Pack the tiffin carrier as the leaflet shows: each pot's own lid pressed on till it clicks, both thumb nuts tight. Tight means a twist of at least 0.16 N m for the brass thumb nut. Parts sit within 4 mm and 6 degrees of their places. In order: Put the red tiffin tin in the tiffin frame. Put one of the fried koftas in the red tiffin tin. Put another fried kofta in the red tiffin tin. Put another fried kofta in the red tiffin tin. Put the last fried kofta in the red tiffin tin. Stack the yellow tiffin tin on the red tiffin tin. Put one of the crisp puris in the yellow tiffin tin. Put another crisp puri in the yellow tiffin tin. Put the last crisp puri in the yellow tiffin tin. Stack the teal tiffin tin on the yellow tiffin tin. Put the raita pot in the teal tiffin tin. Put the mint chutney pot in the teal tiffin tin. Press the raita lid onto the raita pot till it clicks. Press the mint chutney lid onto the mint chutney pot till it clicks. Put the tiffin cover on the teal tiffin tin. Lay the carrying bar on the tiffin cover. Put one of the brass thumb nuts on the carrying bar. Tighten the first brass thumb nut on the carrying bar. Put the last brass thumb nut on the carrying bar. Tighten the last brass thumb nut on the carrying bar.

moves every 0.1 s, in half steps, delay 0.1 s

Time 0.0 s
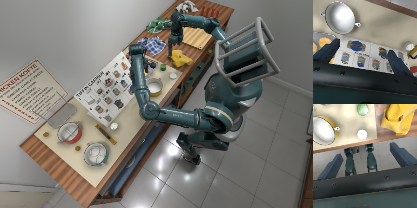C560 R529690464500600500553500585110e589668494 L474692403500600500447499415110e490663334

hold
B500502498
B500507491
B501515482
B501522474
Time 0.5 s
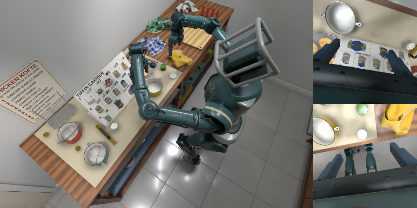C560 R529690463500600500555500584110e590668493 L474692404500600499445499416110e489663335

B502527468
B502530463
B502532460
B502533460
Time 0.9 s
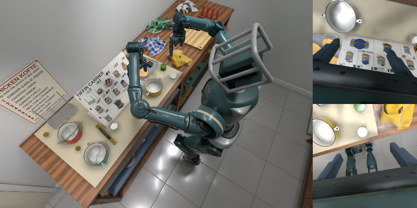C560 R532690461500600500564500577110e596668482 L470692408500600499436499423110e476663338

B503531462
B502528466
B501523472
B501517479
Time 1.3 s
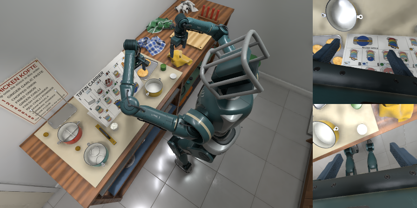C560 R534690458500600500571500570110e599668475 L467692411500600500429499430110e468663341

B501510487
B500504495
B499505494
B497511486
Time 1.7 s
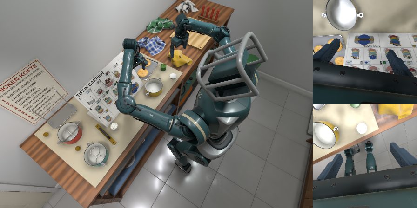C560 R535690457500600500574500568110e601668470 L467692413499600499426499432110e464663343

B496519476
B495526469
B494530464
B494532461
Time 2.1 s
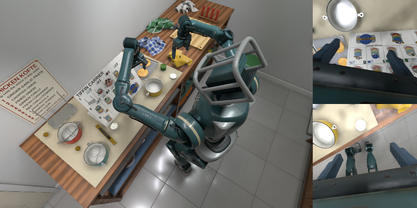C560 R538690453500600500578500562110e605668463 L467692415499600500422499438110e460663344

B494533459
B494532460
B494529464
B495524471
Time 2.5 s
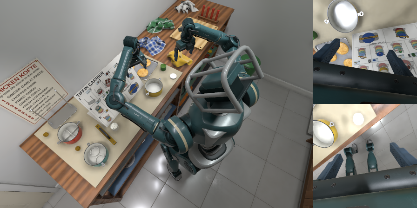C560 R542690447500600500585500552110e610668449 L467692417499600500415499448110e451663348

B497518478
B498511486
B499505493
B497505493
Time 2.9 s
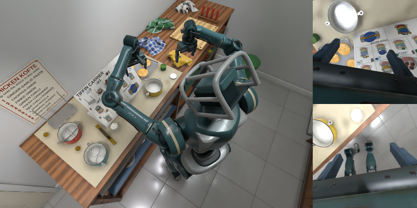C560 R544690443500600500588500547110e612668439 L467692418500600500412499453110e446663351

B494511485
B490519474
B488526465
B486530459
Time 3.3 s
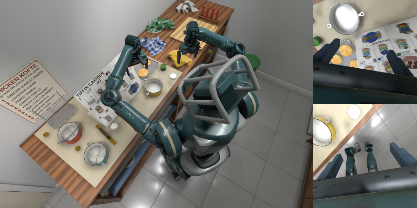C560 R548690438500600500591500540110e615668429 L469692418499600500409499460110e444663353

B485533455
B485533455
B485530458
B487525465
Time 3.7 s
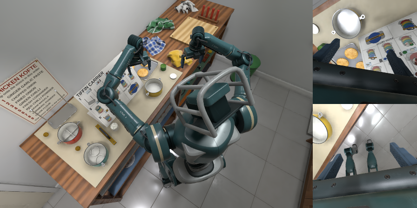C560 R553690428500600500596500529110e618668414 L473692418499600500404499471110e440663356

B490520473
B494513482
B498505492
B496505492
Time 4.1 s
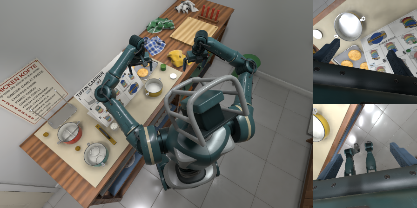C560 R556690422500600500598500522110e620668400 L474692418499600500402499478110e437663358

B490511481
B482520467
B477527457
B474531452
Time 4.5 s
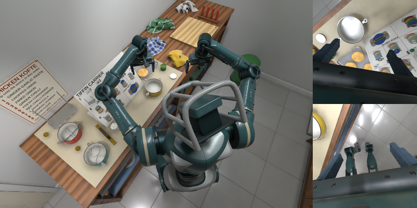C560 R560690412500600500599500513110e622668385 L479692415499600500401499487110e437663360

B473531450
B474529453
B479525461
B485519470
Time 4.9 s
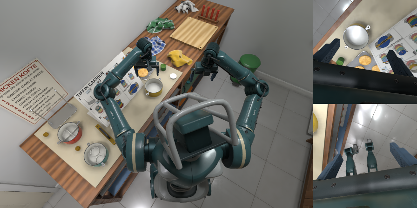C560 R565690396500600500600500499110e623668360 L485691410499600500400499501110e435663361

B492510484
B495504491
B488507483
B476515465
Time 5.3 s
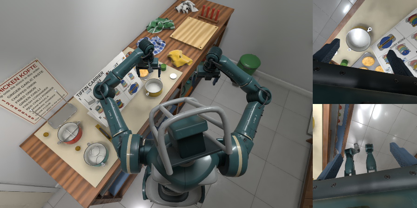C560 R567690392500600500600500495110e622668355 L487692409499600500400499504110e435663361

B466523449
B461527441
B460528441
B465525448
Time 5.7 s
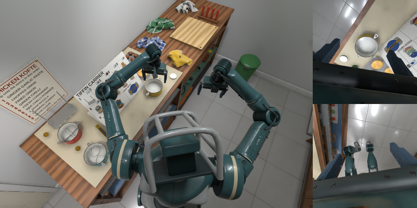C560 R573690366500600500598500478110e621668319 L498692397499600500402499522110e438663360

B474518461
B487509479
hold
hold
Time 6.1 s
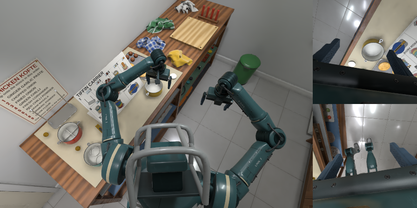C560 R574690355500600500596500471110e619668304 L501691391499600500404499529110e439663359

hold
hold
hold
hold
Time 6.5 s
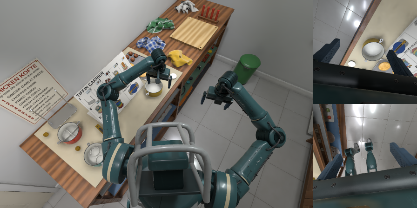C560 R574690356500600500596500471110e619668305 L502692392499600500404499529110e440663359

E503499
E521495
E552487
E585478
E609472
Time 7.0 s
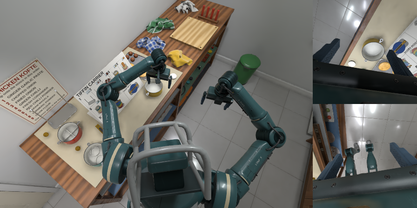C560 R574690356500600500596500471110e619668305 L502692392499600500404499529110e440663359

E615470
E602473
E571481
hold
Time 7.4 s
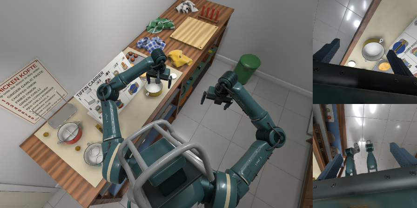C560 R574690356500600500596500471110e619668305 L502692392499600500404499529110e440663359

hold
hold
hold
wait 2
R503500497500502500500 L498500499500498500460
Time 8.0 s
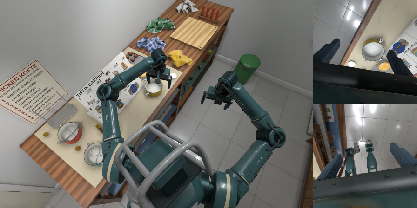C560 R574690356500600500596500471110e619668305 L502692392499600500404499529110e440663359

R517506486500514500500e517494480 L490502496500484500460e488492495
R535512472500526500500e535488456 L477504490499468502460e471482488
R555520455500534500500e549482429 L453508478497454500460e442474479
R570528441500536500500e556478408 L430514465497444500460e414476465
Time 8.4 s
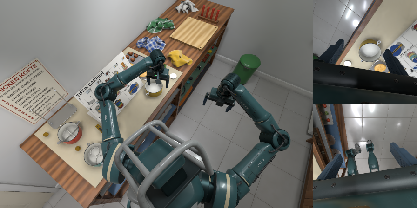C560 R578692353500600500592500461110e623667300 L499692391499600500402499517089e437661358

R574534437500538500500e553486400 L414520459496442499460e405492460
R572540438500538500500e546506405 L406522456496442499465e402510457
R567548444500536500500e538522414 L406522456496444499500
R562554450500534500500e530532423 L405522457497446500500
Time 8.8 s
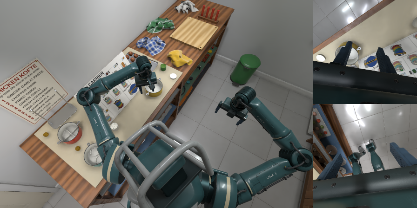C560 R594699340500600500578500437110e634665280 L482696383500600498403500475053e417659350

R541552464498526499500 L405522457497450500500
R520544483498516499500 L406522456497450500500
R507526495500508500500 L405524457496450499500
R501508498 L405524457497452497500
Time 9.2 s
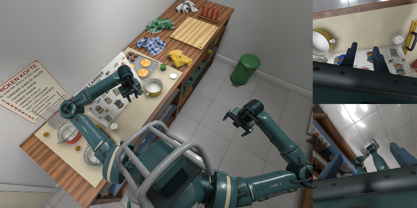C560 R603711332500600500563500422110e639671267 L458702371503600497424500435036e394668333

L405522457498452499500
L406522458498452499500
L406524458497454500500
L406524458498454499500
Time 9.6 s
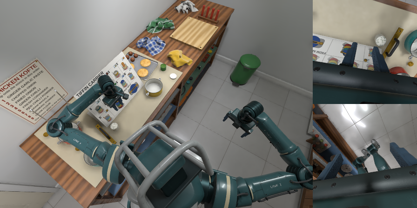C560 R603711332500600500563500422110e639671267 L438707362506600497452500412036e381679313

L406526458498452499500
L408526457498452499500
L409528458498452499500
L408528460498452499500e494516400
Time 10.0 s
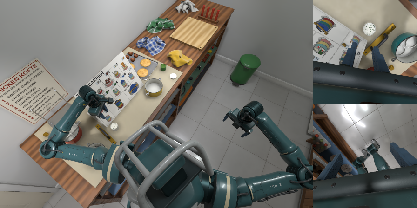C560 R603711332500600500563500422110e639671267 L420712353508600499482500402036e377687297

L408528460498452499500e500490397
L406528458500450497500e507474395
L408530457501448498500e513464397
L406532458501446498500e519464408
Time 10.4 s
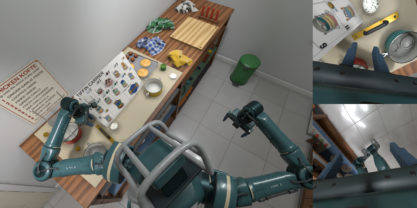C560 R603711332500600500563500422110e639671267 L399718344510600501519500402036e377687274

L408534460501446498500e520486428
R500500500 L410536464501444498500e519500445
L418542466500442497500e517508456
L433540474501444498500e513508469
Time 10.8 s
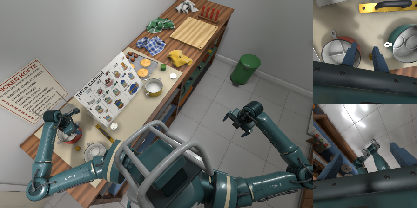C560 R603711332500600500563500422110e639671267 L376726334509599507562500422036e382684255

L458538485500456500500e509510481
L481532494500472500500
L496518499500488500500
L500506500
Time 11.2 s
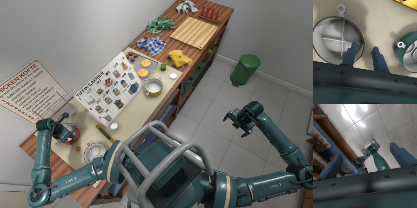C560 R603711332500600500563500422110e639671267 L369734330508599510582499442036e384685252

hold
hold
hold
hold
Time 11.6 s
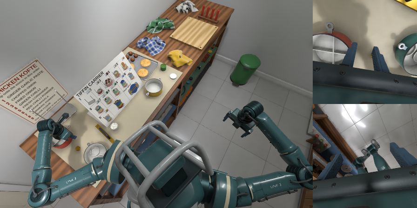C560 R603711332500600500563500422110e639671267 L369734330507599510582500442036e384685252

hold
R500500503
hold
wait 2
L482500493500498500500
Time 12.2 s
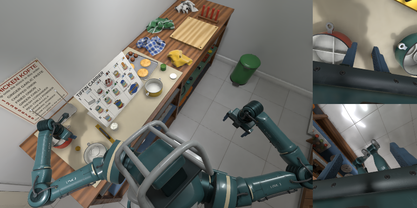C560 R603711332500600500563500422110e639671268 L369734330507599510582500442036e384685252

L463500484
L449500477
L446500474502498501500
L455500479
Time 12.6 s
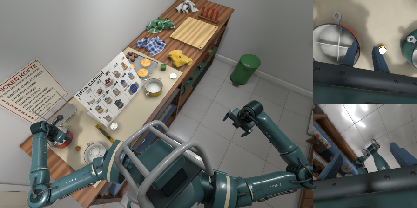C560 R603711332500600500563500422110e639671268 L360734326507599510582500443036e384685252

L468500485
L484500494
hold
L500500500
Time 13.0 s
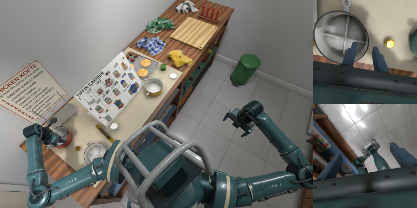C560 R603711332500600500563500422110e639671268 L355734324507599510583500444036e384684251

hold
L501502498
L504514493
L505526485e506516490
L505536491
L504542498
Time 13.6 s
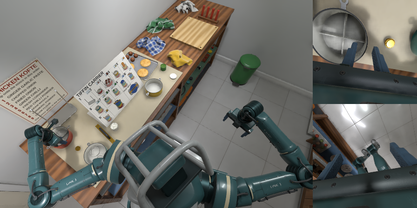C560 R603711332500600500563500422110e639671268 L355737322507599510583500444036e385686249

L503538503
L503530503
L502516501
hold
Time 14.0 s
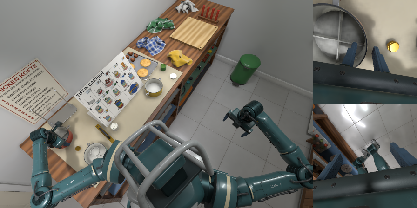C560 R603711332500600500563500422110e639671268 L356746322507599510583500444036e385688249

L500500500
hold
L500500500500500500464
hold
hold
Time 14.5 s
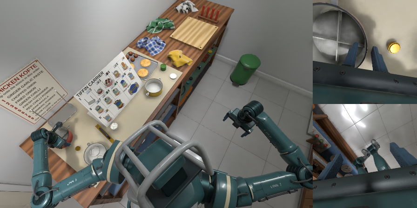C560 R603711332500600500563500422110e639671268 L356746322507599510583500444022e385688249

hold
hold
hold
L500498500
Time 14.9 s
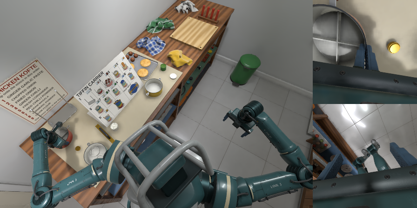C560 R603711332500600500563500422110e639671268 L356745322506599510582501443004e385688249

L497476497498500499500
L497448495e500486497
L494422495e501486496
R501500498 L492406493
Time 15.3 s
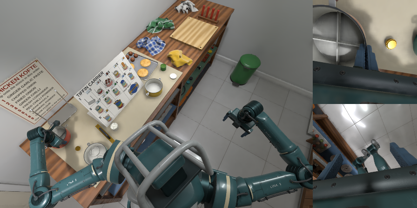C560 R603711332500600500563500422110e639671268 L355736321507599510583499444003e385686249

L491398498
L490396502
L491394508502502501500
L490394512e491446529
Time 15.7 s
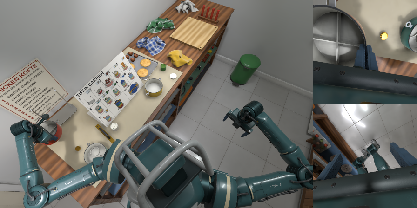C560 R603711332500600500563500422110e639671267 L353713322507599510582500443003e384677252

L487396521e494430534
L487400531500502500500e500416540
L486406544e505406552
L484412555e506414566
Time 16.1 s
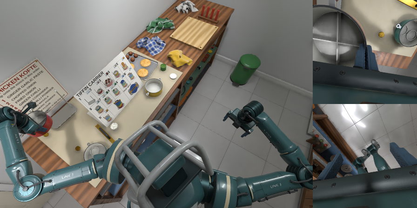C560 R603711332500600500563500422110e639671267 L351691328508599510582499442003e383659262

L484422571500502503500e509422584
L484438582e514432594
L484460595500502503500e510458607
L483482602502502501500e508484613
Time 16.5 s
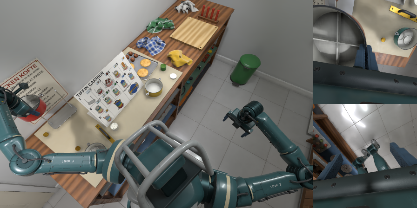C560 R603711332500600500563500422110e639671267 L347677346508599509581499441003e385645283

L485518596502504501500
L489544583
L492562552
L496570520
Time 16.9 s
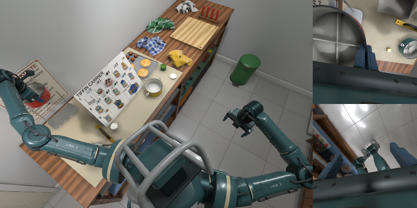C560 R603711332500600500563500422110e639671267 L345685363508599509580499439003e385649300

L499564502
L501550498
L500528500
L500508500
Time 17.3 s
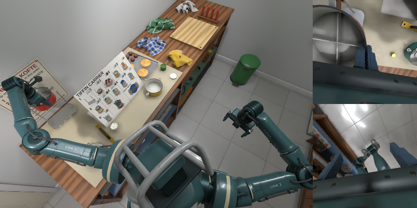C560 R603711332500600500563500422110e639671267 L345697364508599509580500439003e382653297

hold
hold
hold
hold
L500498497503506500500
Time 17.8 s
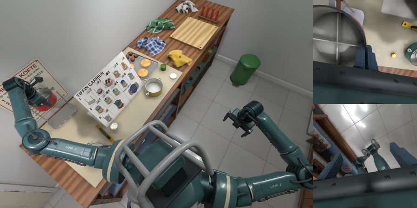C560 R603711332500600500563500422110e639671267 L345697364507599509580500440003e382653297

L501498496503510500500
hold
L501500498
hold
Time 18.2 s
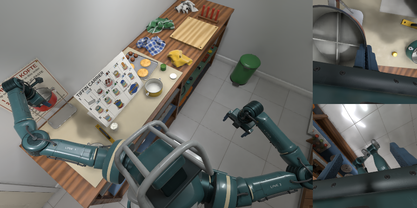C560 R603711332500600500563500422110e639671267 L345697363508599510577500436003e382653296

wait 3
L502500501
L502504501
L500508500
L500508500
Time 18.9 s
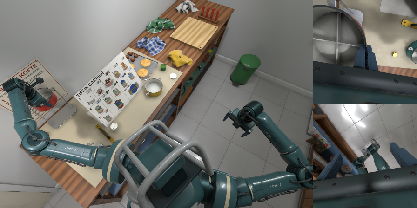C560 R603711332500600500563500422110e639671267 L345698363508599510577500436003e382654295

L500508500
L500510500
L500508500
L500504500
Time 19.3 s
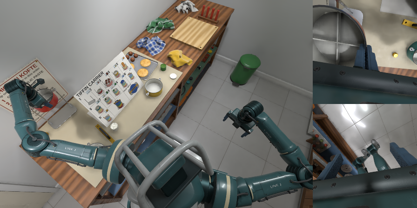C560 R603711332500600500563500422110e639671267 L345700363508599510577500436003e382654295

hold
hold
hold
L500518500
L500538500
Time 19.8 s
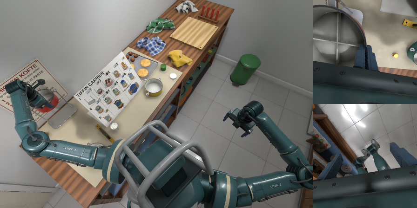C560 R603711332500600500563500422110e639671267 L345701363508599510577500436003e382655295

L500554500
L500564500
L500568500
L500568500499500502500
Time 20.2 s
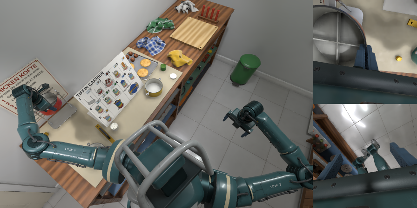C560 R603711332500600500563500422110e639671267 L345714363508599510577500436003e380658293

L500568500
L500568500
L502568501
L500568500
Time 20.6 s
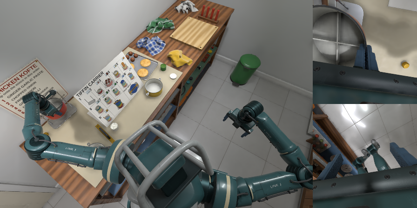C560 R603711332500600500563500422110e639671267 L345729363508599509577500436003e379662295

L500560500
L500548500
L500532500
L500520500
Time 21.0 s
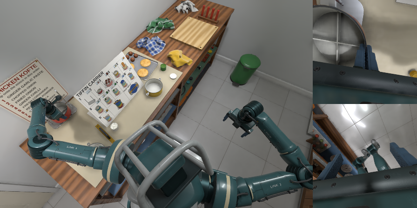C560 R603711332500600500563500422110e639671267 L345741363508599509577500436003e379666297

hold
hold
L500500500
hold
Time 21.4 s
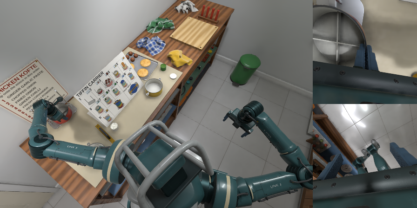C560 R603711332500600500563500422110e639671267 L345743363508599510577500436003e379666297

L501500498
L507500495
L511500491
L518500489
L522500487
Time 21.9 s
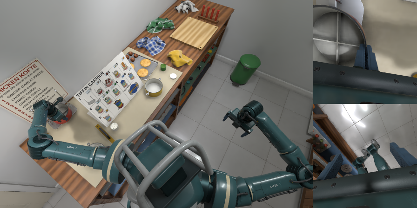C560 R603711332500600500563500422110e639671267 L346743362507599510577501436003e379665296

L523500486
L520500486
L520500486
L520500486
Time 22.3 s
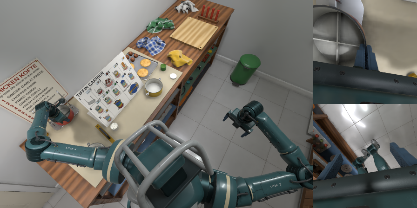C560 R603711332500600500563500422110e639671267 L350743360507599510577501436003e379661292

L520500486
L519500487
L516500490
L511500494
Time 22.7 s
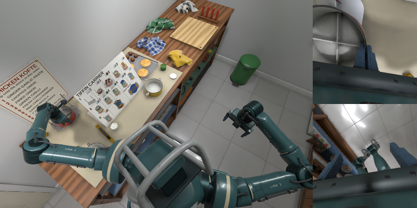C560 R603711332500600500563500422110e639671267 L353743358507599510577501436003e380659290

L508500494
L507500495
hold
hold
L508500494498500499500
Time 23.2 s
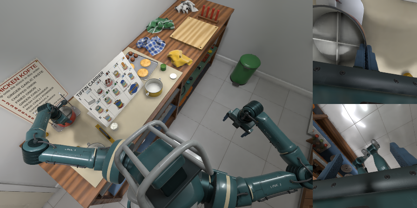C560 R603711332500600500563500422110e639671267 L353743357507599510577501436003e380659290

L511500494
L512500492
L512500492
hold
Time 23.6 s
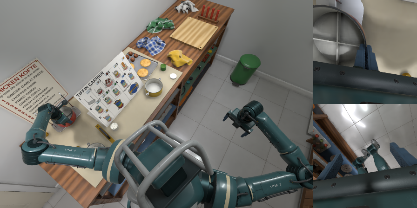C560 R603711332500600500563500422110e639671267 L354743357507599510577501436003e380658289

hold
L501500498
L500500500
L499500502
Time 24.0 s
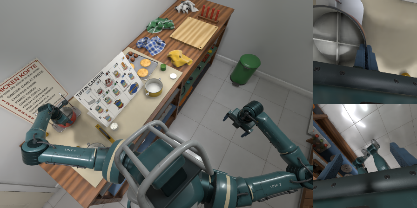C560 R603711332500600500563500422110e639671267 L354743357507599510577501436003e380658289

hold
hold
hold
L500502500498500499540
L500502500498500499540
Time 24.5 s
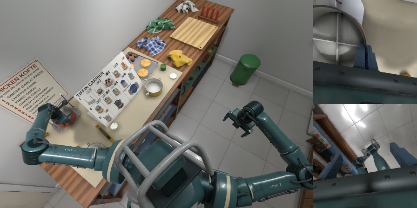C560 R603711332500600500563500422110e639671267 L354743357507599510577501436003e380658289

L500500500500500500540
L500500500500500500535
hold
L500500500
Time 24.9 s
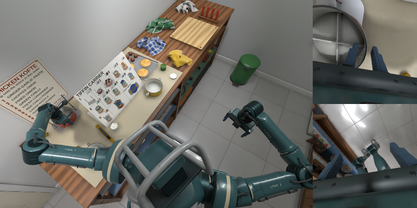C560 R603711332500600500563500422110e639671267 L354743357508599509577500436039e380658290

hold
hold
hold
hold
L500486500
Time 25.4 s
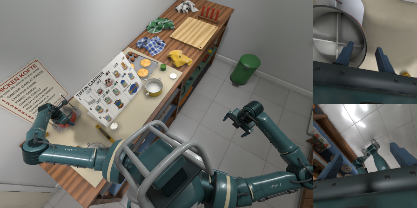C560 R603711332500600500563500422110e639671267 L354743357508599509577500436052e380658290

L500464500
L500444500
L499432502499502502500
L495422512496506505500e504488501
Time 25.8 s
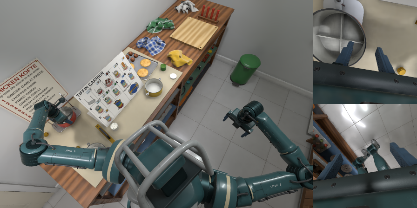C560 R603711332500600500563500422110e639671267 L354734357508599509577500436052e381656288

L487412524491510508500e503496521
L483408535489512509500
L480410544491514511500
L479418545491512511500
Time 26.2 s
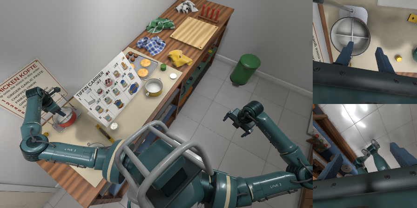C560 R603711332500600500563500422110e639671267 L351712364501600502571501429052e382654295

L480428541491510511500
L480436538492510509500
L481442537492510509500
L484446534492510509500
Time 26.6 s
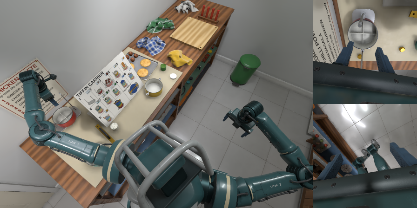C560 R603711332500600500563500422110e639671267 L347699371495600496566500425052e384654306

L484448534494508510500
L485456529495508509500
L490470523496508507500
L488476516496506507500
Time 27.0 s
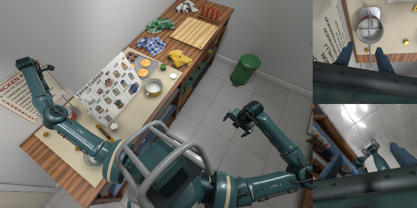C560 R603711332500600500563500422110e639671267 L344688378488599491561500420052e395650325

L490476515495506506500e547536578
L497484513498506506500e537536570
Le518518529
hold
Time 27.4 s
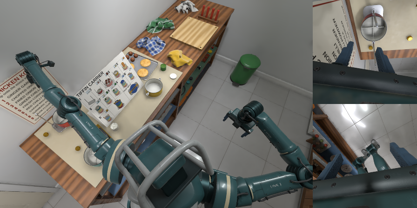C560 R604711332500600500563500422110e639672267 L343685381484598489558500418052e402656337

hold
hold
B506498499
B517495497
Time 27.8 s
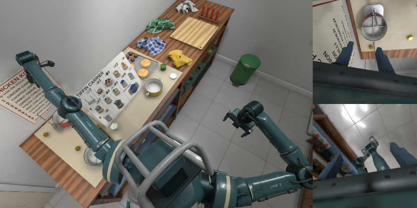C560 R603711332500600500563500422110e639672267 L343685381484598489558500418052e402656337

B531491494
B543487492
B551485490
B555484490
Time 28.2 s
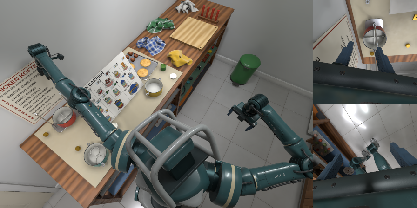C560 R615711345500600500561500421110e650672280 L356685400484598490556501417052e414656355

B553484490
B546486491
L498500499500500500500 B536489493
B522494496
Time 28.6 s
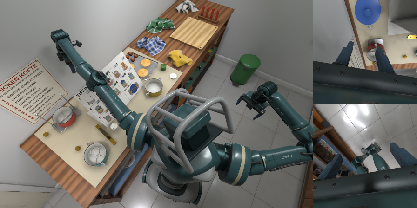C560 R629711359500600500559500419110e660672291 L371685421484598490554500416052e426656372

B509498498
B509498498
B521495496
B536491493
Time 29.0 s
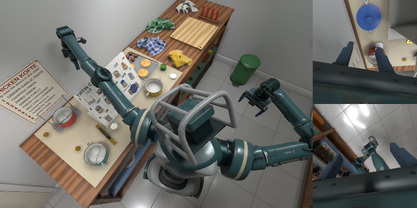C560 R632711363500600501558500419110e664672296 L375685426484598491553501415052e431656379

B548488491
B555487489
B556487489
B553487490
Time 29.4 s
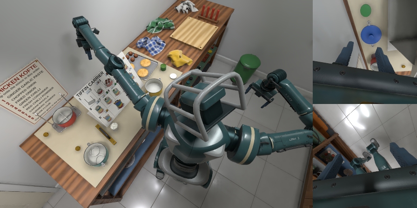C560 R647711378500600500556500417110e675672309 L391685449483598491550501414052e444656397

B544489492
B532492494
B518496496
B508499498
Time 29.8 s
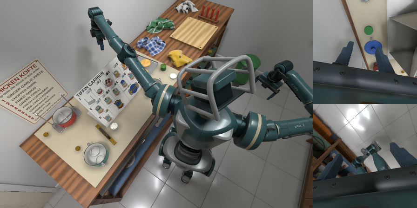C560 R659711391500600500554500416110e687672322 L405685468483598491548500413052e458656416

B512498498
B526495495
B542492492
L507500507 B552490490
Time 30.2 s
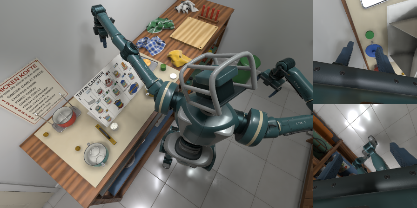C560 R666711398500600501553500415110e693672330 L413685479483598492547501412052e466656428

B557490489
B555490489
B550491490
B540492493
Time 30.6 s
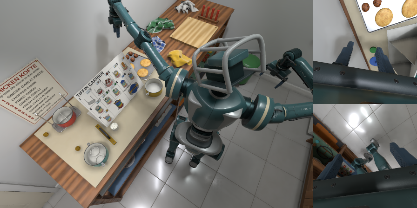C560 R682711415500600500550500413110e707672345 L432685504483598492544500410052e483656451

B526495495
B511498498
hold
hold
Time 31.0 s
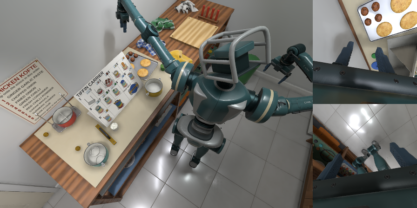C560 R687711420500600500549500413110e711672350 L438685511482598492544500410052e489656458

hold
hold
hold
hold
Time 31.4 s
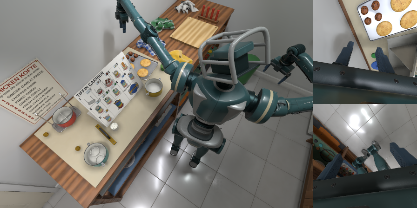C560 R686711419500600500549500413110e711672350 L437685510483598492544500410052e488656457

E502500
E516500
E539500
E560500
E564500
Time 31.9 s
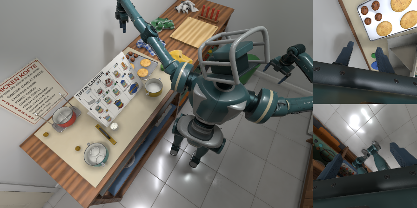C560 R686711419500600500549500413110e711672350 L437685510483598492544500410052e488656457

E547500
hold
hold
hold
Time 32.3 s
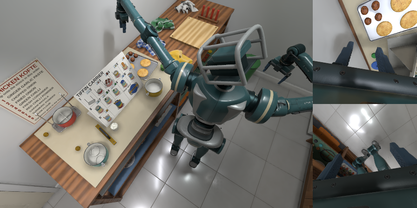C560 R686711419500600500549500413110e711672350 L437685510483598492544500410052e488656457

hold
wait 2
L497514497e466480468
L498532494
L499544493
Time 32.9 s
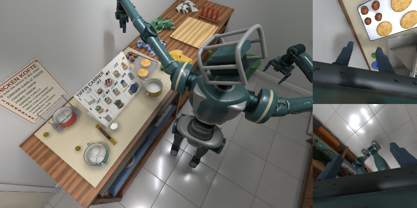C560 R686711420500600500549500413110e711672350 L437687510483598492544500410052e482653451

L498564494
L498584494
L498594491
L498596491
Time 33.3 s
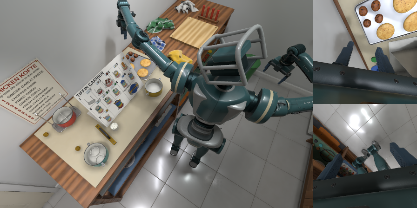C560 R686711420500600500549500413110e711672350 L436700509482598492543501410052e475655444

L498596494
L499594496e476548492
L500592497e482548495
L500584500
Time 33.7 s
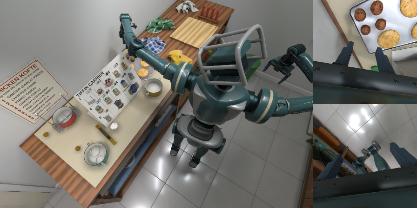C560 R686711419500600500549500413110e711672350 L436723507482598492543501410052e467668440

L497566500
L499546499
L499522499
hold
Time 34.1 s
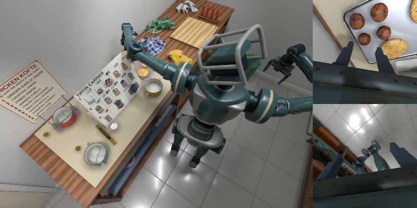C560 R686711420500600500549500413110e711672350 L435736507482598492543501410052e466671440

hold
L499504501499500499500
L493522501
L489542499
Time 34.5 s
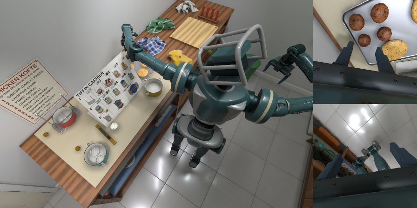C560 R686711419500600500549500413110e711672350 L435737507483598492543500410052e467672441

L489548499
L490544498
L494526500
hold
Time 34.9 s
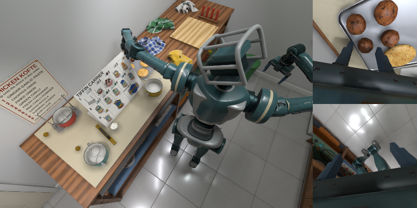C560 R686711420500600500549500413110e711672350 L433747506483598492543500410052e468674443

L500498500
hold
hold
L500500500500498500497
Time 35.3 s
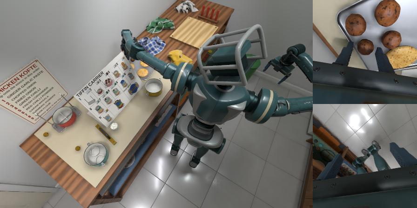C560 R686711419500600500549500413110e711672350 L433747506483598492543500410052e468674443

hold
L500500500500500500500
L500500500500500500497
hold
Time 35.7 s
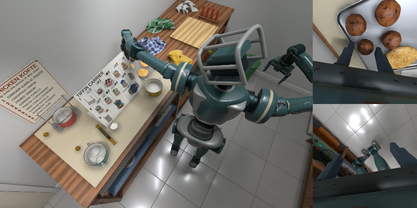C560 R686711419500600500549500413110e711672350 L433747506483598492544500410049e468674443

L500500500500500500497
hold
L500500500500500500497
hold
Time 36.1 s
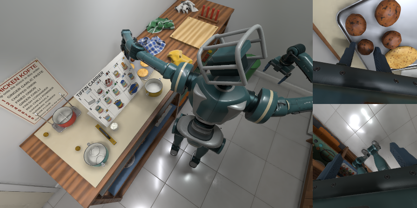C560 R686711419500600500549500413110e711672350 L433747506483598492544500410040e468674443

L500500500500500500497
hold
L500500500500500500497
hold
hold
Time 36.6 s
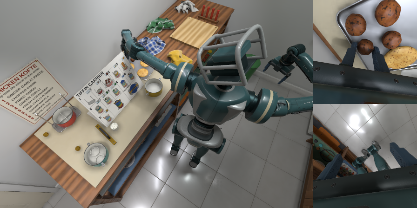C560 R686711419500600500549500413110e711672350 L433747506483598492544500410036e468674443

L501496501
L504478502
L505454503
L504430502
L503414500
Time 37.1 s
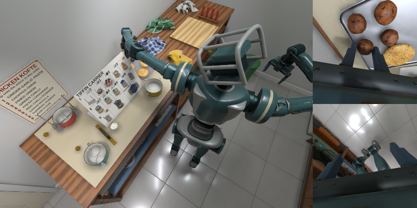C560 R686711419500600500549500413110e711672350 L434740507483598492544500410036e468672441

L501404499
L500402497
L500402500
L500402500497502500500
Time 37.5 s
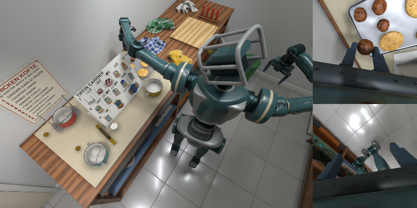C560 R686711419500600500549500413110e711672350 L434722507483598492544500410036e468666440

L501400499
L501402499500500500500
L500404500
L499406501
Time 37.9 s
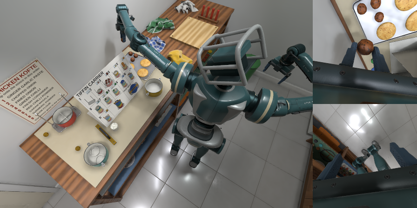C560 R686711419500600500549500413110e711672350 L434698507483598492544500410036e476654445

L500430500
L500452500
L500468500501502501500e551524554
L504482502e536522538
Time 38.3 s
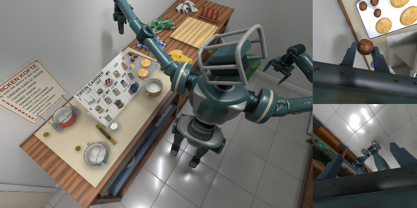C560 R686711419500600500549500413110e711672350 L434683507483598492543500410036e487655456

hold
hold
hold
hold
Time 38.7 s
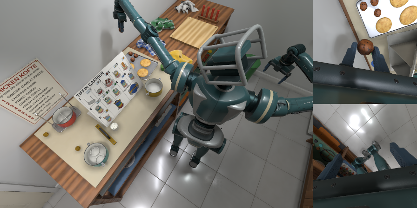C560 R686711419500600500549500413110e711672350 L435682507483598492543500410036e489656458

hold
B495501503
B483503513
B468506525
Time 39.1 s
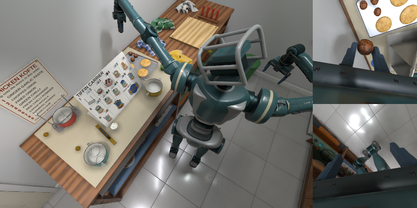C560 R684712419500600500550500414110e709672350 L431682503483598491544500410036e485656454

B457508533
B454508534
B461507529
B476504519
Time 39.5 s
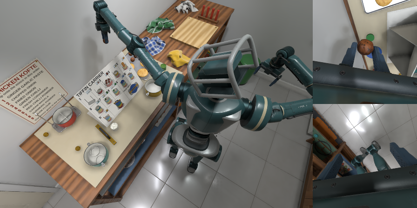C560 R666711413500600500558500419110e699672347 L406682472484598491553500415036e466656429

B489502509
B487504510
B474509521
B461512532
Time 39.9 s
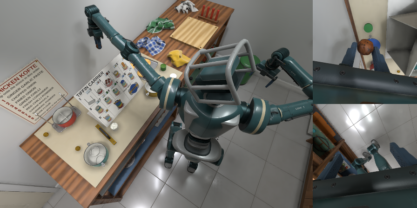C560 R662712413500600500561500421110e696672347 L401682463484598489555500417036e462656423

B455513536
B459512532
B471509523
B487504511
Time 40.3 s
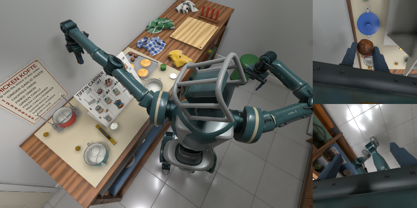C560 R642711405500600501569500428110e683672344 L376682427486598489564500423036e441656393

B490504509
B480510517
B466516529
B458519535
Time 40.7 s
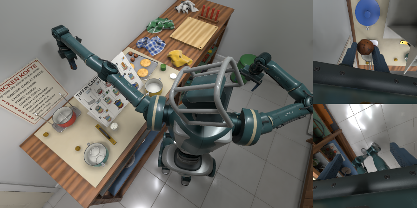C560 R635712404500600500572500430110e679672344 L369682416485598487567500426036e436656386

B459519534
B469515526
B484508514
hold
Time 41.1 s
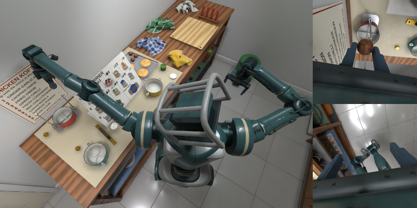C560 R616711396500600501578500437110e665672341 L350682383488598487574500432036e419656358

hold
hold
hold
hold
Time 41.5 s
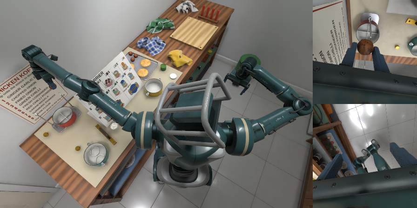C560 R617711397500600500578500437110e665672341 L351682384487598486573500432036e419656359

hold
L499500490500486500500e490484472
L496504476500472500500e482478455
L488522460499460498500e479492448
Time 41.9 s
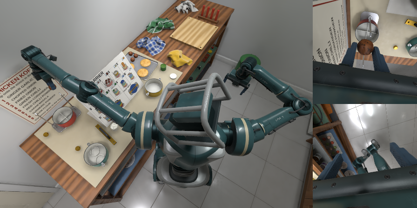C560 R617711397500600500578500437110e665672341 L350682382488598485580500440036e417654353

L482546449499452498500e469502437
L480564445501450497500e465512426
L482576445502452499500
L484580448500456500500
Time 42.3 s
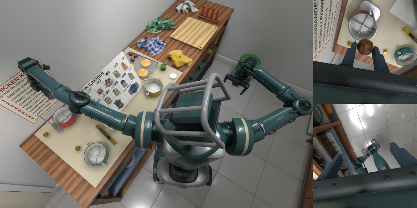C560 R617711397500600500578500437110e665672341 L347693371494598483595500468036e412655342

L486582454499458498500
L486586460499462498500
L488588466500464500500
L492588477500470500500
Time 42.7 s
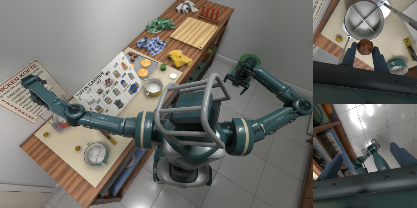C560 R617711397500600500578500437110e665672341 L343714361501598482600500502036e405666329

L498584488500476500500
L498570494498486501500
L499550498
L499526498500500500500
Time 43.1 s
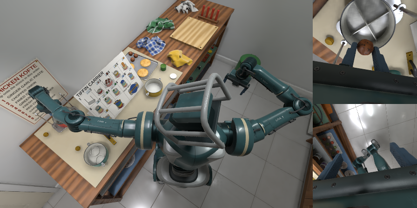C560 R617711397500600500578500437110e665672341 L343729359503598482599500514036e404673328

hold
L500500500
hold
hold
L501514497
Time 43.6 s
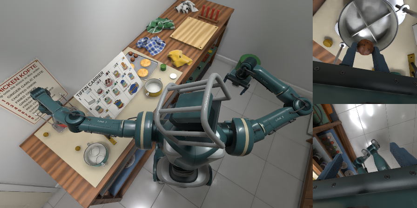C560 R617711397500600500578500437110e665671341 L343731359503598482599500513036e404674327

L504530492498498501500
L503540490
L500542489
L501536491
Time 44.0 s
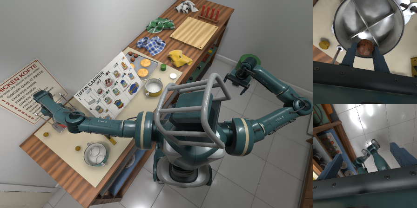C560 R617711397500600500578500437110e665671341 L343739357502598481599500514036e404674326

L502528493
L501516497
hold
hold
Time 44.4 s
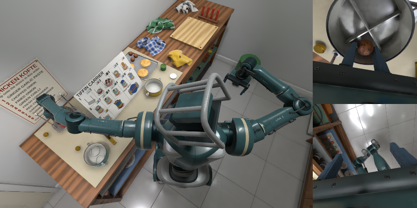C560 R617711397500600500578500437110e665671341 L343743356502598481599500514036e404674326

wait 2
L499500498
L499504498
L500508500
L500510500
L500510500
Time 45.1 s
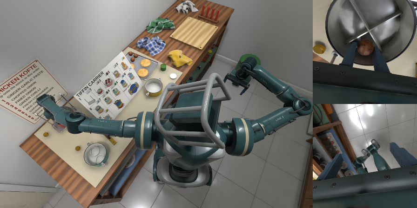C560 R617711397500600500578500437110e665671341 L343744356502598481599500514036e404675326

L500510500
L500500500
hold
hold
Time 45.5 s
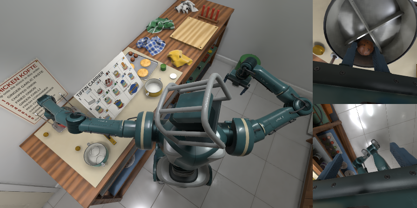C560 R617711397500600500578500437110e665671341 L343744356502598481599500514036e404675326

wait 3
L501500502
hold
L500498500
hold
L500498500
hold
hold
L500500500500500500504
hold
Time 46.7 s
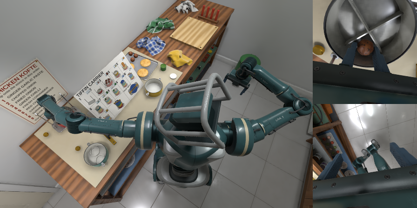C560 R617711397500600500578500437110e665671341 L343744356502598481599500514036e404675326

L500494500
L500484500
L501470502
L500456506
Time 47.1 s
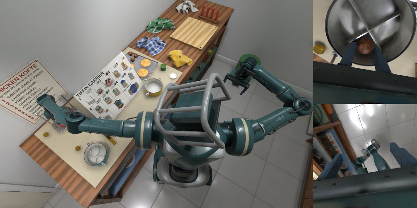C560 R617711397500600500578500437110e665671341 L343743356502598481599500514040e404674326

L499442509500504500500
L498430507500510500500
L502418512500522500500
L506408521500538500500
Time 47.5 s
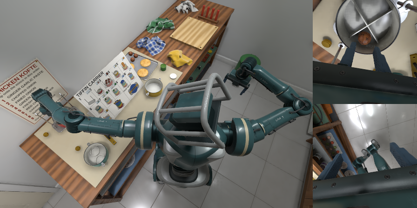C560 R617711397500600500578500437110e665671341 L343728358501598481600500508040e404669326

L510404535500550500500
L511406543501554502500
L514410550501558502500
L516414556500560500500
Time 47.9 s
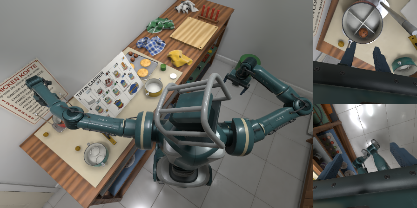C560 R617711397500600500578500437110e665671341 L345708366494598482596501471040e407660330

L518424562500560500500
L517434564502562499500
L517446564503562501500
L517458564501562502500
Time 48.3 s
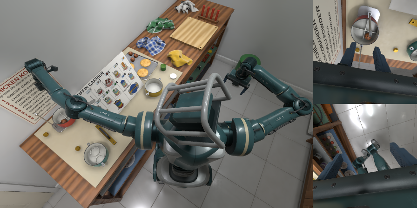C560 R617711397500600500578500437110e665671341 L349693378488598485576500436040e411653337

L518476562501562502500
L517496560500562500500
L514526552502560499500
L512560545503554501500
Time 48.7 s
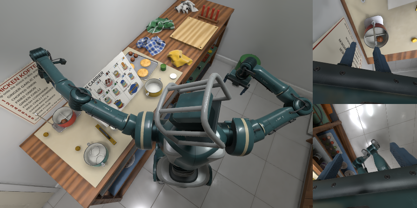C560 R617711397500600500578500437110e665671341 L352688392482598493538500408040e415650345

L509576531501544502500
L504574516500528500500
L502552506502514499500
L501522502
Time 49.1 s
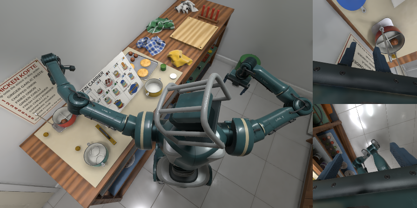C560 R617711397500600500578500437110e665671341 L354703399481598499505500400040e410656340

L500502500500500500500
L500498500
hold
hold
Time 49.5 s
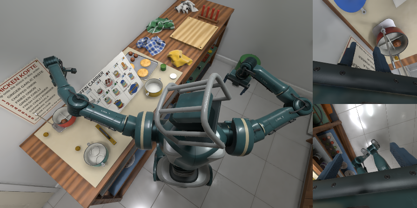C560 R617711397500600500578500437110e665671341 L354705399481598500504500400040e410656340

B504498497
B515492487
B529485475
B538479466
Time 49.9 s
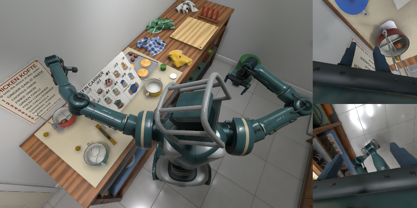C560 R621711398500600501576500435110e670671342 L359705407481598501502501400040e416656350

B540478464
B534482470
B522489481
B510495491
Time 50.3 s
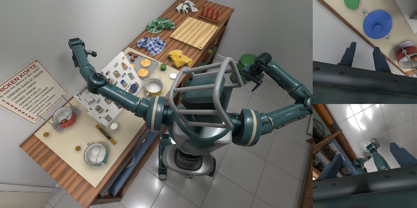C560 R639712405500600500570500429110e681672344 L379704438481598502493500400040e428656372

B512495489
B525491479
B538486468
B543483465
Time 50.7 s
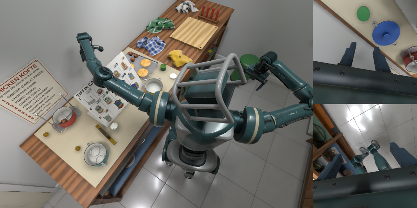C560 R649711407500600501566500425110e689671345 L391705455481598503487501401040e439656391

B539485468
B527490478
B512496489
B511497490
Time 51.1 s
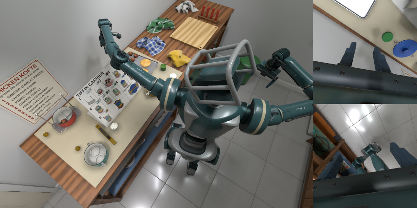C560 R665712413500600500559500420110e698672346 L412705482481598504479500402040e451656410

B523494481
B538490469
B545489464
B542490466
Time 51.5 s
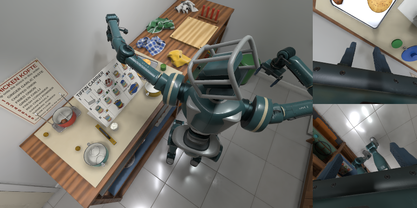C560 R673711414500600501555500417110e703671347 L424705496482598506474501403040e460656423

B530493476
B513497490
hold
hold
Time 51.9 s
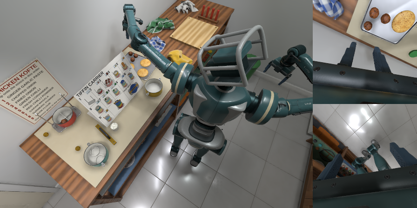C560 R687712418500600500549500413110e711672348 L444705519482598506467500406040e474656442

hold
hold
hold
hold
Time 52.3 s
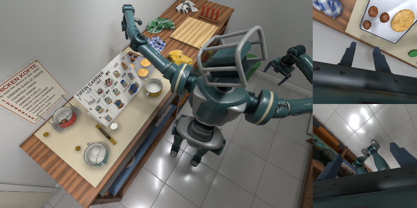C560 R686711417500600500549500413110e710671348 L443705517482598507467500406040e473656441

hold
hold
hold
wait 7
L497524500500500500512
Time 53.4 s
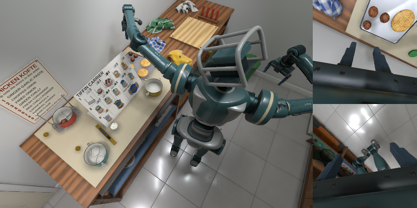C560 R686711417500600500549500413110e710671348 L443705517482598507467500406040e473656441

L496550498
L494576500
L494588500500498500500
L496594498
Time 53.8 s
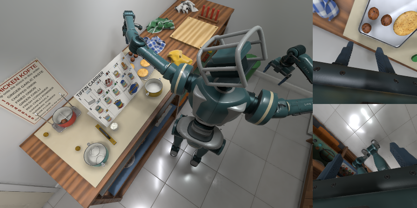C560 R686711417500600500549500413110e710671348 L442717517482598507467500406052e471660441

L497590500
L499570501
L499548501
L500526500
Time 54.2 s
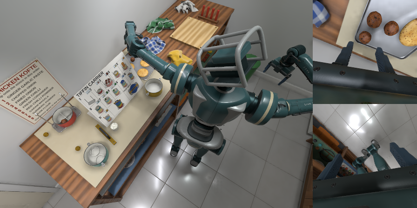C560 R686711417500600500549500413110e710671348 L441734517482598506468500405052e470667442

L500508500
hold
hold
hold
L497514503
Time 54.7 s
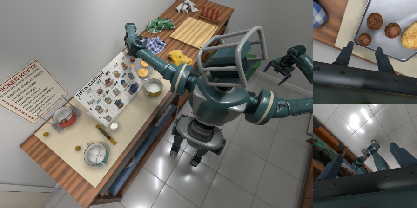C560 R686711417500600500549500413110e710671348 L441736517482598507468500405052e470668442

L494528502
L493538504
L493540504
L493534504
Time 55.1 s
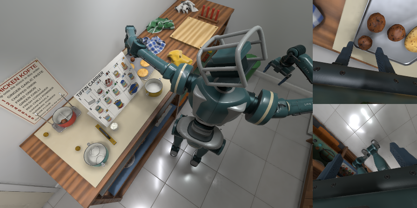C560 R686711417500600500549500413110e710671348 L440743518482598506468500405052e471669444

L494526502
L499514501
hold
L500500500
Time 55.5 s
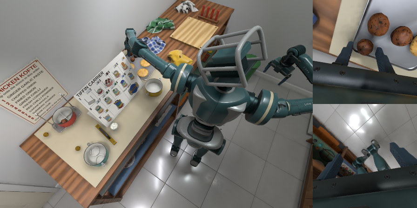C560 R686711417500600500549500413110e710671348 L439747518482598507468500405052e472671446

hold
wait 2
L500500500500500500497
hold
L500500500500500500497
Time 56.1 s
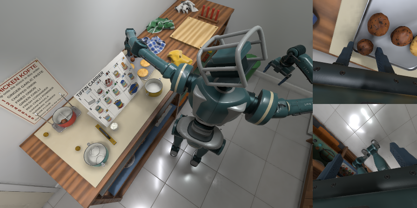C560 R686711417500600500549500413110e710671348 L439747518482598507468500405049e472671446

hold
L500500500500500500497
hold
L500500500500500500497
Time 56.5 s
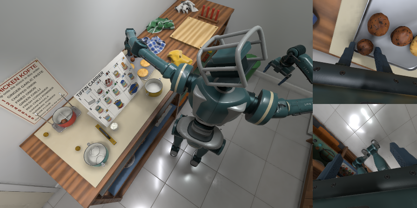C560 R686711417500600500549500413110e710671348 L439747518482598507468500405045e472671446

hold
L500500500500500500497
hold
L500500500500500500497
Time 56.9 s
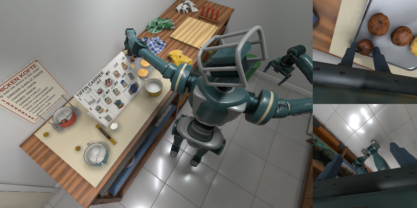C560 R686711417500600500549500413110e710671348 L439747518482598507468500405039e472671446

hold
L500500500500500500497
hold
L501486499
L506464498
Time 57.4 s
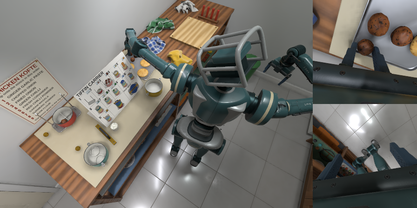C560 R686711417500600500549500413110e710671348 L439746518482598507468500405036e472671446

L507438499
L504418499
L501406499
L500400500
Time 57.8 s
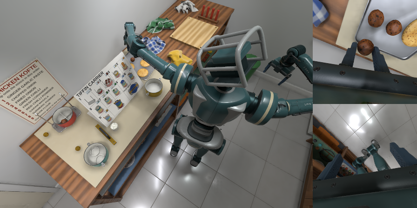C560 R686711417500600500549500413110e710671348 L440732518482598507468501405036e470667443

L499398499
L500398500
L500410500
L500428500
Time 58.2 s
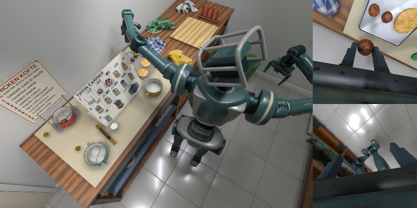C560 R686711417500600500549500413110e710671348 L440708518482598507468501405036e474657443

L500452500
L500480500
hold
hold
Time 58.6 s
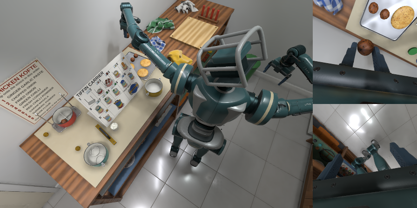C560 R686711417500600500549500413110e710671348 L440702518482598506468500405036e476655444

hold
B498500501
B490502508
B476505519
B463508530
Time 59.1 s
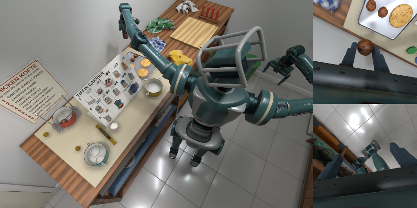C560 R682712417500600500551500414110e708672348 L434702511481598506471500404036e470655437

B456509535
B458508533
B468506525
B484503513
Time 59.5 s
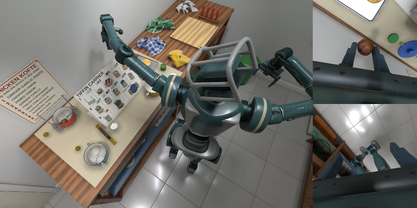C560 R666711412500600500559500419110e699671347 L410702483482598505479501402036e456655417

B490503508
B482506516
B467511528
B457514536
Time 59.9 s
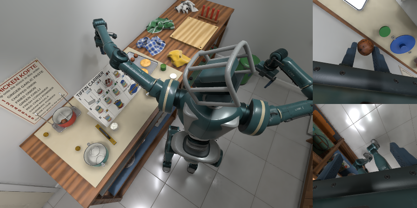C560 R656712410500600500563500423110e692672346 L397702467481598503485500401036e444655399

B456514536
B466511528
B481506515
B490504508
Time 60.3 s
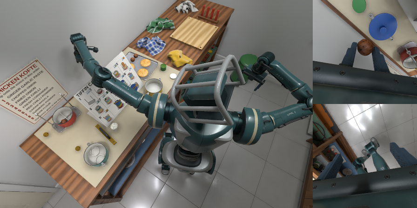C560 R640711404500600501570500428110e682671344 L377702438481598502493501400036e430655376

B485508513
L500500500 B472514525
B461519534
B458519535
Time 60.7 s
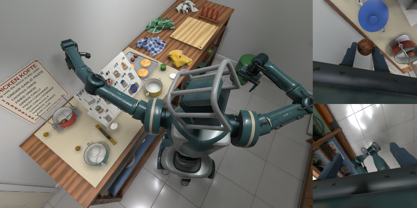C560 R627711401500600500574500433110e673672343 L363702418481598500500500400036e420655359

B465516528
B479510517
hold
hold
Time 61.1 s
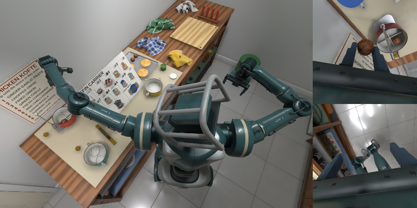C560 R616711396500600501578500437110e665671341 L350702397481598500506501400036e411655342

L503500503498500501500
hold
hold
hold
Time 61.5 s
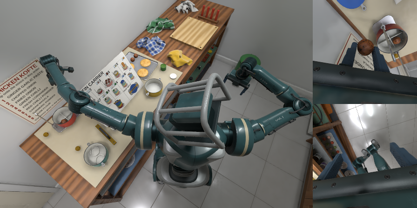C560 R617711396500600500578500437110e665671341 L351702398481598499505500400036e412655343

hold
hold
L498476494
L493452488500498500500
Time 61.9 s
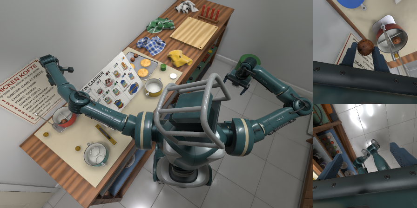C560 R616711396500600500578500437110e665671341 L351702398481598499506500400036e412655343

L484438467500496500500
L472444446500496500500
L464466428500494500500
L458494417500494500500
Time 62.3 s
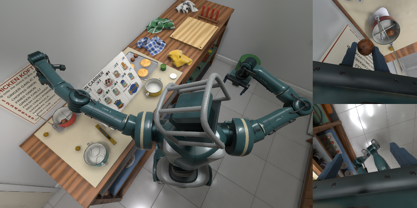C560 R617711396500600500578500437110e665671341 L346689387481598499509500400036e412652340

L458526417500494500500
L462550424498494501500
L469570439498496501500
L475580454500496500500
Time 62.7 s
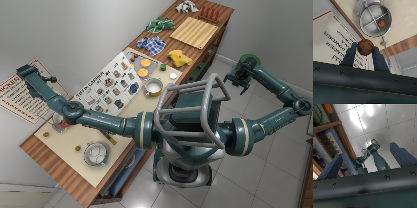C560 R616711396500600500578500437110e665672341 L339696372481598498513500401036e408656330

L482590468500496500500
L489594476
L495594485500498500500
L497588491
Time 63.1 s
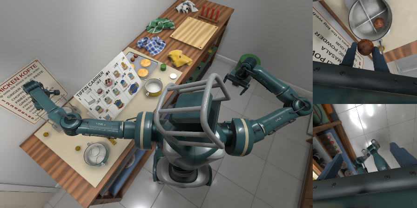C560 R616711396500600500578500437110e665672341 L335718365481598498515501401036e404667320

L498572494
L499550498
L500526500
hold
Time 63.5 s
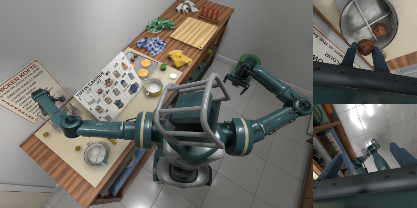C560 R616711396500600500578500437110e665672341 L335730365481598498515501401036e404669319

hold
hold
L496514499498498501500
L490528501
L488540502
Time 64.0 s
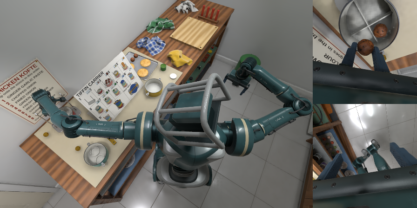C560 R617711396500600500578500437110e665671341 L334732364481598497516500401036e403671321

L489542500
L491540499
L494530500
L496516499
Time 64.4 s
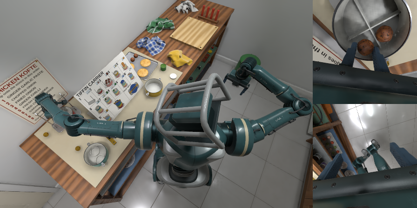C560 R616711396500600500578500437110e665671341 L332741364481598497516500401036e403676324

hold
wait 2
L500500500
hold
L500502500500502500500
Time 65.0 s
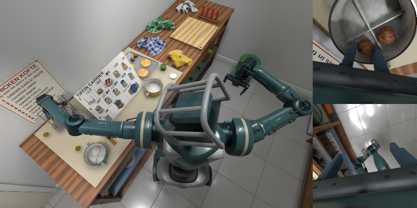C560 R616711396500600500578500437110e665671341 L331742364481598497516500401036e403676324

L500506500
L500508500
L500508500
L500508500
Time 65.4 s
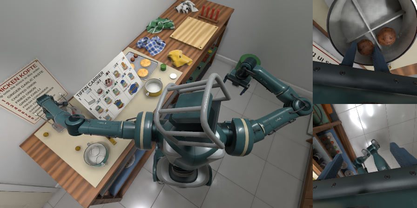C560 R616711396500600500578500437110e665671341 L332744364481598497515500401036e403676324

L500508500
L500506500
L500500500
hold
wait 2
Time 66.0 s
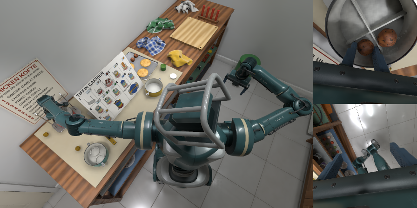C560 R616711396500600500578500437110e665672341 L332744365481598497515500401036e403677325

hold
hold
hold
L500498500
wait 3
L500500500502500499504
hold
L500494500
L500484500
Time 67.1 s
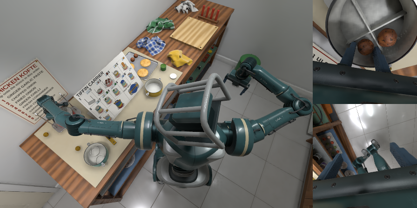C560 R616711396500600500578500437110e665671341 L332744364481598498515500401040e403676324

L503470501
L507456502
L509440501
L506426500
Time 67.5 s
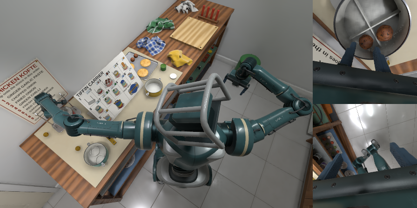C560 R616711396500600500578500437110e665671341 L333735365481598498515501401040e403672322

L504416499498498501500
L502408499
L500404500500494500500
L500408500500492500500e507470521
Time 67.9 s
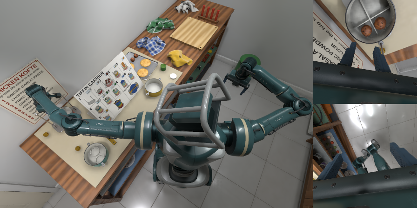C560 R616711396500600500578500437110e665671341 L333715365481598497517500402040e404668322

L502412499500488500500e511458530
L508404504500480500500
L518402508500470500500
L529410517499458498500
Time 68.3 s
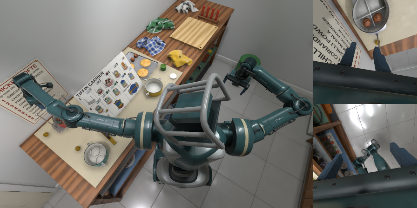C560 R616711396500600500578500437110e665672341 L335694365481598494533500405040e408657330

L542430521499446498500
L549458525499440498500
L554482525499436498500
L556502527499436498500
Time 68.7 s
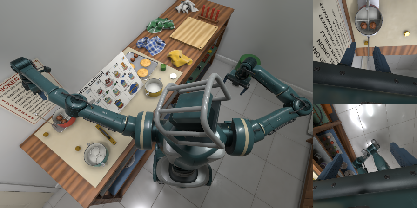C560 R617711396500600500578500437110e665672341 L344684370486598488565500424040e411651336

L559514528500436500500
L561520529500436500500
L561524529499436498500
L557530528501436497500
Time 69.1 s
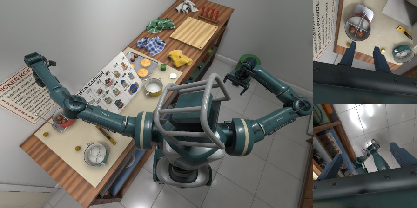C560 R616711396500600500578500437110e665672341 L358687378493598482595500468040e412649333

L554534527501436497500e492512495
L549534525499438498500e492514496
L542536523499440498500
L529538517499450498500
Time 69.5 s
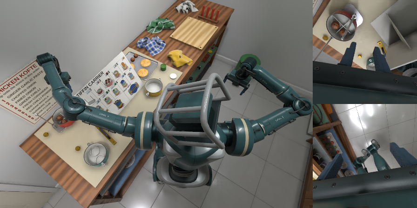C560 R616711396500600500578500437110e665671341 L369695383502598481599500515040e410651332

L518536508499464498500
L507522502500482500500
hold
L500498500
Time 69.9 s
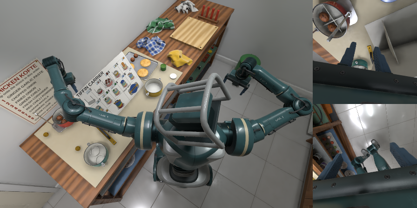C560 R616711396500600500578500437110e665671341 L371700384506598482595500531040e409653332

hold
B501499499
B510495492
B524488480
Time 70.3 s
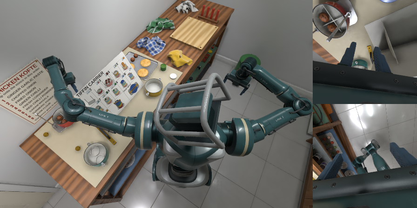C560 R617711396500600500578500437110e665671341 L372700385506598482595500530040e410653332

L504500505500500500500 B536482470
L505500507 B542478466
B539480468
B528486476
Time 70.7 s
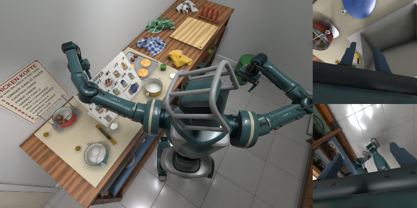C560 R635711404500600500572500430110e676671344 L389700415504598481598500522040e420653354

B513493488
B509496492
B519493485
B534488473
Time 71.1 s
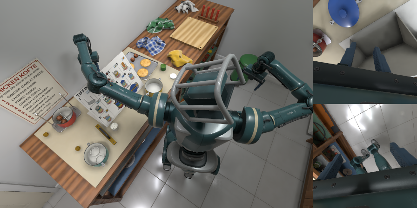C560 R644710406500600501568500427110e685671345 L400700430504598482599499517040e430653373

B543484467
B542484468
B532488475
B516494486
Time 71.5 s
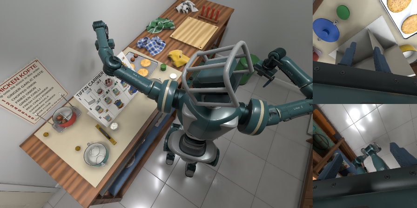C560 R661711413500600500562500421110e694671348 L419700457501598481600500508040e442653394

B509497492
B518496486
B533492474
B544489466
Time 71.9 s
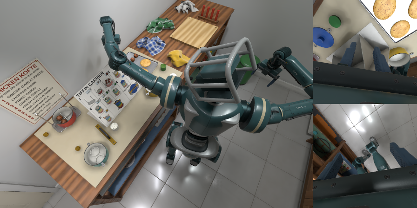C560 R669711415500600501557500418110e701671349 L431700472501598481600500503040e453653412

B545489465
B537492471
B521495483
hold
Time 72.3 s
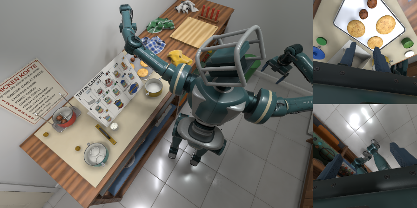C560 R685712420500600500550500413110e710671351 L452700498499598481600500494040e468653435

hold
hold
hold
hold
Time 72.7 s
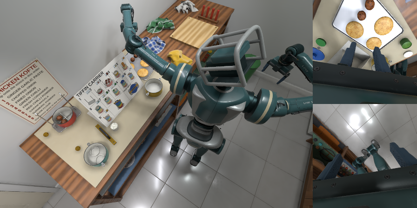C560 R684711420500600500550500413110e710671350 L451700497499598481600500494040e468653434

hold
hold
hold
L498520504500500500512
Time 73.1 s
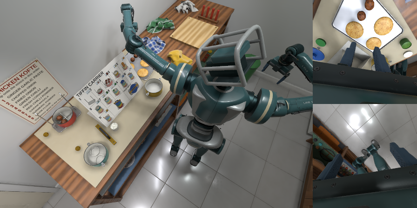C560 R684711420500600500550500413110e710671350 L452700497499598481600500494040e468653434

L497542508
L492564512
L491578514
L489582515
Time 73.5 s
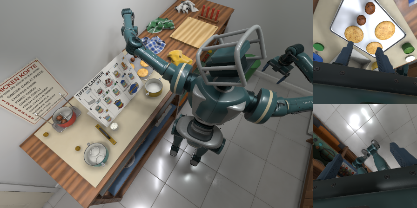C560 R685711420500600500550500413110e710671350 L450713499499598481600500494052e467658436

L486584515
L485584513
L485578510
L488560508
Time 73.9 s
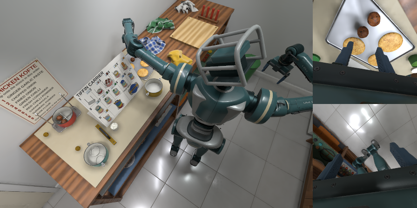C560 R684711420500600500550500413110e710671350 L447731502499598480600500494052e468665441

L494542505
L497522503
hold
hold
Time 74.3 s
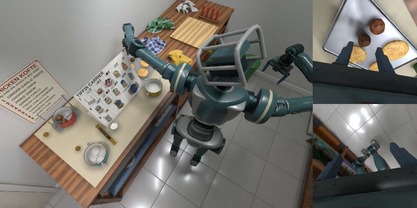C560 R685711420500600500550500413110e710671350 L446736502499598481600500494052e468667442

hold
L499514496500502500500
L498528491
L499536490
L501538492
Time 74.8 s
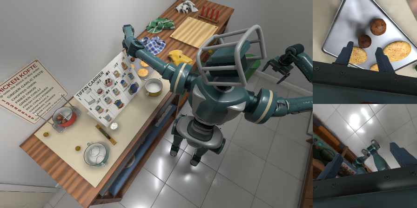C560 R685711420500600500550500413110e710671350 L446740501499598481600500493052e467669441

L499536493
L499528496
L500514497
hold
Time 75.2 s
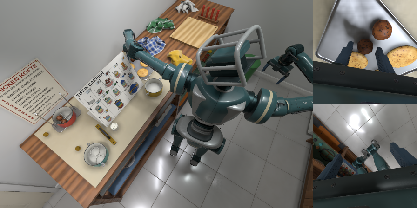C560 R684711420500600500550500413110e710671350 L446747500499598481600500493052e467671441

hold
L500500500500500500497
hold
hold
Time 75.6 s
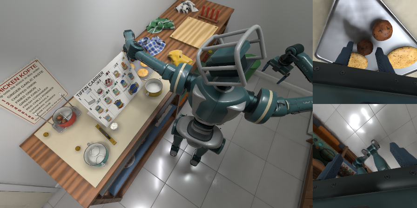C560 R685711420500600500550500413110e710671350 L446747499499598481600500493052e467671441

L500500500500500500497
hold
L500500500500500500497
hold
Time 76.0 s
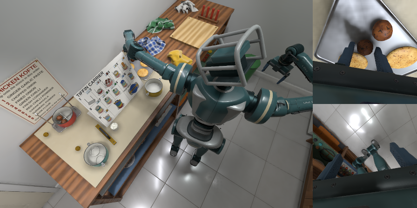C560 R685711420500600500550500413110e710671350 L446747499499598481600500493046e467671441

L500500500500500500497
hold
L500500500500500500497
hold
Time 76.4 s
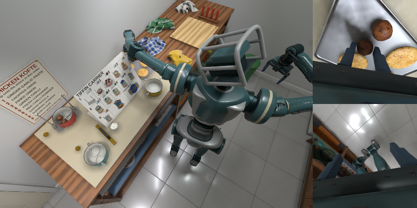C560 R685711420500600500550500413110e710671350 L446747499499598481600500493038e467671441

L500500500500500500497
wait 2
L500496500
L501474504
L502450506
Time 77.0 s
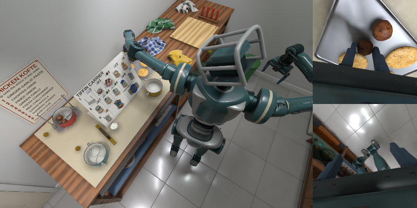C560 R685711420500600500550500413110e710671350 L446747499499598481600500493037e467671441

L508426501
L513414494
L516404488
L518398487e496462477
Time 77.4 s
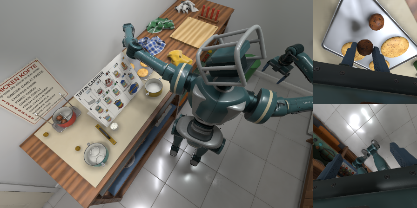C560 R685711420500600500550500413110e710671350 L448730500499598481600500493037e465664436

L518394487
L516396488
L516410488
L513426491
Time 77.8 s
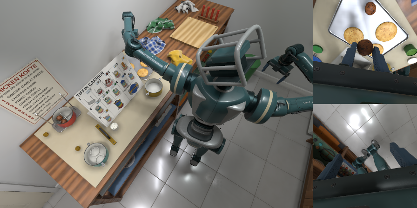C560 R684711420500600500550500413110e710671350 L451710497499598481600500493037e466657434

L508454493
hold
hold
hold
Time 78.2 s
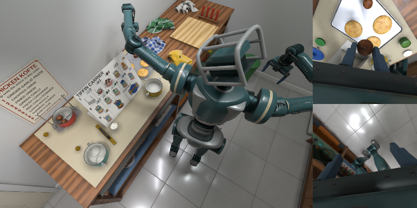C560 R685711420500600500550500413110e710671350 L453699496499598481600500493037e468652432

hold
B494501503
B481504511
B466507519
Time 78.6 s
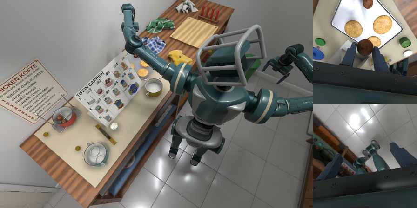C560 R684711420500600500550500414110e709671350 L453699495499598481600500494037e467652432

B454508526
B448509529
B450509528
B458508524
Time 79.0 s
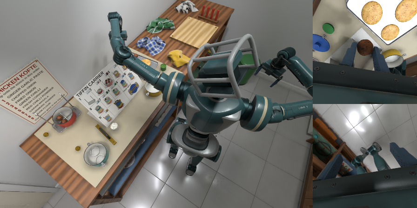C560 R666711410500600500557500418110e696671343 L429699467501598481600500502037e447652401

B471505517
B487502508
B491503505
L503500505 B481507511
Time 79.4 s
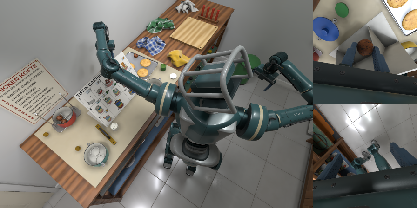C560 R658711405500600501561500421110e691671340 L418699451502598481600500506037e440652389

B465511520
B454514527
B449516529
B452515528
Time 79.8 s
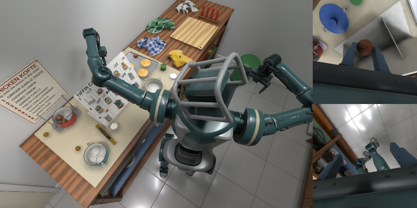C560 R643711398500600500566500425110e680671334 L401699429503598481599500513037e426652366

B461512523
B475508515
B489504506
B490504506
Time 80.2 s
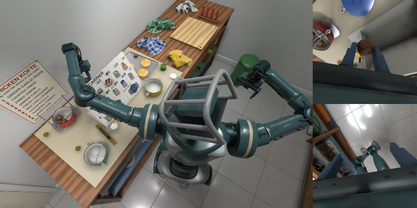C560 R630711390500600501570500429110e672671330 L387699406504598482598500519037e417652348

B480510514
B465517523
B455522529
B452523530
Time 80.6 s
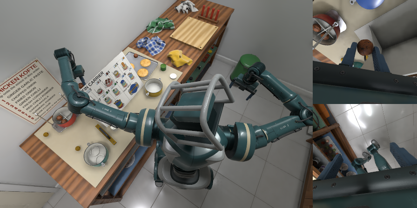C560 R619711385500600500574500432110e662671326 L375699389504598481597500523037e406652329

B457521527
B467515521
B481509512
hold
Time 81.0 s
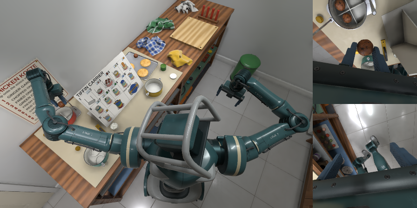C560 R602711376500600501578500438110e651671321 L359700362506598482595499530037e396652309

hold
hold
hold
hold
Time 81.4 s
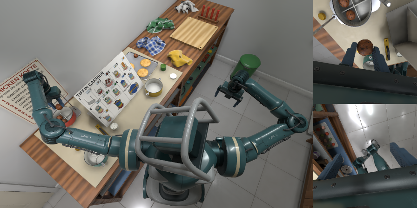C560 R601711376500600500578500438110e650671320 L358699361506598482595500531037e395652307

hold
hold
L498498501500486500500
L497496503500470500500
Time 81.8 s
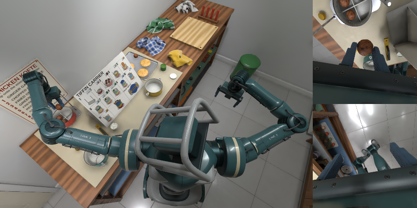C560 R601711375500600500579500438110e650671320 L358699361507598482594500535037e395652307

L494494506500456500500
L490494508499446498500
L484494510499442498500
L483494512500440500500
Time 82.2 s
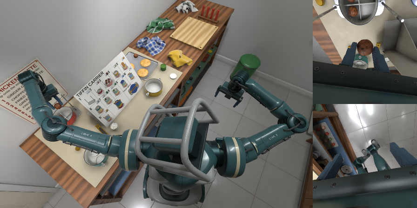C560 R601711375500600500579500438110e650671320 L356698362513598486574499567037e396652312

L481494513500442500500
L481496513500442500500
L481504513500440500500
L481512513500440500500
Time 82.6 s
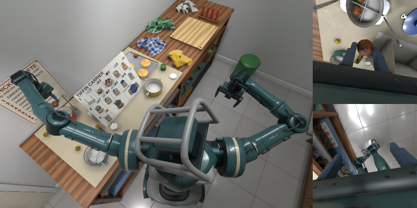C560 R601711375500600500579500438110e650671320 L352697365517598492542500591037e397652317

L483528512499442498500
L484546510499444498500
L487572506500452500500
L493590505500462500500
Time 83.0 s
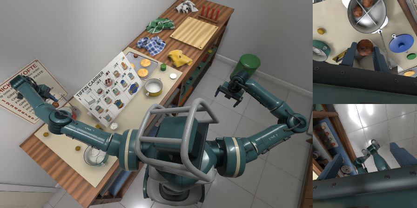C560 R601711375500600500579500438110e650671320 L348708367519598501496500600037e395658318

L497596503500476500500
L498592501500490500500
L500576500500496500500
L500552500
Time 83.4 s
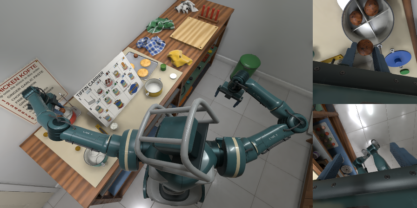C560 R601711375500600500579500438110e650671320 L348727367519598503485500599037e392665314

L501526502
hold
hold
hold
L503516497
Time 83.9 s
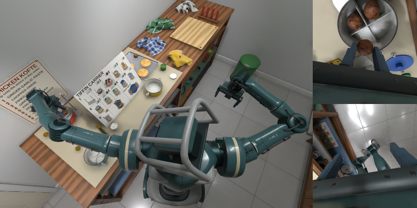C560 R601711375500600500579500438110e650671320 L348731367519598503485500599037e392666314

L509530495
L512540498
L511542500
L509540501
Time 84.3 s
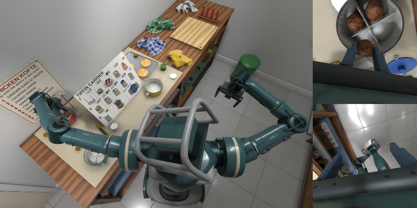C560 R601711375500600500579500438110e650671320 L350737367519598503485500599037e391669312

L507532502
L504518501
hold
hold
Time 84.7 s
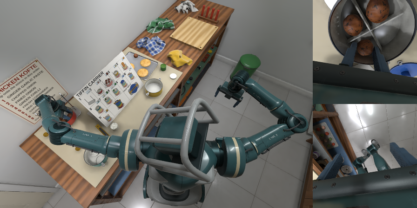C560 R601711375500600500579500438110e650671320 L351743367519598503485500599037e391670312

hold
L500500500
L500502500
L500504500
L500506500
L500508500
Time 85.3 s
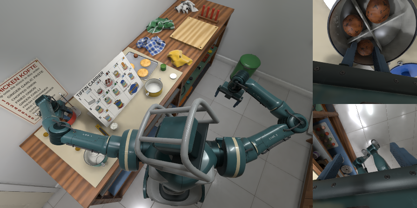C560 R601711375500600500579500438110e650671320 L351744367519598503485500599037e391671312

L500510500
L500508500
L500500500
hold
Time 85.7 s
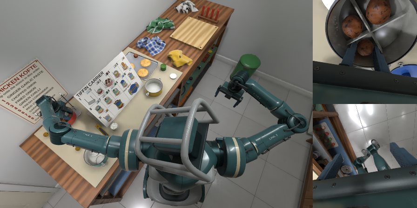C560 R601711375500600500579500438110e650671320 L351745367519598503485500599037e391671312

hold
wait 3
L501500502
hold
L501498502
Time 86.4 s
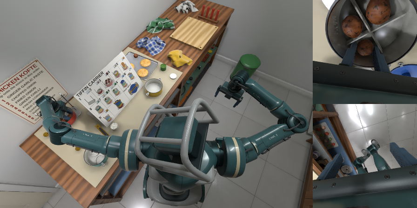C560 R601711375500600500579500438110e650671320 L351745367519598503485500599037e391671312

hold
hold
hold
L500500500498502501504
hold
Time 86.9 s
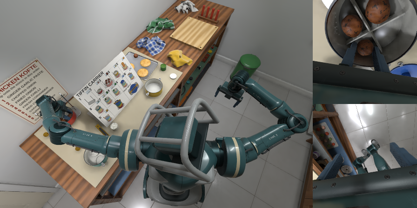C560 R601711375500600500579500438110e650671320 L351745367519598503486500599041e391671313

L500494500500500500500
L499484498
L497472499
L495458498
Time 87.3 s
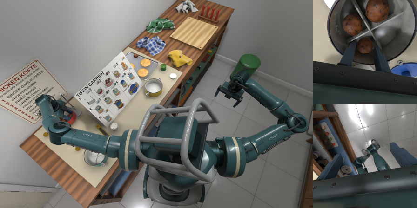C560 R601711375500600500579500438110e650671320 L351741367519598503486500599041e391670312

L493442498
L493430498
L496418499
L500406500
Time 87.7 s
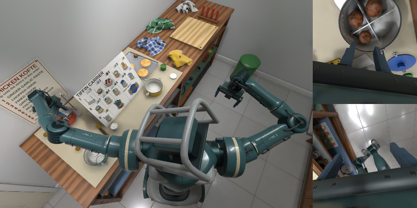C560 R601711375500600500579500438110e650671320 L350729367519598503485500599041e392665312

L500398500
L500394500
L500396500
L500398500
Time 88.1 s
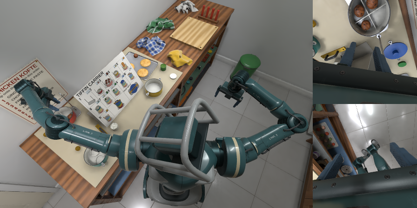C560 R601711375500600500579500438110e650671320 L350706367518598503485500599041e395657314

L500408500
L500424500
L500452500
L500480500
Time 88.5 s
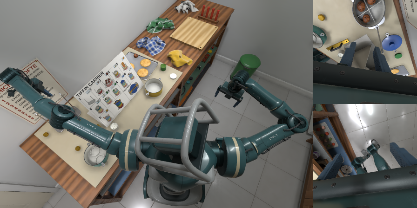C560 R601711375500600500579500438110e650671320 L350687367519598503485500599041e400652326

hold
hold
hold
B504498497
B515493489
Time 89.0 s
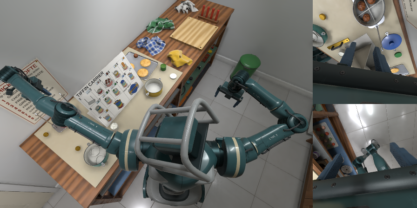C560 R601711375500600500579500438110e650671320 L350687367519598503485500599041e401653327

B529485479
B540479470
B544477467
B541478469
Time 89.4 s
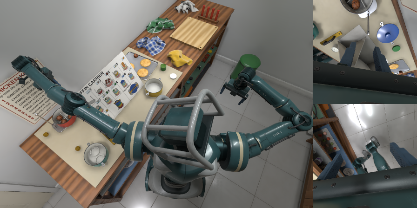C560 R613711381500600500575500434110e659671323 L361687387519598502491500600041e410653344

B532483476
B517491487
B509496493
B514495489
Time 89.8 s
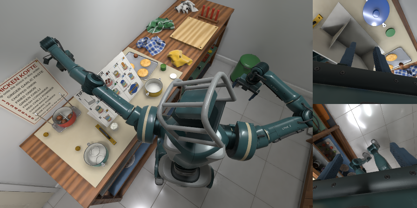C560 R629712388500600500570500428110e671671327 L379686413519598500498501600041e424653367

B528490480
B541484471
B547482468
B544483469
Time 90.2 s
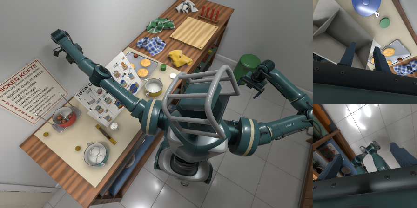C560 R639711392500600500566500425110e677671329 L390687431519598499503500600041e433653382

B533488477
B518494488
B509498494
B516497489
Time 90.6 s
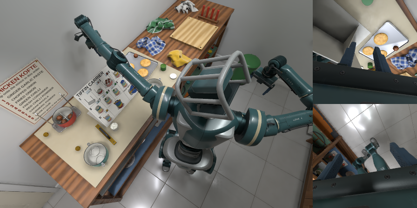C560 R655711399500600500560500420110e688671333 L409687455519598497511501599041e448653403

B531493479
L508500509 B544489472
B549488469
B545489471
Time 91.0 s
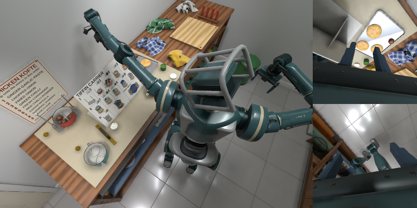C560 R667711404500600500555500416110e697671337 L426687477519598496517500598041e463652425

B535492478
B518496489
hold
hold
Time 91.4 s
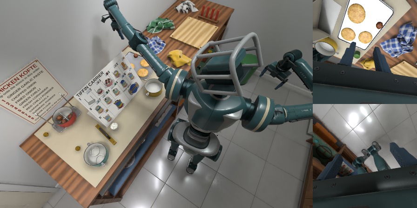C560 R678712409500600500550500413110e703671340 L442687495518598495523501597041e473652438

hold
hold
hold
hold
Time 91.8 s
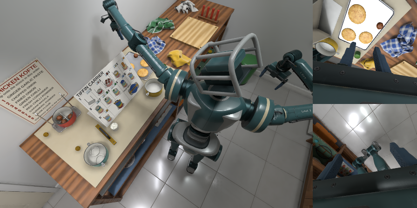C560 R677711408500600500550500413110e703671339 L440687494518598495522500597041e472652437

hold
hold
L508516509501496507511
L514532517502494511500
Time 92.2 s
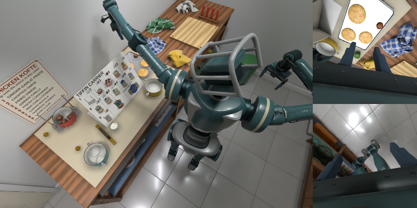C560 R677711409500600500550500413110e703671339 L441687494518598495522501598041e471651435

L522550523503494516500
L530570532503492519500
L536584538504490520500
L534588539506490519500
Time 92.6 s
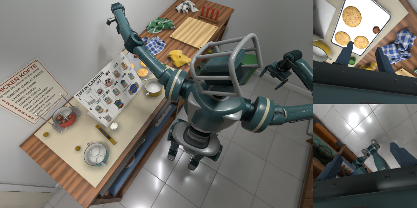C560 R677711408500600500550500413110e703671339 L446700500505600498517501599052e468648430

L531590536503490519500
L529590536503492519500
L524592534503492519500
L516590528503492516500
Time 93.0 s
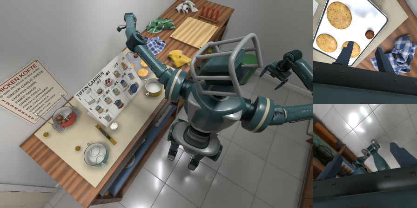C560 R677711408500600500550500413110e703671339 L453720508490600500511501599052e473651436

L510580521503494513500
L500562513501496510500
L497538505501498504500
L497516500501498502500
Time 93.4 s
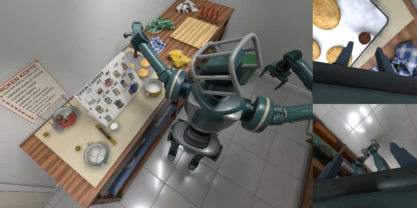C560 R677711409500600500550500413110e703671339 L454735512481598500506501600052e476655442

L499504498
hold
hold
L492520499
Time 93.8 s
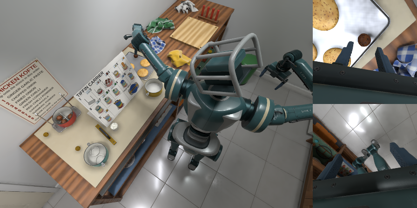C560 R677711408500600500550500413110e703671339 L454737512481598501506500600052e476656442

L483540499501502502500
L484546500
L490540501
L494524500
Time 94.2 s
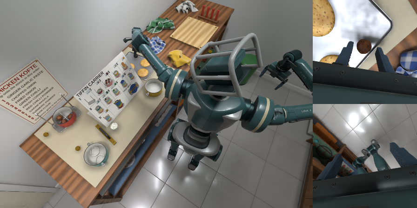C560 R677711408500600500550500413110e703671339 L451746511481598501507500600052e476660443

L497508500
hold
hold
L501500502500500500497
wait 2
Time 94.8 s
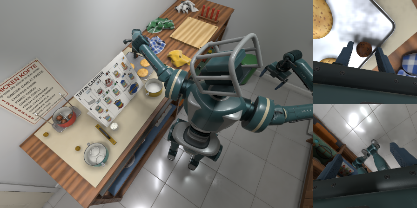C560 R677711408500600500550500413110e703671339 L451747511481598502507500600052e476661444

hold
L500500500500500500497
hold
L500500500500500500497
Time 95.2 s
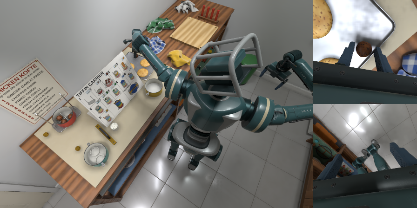C560 R677711408500600500550500413110e703671339 L451747512481598502507500600046e476661444

hold
L500500500500500500497
hold
L500500500500500500497
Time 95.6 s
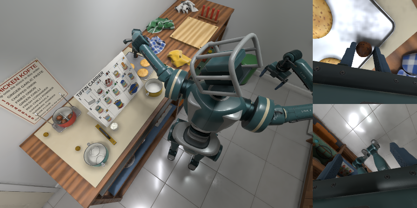C560 R677711408500600500550500413110e703671339 L451747512481598502507500600040e476661444

hold
L500500500500500500497
hold
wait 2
L503486500
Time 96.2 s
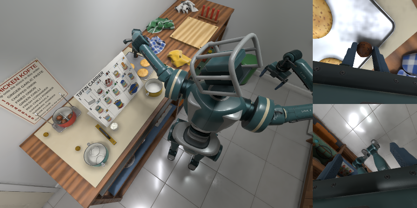C560 R677711408500600500550500413110e703671339 L451747512481598502507500600035e476661444

L507464499500502500500
L501442489500514500500
L485432468500532500500
L472434453500542500500
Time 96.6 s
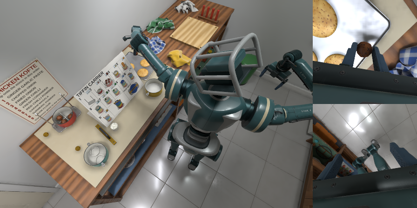C560 R677711409500600500550500413110e703671339 L451737510481598503515500599035e474657441

L466440445500542500500
L460444442500540500500
L456446437498540501500
L451446431498542501500
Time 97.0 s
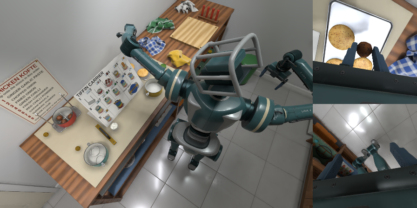C560 R677711408500600500550500413110e703671339 L442723496483598510548499588035e462647419

L448446428500542500500
L448446428500540500500
L448448428498540501500
L446448428498542501500
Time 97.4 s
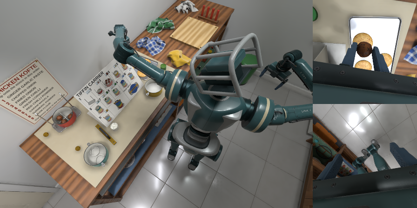C560 R677711408500600500550500413110e703671339 L431711480487598514573500568035e458641401

L447450429500542500500
L447450427500542500500
L447452427500544500500
L449452428500546500500
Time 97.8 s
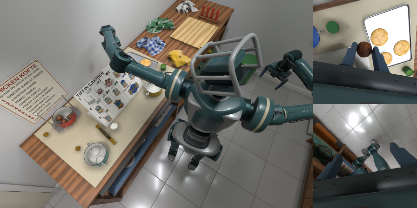C560 R677711408500600500550500413110e703671339 L420700464492598518591500542035e456642386

L448454431498548501500
L451456434500548503500
L464468449501542502500
L477480467500534500500
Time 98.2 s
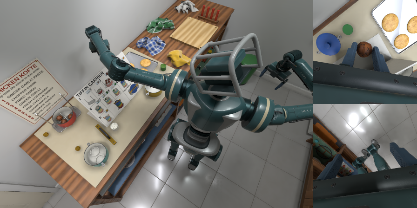C560 R677711408500600500550500413110e703671339 L410691450498598520600500509035e454645378

L488492486498520501500
hold
L501500502
hold
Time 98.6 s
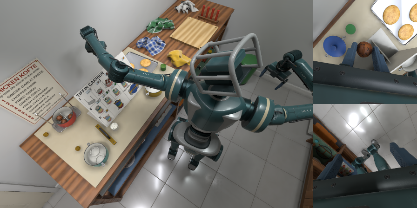C560 R677711408500600500550500413110e703671339 L409690449500598519600500500035e454646378

B498500501
L500500500 B489502504
B474505509
B461507514
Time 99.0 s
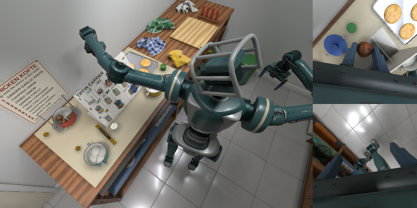C560 R674712406500600500551500414110e700671337 L405690443499598518600501501035e450646373

L495500494502500499500 B455507516
B459506514
B471505510
B487502505
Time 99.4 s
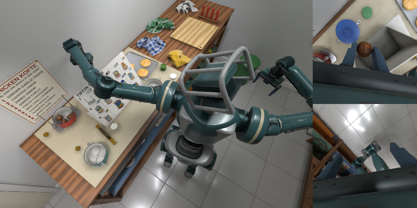C560 R661711395500600501555500416110e690671328 L391690420499598519600500505035e440646354

B489502504
B478505508
B463509513
B455510516
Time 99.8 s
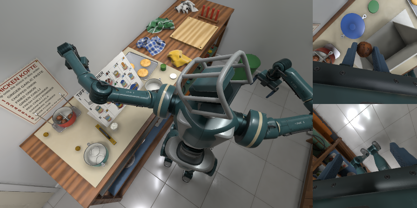C560 R655711391500600500557500418110e685671323 L384690410498598519600500508035e434646343

B458510515
B469507511
B485503505
B490502504
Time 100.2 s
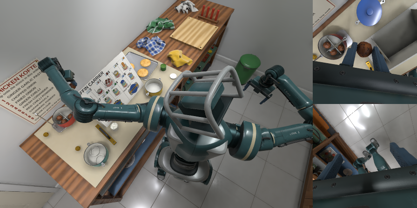C560 R644711381500600501560500420110e677671316 L372690391498598519599500511035e425646327

B480506508
B465510513
B456512515
B457512515
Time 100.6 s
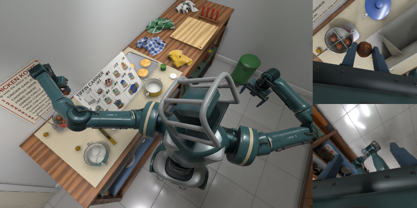C560 R634711374500600500562500422110e669671309 L362690374497598519599500514035e417646312

B467509512
B483505506
hold
hold
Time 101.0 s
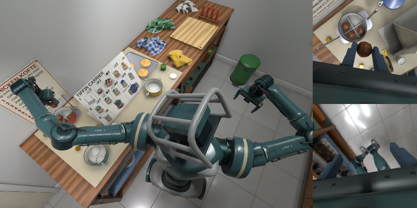C560 R627711367500600501564500423110e664671304 L355690362497598519599500517035e412646301

hold
hold
hold
hold
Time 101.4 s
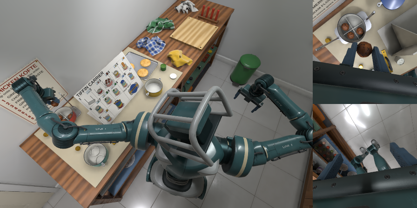C560 R627711368500600500564500423110e664671305 L356690363497598519599500517035e412646302

L491522508
L478546513
L469570521
L463582525
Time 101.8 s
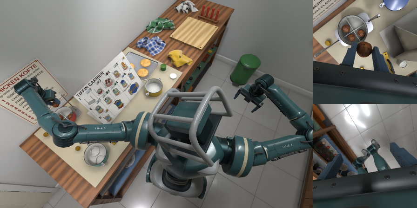C560 R627711368500600500564500423110e664671304 L352699366497598519599500516035e409650305

L462588526
L460590527
L462588526
L467582522
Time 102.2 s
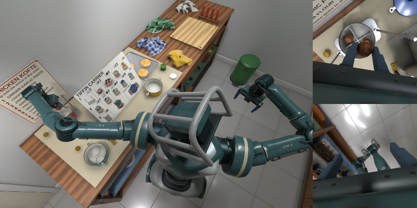C560 R627711368500600500564500423110e664671304 L343719371497598519599499516035e404661315

L481566514
L491550505
L498526501
L502508499
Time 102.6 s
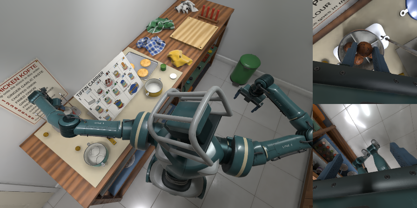C560 R627711368500600500564500423110e664671304 L341730373497598519599500516035e402666319

hold
hold
L499516503500502500500
L500532504
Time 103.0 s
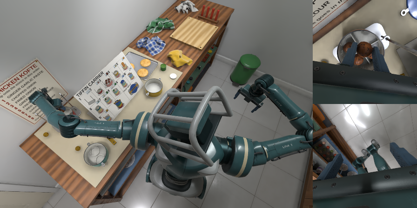C560 R627711368500600500564500423110e664671304 L341731373497598519599500516035e402666319

L501540509
L499542510
L499538510
L500530507
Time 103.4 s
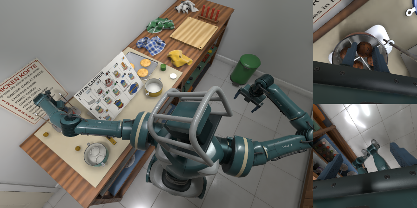C560 R627711368500600500564500423110e664671304 L341740375497598519599500515035e402670322

L499518503
hold
hold
hold
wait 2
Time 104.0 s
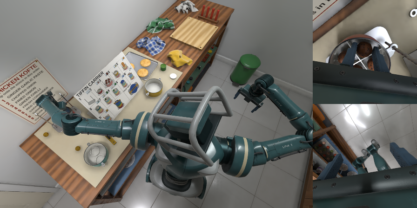C560 R627711368500600500564500423110e664671304 L340742375497598519599500515035e402671323

L500502500
L500506500
L500508500
L500508500
L500508500
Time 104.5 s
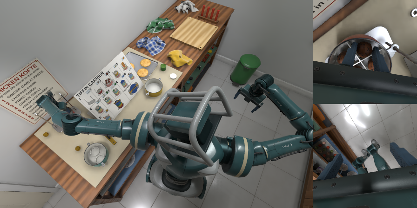C560 R627711368500600500564500423110e664671304 L340744375497598519599500515035e402672323

L500500500
hold
hold
hold
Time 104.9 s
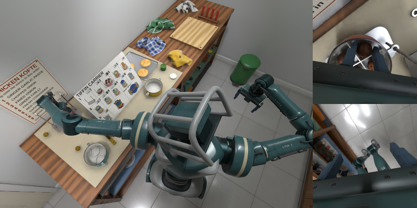C560 R627711368500600500564500423110e664671304 L340744375497598519599500515035e402672323

hold
hold
L501498502
hold
L500498500
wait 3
L500500500500498500504
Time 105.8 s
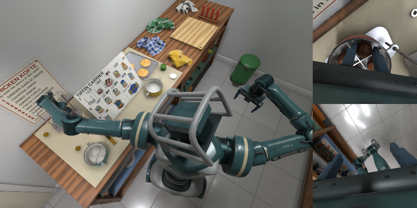C560 R627711368500600500564500423110e664671304 L341743376497598519599500515035e402672323

hold
L500494500
L500484500
L501468497
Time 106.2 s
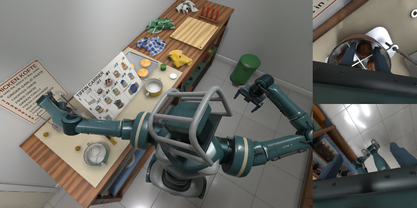C560 R627711368500600500564500423110e664671304 L340743376497598519599500516039e402671323

L502454492
L501440490
L500426493500502500500
L501416497
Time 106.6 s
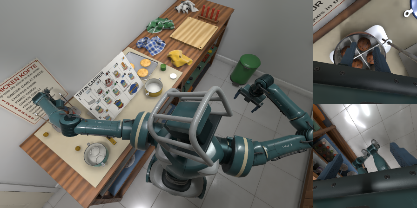C560 R627711368500600500564500423110e664671304 L341731374497598519599500516039e403666320

L500410500
L500404500500502500500
L503396501
L505392501500504500500
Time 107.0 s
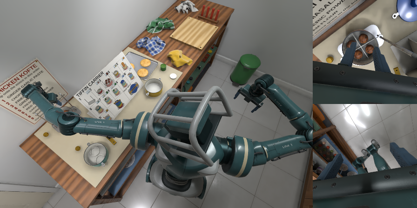C560 R627711368500600500564500423110e664671304 L341714374497598519599500515039e404661320

L508392502500506500500
L511392503500508500500
L516392504500510500500
L530398507499512498500
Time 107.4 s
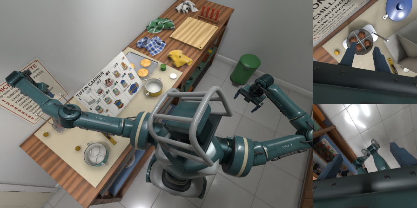C560 R627711368500600500564500423110e664671304 L343687375498598518599500510039e408651329

L546406510497516499500
L562420514497520499500
L576442517497522499500
L589462519497524499500
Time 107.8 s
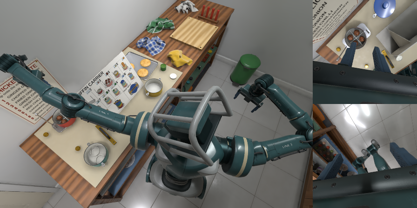C560 R627711368500600500564500423110e664671304 L354668377500599516600500498039e413641329

L600484521497524499500
L607502522497524499500
L607514522497524499500
L605522523497522499500
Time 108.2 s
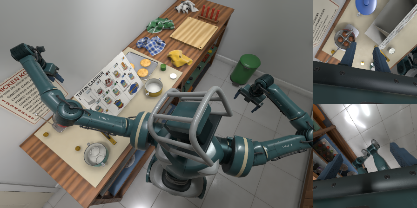C560 R627711368500600500564500423110e664671304 L376665382502599514598501479039e416636316

L606530525497522499500
L604536526497522499500
L601538523497520499500
L601540523499518498500
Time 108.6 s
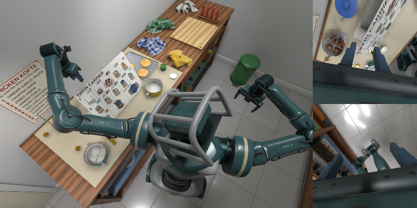C560 R627711368500600500564500423110e664671304 L398671388503599510593501463039e417635311

L601544523499520498500
L601544523497520499500
L599546524497518499500
L599548524497518499500
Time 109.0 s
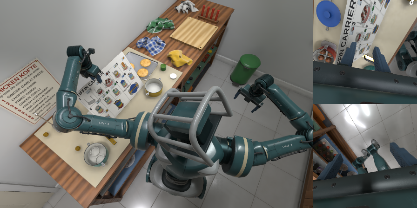C560 R627711368500600500564500423110e664671304 L420680393504600508587500450039e417634314

L598550523498520501500
L598550522500520500500
L596550524499518498500
L596552524497518499500
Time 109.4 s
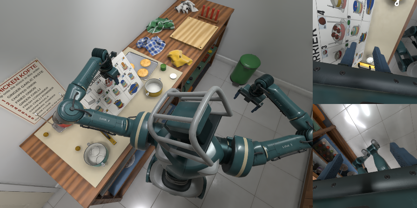C560 R627711368500600500564500423110e664671304 L441691398504600506578501438039e418633324

L593554523498520501500
L593554523498520501500e526486571
L593554523500520500500e538484575
L593554523500520500500
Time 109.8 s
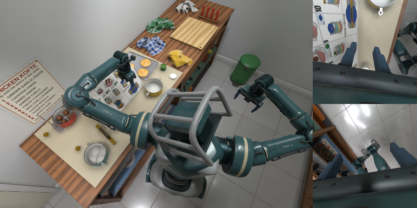C560 R627711368500600500564500423110e664671304 L459701402503600503570500428039e422631336

L593556523498522501500e544498583
L592558524498522501500e537518592
L590560525500524500500e537530592
L584564524500524500500e541538587
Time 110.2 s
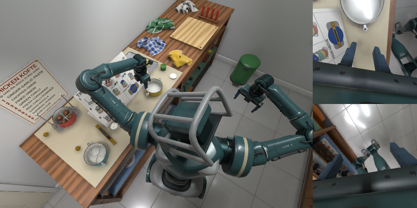C560 R627711368500600500564500423110e664671304 L482715408501600501555500416039e434632359

L575570520498526501500e539548584
L561572517498524501500e528558574
L534564510500516500500e514550550
L512548504502508499500e507530526
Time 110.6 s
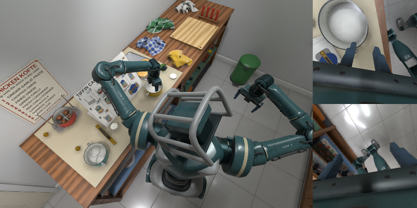C560 R627711368500600500564500423110e664671304 L497730411500600499539499408039e441643375

L502524503
hold
hold
L500516500500502500497
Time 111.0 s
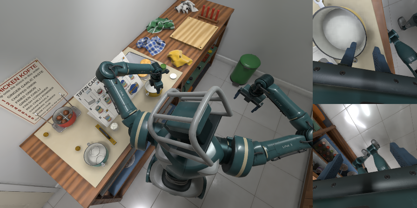C560 R627711368500600500564500423110e664671304 L498734412500600500537500407039e441644376

L500532500
L500540500500502500500
L498542501
L500538500
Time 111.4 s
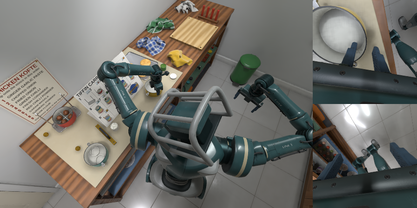C560 R627711368500600500564500423110e664671304 L498740412500600500536500407036e442646378

L500528500
L500516500
hold
hold
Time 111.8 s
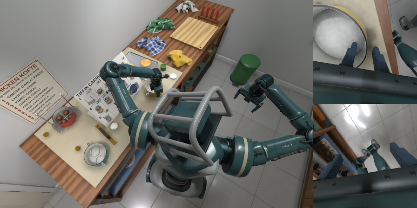C560 R627711368500600500564500423110e664671304 L498746412500600500535500406036e444648380

hold
L500500500500500500464
hold
hold
hold
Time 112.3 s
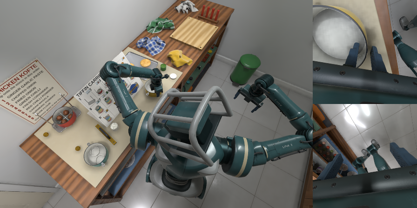C560 R627711368500600500564500423110e664671304 L498746412500600500535500406019e444648381

hold
hold
hold
hold
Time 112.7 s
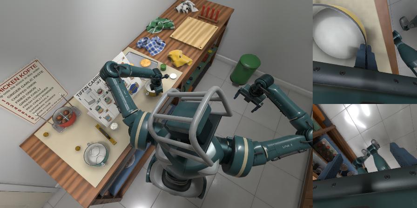C560 R627711368500600500564500423110e664671304 L498746412500600500535500406001e444648380

L500486500
L500460500
L499434498
L495414496
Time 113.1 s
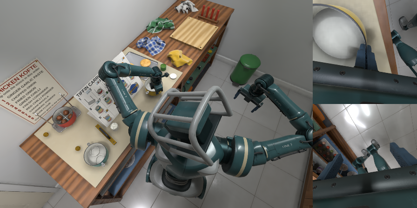C560 R627711368500600500564500423110e664671304 L497741412500600500535500406001e443647379

L490404495e467476461
L482398494
L472396489
L465398484
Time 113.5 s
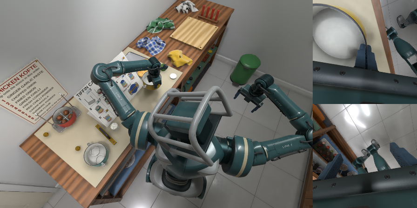C560 R627711368500600500564500423110e664671304 L493717410500600500536500407001e434640368

L455404480500502500500
L447410478
L437416477
L430424473
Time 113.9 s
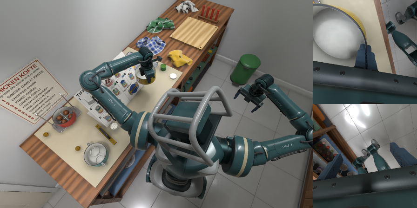C560 R627711368500600500564500423110e664671304 L482697405501600500535500406001e425640356

L423430470501502502500
L418438468e448546457
L410446468e452546456
L408454467e461532447
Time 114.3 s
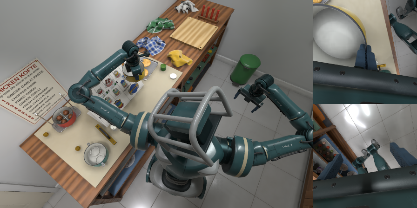C560 R627711368500600500564500423110e664671304 L464683398501600500535500406001e414648346

L407458465e467524443
L405462464e472526442
L403470463501502502500e478518436
L400474462e487498421
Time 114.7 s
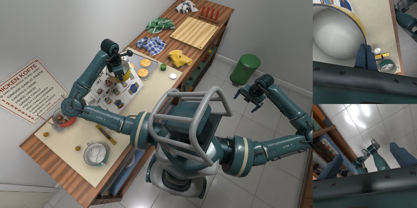C560 R627711368500600500564500423110e664671304 L444675390501600500534500406001e407654333

L399478461e496482413
L399482461e503480416
L397488462e509478422
L396492463e519468423
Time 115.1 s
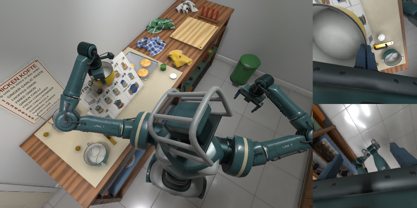C560 R627711368500600500564500423110e664671304 L422671381501600500534500406001e407651316

L396494460501500502500e527458430
L396496460e532456441
L395498461e526470458
L395502461e509494476
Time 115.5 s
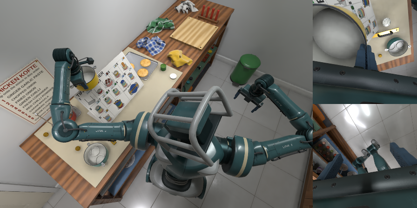C560 R627711368500600500564500423110e664671304 L400671372501600500533499406001e413643304

L396506463e499506487
L395510461501500502500e505494492
L395512461e504494500
L396512460
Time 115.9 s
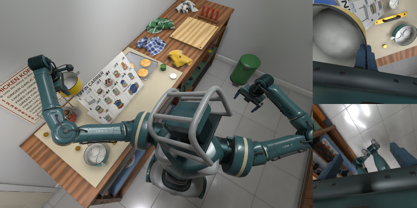C560 R627711368500600500564500423110e664671304 L381673365502600500533499406001e413644302

L397518462
L397524462e494504525
L397530462502500503500e492506533
L403536463
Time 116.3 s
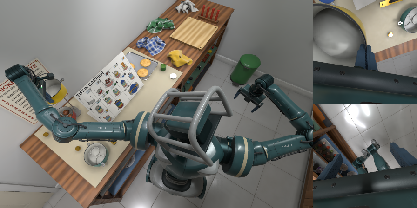C560 R627711368500600500564500423110e664671304 L357678355502600500533500405001e410646308

L424550471500500504500
L457562484
L481564493
L495556496
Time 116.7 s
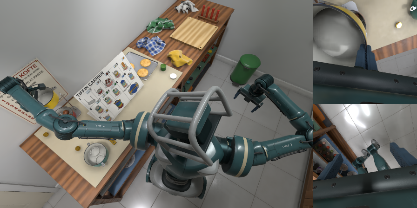C560 R627711368500600500564500423110e664671304 L347691351501600500532500405001e407653310

L499540498
L500516500
hold
hold
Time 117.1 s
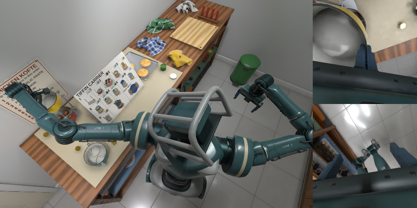C560 R627711368500600500564500423110e664671304 L347696351500600500532500405001e407654308

hold
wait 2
L502500499501498502500
hold
L502504499
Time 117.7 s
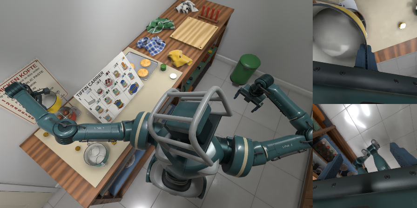C560 R627711368500600500564500423110e664671304 L347696351500600500533500406001e407654307

L500508500
L500510500
L500510500
L500508500
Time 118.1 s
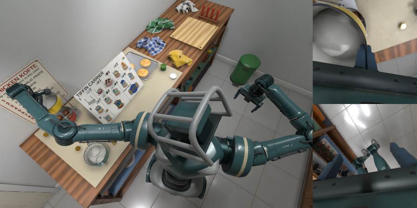C560 R627711368500600500564500423110e664671304 L347698351499600500533500406001e407655306

L500508500
hold
hold
L501498502
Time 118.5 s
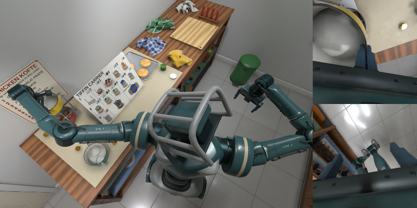C560 R627711368500600500564500423110e664671304 L347700351500600500533500406001e407655306

hold
hold
hold
L500518500
L500540500
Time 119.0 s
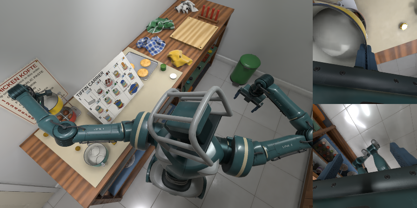C560 R627711368500600500564500423110e664671304 L347700351500600500533500406001e407655306

L500558500
L500566500
L500570500
L500568500
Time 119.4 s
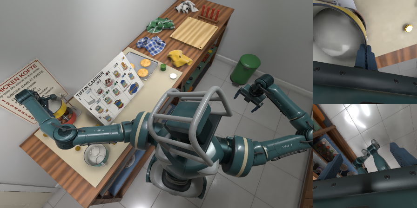C560 R627711368500600500564500423110e664671304 L347714351499600500533500406001e405661303

L500562500
L500552500
L503536501
L501520502
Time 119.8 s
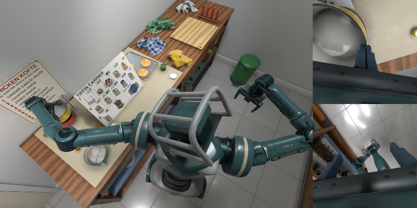C560 R627711368500600500564500423110e664671304 L347727351499600500533500406001e405664303

L500508500
hold
hold
hold
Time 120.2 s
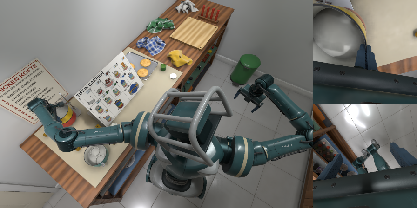C560 R627711368500600500564500423110e664671304 L347729351499600500533500406001e404665303

L500498500500498500540
L500498500500498500540
L500500500500500500540
L500500500500500500540
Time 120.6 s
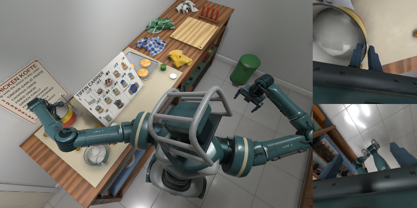C560 R627711368500600500564500423110e664671304 L347728351499600500534500406025e404665303

L500500500500500500540
L500500500500500500540
L500500500500500500540
L500500500500500500540
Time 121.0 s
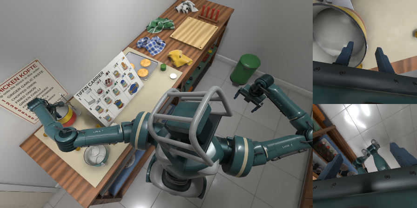C560 R627711368500600500564500423110e664671304 L347729351499600500534500406056e404665303

L500500500500500500540
L500500500500500500533
hold
hold
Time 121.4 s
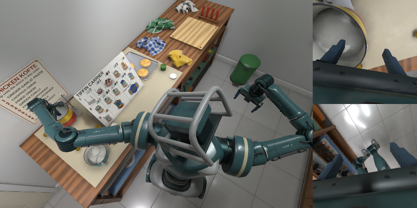C560 R627711368500600500564500423110e664671304 L347729351499600500534500406097e404665303

hold
hold
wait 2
L500486500
L500460500
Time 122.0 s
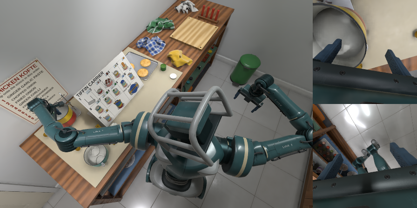C560 R627711368500600500564500423110e664671304 L347728351500600500534500406103e404665303

L500436500e504484500
L503424501500496500500e505480501
L507414508500490500500e507470508
L517404520500482500500e508462514
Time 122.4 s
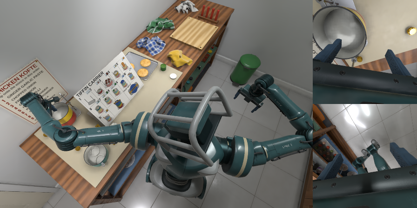C560 R627711368500600500564500423110e664671304 L347711352499600500537500407103e406659304

L530404533499476498500e510462520
L541412545499474498500
L552424555499472498500
L560436564500470500500
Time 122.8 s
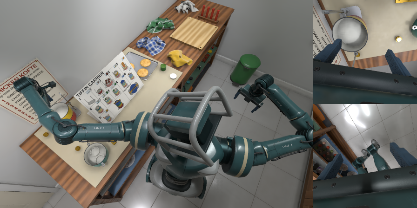C560 R627711368500600500564500423110e664671304 L356692361500600500554500416103e408651308

L567446572500468500500
L569456575499468498500
L570464577499470498500
L571472579501470497500
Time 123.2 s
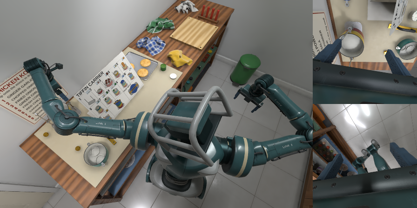C560 R627711368500600500564500423110e664671304 L370682377499600499573500431103e411644316

L572476580502468499500
L574482579500468500500
L575484581500470500500
L573488582502470499500
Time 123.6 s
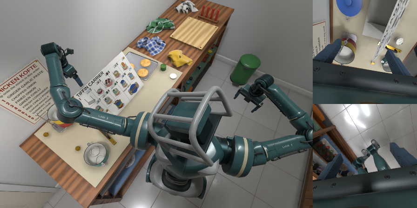C560 R627711368500600500564500423110e664671304 L385678393499600499585500448103e413640324

L574492584501468497500
L573494582501468497500
L573496582502468499500
L576496583503468501500
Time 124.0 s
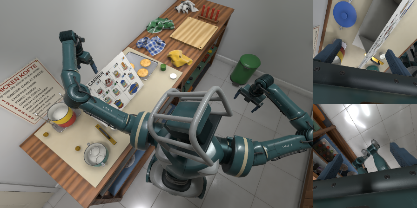C560 R627711368500600500564500423110e664671304 L403676413500600499596500472103e422634342

L574500584502468499500
L572502585500468500500
L571504583500468500500
L574504584503466501500
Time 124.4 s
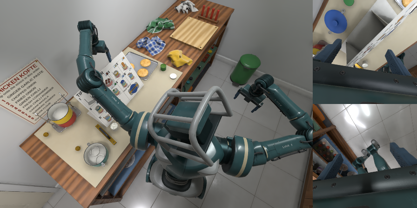C560 R627711368500600500564500423110e664671304 L417677429500600499600500493103e430632355

L574506584503464501500e561520578
L574508584502462499500e567536583
L563510574502462499500e567542576
L548508555500464500500e558544561
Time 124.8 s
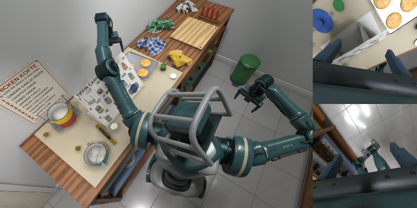C560 R627711368500600500564500423110e664671304 L434679449500600500597500525103e448639377

L530504533500474500500e538536540
L513502513502488499500
hold
hold
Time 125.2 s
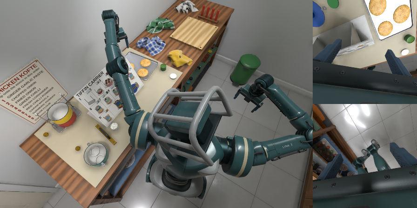C560 R627711368500600500564500423110e664671304 L439680453500600500593500537103e453643382

hold
B500500496
B500500485
B501500476
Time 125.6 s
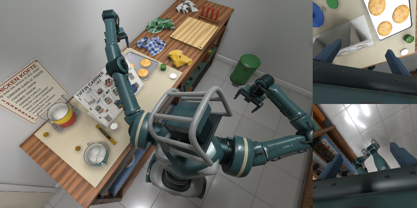C560 R628711367500600500563500422110e664671304 L440680454500600500593500536103e453643382

B501500477
B500500487
B500500487
B500500479
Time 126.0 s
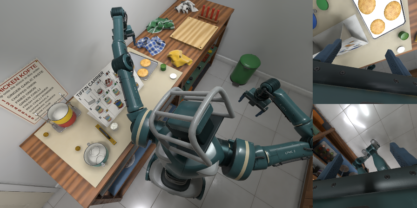C560 R632711362500600500559500419110e665671296 L449680459500600500595500530103e459643387

B501500476
B500500485
B500500489
B500500482
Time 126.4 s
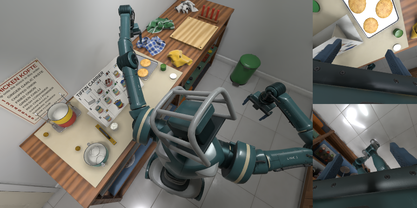C560 R636711356500600500554500416110e665671289 L459680464500600500597500525103e464643391

B501500476
B501500482
hold
hold
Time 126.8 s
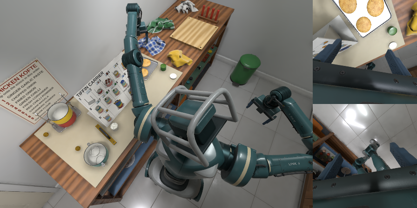C560 R640711351500600500549500413110e664671281 L469679468500600500598500519103e470643394

hold
hold
L500504500
L500528500
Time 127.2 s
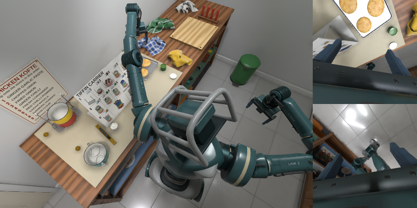C560 R639711351500600500549500413110e664671281 L468680467500600500598500519103e469643394

L500556500
L502584499e458502489
L502602499e458512494
L502608499e467516499
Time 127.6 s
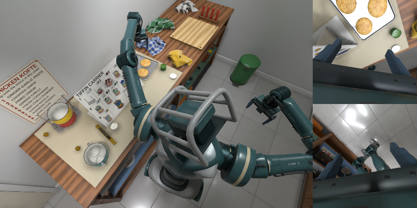C560 R639711351500600500549500413110e664671282 L468694467500600500598500519103e464642392

L502608499e478520506
L502612499e484530512
L500612500
L500608500500498500500
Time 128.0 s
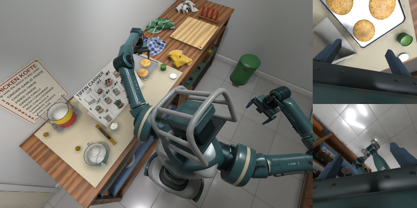C560 R639711351500600500549500413110e664671282 L469721467500600500598500519103e458649394

L500604500
L500582500
L500560500
L501530502
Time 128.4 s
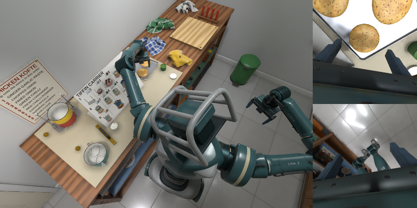C560 R639711351500600500549500413110e664671282 L468740467500600500598500520103e459657398

hold
hold
hold
L500522497
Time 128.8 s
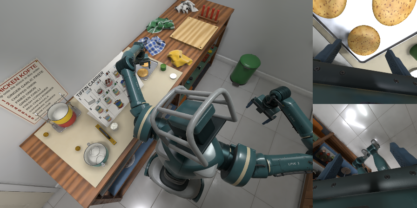C560 R639711351500600500549500413110e664671282 L469741467500600500598500520103e459657398

L499544496
L497550497
L499544498
L500526500
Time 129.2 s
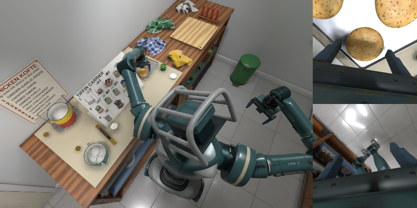C560 R639711351500600500549500413110e664671282 L468749466500600500598500519103e459660399

hold
hold
hold
L500500500500502500497
L500500500500502500496
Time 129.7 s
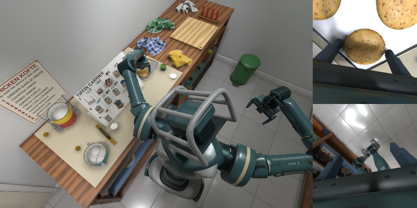C560 R639711351500600500549500413110e664671282 L468752466500600500598500519103e460662400

hold
L500500500500498500497
hold
L500500500500500500497
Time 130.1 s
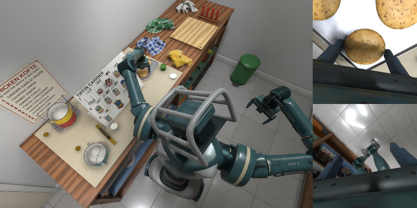C560 R639711351500600500549500413110e664671282 L468752466500600500598500519096e460662400

hold
L500500500500500500497
hold
L500500500500500500497
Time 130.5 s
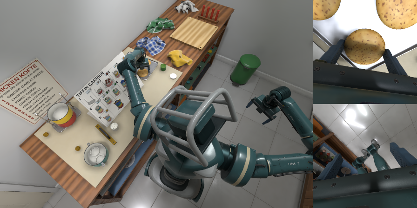C560 R639711351500600500549500413110e664671282 L468752466500600500598500519090e460662400

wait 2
L500486500
L500460500
L500434500
L499418498
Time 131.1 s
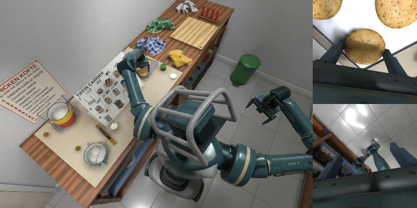C560 R639711351500600500549500413110e664671282 L468746466500600500598500519089e459658398

L499406498
L499400498
L497396497
L497392497
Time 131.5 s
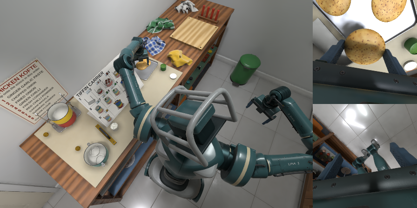C560 R639711351500600500549500413110e664671282 L468725466500600500598500519089e458648393

L495392494498502501500
L491392492
L485394489
L480396483
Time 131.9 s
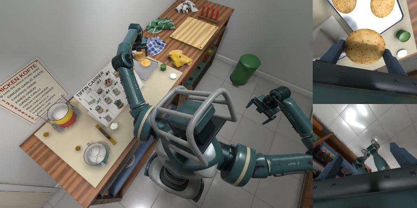C560 R639711351500600500549500413110e664671282 L467701465500600500598500519089e459641389

L470400475
L461406471500502500500
L450416461
L439426452
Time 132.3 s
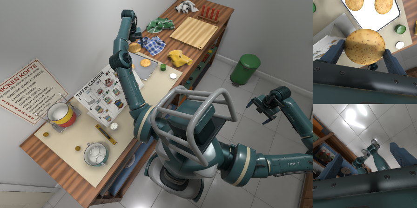C560 R639711351500600500549500413110e664671282 L459679459500600500598500518089e456635383

L431440446
L424452441
L419464438e440494446
L416474435
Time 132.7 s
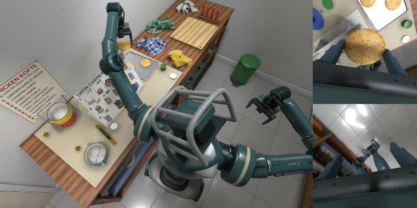C560 R639711351500600500549500413110e664671282 L444667447500600500598500518089e445631372

L416482435500502500500
L416488435
L415494434
L414498432
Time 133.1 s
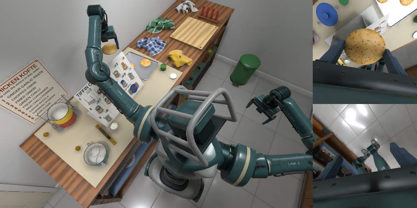C560 R639711351500600500549500413110e664671281 L426663432500600501598499518089e433633360

L415502434e467506447
L415504434e474504449
L415506434498502501500e479504452
L412508433e482504455
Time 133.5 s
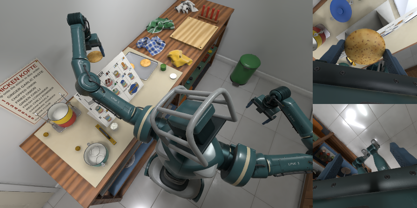C560 R639711351500600500549500413110e664671281 L409663419501600500598499518089e427634351

L414510435e481508461
L416512435
L414516435
L414520435e488510474
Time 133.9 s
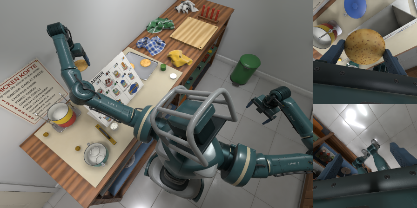C560 R639711351500600500549500413110e664671281 L391665405501600500599499517089e422637342

L415522436e491510481
L416522435501500502500e487518485
L418528437
L416532438
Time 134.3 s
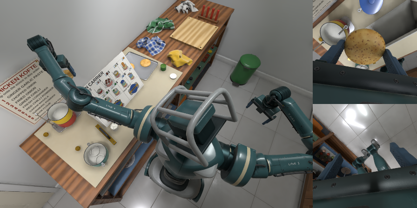C560 R639711351500600500549500413110e664671281 L372670390501600500599499517089e419640337

L420538440
L422544441500502503500
L427554447
L435564453
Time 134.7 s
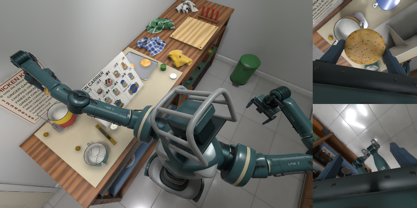C560 R639711351500600500549500413110e664671281 L353680374501600500599499516089e414650340

L446576462
L462592472
L477600483
L488600492e482534449
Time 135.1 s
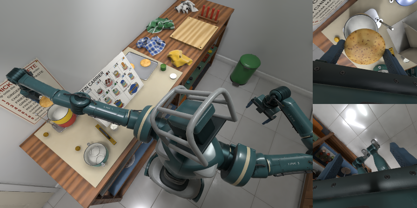C560 R639711351500600500549500413110e664671282 L343698367501600500599499516089e410661337

L496590498e488526462
L500574500e491526471
L500548500500500500500e495520486
L500520500
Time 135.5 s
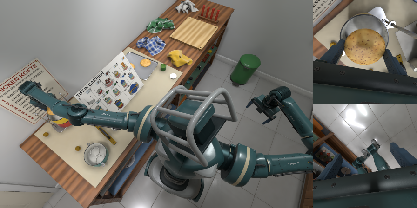C560 R639711351500600500549500413110e664671281 L342716366500600500599500515089e408667331

hold
hold
hold
hold
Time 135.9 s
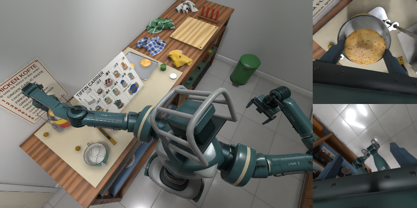C560 R639711351500600500549500413110e664671281 L342718366500600500599500515089e408667331

L500520500
L498540501
L498550501
L500550500
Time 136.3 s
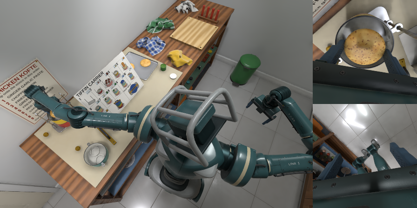C560 R639711351500600500549500413110e664671281 L342723366500600500599500515089e408669331

L500544500
L500538500
L501522502
hold
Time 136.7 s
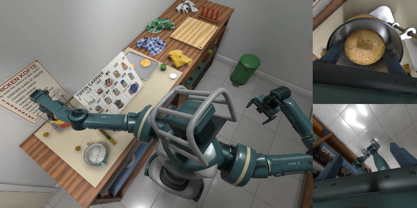C560 R639711351500600500549500413110e664671281 L342732366500600500599500515089e407673330

hold
L499500498
hold
hold
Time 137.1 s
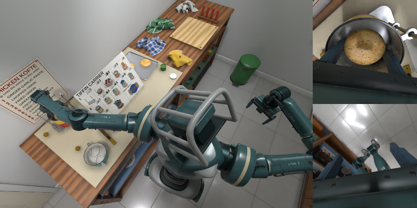C560 R639711351500600500549500413110e664671281 L341733366500600500599500515089e407673330

hold
L500500500
L500504500
L500510500
L500512500
L500510500
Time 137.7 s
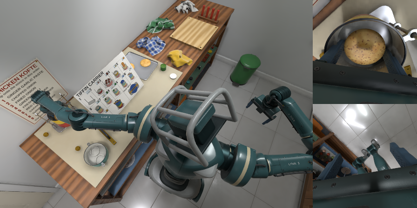C560 R639711351500600500549500413110e664671281 L341734366500600500599500515089e407674330

L500500500
hold
hold
hold
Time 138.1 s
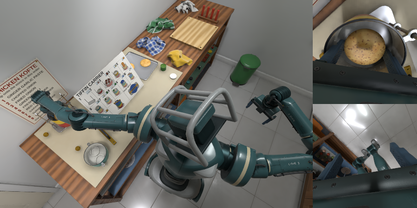C560 R639711351500600500549500413110e664671281 L341734366500600500599500515089e407674330

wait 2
L500500500500500500503
hold
L500498500
L500488500
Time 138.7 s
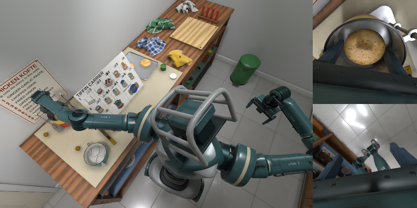C560 R639711351500600500549500413110e664671281 L341734366500600500599500515092e407674330

L500474500
L499460498
L499448498500502500500
L500434500500506500500
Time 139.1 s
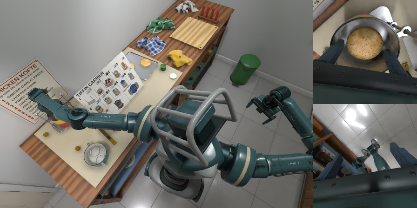C560 R639711351500600500549500413110e664671281 L341727366500600500599500515092e407671330

L507422502500516500500
L523412501497536500500
L537406502496554501500
L545406503496562501500
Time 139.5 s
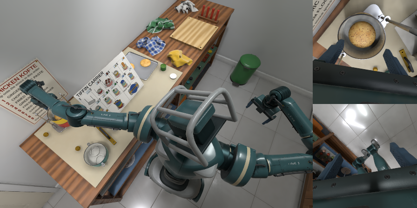C560 R639711351500600500549500413110e664671282 L345709366500600498600500496092e409663330

L549412505496564501500
L552418505496564501500
L552424505497564503500
L551430506497564503500
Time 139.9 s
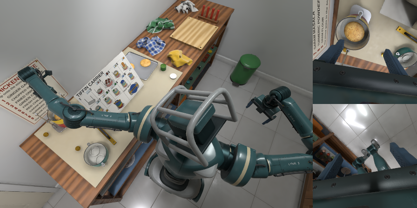C560 R639711351500600500549500413110e664671282 L357688368496600495583500444092e414649322

L544440504497558503500
L530458503498548501500
L517476501498536501500
L507490502500518500500
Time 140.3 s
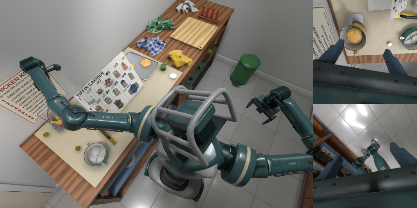C560 R639711351500600500549500413110e664671281 L364678369493600495557500418092e417644318

hold
L500502500500500500500
L500502500
hold
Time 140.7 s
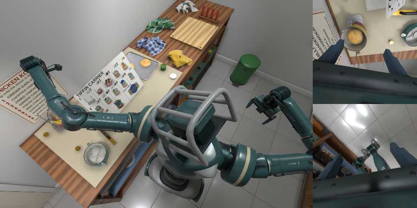C560 R639711351500600500549500413110e664671281 L364678369493600495555500417092e417644318

B501500500
B505499500
B512498500
B520497500
B528496500
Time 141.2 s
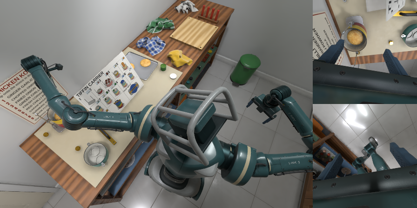C560 R641711353500600500549500413110e667671285 L366678371493600495555500417092e420644322

B535495500
B541495500
B547494499
B553492499
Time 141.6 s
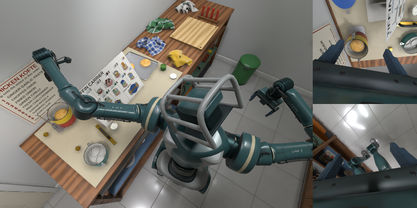C560 R649711365500600500549500413110e674671296 L374678383493600495555500417092e427644332

B557491500
B561491500
B565491500
B567491500
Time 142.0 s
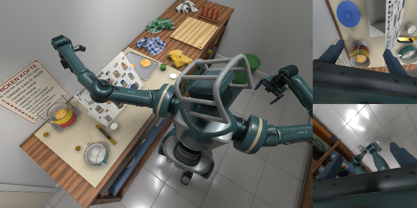C560 R665711388500600500549500413110e692671322 L390678407493600495555500417092e445644359

B569491499
B570490499
B571490500
B569490500
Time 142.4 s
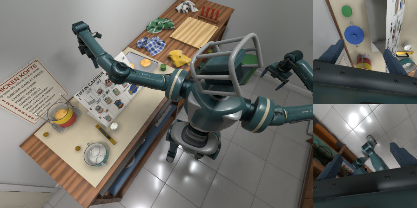C560 R682711414500600500549500413110e709671348 L407678433493600495555500417092e462644385

B567490499
B565491499
B561492500
B558492500
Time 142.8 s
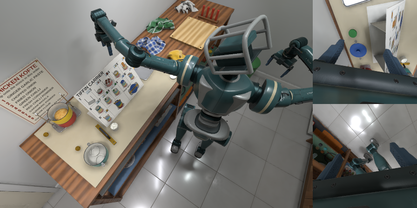C560 R699711438500600500549500413110e725671372 L424678458493600495555500417092e478644409

B553492500
B547493500
B541494500
B535495500
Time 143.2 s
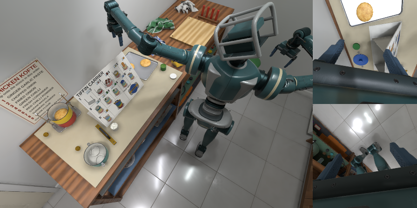C560 R712711457500600500549500413110e738671389 L437678477493600495555500417092e491644427

B528496499
B520498499
B513499500
hold
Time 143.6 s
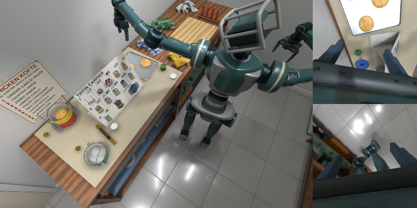C560 R718711467500600500549500413110e743671397 L443678486492600495555500416092e496644435

hold
hold
hold
hold
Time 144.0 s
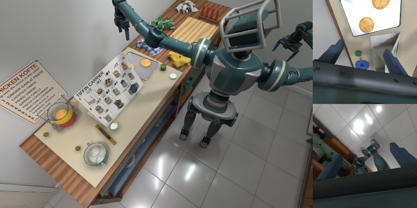C560 R718711467500600500549500413110e743671397 L443678486493600495555500417092e496644435

hold
E504500
E510500
E511500
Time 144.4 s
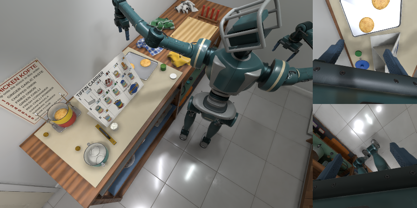C560 R718711467500600500549500413110e743671398 L443678487493600495555500416092e496644435

hold
hold
hold
hold
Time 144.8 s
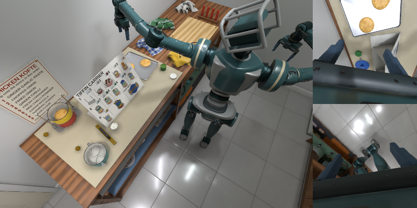C560 R719711467500600500549500413110e743671398 L443678487493600495555500416092e496644435

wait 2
L500504500500500500511
L499528496
L497556490
L494584487
L496602488
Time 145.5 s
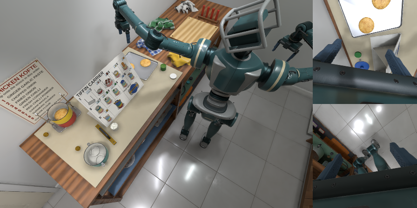C560 R719711467500600500549500413110e743671398 L443684486492600495555500416103e495647433

L496610488
L496610488
L497610490500498500500
L496608493
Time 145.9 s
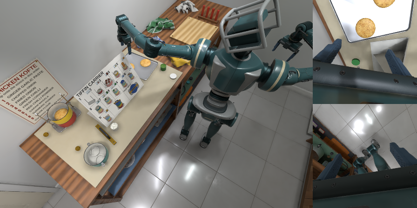C560 R718711467500600500549500413110e743671398 L442711482492600495555500416103e492657426

L497608497e488546494
L500604500
L500584500
L500558500
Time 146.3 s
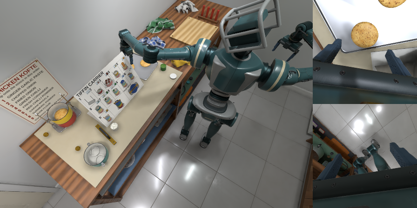C560 R718711467500600500549500413110e743671398 L441734482493600495555500417103e490666426

L499528498
hold
L500500500
hold
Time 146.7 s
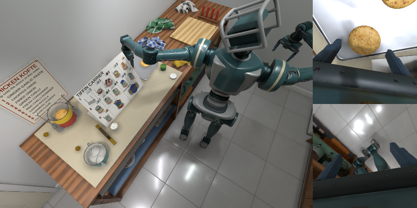C560 R719711467500600500549500413110e743671398 L441740482492600495555500417103e489667426

L500502500
L496514498
L492528496
L493538498
L496542498
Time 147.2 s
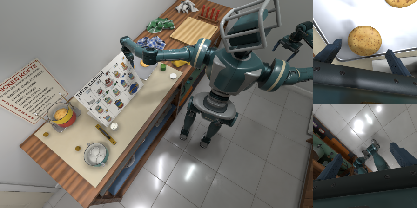C560 R719711467500600500549500413110e743671398 L440744481492600495555500417103e489669427

L497536500
L499528498
L499516498
hold
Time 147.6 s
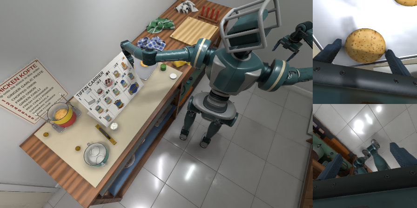C560 R719711467500600500549500413110e743671398 L439751481493600495555500417103e488672428

hold
hold
L500502500500500500497
hold
hold
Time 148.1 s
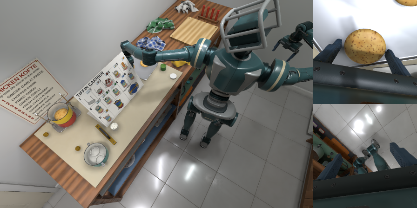C560 R719711467500600500549500413110e743671398 L439751481493600495555500417100e488672429

L500502500500500500497
Le501510494
L500502500500500500497
hold
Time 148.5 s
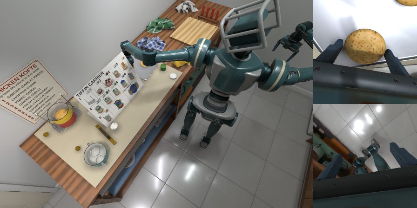C560 R719711467500600500549500413110e743671398 L439751481493600495555500417095e488673428

L500502500500500500497
hold
L500502500500500500497
hold
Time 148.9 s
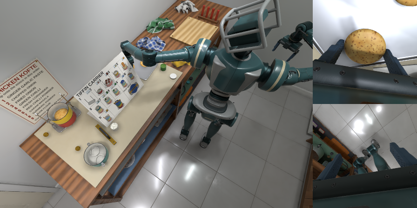C560 R719711467500600500549500413110e743671398 L439751481493600495555500417089e488673428

L500502500500500500497
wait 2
L500490500
L501470502
L501442502
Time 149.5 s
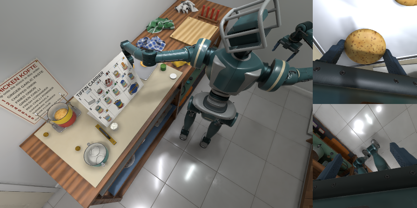C560 R718711467500600500549500413110e743671398 L439748481493600495555500417089e488672427

L503420500
L500408500
L500406500
L500404500
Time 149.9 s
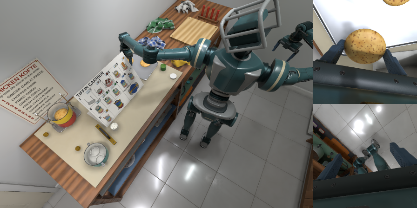C560 R719711467500600500549500413110e743671398 L440731481493600495555500417089e490665426

L500402500500502500500e509470498
L500400500
L502402499
L503402500
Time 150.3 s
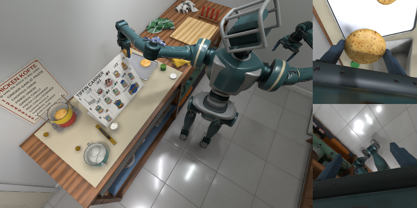C560 R718711467500600500549500413110e743671398 L440707481493600495555500416089e493656426

L501402502
L500404500
L500404500
L500414500
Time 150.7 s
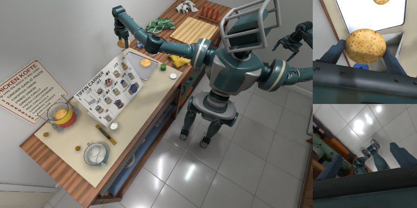C560 R718711467500600500549500413110e743671398 L441685481493600495555500417089e495647431

L500432500
L498456501
L498482501
hold
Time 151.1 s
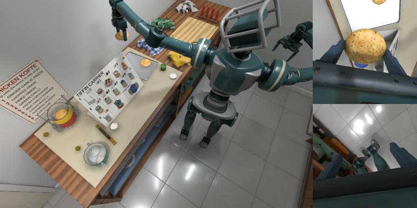C560 R719711467500600500549500413110e743671398 L441675482493600495555500417089e497643435

hold
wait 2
L499498498
L497498497
L499500498
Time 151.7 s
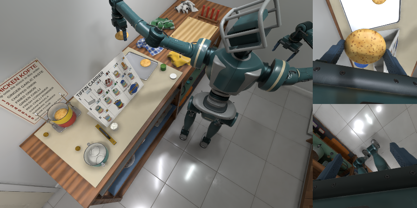C560 R718711467500600500549500413110e743671398 L441675481493600495555500417089e497643435

hold
hold
B499500500
B495501500
B488502500
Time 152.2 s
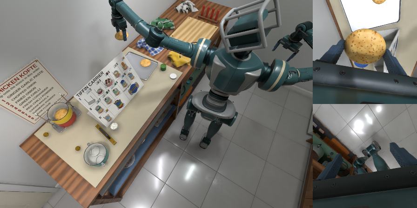C560 R718711467500600500549500413110e743671397 L440675481493600495555500417089e497643435

B480502500
B472503500
B464505500
B456506499
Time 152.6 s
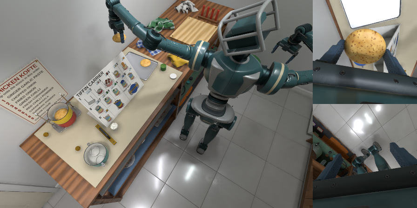C560 R713711459500600500549500413110e736671387 L435675473493600495555500417089e490643424

B450507499
B445507500
B441508500
B436508499
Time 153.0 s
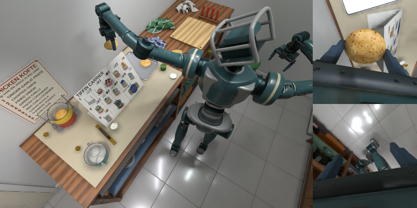C560 R702711442500600500549500413110e727671373 L424675457493600495555500417089e480643410

B433509499
B431509499
B431509500
B431509500
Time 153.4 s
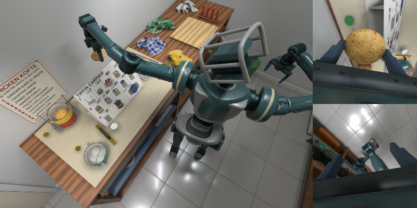C560 R684711414500600500549500413110e706671342 L406675430493600495555500416089e460643380

B432509499
B435508499
B437508500
B442508500
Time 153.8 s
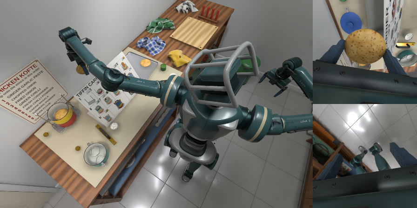C560 R669711392500600500548500413110e694671323 L391675408493600495555500416089e447643361

B447507499
B452506499
B459505500
B467505500
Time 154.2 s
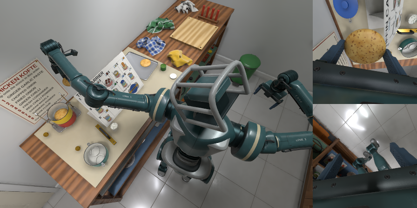C560 R655711370500600500548500412110e678671299 L377675386493600495555500416089e432643338

B475504500
B482502500
B491501500
hold
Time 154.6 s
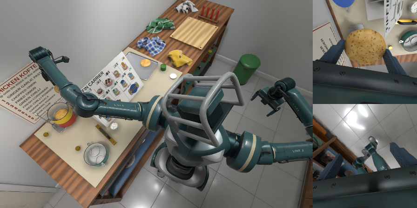C560 R649711362500600500548500412110e673671292 L371675378493600495555500416089e427643331

hold
hold
hold
hold
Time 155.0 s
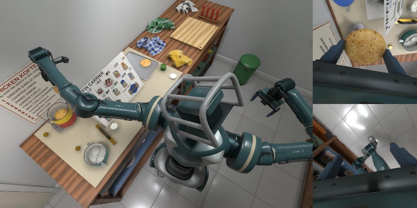C560 R649711362500600500548500412110e673671292 L371675378493600495555500416089e427643331

hold
L479506494500510500500
L456514484500522500500
L439522480501526502500
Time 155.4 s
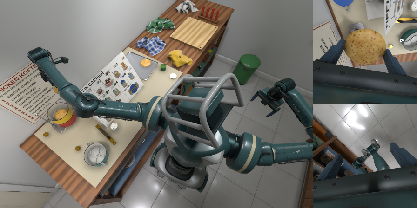C560 R649711362500600500548500412110e673671292 L369675378493600495552500415089e426644332

L431528479501526502500
L430536478500526503500
L432542478500526503500
L438552479500524503500
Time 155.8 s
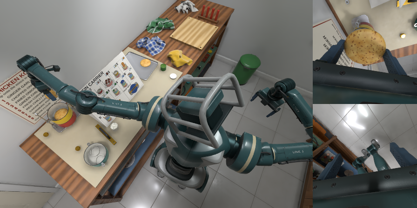C560 R649711362500600500548500412110e673671292 L355682373492600497534500406089e423650340

L449564482498520501500
L460574486498516501500
L472582492498512501500e490544498
L482582494500508503500e483538454
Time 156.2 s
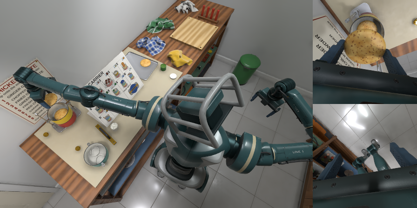C560 R649711362500600500548500412110e673671292 L344698368492600498518500402089e419662352

L491580495e484536446
L497574500500502500500e491532458
L501558502e494526471
L501542502
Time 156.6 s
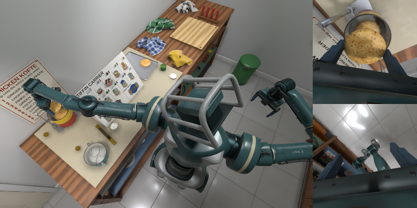C560 R649711362500600500548500412110e673671292 L342715367491600498514500401089e417670342

L501522502
hold
hold
hold
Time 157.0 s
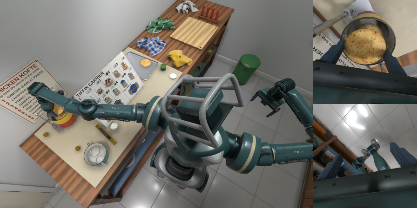C560 R649711362500600500548500412110e673671292 L342719368491600498515500401089e417671342

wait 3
L501498502
hold
hold
L500502497
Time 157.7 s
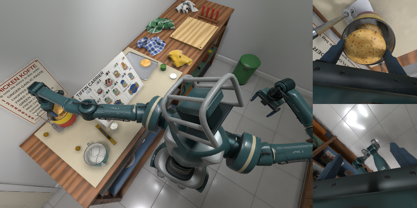C560 R649711362500600500548500412110e673671292 L342719368491600498515500401089e417671341

L498512491
L497522487500502500500
L498530491
L500534497
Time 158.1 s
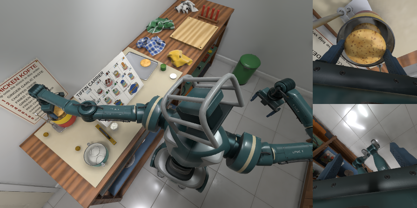C560 R649711362500600500548500412110e673671292 L342722366491600498514500401089e417672340

L500532500
L500526500
L500516500
hold
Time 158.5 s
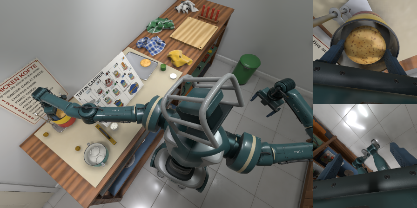C560 R649711362500600500548500412110e673671292 L342729366491600498514499401089e416676338

hold
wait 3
L500502500502498499500
L500506500
L500508500500500500500
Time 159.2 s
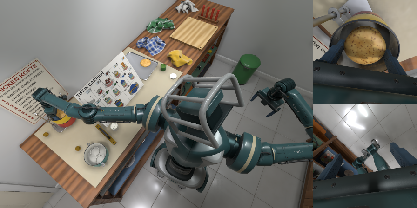C560 R649711362500600500548500412110e673671292 L342729366492600499515500401089e416676339

L500508500
L500506500
hold
hold
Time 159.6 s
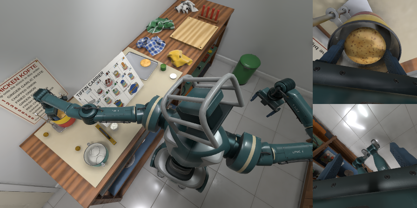C560 R649711362500600500548500412110e673671292 L342730366491600499514500401089e416677338

hold
hold
L500502500
L501502502
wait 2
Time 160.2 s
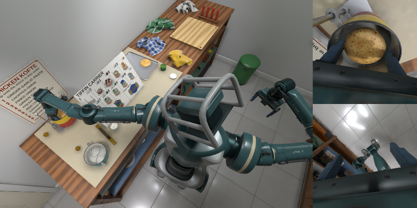C560 R649711362500600500548500412110e673671292 L342731366491600499514500401089e416677338

hold
L500502500500500500503
hold
L500494500
L499484498
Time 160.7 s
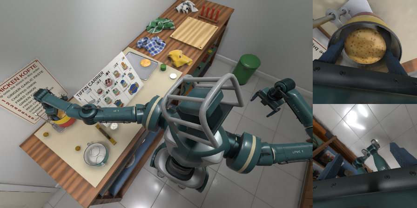C560 R649711362500600500548500412110e673671292 L342731366491600499514500401092e416677338

L500472500
L500460500
L500442500
L501426502500496500500
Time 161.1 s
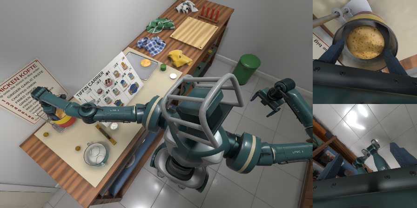C560 R649711362500600500548500412110e673671292 L342725366491600499514500401092e416674339

L508414509502492499500
L516404516500490497500
L529402525500488497500
L542408535500484497500
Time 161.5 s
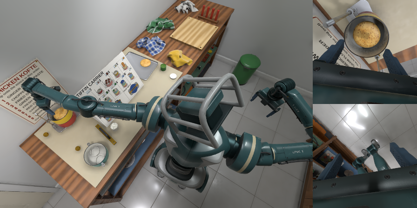C560 R649711362500600500548500412110e673671292 L344706367492600499519500402092e418665344

L553418542501482494500
L562428550501482494500
L570438559501482494500
L575450562502480496500e510470487
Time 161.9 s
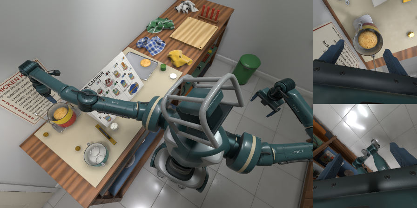C560 R649711362500600500548500412110e673671292 L356686379495600498533500406092e422651344

L579462567503480495500
L582470567503480495500
L584478570502480493500e514472504
L586484572502480493500e516468510
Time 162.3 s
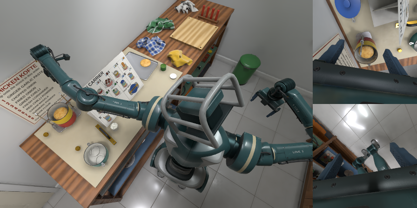C560 R649711362500600500548500412110e673671292 L373678393498600499546500411092e425646343

L584492573502480496500
L584498573502480496500
L584502573503480495500
L584506573503482495500
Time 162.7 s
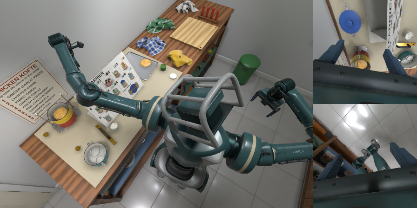C560 R649711362500600500548500412110e673671292 L389677408500600500558500418092e427642345

L584510573503482495500
L584516573503482495500
L583520572503482495500
L581522573505482496500
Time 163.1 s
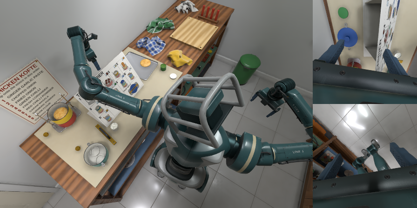C560 R649711362500600500548500412110e673671292 L409680426503600503569500428092e429640354

L581524573505482496500
L580528571503482497500
L578534573503482497500
L576536572505482496500
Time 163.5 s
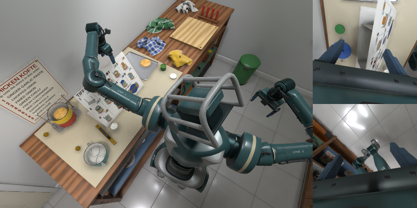C560 R649711362500600500548500412110e673671292 L427686442504600506579500438092e432639365

L574540571505482496500
L573542569503482497500
L573546569503482497500
L570550569506482498500
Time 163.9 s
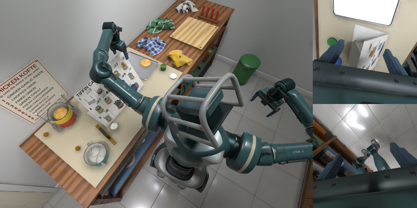C560 R649711362500600500548500412110e673671292 L443695457505600508586500449092e439640379

L567554569506484498500
L566558567506484498500
L564564564506482498500
L559568562506484498500
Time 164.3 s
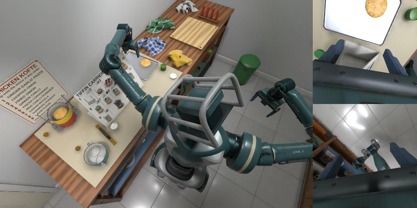C560 R649711362500600500548500412110e673671292 L456705470505599512591500459092e446642389

L553572560504484499500
L548580559504484499500
L541586552504486499500
L531588544504486499500
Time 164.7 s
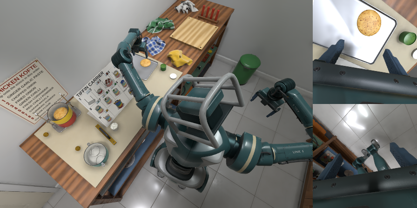C560 R649711362500600500548500412110e673671292 L468722482505599515596500471092e457648402

L520580533506490501500
L511566522506494501500
L504544515504496499500
L501518507
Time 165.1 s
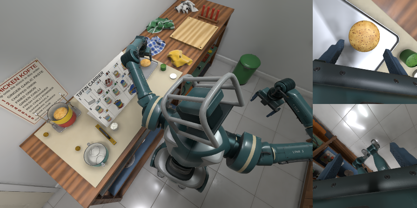C560 R649711362500600500548500412110e673671292 L473741490504598518598500479092e465659411

hold
hold
hold
L498520507500500500511
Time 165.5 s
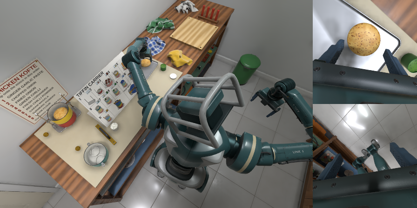C560 R649711362500600500548500412110e673671292 L473742490504598519598500479092e465659411

L499538511
L501542507497502500500e544516518
L498522507500500500500e557494515
L499500508504500502500e535490508
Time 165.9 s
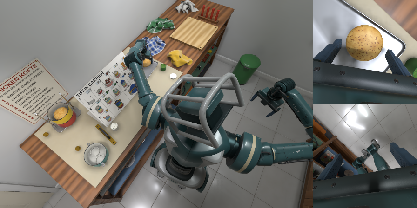C560 R649711362500600500548500412110e673671292 L473749491504598517598499479103e470663413

hold
hold
hold
hold
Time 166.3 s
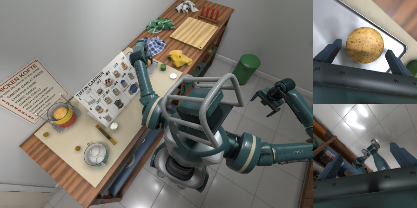C560 R649711362500600500548500412110e673671292 L473749492504598519598500479103e474662414

L499500498500500500497
L499500498500500500496
L500500500500500500497
hold
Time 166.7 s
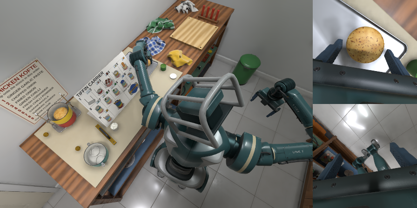C560 R649711362500600500548500412110e673671292 L473749492504598519598500479097e474661414

L500500500500500500497
hold
L500500500500500500497
hold
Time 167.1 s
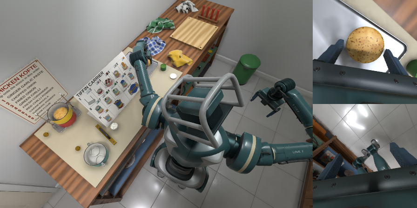C560 R649711362500600500548500412110e673671292 L473749492504598519598500479091e474661414

L500500500500500500497
hold
L500500500500500500497
hold
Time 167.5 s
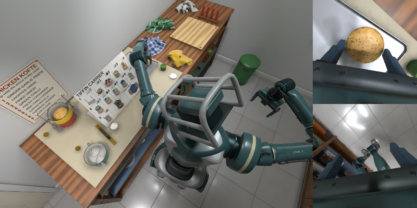C560 R649711362500600500548500412110e673671292 L473749492504598519598500479085e474662414

L500500500500500500497
hold
L500500500500500500497
hold
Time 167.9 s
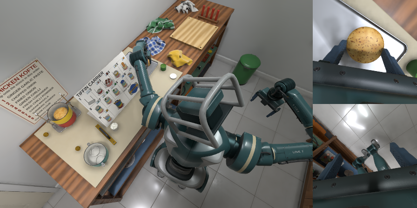C560 R649711362500600500548500412110e673671292 L473749492504598519598500479079e474661414

L500500500500500500497
hold
L500500500500500500497
hold
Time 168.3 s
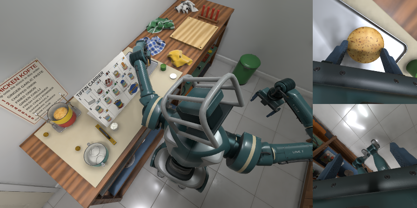C560 R649711362500600500548500412110e673671292 L473749492504598519598500479073e474661414

L500500500500500500497
hold
L500500500500500500497
hold
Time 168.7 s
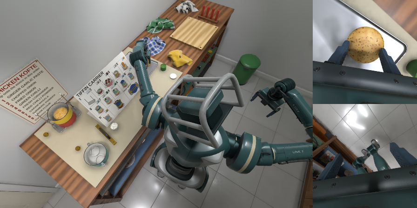C560 R649711362500600500548500412110e673671292 L473749492504598519598500479067e474661414

L500500500500500500497
hold
L500502500500500500497
hold
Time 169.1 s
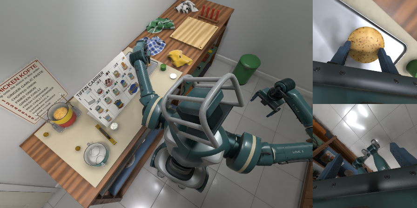C560 R649711362500600500548500412110e673671292 L473748492504598519598500479061e474661414

L500502500500500500497
hold
L498502501500500500497
hold
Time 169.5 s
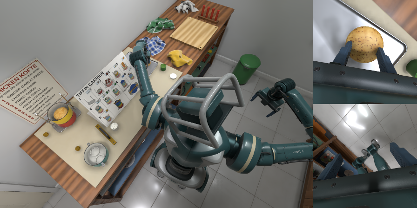C560 R649711362500600500548500412110e673671292 L473748492504598519598500479055e474662414

L500502500500500500497
L500502500
L500502500500500500497
hold
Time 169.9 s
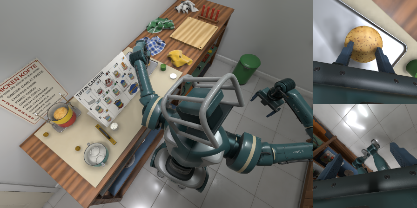C560 R649711362500600500548500412110e673671292 L473748492504598519598500479049e474662414

L500502500500500500497
hold
L500502500500500500497
hold
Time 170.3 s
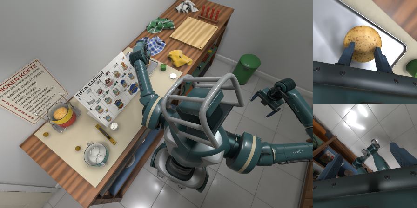C560 R649711362500600500548500412110e673671292 L473748492504598519598500479043e474661414

L498502501500500500497
hold
L498502501500500500497
hold
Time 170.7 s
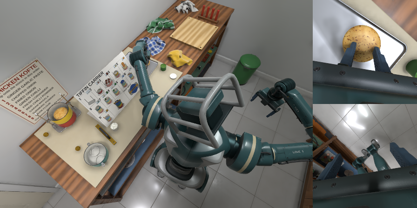C560 R649711362500600500548500412110e673671292 L473748492504598519598500479037e474662414

L500504500500500500497
hold
L499504498500500500497
hold
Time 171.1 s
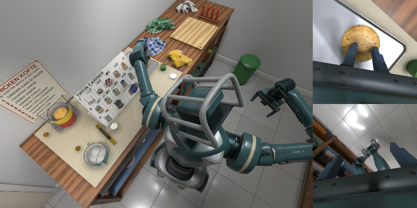C560 R649711362500600500548500412110e673671292 L473748492504598519598500479031e474662414

L499504498498500501497
hold
L499494498500500500497
L498472494e481480490
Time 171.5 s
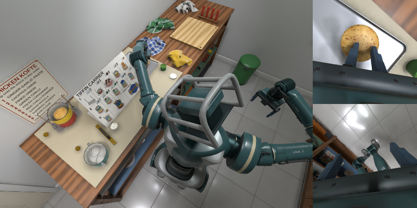C560 R649711362500600500548500412110e673671292 L473748492504598519598500479025e474661414

L494444489500502500497
L483422483500508500500
L472410482500514500497
L462408479500516500500
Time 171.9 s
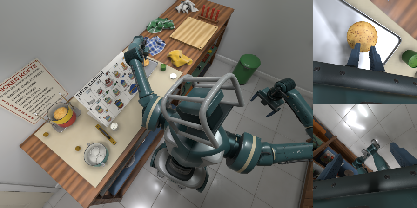C560 R649711362500600500548500412110e673671292 L470735490505598519597500475019e469654410

L457408479500516500497
L455410477500514500500
L452412477498514501497
L451412478498516501500
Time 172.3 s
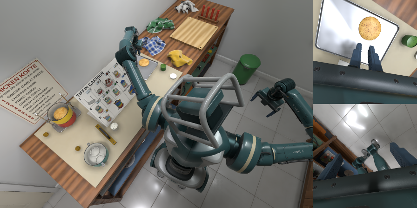C560 R649711362500600500548500412110e673671292 L461715485507598519593500464013e461645402

L449412480500516500497
L449412480500516500500
L451412478500516500497
L451414478500518500500
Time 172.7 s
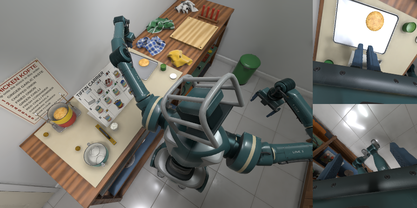C560 R649711362500600500548500412110e673671292 L450695480509598517588500453006e456641396

L453422481498518501497
L462436485498516501500
L474456490500514500500
L488480495
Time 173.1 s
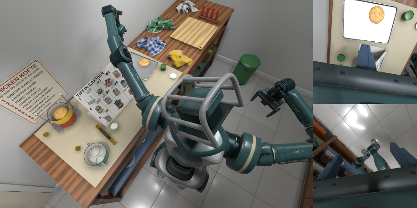C560 R649711362500600500548500412110e673671292 L441679476511598516582500442000e456641397

L497496500
hold
hold
B498500502
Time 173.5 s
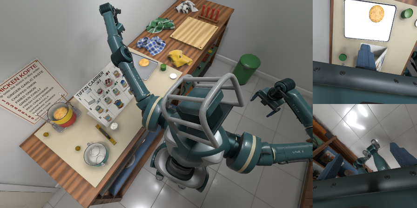C560 R649711362500600500548500412110e673671292 L440678476512598516581500441000e457642398

B487502511
L499500498 B471505523
B458508533
B454508536
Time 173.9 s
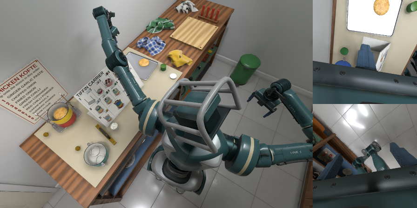C560 R642712361500600500552500415110e670671292 L427678465510598516583500445000e450642391

B459507532
B471505523
B486503511
B490503509
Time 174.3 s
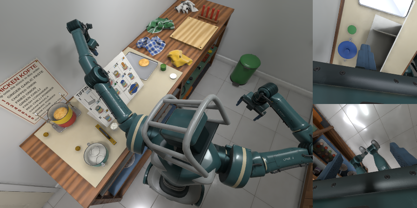C560 R626711355500600501560500420110e660671290 L403678440510598517588500452000e431642366

B480507518
B465512530
B456514536
B457514534
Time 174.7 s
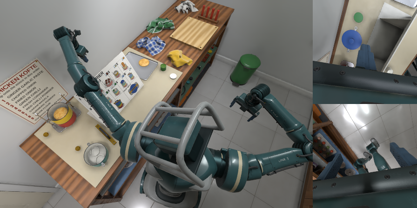C560 R612711352500600500566500425110e651671289 L383678419508598518591500459000e417642347

B468510525
B485505512
B491504508
B483509515
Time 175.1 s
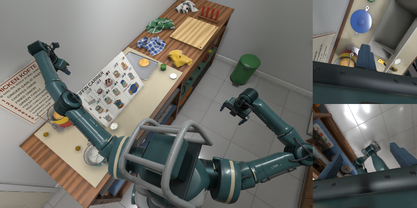C560 R603711349500600500570500428110e644671288 L371678404507598518593500464000e407642333

B469515527
B459519535
B458519535
B466516528
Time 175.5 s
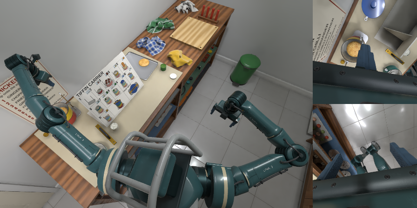C560 R584711343500600500576500435110e631671286 L348678375505598519596500473000e392642309

B481509516
hold
hold
hold
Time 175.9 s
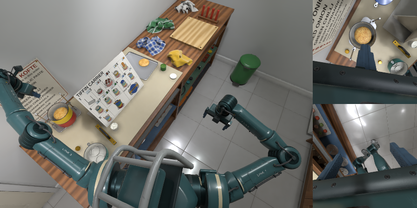C560 R579711341500600500578500437110e627671285 L342678367505598519597500476000e387642301

hold
hold
hold
hold
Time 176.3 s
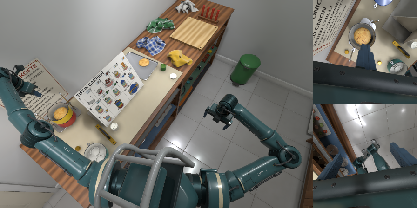C560 R579711341500600500578500437110e628671285 L342678367505598519597500476000e387642302

L499520498
L497544497
L496566495
L499580496500498500500
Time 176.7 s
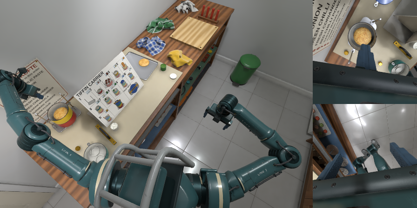C560 R579711341500600500578500437110e628671285 L342684367505598519597500476000e386642299

L499586496
L497590497
L499588496
L499580498
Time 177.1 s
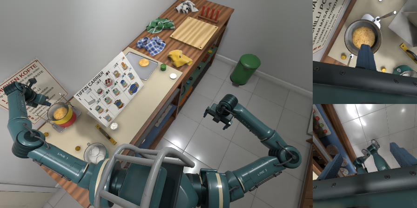C560 R579711341500600500578500437110e628671285 L341706366505598519597500476000e380646292

L500562500
L500544500
L500524500
hold
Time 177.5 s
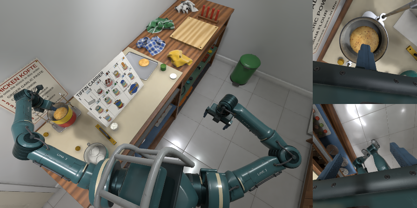C560 R579711341500600500578500437110e628671285 L341716366505598519597500476000e378649292

hold
hold
hold
L504476501498504501540
L509452503496508501540
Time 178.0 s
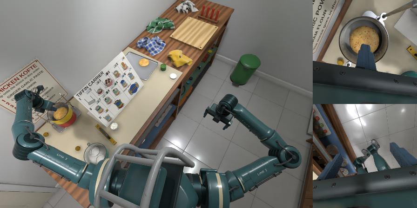C560 R579711341500600500578500437110e628671285 L342715366505598518597500475000e379648292

L521432508492514502540
L533422511490518503540
L542416514489520504540
L547418515489522504540
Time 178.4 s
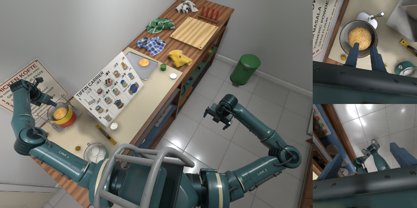C560 R579711341500600500578500437110e628671285 L348698368504599511593500464036e384643297

L547420517489524506540
L547428515489524506540
L540440515489524506540
L530458509491520505540
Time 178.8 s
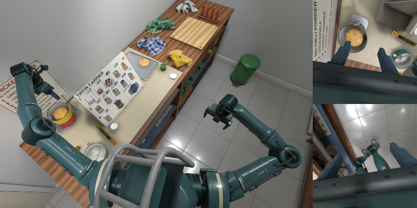C560 R579711341500600500578500437110e628671285 L358682371502600502585500447072e393638305

L516480505495512504500
hold
hold
hold
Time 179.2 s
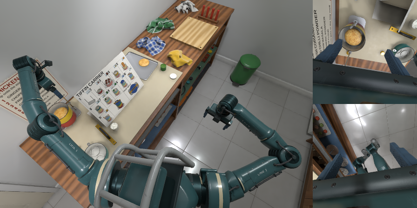C560 R579711341500600500578500437110e628671285 L360679372500600500582500443103e395638307

B501499499
B509496495
L500500500 B522489487
B535482478
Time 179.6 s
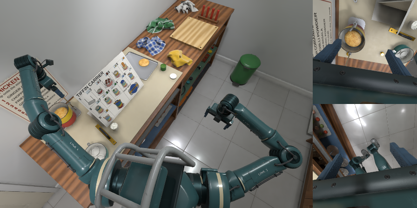C560 R582711343500600501577500436110e631671287 L364679378500600501581500442103e399638312

B543477472
B546476471
B543477474
B534482479
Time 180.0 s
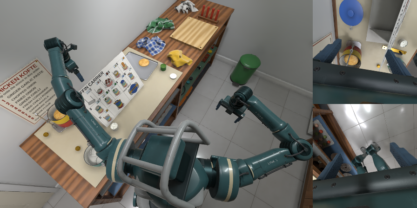C560 R601711353500600500572500430110e642671292 L385680405500600500577500436103e412638333

B520490487
B509496494
B511496493
B524491485
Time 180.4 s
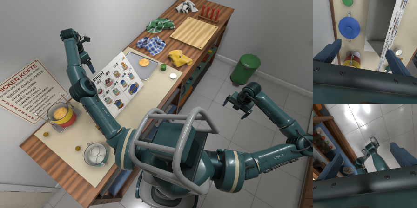C560 R609711357500600500569500428110e650671296 L396680416500600500574500433103e422638347

B539485476
B548481471
B550481470
B543484474
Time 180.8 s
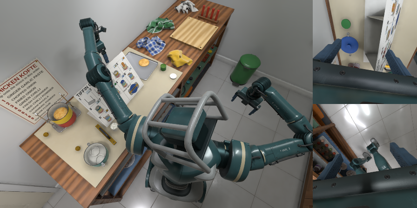C560 R628711367500600500563500422110e663671302 L421680444500600500568500427103e441638373

B532488481
B517493490
B509497495
B515497491
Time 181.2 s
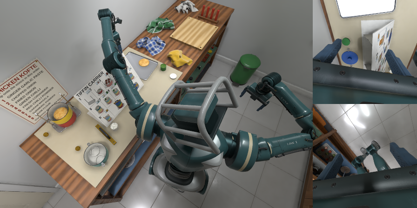C560 R637711371500600500560500420110e670671305 L433679456500600500565500424103e451638384

B530493482
B544490474
B551488471
B551488471
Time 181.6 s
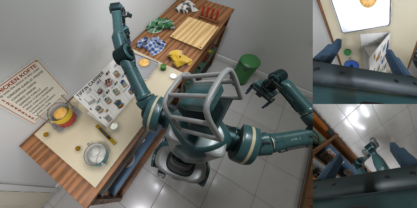C560 R651711379500600500554500416110e679671310 L453680478500600500560500420103e466638405

B543489476
B530493483
B513497492
hold
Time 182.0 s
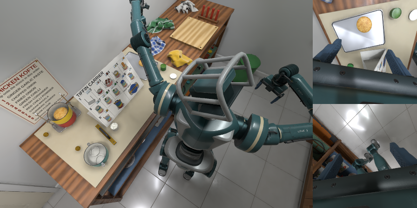C560 R663712385500600500549500413110e688671315 L472680495500600500555500417103e480638420

hold
hold
hold
hold
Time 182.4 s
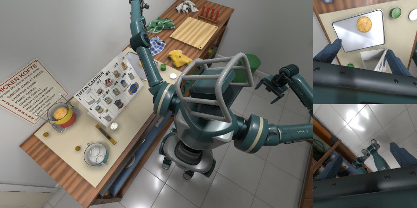C560 R662711384500600500549500413110e687671314 L470680493500600500555500417103e479638419

hold
hold
hold
L500528500
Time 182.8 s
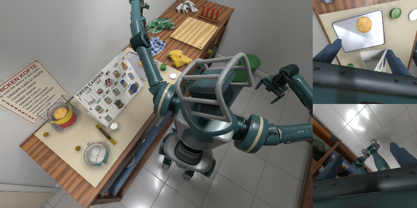C560 R662711384500600500549500413110e687671314 L470680493500600500555500417103e479638420

L500558500
L498586501
L500602503
L500610500
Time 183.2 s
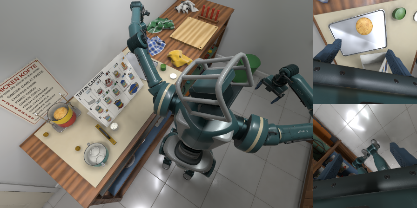C560 R662711384500600500549500413110e687671314 L470697494500600500555500417103e474640418

L500610500
L500612500
L501610502
L501608502500498500500
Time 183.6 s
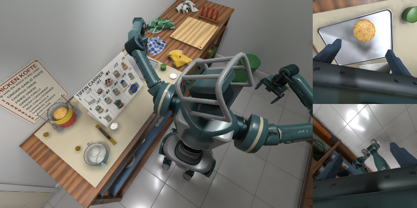C560 R662711384500600500549500413110e687671314 L470721494500600500555500417103e471646421

L498604501
L498584501
L500560500
L502530499
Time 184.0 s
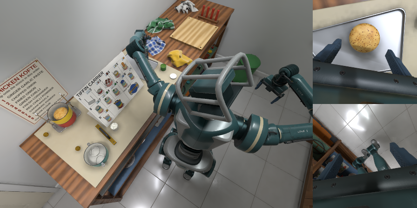C560 R662711384500600500549500413110e687671314 L470740494500600500556500417103e471654425

L500508500
hold
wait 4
L499500498
hold
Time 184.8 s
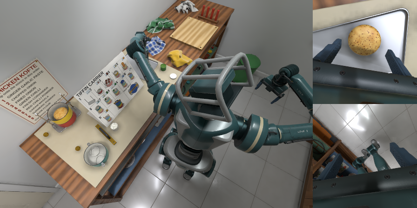C560 R662711384500600500549500413110e687671314 L470741494500600500556500417103e470655425

hold
hold
L500522500
L498544501
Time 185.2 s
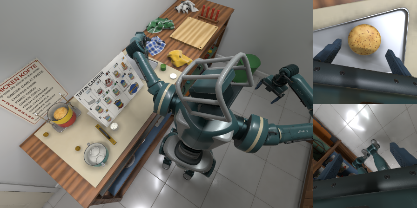C560 R662711384500600500549500413110e687671314 L470743493500600500555500417103e471656425

L497552500
L500542500
L500526500
hold
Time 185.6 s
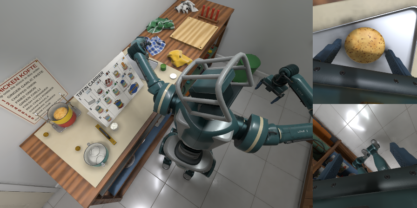C560 R662711384500600500549500413110e687671314 L470752493500600500555500417103e471660427

hold
hold
L500500500500500500497
L500500500500500500496
L500500500500500500497
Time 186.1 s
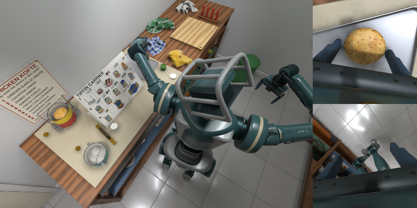C560 R662711384500600500549500413110e687671314 L470752493500600500555500417100e471660427

hold
L500500500500500500497
hold
L500500500500500500497
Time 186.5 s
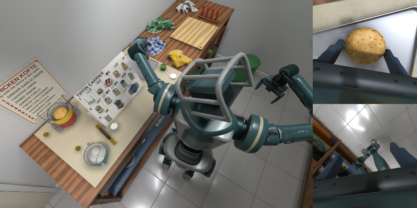C560 R662711384500600500549500413110e687671314 L470752493500600500555500417094e471660427

hold
L500500500500500500497
hold
hold
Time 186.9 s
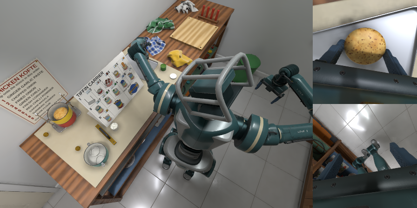C560 R662711384500600500549500413110e687671314 L470752493500600500555500417089e471660427

L500500500500500500497
L500484500500502500500
L500460500500504500500
L493432498500510500500
L481412495500522500500
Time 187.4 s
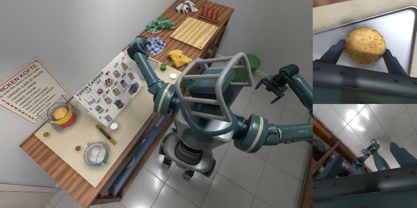C560 R662711384500600500549500413110e687671314 L470748493500600500554500416089e471658426

L467402494500530500500
L457402491500534500500
L454402491500534500500
L451402491500534500500
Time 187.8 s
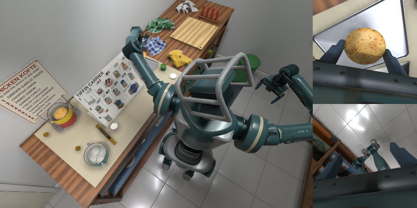C560 R662711384500600500549500413110e687671314 L463727492500600500536500407089e465651420

L448402490500536500500
L446404490500536500500
L446406490500536503500
L447406492500538503500
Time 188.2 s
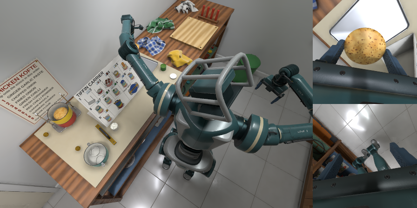C560 R662711384500600500549500413110e687671314 L450703490501600500507500400089e463647415

L452416492501540502500
L462438495500538500500
L475462497498526501500
L490486500500512503500
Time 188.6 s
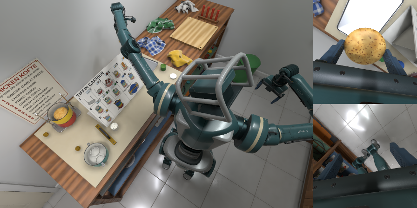C560 R662711384500600500549500413110e687671314 L441687488501600500480500402089e468649420

L500496500
L500500500500500500500
L500500500
hold
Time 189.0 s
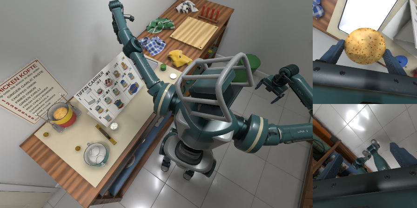C560 R662711384500600500549500413110e687671314 L440686488500600500477500403089e468649420

L500500500 B495501503
B483503511
B468505522
B456507530
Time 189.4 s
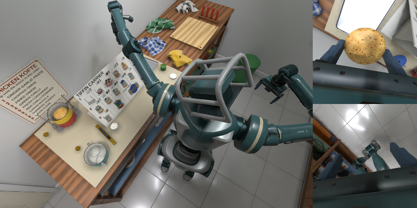C560 R660712383500600500550500414110e686671314 L437686485499600499478499402089e465649417

B451507534
B455507531
B466505524
B482503513
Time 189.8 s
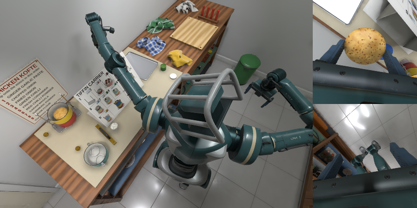C560 R641711375500600500559500419110e673671309 L408686452500600500489500401089e443649387

B490502507
B484505511
B469509521
B457513529
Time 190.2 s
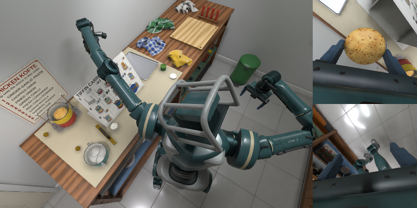C560 R635712373500600500562500422110e668671307 L400686442499600499492499400089e435649376

B452514532
B456512530
B467509522
B483505512
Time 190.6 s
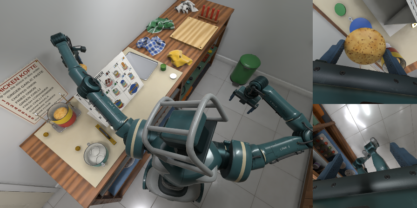C560 R616711364500600500569500428110e657671302 L376686411500600500501500400089e418649350

B491504507
B485507512
B470513522
B458518530
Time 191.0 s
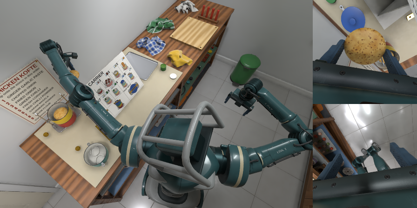C560 R610712362500600500571500430110e651671301 L368686401500600499505499400089e411649339

B454520533
B459518529
B470513521
B486506510
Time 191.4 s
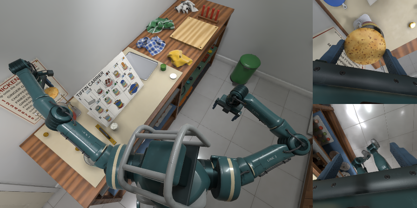C560 R590711351500600500578500437110e638671296 L345686368500600500514500401089e395649313

hold
hold
hold
hold
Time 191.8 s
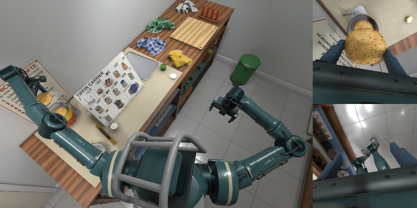C560 R589711351500600500578500438110e638671296 L344686365500600500515500401089e395649312

hold
hold
L498526499
L496556495
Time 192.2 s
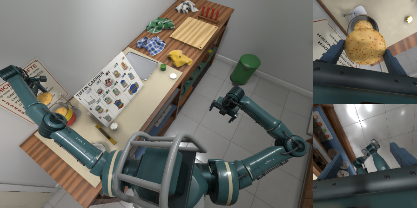C560 R589711351500600500578500438110e638671296 L344686365500600500515500401089e395649312

L494584494
L494598495500498500500
L497602497
L500592500
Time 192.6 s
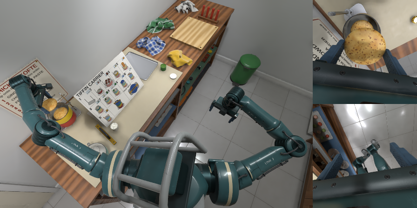C560 R589711351500600500578500438110e638671296 L343703364500600499515500401089e389651305

L499556498
L499518498
hold
hold
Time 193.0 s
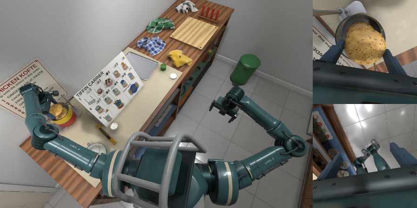C560 R589711351500600500578500438110e638671296 L342716363500600500515500401089e387654303

hold
hold
L501500502
hold
L501500502
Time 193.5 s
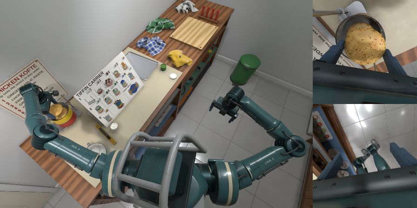C560 R589711351500600500578500438110e638671296 L343715364500600500515500401089e387654303

hold
hold
L497510505
L495520510
L493522511
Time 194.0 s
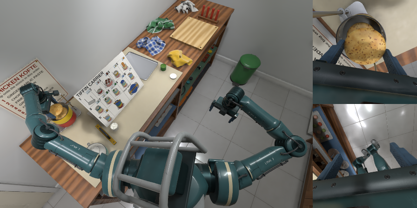C560 R589711351500600500578500438110e638671296 L342716364500600500515500401089e387655304

L495518510
L497512505
hold
L500500500
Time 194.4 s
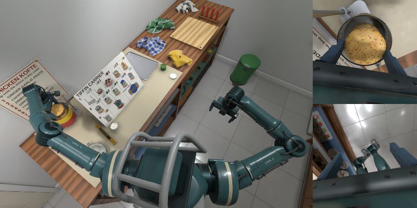C560 R589711351500600500578500438110e638671296 L341720366500600499515500401089e388657307

hold
L500502500
L500512500
L500524500
L500530500
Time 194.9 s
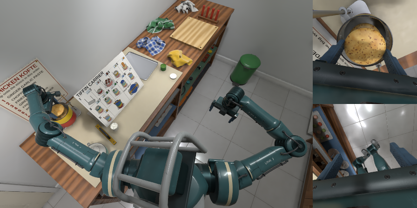C560 R589711351500600500578500438110e638671296 L341722366500600500515500401089e387658307

L500526500
L500514500
hold
hold
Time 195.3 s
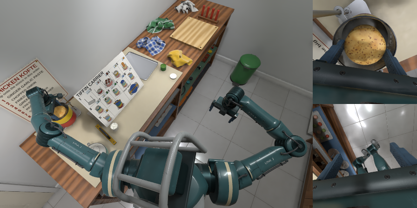C560 R589711351500600500578500438110e638671296 L341726366500600500515500401089e387660307

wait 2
L500502500
L500504500
L500506500
L500508500
L500508500
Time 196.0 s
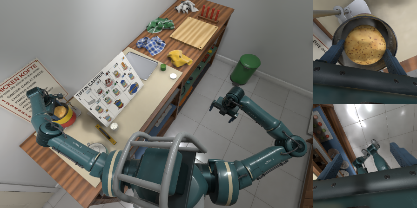C560 R589711351500600500578500438110e638671296 L341727366500600500515500401089e387660307

L500508500
L500510500499500498500
L500500500500500500500
hold
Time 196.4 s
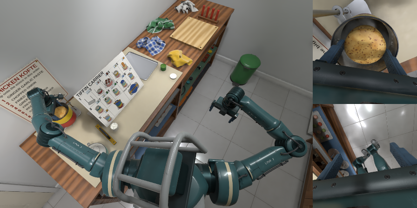C560 R589711351500600500578500438110e638671296 L341728366500600500515500401089e387660307

hold
L500500500
hold
hold
L501500502499500498503
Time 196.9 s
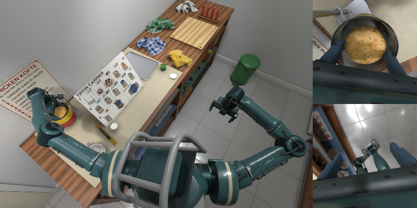C560 R589711351500600500578500438110e638671296 L341728366500600500515500401089e387660307

hold
hold
L500490500
L500478500
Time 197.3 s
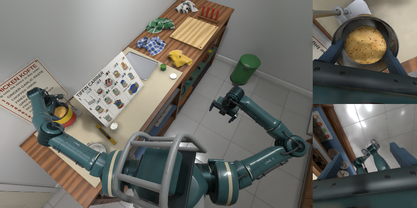C560 R589711351500600500578500438110e638671296 L341728366501600499515499401092e387661308

L500468500
L503462497500504500500
L516458476501514498500
L532458455500526494500
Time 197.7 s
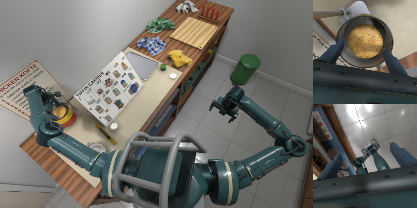C560 R589711351500600500578500438110e638671296 L343720364501600500511500401092e386656304

L541472443500530492500
L542488441500528494500e484476419
L544498440500524494500e494468426
L550500430498524492500e500468425
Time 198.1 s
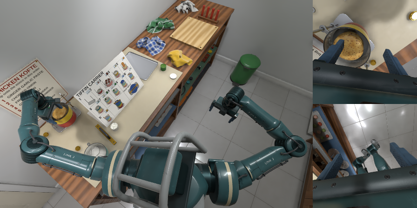C560 R589711351500600500578500438110e638671296 L351716354505600500492500400092e383652290

L554504425498526492500e504472424
L557510420498526492500
L560512415496528493500
L560514415496528493500
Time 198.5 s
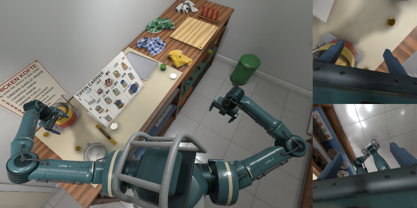C560 R589711351500600500578500438110e638671296 L364717335510599497470500405092e385644269

L561516412496528493500
L560518415496528493500
L560520415496528493500
L558524417496528493500
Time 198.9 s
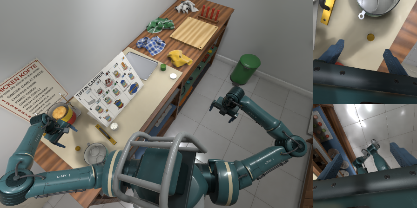C560 R589711351500600500578500438110e638671296 L378721317514599492450500413092e390639254

L558528417496528493500e530482453
L555534420494530494500e522494456
L550540426494530494500e511516453
L538542446496524495500e501520470
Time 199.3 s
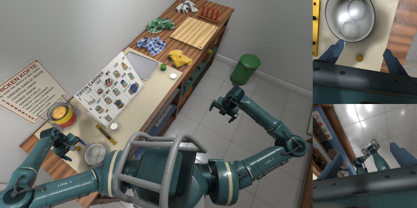C560 R589711351500600500578500438110e638671296 L390729299516598485432500427092e395639243

L522538468497516497500
L510524486498510499500
L505510494
hold
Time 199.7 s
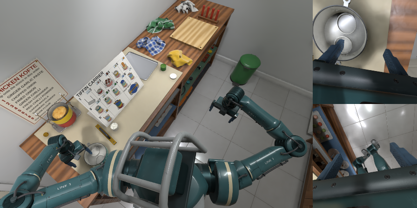C560 R589711351500600500578500438110e638671296 L393734295516597482426500433092e395640242

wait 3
L498500501
hold
hold
L500504500500500500460
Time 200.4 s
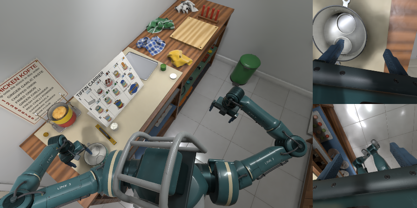C560 R589711351500600500578500438110e638671296 L393734295516597482426500433092e395640242

L499508498500500500460
L499508498500502500460
L499508498500502500460
L499508498500502500463
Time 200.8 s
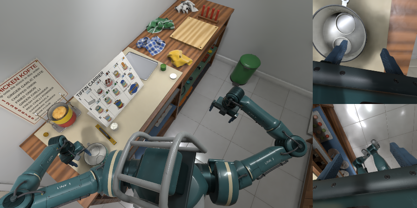C560 R589711351500600500578500438110e638671296 L393735295516597482426500433073e394640243

L499508498
L501508498500502500500
L501512498
L503522495
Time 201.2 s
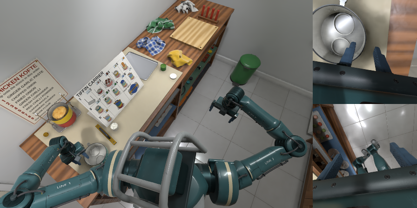C560 R589711351500600500578500438110e638671296 L393737294516597482425500434036e393641243

L505532494
L506536494
L506532494
L505520496
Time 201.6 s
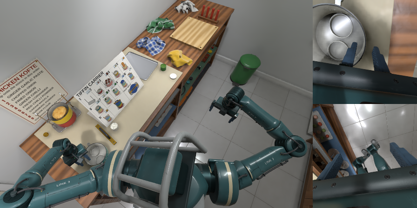C560 R589711351500600500578500438110e638671296 L394744293516597482425500434036e391643246

hold
hold
hold
L498474501
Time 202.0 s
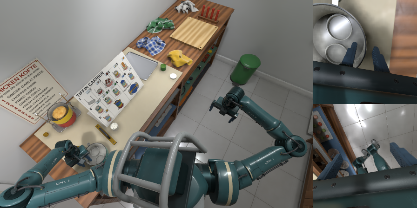C560 R589711351500600500578500438110e638671296 L394746293516597482425500434036e391643246

L498444501
L497422503
L496422507e519504461
L493466511e497522478
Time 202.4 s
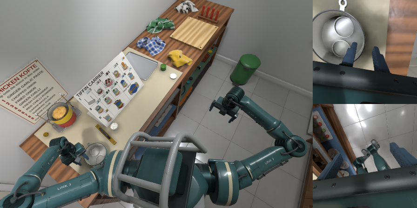C560 R589711351500600500578500438110e638671296 L394731294516597482425500434036e396640239

L491516511
L494524508
hold
L500500500
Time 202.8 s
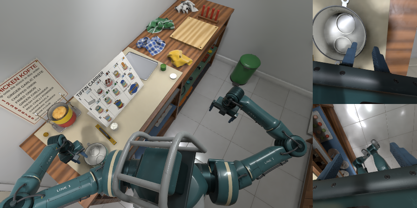C560 R589711351500600500578500438110e638671296 L392734295516597482425500434036e394643240

hold
L500504500
L501516496
L504530493
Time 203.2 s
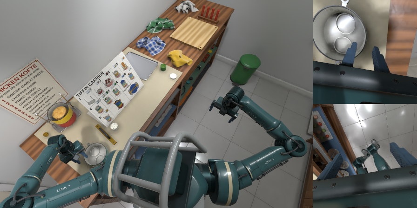C560 R589711351500600500578500438110e638671296 L392734295516597482425500434036e394643240

L506538492
L508542491
L506538492
L505530494
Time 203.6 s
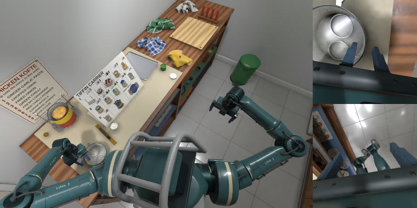C560 R589711351500600500578500438110e638671296 L394744293516597482425500434036e391645243

L503516497
hold
L500500500
hold
L500500500500500500464
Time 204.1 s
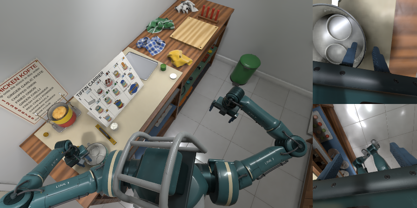C560 R589711351500600500578500438110e638671296 L394746292516597482425500434036e390646244

hold
hold
hold
hold
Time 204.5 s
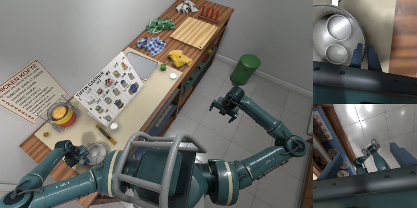C560 R589711351500600500578500438110e638671296 L394746292516597482425500434009e390646244

hold
L499496502
L495476506500498500500
L491450513500492500500
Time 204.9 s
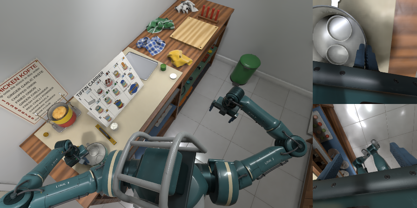C560 R589711351500600500578500438110e638671296 L394744293516597482425500434004e391645243

L480428531499472498500
L471420549499454498500
L464418561499446498500
L462422566500448500500
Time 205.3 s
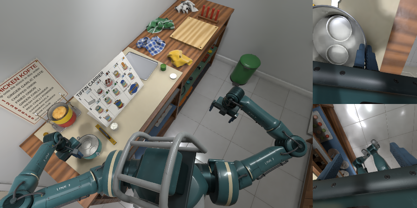C560 R589711351500600500578500438110e638671296 L388727302521597487448499415004e393643243

L459424571500448500500
L458426574502450499500
L458428574502450499500
L456428574500450500500
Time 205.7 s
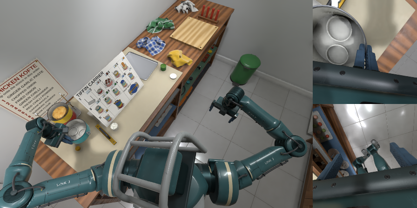C560 R589711351500600500578500438110e638671296 L380713316524597495480500402004e391642248

L454430575500448500500
L455432577502448499500
L453434577502448499500
L451436580500446500500e501486571
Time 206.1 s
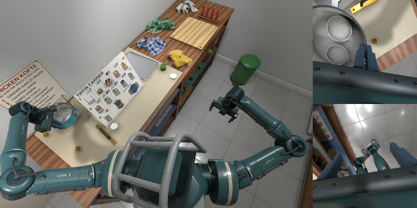C560 R589711351500600500578500438110e638671296 L369696335524597505524499403004e388640264

L450438582500440500500e507482577
L450444582501438502500e514484579
L453460573502438501500
L461480562502440501500
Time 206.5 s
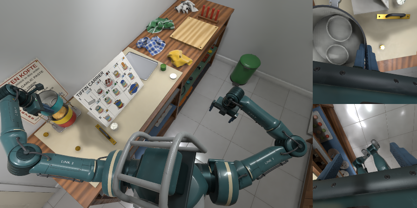C560 R589711351500600500578500438110e638671296 L358685352519597515566499424004e390637281

L474518539501458502500
L488550516501476502500
L497560503
L498552501
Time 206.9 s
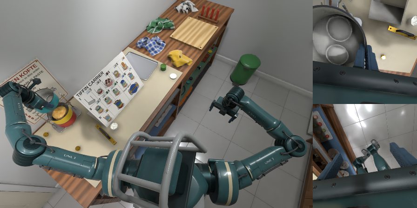C560 R589711351500600500578500438110e638671296 L355691357515597519580499440004e390638285

L500530500
hold
hold
hold
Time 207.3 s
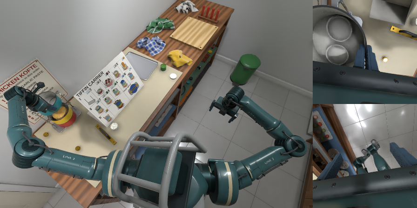C560 R589711351500600500578500438110e638671296 L355697357515597519580500440004e388640284

hold
L498502501501504502500
L498504501499506504500
L500502500499504504500
L500500500
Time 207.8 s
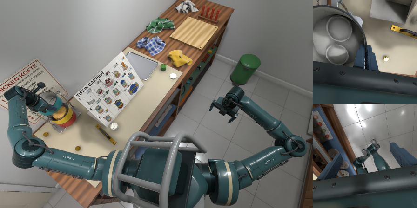C560 R589711351500600500578500438110e638671296 L354698357514597518579500438004e388640284

hold
hold
hold
L502498499502502499500
L502500499
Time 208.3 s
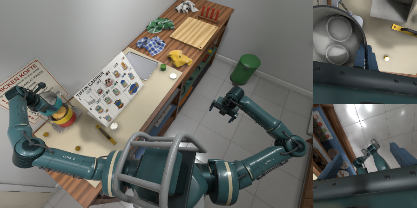C560 R589711351500600500578500438110e638671296 L355698357514597519578501437004e388640284

L500506500
L500508500
L500508500
L500506500
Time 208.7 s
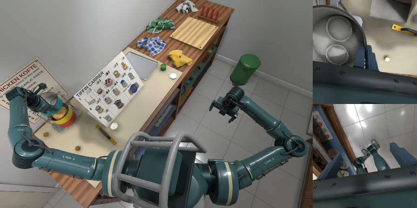C560 R589711351500600500578500438110e638671296 L355699357514597519578501437004e388641284

L500508500
L500506500
L500502500
hold
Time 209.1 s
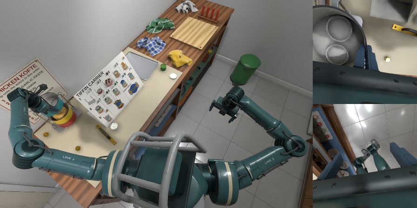C560 R589711351500600500578500438110e638671296 L355701357514597519578501437004e387642283

hold
L500514500
L500530500
L500542500
L499548502
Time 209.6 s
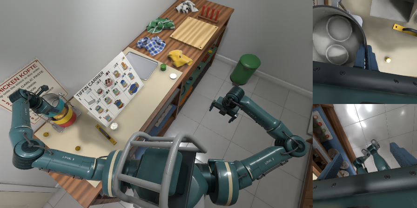C560 R589711351500600500578500438110e638671296 L355704357514597519578501437004e386643283

L500544500
L500536500
L500522500e499502504
L500514500
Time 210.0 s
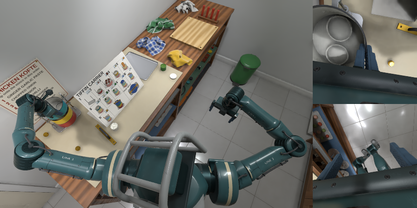C560 R589711351500600500578500438110e638671296 L355714357514597519578501437004e385646283

hold
hold
hold
L500500500500500500540
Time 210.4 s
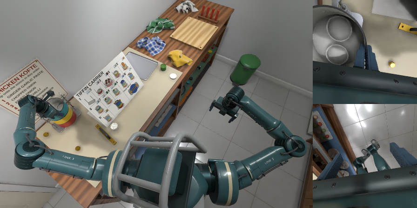C560 R589711351500600500578500438110e638671296 L355716357514597519578501437004e385646284

L500500500500500500540
L500500500500500500540
L500500500500500500540
L500500500500500500536
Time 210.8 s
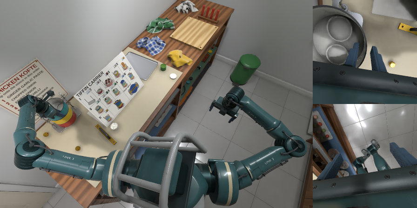C560 R589711351500600500578500438110e638671296 L355715358514597519578501437032e385646284

hold
hold
hold
hold
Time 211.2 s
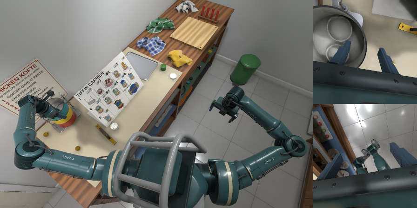C560 R589711351500600500578500438110e638671296 L355715358514597519578501437064e385646284

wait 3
L500486500
L500462500
L508444498498500501500
L520436496496498501500
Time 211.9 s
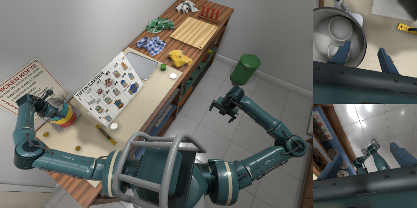C560 R589711351500600500578500438110e638671296 L354712358514597519578501437064e385645284

L544444495495498504500
L577466491493496504500
L598490486493496504500
L605504487493496504500
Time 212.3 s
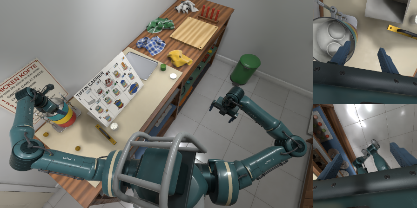C560 R589711351500600500578500438110e638671296 L367700356511598515579501439064e393633279

L607514486493496504500e524470482
L605522487493498504500e507490483
L603528487493498504500e498502492
L599534488492498502500e497504503
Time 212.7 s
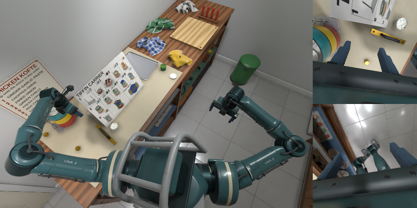C560 R589711351500600500578500438110e638671296 L388703354507599511580501440064e396629276

L600540490492498502500e494508514
L597546489493496504500e498504528
L591556489493496504500e497508539
L582564489492498502500e504504553
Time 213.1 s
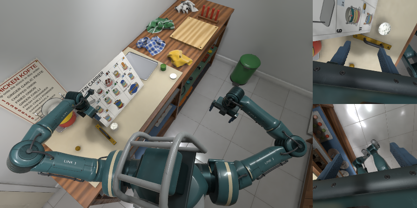C560 R589711351500600500578500438110e638671296 L412713351502600505582501442064e395630282

L571576493494498502500e511504564
L555584494495496504500e504518568
L536580495e500526561
L516566499
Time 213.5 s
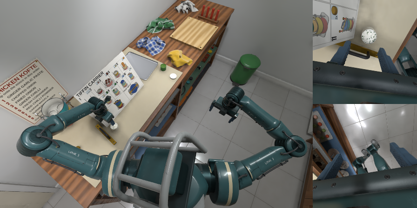C560 R589711351500600500578500438110e638671296 L426730350500600500583500444064e397633296

L506544498500500500500
hold
L500502500
hold
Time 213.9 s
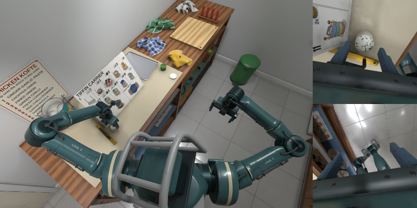C560 R589711351500600500578500438110e638671296 L428738349500600500583500444064e398634300

hold
L499522502
L497542503499498498500
L496548501
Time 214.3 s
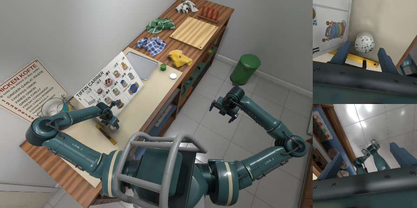C560 R589711351500600500578500438110e638671296 L427743350500600500583500444064e397636303

L498540501500500500500
L500524500
hold
hold
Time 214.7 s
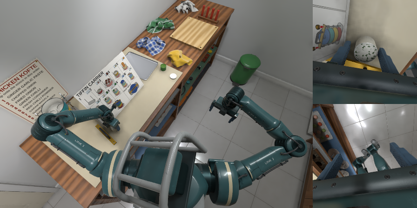C560 R589711351500600500578500438110e638671296 L427748350500600500583500444064e398638307

hold
L502500499500500500497
hold
L500500500500500500497
hold
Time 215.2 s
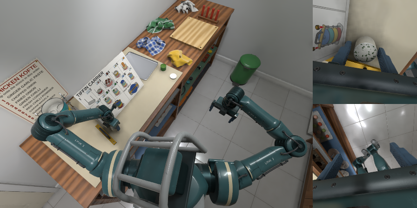C560 R589711351500600500578500438110e638671296 L427748350500600500583500444061e398638307

L500500500500500500497
L500500500
L500500500500500500497
hold
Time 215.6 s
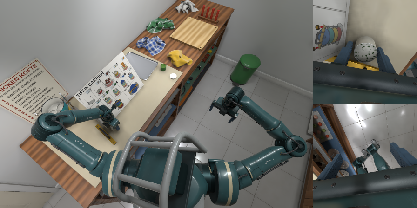C560 R589711351500600500578500438110e638671296 L427748350500600500583500444052e398638307

L500500500500500500497
hold
L500500500500500500497
hold
L500500500500500500497
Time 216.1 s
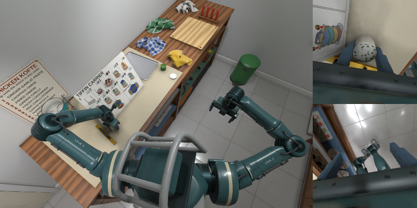C560 R589711351500600500578500438110e638671296 L427748350500600500583500444047e398638307

hold
L500488500500500500497
L500470500
L500456500
L499452498
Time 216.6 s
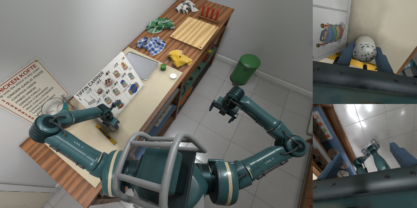C560 R589711351500600500578500438110e638671296 L427744350500600500583500444047e398637305

L499462498
L500482500
hold
hold
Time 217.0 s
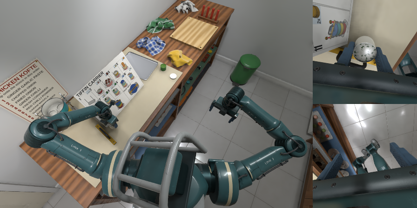C560 R589711351500600500578500438110e638671296 L427738350500600500583500444047e397635299

hold
B504498497
B515493488
B527488479
B532485475
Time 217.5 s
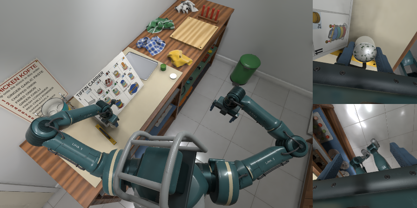C560 R593711352500600501577500436110e642671297 L431738355501600500582500443047e401635309

B526488480
B514494489
B511496492
B520492485
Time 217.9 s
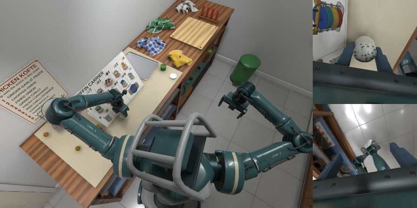C560 R603711358500600500573500432110e648671299 L442738369500600500579500438047e408635322

B531488477
L507502506 B532488477
B521493485
B511496492
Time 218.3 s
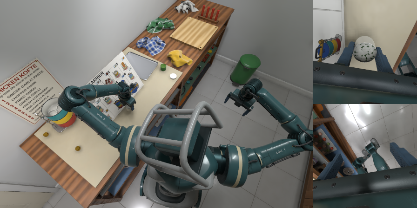C560 R614712363500600500569500428110e655671302 L454738383500600500575500434047e417635337

B514495488
B526492479
B532490474
B527492479
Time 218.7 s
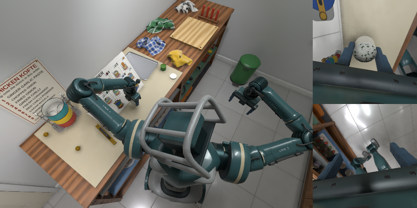C560 R623711366500600500565500424110e662671304 L464738395500600500572500430047e427635354

B513496490
hold
hold
hold
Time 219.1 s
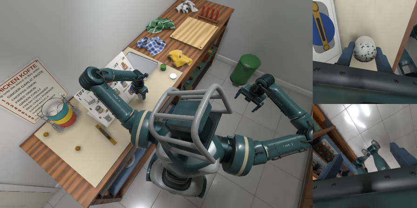C560 R628711368500600500563500423110e664671304 L470738401500600500570500428047e430635359

hold
hold
hold
L500472500
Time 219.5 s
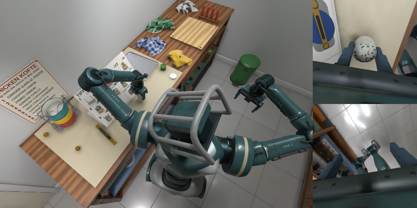C560 R628711368500600500563500423110e664671304 L470738401500600500570500428047e429635359

L500440500
L499416498
L496406497
L492400498
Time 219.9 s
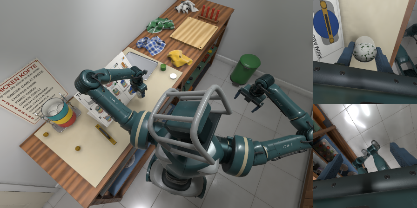C560 R628711368500600500563500423110e664671304 L469724401500600500570500428047e427631349

L484398495
L473398492500498500500
L460404490
L445416487500498500500e487498443
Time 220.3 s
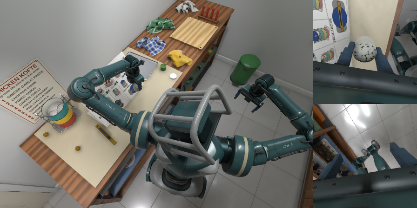C560 R628711368500600500563500423110e664671304 L465702400500600501571500429047e424629337

L429426484498498501500
L417436482498496501500
L410448482
L404458480500496500500
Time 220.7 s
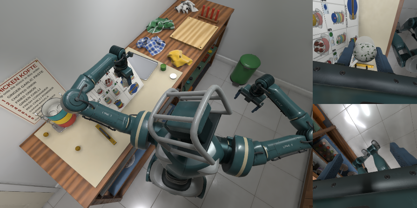C560 R628711368500600500563500423110e664671304 L452687397501600500572500431047e421630327

L401466479
L397472480499496503500e488514463
L397476480499496503500e492510470
L397478480e493512474
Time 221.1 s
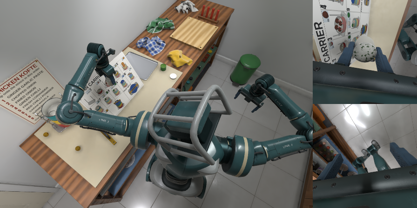C560 R628711368500600500563500423110e664671304 L428678391501600500574499433047e416636316

L394482479501496502500e492514482
L392486478e491514489
L393490480499496503500e493512495
L394492479e492510502
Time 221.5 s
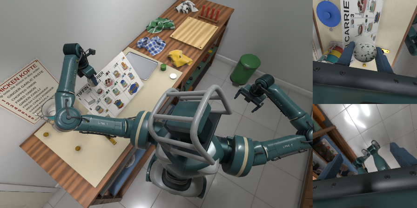C560 R628711368500600500563500423110e664671304 L405674386502600501575499434047e414639313

L393492477499496503500e493510508
L392496478e500500516
L390500479499496503500e503492526
L393504480e498500533
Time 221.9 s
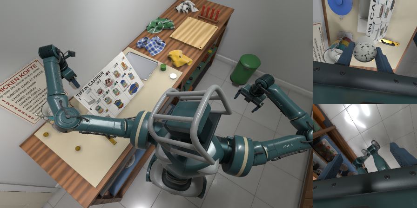C560 R628711368500600500563500423110e664671304 L382673381502600500577499436047e413640317

L393508480501496502500
L393516480499496503500
L395528481500496504500
L410552482500494504500
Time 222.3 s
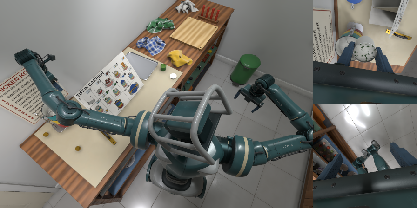C560 R628711368500600500563500423110e664671304 L360675376502600501579499438047e411645328

L428572485
L453586490
L477592497497498504500
L491578500
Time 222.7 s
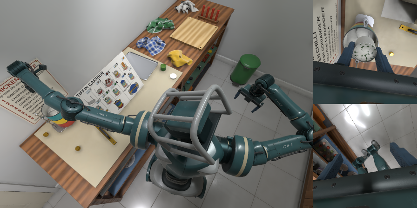C560 R628711368500600500563500423110e664671304 L348689373502600501580499440047e408652331

L497558499
L500532500
hold
hold
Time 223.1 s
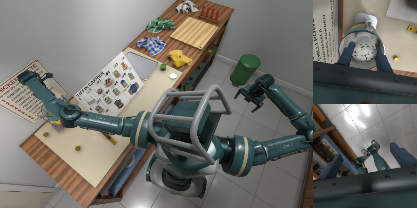C560 R628711368500600500563500423110e664671304 L347702373500600500580500440047e405657327

hold
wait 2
L499498498
L498498497
hold
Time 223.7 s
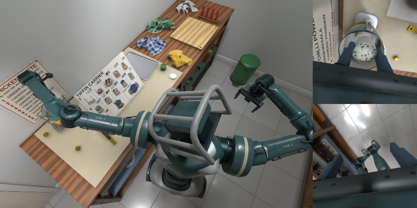C560 R628711368500600500563500423110e664671304 L346702373500600500580500440047e405657327

hold
hold
L501514502
L501530502499498498500
L501538502
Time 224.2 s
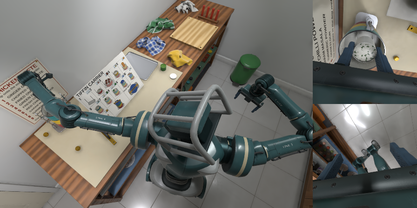C560 R628711368500600500563500423110e664671304 L346704373500600500580500441047e405658326

L500536500
L502532499
L502528499
L500516500
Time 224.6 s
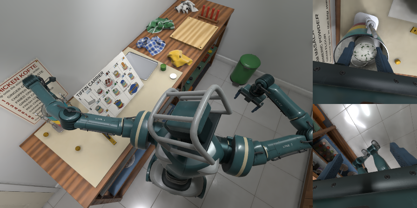C560 R628711368500600500563500423110e664671304 L347712373501600500581499441047e404660325

hold
hold
hold
L500502500
L500506500500502500500
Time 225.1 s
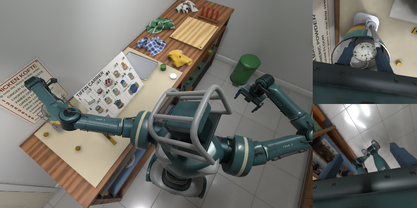C560 R628711368500600500563500423110e664671304 L346713373501600500581499441047e404660325

L500508500
L500510500
L500508500
L500508500
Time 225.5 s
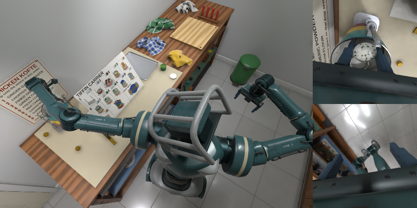C560 R628711368500600500563500423110e664671304 L346715373501600500580499440047e404661325

L500508500501500502500
L500508500
L500500500500500500500
hold
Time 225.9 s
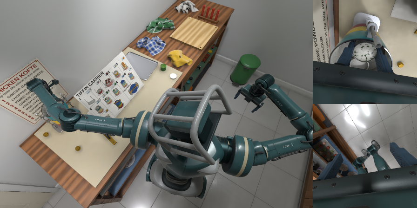C560 R628711368500600500563500423110e664671304 L346716373500600500580500440047e404661324

L500500500
hold
hold
hold
L500500500500500500508
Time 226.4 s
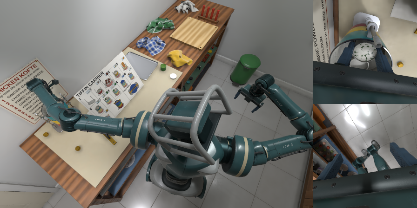C560 R628711368500600500563500423110e664671304 L346716373500600500580500440047e404661324

hold
hold
hold
L500498500
L500478500
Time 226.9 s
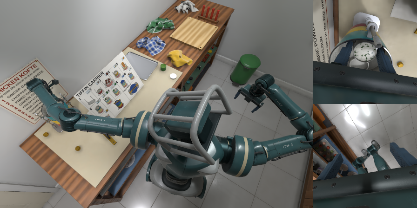C560 R628711368500600500563500423110e664671304 L346716373500600500580500440055e404661324

L499454498
L503432501500498500500
L509420504502494499500
L527414512502486499500
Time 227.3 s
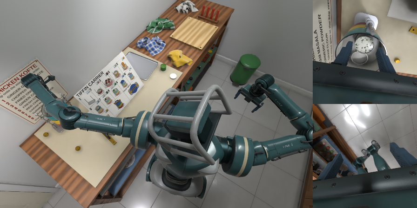C560 R628711368500600500563500423110e664671304 L347705373500600500581500441055e405658325

L549416523502480499500
L569428533501478497500
L581442539501478497500
L591456543501478497500
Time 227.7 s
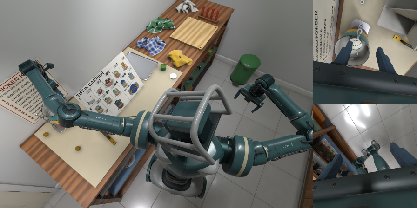C560 R628711368500600500563500423110e664671304 L359688379501600502589500454055e408649324

L596466545503478498500
L598476544503478498500
L599484546503478496500
L601490549503478496500
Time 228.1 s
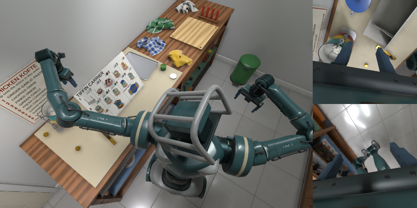C560 R628711368500600500563500423110e664671304 L382681390501600504596500471055e413640321

L599494550503478498500
L598498548503478498500
L600502547502480499500
L600508547501480497500
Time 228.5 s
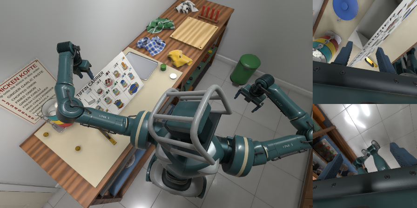C560 R628711368500600500563500423110e664671304 L404680401500600506599501487055e417634324

L598510548503480496500
L598514548503478498500
L598518548503478498500
L598522548502480499500e517492548
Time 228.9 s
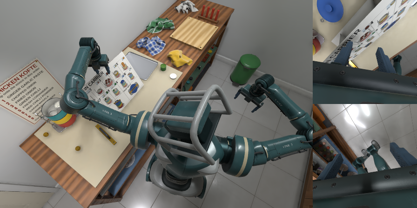C560 R628711368500600500563500423110e664671304 L423683410500600507600500501055e421630329

L595524548503480501500e518496552
L595530548503480498500e524494555
L595532548503480498500e526498559
L593536547504480500500e524508564
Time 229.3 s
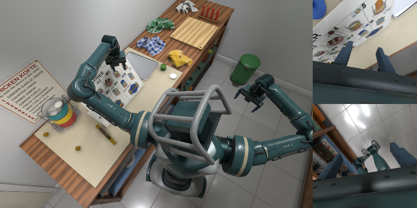C560 R628711368500600500563500423110e664671304 L444688421498600508599500516055e426628341

L590540546504480500500e528510567
L587546545502480499500e527518569
L586552543502480499500e528528574
L582560544504480500500e527534572
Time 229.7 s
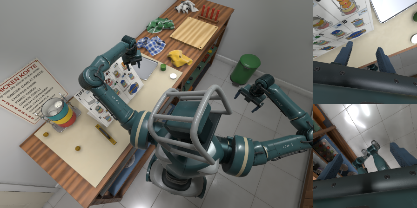C560 R628711368500600500563500423110e664671304 L464698430496599509595501531055e433630356

L576564542504480500500e531540572
L570572539504482500500e535540567
L563580536503482501500e536546565
L553588530503482501500e537544557
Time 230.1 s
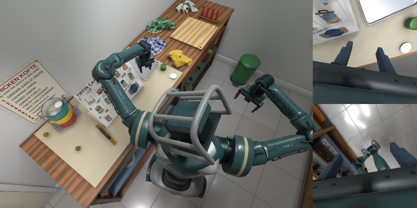C560 R628711368500600500563500423110e664671304 L480713439494599511590501544055e440638372

L540596523502484499500
L526588518503488498500
L510572510503490501500
L501542506
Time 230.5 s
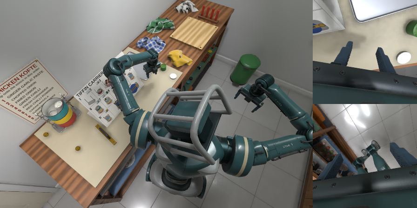C560 R628711368500600500563500423110e664671304 L488734443492599511584501554055e450647384

L499516503
L498502501502500499500
hold
hold
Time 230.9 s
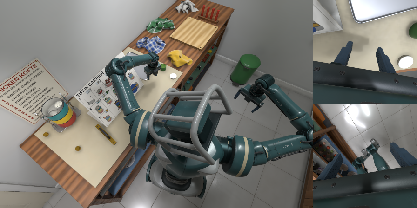C560 R628711368500600500563500423110e664671304 L488736443492599512584500555055e450648384

B506498500
B518494500
B533489500
B545485501
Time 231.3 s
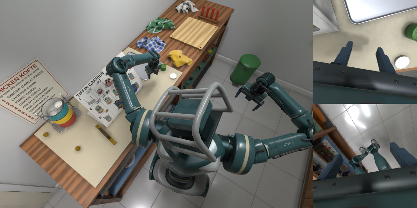C560 R632711374500600501563500423110e669671311 L492735449493599512584499555055e454647391

B551483501
B553483500
B550484500
B542486501
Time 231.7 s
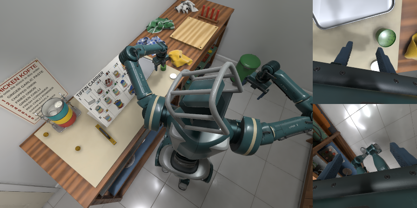C560 R644711392500600500563500423110e679671326 L504736467492599512584500555055e464648405

B531489501
B517494500
hold
hold
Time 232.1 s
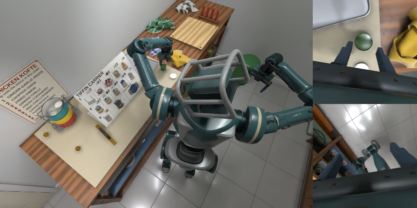C560 R651711403500600500564500423110e687671339 L511736477492599512584500555055e473648418

hold
hold
hold
hold
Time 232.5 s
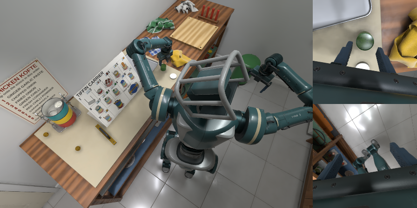C560 R651711402500600500564500423110e687671338 L511736477492599512584500555055e473648417

hold
L500506500500500500509
L500510500
L500508500
hold
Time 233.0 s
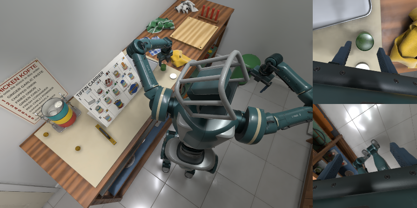C560 R651711402500600500564500423110e687671338 L511737477492599512584500555064e473648418

hold
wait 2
L497524504
L495546507
L495552507
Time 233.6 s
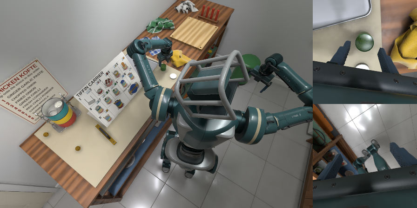C560 R651711402500600500564500423110e687671338 L511739477492599512584500555064e473649419

L497544506
L499526503
L500508500
hold
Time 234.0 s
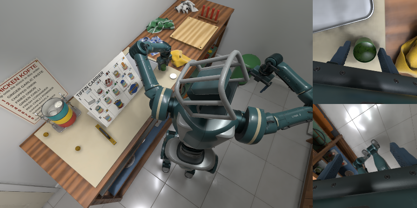C560 R651711402500600500564500423110e687671338 L510748478492599512584500555064e475653421

hold
L500500500500500500497
hold
L500500500500500500497
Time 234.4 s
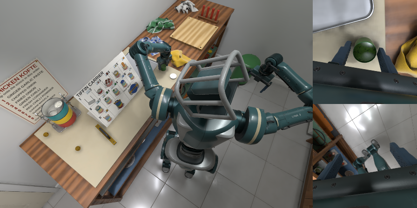C560 R651711402500600500564500423110e687671338 L510748478492599512584500555061e475653421

hold
L500500500500500500497
hold
L500500500500500500497
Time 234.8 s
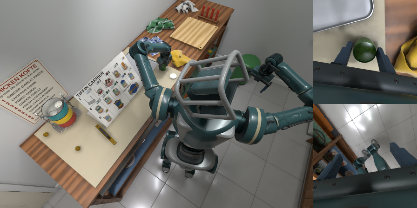C560 R651711402500600500564500423110e687671338 L510748478492599512584500555055e475653421

hold
L500500500500500500497
hold
L500500500500500500497
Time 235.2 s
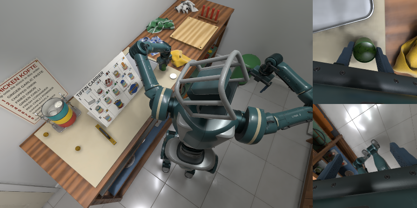C560 R651711402500600500564500423110e687671338 L510748478492599512584500555047e475653421

hold
L500500500500500500497
hold
L500496500500500500497
L501480497
L503462496
L503452496
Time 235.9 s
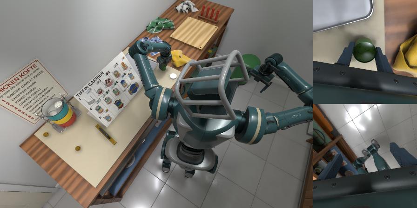C560 R651711402500600500564500423110e687671338 L510745478492599512584500555047e475652421

L501454497
L500472500
hold
hold
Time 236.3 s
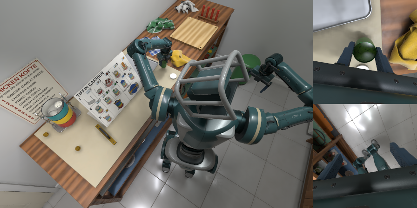C560 R651711402500600500564500423110e687671338 L510738477492599512584500555047e473648418

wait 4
L503500501
hold
hold
hold
B496501500
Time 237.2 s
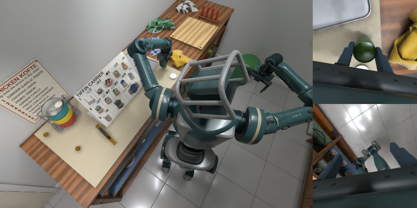C560 R651711402500600500564500423110e687671338 L511738478492599512584500555047e474648418

B485505500
B471510500
B458515501
B450518501
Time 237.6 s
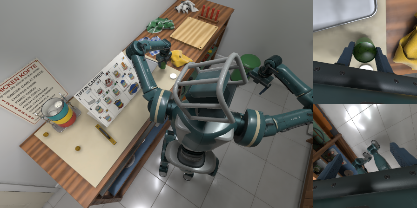C560 R646711395500600500564500423110e680671329 L506738471492599512584500555047e467648409

B447519500
B450518500
B457515501
B469511501
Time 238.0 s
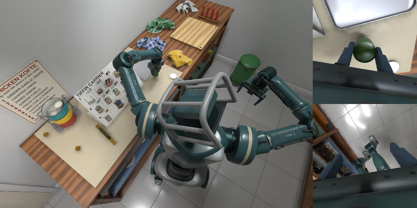C560 R631711376500600500564500423110e667671310 L491738451492599512583500555047e453648390

B483506500
hold
hold
hold
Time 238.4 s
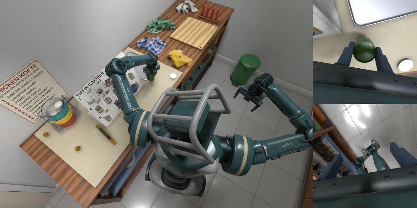C560 R628711370500600500564500423110e664671306 L487738445492599512583500555047e451648386

hold
hold
hold
hold
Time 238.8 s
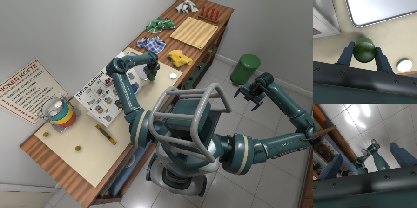C560 R628711371500600500564500423110e664671306 L487738446492599512583500555047e451648386

L499472498500496500500
L495444496500492500500e478490485
L486418492500488500500e469484476
L476408486500484500500e470470466
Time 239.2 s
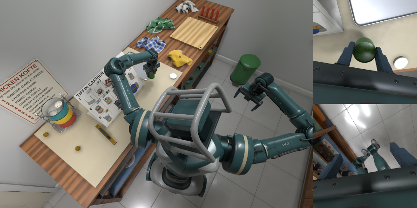C560 R628711370500600500564500423110e664671306 L486727445492599511580500560047e447646383

L466402480500480500500e469464460
L456406474498478501500
L443414467498476501500
L436422462500474500500
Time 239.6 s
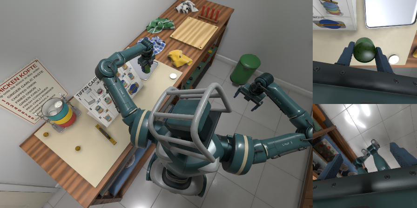C560 R628711370500600500564500423110e664671306 L478709440490599510571500570047e442640376

L429428459500474500500
L422434458498474501500
L419444456498472501500
L416450455498472501500
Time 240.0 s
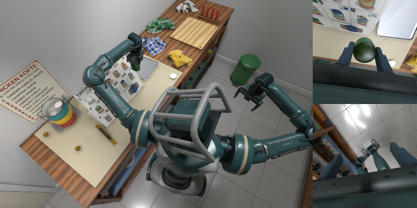C560 R628711370500600500564500423110e664671306 L460692430488599508553499585047e428636360

L411456451498472501500
L408460450498470501500
L408466450498470501500
L408470450500472500500e463520445
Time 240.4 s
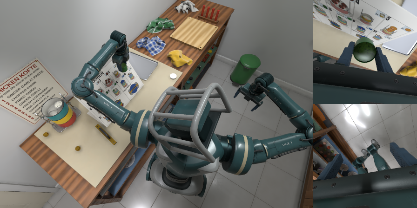C560 R628711370500600500564500423110e664671306 L441683419487599505534499594047e418641348

L407474451498472501500e477500437
L406476449498470501500e490484432
L405480447498470501500e497478433
L402484447498470501500e499484436
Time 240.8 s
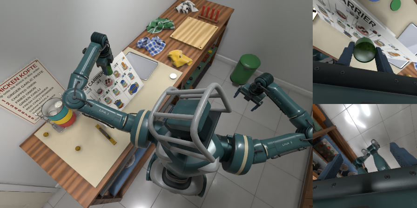C560 R628711370500600500564500423110e664671306 L424679409487599503515499599047e414641338

L403488448499472503500e505482443
L403490448499472503500e508482448
L402492447500470500500e504492457
L400496448500470500500e497502465
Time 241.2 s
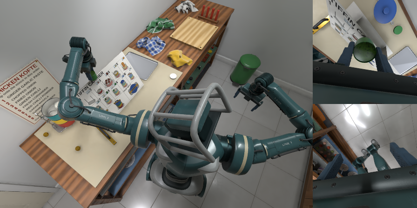C560 R628711370500600500564500423110e664671306 L403676397487599500494500600047e415637325

L400500448499470503500e494508473
L400502448499470503500
L402504447498470501500
L402508447498468501500
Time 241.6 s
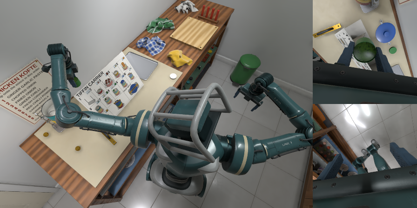C560 R628711370500600500564500423110e664671306 L379676384488599496469500595047e413640318

L403514448499468503500
L403518448499470503500
L404522450501468502500
L406526449501466502500
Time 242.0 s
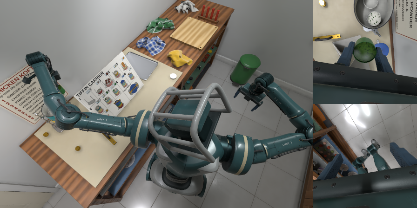C560 R628711370500600500564500423110e664671306 L359680373489599494447500585047e411643319

L407534451498466501500
L412544453498466501500
L423560460499464503500
L439570468499466503500
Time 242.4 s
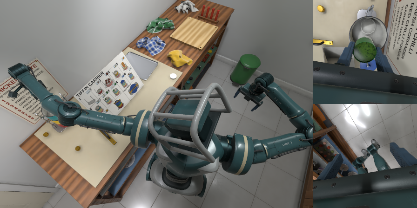C560 R628711370500600500564500423110e664671306 L341690363492599491427500569047e407652327

L464566481499476503500
L484552493498488501500
L496528497
hold
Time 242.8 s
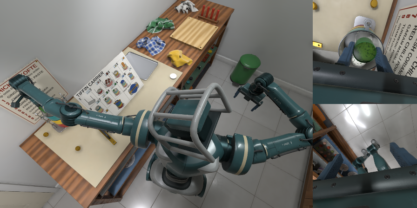C560 R628711370500600500564500423110e664671306 L336701360493599490420500560047e405657329

hold
hold
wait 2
L498514496499498503500
L499528494
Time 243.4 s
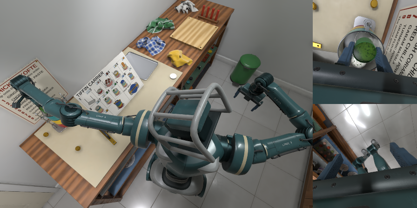C560 R628711370500600500564500423110e664671306 L336702360492599489420500560047e405657328

L500536496
L499538498
L500534500
L501528502
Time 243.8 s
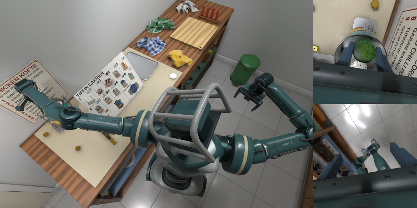C560 R628711370500600500564500423110e664671306 L336710359491599489420499559047e404660325

L500514500
L500504500
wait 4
L501498502
hold
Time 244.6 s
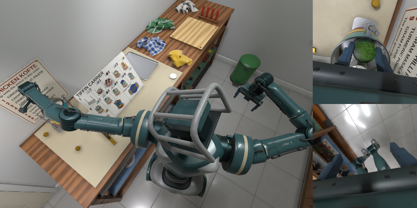C560 R628711370500600500564500423110e664671306 L336713359491599489420499559047e404660324

hold
hold
L500502500
L502508499499500498500
L502510499
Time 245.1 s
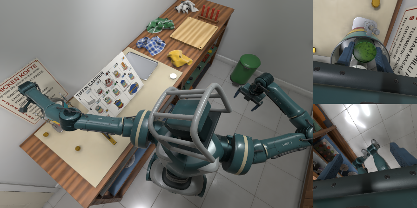C560 R628711370500600500564500423110e664671306 L336713359491599489420500559047e404661325

L500510500
L500510500
L500510500
L500508500
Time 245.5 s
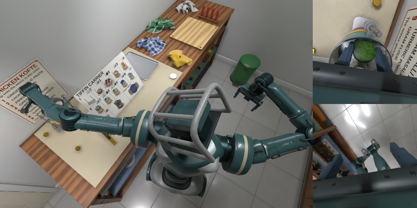C560 R628711370500600500564500423110e664671306 L336716359492599489420500559047e404661324

L500508500
L500500500
hold
L500500500
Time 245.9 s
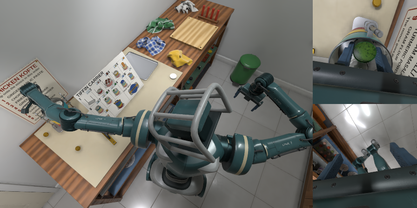C560 R628711370500600500564500423110e664671306 L336716359492599489420500559047e404661324

hold
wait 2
L500500500500500500508
hold
hold
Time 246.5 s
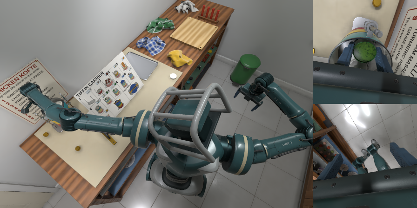C560 R628711370500600500564500423110e664671306 L336716359492599489420500559055e404661324

hold
L500490500
L500474500
L500458500
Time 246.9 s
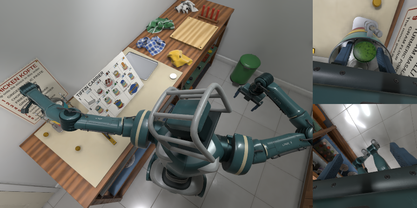C560 R628711370500600500564500423110e664671306 L336714359492599489420500559055e404660325

L500450500
L500450500
L502456499
L502468499
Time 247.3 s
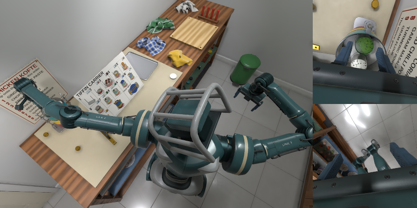C560 R628711370500600500564500423110e664671306 L336704359492599489420500559055e405657327

hold
hold
hold
hold
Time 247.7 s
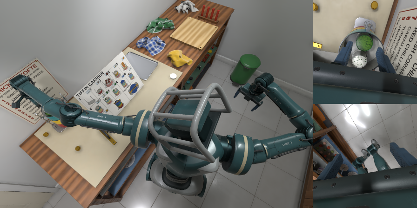C560 R628711370500600500564500423110e664671306 L336701359492599489419500559055e406657328

L500498500
R500492500e500492500 L500492500e498494501
R500478500e500478500 L500480500e500482500
R500464500e500466500 L498466501e501468502
R500454500e500458500 L498452501e500458504
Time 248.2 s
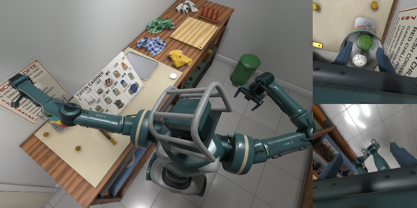C560 R628708370500600500564500423110e664667306 L337697359492599489420500559055e406653328

R500450500e499454503 L500448500e500454504
R500450500e500454500 L500450500e501454502
R500454500e500456500 L500454500e501456502
R500458500e500458500 L500458500e500458500
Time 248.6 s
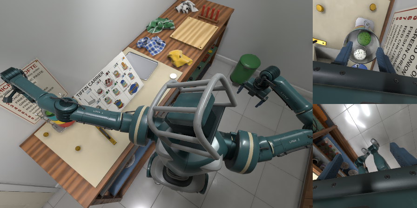C560 R628698370500600500564500423110e664659307 L336688359492599489419500559055e406645329

R500460500e500458500 L500460500e500458500
R500460500e500458500 L500460500e500458500
R500460500e500460500 L500460500e500458500
R500462500e500460500 L500460500e499460498
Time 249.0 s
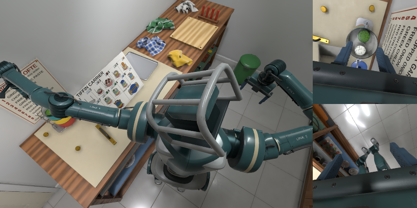C560 R628688370500600500564500423110e664648307 L336677359492599489419500559055e406633329

R500466500e500460500 L500466500e500460496
R500476500e501468497 L500478500e499468494
hold
L500498500
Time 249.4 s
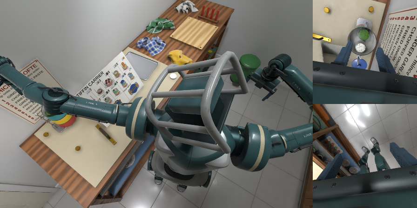C560 R628682370500600500564500423110e664642306 L336671359492599489419500559055e405627328

hold
hold
hold
L515496506500516500515
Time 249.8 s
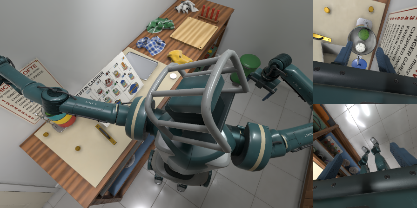C560 R628681370500600500564500423110e664641306 L337671359492599489419500559055e405627328

L534494516500532500500
L560496526500542500500
L584502536502546499500
L596508541502544499500
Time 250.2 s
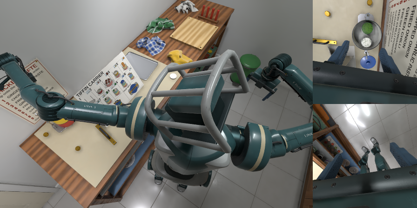C560 R628681370500600500564500423110e664641306 L348671365489599492440500580070e408621316

L598510544500542500500
L599512546500540500500
L599514546502538499500e502498483
L599516546501536497500
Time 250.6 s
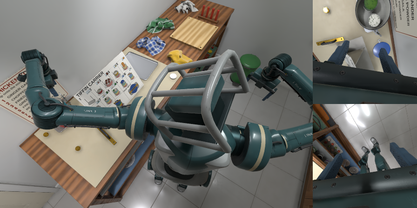C560 R628681370500600500564500423110e664641306 L370673375486599495467500594070e410618309

L596516545499536498500
L598516544500536500500
L598516544502534499500
L596518545501532497500
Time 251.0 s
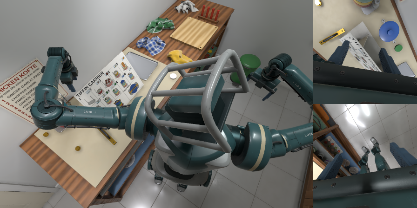C560 R628681370500600500564500423110e664641306 L388677384485599499490500600070e410618310

L596520545499534498500e489516534
L596520545500534500500e487522539
L595520544500532500500
L592522543500532500500
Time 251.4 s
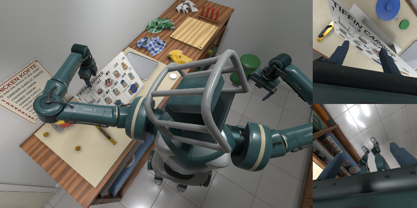C560 R628681370500600500564500423110e664641306 L409681394486599502516500599070e408621317

L595522544502532499500
L596524545502532499500
L593524545500532500500
L589524542500532500500
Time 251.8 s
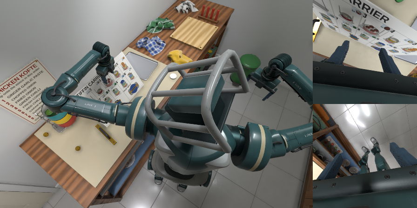C560 R628681370500600500564500423110e664641306 L432687405486599506542500591070e405632335

L584524540499530498500
L584524540499530498500e524660601
L589526545502530499500e549636601
L595524548503532501500e557580592
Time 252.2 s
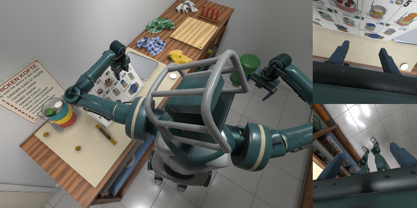C560 R628681370500600500564500423110e664641306 L448692413489599508559500581070e407655350

L596530545501532502500e558540580
L596530545500532500500e551518568
L594532546502532499500e553508562
L591534546502532499500e552498558
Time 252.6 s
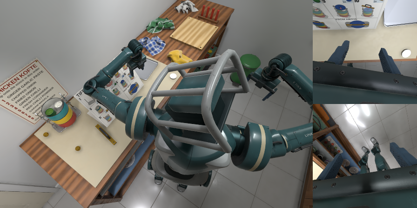C560 R628681370500600500564500423110e664641306 L472699424491599511578500562070e422667372

L593536545500532500500e558502555
L591536546502532499500e565514551
L591540546501534497500e569520546
L590544546501534497500
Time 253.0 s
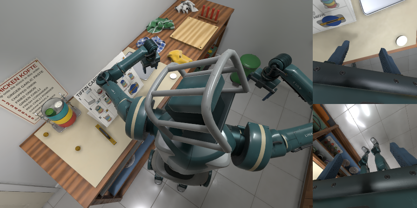C560 R628681370500600500564500423110e664641306 L492707434494599512591501540070e437669384

L587546546502532499500
L587550546502534499500
L586552544502534499500
L581558544501534497500
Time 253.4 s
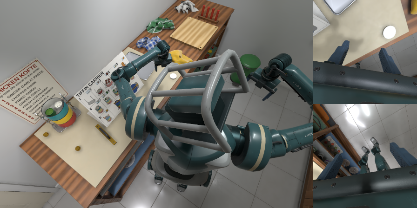C560 R628681370500600500564500423110e664641306 L509716443497599514598501519070e449672390

L577566544501536497500
L568574540502536499500
L556580535502534499500
L535576526501528497500
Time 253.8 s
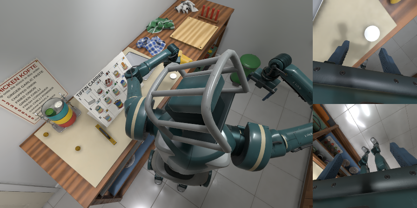C560 R628681370500600500564500423110e664641306 L526733453501599514599501489070e471677395

L516564516501518497500
L504542507502508499500
hold
L498502501
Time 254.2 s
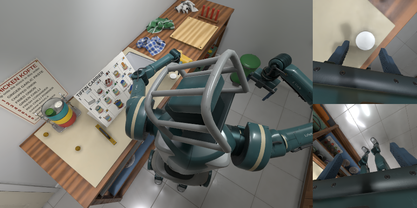C560 R628681370500600500564500423110e664641306 L529742455502599514598501480070e475680394

L498500501499500498500
hold
hold
L502514504
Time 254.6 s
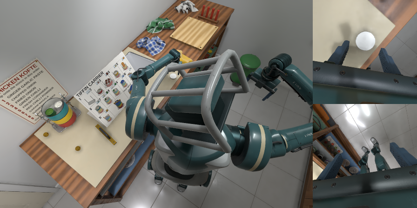C560 R628681370500600500564500423110e664641306 L528742455503599514598500480070e475680394

L503530505
L503538505
L504538507
L501534506
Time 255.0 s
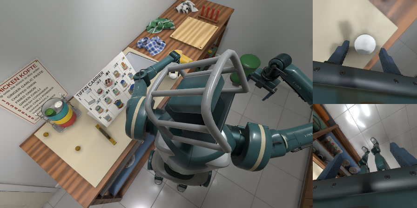C560 R628681370500600500564500423110e664641306 L529749456503599513598500480070e479682393

L500528504
L499516503
L500504500
hold
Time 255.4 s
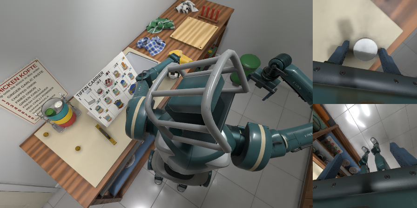C560 R628681370500600500564500423110e664641306 L529753457503599514598500480070e481683393

hold
L500500500500498500494
hold
L500500500500500500494
hold
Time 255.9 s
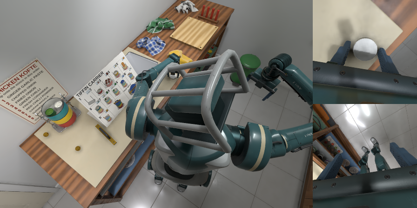C560 R628681370500600500564500423110e664641306 L529753457503599514598500481060e481683393

L500500500500500500494
hold
L500500500500500500494
hold
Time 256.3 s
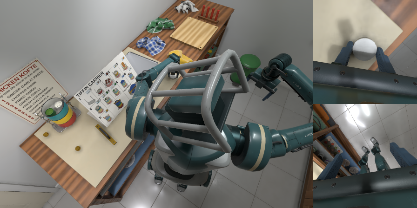C560 R628681370500600500564500423110e664641306 L529753457503599514598500481054e481683393

L500496500500500500494
L500474496
L497448490
L485424485500502500500
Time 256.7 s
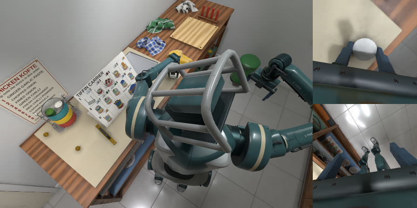C560 R628681371500600500564500423110e664641306 L529749456503599514598500481053e478681393

L471414477498506501500
L451418470498506501500
L432428464498506501500
L419436460497508499500
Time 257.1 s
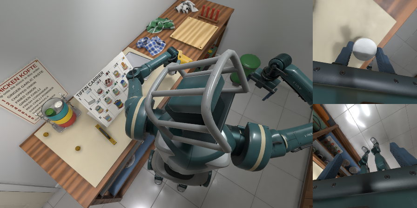C560 R628681370500600500564500423110e664641306 L521731451503599514597501477053e461676393

L416444460497508499500
L413448459498506501500
L412450460498506501500
L409450459498506501500
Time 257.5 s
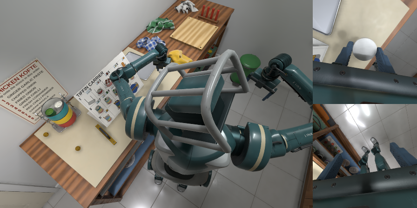C560 R628681370500600500564500423110e664641306 L503718442503599514596501472053e441671386

L411454458498506501500
L409456459499506498500
L407456460499506498500
L407456460498506501500
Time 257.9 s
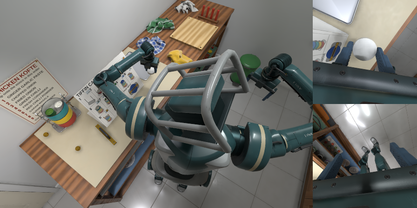C560 R628681370500600500564500423110e664641306 L483708434505599514595500468053e424665375

L409456459498506501500
L409458459
L407458460500504500500
L407458460500506500500
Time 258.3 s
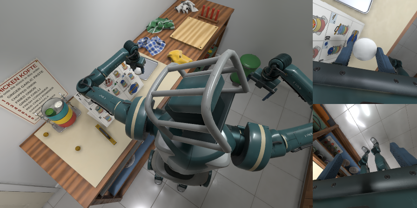C560 R628681370500600500564500423110e664641306 L463698424505599514594500465053e411656359

L409460459500506500500
L407460460498504501500
L407460460498504501500
L407460460500506500500
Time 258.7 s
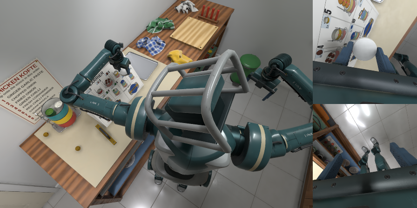C560 R628681370500600500564500423110e664641306 L443689415505599513592501461053e404647341

L407462460500506500500
L407464460500504500500
L407464460500504500500
L405464461500506500500e499486448
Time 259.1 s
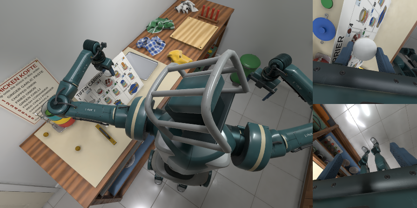C560 R628681370500600500564500423110e664641306 L422681406506599513590500457053e402640325

L405466461500506500500e500492459
L404468459500504500500e501494461
L404470459500504500500
L404470459501506502500
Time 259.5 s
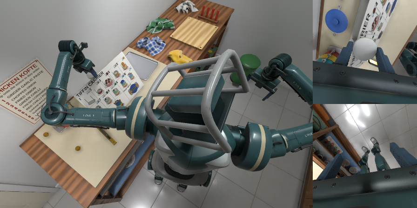C560 R628681370500600500564500423110e664641306 L402673397507599513589500454053e402639317

L404472459499506503500
L403476460499506503500e506476490
L403480460500506500500e506474494
L402484458501506502500e505472502
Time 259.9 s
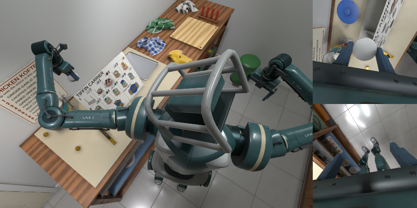C560 R628681370500600500564500423110e664641306 L380667388507599512586500449053e403635314

L400494459501506502500e504480511
L400508459501508502500
L406524463501508502500
L419552469499506503500
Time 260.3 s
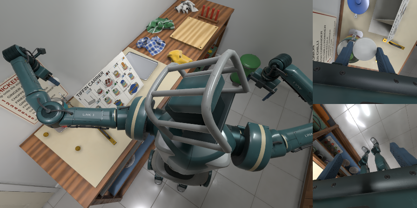C560 R628681370500600500564500423110e664641306 L362666379508599512584500445053e404633317

L436578476499506503500
L458596486
L477604492499504503500
L489602497
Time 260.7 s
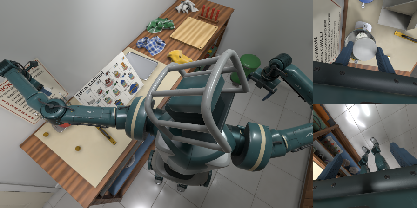C560 R628681370500600500564500423110e664641306 L348682373508599512581500442053e402638321

L496594500500500500500
L501578502
L501558502
L500530500
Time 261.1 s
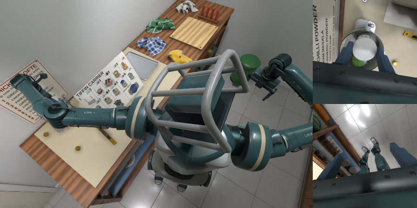C560 R628681370500600500564500423110e664641306 L346704372508599511581500441053e402644321

L500508500
hold
hold
hold
L503500501
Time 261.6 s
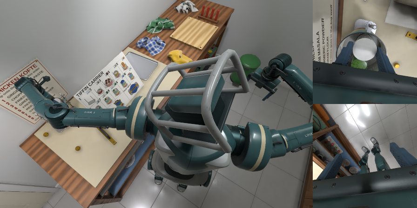C560 R628681370500600500564500423110e664641306 L346706373508599511581500441053e402645321

L503502501
L503506501
L503508501
L500510500
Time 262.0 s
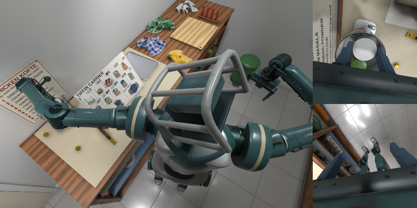C560 R628681370500600500564500423110e664641306 L347707373508599511581500441053e402645321

L500510500
L500510500
L500510500
L500510500
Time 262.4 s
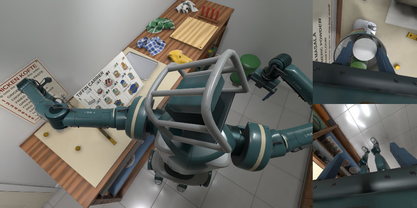C560 R628681370500600500564500423110e664641306 L347709373508599512581500441053e401645321

L500510500
L500510500
L501510502
L501510502
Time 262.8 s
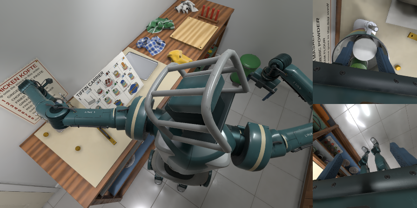C560 R628681370500600500564500423110e664641306 L347712373508599511581500441053e401646321

L500510500
L500510500e498510501
L501514502
L498502501
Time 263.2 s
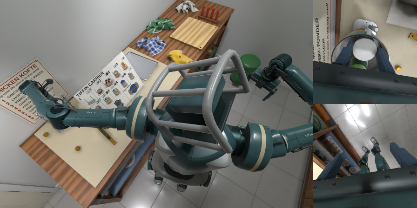C560 R628682370500600500564500423110e664641306 L347712373508599512581501441053e401647321

hold
hold
hold
hold
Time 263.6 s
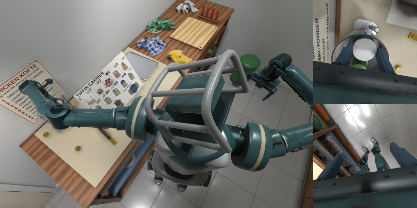C560 R628681370500600500564500423110e664641306 L347712373508599511581500441053e401647321

hold
L500502500500500500514
L500502500500500500508
hold
hold
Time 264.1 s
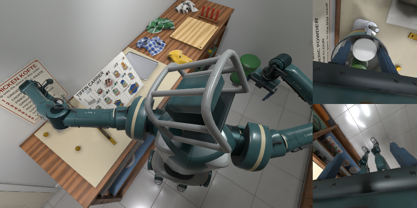C560 R628681370500600500564500423110e664641306 L347712373508599511581500441063e401647321

L500486500
L500464500
L507442501496500497500
L517424502492498493500
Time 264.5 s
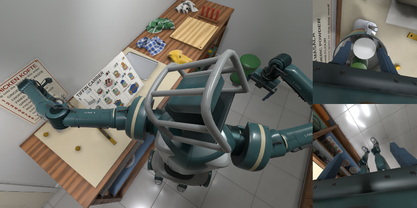C560 R628681370500600500564500423110e664641306 L347707373508599511581500441061e402645321

L533418507487494489500
L554422511482492485500
L572432515478492480500
L583444518477490479500
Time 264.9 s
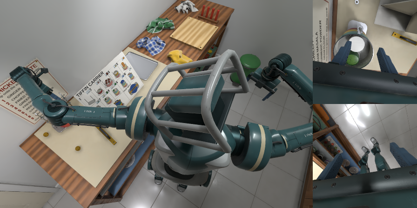C560 R628681370500600500564500423110e664641306 L354692374515599503583489445061e402641323

L593454519476490477500e505476518
L598464521475490475500e507468521
L590480519477488474500e506474527
L570500516479488475500e506490527
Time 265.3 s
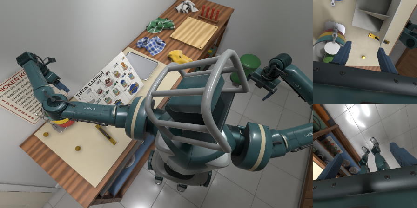C560 R628681370500600500564500423110e664641306 L375681379533593486583464457061e403634328

L545508512485492481500e504500520
L521506505
hold
hold
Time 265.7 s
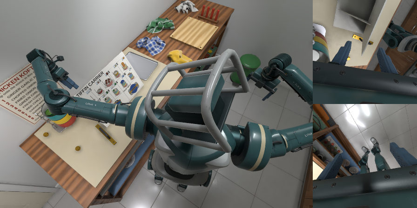C560 R628681371500600500564500423110e664641306 L384682381544588480580452464061e404634331

hold
B500500496
B499500485
L500500500 B498500476
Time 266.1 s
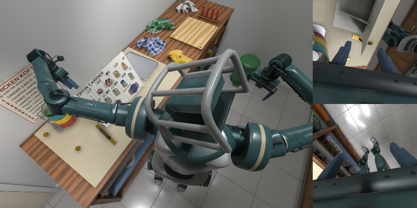C560 R628681370500600500563500422110e664641304 L384682383544588480580452464061e404634333

B498500477
B498500487
B499499487
B498499480
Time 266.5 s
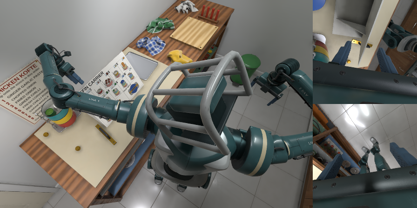C560 R632681363500600500559500419110e665641296 L389682390542588478578452459061e407634339

B498500476
B499500485
B499500488
B498499482
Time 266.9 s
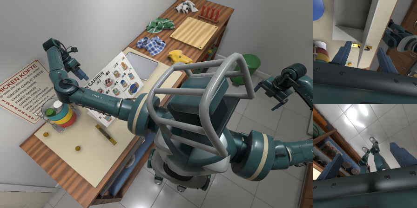C560 R636681357500600500554500416110e665641289 L395681397541588475575452455061e409634344

B498499475
B499500481
hold
hold
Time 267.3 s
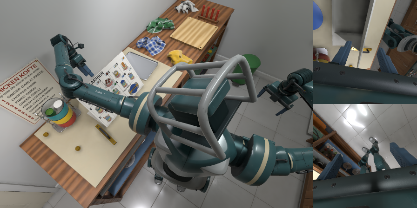C560 R640681350500600500549500413110e664641280 L401681403540588473573452451061e412634351

hold
hold
hold
hold
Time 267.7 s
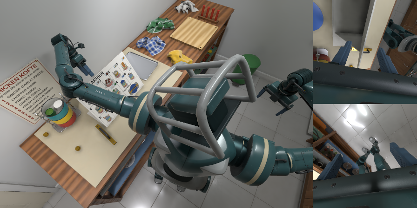C560 R639681350500600500549500413110e664641280 L401682404540588473573452451061e412634351

L500502500500500500494
L503506497
L503508495500500500494
L502506496
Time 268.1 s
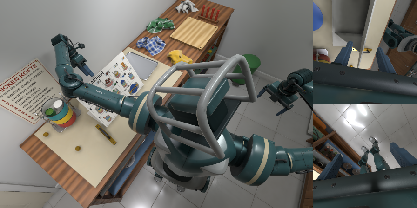C560 R639681350500600500549500413110e664641280 L401682403540588473573452451051e412634350

L500502500500500500494
L500500500
L500500500500500500494
hold
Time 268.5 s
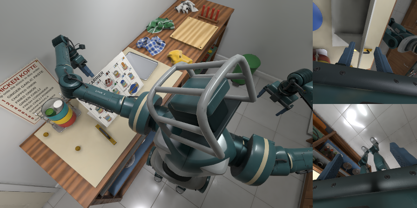C560 R639681350500600500549500413110e664641280 L401683403540588473572452451045e412634350

L500500500500500500495
hold
hold
L506514495
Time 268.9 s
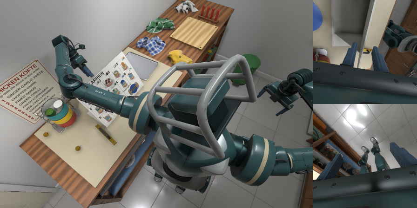C560 R639681350500600500549500413110e664641280 L401683403540588473573452451034e412634350

L514528491499498498500
L518534491
L518536488
L515532490
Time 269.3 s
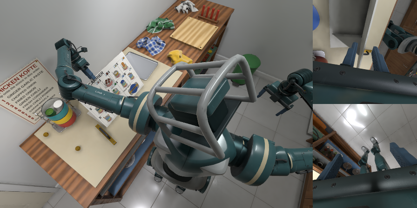C560 R639681350500600500549500413110e664641280 L404688402540587473573451451034e411633348

L512526493
L507516497
hold
hold
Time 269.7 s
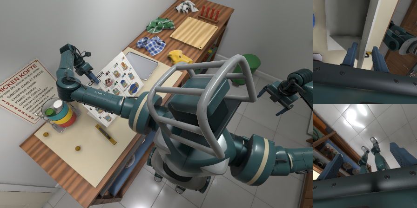C560 R639681350500600500549500413110e664641280 L407694400540587473572451451034e411632345

L500498500500500500466
hold
hold
hold
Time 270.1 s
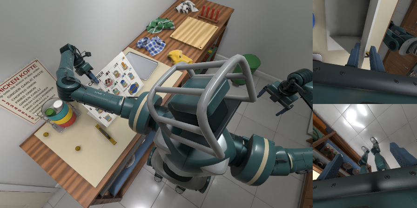C560 R639681350500600500549500413110e664641280 L407693400540587473572451451014e411632345

hold
hold
hold
hold
L498496501
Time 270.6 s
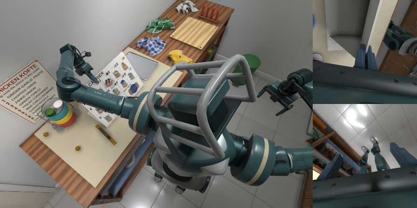C560 R639681350500600500549500413110e664641280 L407694400541587473572451451003e411632345

L489478506
L486458509
L512444496
L543440480
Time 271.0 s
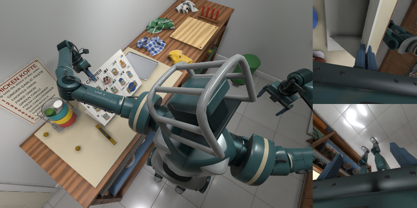C560 R639681350500600500549500413110e664641280 L405688401540588473573452452003e411632347

L569448465
L583464456
L587480452
L590488453
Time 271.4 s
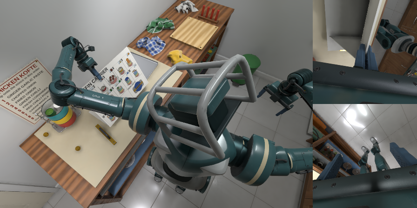C560 R639681350500600500549500413110e664641280 L423678392539588473573453451003e412623332

L592496451
L590504453
L584520455
L574534461
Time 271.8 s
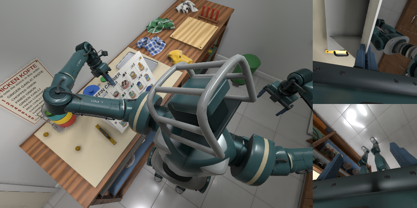C560 R639681350500600500549500413110e664641280 L440679383539588474573453451003e413619324

L545542476
L516542492
L503526500
hold
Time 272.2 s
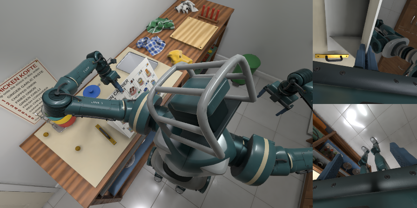C560 R639681350500600500549500413110e664641280 L448688379540588473573452451003e414619322

L502500499
hold
hold
hold
L498512501500500497500
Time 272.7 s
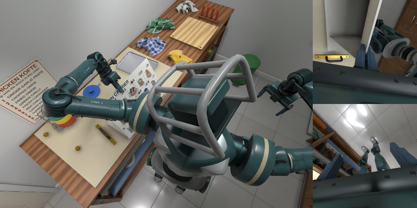C560 R639681350500600500549500413110e664641280 L448688379540588473573452451003e414620322

L500522503499500496500
L501516502
L500506500
hold
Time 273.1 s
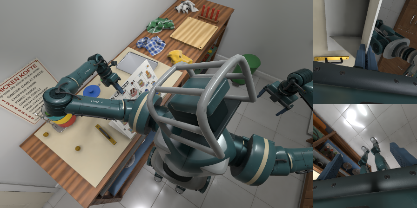C560 R639681350500600500549500413110e664641280 L448692379541587473572451451003e413621323

hold
hold
L500502500
L502506499500500500500
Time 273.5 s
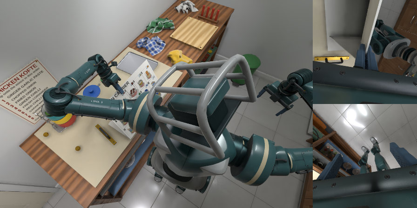C560 R639681350500600500549500413110e664641280 L448692379541587473572451451003e413621323

L503508500
L501508502
L500508500
L499510498
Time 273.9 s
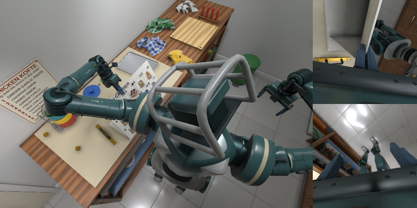C560 R639681350500600500549500413110e664641280 L448694379541587473572451451003e413621324

L500498500500500500500
hold
hold
hold
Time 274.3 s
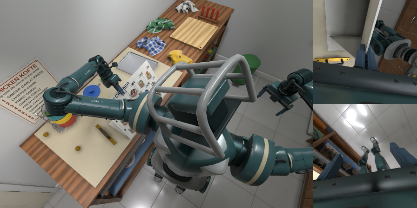C560 R639681350500600500549500413110e664641280 L448694379541587473572451451003e413621324

hold
hold
L499500498498500501526
hold
hold
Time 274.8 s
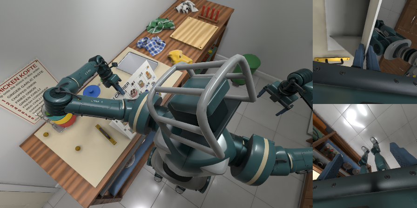C560 R639681350500600500549500413110e664641280 L448694379540587473572451451012e413621324

hold
hold
hold
L500498500
L491478508
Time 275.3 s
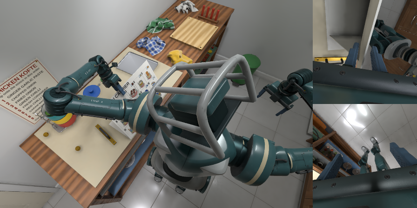C560 R639681350500600500549500413110e664641280 L448694379540587473572451451029e413621324

L480458514
L474448519501496502500
L469452525504490502500
L459486548511474507500
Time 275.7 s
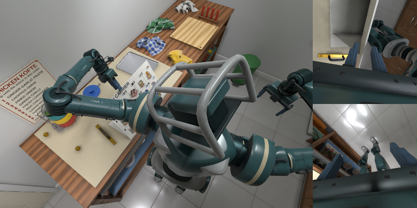C560 R639681350500600500549500413110e664641280 L442683383541588476575453453029e414619323

L451524570514460511500
L446546583514456511500
L444554584513458513500
L445558581511462514500
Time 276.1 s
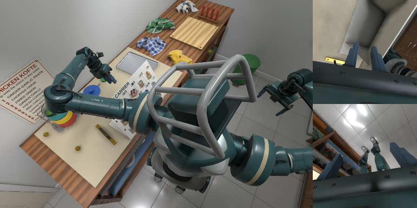C560 R639681350500600500549500413110e664641280 L431691400537593497590464474029e413621328

L445560581511462514500
L445562581510462515500
L443564579510464515500
L445566578509464514500
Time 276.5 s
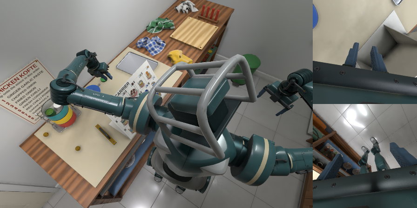C560 R639681350500600500549500413110e664641280 L420703415527596511596473495029e412624337

L447566577507464515500
L445566575505466516500
L447568574505466516500
L447570571504464517500
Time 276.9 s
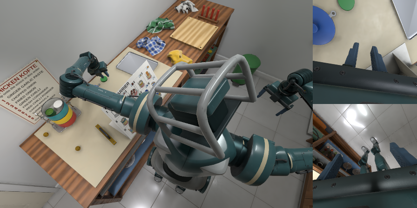C560 R639681350500600500549500413110e664641280 L408717431513597520597483519029e412632350

L449570570504464517500
L450572569502464519500
L454574561501464517500
L467566542501470514500
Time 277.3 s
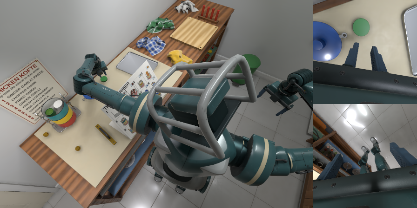C560 R639681350500600500549500413110e664641280 L395734447493597522588496547029e417654366

L480550526500480510500
L491526515501490507500
hold
hold
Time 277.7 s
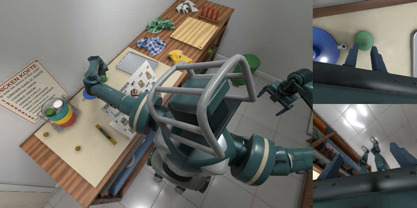C560 R639681350500600500549500413110e664641280 L393741450486597521583500555029e420661371

hold
L498506501500500500540
L497512503500500500540
L497514503500500500537
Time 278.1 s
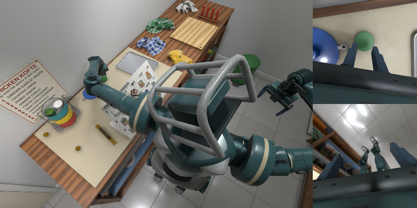C560 R639681350500600500549500413110e664641280 L392742450485597522583500555042e421662371

L497514503
L498518504
L497524505
L493534508
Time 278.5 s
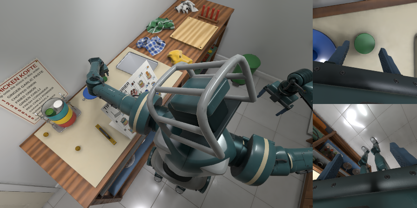C560 R639681350500600500549500413110e664641280 L392746451485597521583500555070e422665372

L495538509
L498524507
hold
hold
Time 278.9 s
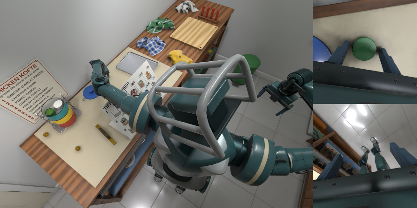C560 R639681350500600500549500413110e664641280 L391752452486597521583500555070e427671376

L499500498
L499502498502500499494
L500500500
L500498500500500500494
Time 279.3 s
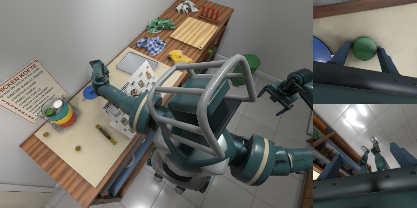C560 R639681350500600500549500413110e664641280 L391752452486597522583500555064e426671376

hold
L501500502500500500494
hold
L500500500500500500494
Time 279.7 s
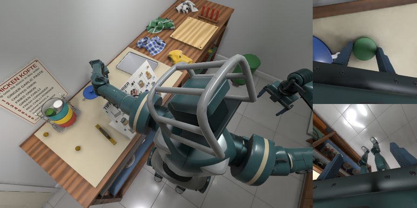C560 R639681350500600500549500413110e664641280 L391751452486597522583500555053e426671376

hold
L499496498
L502478493
L504454486500496500500
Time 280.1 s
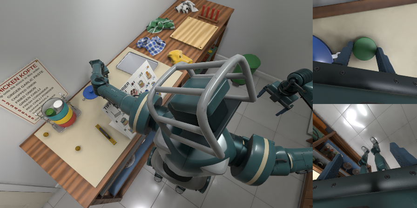C560 R639681350500600500549500413110e664641280 L391751452486597522583500555053e426671376

L501430473500484500500
L494418461499474498500
L484416449499468498500
L476418442499464498500
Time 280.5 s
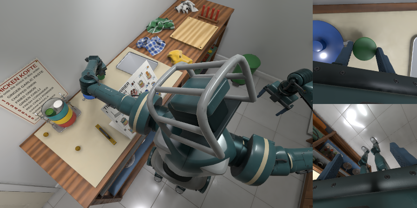C560 R639681350500600500549500413110e664641280 L390733444482596520573500569053e416652365

L467420437497462497500e479428452
L463426432497462497500
L459432430499462498500
L455434428497462500500
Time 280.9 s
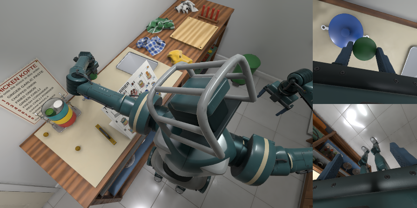C560 R639681350500600500549500413110e664641280 L383718432478596515553499585053e413640357

L454438427497460500500
L452440425499460498500
L452444425499460498500
L449446425500460500500
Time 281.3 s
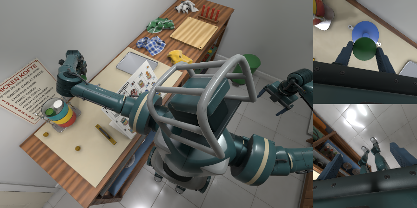C560 R639681350500600500549500413110e664641280 L372703414475597506522500598053e413625345

L448450424500460500500e503472459
L446454420499458498500
L446458420499458498500
L444462419497458500500
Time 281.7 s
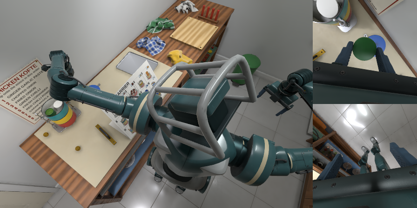C560 R639681350500600500549500413110e664641280 L361692396475597498491499600053e414619337

L444466419497456500500
L443472417500454500500
L441484414500450500500
L439494415497450500500e491520495
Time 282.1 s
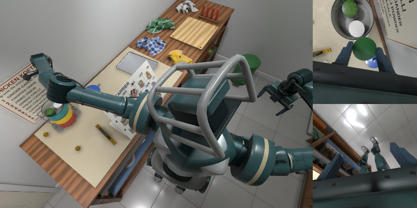C560 R639681350500600500549500413110e664641280 L348686378477597490456499590053e414617333

L443514420497448500500
L449538428500448500500
L462562446500454500500
L475576466498464501500
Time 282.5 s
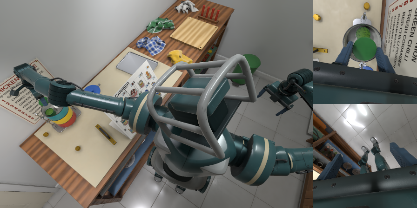C560 R639681350500600500549500413110e664641280 L338691363483597483429500570053e412624334

L489572486498478501500
L497554497
L500528500500498500500
L502510499
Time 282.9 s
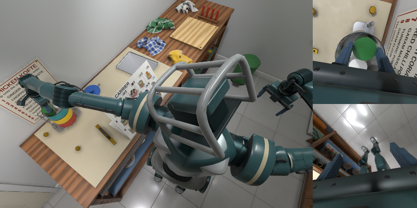C560 R639681350500600500549500413110e664641280 L336705360485597480420500559053e409633337

hold
hold
hold
L499500498498500501500
L499500496
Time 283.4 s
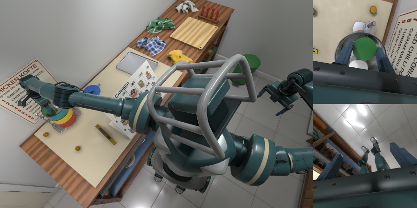C560 R639681350500600500549500413110e664641280 L336706360485597480420500559053e409634337

L500504497
L499508498
L500512500
L500512500
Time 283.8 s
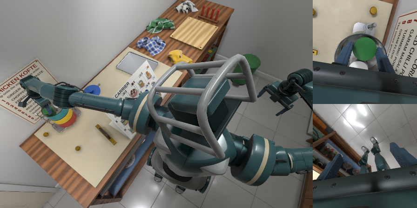C560 R639681350500600500549500413110e664641280 L336707359484597479420500559053e409634337

L500512500
L500510500
L500510500
L501512502
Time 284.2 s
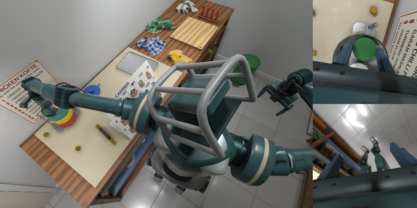C560 R639681350500600500549500413110e664641280 L336709359484597479420500559053e409635337

L501512502
L500512500
L500512500
L500516500499500498500
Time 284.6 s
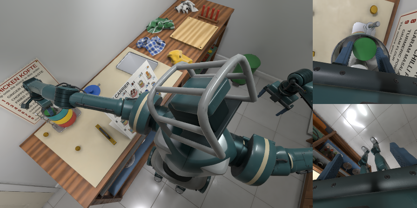C560 R640682350500600500549500413110e664641280 L336711359484596479419499559053e409636338

L500502500
hold
hold
hold
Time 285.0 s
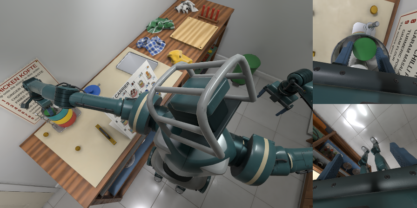C560 R639681350500600500549500413110e664641280 L336711359484597479419500559053e409636338

L500502500500500500500
hold
L500502500499500498514
L502502499499500498508
hold
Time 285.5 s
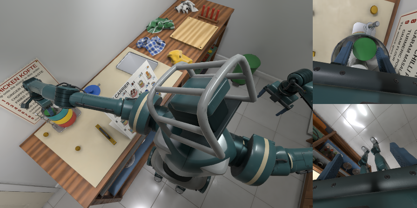C560 R639681350500600500549500413110e664641280 L336711359485596479420500559061e409636338

hold
L500486500
L500462503
L512452518500506500500
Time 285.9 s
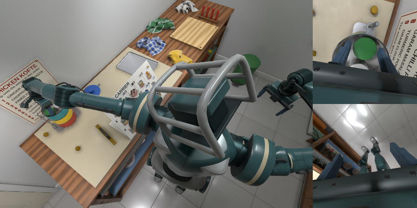C560 R639681350500600500549500413110e664641280 L336707359485596479419500559061e409634338

L536462548500514500500
L554476572500518500500
L561488585500518500500
L562498586500516500500
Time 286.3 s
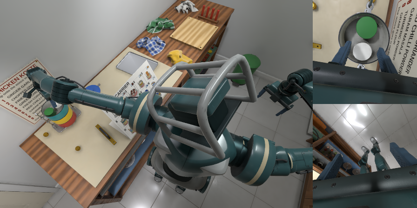C560 R639681350500600500549500413110e664641280 L346701374482596480427500569061e412625339

L562504586500516500500e508492522
L561508587500516500500e503504526
L561514587500516500500
L561522587500514500500
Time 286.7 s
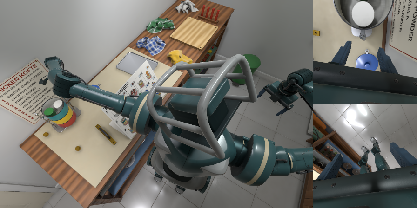C560 R639681350500600500549500413110e664641280 L359703393479596482436500577061e413625346

L558530587500514500500
L554538585500516500500
L551546582500516500500
L542560574501516502500
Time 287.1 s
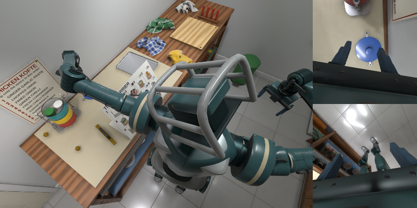C560 R639681350500600500549500413110e664641280 L371711412477596484445501584061e414633356

L535574565501516502500
L522588552500514500500
L506594533500510500500
L495588517503508500500
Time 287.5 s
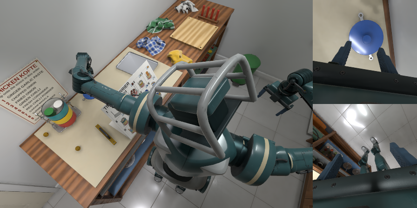C560 R639681350500600500549500413110e664641280 L376727422476596486453501588061e415645363

L490568503501506502500
L490542498
hold
L497502500
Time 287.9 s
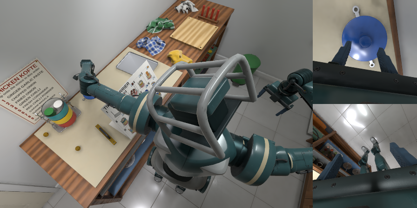C560 R639681350500600500549500413110e664641280 L375740423475596487456501590061e417657367

hold
hold
L493520498502502499489
L486540496503504500500
L486550496
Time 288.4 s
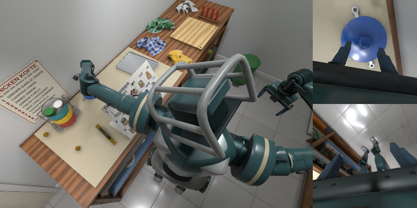C560 R639681350500600500549500413110e664641280 L373743422475596488457500590055e418660368

L487542497500502500500
L494524499
hold
L500500500
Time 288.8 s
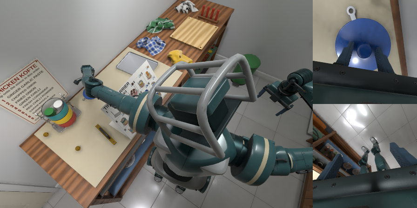C560 R639681350500600500549500413110e664641280 L372750422475596489458500591050e420665369

hold
L500500500500500500460
L500498500500500500460
L500498500500500500460
L500500500500500500463
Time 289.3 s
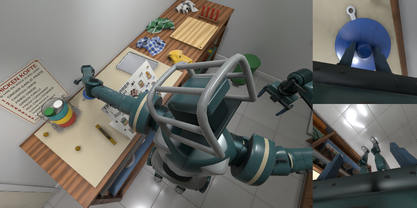C560 R639681350500600500549500413110e664641280 L372750422475596489458500591033e420665369

hold
hold
L500496500
L504476502
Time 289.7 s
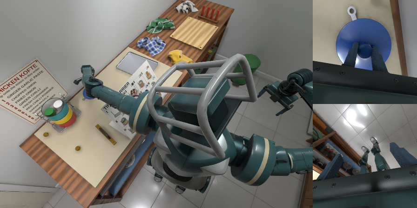C560 R639681350500600500549500413110e664641280 L372750422475596489458500591030e420665369

L508450504
L508424501
L504406499
L502396499
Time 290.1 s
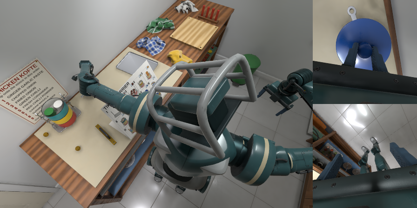C560 R639681350500600500549500413110e664641280 L373737422475596489458500591030e417657367

L500394500
L500394500
L502396499e495456478
L502394499e496464480
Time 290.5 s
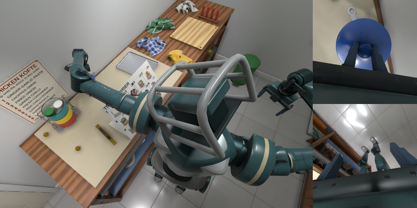C560 R639681350500600500549500413110e664641280 L373714423475596489458500591030e415642362

L500394500e499472486
L500396500
L500400500
L500416500
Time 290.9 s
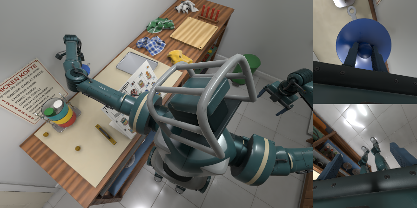C560 R639681350500600500549500413110e664641280 L373688423475596489458500591030e415634359

L500434500
L500464500
hold
hold
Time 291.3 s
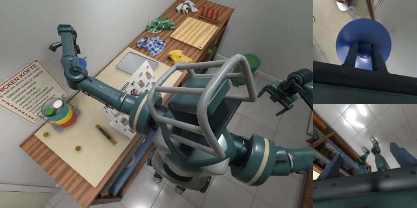C560 R639681350500600500549500413110e664641280 L374679423475596489458500591030e416632359

hold
hold
B496501505
B486503519
B474504535
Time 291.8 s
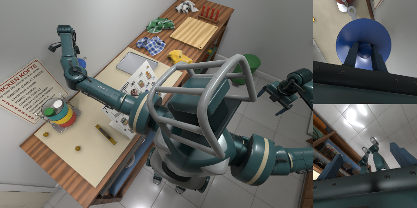C560 R637682351500600500551500414110e663641282 L370680418475596488456500590030e413632355

B468505543
B471504539
B483503523
B492502513
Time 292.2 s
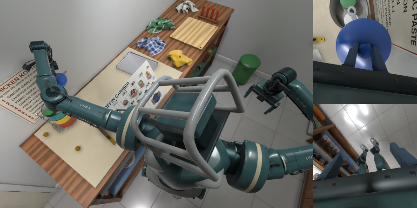C560 R623681351500600501560500420110e657641286 L350680390477596486446499584030e401632335

B487504520
B476507535
B470510543
B473509537
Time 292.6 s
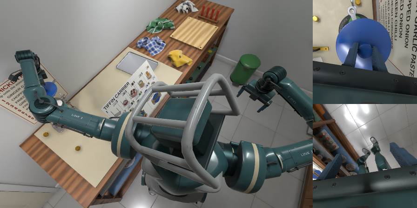C560 R611681353500600500567500426110e650641291 L335680365478596483439500579030e391632313

B484505521
B491503513
B486506522
B475511537
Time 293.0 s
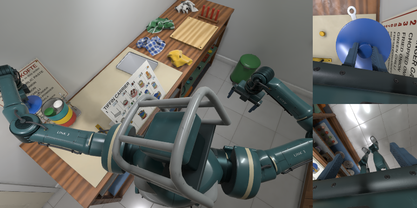C560 R603682354500600500572500430110e645641294 L327679349479596481434500575030e384632299

B470514543
B475512536
B488506518
hold
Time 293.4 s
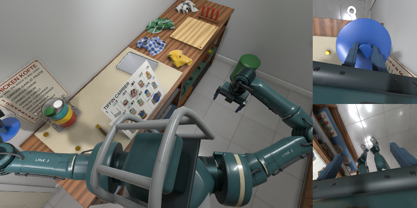C560 R585681352500600501579500438110e636641297 L312680318482596481426500568030e376632278

hold
hold
hold
hold
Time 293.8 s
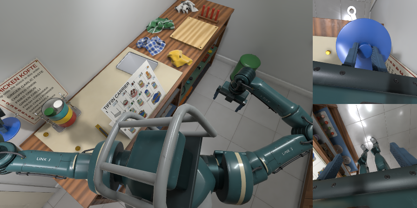C560 R587681353500600500578500438110e636641298 L313680320481596480427500568030e376632277

hold
L513496523500508500500
L526494544500516500500
L539496567500520500500
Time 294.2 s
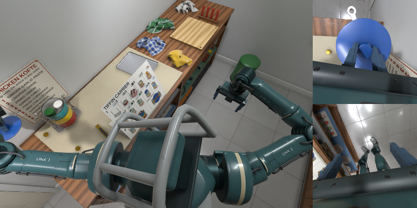C560 R587681353500600500578500438110e636641298 L316679325480596481431500572030e376632278

L548494584500520500500
L552496589500520500500
L553500591500520500500
L554504594500520500500
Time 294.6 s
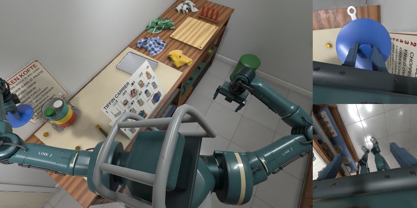C560 R587681353500600500578500438110e636641298 L326679343477596484443500582030e378629288

L556510594502520499500
L555524590502522499500
L547536580502520499500
L530546551502514499500
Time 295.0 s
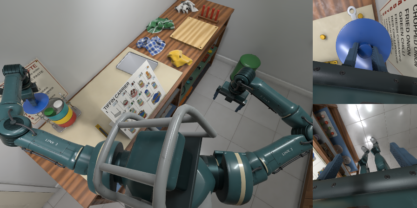C560 R587681353500600500578500438110e636641298 L336683361475596487455501589030e382626298

L510544520502508499500
L501528502
hold
L500500500
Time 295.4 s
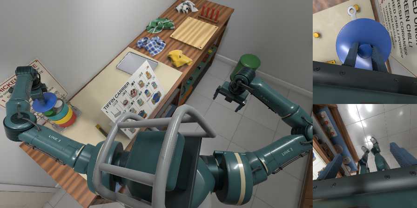C560 R586681353500600500578500438110e636641298 L339691365475596489459500591030e383627303

hold
L500500500
L505502503501502502500
L512504505501504502500
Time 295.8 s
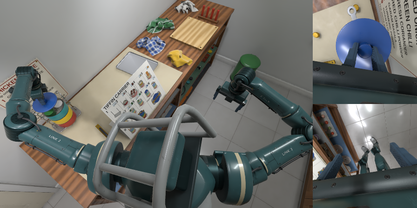C560 R587681353500600500578500438110e636641298 L339691366475596489460500592030e383627303

hold
hold
hold
L502500499500502500500
hold
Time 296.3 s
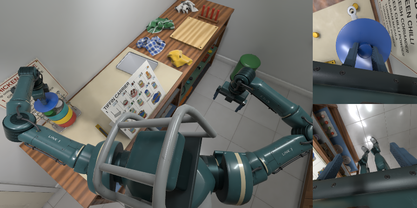C560 R587681353500600500578500438110e636641298 L340691366474596490461499592030e383627302

L502502501
L501506502
L500508500
L500510500
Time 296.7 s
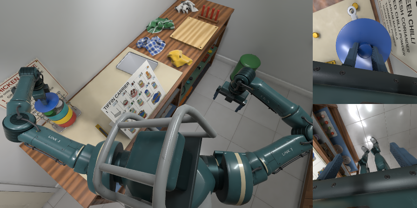C560 R587681353500600500578500438110e636641298 L341692366474596490462499592030e383627303

L502510499
L502510499
L500508500
hold
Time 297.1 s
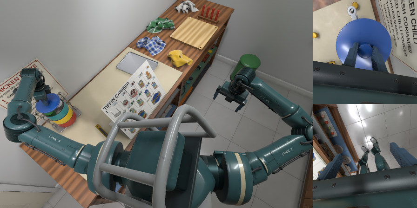C560 R587681353500600500578500438110e636641298 L341695366474596490462499592030e383628303

hold
hold
L500516500
L500534500
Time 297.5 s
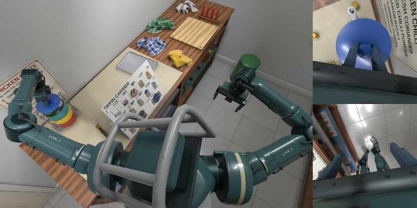C560 R587681353500600500578500438110e636641298 L341696366474596490462499592030e383628303

L500542500
L500542500
L500530500
L500518500
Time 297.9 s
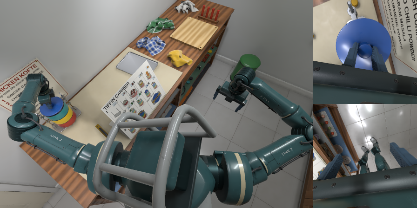C560 R587681353500600500578500438110e636641298 L341705366474596490462500592030e382631305

L500508500
hold
hold
L500500500
hold
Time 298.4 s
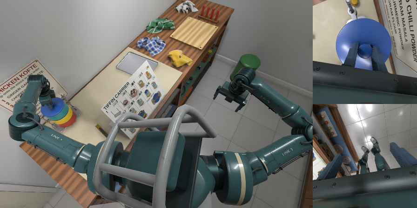C560 R587681353500600500578500438110e636641298 L341705366474596490462500592030e383631305

hold
hold
L500500500500500500515
L500500500500500500512
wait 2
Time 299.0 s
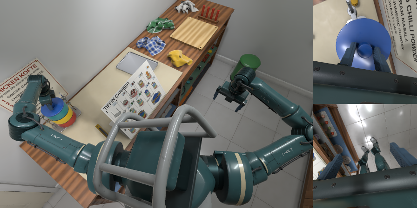C560 R587681353500600500578500438110e636641298 L341705366474596490462500592045e383631305

hold
L500482500
L502458499
L525456492502516493500
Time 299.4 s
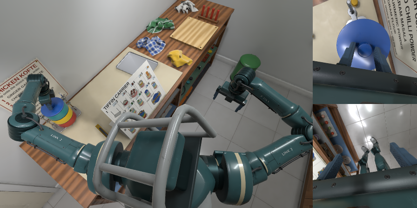C560 R587681353500600500578500438110e636641298 L341701366474596490462500592042e383630304

L553470482504534486500
L568494475504540484500
L572514474502536487500e470552436
L572526474500532487500e473574446
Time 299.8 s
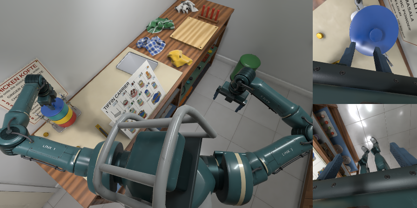C560 R587681353500600500578500438110e636641298 L354699361483598498487499599042e377635289

L564526478499526490500e484556461
L557524481500522492500e495510476
L555522481500520492500e501478481
L559526476499522490500
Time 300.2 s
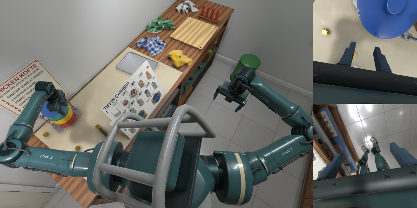C560 R587681353500600500578500438110e636641298 L366704358488599501503500600042e375641283

L576538468498528486500
L588546465497534484500
L591548464495536485500
L591550464495534485500
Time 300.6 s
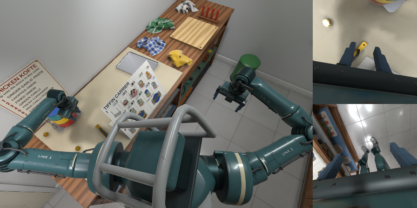C560 R587681353500600500578500438110e636641298 L385714350500600500529500596042e375635280

L591554462495536485500
L587556463493538485500
L583558464492538486500
L570554470492534488500
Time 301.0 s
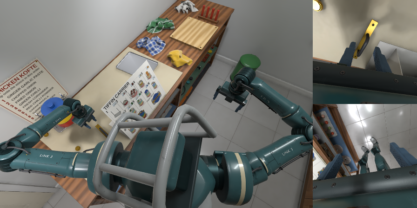C560 R587681353500600500578500438110e636641298 L405726342510599493555500584042e374641282

L546546480493528492500
L524532489496518495500
L509516495
hold
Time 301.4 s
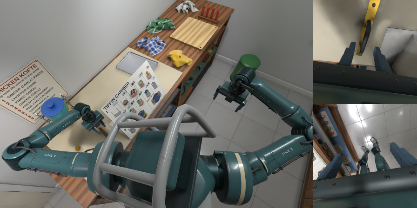C560 R587681353500600500578500438110e636641298 L411733339513599489566500575042e374650283

hold
L501522498499504498503
L503542497498506499500
L505548496498504501495
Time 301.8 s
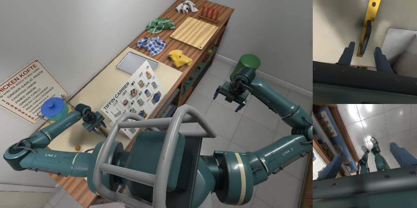C560 R587681353500600500578500438110e636641298 L412737339513598488567500574045e374651284

L503542497
L503524497
L501508498
hold
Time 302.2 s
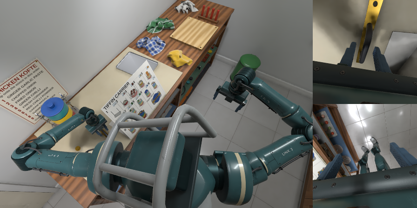C560 R587681353500600500578500438110e636641298 L412744338513598487568501573040e374658284

hold
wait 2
L500500500502500499460
hold
L500500500
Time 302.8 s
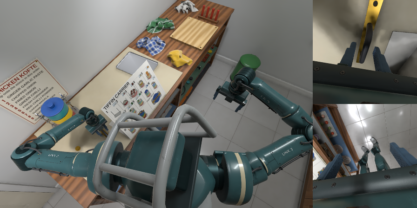C560 R587681353500600500578500438110e636641298 L412744338513598488568500573036e374658284

hold
hold
hold
L499486502500498500500
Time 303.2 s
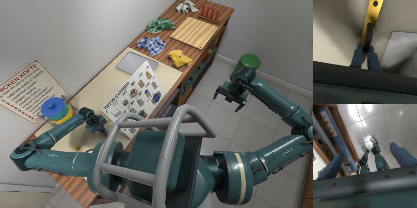C560 R587681353500600500578500438110e636641298 L412744338513598488568500573012e374658284

L494460506
L488432510500492500500
L481412512498484501500
L471404515498476501500
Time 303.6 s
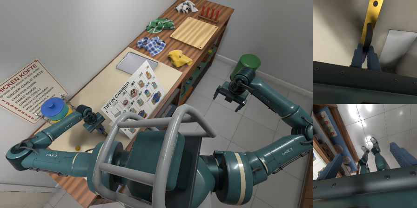C560 R587681353500600500578500438110e636641298 L411733340513598489565500576012e374648283

L460404520499470498500
L451408525499466498500
L443412526500462500500
L435416526498460501500
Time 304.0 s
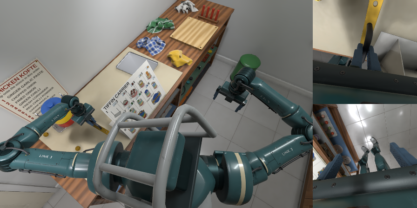C560 R587681353500600500578500438110e636641298 L401713344516598492545500589012e376633279

L432422529498458501500
L426428531500456500500
L421432530500454500500
L418436531500452500500e499506511
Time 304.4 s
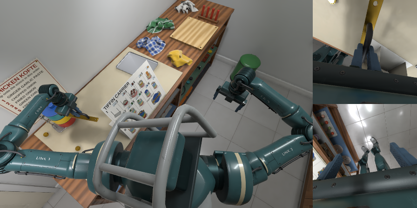C560 R587681353500600500578500438110e636641298 L388698350518598496518501598012e376630278

L414444534499450502500
L410450536498446501500
L406452535500444500500
L406460535501442502500
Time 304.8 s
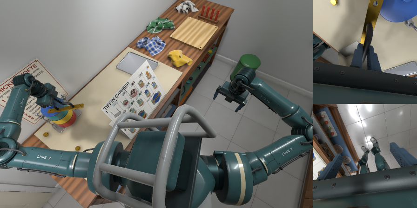C560 R587681353500600500578500438110e636641298 L366684358518598504473502596012e377630284

L404466535499438502500
L410480534500438500500
L422496532501438502500
L442516522501450502500
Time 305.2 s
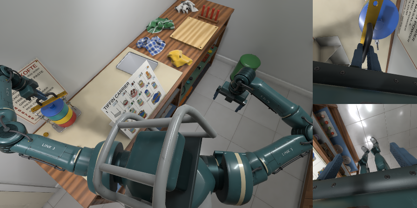C560 R587681353500600500578500438110e636641298 L349678364516598510438502578012e381626295

L470534511501470502500
L490534503501486502500
hold
L500502500
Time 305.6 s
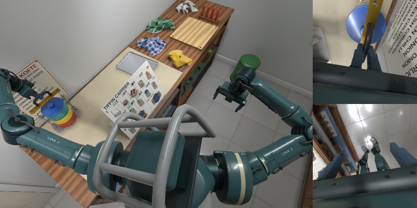C560 R587681353500600500578500438110e636641298 L341684367511598514419501559012e382628300

hold
hold
L499500498498500499500
L501500496
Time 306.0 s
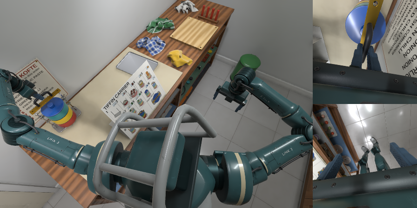C560 R587681353500600500578500438110e636641298 L341684367511598514419501559012e382628301

L503502495498500499500
L501506498
L500508500
L500508500
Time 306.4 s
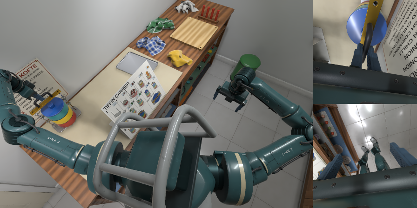C560 R587681353500600500578500438110e636641298 L341685366512599512419503559012e382628301

L500508500
L500508500
L500508500
L500510500
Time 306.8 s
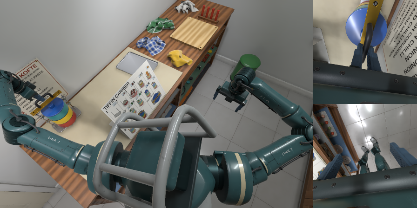C560 R587681353500600500578500438110e636641298 L341687366512599512419503559012e382629301

L500508500
L500508500
L500506500
hold
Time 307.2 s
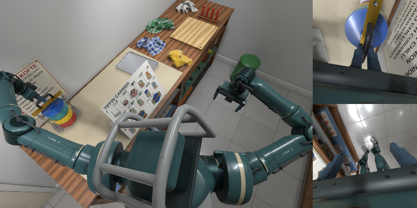C560 R587681353500600500578500438110e636641298 L341689366512599512420503559012e381630301

hold
hold
L499510498
L499520498
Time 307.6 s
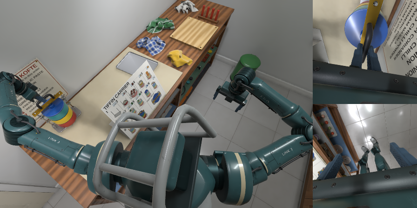C560 R587681353500600500578500438110e636641298 L341689366512599512420503559012e381630301

L500522500
L499520498
hold
L497512497
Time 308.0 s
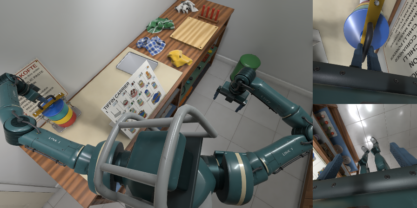C560 R587682353500600500578500438110e636641298 L342692366511599512420502559012e381631301

L496512495
hold
hold
L498500501500500500500
hold
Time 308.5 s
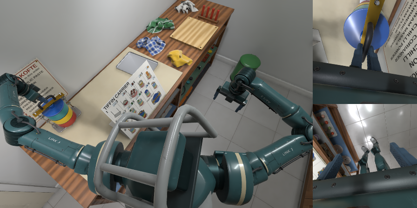C560 R587682353500600500578500438110e636641298 L342692366511599512420502559012e381631300

hold
hold
L498502499500500500516
hold
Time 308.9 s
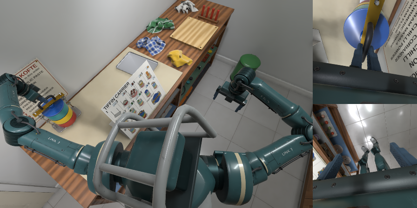C560 R587681353500600500578500438110e636641298 L341692366512599513420502560012e381631300

hold
hold
L501498502
L499484498498500501500
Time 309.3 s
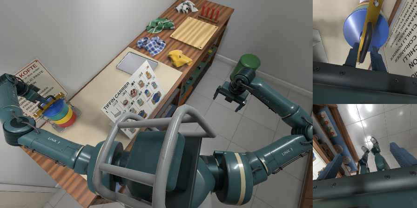C560 R587681353500600500578500438110e636641298 L341692366512598513420502560028e381631301

L498466494498498501500
L494448487502490499500
L489436476504482499500
L480456462503476497500
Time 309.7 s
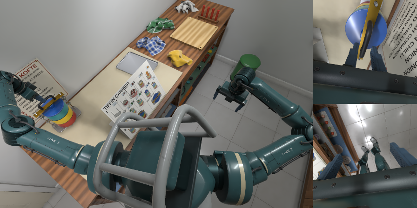C560 R587681353500600500578500438110e636641298 L340684364511598514417502555028e381627297

L474490449505472496500
L472512444506470498500e478512427
L473526446506472498500e489498436
L471536446506474498500e494494447
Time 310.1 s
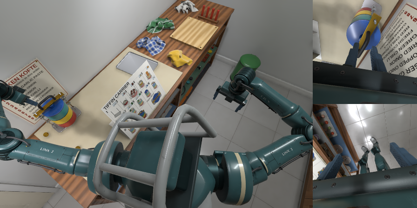C560 R586681353500600500578500438110e636641298 L335682354509598520407501537028e377628283

L468546443506472498500e495498449
L465560442506470498500e498498452
L464572442506470498500
L463580447504472499500
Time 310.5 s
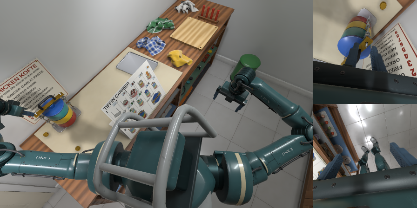C560 R587681353500600500578500438110e636641298 L328693341505596527401501516028e377628273

L465586454504472501500
L468590464504474501500
L471594473504476501500
L474596485502480501500
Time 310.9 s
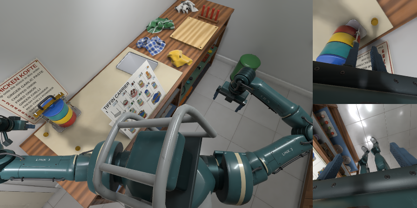C560 R587681353500600500578500438110e636641298 L321712332500595531400501496028e375633272

L477598494502482501500
L481596506502484501500
L485586513502486501500
L492568515501492502500
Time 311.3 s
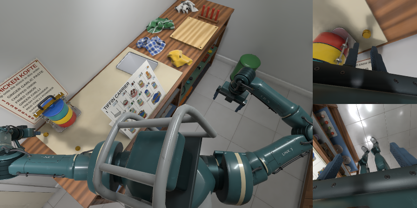C560 R587681353500600500578500438110e636641298 L316733332495594533401501483028e374646278

L496546514501496502500
L498522507
hold
hold
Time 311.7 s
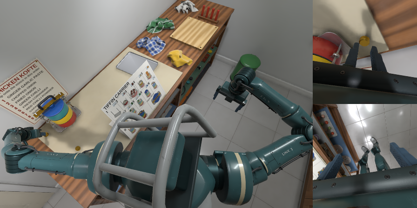C560 R587681353500600500578500438110e636641298 L315741334494594533402500481028e374652281

L499510504500500500518
L499524509
L500534513
L498536513
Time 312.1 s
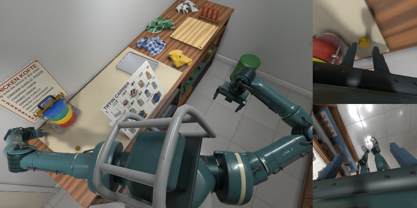C560 R587681353500600500578500438110e636641298 L315745335493594533402500481045e374656283

L498532513
L497526509
L497514505
hold
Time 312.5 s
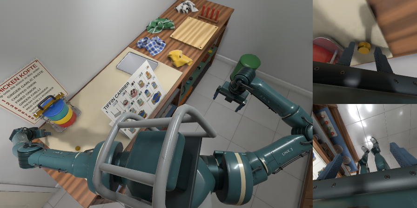C560 R587681353500600500578500438110e636641298 L315751337494594533402500480046e375662286

hold
hold
L500500500500500500460
L500502500500500500460
L500500500500500500460
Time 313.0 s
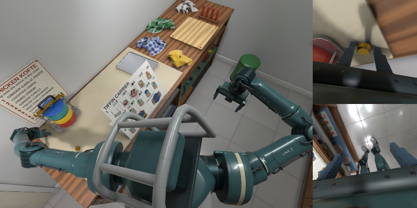C560 R587681353500600500578500438110e636641298 L314751337493594533402500480035e375663287

L502500499500500500465
L500500500
hold
L501488496
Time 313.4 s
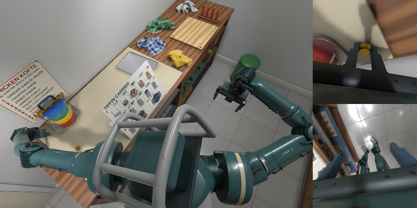C560 R587681353500600500578500438110e636641298 L315751337493594533402500480027e375663287

L503466489
L504442480
L507424475
L508412477
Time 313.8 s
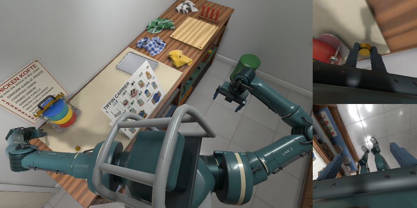C560 R587681353500600500578500438110e636641298 L315743335493594533402500480027e374655282

L511404482
L514402490499502498500e509432460
L514400498e510442464
L516402505
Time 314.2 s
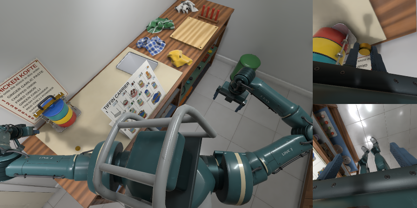C560 R587681353500600500578500438110e636641298 L318722331493594533402500481027e375637273

L516400512500502500500
L518404519
L521404527
L523408533499502498500
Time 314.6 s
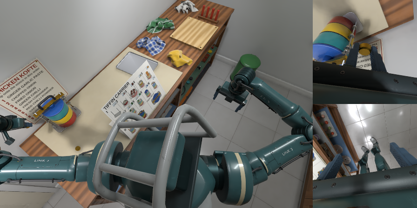C560 R587681353500600500578500438110e636641298 L322698336493594533402499482027e379623269

L523412541499504498500
L523426549
L526446559500502500500
L521478550
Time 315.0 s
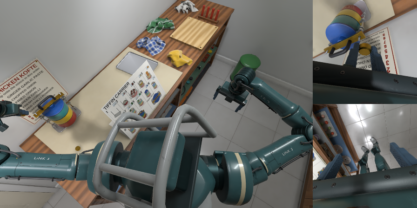C560 R587681353500600500578500438110e636641298 L327683345494594532401500483027e380618272

L512516526502502499500
L502530508502502499500
hold
L499504498
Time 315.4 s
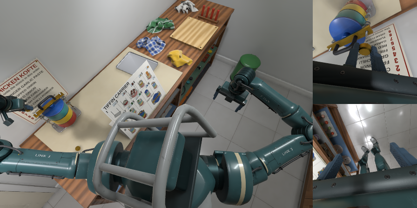C560 R586681353500600500578500438110e636641298 L329685350495594533401500484027e380619275

hold
hold
L501516498
L503534497e494516494
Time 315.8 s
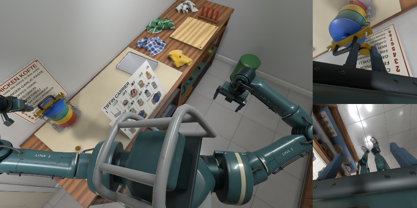C560 R587681353500600500578500438110e636641298 L329686350495594533401500484027e380620275

L502538499
L500532500
L500520500
hold
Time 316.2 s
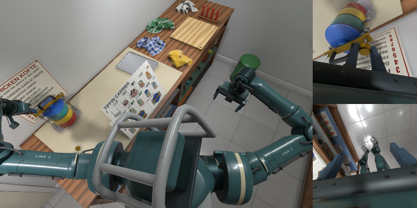C560 R587681353500600500578500438110e636641298 L329693349495594533401500485027e379623275

hold
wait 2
L500500500502500499500
L500502500
L500506500
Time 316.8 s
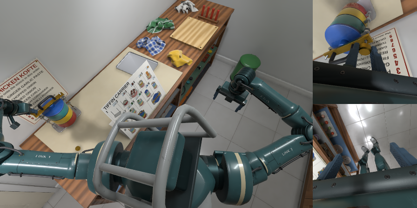C560 R587681353500600500578500438110e636641298 L329693349495594533401500485027e379623275

L500510500
L500512500
L500516500
L500500500
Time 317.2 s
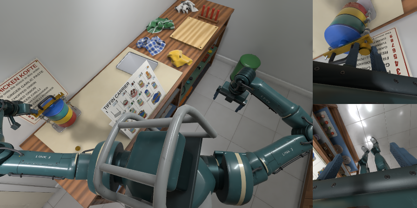C560 R587681353500600500578500438110e636641298 L329694349495594535401500485027e378623275

hold
hold
hold
hold
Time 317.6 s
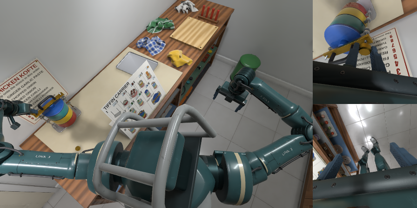C560 R587681353500600500578500438110e636641298 L329694350495594534401500485027e379623275

hold
L500498500
L500494500
hold
hold
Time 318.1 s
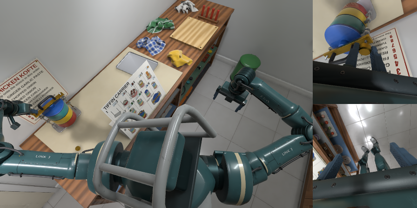C560 R587681353500600500578500438110e636641298 L329693349495594534401501485027e379623275

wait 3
L500500500
L500504500
L500508500
L502510499
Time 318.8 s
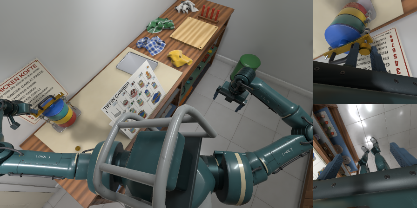C560 R587681353500600500578500438110e636641298 L329694350495594534401500485027e379623275

L502512499
L500500500500500500500
hold
hold
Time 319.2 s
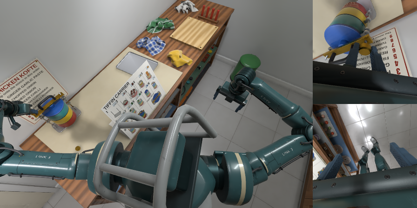C560 R587681353500600500578500438110e636641298 L329694349495594534401500485027e379623275

hold
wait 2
L502498499498500501500
L502494499
hold
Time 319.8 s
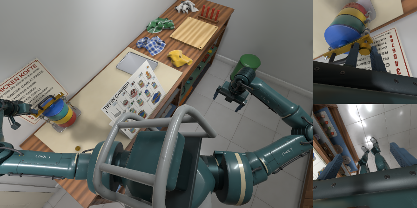C560 R587681353500600500578500438110e636641298 L329694349495594534401500485027e379623275

hold
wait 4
L499500498
L499502498
L499506498
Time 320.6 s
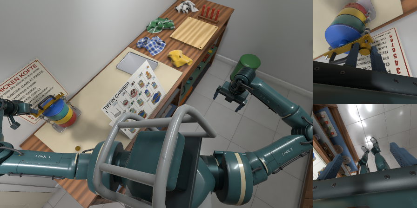C560 R587681353500600500578500438110e636641298 L329693349494594533401500484027e379622275

L500508500
L500510500
L500514500499500498500
L500500500
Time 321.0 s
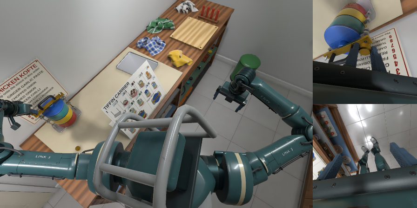C560 R587681353500600500578500438110e636641298 L329694349494594534401500484027e379623275

hold
L501500502500500500500
hold
hold
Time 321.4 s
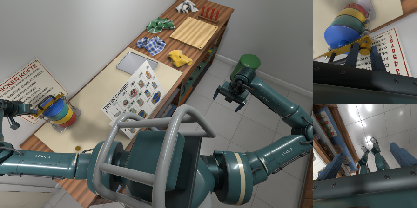C560 R587681353500600500578500438110e636641298 L329694349495594534401500484027e379623275

hold
L500498500
L500494500
hold
hold
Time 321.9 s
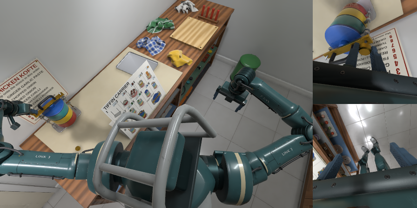C560 R587681353500600500578500438110e636641298 L329693349495594534401500484027e379622275

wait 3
L499500502
L499504502
L500508500
L500512500
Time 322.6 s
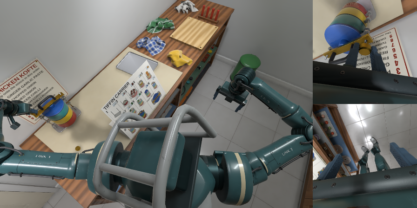C560 R587681353500600500578500438110e636641298 L329694349495594534401500484027e379623275

L502512499
L500500500
hold
hold
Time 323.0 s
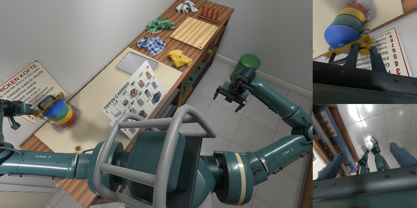C560 R587681353500600500578500438110e636641298 L329694350495594534401500484027e379623275

hold
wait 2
L500496500
L500494500
hold
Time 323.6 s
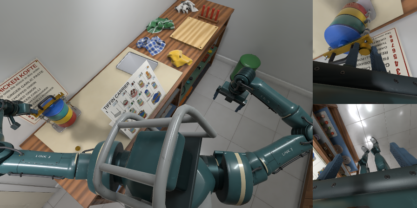C560 R587681353500600500578500438110e636641298 L329693349495594534401500484027e379623275

hold
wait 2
L501500498
L501502498
L502506499
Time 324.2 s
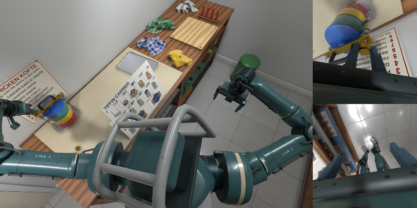C560 R587681353500600500578500438110e636641298 L329693349495594534401500484027e379622275

L501508502
L500510500
L500514500
L500500500
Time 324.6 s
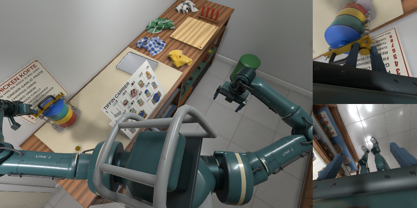C560 R587681353500600500578500438110e636641298 L329694349494594535401500484027e379623275

hold
hold
hold
hold
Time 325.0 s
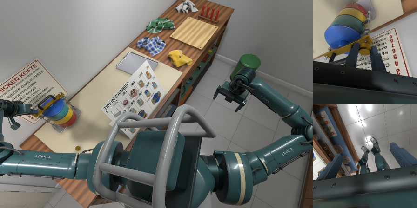C560 R587681353500600500578500438110e636641298 L329694349495594534401500484027e379622275

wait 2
L501498502
L499498504498502501500
L498498507
L499500504500500500500
hold
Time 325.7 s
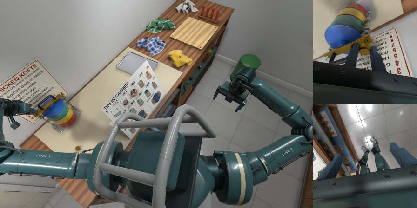C560 R587681353500600500578500438110e636641298 L329694350495594533401500485027e379623276

hold
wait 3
L499502498
L499506498
L500510500
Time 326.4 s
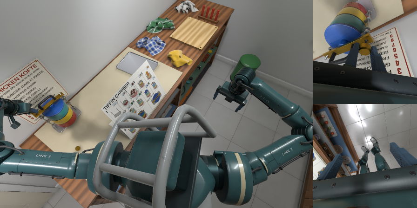C560 R587681353500600500578500438110e636641298 L329694350495594533401500485027e379623276

L500510500
L500510500
L500510500
L500510500
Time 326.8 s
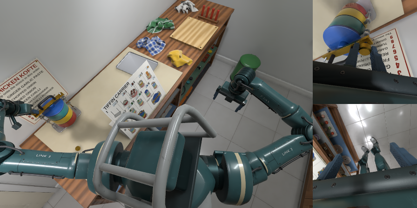C560 R587681353500600500578500438110e636641298 L329696350495594533401500485027e378624276

L500510500
L500510500
L500500500
hold
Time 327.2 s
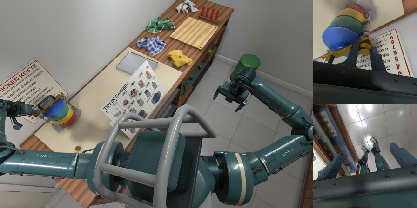C560 R587681353500600500578500438110e636641298 L329697350495594534401500485027e378624276

hold
hold
hold
hold
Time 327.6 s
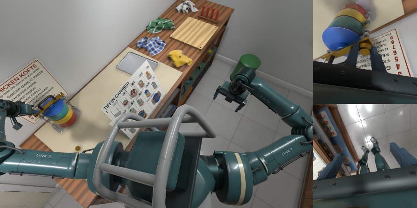C560 R587681353500600500578500438110e636641298 L329697350495594533401500485027e378624276

hold
hold
hold
L500500500500500500515
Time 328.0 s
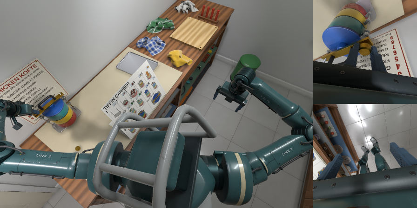C560 R587681353500600500578500438110e636641298 L329697350495594533401500485027e378624276

L500500500500500500511
hold
hold
hold
L501502502489500497500
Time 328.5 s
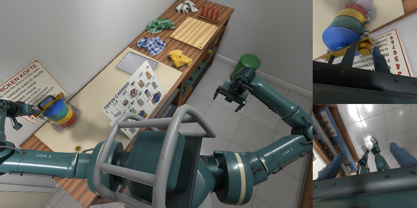C560 R587681353500600500578500438110e636641298 L329697350495594533401500485038e378624276

L499504504474500496500
L499506504465500496500
L499504502467500495500
L498502499470500497500e504524561
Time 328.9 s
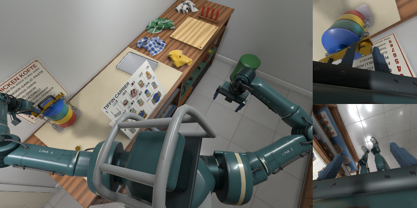C560 R587681353500600500578500438110e636641298 L329697351497598518401500485038e378627284

L499502498474500497500
L501502502485500498500
L501500504
hold
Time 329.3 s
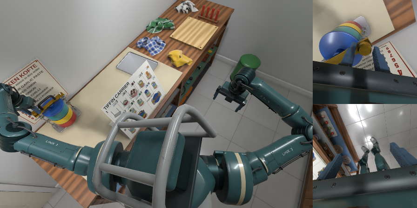C560 R587681353500600500578500438110e636641298 L329698351500600499401500484038e379631296

hold
hold
hold
L501500498
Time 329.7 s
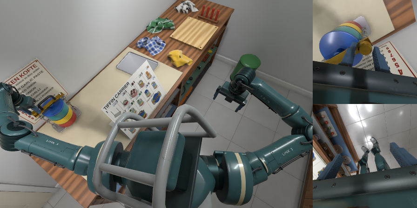C560 R587681353500600500578500438110e636641298 L329698351500600500401500485038e379631296

L502500493
hold
hold
hold
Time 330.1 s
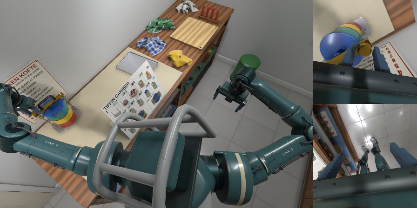C560 R587681353500600500578500438110e636641298 L329698350500600500401500485038e379630295

L500500500500500500483
hold
hold
hold
L498500501500524500500
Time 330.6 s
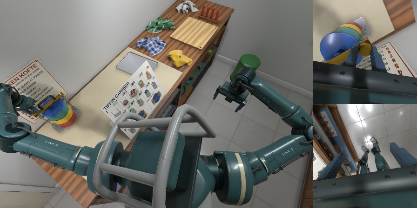C560 R587681353500600500578500438110e636641298 L329698350500600500401500485027e379630295

L498500501500566500493
L498500501501596502504
L498500501502608501500
L498500501502608501500
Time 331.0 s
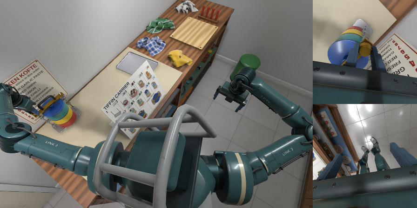C560 R587681353500600500578500438110e636641298 L329698350500600499407500536027e379632294

L498500501502608501500
L496500501502606501500
L496500501502606501500
L496500501503608503500
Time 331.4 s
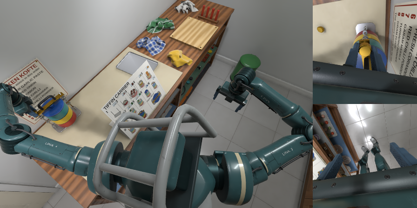C560 R587681353500600500578500438110e636641298 L329698350501600499452501588027e378633294

L496500501505606503500
L496500501504606501500
L497500503504608501500
L497500503504608501500
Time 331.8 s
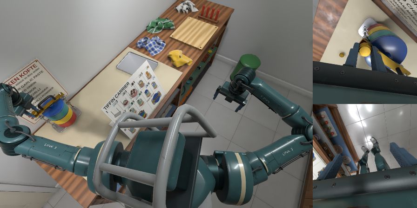C560 R587681353500600500578500438110e636641298 L329698349500600499531501595027e378634293

L497500503504606501500e496514493
L497500503504606501500
L497500503504608501500
L497500503504606501500
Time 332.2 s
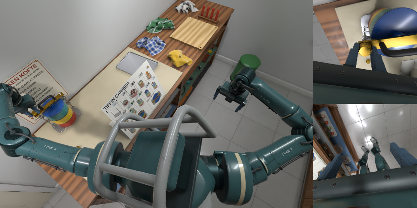C560 R587681353500600500578500438110e636641298 L329698349500600498594501534027e377636292

L499500502504606501500
L499500502504608501500
L499500502502606501500
L499500502502606501500
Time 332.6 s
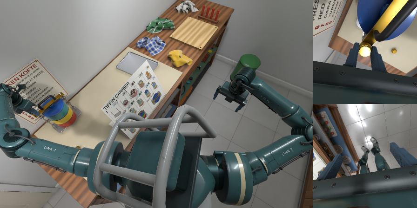C560 R587681353500600500578500438110e636641298 L329698349500600499590500456027e377637292

L499500502502608501500
L499500502502608501500
L499500502502606501500
L499500502502606501500
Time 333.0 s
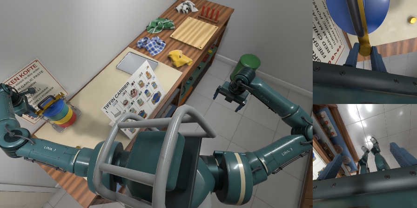C560 R587681353500600500578500438110e636641298 L329698349500600499531499405027e377638292

L501500502504608501500
L501500502504606501500
L501500502504608501500
L500500500502584501500
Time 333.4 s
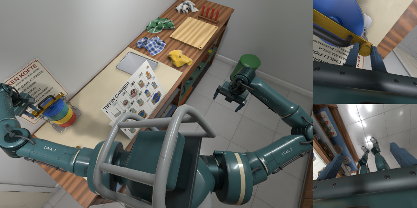C560 R587681353500600500578500438110e636641298 L329698349500600499453499412027e377638292

L500500500502540499500
hold
hold
hold
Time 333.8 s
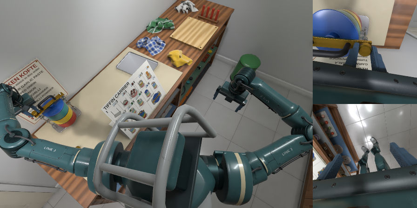C560 R587681353500600500578500438110e636641298 L329698350500600499430499429027e377638292

L500500500502498499514
L500500500502498499508
hold
hold
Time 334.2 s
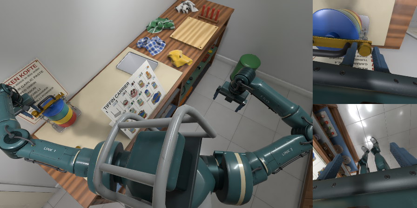C560 R587681353500600500578500438110e636641298 L329698349500600500431500428035e376639291

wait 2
L500500500500456500500e498504499
L500500500498410499500
L500500500498392499500
L500500500499392498500
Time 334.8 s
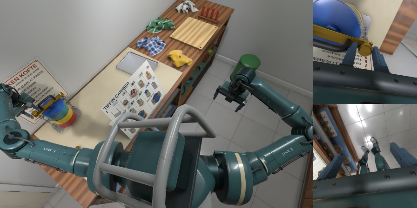C560 R587681353500600500578500438110e636641298 L329698349500600499467499406035e376638292

L500500500499390498500e501500498
L498500501499390498500
L498500501498390499500
L501498502498392501500
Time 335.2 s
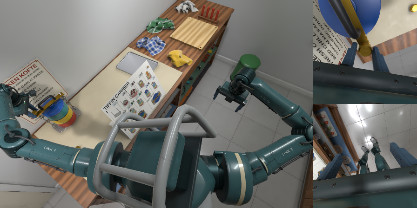C560 R587681353500600500578500438110e636641298 L329698349500600500538500408035e377638292

L500500500500392500500
L500500500499392498500e499506498
L500500500499392498500
L500502500499390498500
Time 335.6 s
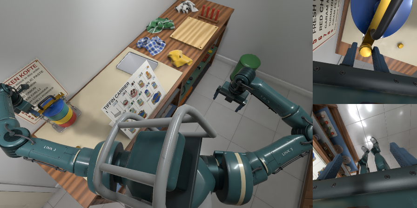C560 R587681353500600500578500438110e636641298 L329698350500600500597500474035e377638292

L500500500499390498500
L500498500498390499500
L500500500498392499500
L500500500499392498500
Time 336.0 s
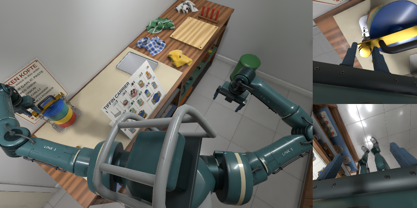C560 R587681353500600500578500438110e636641298 L329698350500600500589500545035e377637292

L500500500500390500500
L500500500498392501500
L500500500498392499500
L500500500499392498500
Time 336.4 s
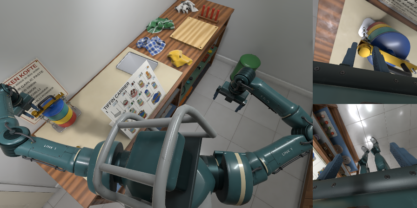C560 R587681353500600500578500438110e636641298 L329698350500600500519500598035e378634293

L500500500499390498500
L500500500499390498500e501496504
L500500500498390499500
L500500500498390499500
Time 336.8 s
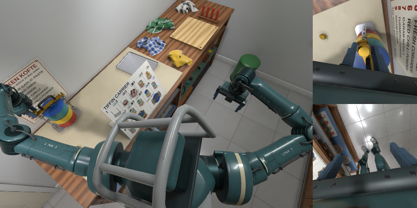C560 R587681353500600500578500438110e636641298 L329698350500600500449500586035e378633294

L500498500499392498500
L500500500499392498500
L500500500499392498500e502494501
L500500500498398499500
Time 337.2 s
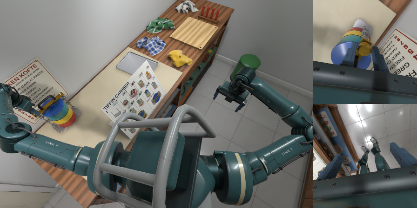C560 R587681353500600500578500438110e636641298 L329698350500600500402500521035e379631295

L500500500500436500500
L500500500500478500500
hold
L500500500
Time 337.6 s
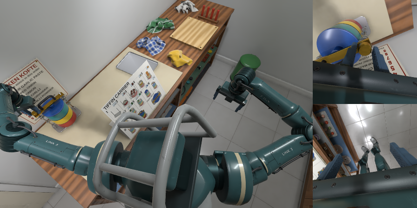C560 R587681353500600500578500438110e636641298 L329698350500600500404500472035e379630295

L500500500500500500486
L500500500
hold
hold
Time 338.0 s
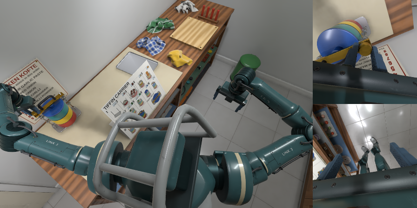C560 R587681353500600500578500438110e636641298 L329698350500600500404500472029e379630295

L498500501500508500500
L498500501501546502500
L498500501501586502490
L498500501501606502500
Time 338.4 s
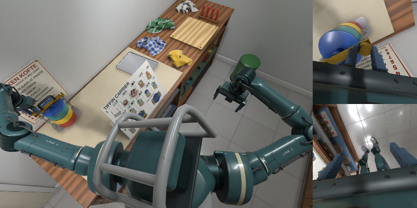C560 R587681353500600500578500438110e636641298 L329698350500600500400500495029e379631295

L498500501502610501500
L496500501502610501500
L496500501503608503500
L496500499503610503500
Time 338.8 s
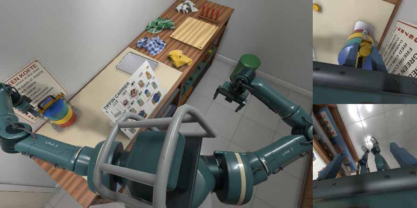C560 R587681353500600500578500438110e636641298 L329698350501600499428501570029e378633294

L496500501503610503500
L494500502503610503500
L494500502503610503500
L494500502505608503500
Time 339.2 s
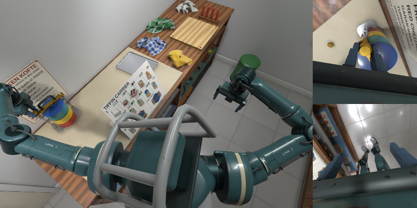C560 R587681353500600500578500438110e636641298 L330698349501600499492501600029e378634294

L495500504505610503500
L495500504505610503500e494514494
L495500504504610501500
L497500503504610501500
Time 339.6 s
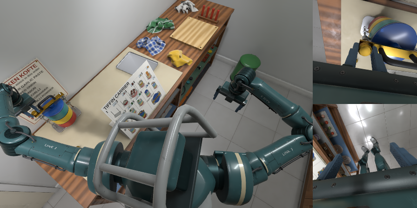C560 R587681353500600500578500438110e636641298 L329698349500600499575501566029e377636293

L497500503504608501500
L497500505504608501500
L499500504502610501500
L499500504502612501500
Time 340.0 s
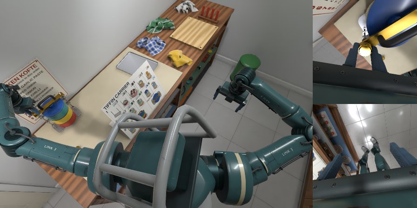C560 R587681353500600500578500438110e636641298 L329698349500600499600500491029e377637293

L499500504504610501500
L499500504502610501500
L499500504502608501500
L499500504502610501500
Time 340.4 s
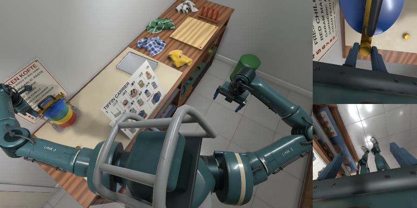C560 R587681353500600500578500438110e636641298 L329698349500600499561499421029e377638292

L499500504502610501500
L499500504504610501500
L499500504504610501500
L501500502504608501500
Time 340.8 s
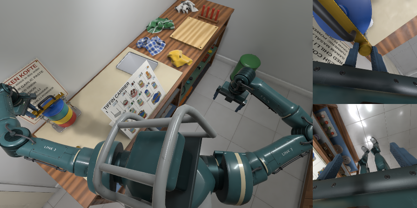C560 R587681353500600500578500438110e636641298 L329698349500600499493499400029e377638292

L501500502502600501500e496514493
L501500502502562501500
L501500502502522499500
L501500502502504499500
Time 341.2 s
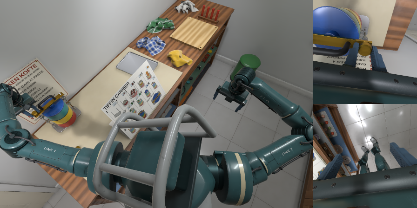C560 R587681353500600500578500438110e636641298 L329698350500600499432499427029e376640292

hold
hold
L500500500502500499514
L500500500502500499506
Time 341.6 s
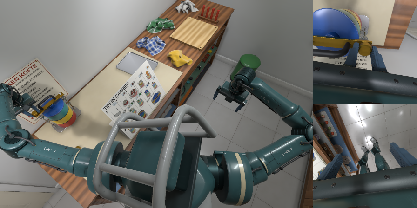C560 R587681353500600500578500438110e636641298 L329698350499600499431499428029e376640291

hold
hold
L498500501500492500500
L498500501499454498500
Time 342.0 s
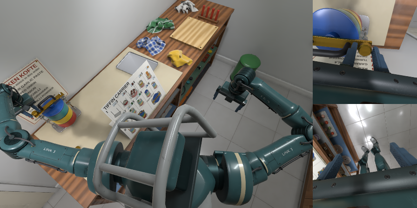C560 R587681353500600500578500438110e636641298 L329698350500600500432500427035e376640291

L500498500499414498500
L500500500499396498500
L500500500499392498500
L500500500498390499500
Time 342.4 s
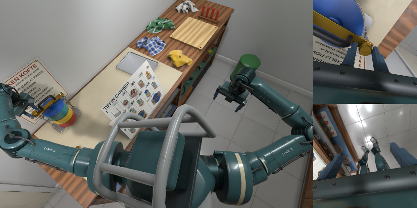C560 R587681353500600500578500438110e636641298 L329698350500600500478500402035e376639292

L500500500498392499500
L500500500500392500500
L500500500500390500500
L499500498499390498500
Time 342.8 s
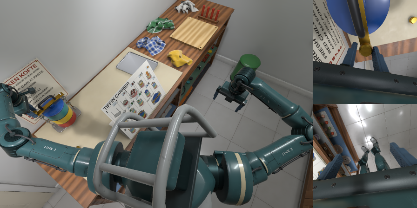C560 R587681353500600500578500438110e636641298 L329698350500600500557500418035e377638292

L500500500499392498500e499500502
L501500502499390498500
L500500500498392499500
L500500500498392499500
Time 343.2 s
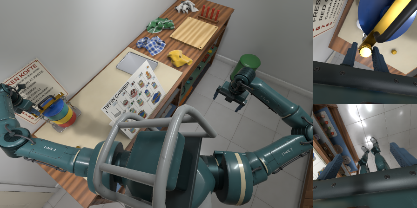C560 R587681353500600500578500438110e636641298 L329698350500600500600500496035e377637292

L500500500499392498500
L500500500499390498500e499502498
L500500500499390498500
L499502498498390499500
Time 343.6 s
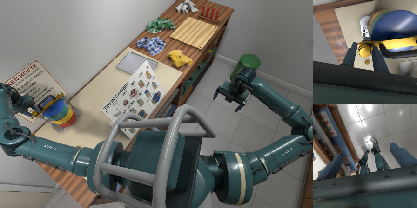C560 R587681353500600500578500438110e636641298 L329698350501600500571500570035e377636293

L500498500498390501500
L500500500498392501500
L500500500499392498500
L500500500499390498500
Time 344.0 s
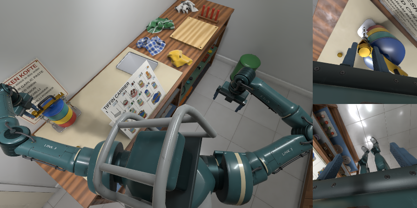C560 R587681353500600500578500438110e636641298 L329698350500600500497500600035e378634293

L500498500499390498500
L502500499499392498500e500496500
L500500500498392499500
L500500500498390499500
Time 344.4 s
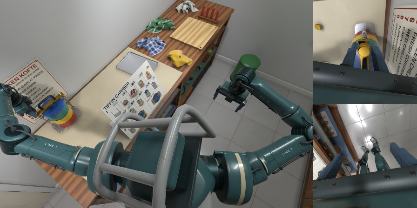C560 R587681353500600500578500438110e636641298 L329698350500600500432500573035e378633293

L500500500499392498500
L500500500499392498500
L499500498498398499500
L500500500500436500500e499498498
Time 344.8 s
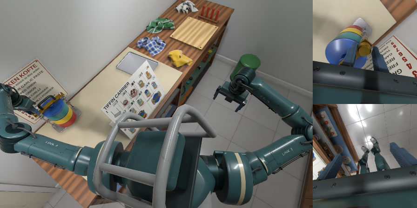C560 R587681353500600500578500438110e636641298 L329698350500600500400500490035e379630295

hold
hold
hold
L500500500500500500487
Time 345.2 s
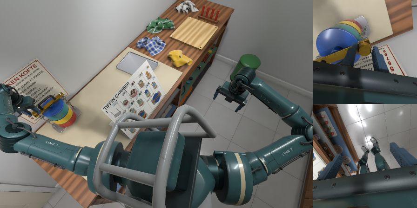C560 R587681353500600500578500438110e636641298 L329698350500600500404500472035e379631295

hold
hold
hold
L499500498498508501500
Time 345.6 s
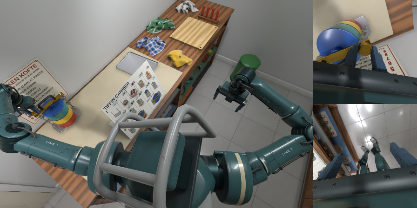C560 R587681353500600500578500438110e636641298 L329698350500600500404500471029e379631295

L499500498500546500500
L498500499501586502490
L498500499501606502500
L498500499501610502500
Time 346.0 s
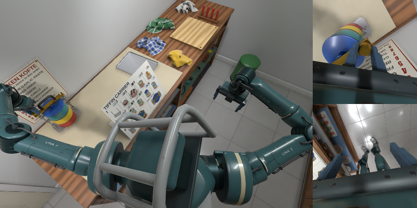C560 R587681353500600500578500438110e636641298 L329698350500600500400500505029e379632294

L498500499501610504500
L496500499503608503500
L496500499502610501500
L496500499503610503500
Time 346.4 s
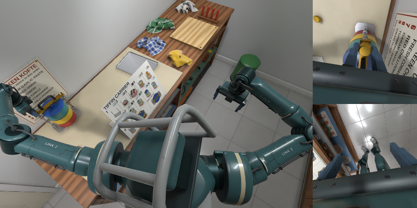C560 R587681353500600500578500438110e636641298 L329698350501600499444501583029e378634294

L496500501503608503500
L496500501503610503500
L494500502503610503500
L494500502502608501500
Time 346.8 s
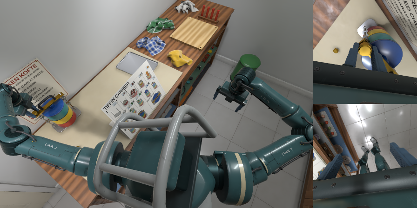C560 R587681353500600500578500438110e636641298 L329698349500600499513501599029e378635293

L494500502504610501500
L497500503504610501500
L497500503504610501500
L497500503504610501500
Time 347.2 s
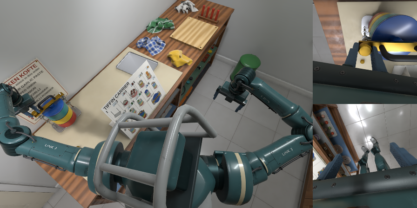C560 R587681353500600500578500438110e636641298 L329698349500600498587501550029e377636293

L497500503504610501500
L499500502504608501500e494514494
L499500502502610501500
L499500504502610501500
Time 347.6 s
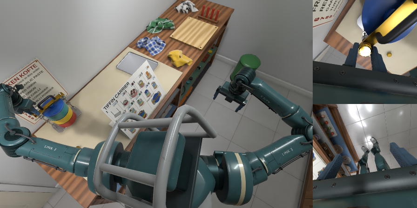C560 R587681353500600500578500438110e636641298 L329698349500600499596500470029e377638292

L497500505502610501500
L499500504504610501500
L499500504504608501500
L499500504504610501500
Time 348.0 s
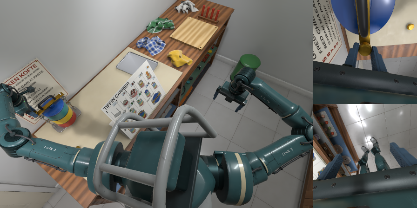C560 R587681353500600500578500438110e636641298 L329698349500600499543499410029e377638292

L499500504502610501500
L499500502504608501500
L499500502504610501500
L499500502502602501500
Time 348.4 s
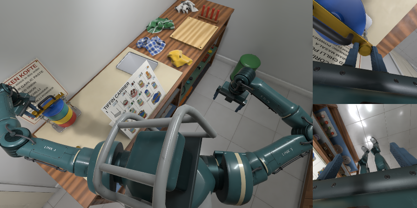C560 R587681353500600500578500438110e636641298 L329698349500600499473499404029e377638292

L499500502502564501500
hold
hold
L499500502502500499500
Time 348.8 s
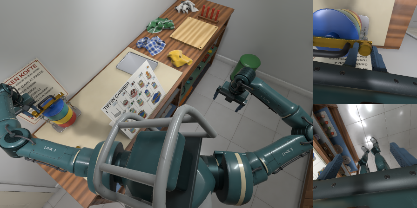C560 R587681353500600500578500438110e636641298 L329698350500600499431499428029e377639292

hold
hold
L499500502502500499514
L499500502502500499506
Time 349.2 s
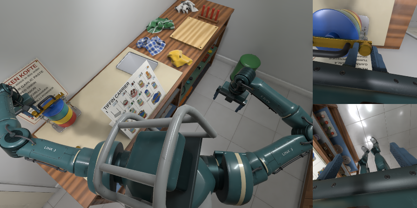C560 R587681353500600500578500438110e636641298 L329698350500600499430499428030e377639292

hold
hold
L499500498500492500500
L499500498500454500500
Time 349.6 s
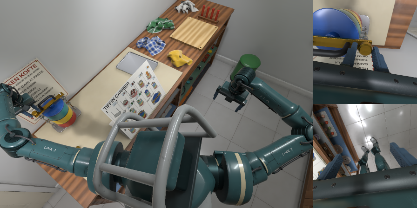C560 R587681353500600500578500438110e636641298 L329698350500600500431500428035e377639292

L500502500499414498500e499506498
L500502500499396498500
L500500500498390499500
L502498499499390498500
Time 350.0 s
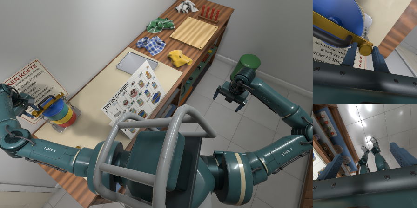C560 R587681353500600500578500438110e636641298 L329698350500600500487500401035e377639292

L502500499499392498500
L500502500499392498500
L498500501498392499500
L500498500498392499500
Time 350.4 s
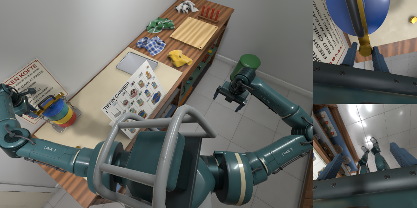C560 R587681353500600500578500438110e636641298 L329698350500600500564500423035e377638292

L500500500499390498500e501500496
L500500500500390500500
L499500498498392499500
L500500500499392498500
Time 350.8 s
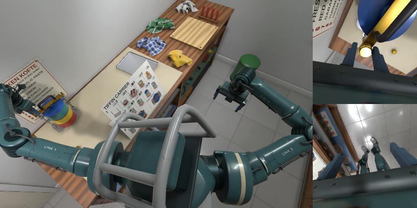C560 R587681353500600500578500438110e636641298 L329698350500600500599500485035e377637292

L500500500500390500500
L500500500499392498500e500500500
L500500500498392499500
L500500500498390499500
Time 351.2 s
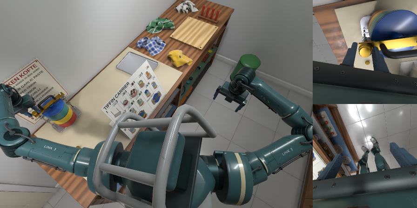C560 R587681353500600500578500438110e636641298 L329698350500600500579500562035e377636292

L501500502499390498500
L500500500499392498500
L500500500498392499500e501500502
L500500500498390499500
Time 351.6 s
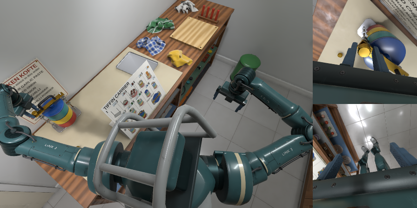C560 R587681353500600500578500438110e636641298 L329698350500600500498500600035e378635293

L499502498499392498500
L500500500500392500500
L502498499498390499500
L502498499498392499500
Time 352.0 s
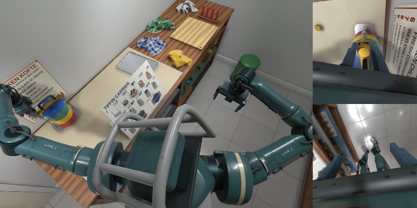C560 R587681353500600500578500438110e636641298 L329698350500600500425500566035e378633294

L500500500499390498500
L500500500499390498500
L500500500499398498500
L500500500500438500500
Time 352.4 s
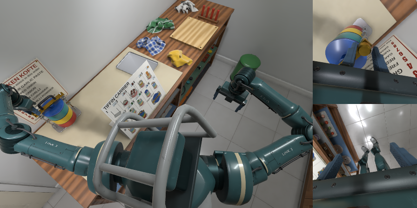C560 R587681353500600500578500438110e636641298 L329698350500600500400500491035e379631295

L500500500500478500500
hold
hold
L500500500500500500487
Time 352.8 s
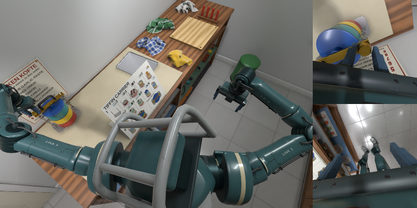C560 R587681353500600500578500438110e636641298 L329698350500600500404500473035e379631295

hold
hold
hold
L498500501500508500500
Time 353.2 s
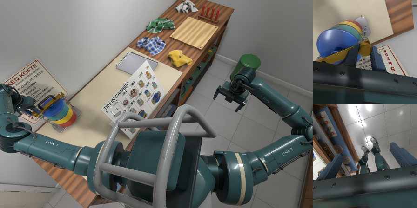C560 R587681353500600500578500438110e636641298 L329698350500600500404500473027e379631295

L498500501500546500493
L498500501501586502500
L498500501501606502504
L498500501502610501500
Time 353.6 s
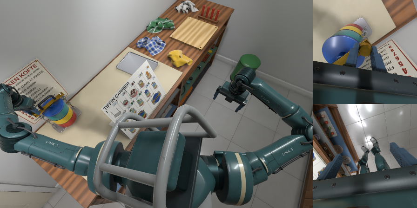C560 R587681353500600500578500438110e636641298 L329698350500600500401501515027e379632295

L498500501503610503500
L496500501503608503500
L496500501503610503500
L496500501503610503500
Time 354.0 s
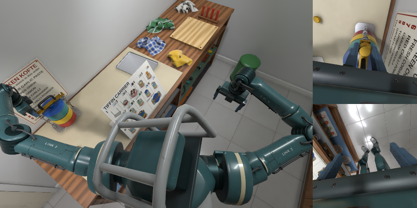C560 R587681353500600500578500438110e636641298 L329698350501600499444501583027e378634294

L496500501503608503500
L496500501503608503500e494512494
L496500501504610501500
L495500504504610501500
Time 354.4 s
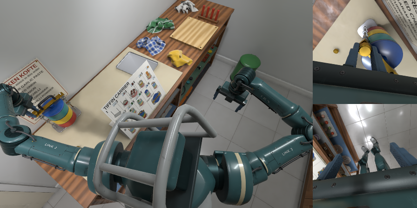C560 R587681353500600500578500438110e636641298 L329698349500600499523501597027e377635293

L495500504505608503500
L497500503505608503500
L497500503504610501500
L497500503504610501500
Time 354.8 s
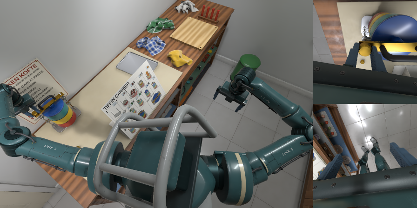C560 R587681353500600500578500438110e636641298 L329698349500600499581501558027e377636292

L497500503504608501500
L497500503504608501500
L497500503502610501500
L499500502502610501500
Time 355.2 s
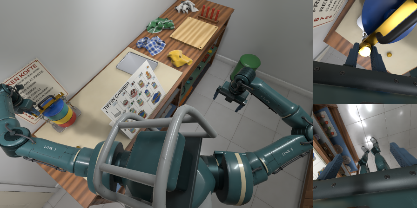C560 R587681353500600500578500438110e636641298 L329698349500600499598500480027e377637292

L499500502502610501500
L497500505502610501500
L497500503504608501500e497512497
L499500502504608501500
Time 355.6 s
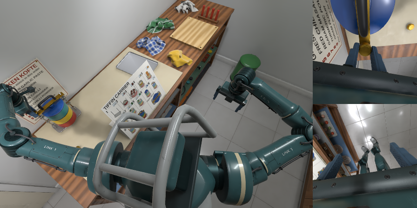C560 R587681353500600500578500438110e636641298 L329698349500600498552499414027e377637293

L499500502504610501500
L499500502504610501500
L499500502505608503500
L499500502504602501500
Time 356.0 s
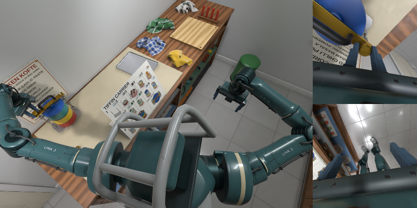C560 R587681353500600500578500438110e636641298 L329698349500600499473499404027e377639292

L499500502502564501500
hold
hold
L498500501502500499500
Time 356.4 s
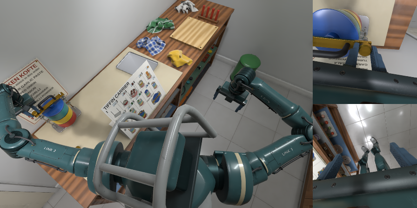C560 R587681353500600500578500438110e636641298 L329698350500600499431499428027e376639292

hold
hold
L499500502502500499515
L499500502502500499508
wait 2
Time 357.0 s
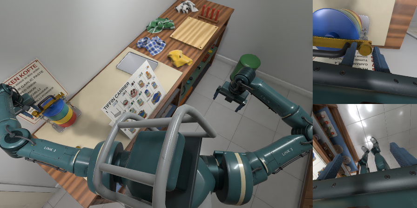C560 R587681353500600500578500438110e636641298 L329698350500600500430500428035e376639292

L500500500500492500500
L500500500500456500500
L500500500499418498500
L499502498499400498500
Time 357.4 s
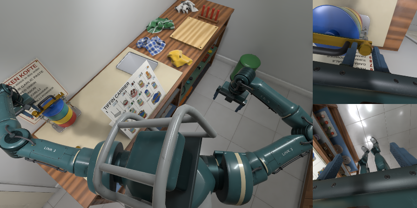C560 R587681353500600500578500438110e636641298 L329698350500600500449500414035e376639292

L499500498498396499500e500502500
L500500500498396499500
L500500500498396499500
L500500500500398500500
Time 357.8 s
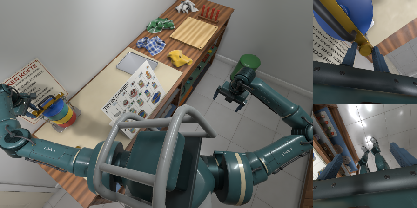C560 R587681353500600500578500438110e636641298 L329699350500600499524499403035e377638292

L500500500500396500500
L500500500499396498500
L500500500499396498500
L500500500499396498500
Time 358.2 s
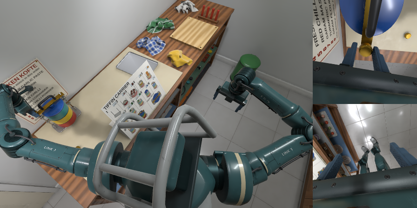C560 R587681353500600500578500438110e636641298 L329698350500600500580500440035e377638292

L500500500499398498500e498504501
L500500500498398499500
L500502500498396499500
L500500500500396500500
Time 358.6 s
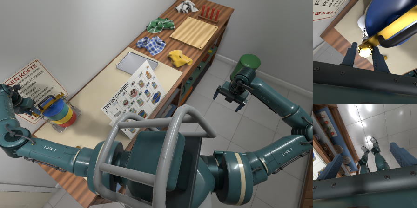C560 R587681353500600500578500438110e636641298 L329699350500600500599500514035e377638292

L500500500500402500500
L500500500499440498500
L500500500499480498500
hold
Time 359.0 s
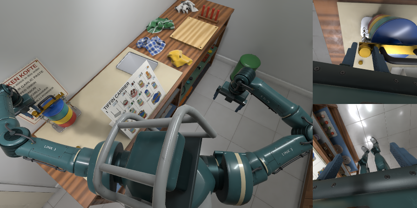C560 R587681353500600500578500438110e636641298 L329699350500600500570500572035e377636293

hold
L502498499
L504498499
L502498499
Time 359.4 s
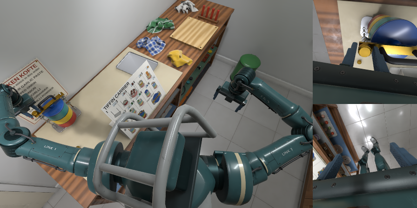C560 R587681353500600500578500438110e636641298 L329698350501600500570500572035e377636292

hold
hold
hold
L500500500501500502486
hold
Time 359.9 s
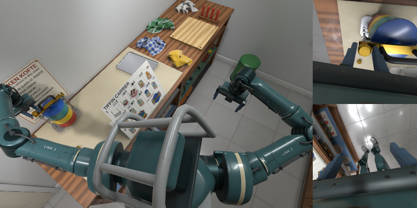C560 R587681353500600500578500438110e636641298 L329698350501600500570500572035e377636292

hold
hold
L500500500500522500500
L500500500500562500493
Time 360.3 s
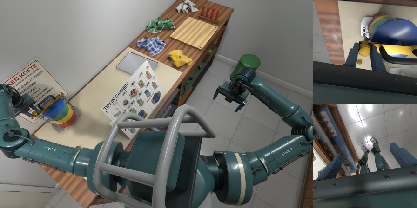C560 R587681353500600500578500438110e636641298 L329698349500600500571500570027e377637291

L500500500500592500500
L500500500501600502504
L500500500501602502500
L501500502501602502500
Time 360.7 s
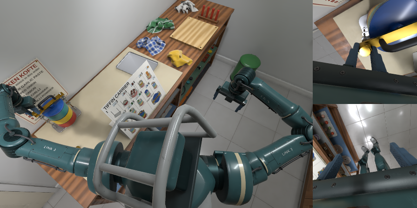C560 R587681353500600500578500438110e636641298 L329698349500600500598500521027e377637292

L501500502502602501500
L501500502502602501500
L500500500502580501500
L500500500502538501500
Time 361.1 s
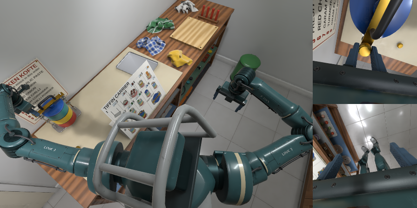C560 R586681353500600500578500438110e636641298 L329698349500600499581499441027e377638292

hold
hold
L501500502500518500500
L501500502501536502500
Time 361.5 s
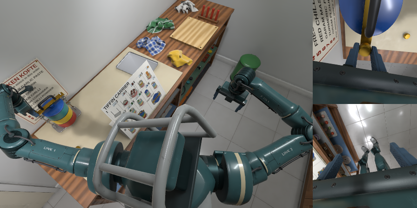C560 R587681353500600500578500438110e636641298 L329698349500600500573499432027e377638292

L501500502502542501500
L501500502502542501500
L501500502502542501500
L501500502502542501500
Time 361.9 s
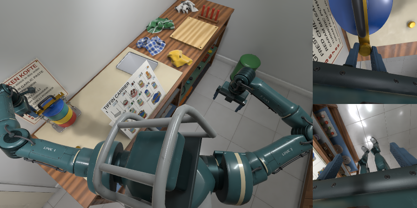C560 R587681353500600500578500438110e636641298 L329698349500600499549499413027e376638291

L501500502502542499500
L499500502502540499500
L501500502502526501500
hold
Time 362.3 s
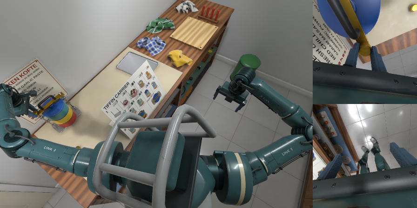C560 R587681353500600500578500438110e636641298 L329698349500600499522499402027e376638291

L501500502502504499500
hold
hold
L501500502500502500515
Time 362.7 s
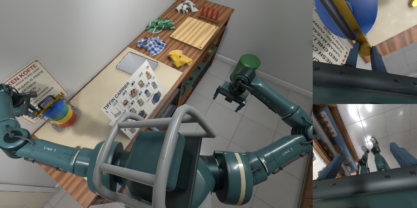C560 R587681353500600500578500438110e636641298 L329698349500600499520499402027e376638291

L501500502500502500508e499508498
Le498512494
hold
L499496498
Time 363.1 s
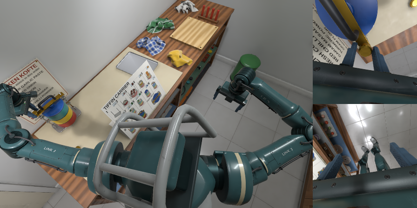C560 R587681353500600500578500438110e636641298 L329698350500600499520499402035e376639291

L499474498
L501452498500496500500
L517448487500476500500e491514471
L532462474500456500500e482566453
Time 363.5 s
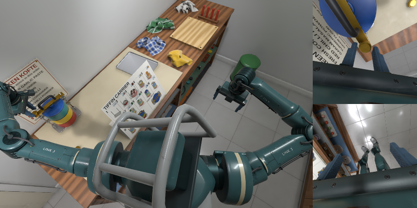C560 R587681353500600500578500438110e636641298 L330691349500600499523499403035e376639289

L543494468500448500500e485618458
L548520466500450500500
L550540458498448499500e511622467
L560556450498444499500e514596450
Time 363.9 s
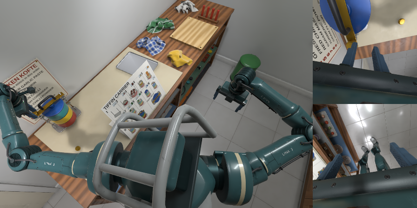C560 R586681353500600500578500438110e636641298 L339691342500600501557501418035e375666281

L565568445498442499500e518576428
L565572445498442499500e520558423
L563578447498444499500e522544420
L562582450499446498500e523530418
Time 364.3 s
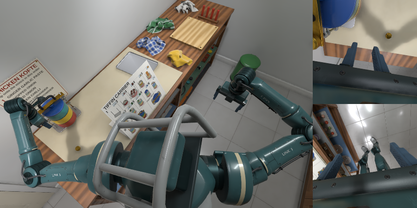C560 R587681353500600500578500438110e636641298 L353705331499600500586501449035e380680264

L561582452499448498500e524516420
L557582453499448498500e528520429
L554586457499448496500
L549588462499448496500
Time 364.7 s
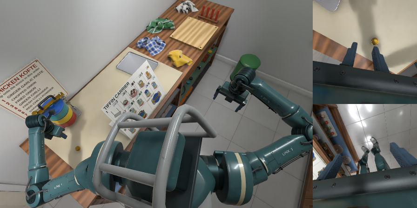C560 R587681353500600500578500438110e636641298 L364721322499600500598501481035e384683252

L539582469499454498500
L523568480500464500500
L512546492500478500500
L504522499500490500500
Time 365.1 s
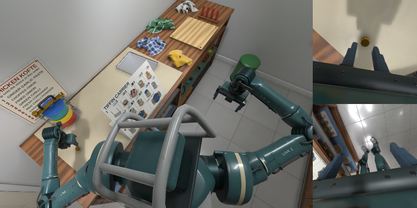C560 R587681353500600500578500438110e636641298 L372739315500600500599500515035e392691244

L502506499
hold
hold
hold
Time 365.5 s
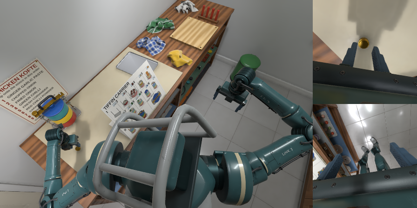C560 R587681353500600500578500438110e636641298 L373741315500600500598500520035e393692243

L497522497500500500511
L496544493
L498550494
L499544498
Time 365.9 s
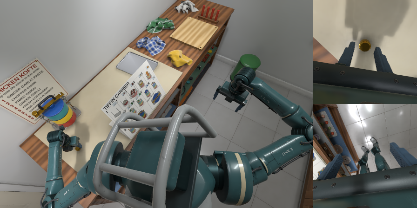C560 R587681353500600500578500438110e636641298 L373749314500600500598500520046e394694243

L500526500
L500510500
hold
hold
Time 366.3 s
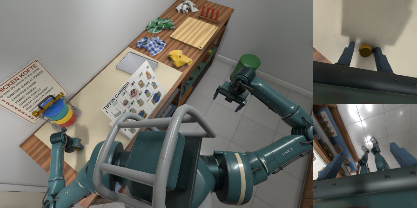C560 R587681353500600500578500438110e636641298 L373752314500600500598500520046e395694243

L500500500500500500460
L500500500500500500460
L500500500500500500460
L500500500500500500464
hold
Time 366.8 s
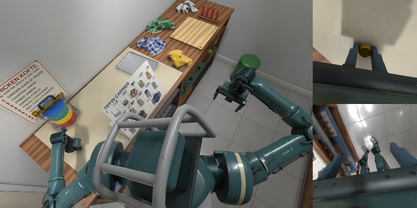C560 R587681353500600500578500438110e636641298 L373752314500600500598500520028e395694243

hold
L500494500
L500474500500498500500
L499448504500494500500
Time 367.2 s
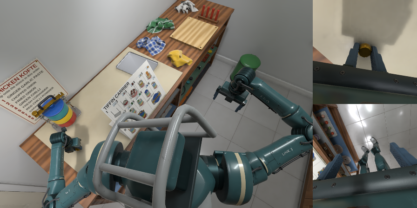C560 R587681353500600500578500438110e636641298 L373750314500600500598500520027e395694243

L495424516499476498500
L490410530499458498500e473484533
L487410546498448501500e458468548
L485412559498446501500e452458561
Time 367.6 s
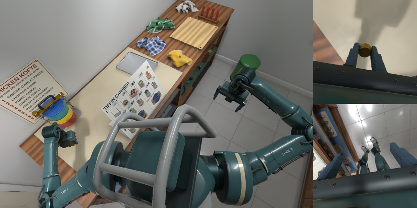C560 R587681353500600500578500438110e636641298 L371732320500600500589500546027e389690249

L481416567500446500500e454458570
L479420569500446500500
L480422571498444499500
L481424575500444500500
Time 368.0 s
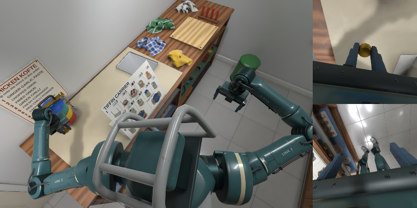C560 R587681353500600500578500438110e636641298 L366714336500600499562500578027e379680265

L480426577500444500500
L478428580500444500500
L478430580500442500500
L476432580500440500500
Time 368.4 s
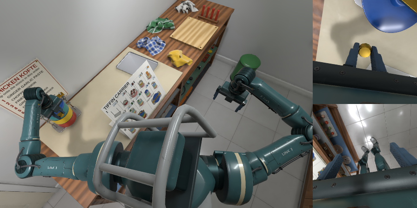C560 R587681353500600500578500438110e636641298 L362699353500600499524501597027e374658281

L474434581500438500500
L475436583500436500500e537372587
L478446584500436500500
L479460582500436500500
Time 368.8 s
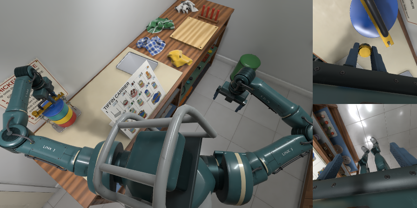C560 R587681353500600500578500438110e636641298 L356685370500600499477501597027e381630300

L482474572502438501500
L486494557502442501500
L491518532500460500500
L495534512500480500500
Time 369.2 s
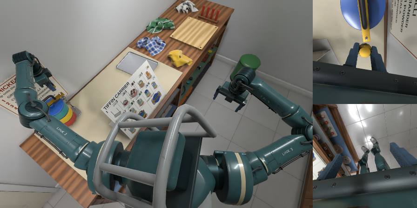C560 R587681353500600500578500438110e636641298 L353682382500600500442500581027e389628315

L498526501500492500500
hold
hold
hold
L499516498
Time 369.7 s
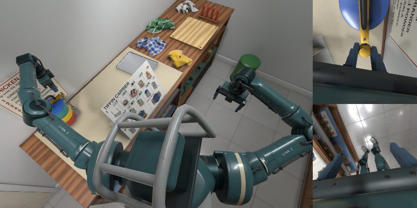C560 R587681353500600500578500438110e636641298 L353686383500600500437500578027e390630317

L499532496
L499536496
L502530499
L502518499
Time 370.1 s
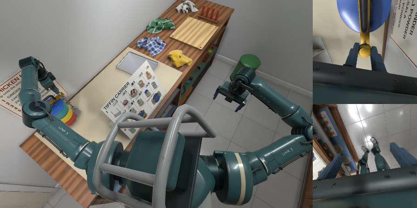C560 R587681353500600500578500438110e636641298 L353692382500600500437500578027e389632316

L500506500
hold
hold
hold
L501500502
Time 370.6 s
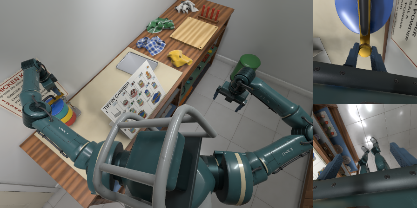C560 R587681353500600500578500438110e636641298 L353694382500600500437500578027e389632316

L501500504
L501504504
L501508502
L500510500
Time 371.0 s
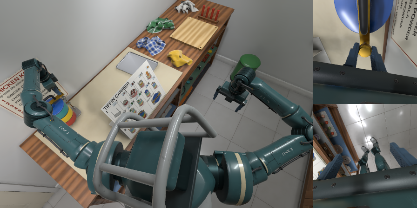C560 R587681353500600500578500438110e636641298 L353695383500600500437500578027e389633317

L500508500
L499512498
L500500500
hold
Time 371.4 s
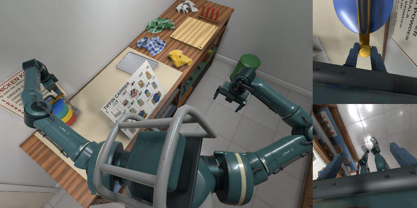C560 R587681353500600500578500438110e636641298 L353695383500600500437500578027e389633317

hold
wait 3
L499498498
hold
L499498498
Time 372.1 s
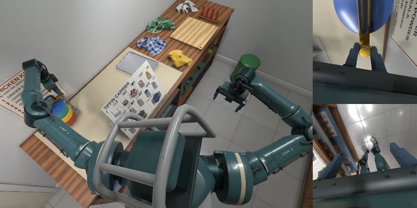C560 R587681353500600500578500438110e636641298 L353695383500600500437500578027e389633317

L501498498
hold
L499500498
hold
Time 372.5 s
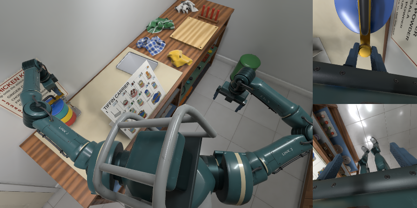C560 R587681353500600500578500438110e636641298 L353695382500600500437500578027e389632317

hold
hold
L500502500
L500506500
L500510500
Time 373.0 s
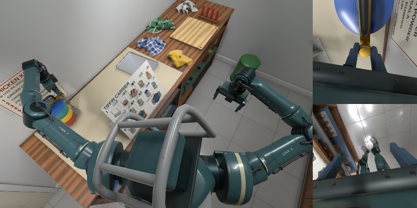C560 R587681353500600500578500438110e636641298 L353695382500600500437500578027e389633317

L500512500
L500512500
L500512500
L500510500
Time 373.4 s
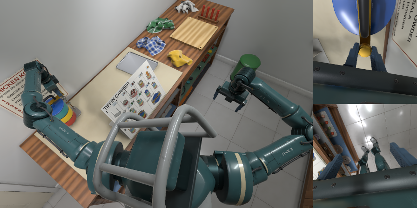C560 R587681353500600500578500438110e636641298 L353698383500600500437500578027e389634317

L500500500
hold
hold
hold
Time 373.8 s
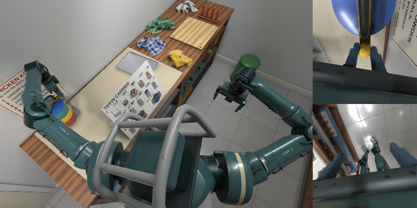C560 R587681353500600500578500438110e636641298 L353698383500600500437500578027e389634317

hold
hold
hold
hold
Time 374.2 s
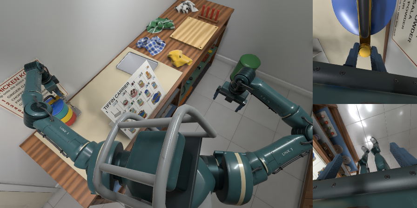C560 R587681353500600500578500438110e636641298 L353698383500600500437500578027e389634317

L498500499502544499504
L498500499502588499500
L498500499502604499500
L498500501502606501500
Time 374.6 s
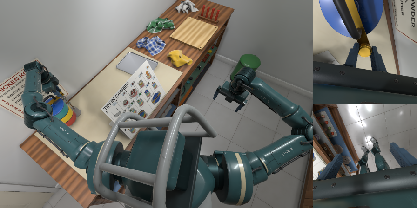C560 R587681353500600500578500438110e636641298 L353698383501600500485500599027e388634317

L498500501502606501500
L496500501503606503500
L496500501505606503500
L496500501504606501500
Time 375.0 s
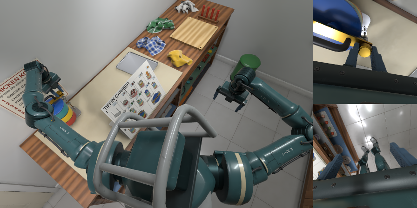C560 R587681353500600500578500438110e636641298 L353698383501600499560501580027e389635317

L496500501504606501500
L497500503504604501500
L497500503504606501500
L497500503504606499500
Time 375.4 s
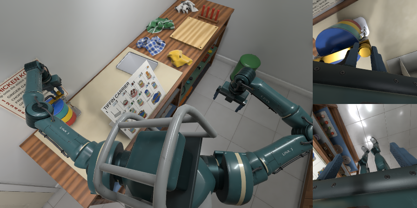C560 R587681353500600500578500438110e636641298 L353698383500600498599500513027e389635318

L499500502504606499500
L499500502504606499500
L499500502506606498500e501492498
L499500502504606499500
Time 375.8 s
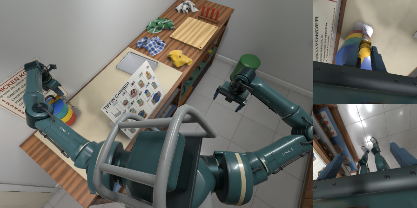C560 R587681353500600500578500438110e636641298 L353698383500600499584499446027e389636318

L501500502504606501500
L501500502504606501500
L499500502504608501500
L499500502504608501500
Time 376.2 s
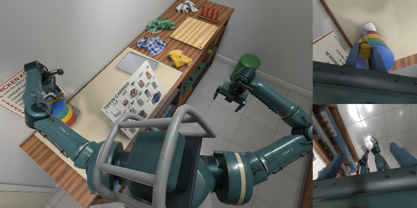C560 R587681353500600500578500438110e636641298 L353698383501600499509499400027e388635317

L501500502504604501500
L501500502504606501500
L501500502504608501500
L501500502504600501500
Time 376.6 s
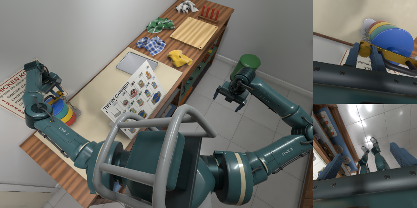C560 R587681353500600500578500438110e636641298 L353698382501600498443499418027e388635317

L501500502504562501500
L501500502504522499500
hold
hold
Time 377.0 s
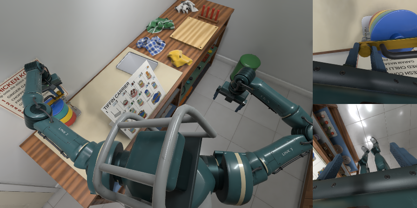C560 R587681353500600500578500438110e636641298 L353698382500600499417500444027e388636317

L501500502502500499514
L501500502502500499508
hold
hold
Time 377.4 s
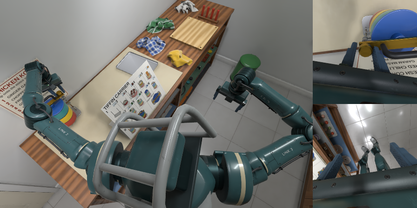C560 R587681353500600500578500438110e636641298 L354698383500600500417500445035e388635316

hold
hold
L500500500499454498500
L500500500498408499500
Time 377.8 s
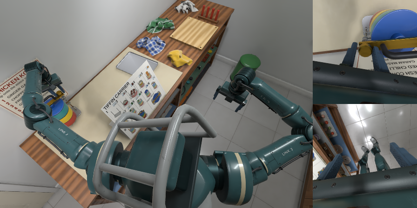C560 R587681353500600500578500438110e636641298 L354698383501600500425501434035e388635316

L500500500498392499500
L500498500498392499500
L500498500498392501500
L500500500500392500500
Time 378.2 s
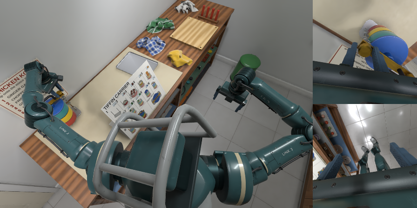C560 R587681353500600500578500438110e636641298 L353698383500600500497500400035e389634317

L500500500499390498500
L500500500498390499500
L500500500498392499500
L500500500498390499500e501500498
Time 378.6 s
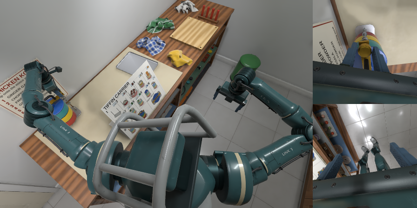C560 R587681353500600500578500438110e636641298 L354698383501600500571499430035e390632318

L500500500498390499500
L498500499498392499500
L500498500500392500500
L500500500498392501500
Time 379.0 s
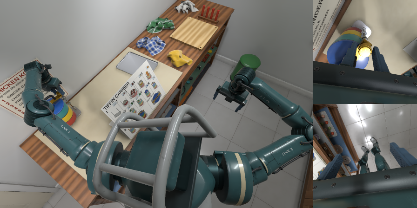C560 R587681353500600500578500438110e636641298 L353698383501600500600499504035e390632318

L500500500498390499500
L500500500498390499500
L500498500499390498500
L500500500499392498500
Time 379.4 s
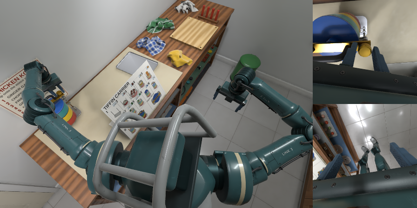C560 R587681353500600500578500438110e636641298 L353698383501600500564499577035e391630319

L500500500498392499500
L500500500498390499500
L500498500498392499500e502498501
L500498500498392499500
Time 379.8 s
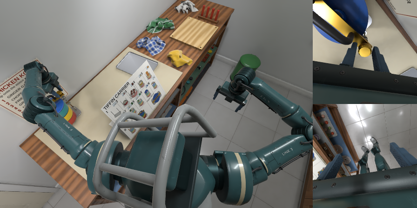C560 R587681353500600500578500438110e636641298 L354698383501600500488500599035e392629320

L498500501498392499500
L500500500498390499500
L500500500498390499500
L500500500498392499500
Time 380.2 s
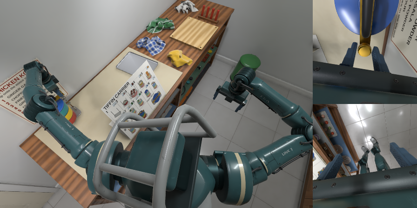C560 R587681353500600500578500438110e636641298 L353698383501600500419501559035e394628321

L500500500498392499500
L500500500498400499500
L500500500500436500500
L500500500500478500500
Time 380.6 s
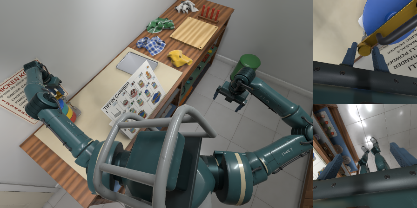C560 R587681353500600500578500438110e636641298 L353698383501600500400501498035e395627322

hold
L500500500500500500500
hold
hold
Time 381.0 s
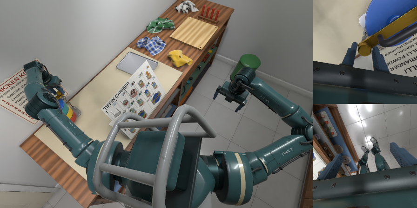C560 R587681353500600500578500438110e636641298 L353698383501600500400501493035e395627322

L500500500500500500486
hold
hold
hold
L500500500500508500500
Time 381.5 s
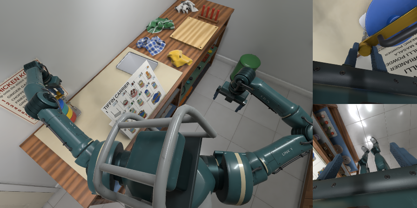C560 R587681353500600500578500438110e636641298 L354698383501600500400501493029e395627322

L500500500500546500500
L500500500501586502490
L500500500502602501500
L498500501502604501500
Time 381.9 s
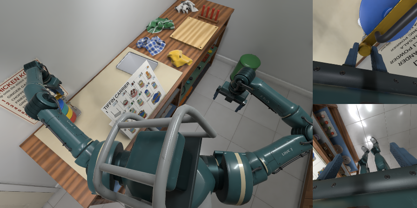C560 R587681353500600500578500438110e636641298 L354698383501600500404501527029e395627322

L498500501502606501500
L498500501502608501500
L498500501502608501500
L498500501505606503500
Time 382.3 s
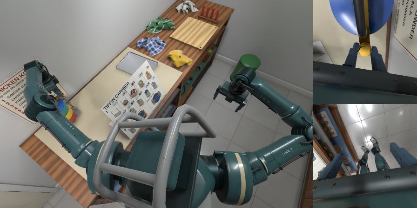C560 R587681353500600500578500438110e636641298 L354698383501600499452501588029e393629321

L498500501505606503500
L498500501504606501500
L498500501504608501500e486510490
L498500501504608501500
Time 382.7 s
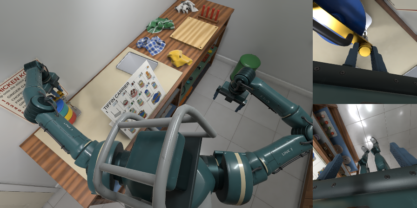C560 R587681353500600500578500438110e636641298 L354698383501600499539501592029e392630320

L498500501504606501500
L498500501504606501500
L498500501504608499500
L498500501504606499500
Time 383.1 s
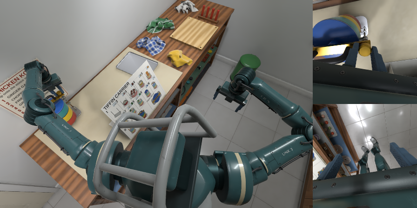C560 R587681353500600500578500438110e636641298 L353698382500600499594501535029e391631319

L498500501504606499500
L498500501504608499500
L498500501504608499500
L498500501502606499500
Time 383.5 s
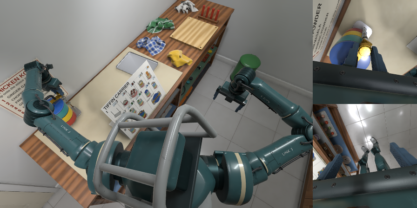C560 R587681353500600500578500438110e636641298 L353698383500600499590500457029e389632318

L498500501502606501500
L498500501502606501500
L498500501502608501500
L498500501502606501500
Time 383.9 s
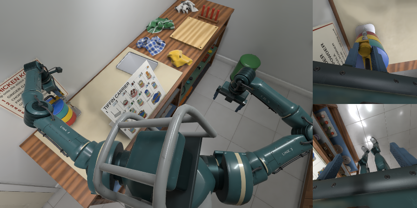C560 R587681353500600500578500438110e636641298 L353698383501600499541499409029e389633317

L498500501504608501500
L498500501504606501500
L498500501504606501500e491512492
L498500501504600501500
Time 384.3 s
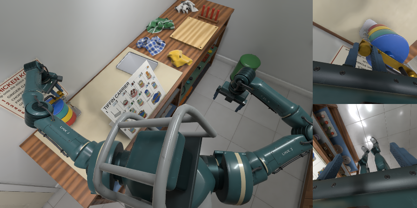C560 R587681353500600500578500438110e636641298 L353698383501600499453499412029e388635317

L498500501504562501500
L498500501502522499500
L498500501502504499500
hold
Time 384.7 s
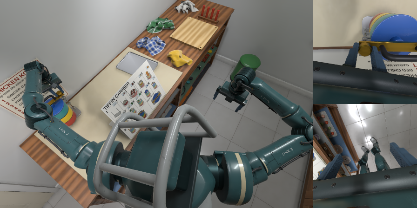C560 R587681353500600500578500438110e636641298 L353698383500600499423500436029e388636317

hold
L498500501502498499514
L498500501502498499506
hold
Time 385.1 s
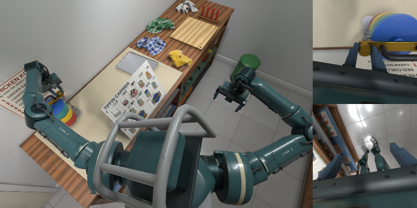C560 R587681353500600500578500438110e636641298 L353698383500600499423500436035e388636317

hold
L502500499500492500500
L502500499499454498500
L500500500499414498500
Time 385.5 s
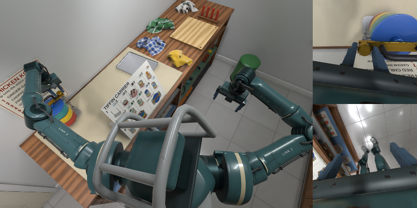C560 R587681353500600500578500438110e636641298 L353698383500600500425500434035e388635316

L501498502498394499500
L501498502498392499500
L500500500498390499500
L500502500498390499500
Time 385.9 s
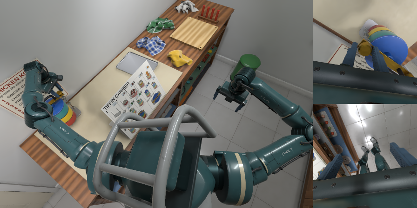C560 R587681353500600500578500438110e636641298 L353698383501600500498500400035e389634317

L500500500498390499500
L500500500498392501500
L500500500498392501500
L500500500499392498500e499498498
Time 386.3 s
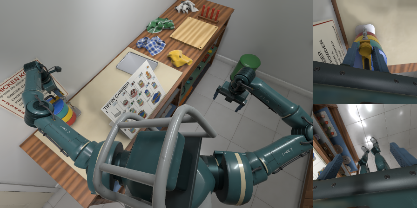C560 R587681353500600500578500438110e636641298 L353698383500600499572499431035e390632318

L500500500499392498500
L500500500498392499500
L501500502498392499500
L500500500498390499500
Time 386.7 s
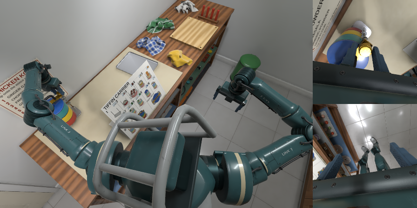C560 R587681353500600500578500438110e636641298 L353698383501600500600499505035e390632319

L500500500498392499500
L500500500498390501500
L500500500498392501500e499496498
L502500499498392499500
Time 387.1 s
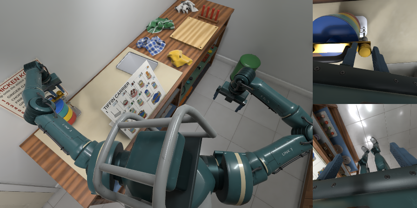C560 R587681353500600500578500438110e636641298 L353698383500600500571500570035e391630319

L499500498498390499500
L501500502498392499500
L502500501499390498500
L500500500498390499500
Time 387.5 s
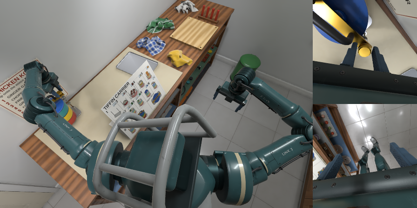C560 R587681353500600500578500438110e636641298 L353698383501600500498500600035e392630320

L499500498498392499500
L500500500498392499500
L500500500498390499500
L500500500498390499500
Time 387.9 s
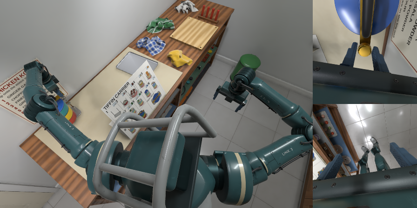C560 R587681353500600500578500438110e636641298 L354698383501600500425501566035e394628321

L500500500498390501500
L500500500498398501500
L500500500499438498500
L500500500499478498500
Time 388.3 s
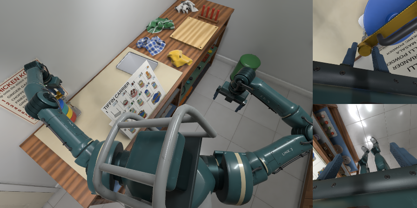C560 R587681353500600500578500438110e636641298 L354698383500600500401500486035e396627323

L500500500500496500500
hold
hold
L500500500500502500487
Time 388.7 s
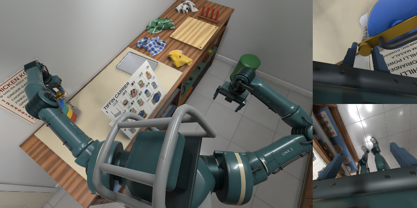C560 R587681353500600500578500438110e636641298 L354698383501600500402501482035e396627323

hold
L500500500
hold
L500500500500508500500
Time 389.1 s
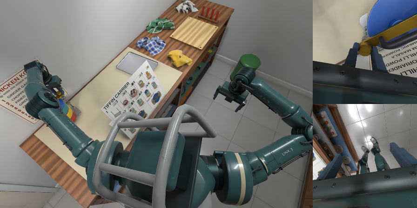C560 R587681353500600500578500438110e636641298 L354698383501600500402500482029e396627323

L500500500500546500490e491508492
L500500500502586501500
L500500500502604501500
L500500500502608501500
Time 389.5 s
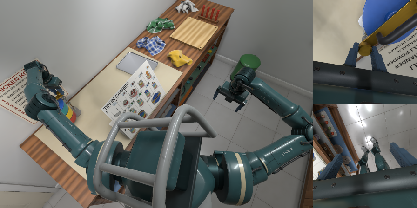C560 R587681353500600500578500438110e636641298 L354698383501600500401501516029e394628322

L498500501502610501500
L498500501502610501500
L498500501503608503500
L498500501505608503500
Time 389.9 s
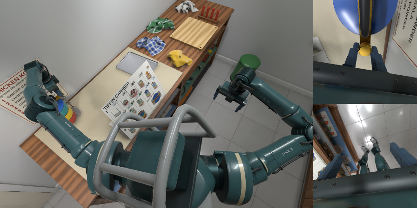C560 R587681353500600500578500438110e636641298 L354698383501600499453502588029e393629321

L496500501504610501500
L496500501504610501500
L496500501504608501500
L497500503504608501500
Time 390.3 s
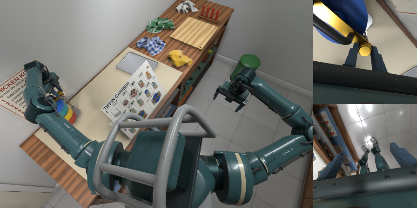C560 R587681353500600500578500438110e636641298 L354698382501600499533501595029e392630320

L497500503504610501500
L497500503506610500500
L499500502506608498500
L499500502504608499500
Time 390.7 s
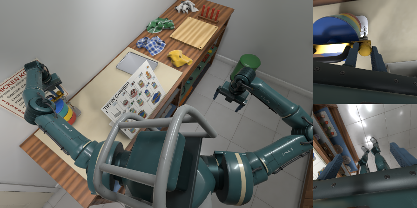C560 R587681353500600500578500438110e636641298 L353698382500600499592500540029e391631319

L499500502504610499500
L499500502504610499500
L501500502504608501500
L501500502504608501500
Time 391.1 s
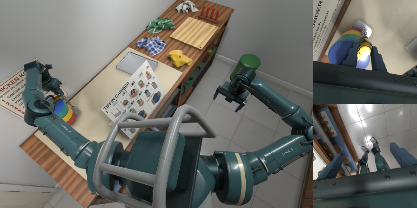C560 R587681353500600500578500438110e636641298 L353698382500600499595499470029e390632318

L499500502504610499500
L499500502502610501500e495510497
L499500502502608501500
L501500502504608501500
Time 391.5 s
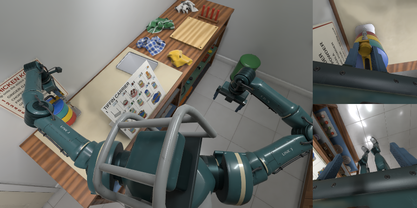C560 R587681353500600500578500438110e636641298 L353698382501600499534499406029e389634318

L501500502504610501500
L501500502504610501500
L501500502504610501500
L500500500504602501500
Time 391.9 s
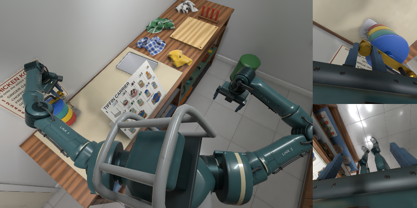C560 R587681353500600500578500438110e636641298 L353698383500600499463499407029e389634317

L500500500504562499500
L500500500501522498500
L500500500501504498500
hold
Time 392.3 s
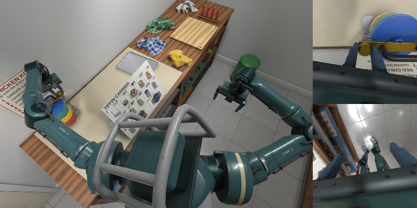C560 R587681353500600500578500438110e636641298 L353698383500600499424500435029e388635317

L500500500501500498515
L500500500501500498506
hold
hold
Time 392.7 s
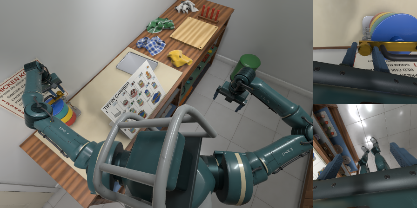C560 R587681353500600500578500438110e636641298 L353698383501600500423500436035e388635317

L500500500500492500500
L500500500498454501500
L500498500498414499500e500504500
L500498500499394498500
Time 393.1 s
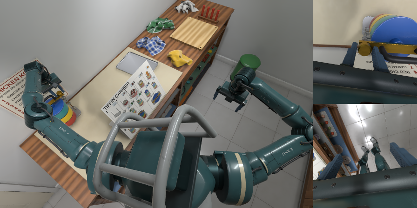C560 R587681353500600500578500438110e636641298 L353698383500600499441500419035e388635317

L499502498498392499500
L502500499498392499500
L501500502498390501500
L501500502498390501500
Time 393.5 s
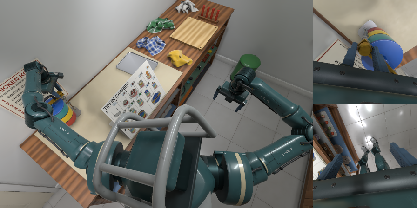C560 R587681353500600500578500438110e636641298 L353698383501600500518500402035e389634317

L500500500499392498500
L500500500499392498500
L500500500498390499500
L500500500498390499500
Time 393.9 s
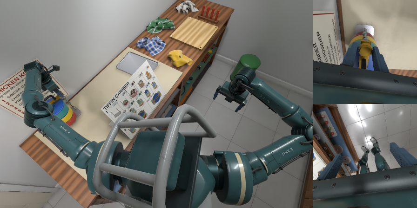C560 R587681353500600500578500438110e636641298 L353698383501600500585499447035e390633318

L500500500498392499500
L500500500498392499500
L500500500498392501500e499498498
L500500500498392501500
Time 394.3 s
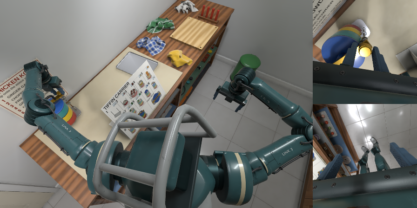C560 R587681353500600500578500438110e636641298 L353698383501600500597499526035e390632319

L500500500499392498500
L500500500499392498500
L500500500498390499500
L501500502498390499500
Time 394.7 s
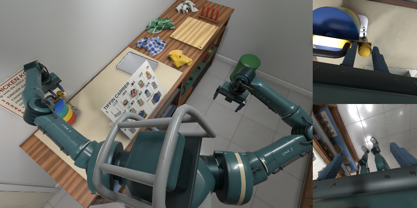C560 R587681353500600500578500438110e636641298 L353698383501600500547499588035e391630319

L501500502498392499500
L502500499498390499500
L500500500498390499500
L500500500498392499500
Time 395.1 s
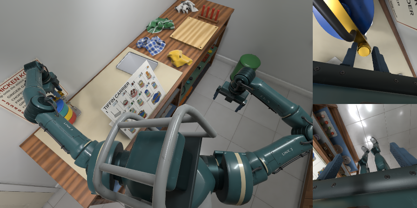C560 R587681353500600500578500438110e636641298 L353698383501600500467500594035e393629321

L500500500498392499500
L500500500498390499500
L500500500498390499500e504498501
L500500500498392499500
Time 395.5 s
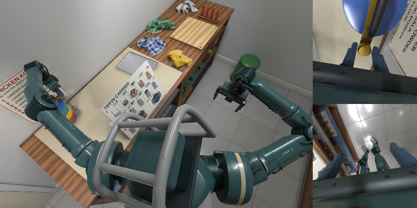C560 R587681353500600500578500438110e636641298 L353698383501600500408501540035e394628322

L500500500498400499500
L500500500500436500500
hold
L502500499500496500500
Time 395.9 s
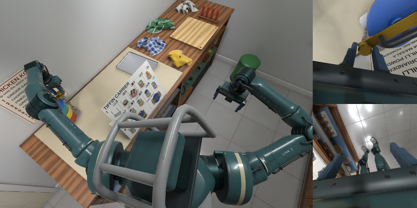C560 R587681353500600500578500438110e636641298 L353698383501600500401501484035e395627322

L500500500
hold
L500500500500502500487
hold
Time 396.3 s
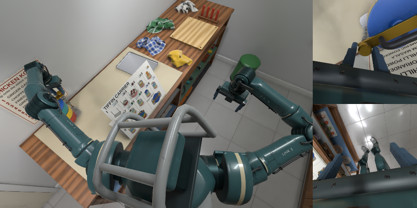C560 R587681353500600500578500438110e636641298 L353698383501600500402501482035e395627322

hold
hold
L500500500500508500500
L500500500500546500493
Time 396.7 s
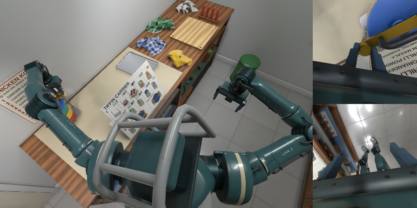C560 R587681353500600500578500438110e636641298 L353698383500600500401500483027e395627322

L500500500502586501500
L500500500502604501500
L500500500502608501500
L498500501502610501504
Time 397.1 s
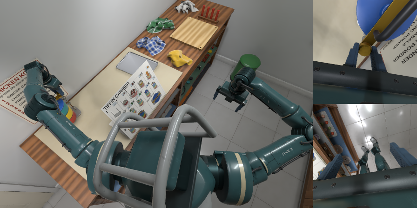C560 R587681353500600500578500438110e636641298 L354698383501600500411501545027e394628321

L498498501502610501500
L498498501502610501500
L498500501504608501500
L496498501504608501500
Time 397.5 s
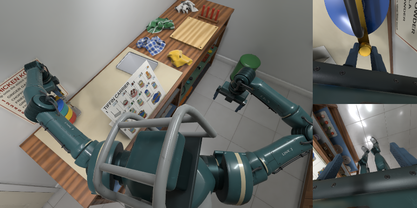C560 R587681353500600500578500438110e636641298 L354698383501600499463502593027e393629321

L496498501505610503500
L496498501505610503500
L497498503505608503500
L497498503504610501500
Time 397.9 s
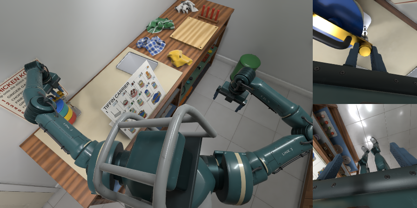C560 R587681353500600500578500438110e636641298 L354698382501600498552501585027e392631320

L497498503506610500500
L497498503506608500500
L499498502506608500500
L499498502504608499500e493510490
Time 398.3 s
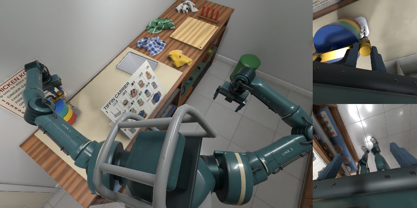C560 R587681353500600500578500438110e636641298 L353698382500600499598500520027e390631318

L499498502504610499500
L499498502504610499500
L501498502504610501500
L501498502504608501500
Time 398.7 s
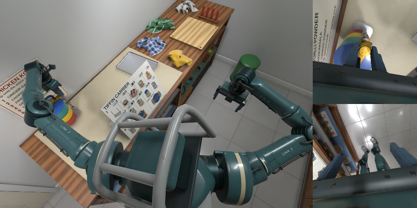C560 R587681353500600500578500438110e636641298 L353699382500600499581499441027e389633317

L501498502504608499500
L501498502502610499500
L500498500502610501500
L500498500504610501500
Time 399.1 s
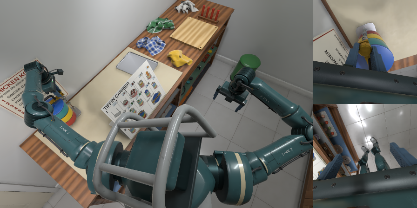C560 R587681353500600500578500438110e636641298 L353699382501600499523499403027e389634318

L500498500504610501500
L500498500504610501500
L500498500504602501500
L500498500502564499500
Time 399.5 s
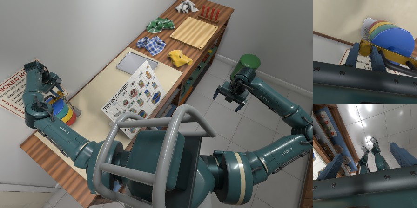C560 R587681353500600500578500438110e636641298 L353699383500600499436499423027e389635317

L499498498502522499500
L499498498502504499500
hold
hold
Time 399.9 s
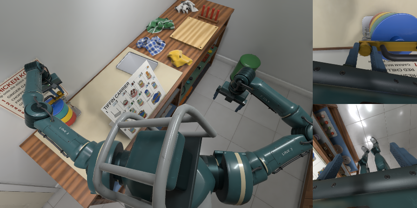C560 R587681353500600500578500438110e636641298 L353699383500600499422500437027e388635317

L499498498502500499514
L499498498502500499508
hold
hold
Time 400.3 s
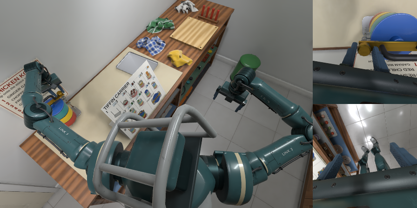C560 R587681353500600500578500438110e636641298 L353698382500600500422500437035e388635316

L501502502500492500500
L500500500499454498500e498506501
L500500500498414499500
L500500500498396499500
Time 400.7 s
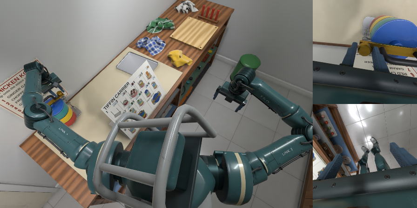C560 R587681353500600500578500438110e636641298 L353698382501600500439501420035e388635316

L501500502498392499500
L500500500498392499500
L500500500498394501500
L502500499500392500500
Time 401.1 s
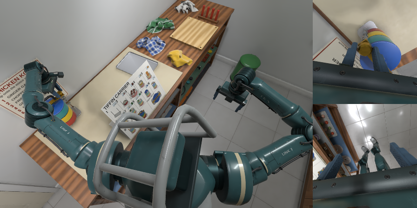C560 R587681353500600500578500438110e636641298 L353698383501600500515499401035e389634317

L502500499499390498500
L500500500499392498500e499500502
L498500501498392499500
L500500500498392499500
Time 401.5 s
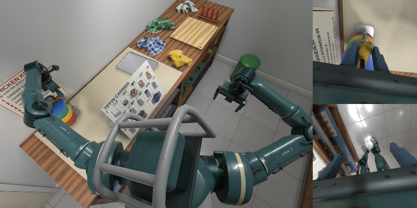C560 R587681353500600500578500438110e636641298 L353698383501600500582500443035e389633317

L501500502498392499500
L500500500498392499500
L500500500498392499500
L500500500498392499500
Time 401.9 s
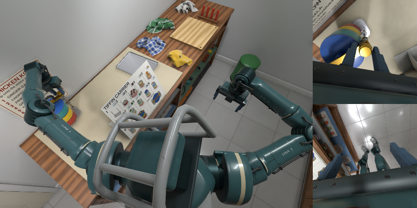C560 R587681353500600500578500438110e636641298 L353698383501600500595499532035e391632319

L500500500498392501500e499496498
L500500500498394501500
L500500500499400498500
L500500500500438500500
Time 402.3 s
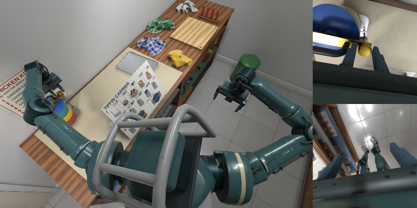C560 R587681353500600500578500438110e636641298 L353699383501600500552500585035e391631319

L500500500500476500500
hold
L500500500
L500500500500502500486
hold
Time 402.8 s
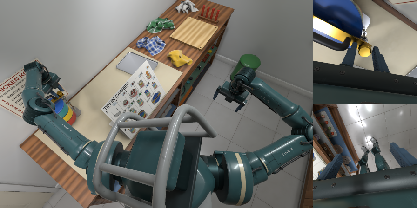C560 R587681353500600500578500438110e636641298 L353698383501600500535500594035e391630319

hold
hold
L500500500500508500500
L500500500500544500500
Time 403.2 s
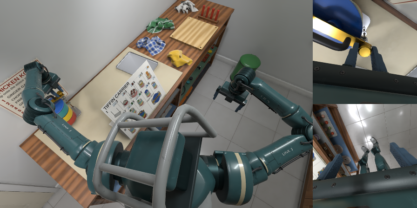C560 R587681353500600500578500438110e636641298 L353698383501600500536500593029e391630319

L500500500501584502490
L500500500502604501500
L500500500502606501500
L500500500502608501500
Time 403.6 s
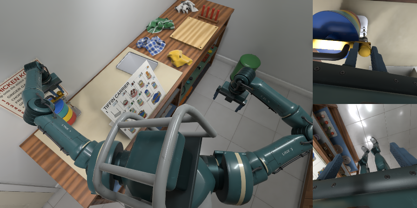C560 R587681353500600500578500438110e636641298 L353699383500600500584500555029e390631318

L500500500502606501500
L500500500502606501500
L500498500502608501500
L499500498502606501500
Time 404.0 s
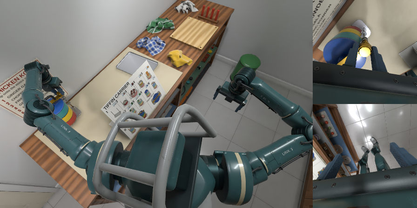C560 R587681353500600500578500438110e636641298 L353699383501600500599499487029e390632318

L499500498502606501500
L500500500502608501500
L498498501502600501500
L498498501502562501500
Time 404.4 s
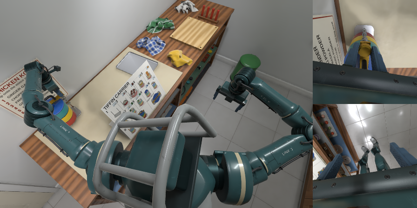C560 R587681353500600500578500438110e636641298 L354699383501600499552499414029e389633318

L498498501502522501500
hold
hold
L498498501502516501500
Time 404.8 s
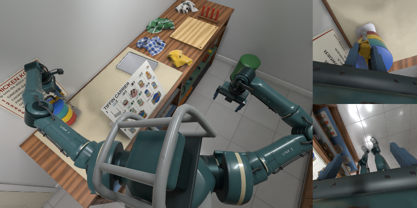C560 R587681353500600500578500438110e636641298 L354699383501600499535499406029e389633318

L498498501502534501500
L498498501502540501500e494506495
L498498501502540501500
L498500501502540501500
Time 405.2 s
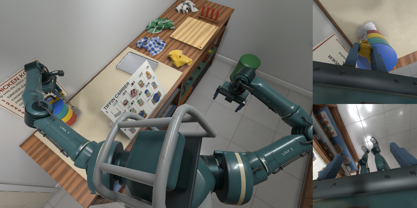C560 R587681353500600500578500438110e636641298 L354699383501600499515499401029e389634317

L498500501502540501500
L498500501502540501500
L498500501502538499500
L498500501502524499500
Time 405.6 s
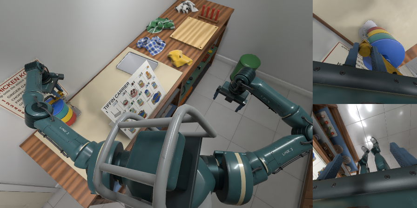C560 R587681353500600500578500438110e636641298 L354699382501600499482499402029e389635317

hold
hold
L498498501502502499514
L498498501502502499506
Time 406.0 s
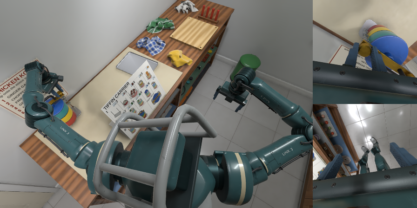C560 R587681353500600500578500438110e636641298 L354699382501600499475499403029e389635317

hold
hold
L502496501
L502478501
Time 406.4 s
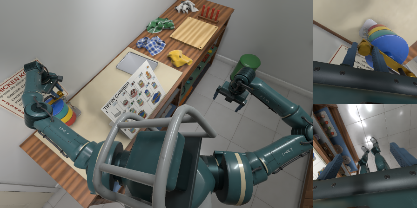C560 R587681353500600500578500438110e636641298 L353698382501600500474500403035e388635317

L504456499500496500500
L514448490494482502500
L530452481486464502500
L550462470482454501500
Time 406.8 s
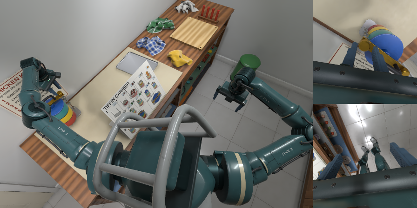C560 R587681353500600500578500438110e636641298 L355691382500600498480498402035e389631316

L565474466481450499500
L574482461480448498500e489484470
L579486457480448496500e488488468
L581490457482448495500
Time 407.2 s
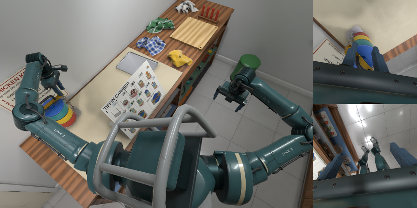C560 R587681353500600500578500438110e636641298 L370684374504599484522484404035e387624309

L583492458483450493500
L588496459483448491500
L586498459482448489500
L585498462483448486500
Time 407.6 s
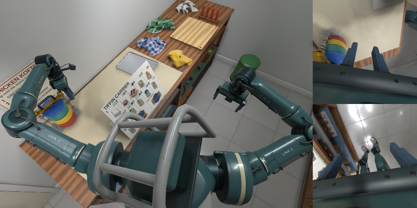C560 R587681353500600500578500438110e636641298 L389682365516596476555471422035e384623302

L583498462485448486500
L577498466487450485500
L569500473488452483500e476536461
L551500482491458484500
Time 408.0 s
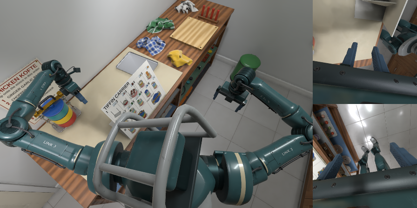C560 R587681353500600500578500438110e636641298 L404682358532592476575460447035e381625296

L531500491495468489500
L513500496498482494500
hold
hold
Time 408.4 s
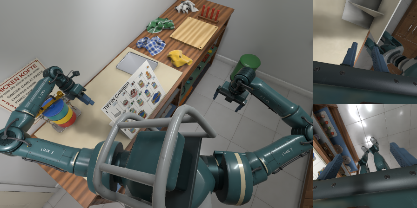C560 R587681353500600500578500438110e636641298 L412682356544588482582452468035e378632291

hold
hold
B501500499
B508496491
B517490479
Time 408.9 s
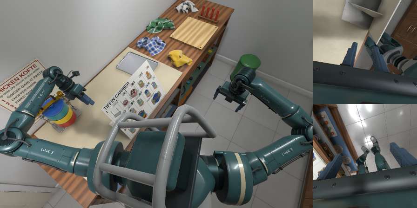C560 R587681353500600500578500438110e636641298 L412682356545588482582452468035e378632291

B523487472
L506500504498500501500 B519490478
B511495488
B511495487
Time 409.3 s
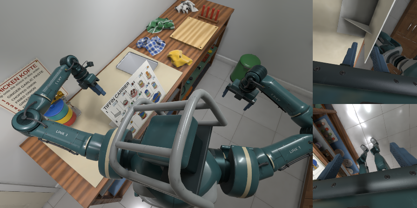C560 R600682356500600500574500432110e644641297 L425682372543588478579452462035e386632309

B519491477
B523489472
B516493481
B510496489
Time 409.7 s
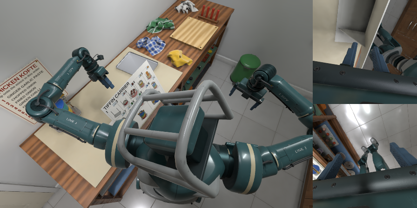C560 R609682357500600500569500428110e649641295 L436682384542588476577452458035e392632321

B514495484
L496500497 B522492475
B523491474
B514495485
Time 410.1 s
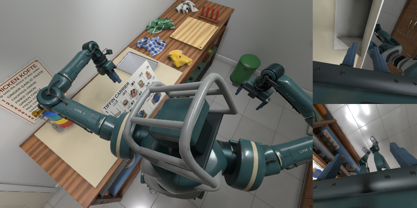C560 R619682358500600500564500423110e656641294 L448682396540588473574452453035e402632339

hold
hold
hold
hold
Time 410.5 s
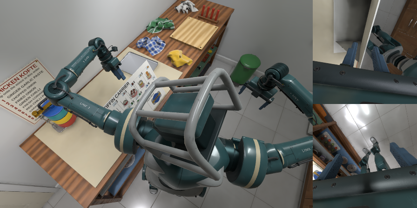C560 R619681357500600501564500423110e656641294 L448682396540588473573452452035e403632340

hold
hold
hold
hold
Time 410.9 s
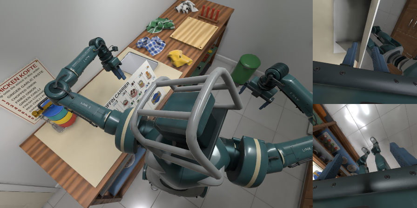C560 R620681358500600500564500423110e656641294 L449682397540588473573452452035e403632340

hold
L504504498
L507510496
hold
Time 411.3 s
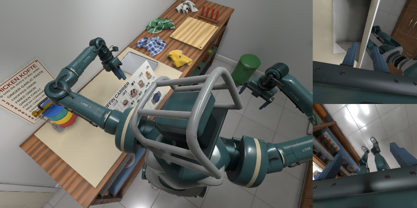C560 R620681358500600500564500423110e656641294 L450683397540588473573452452035e403632340

hold
hold
L508512493
L517526486
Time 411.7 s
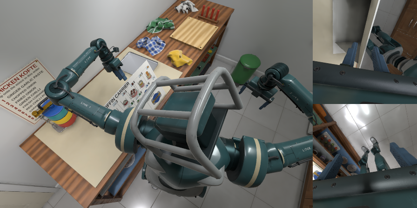C560 R620681358500600500564500423110e656641294 L451684396540588473573452452035e402633340

L519534485
L518538488
L517536489
L513528491
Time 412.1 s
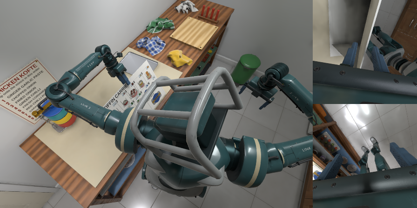C560 R620681358500600500564500423110e656641294 L455691393540588473573452452035e402635340

L507514496
L502504499
L500500500
hold
L500500500500500500465
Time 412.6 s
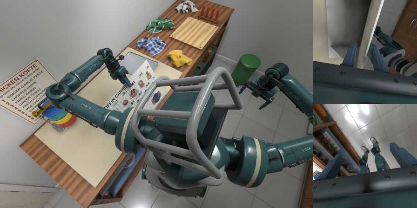C560 R620681358500600500564500423110e656641294 L456694392540588473573452452035e401636340

hold
hold
hold
hold
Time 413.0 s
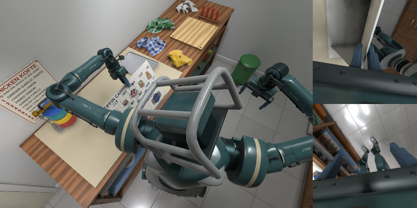C560 R620681358500600500564500423110e656641294 L456694392540588473573452452009e401636340

hold
L496498502
L490478508
L478456514
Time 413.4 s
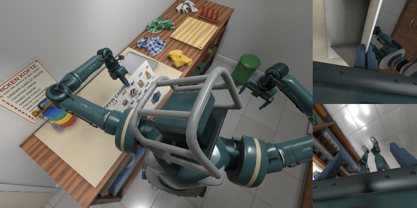C560 R620681358500600500564500423110e656641294 L455692393540587473573451452003e401636340

L457444526
L438442536
L423450542
L413464545
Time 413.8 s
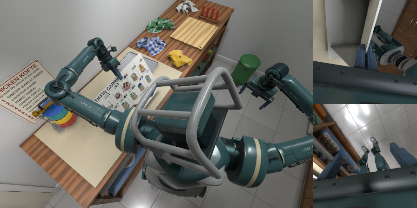C560 R620681358500600500564500423110e656641294 L442681400540587473573452452003e404630341

L410478547503500501500
L410492547
L413514545
L425534539
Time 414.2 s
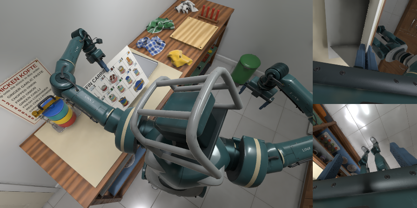C560 R620681358500600500564500423110e656641294 L425678409540588473573452452003e408627347

L453546523
L482546508
L497530499
hold
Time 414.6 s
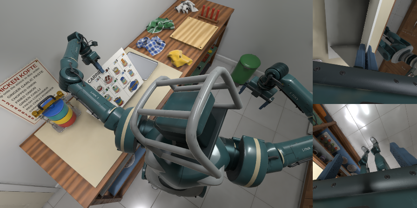C560 R620681358500600500564500423110e656641294 L416688413539588474573453451003e412630354

hold
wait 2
L499498498499502498500
hold
hold
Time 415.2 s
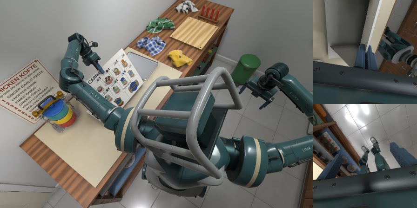C560 R620681358500600500564500423110e656641294 L416688412540588473573452451003e412630354

L501514497
L501526497499498498500
L499520498
hold
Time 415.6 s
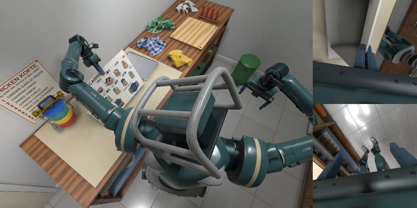C560 R620681358500600500564500423110e656641294 L416692412540588473573452452003e411631355

hold
hold
hold
hold
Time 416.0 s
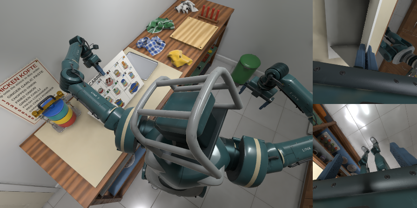C560 R620681358500600500564500423110e656641294 L416692412540588473573452452003e411631355

L502500499
L502504499500502500500
L500508500
L500510500
L500508500
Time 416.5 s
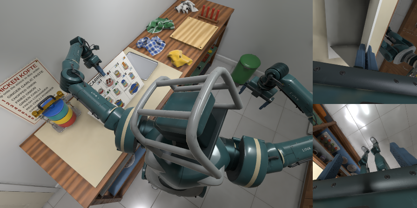C560 R620681358500600500564500423110e656641294 L416693412540588473573452451003e412632355

L500498500
hold
L500496500
hold
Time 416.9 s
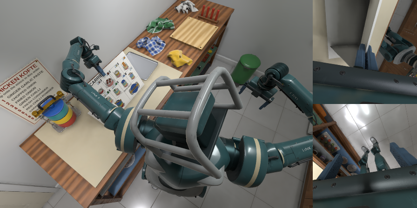C560 R620681358500600500564500423110e656641294 L416693412540588473573452451003e412632355

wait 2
L502500499500500500526
hold
L499500498
hold
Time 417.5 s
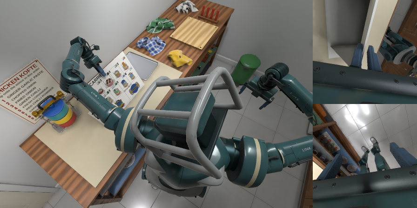C560 R620681358500600500564500423110e656641294 L416693412539588473573452451021e411632355

hold
hold
L498496501
L490478508
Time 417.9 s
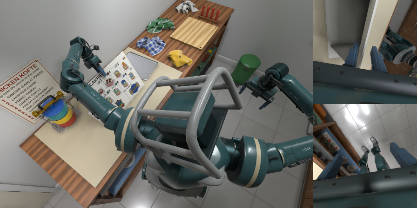C560 R620681358500600500564500423110e656641294 L416693412540588473573452451029e411632355

L483458514
L477446517
L481440511500496500500
L500438488500484500500
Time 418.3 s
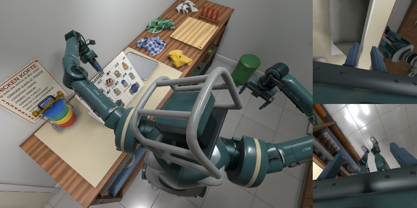C560 R620681358500600500564500423110e656641294 L412682415540588473573452452029e416629359

L520442462500474500500
L530460442499472498500e429514404
L538480436497472499500e425572404
L536492446498476501500e443598433
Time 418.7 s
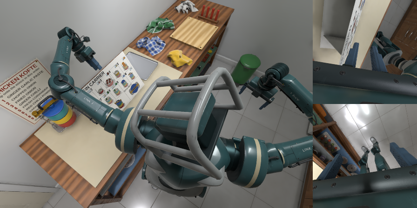C560 R620681358500600500564500423110e656641294 L418673404545588482582452468029e402633340

L525496463500484500500e469586465
L516498475499492498500
L513498479497494499500
L513498479498494501500
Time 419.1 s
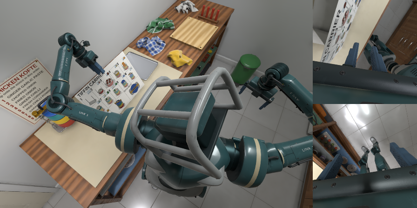C560 R620681358500600500564500423110e656641294 L422672398546588487584452476029e398648335

L512500480500494500500e494538489
L512498480500494500500e493524483
L513498477499494498500e494518481
L515494473499492498500e493516479
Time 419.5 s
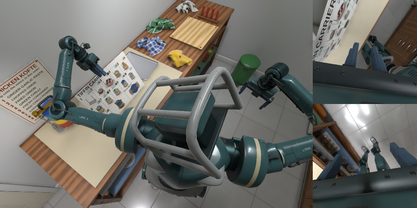C560 R620681358500600500564500423110e656641294 L425672394547588489585452480029e397655331

L516492471500492500500e494512481
L510494481
L503496494
hold
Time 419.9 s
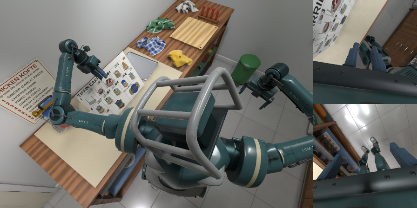C560 R620681358500600500564500423110e656641294 L427670390547588491586452483029e396657328

hold
hold
hold
hold
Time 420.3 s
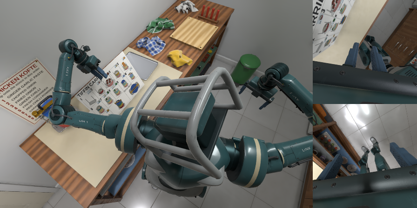C560 R620681358500600500564500423110e656641294 L427671390547588491586452483029e396657328

hold
hold
hold
hold
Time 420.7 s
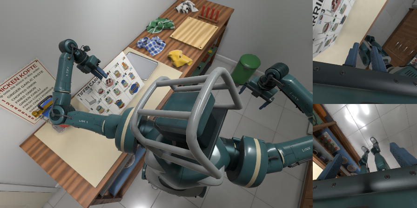C560 R620681358500600500564500423110e656641294 L427671390547588491586452483029e396657328

done
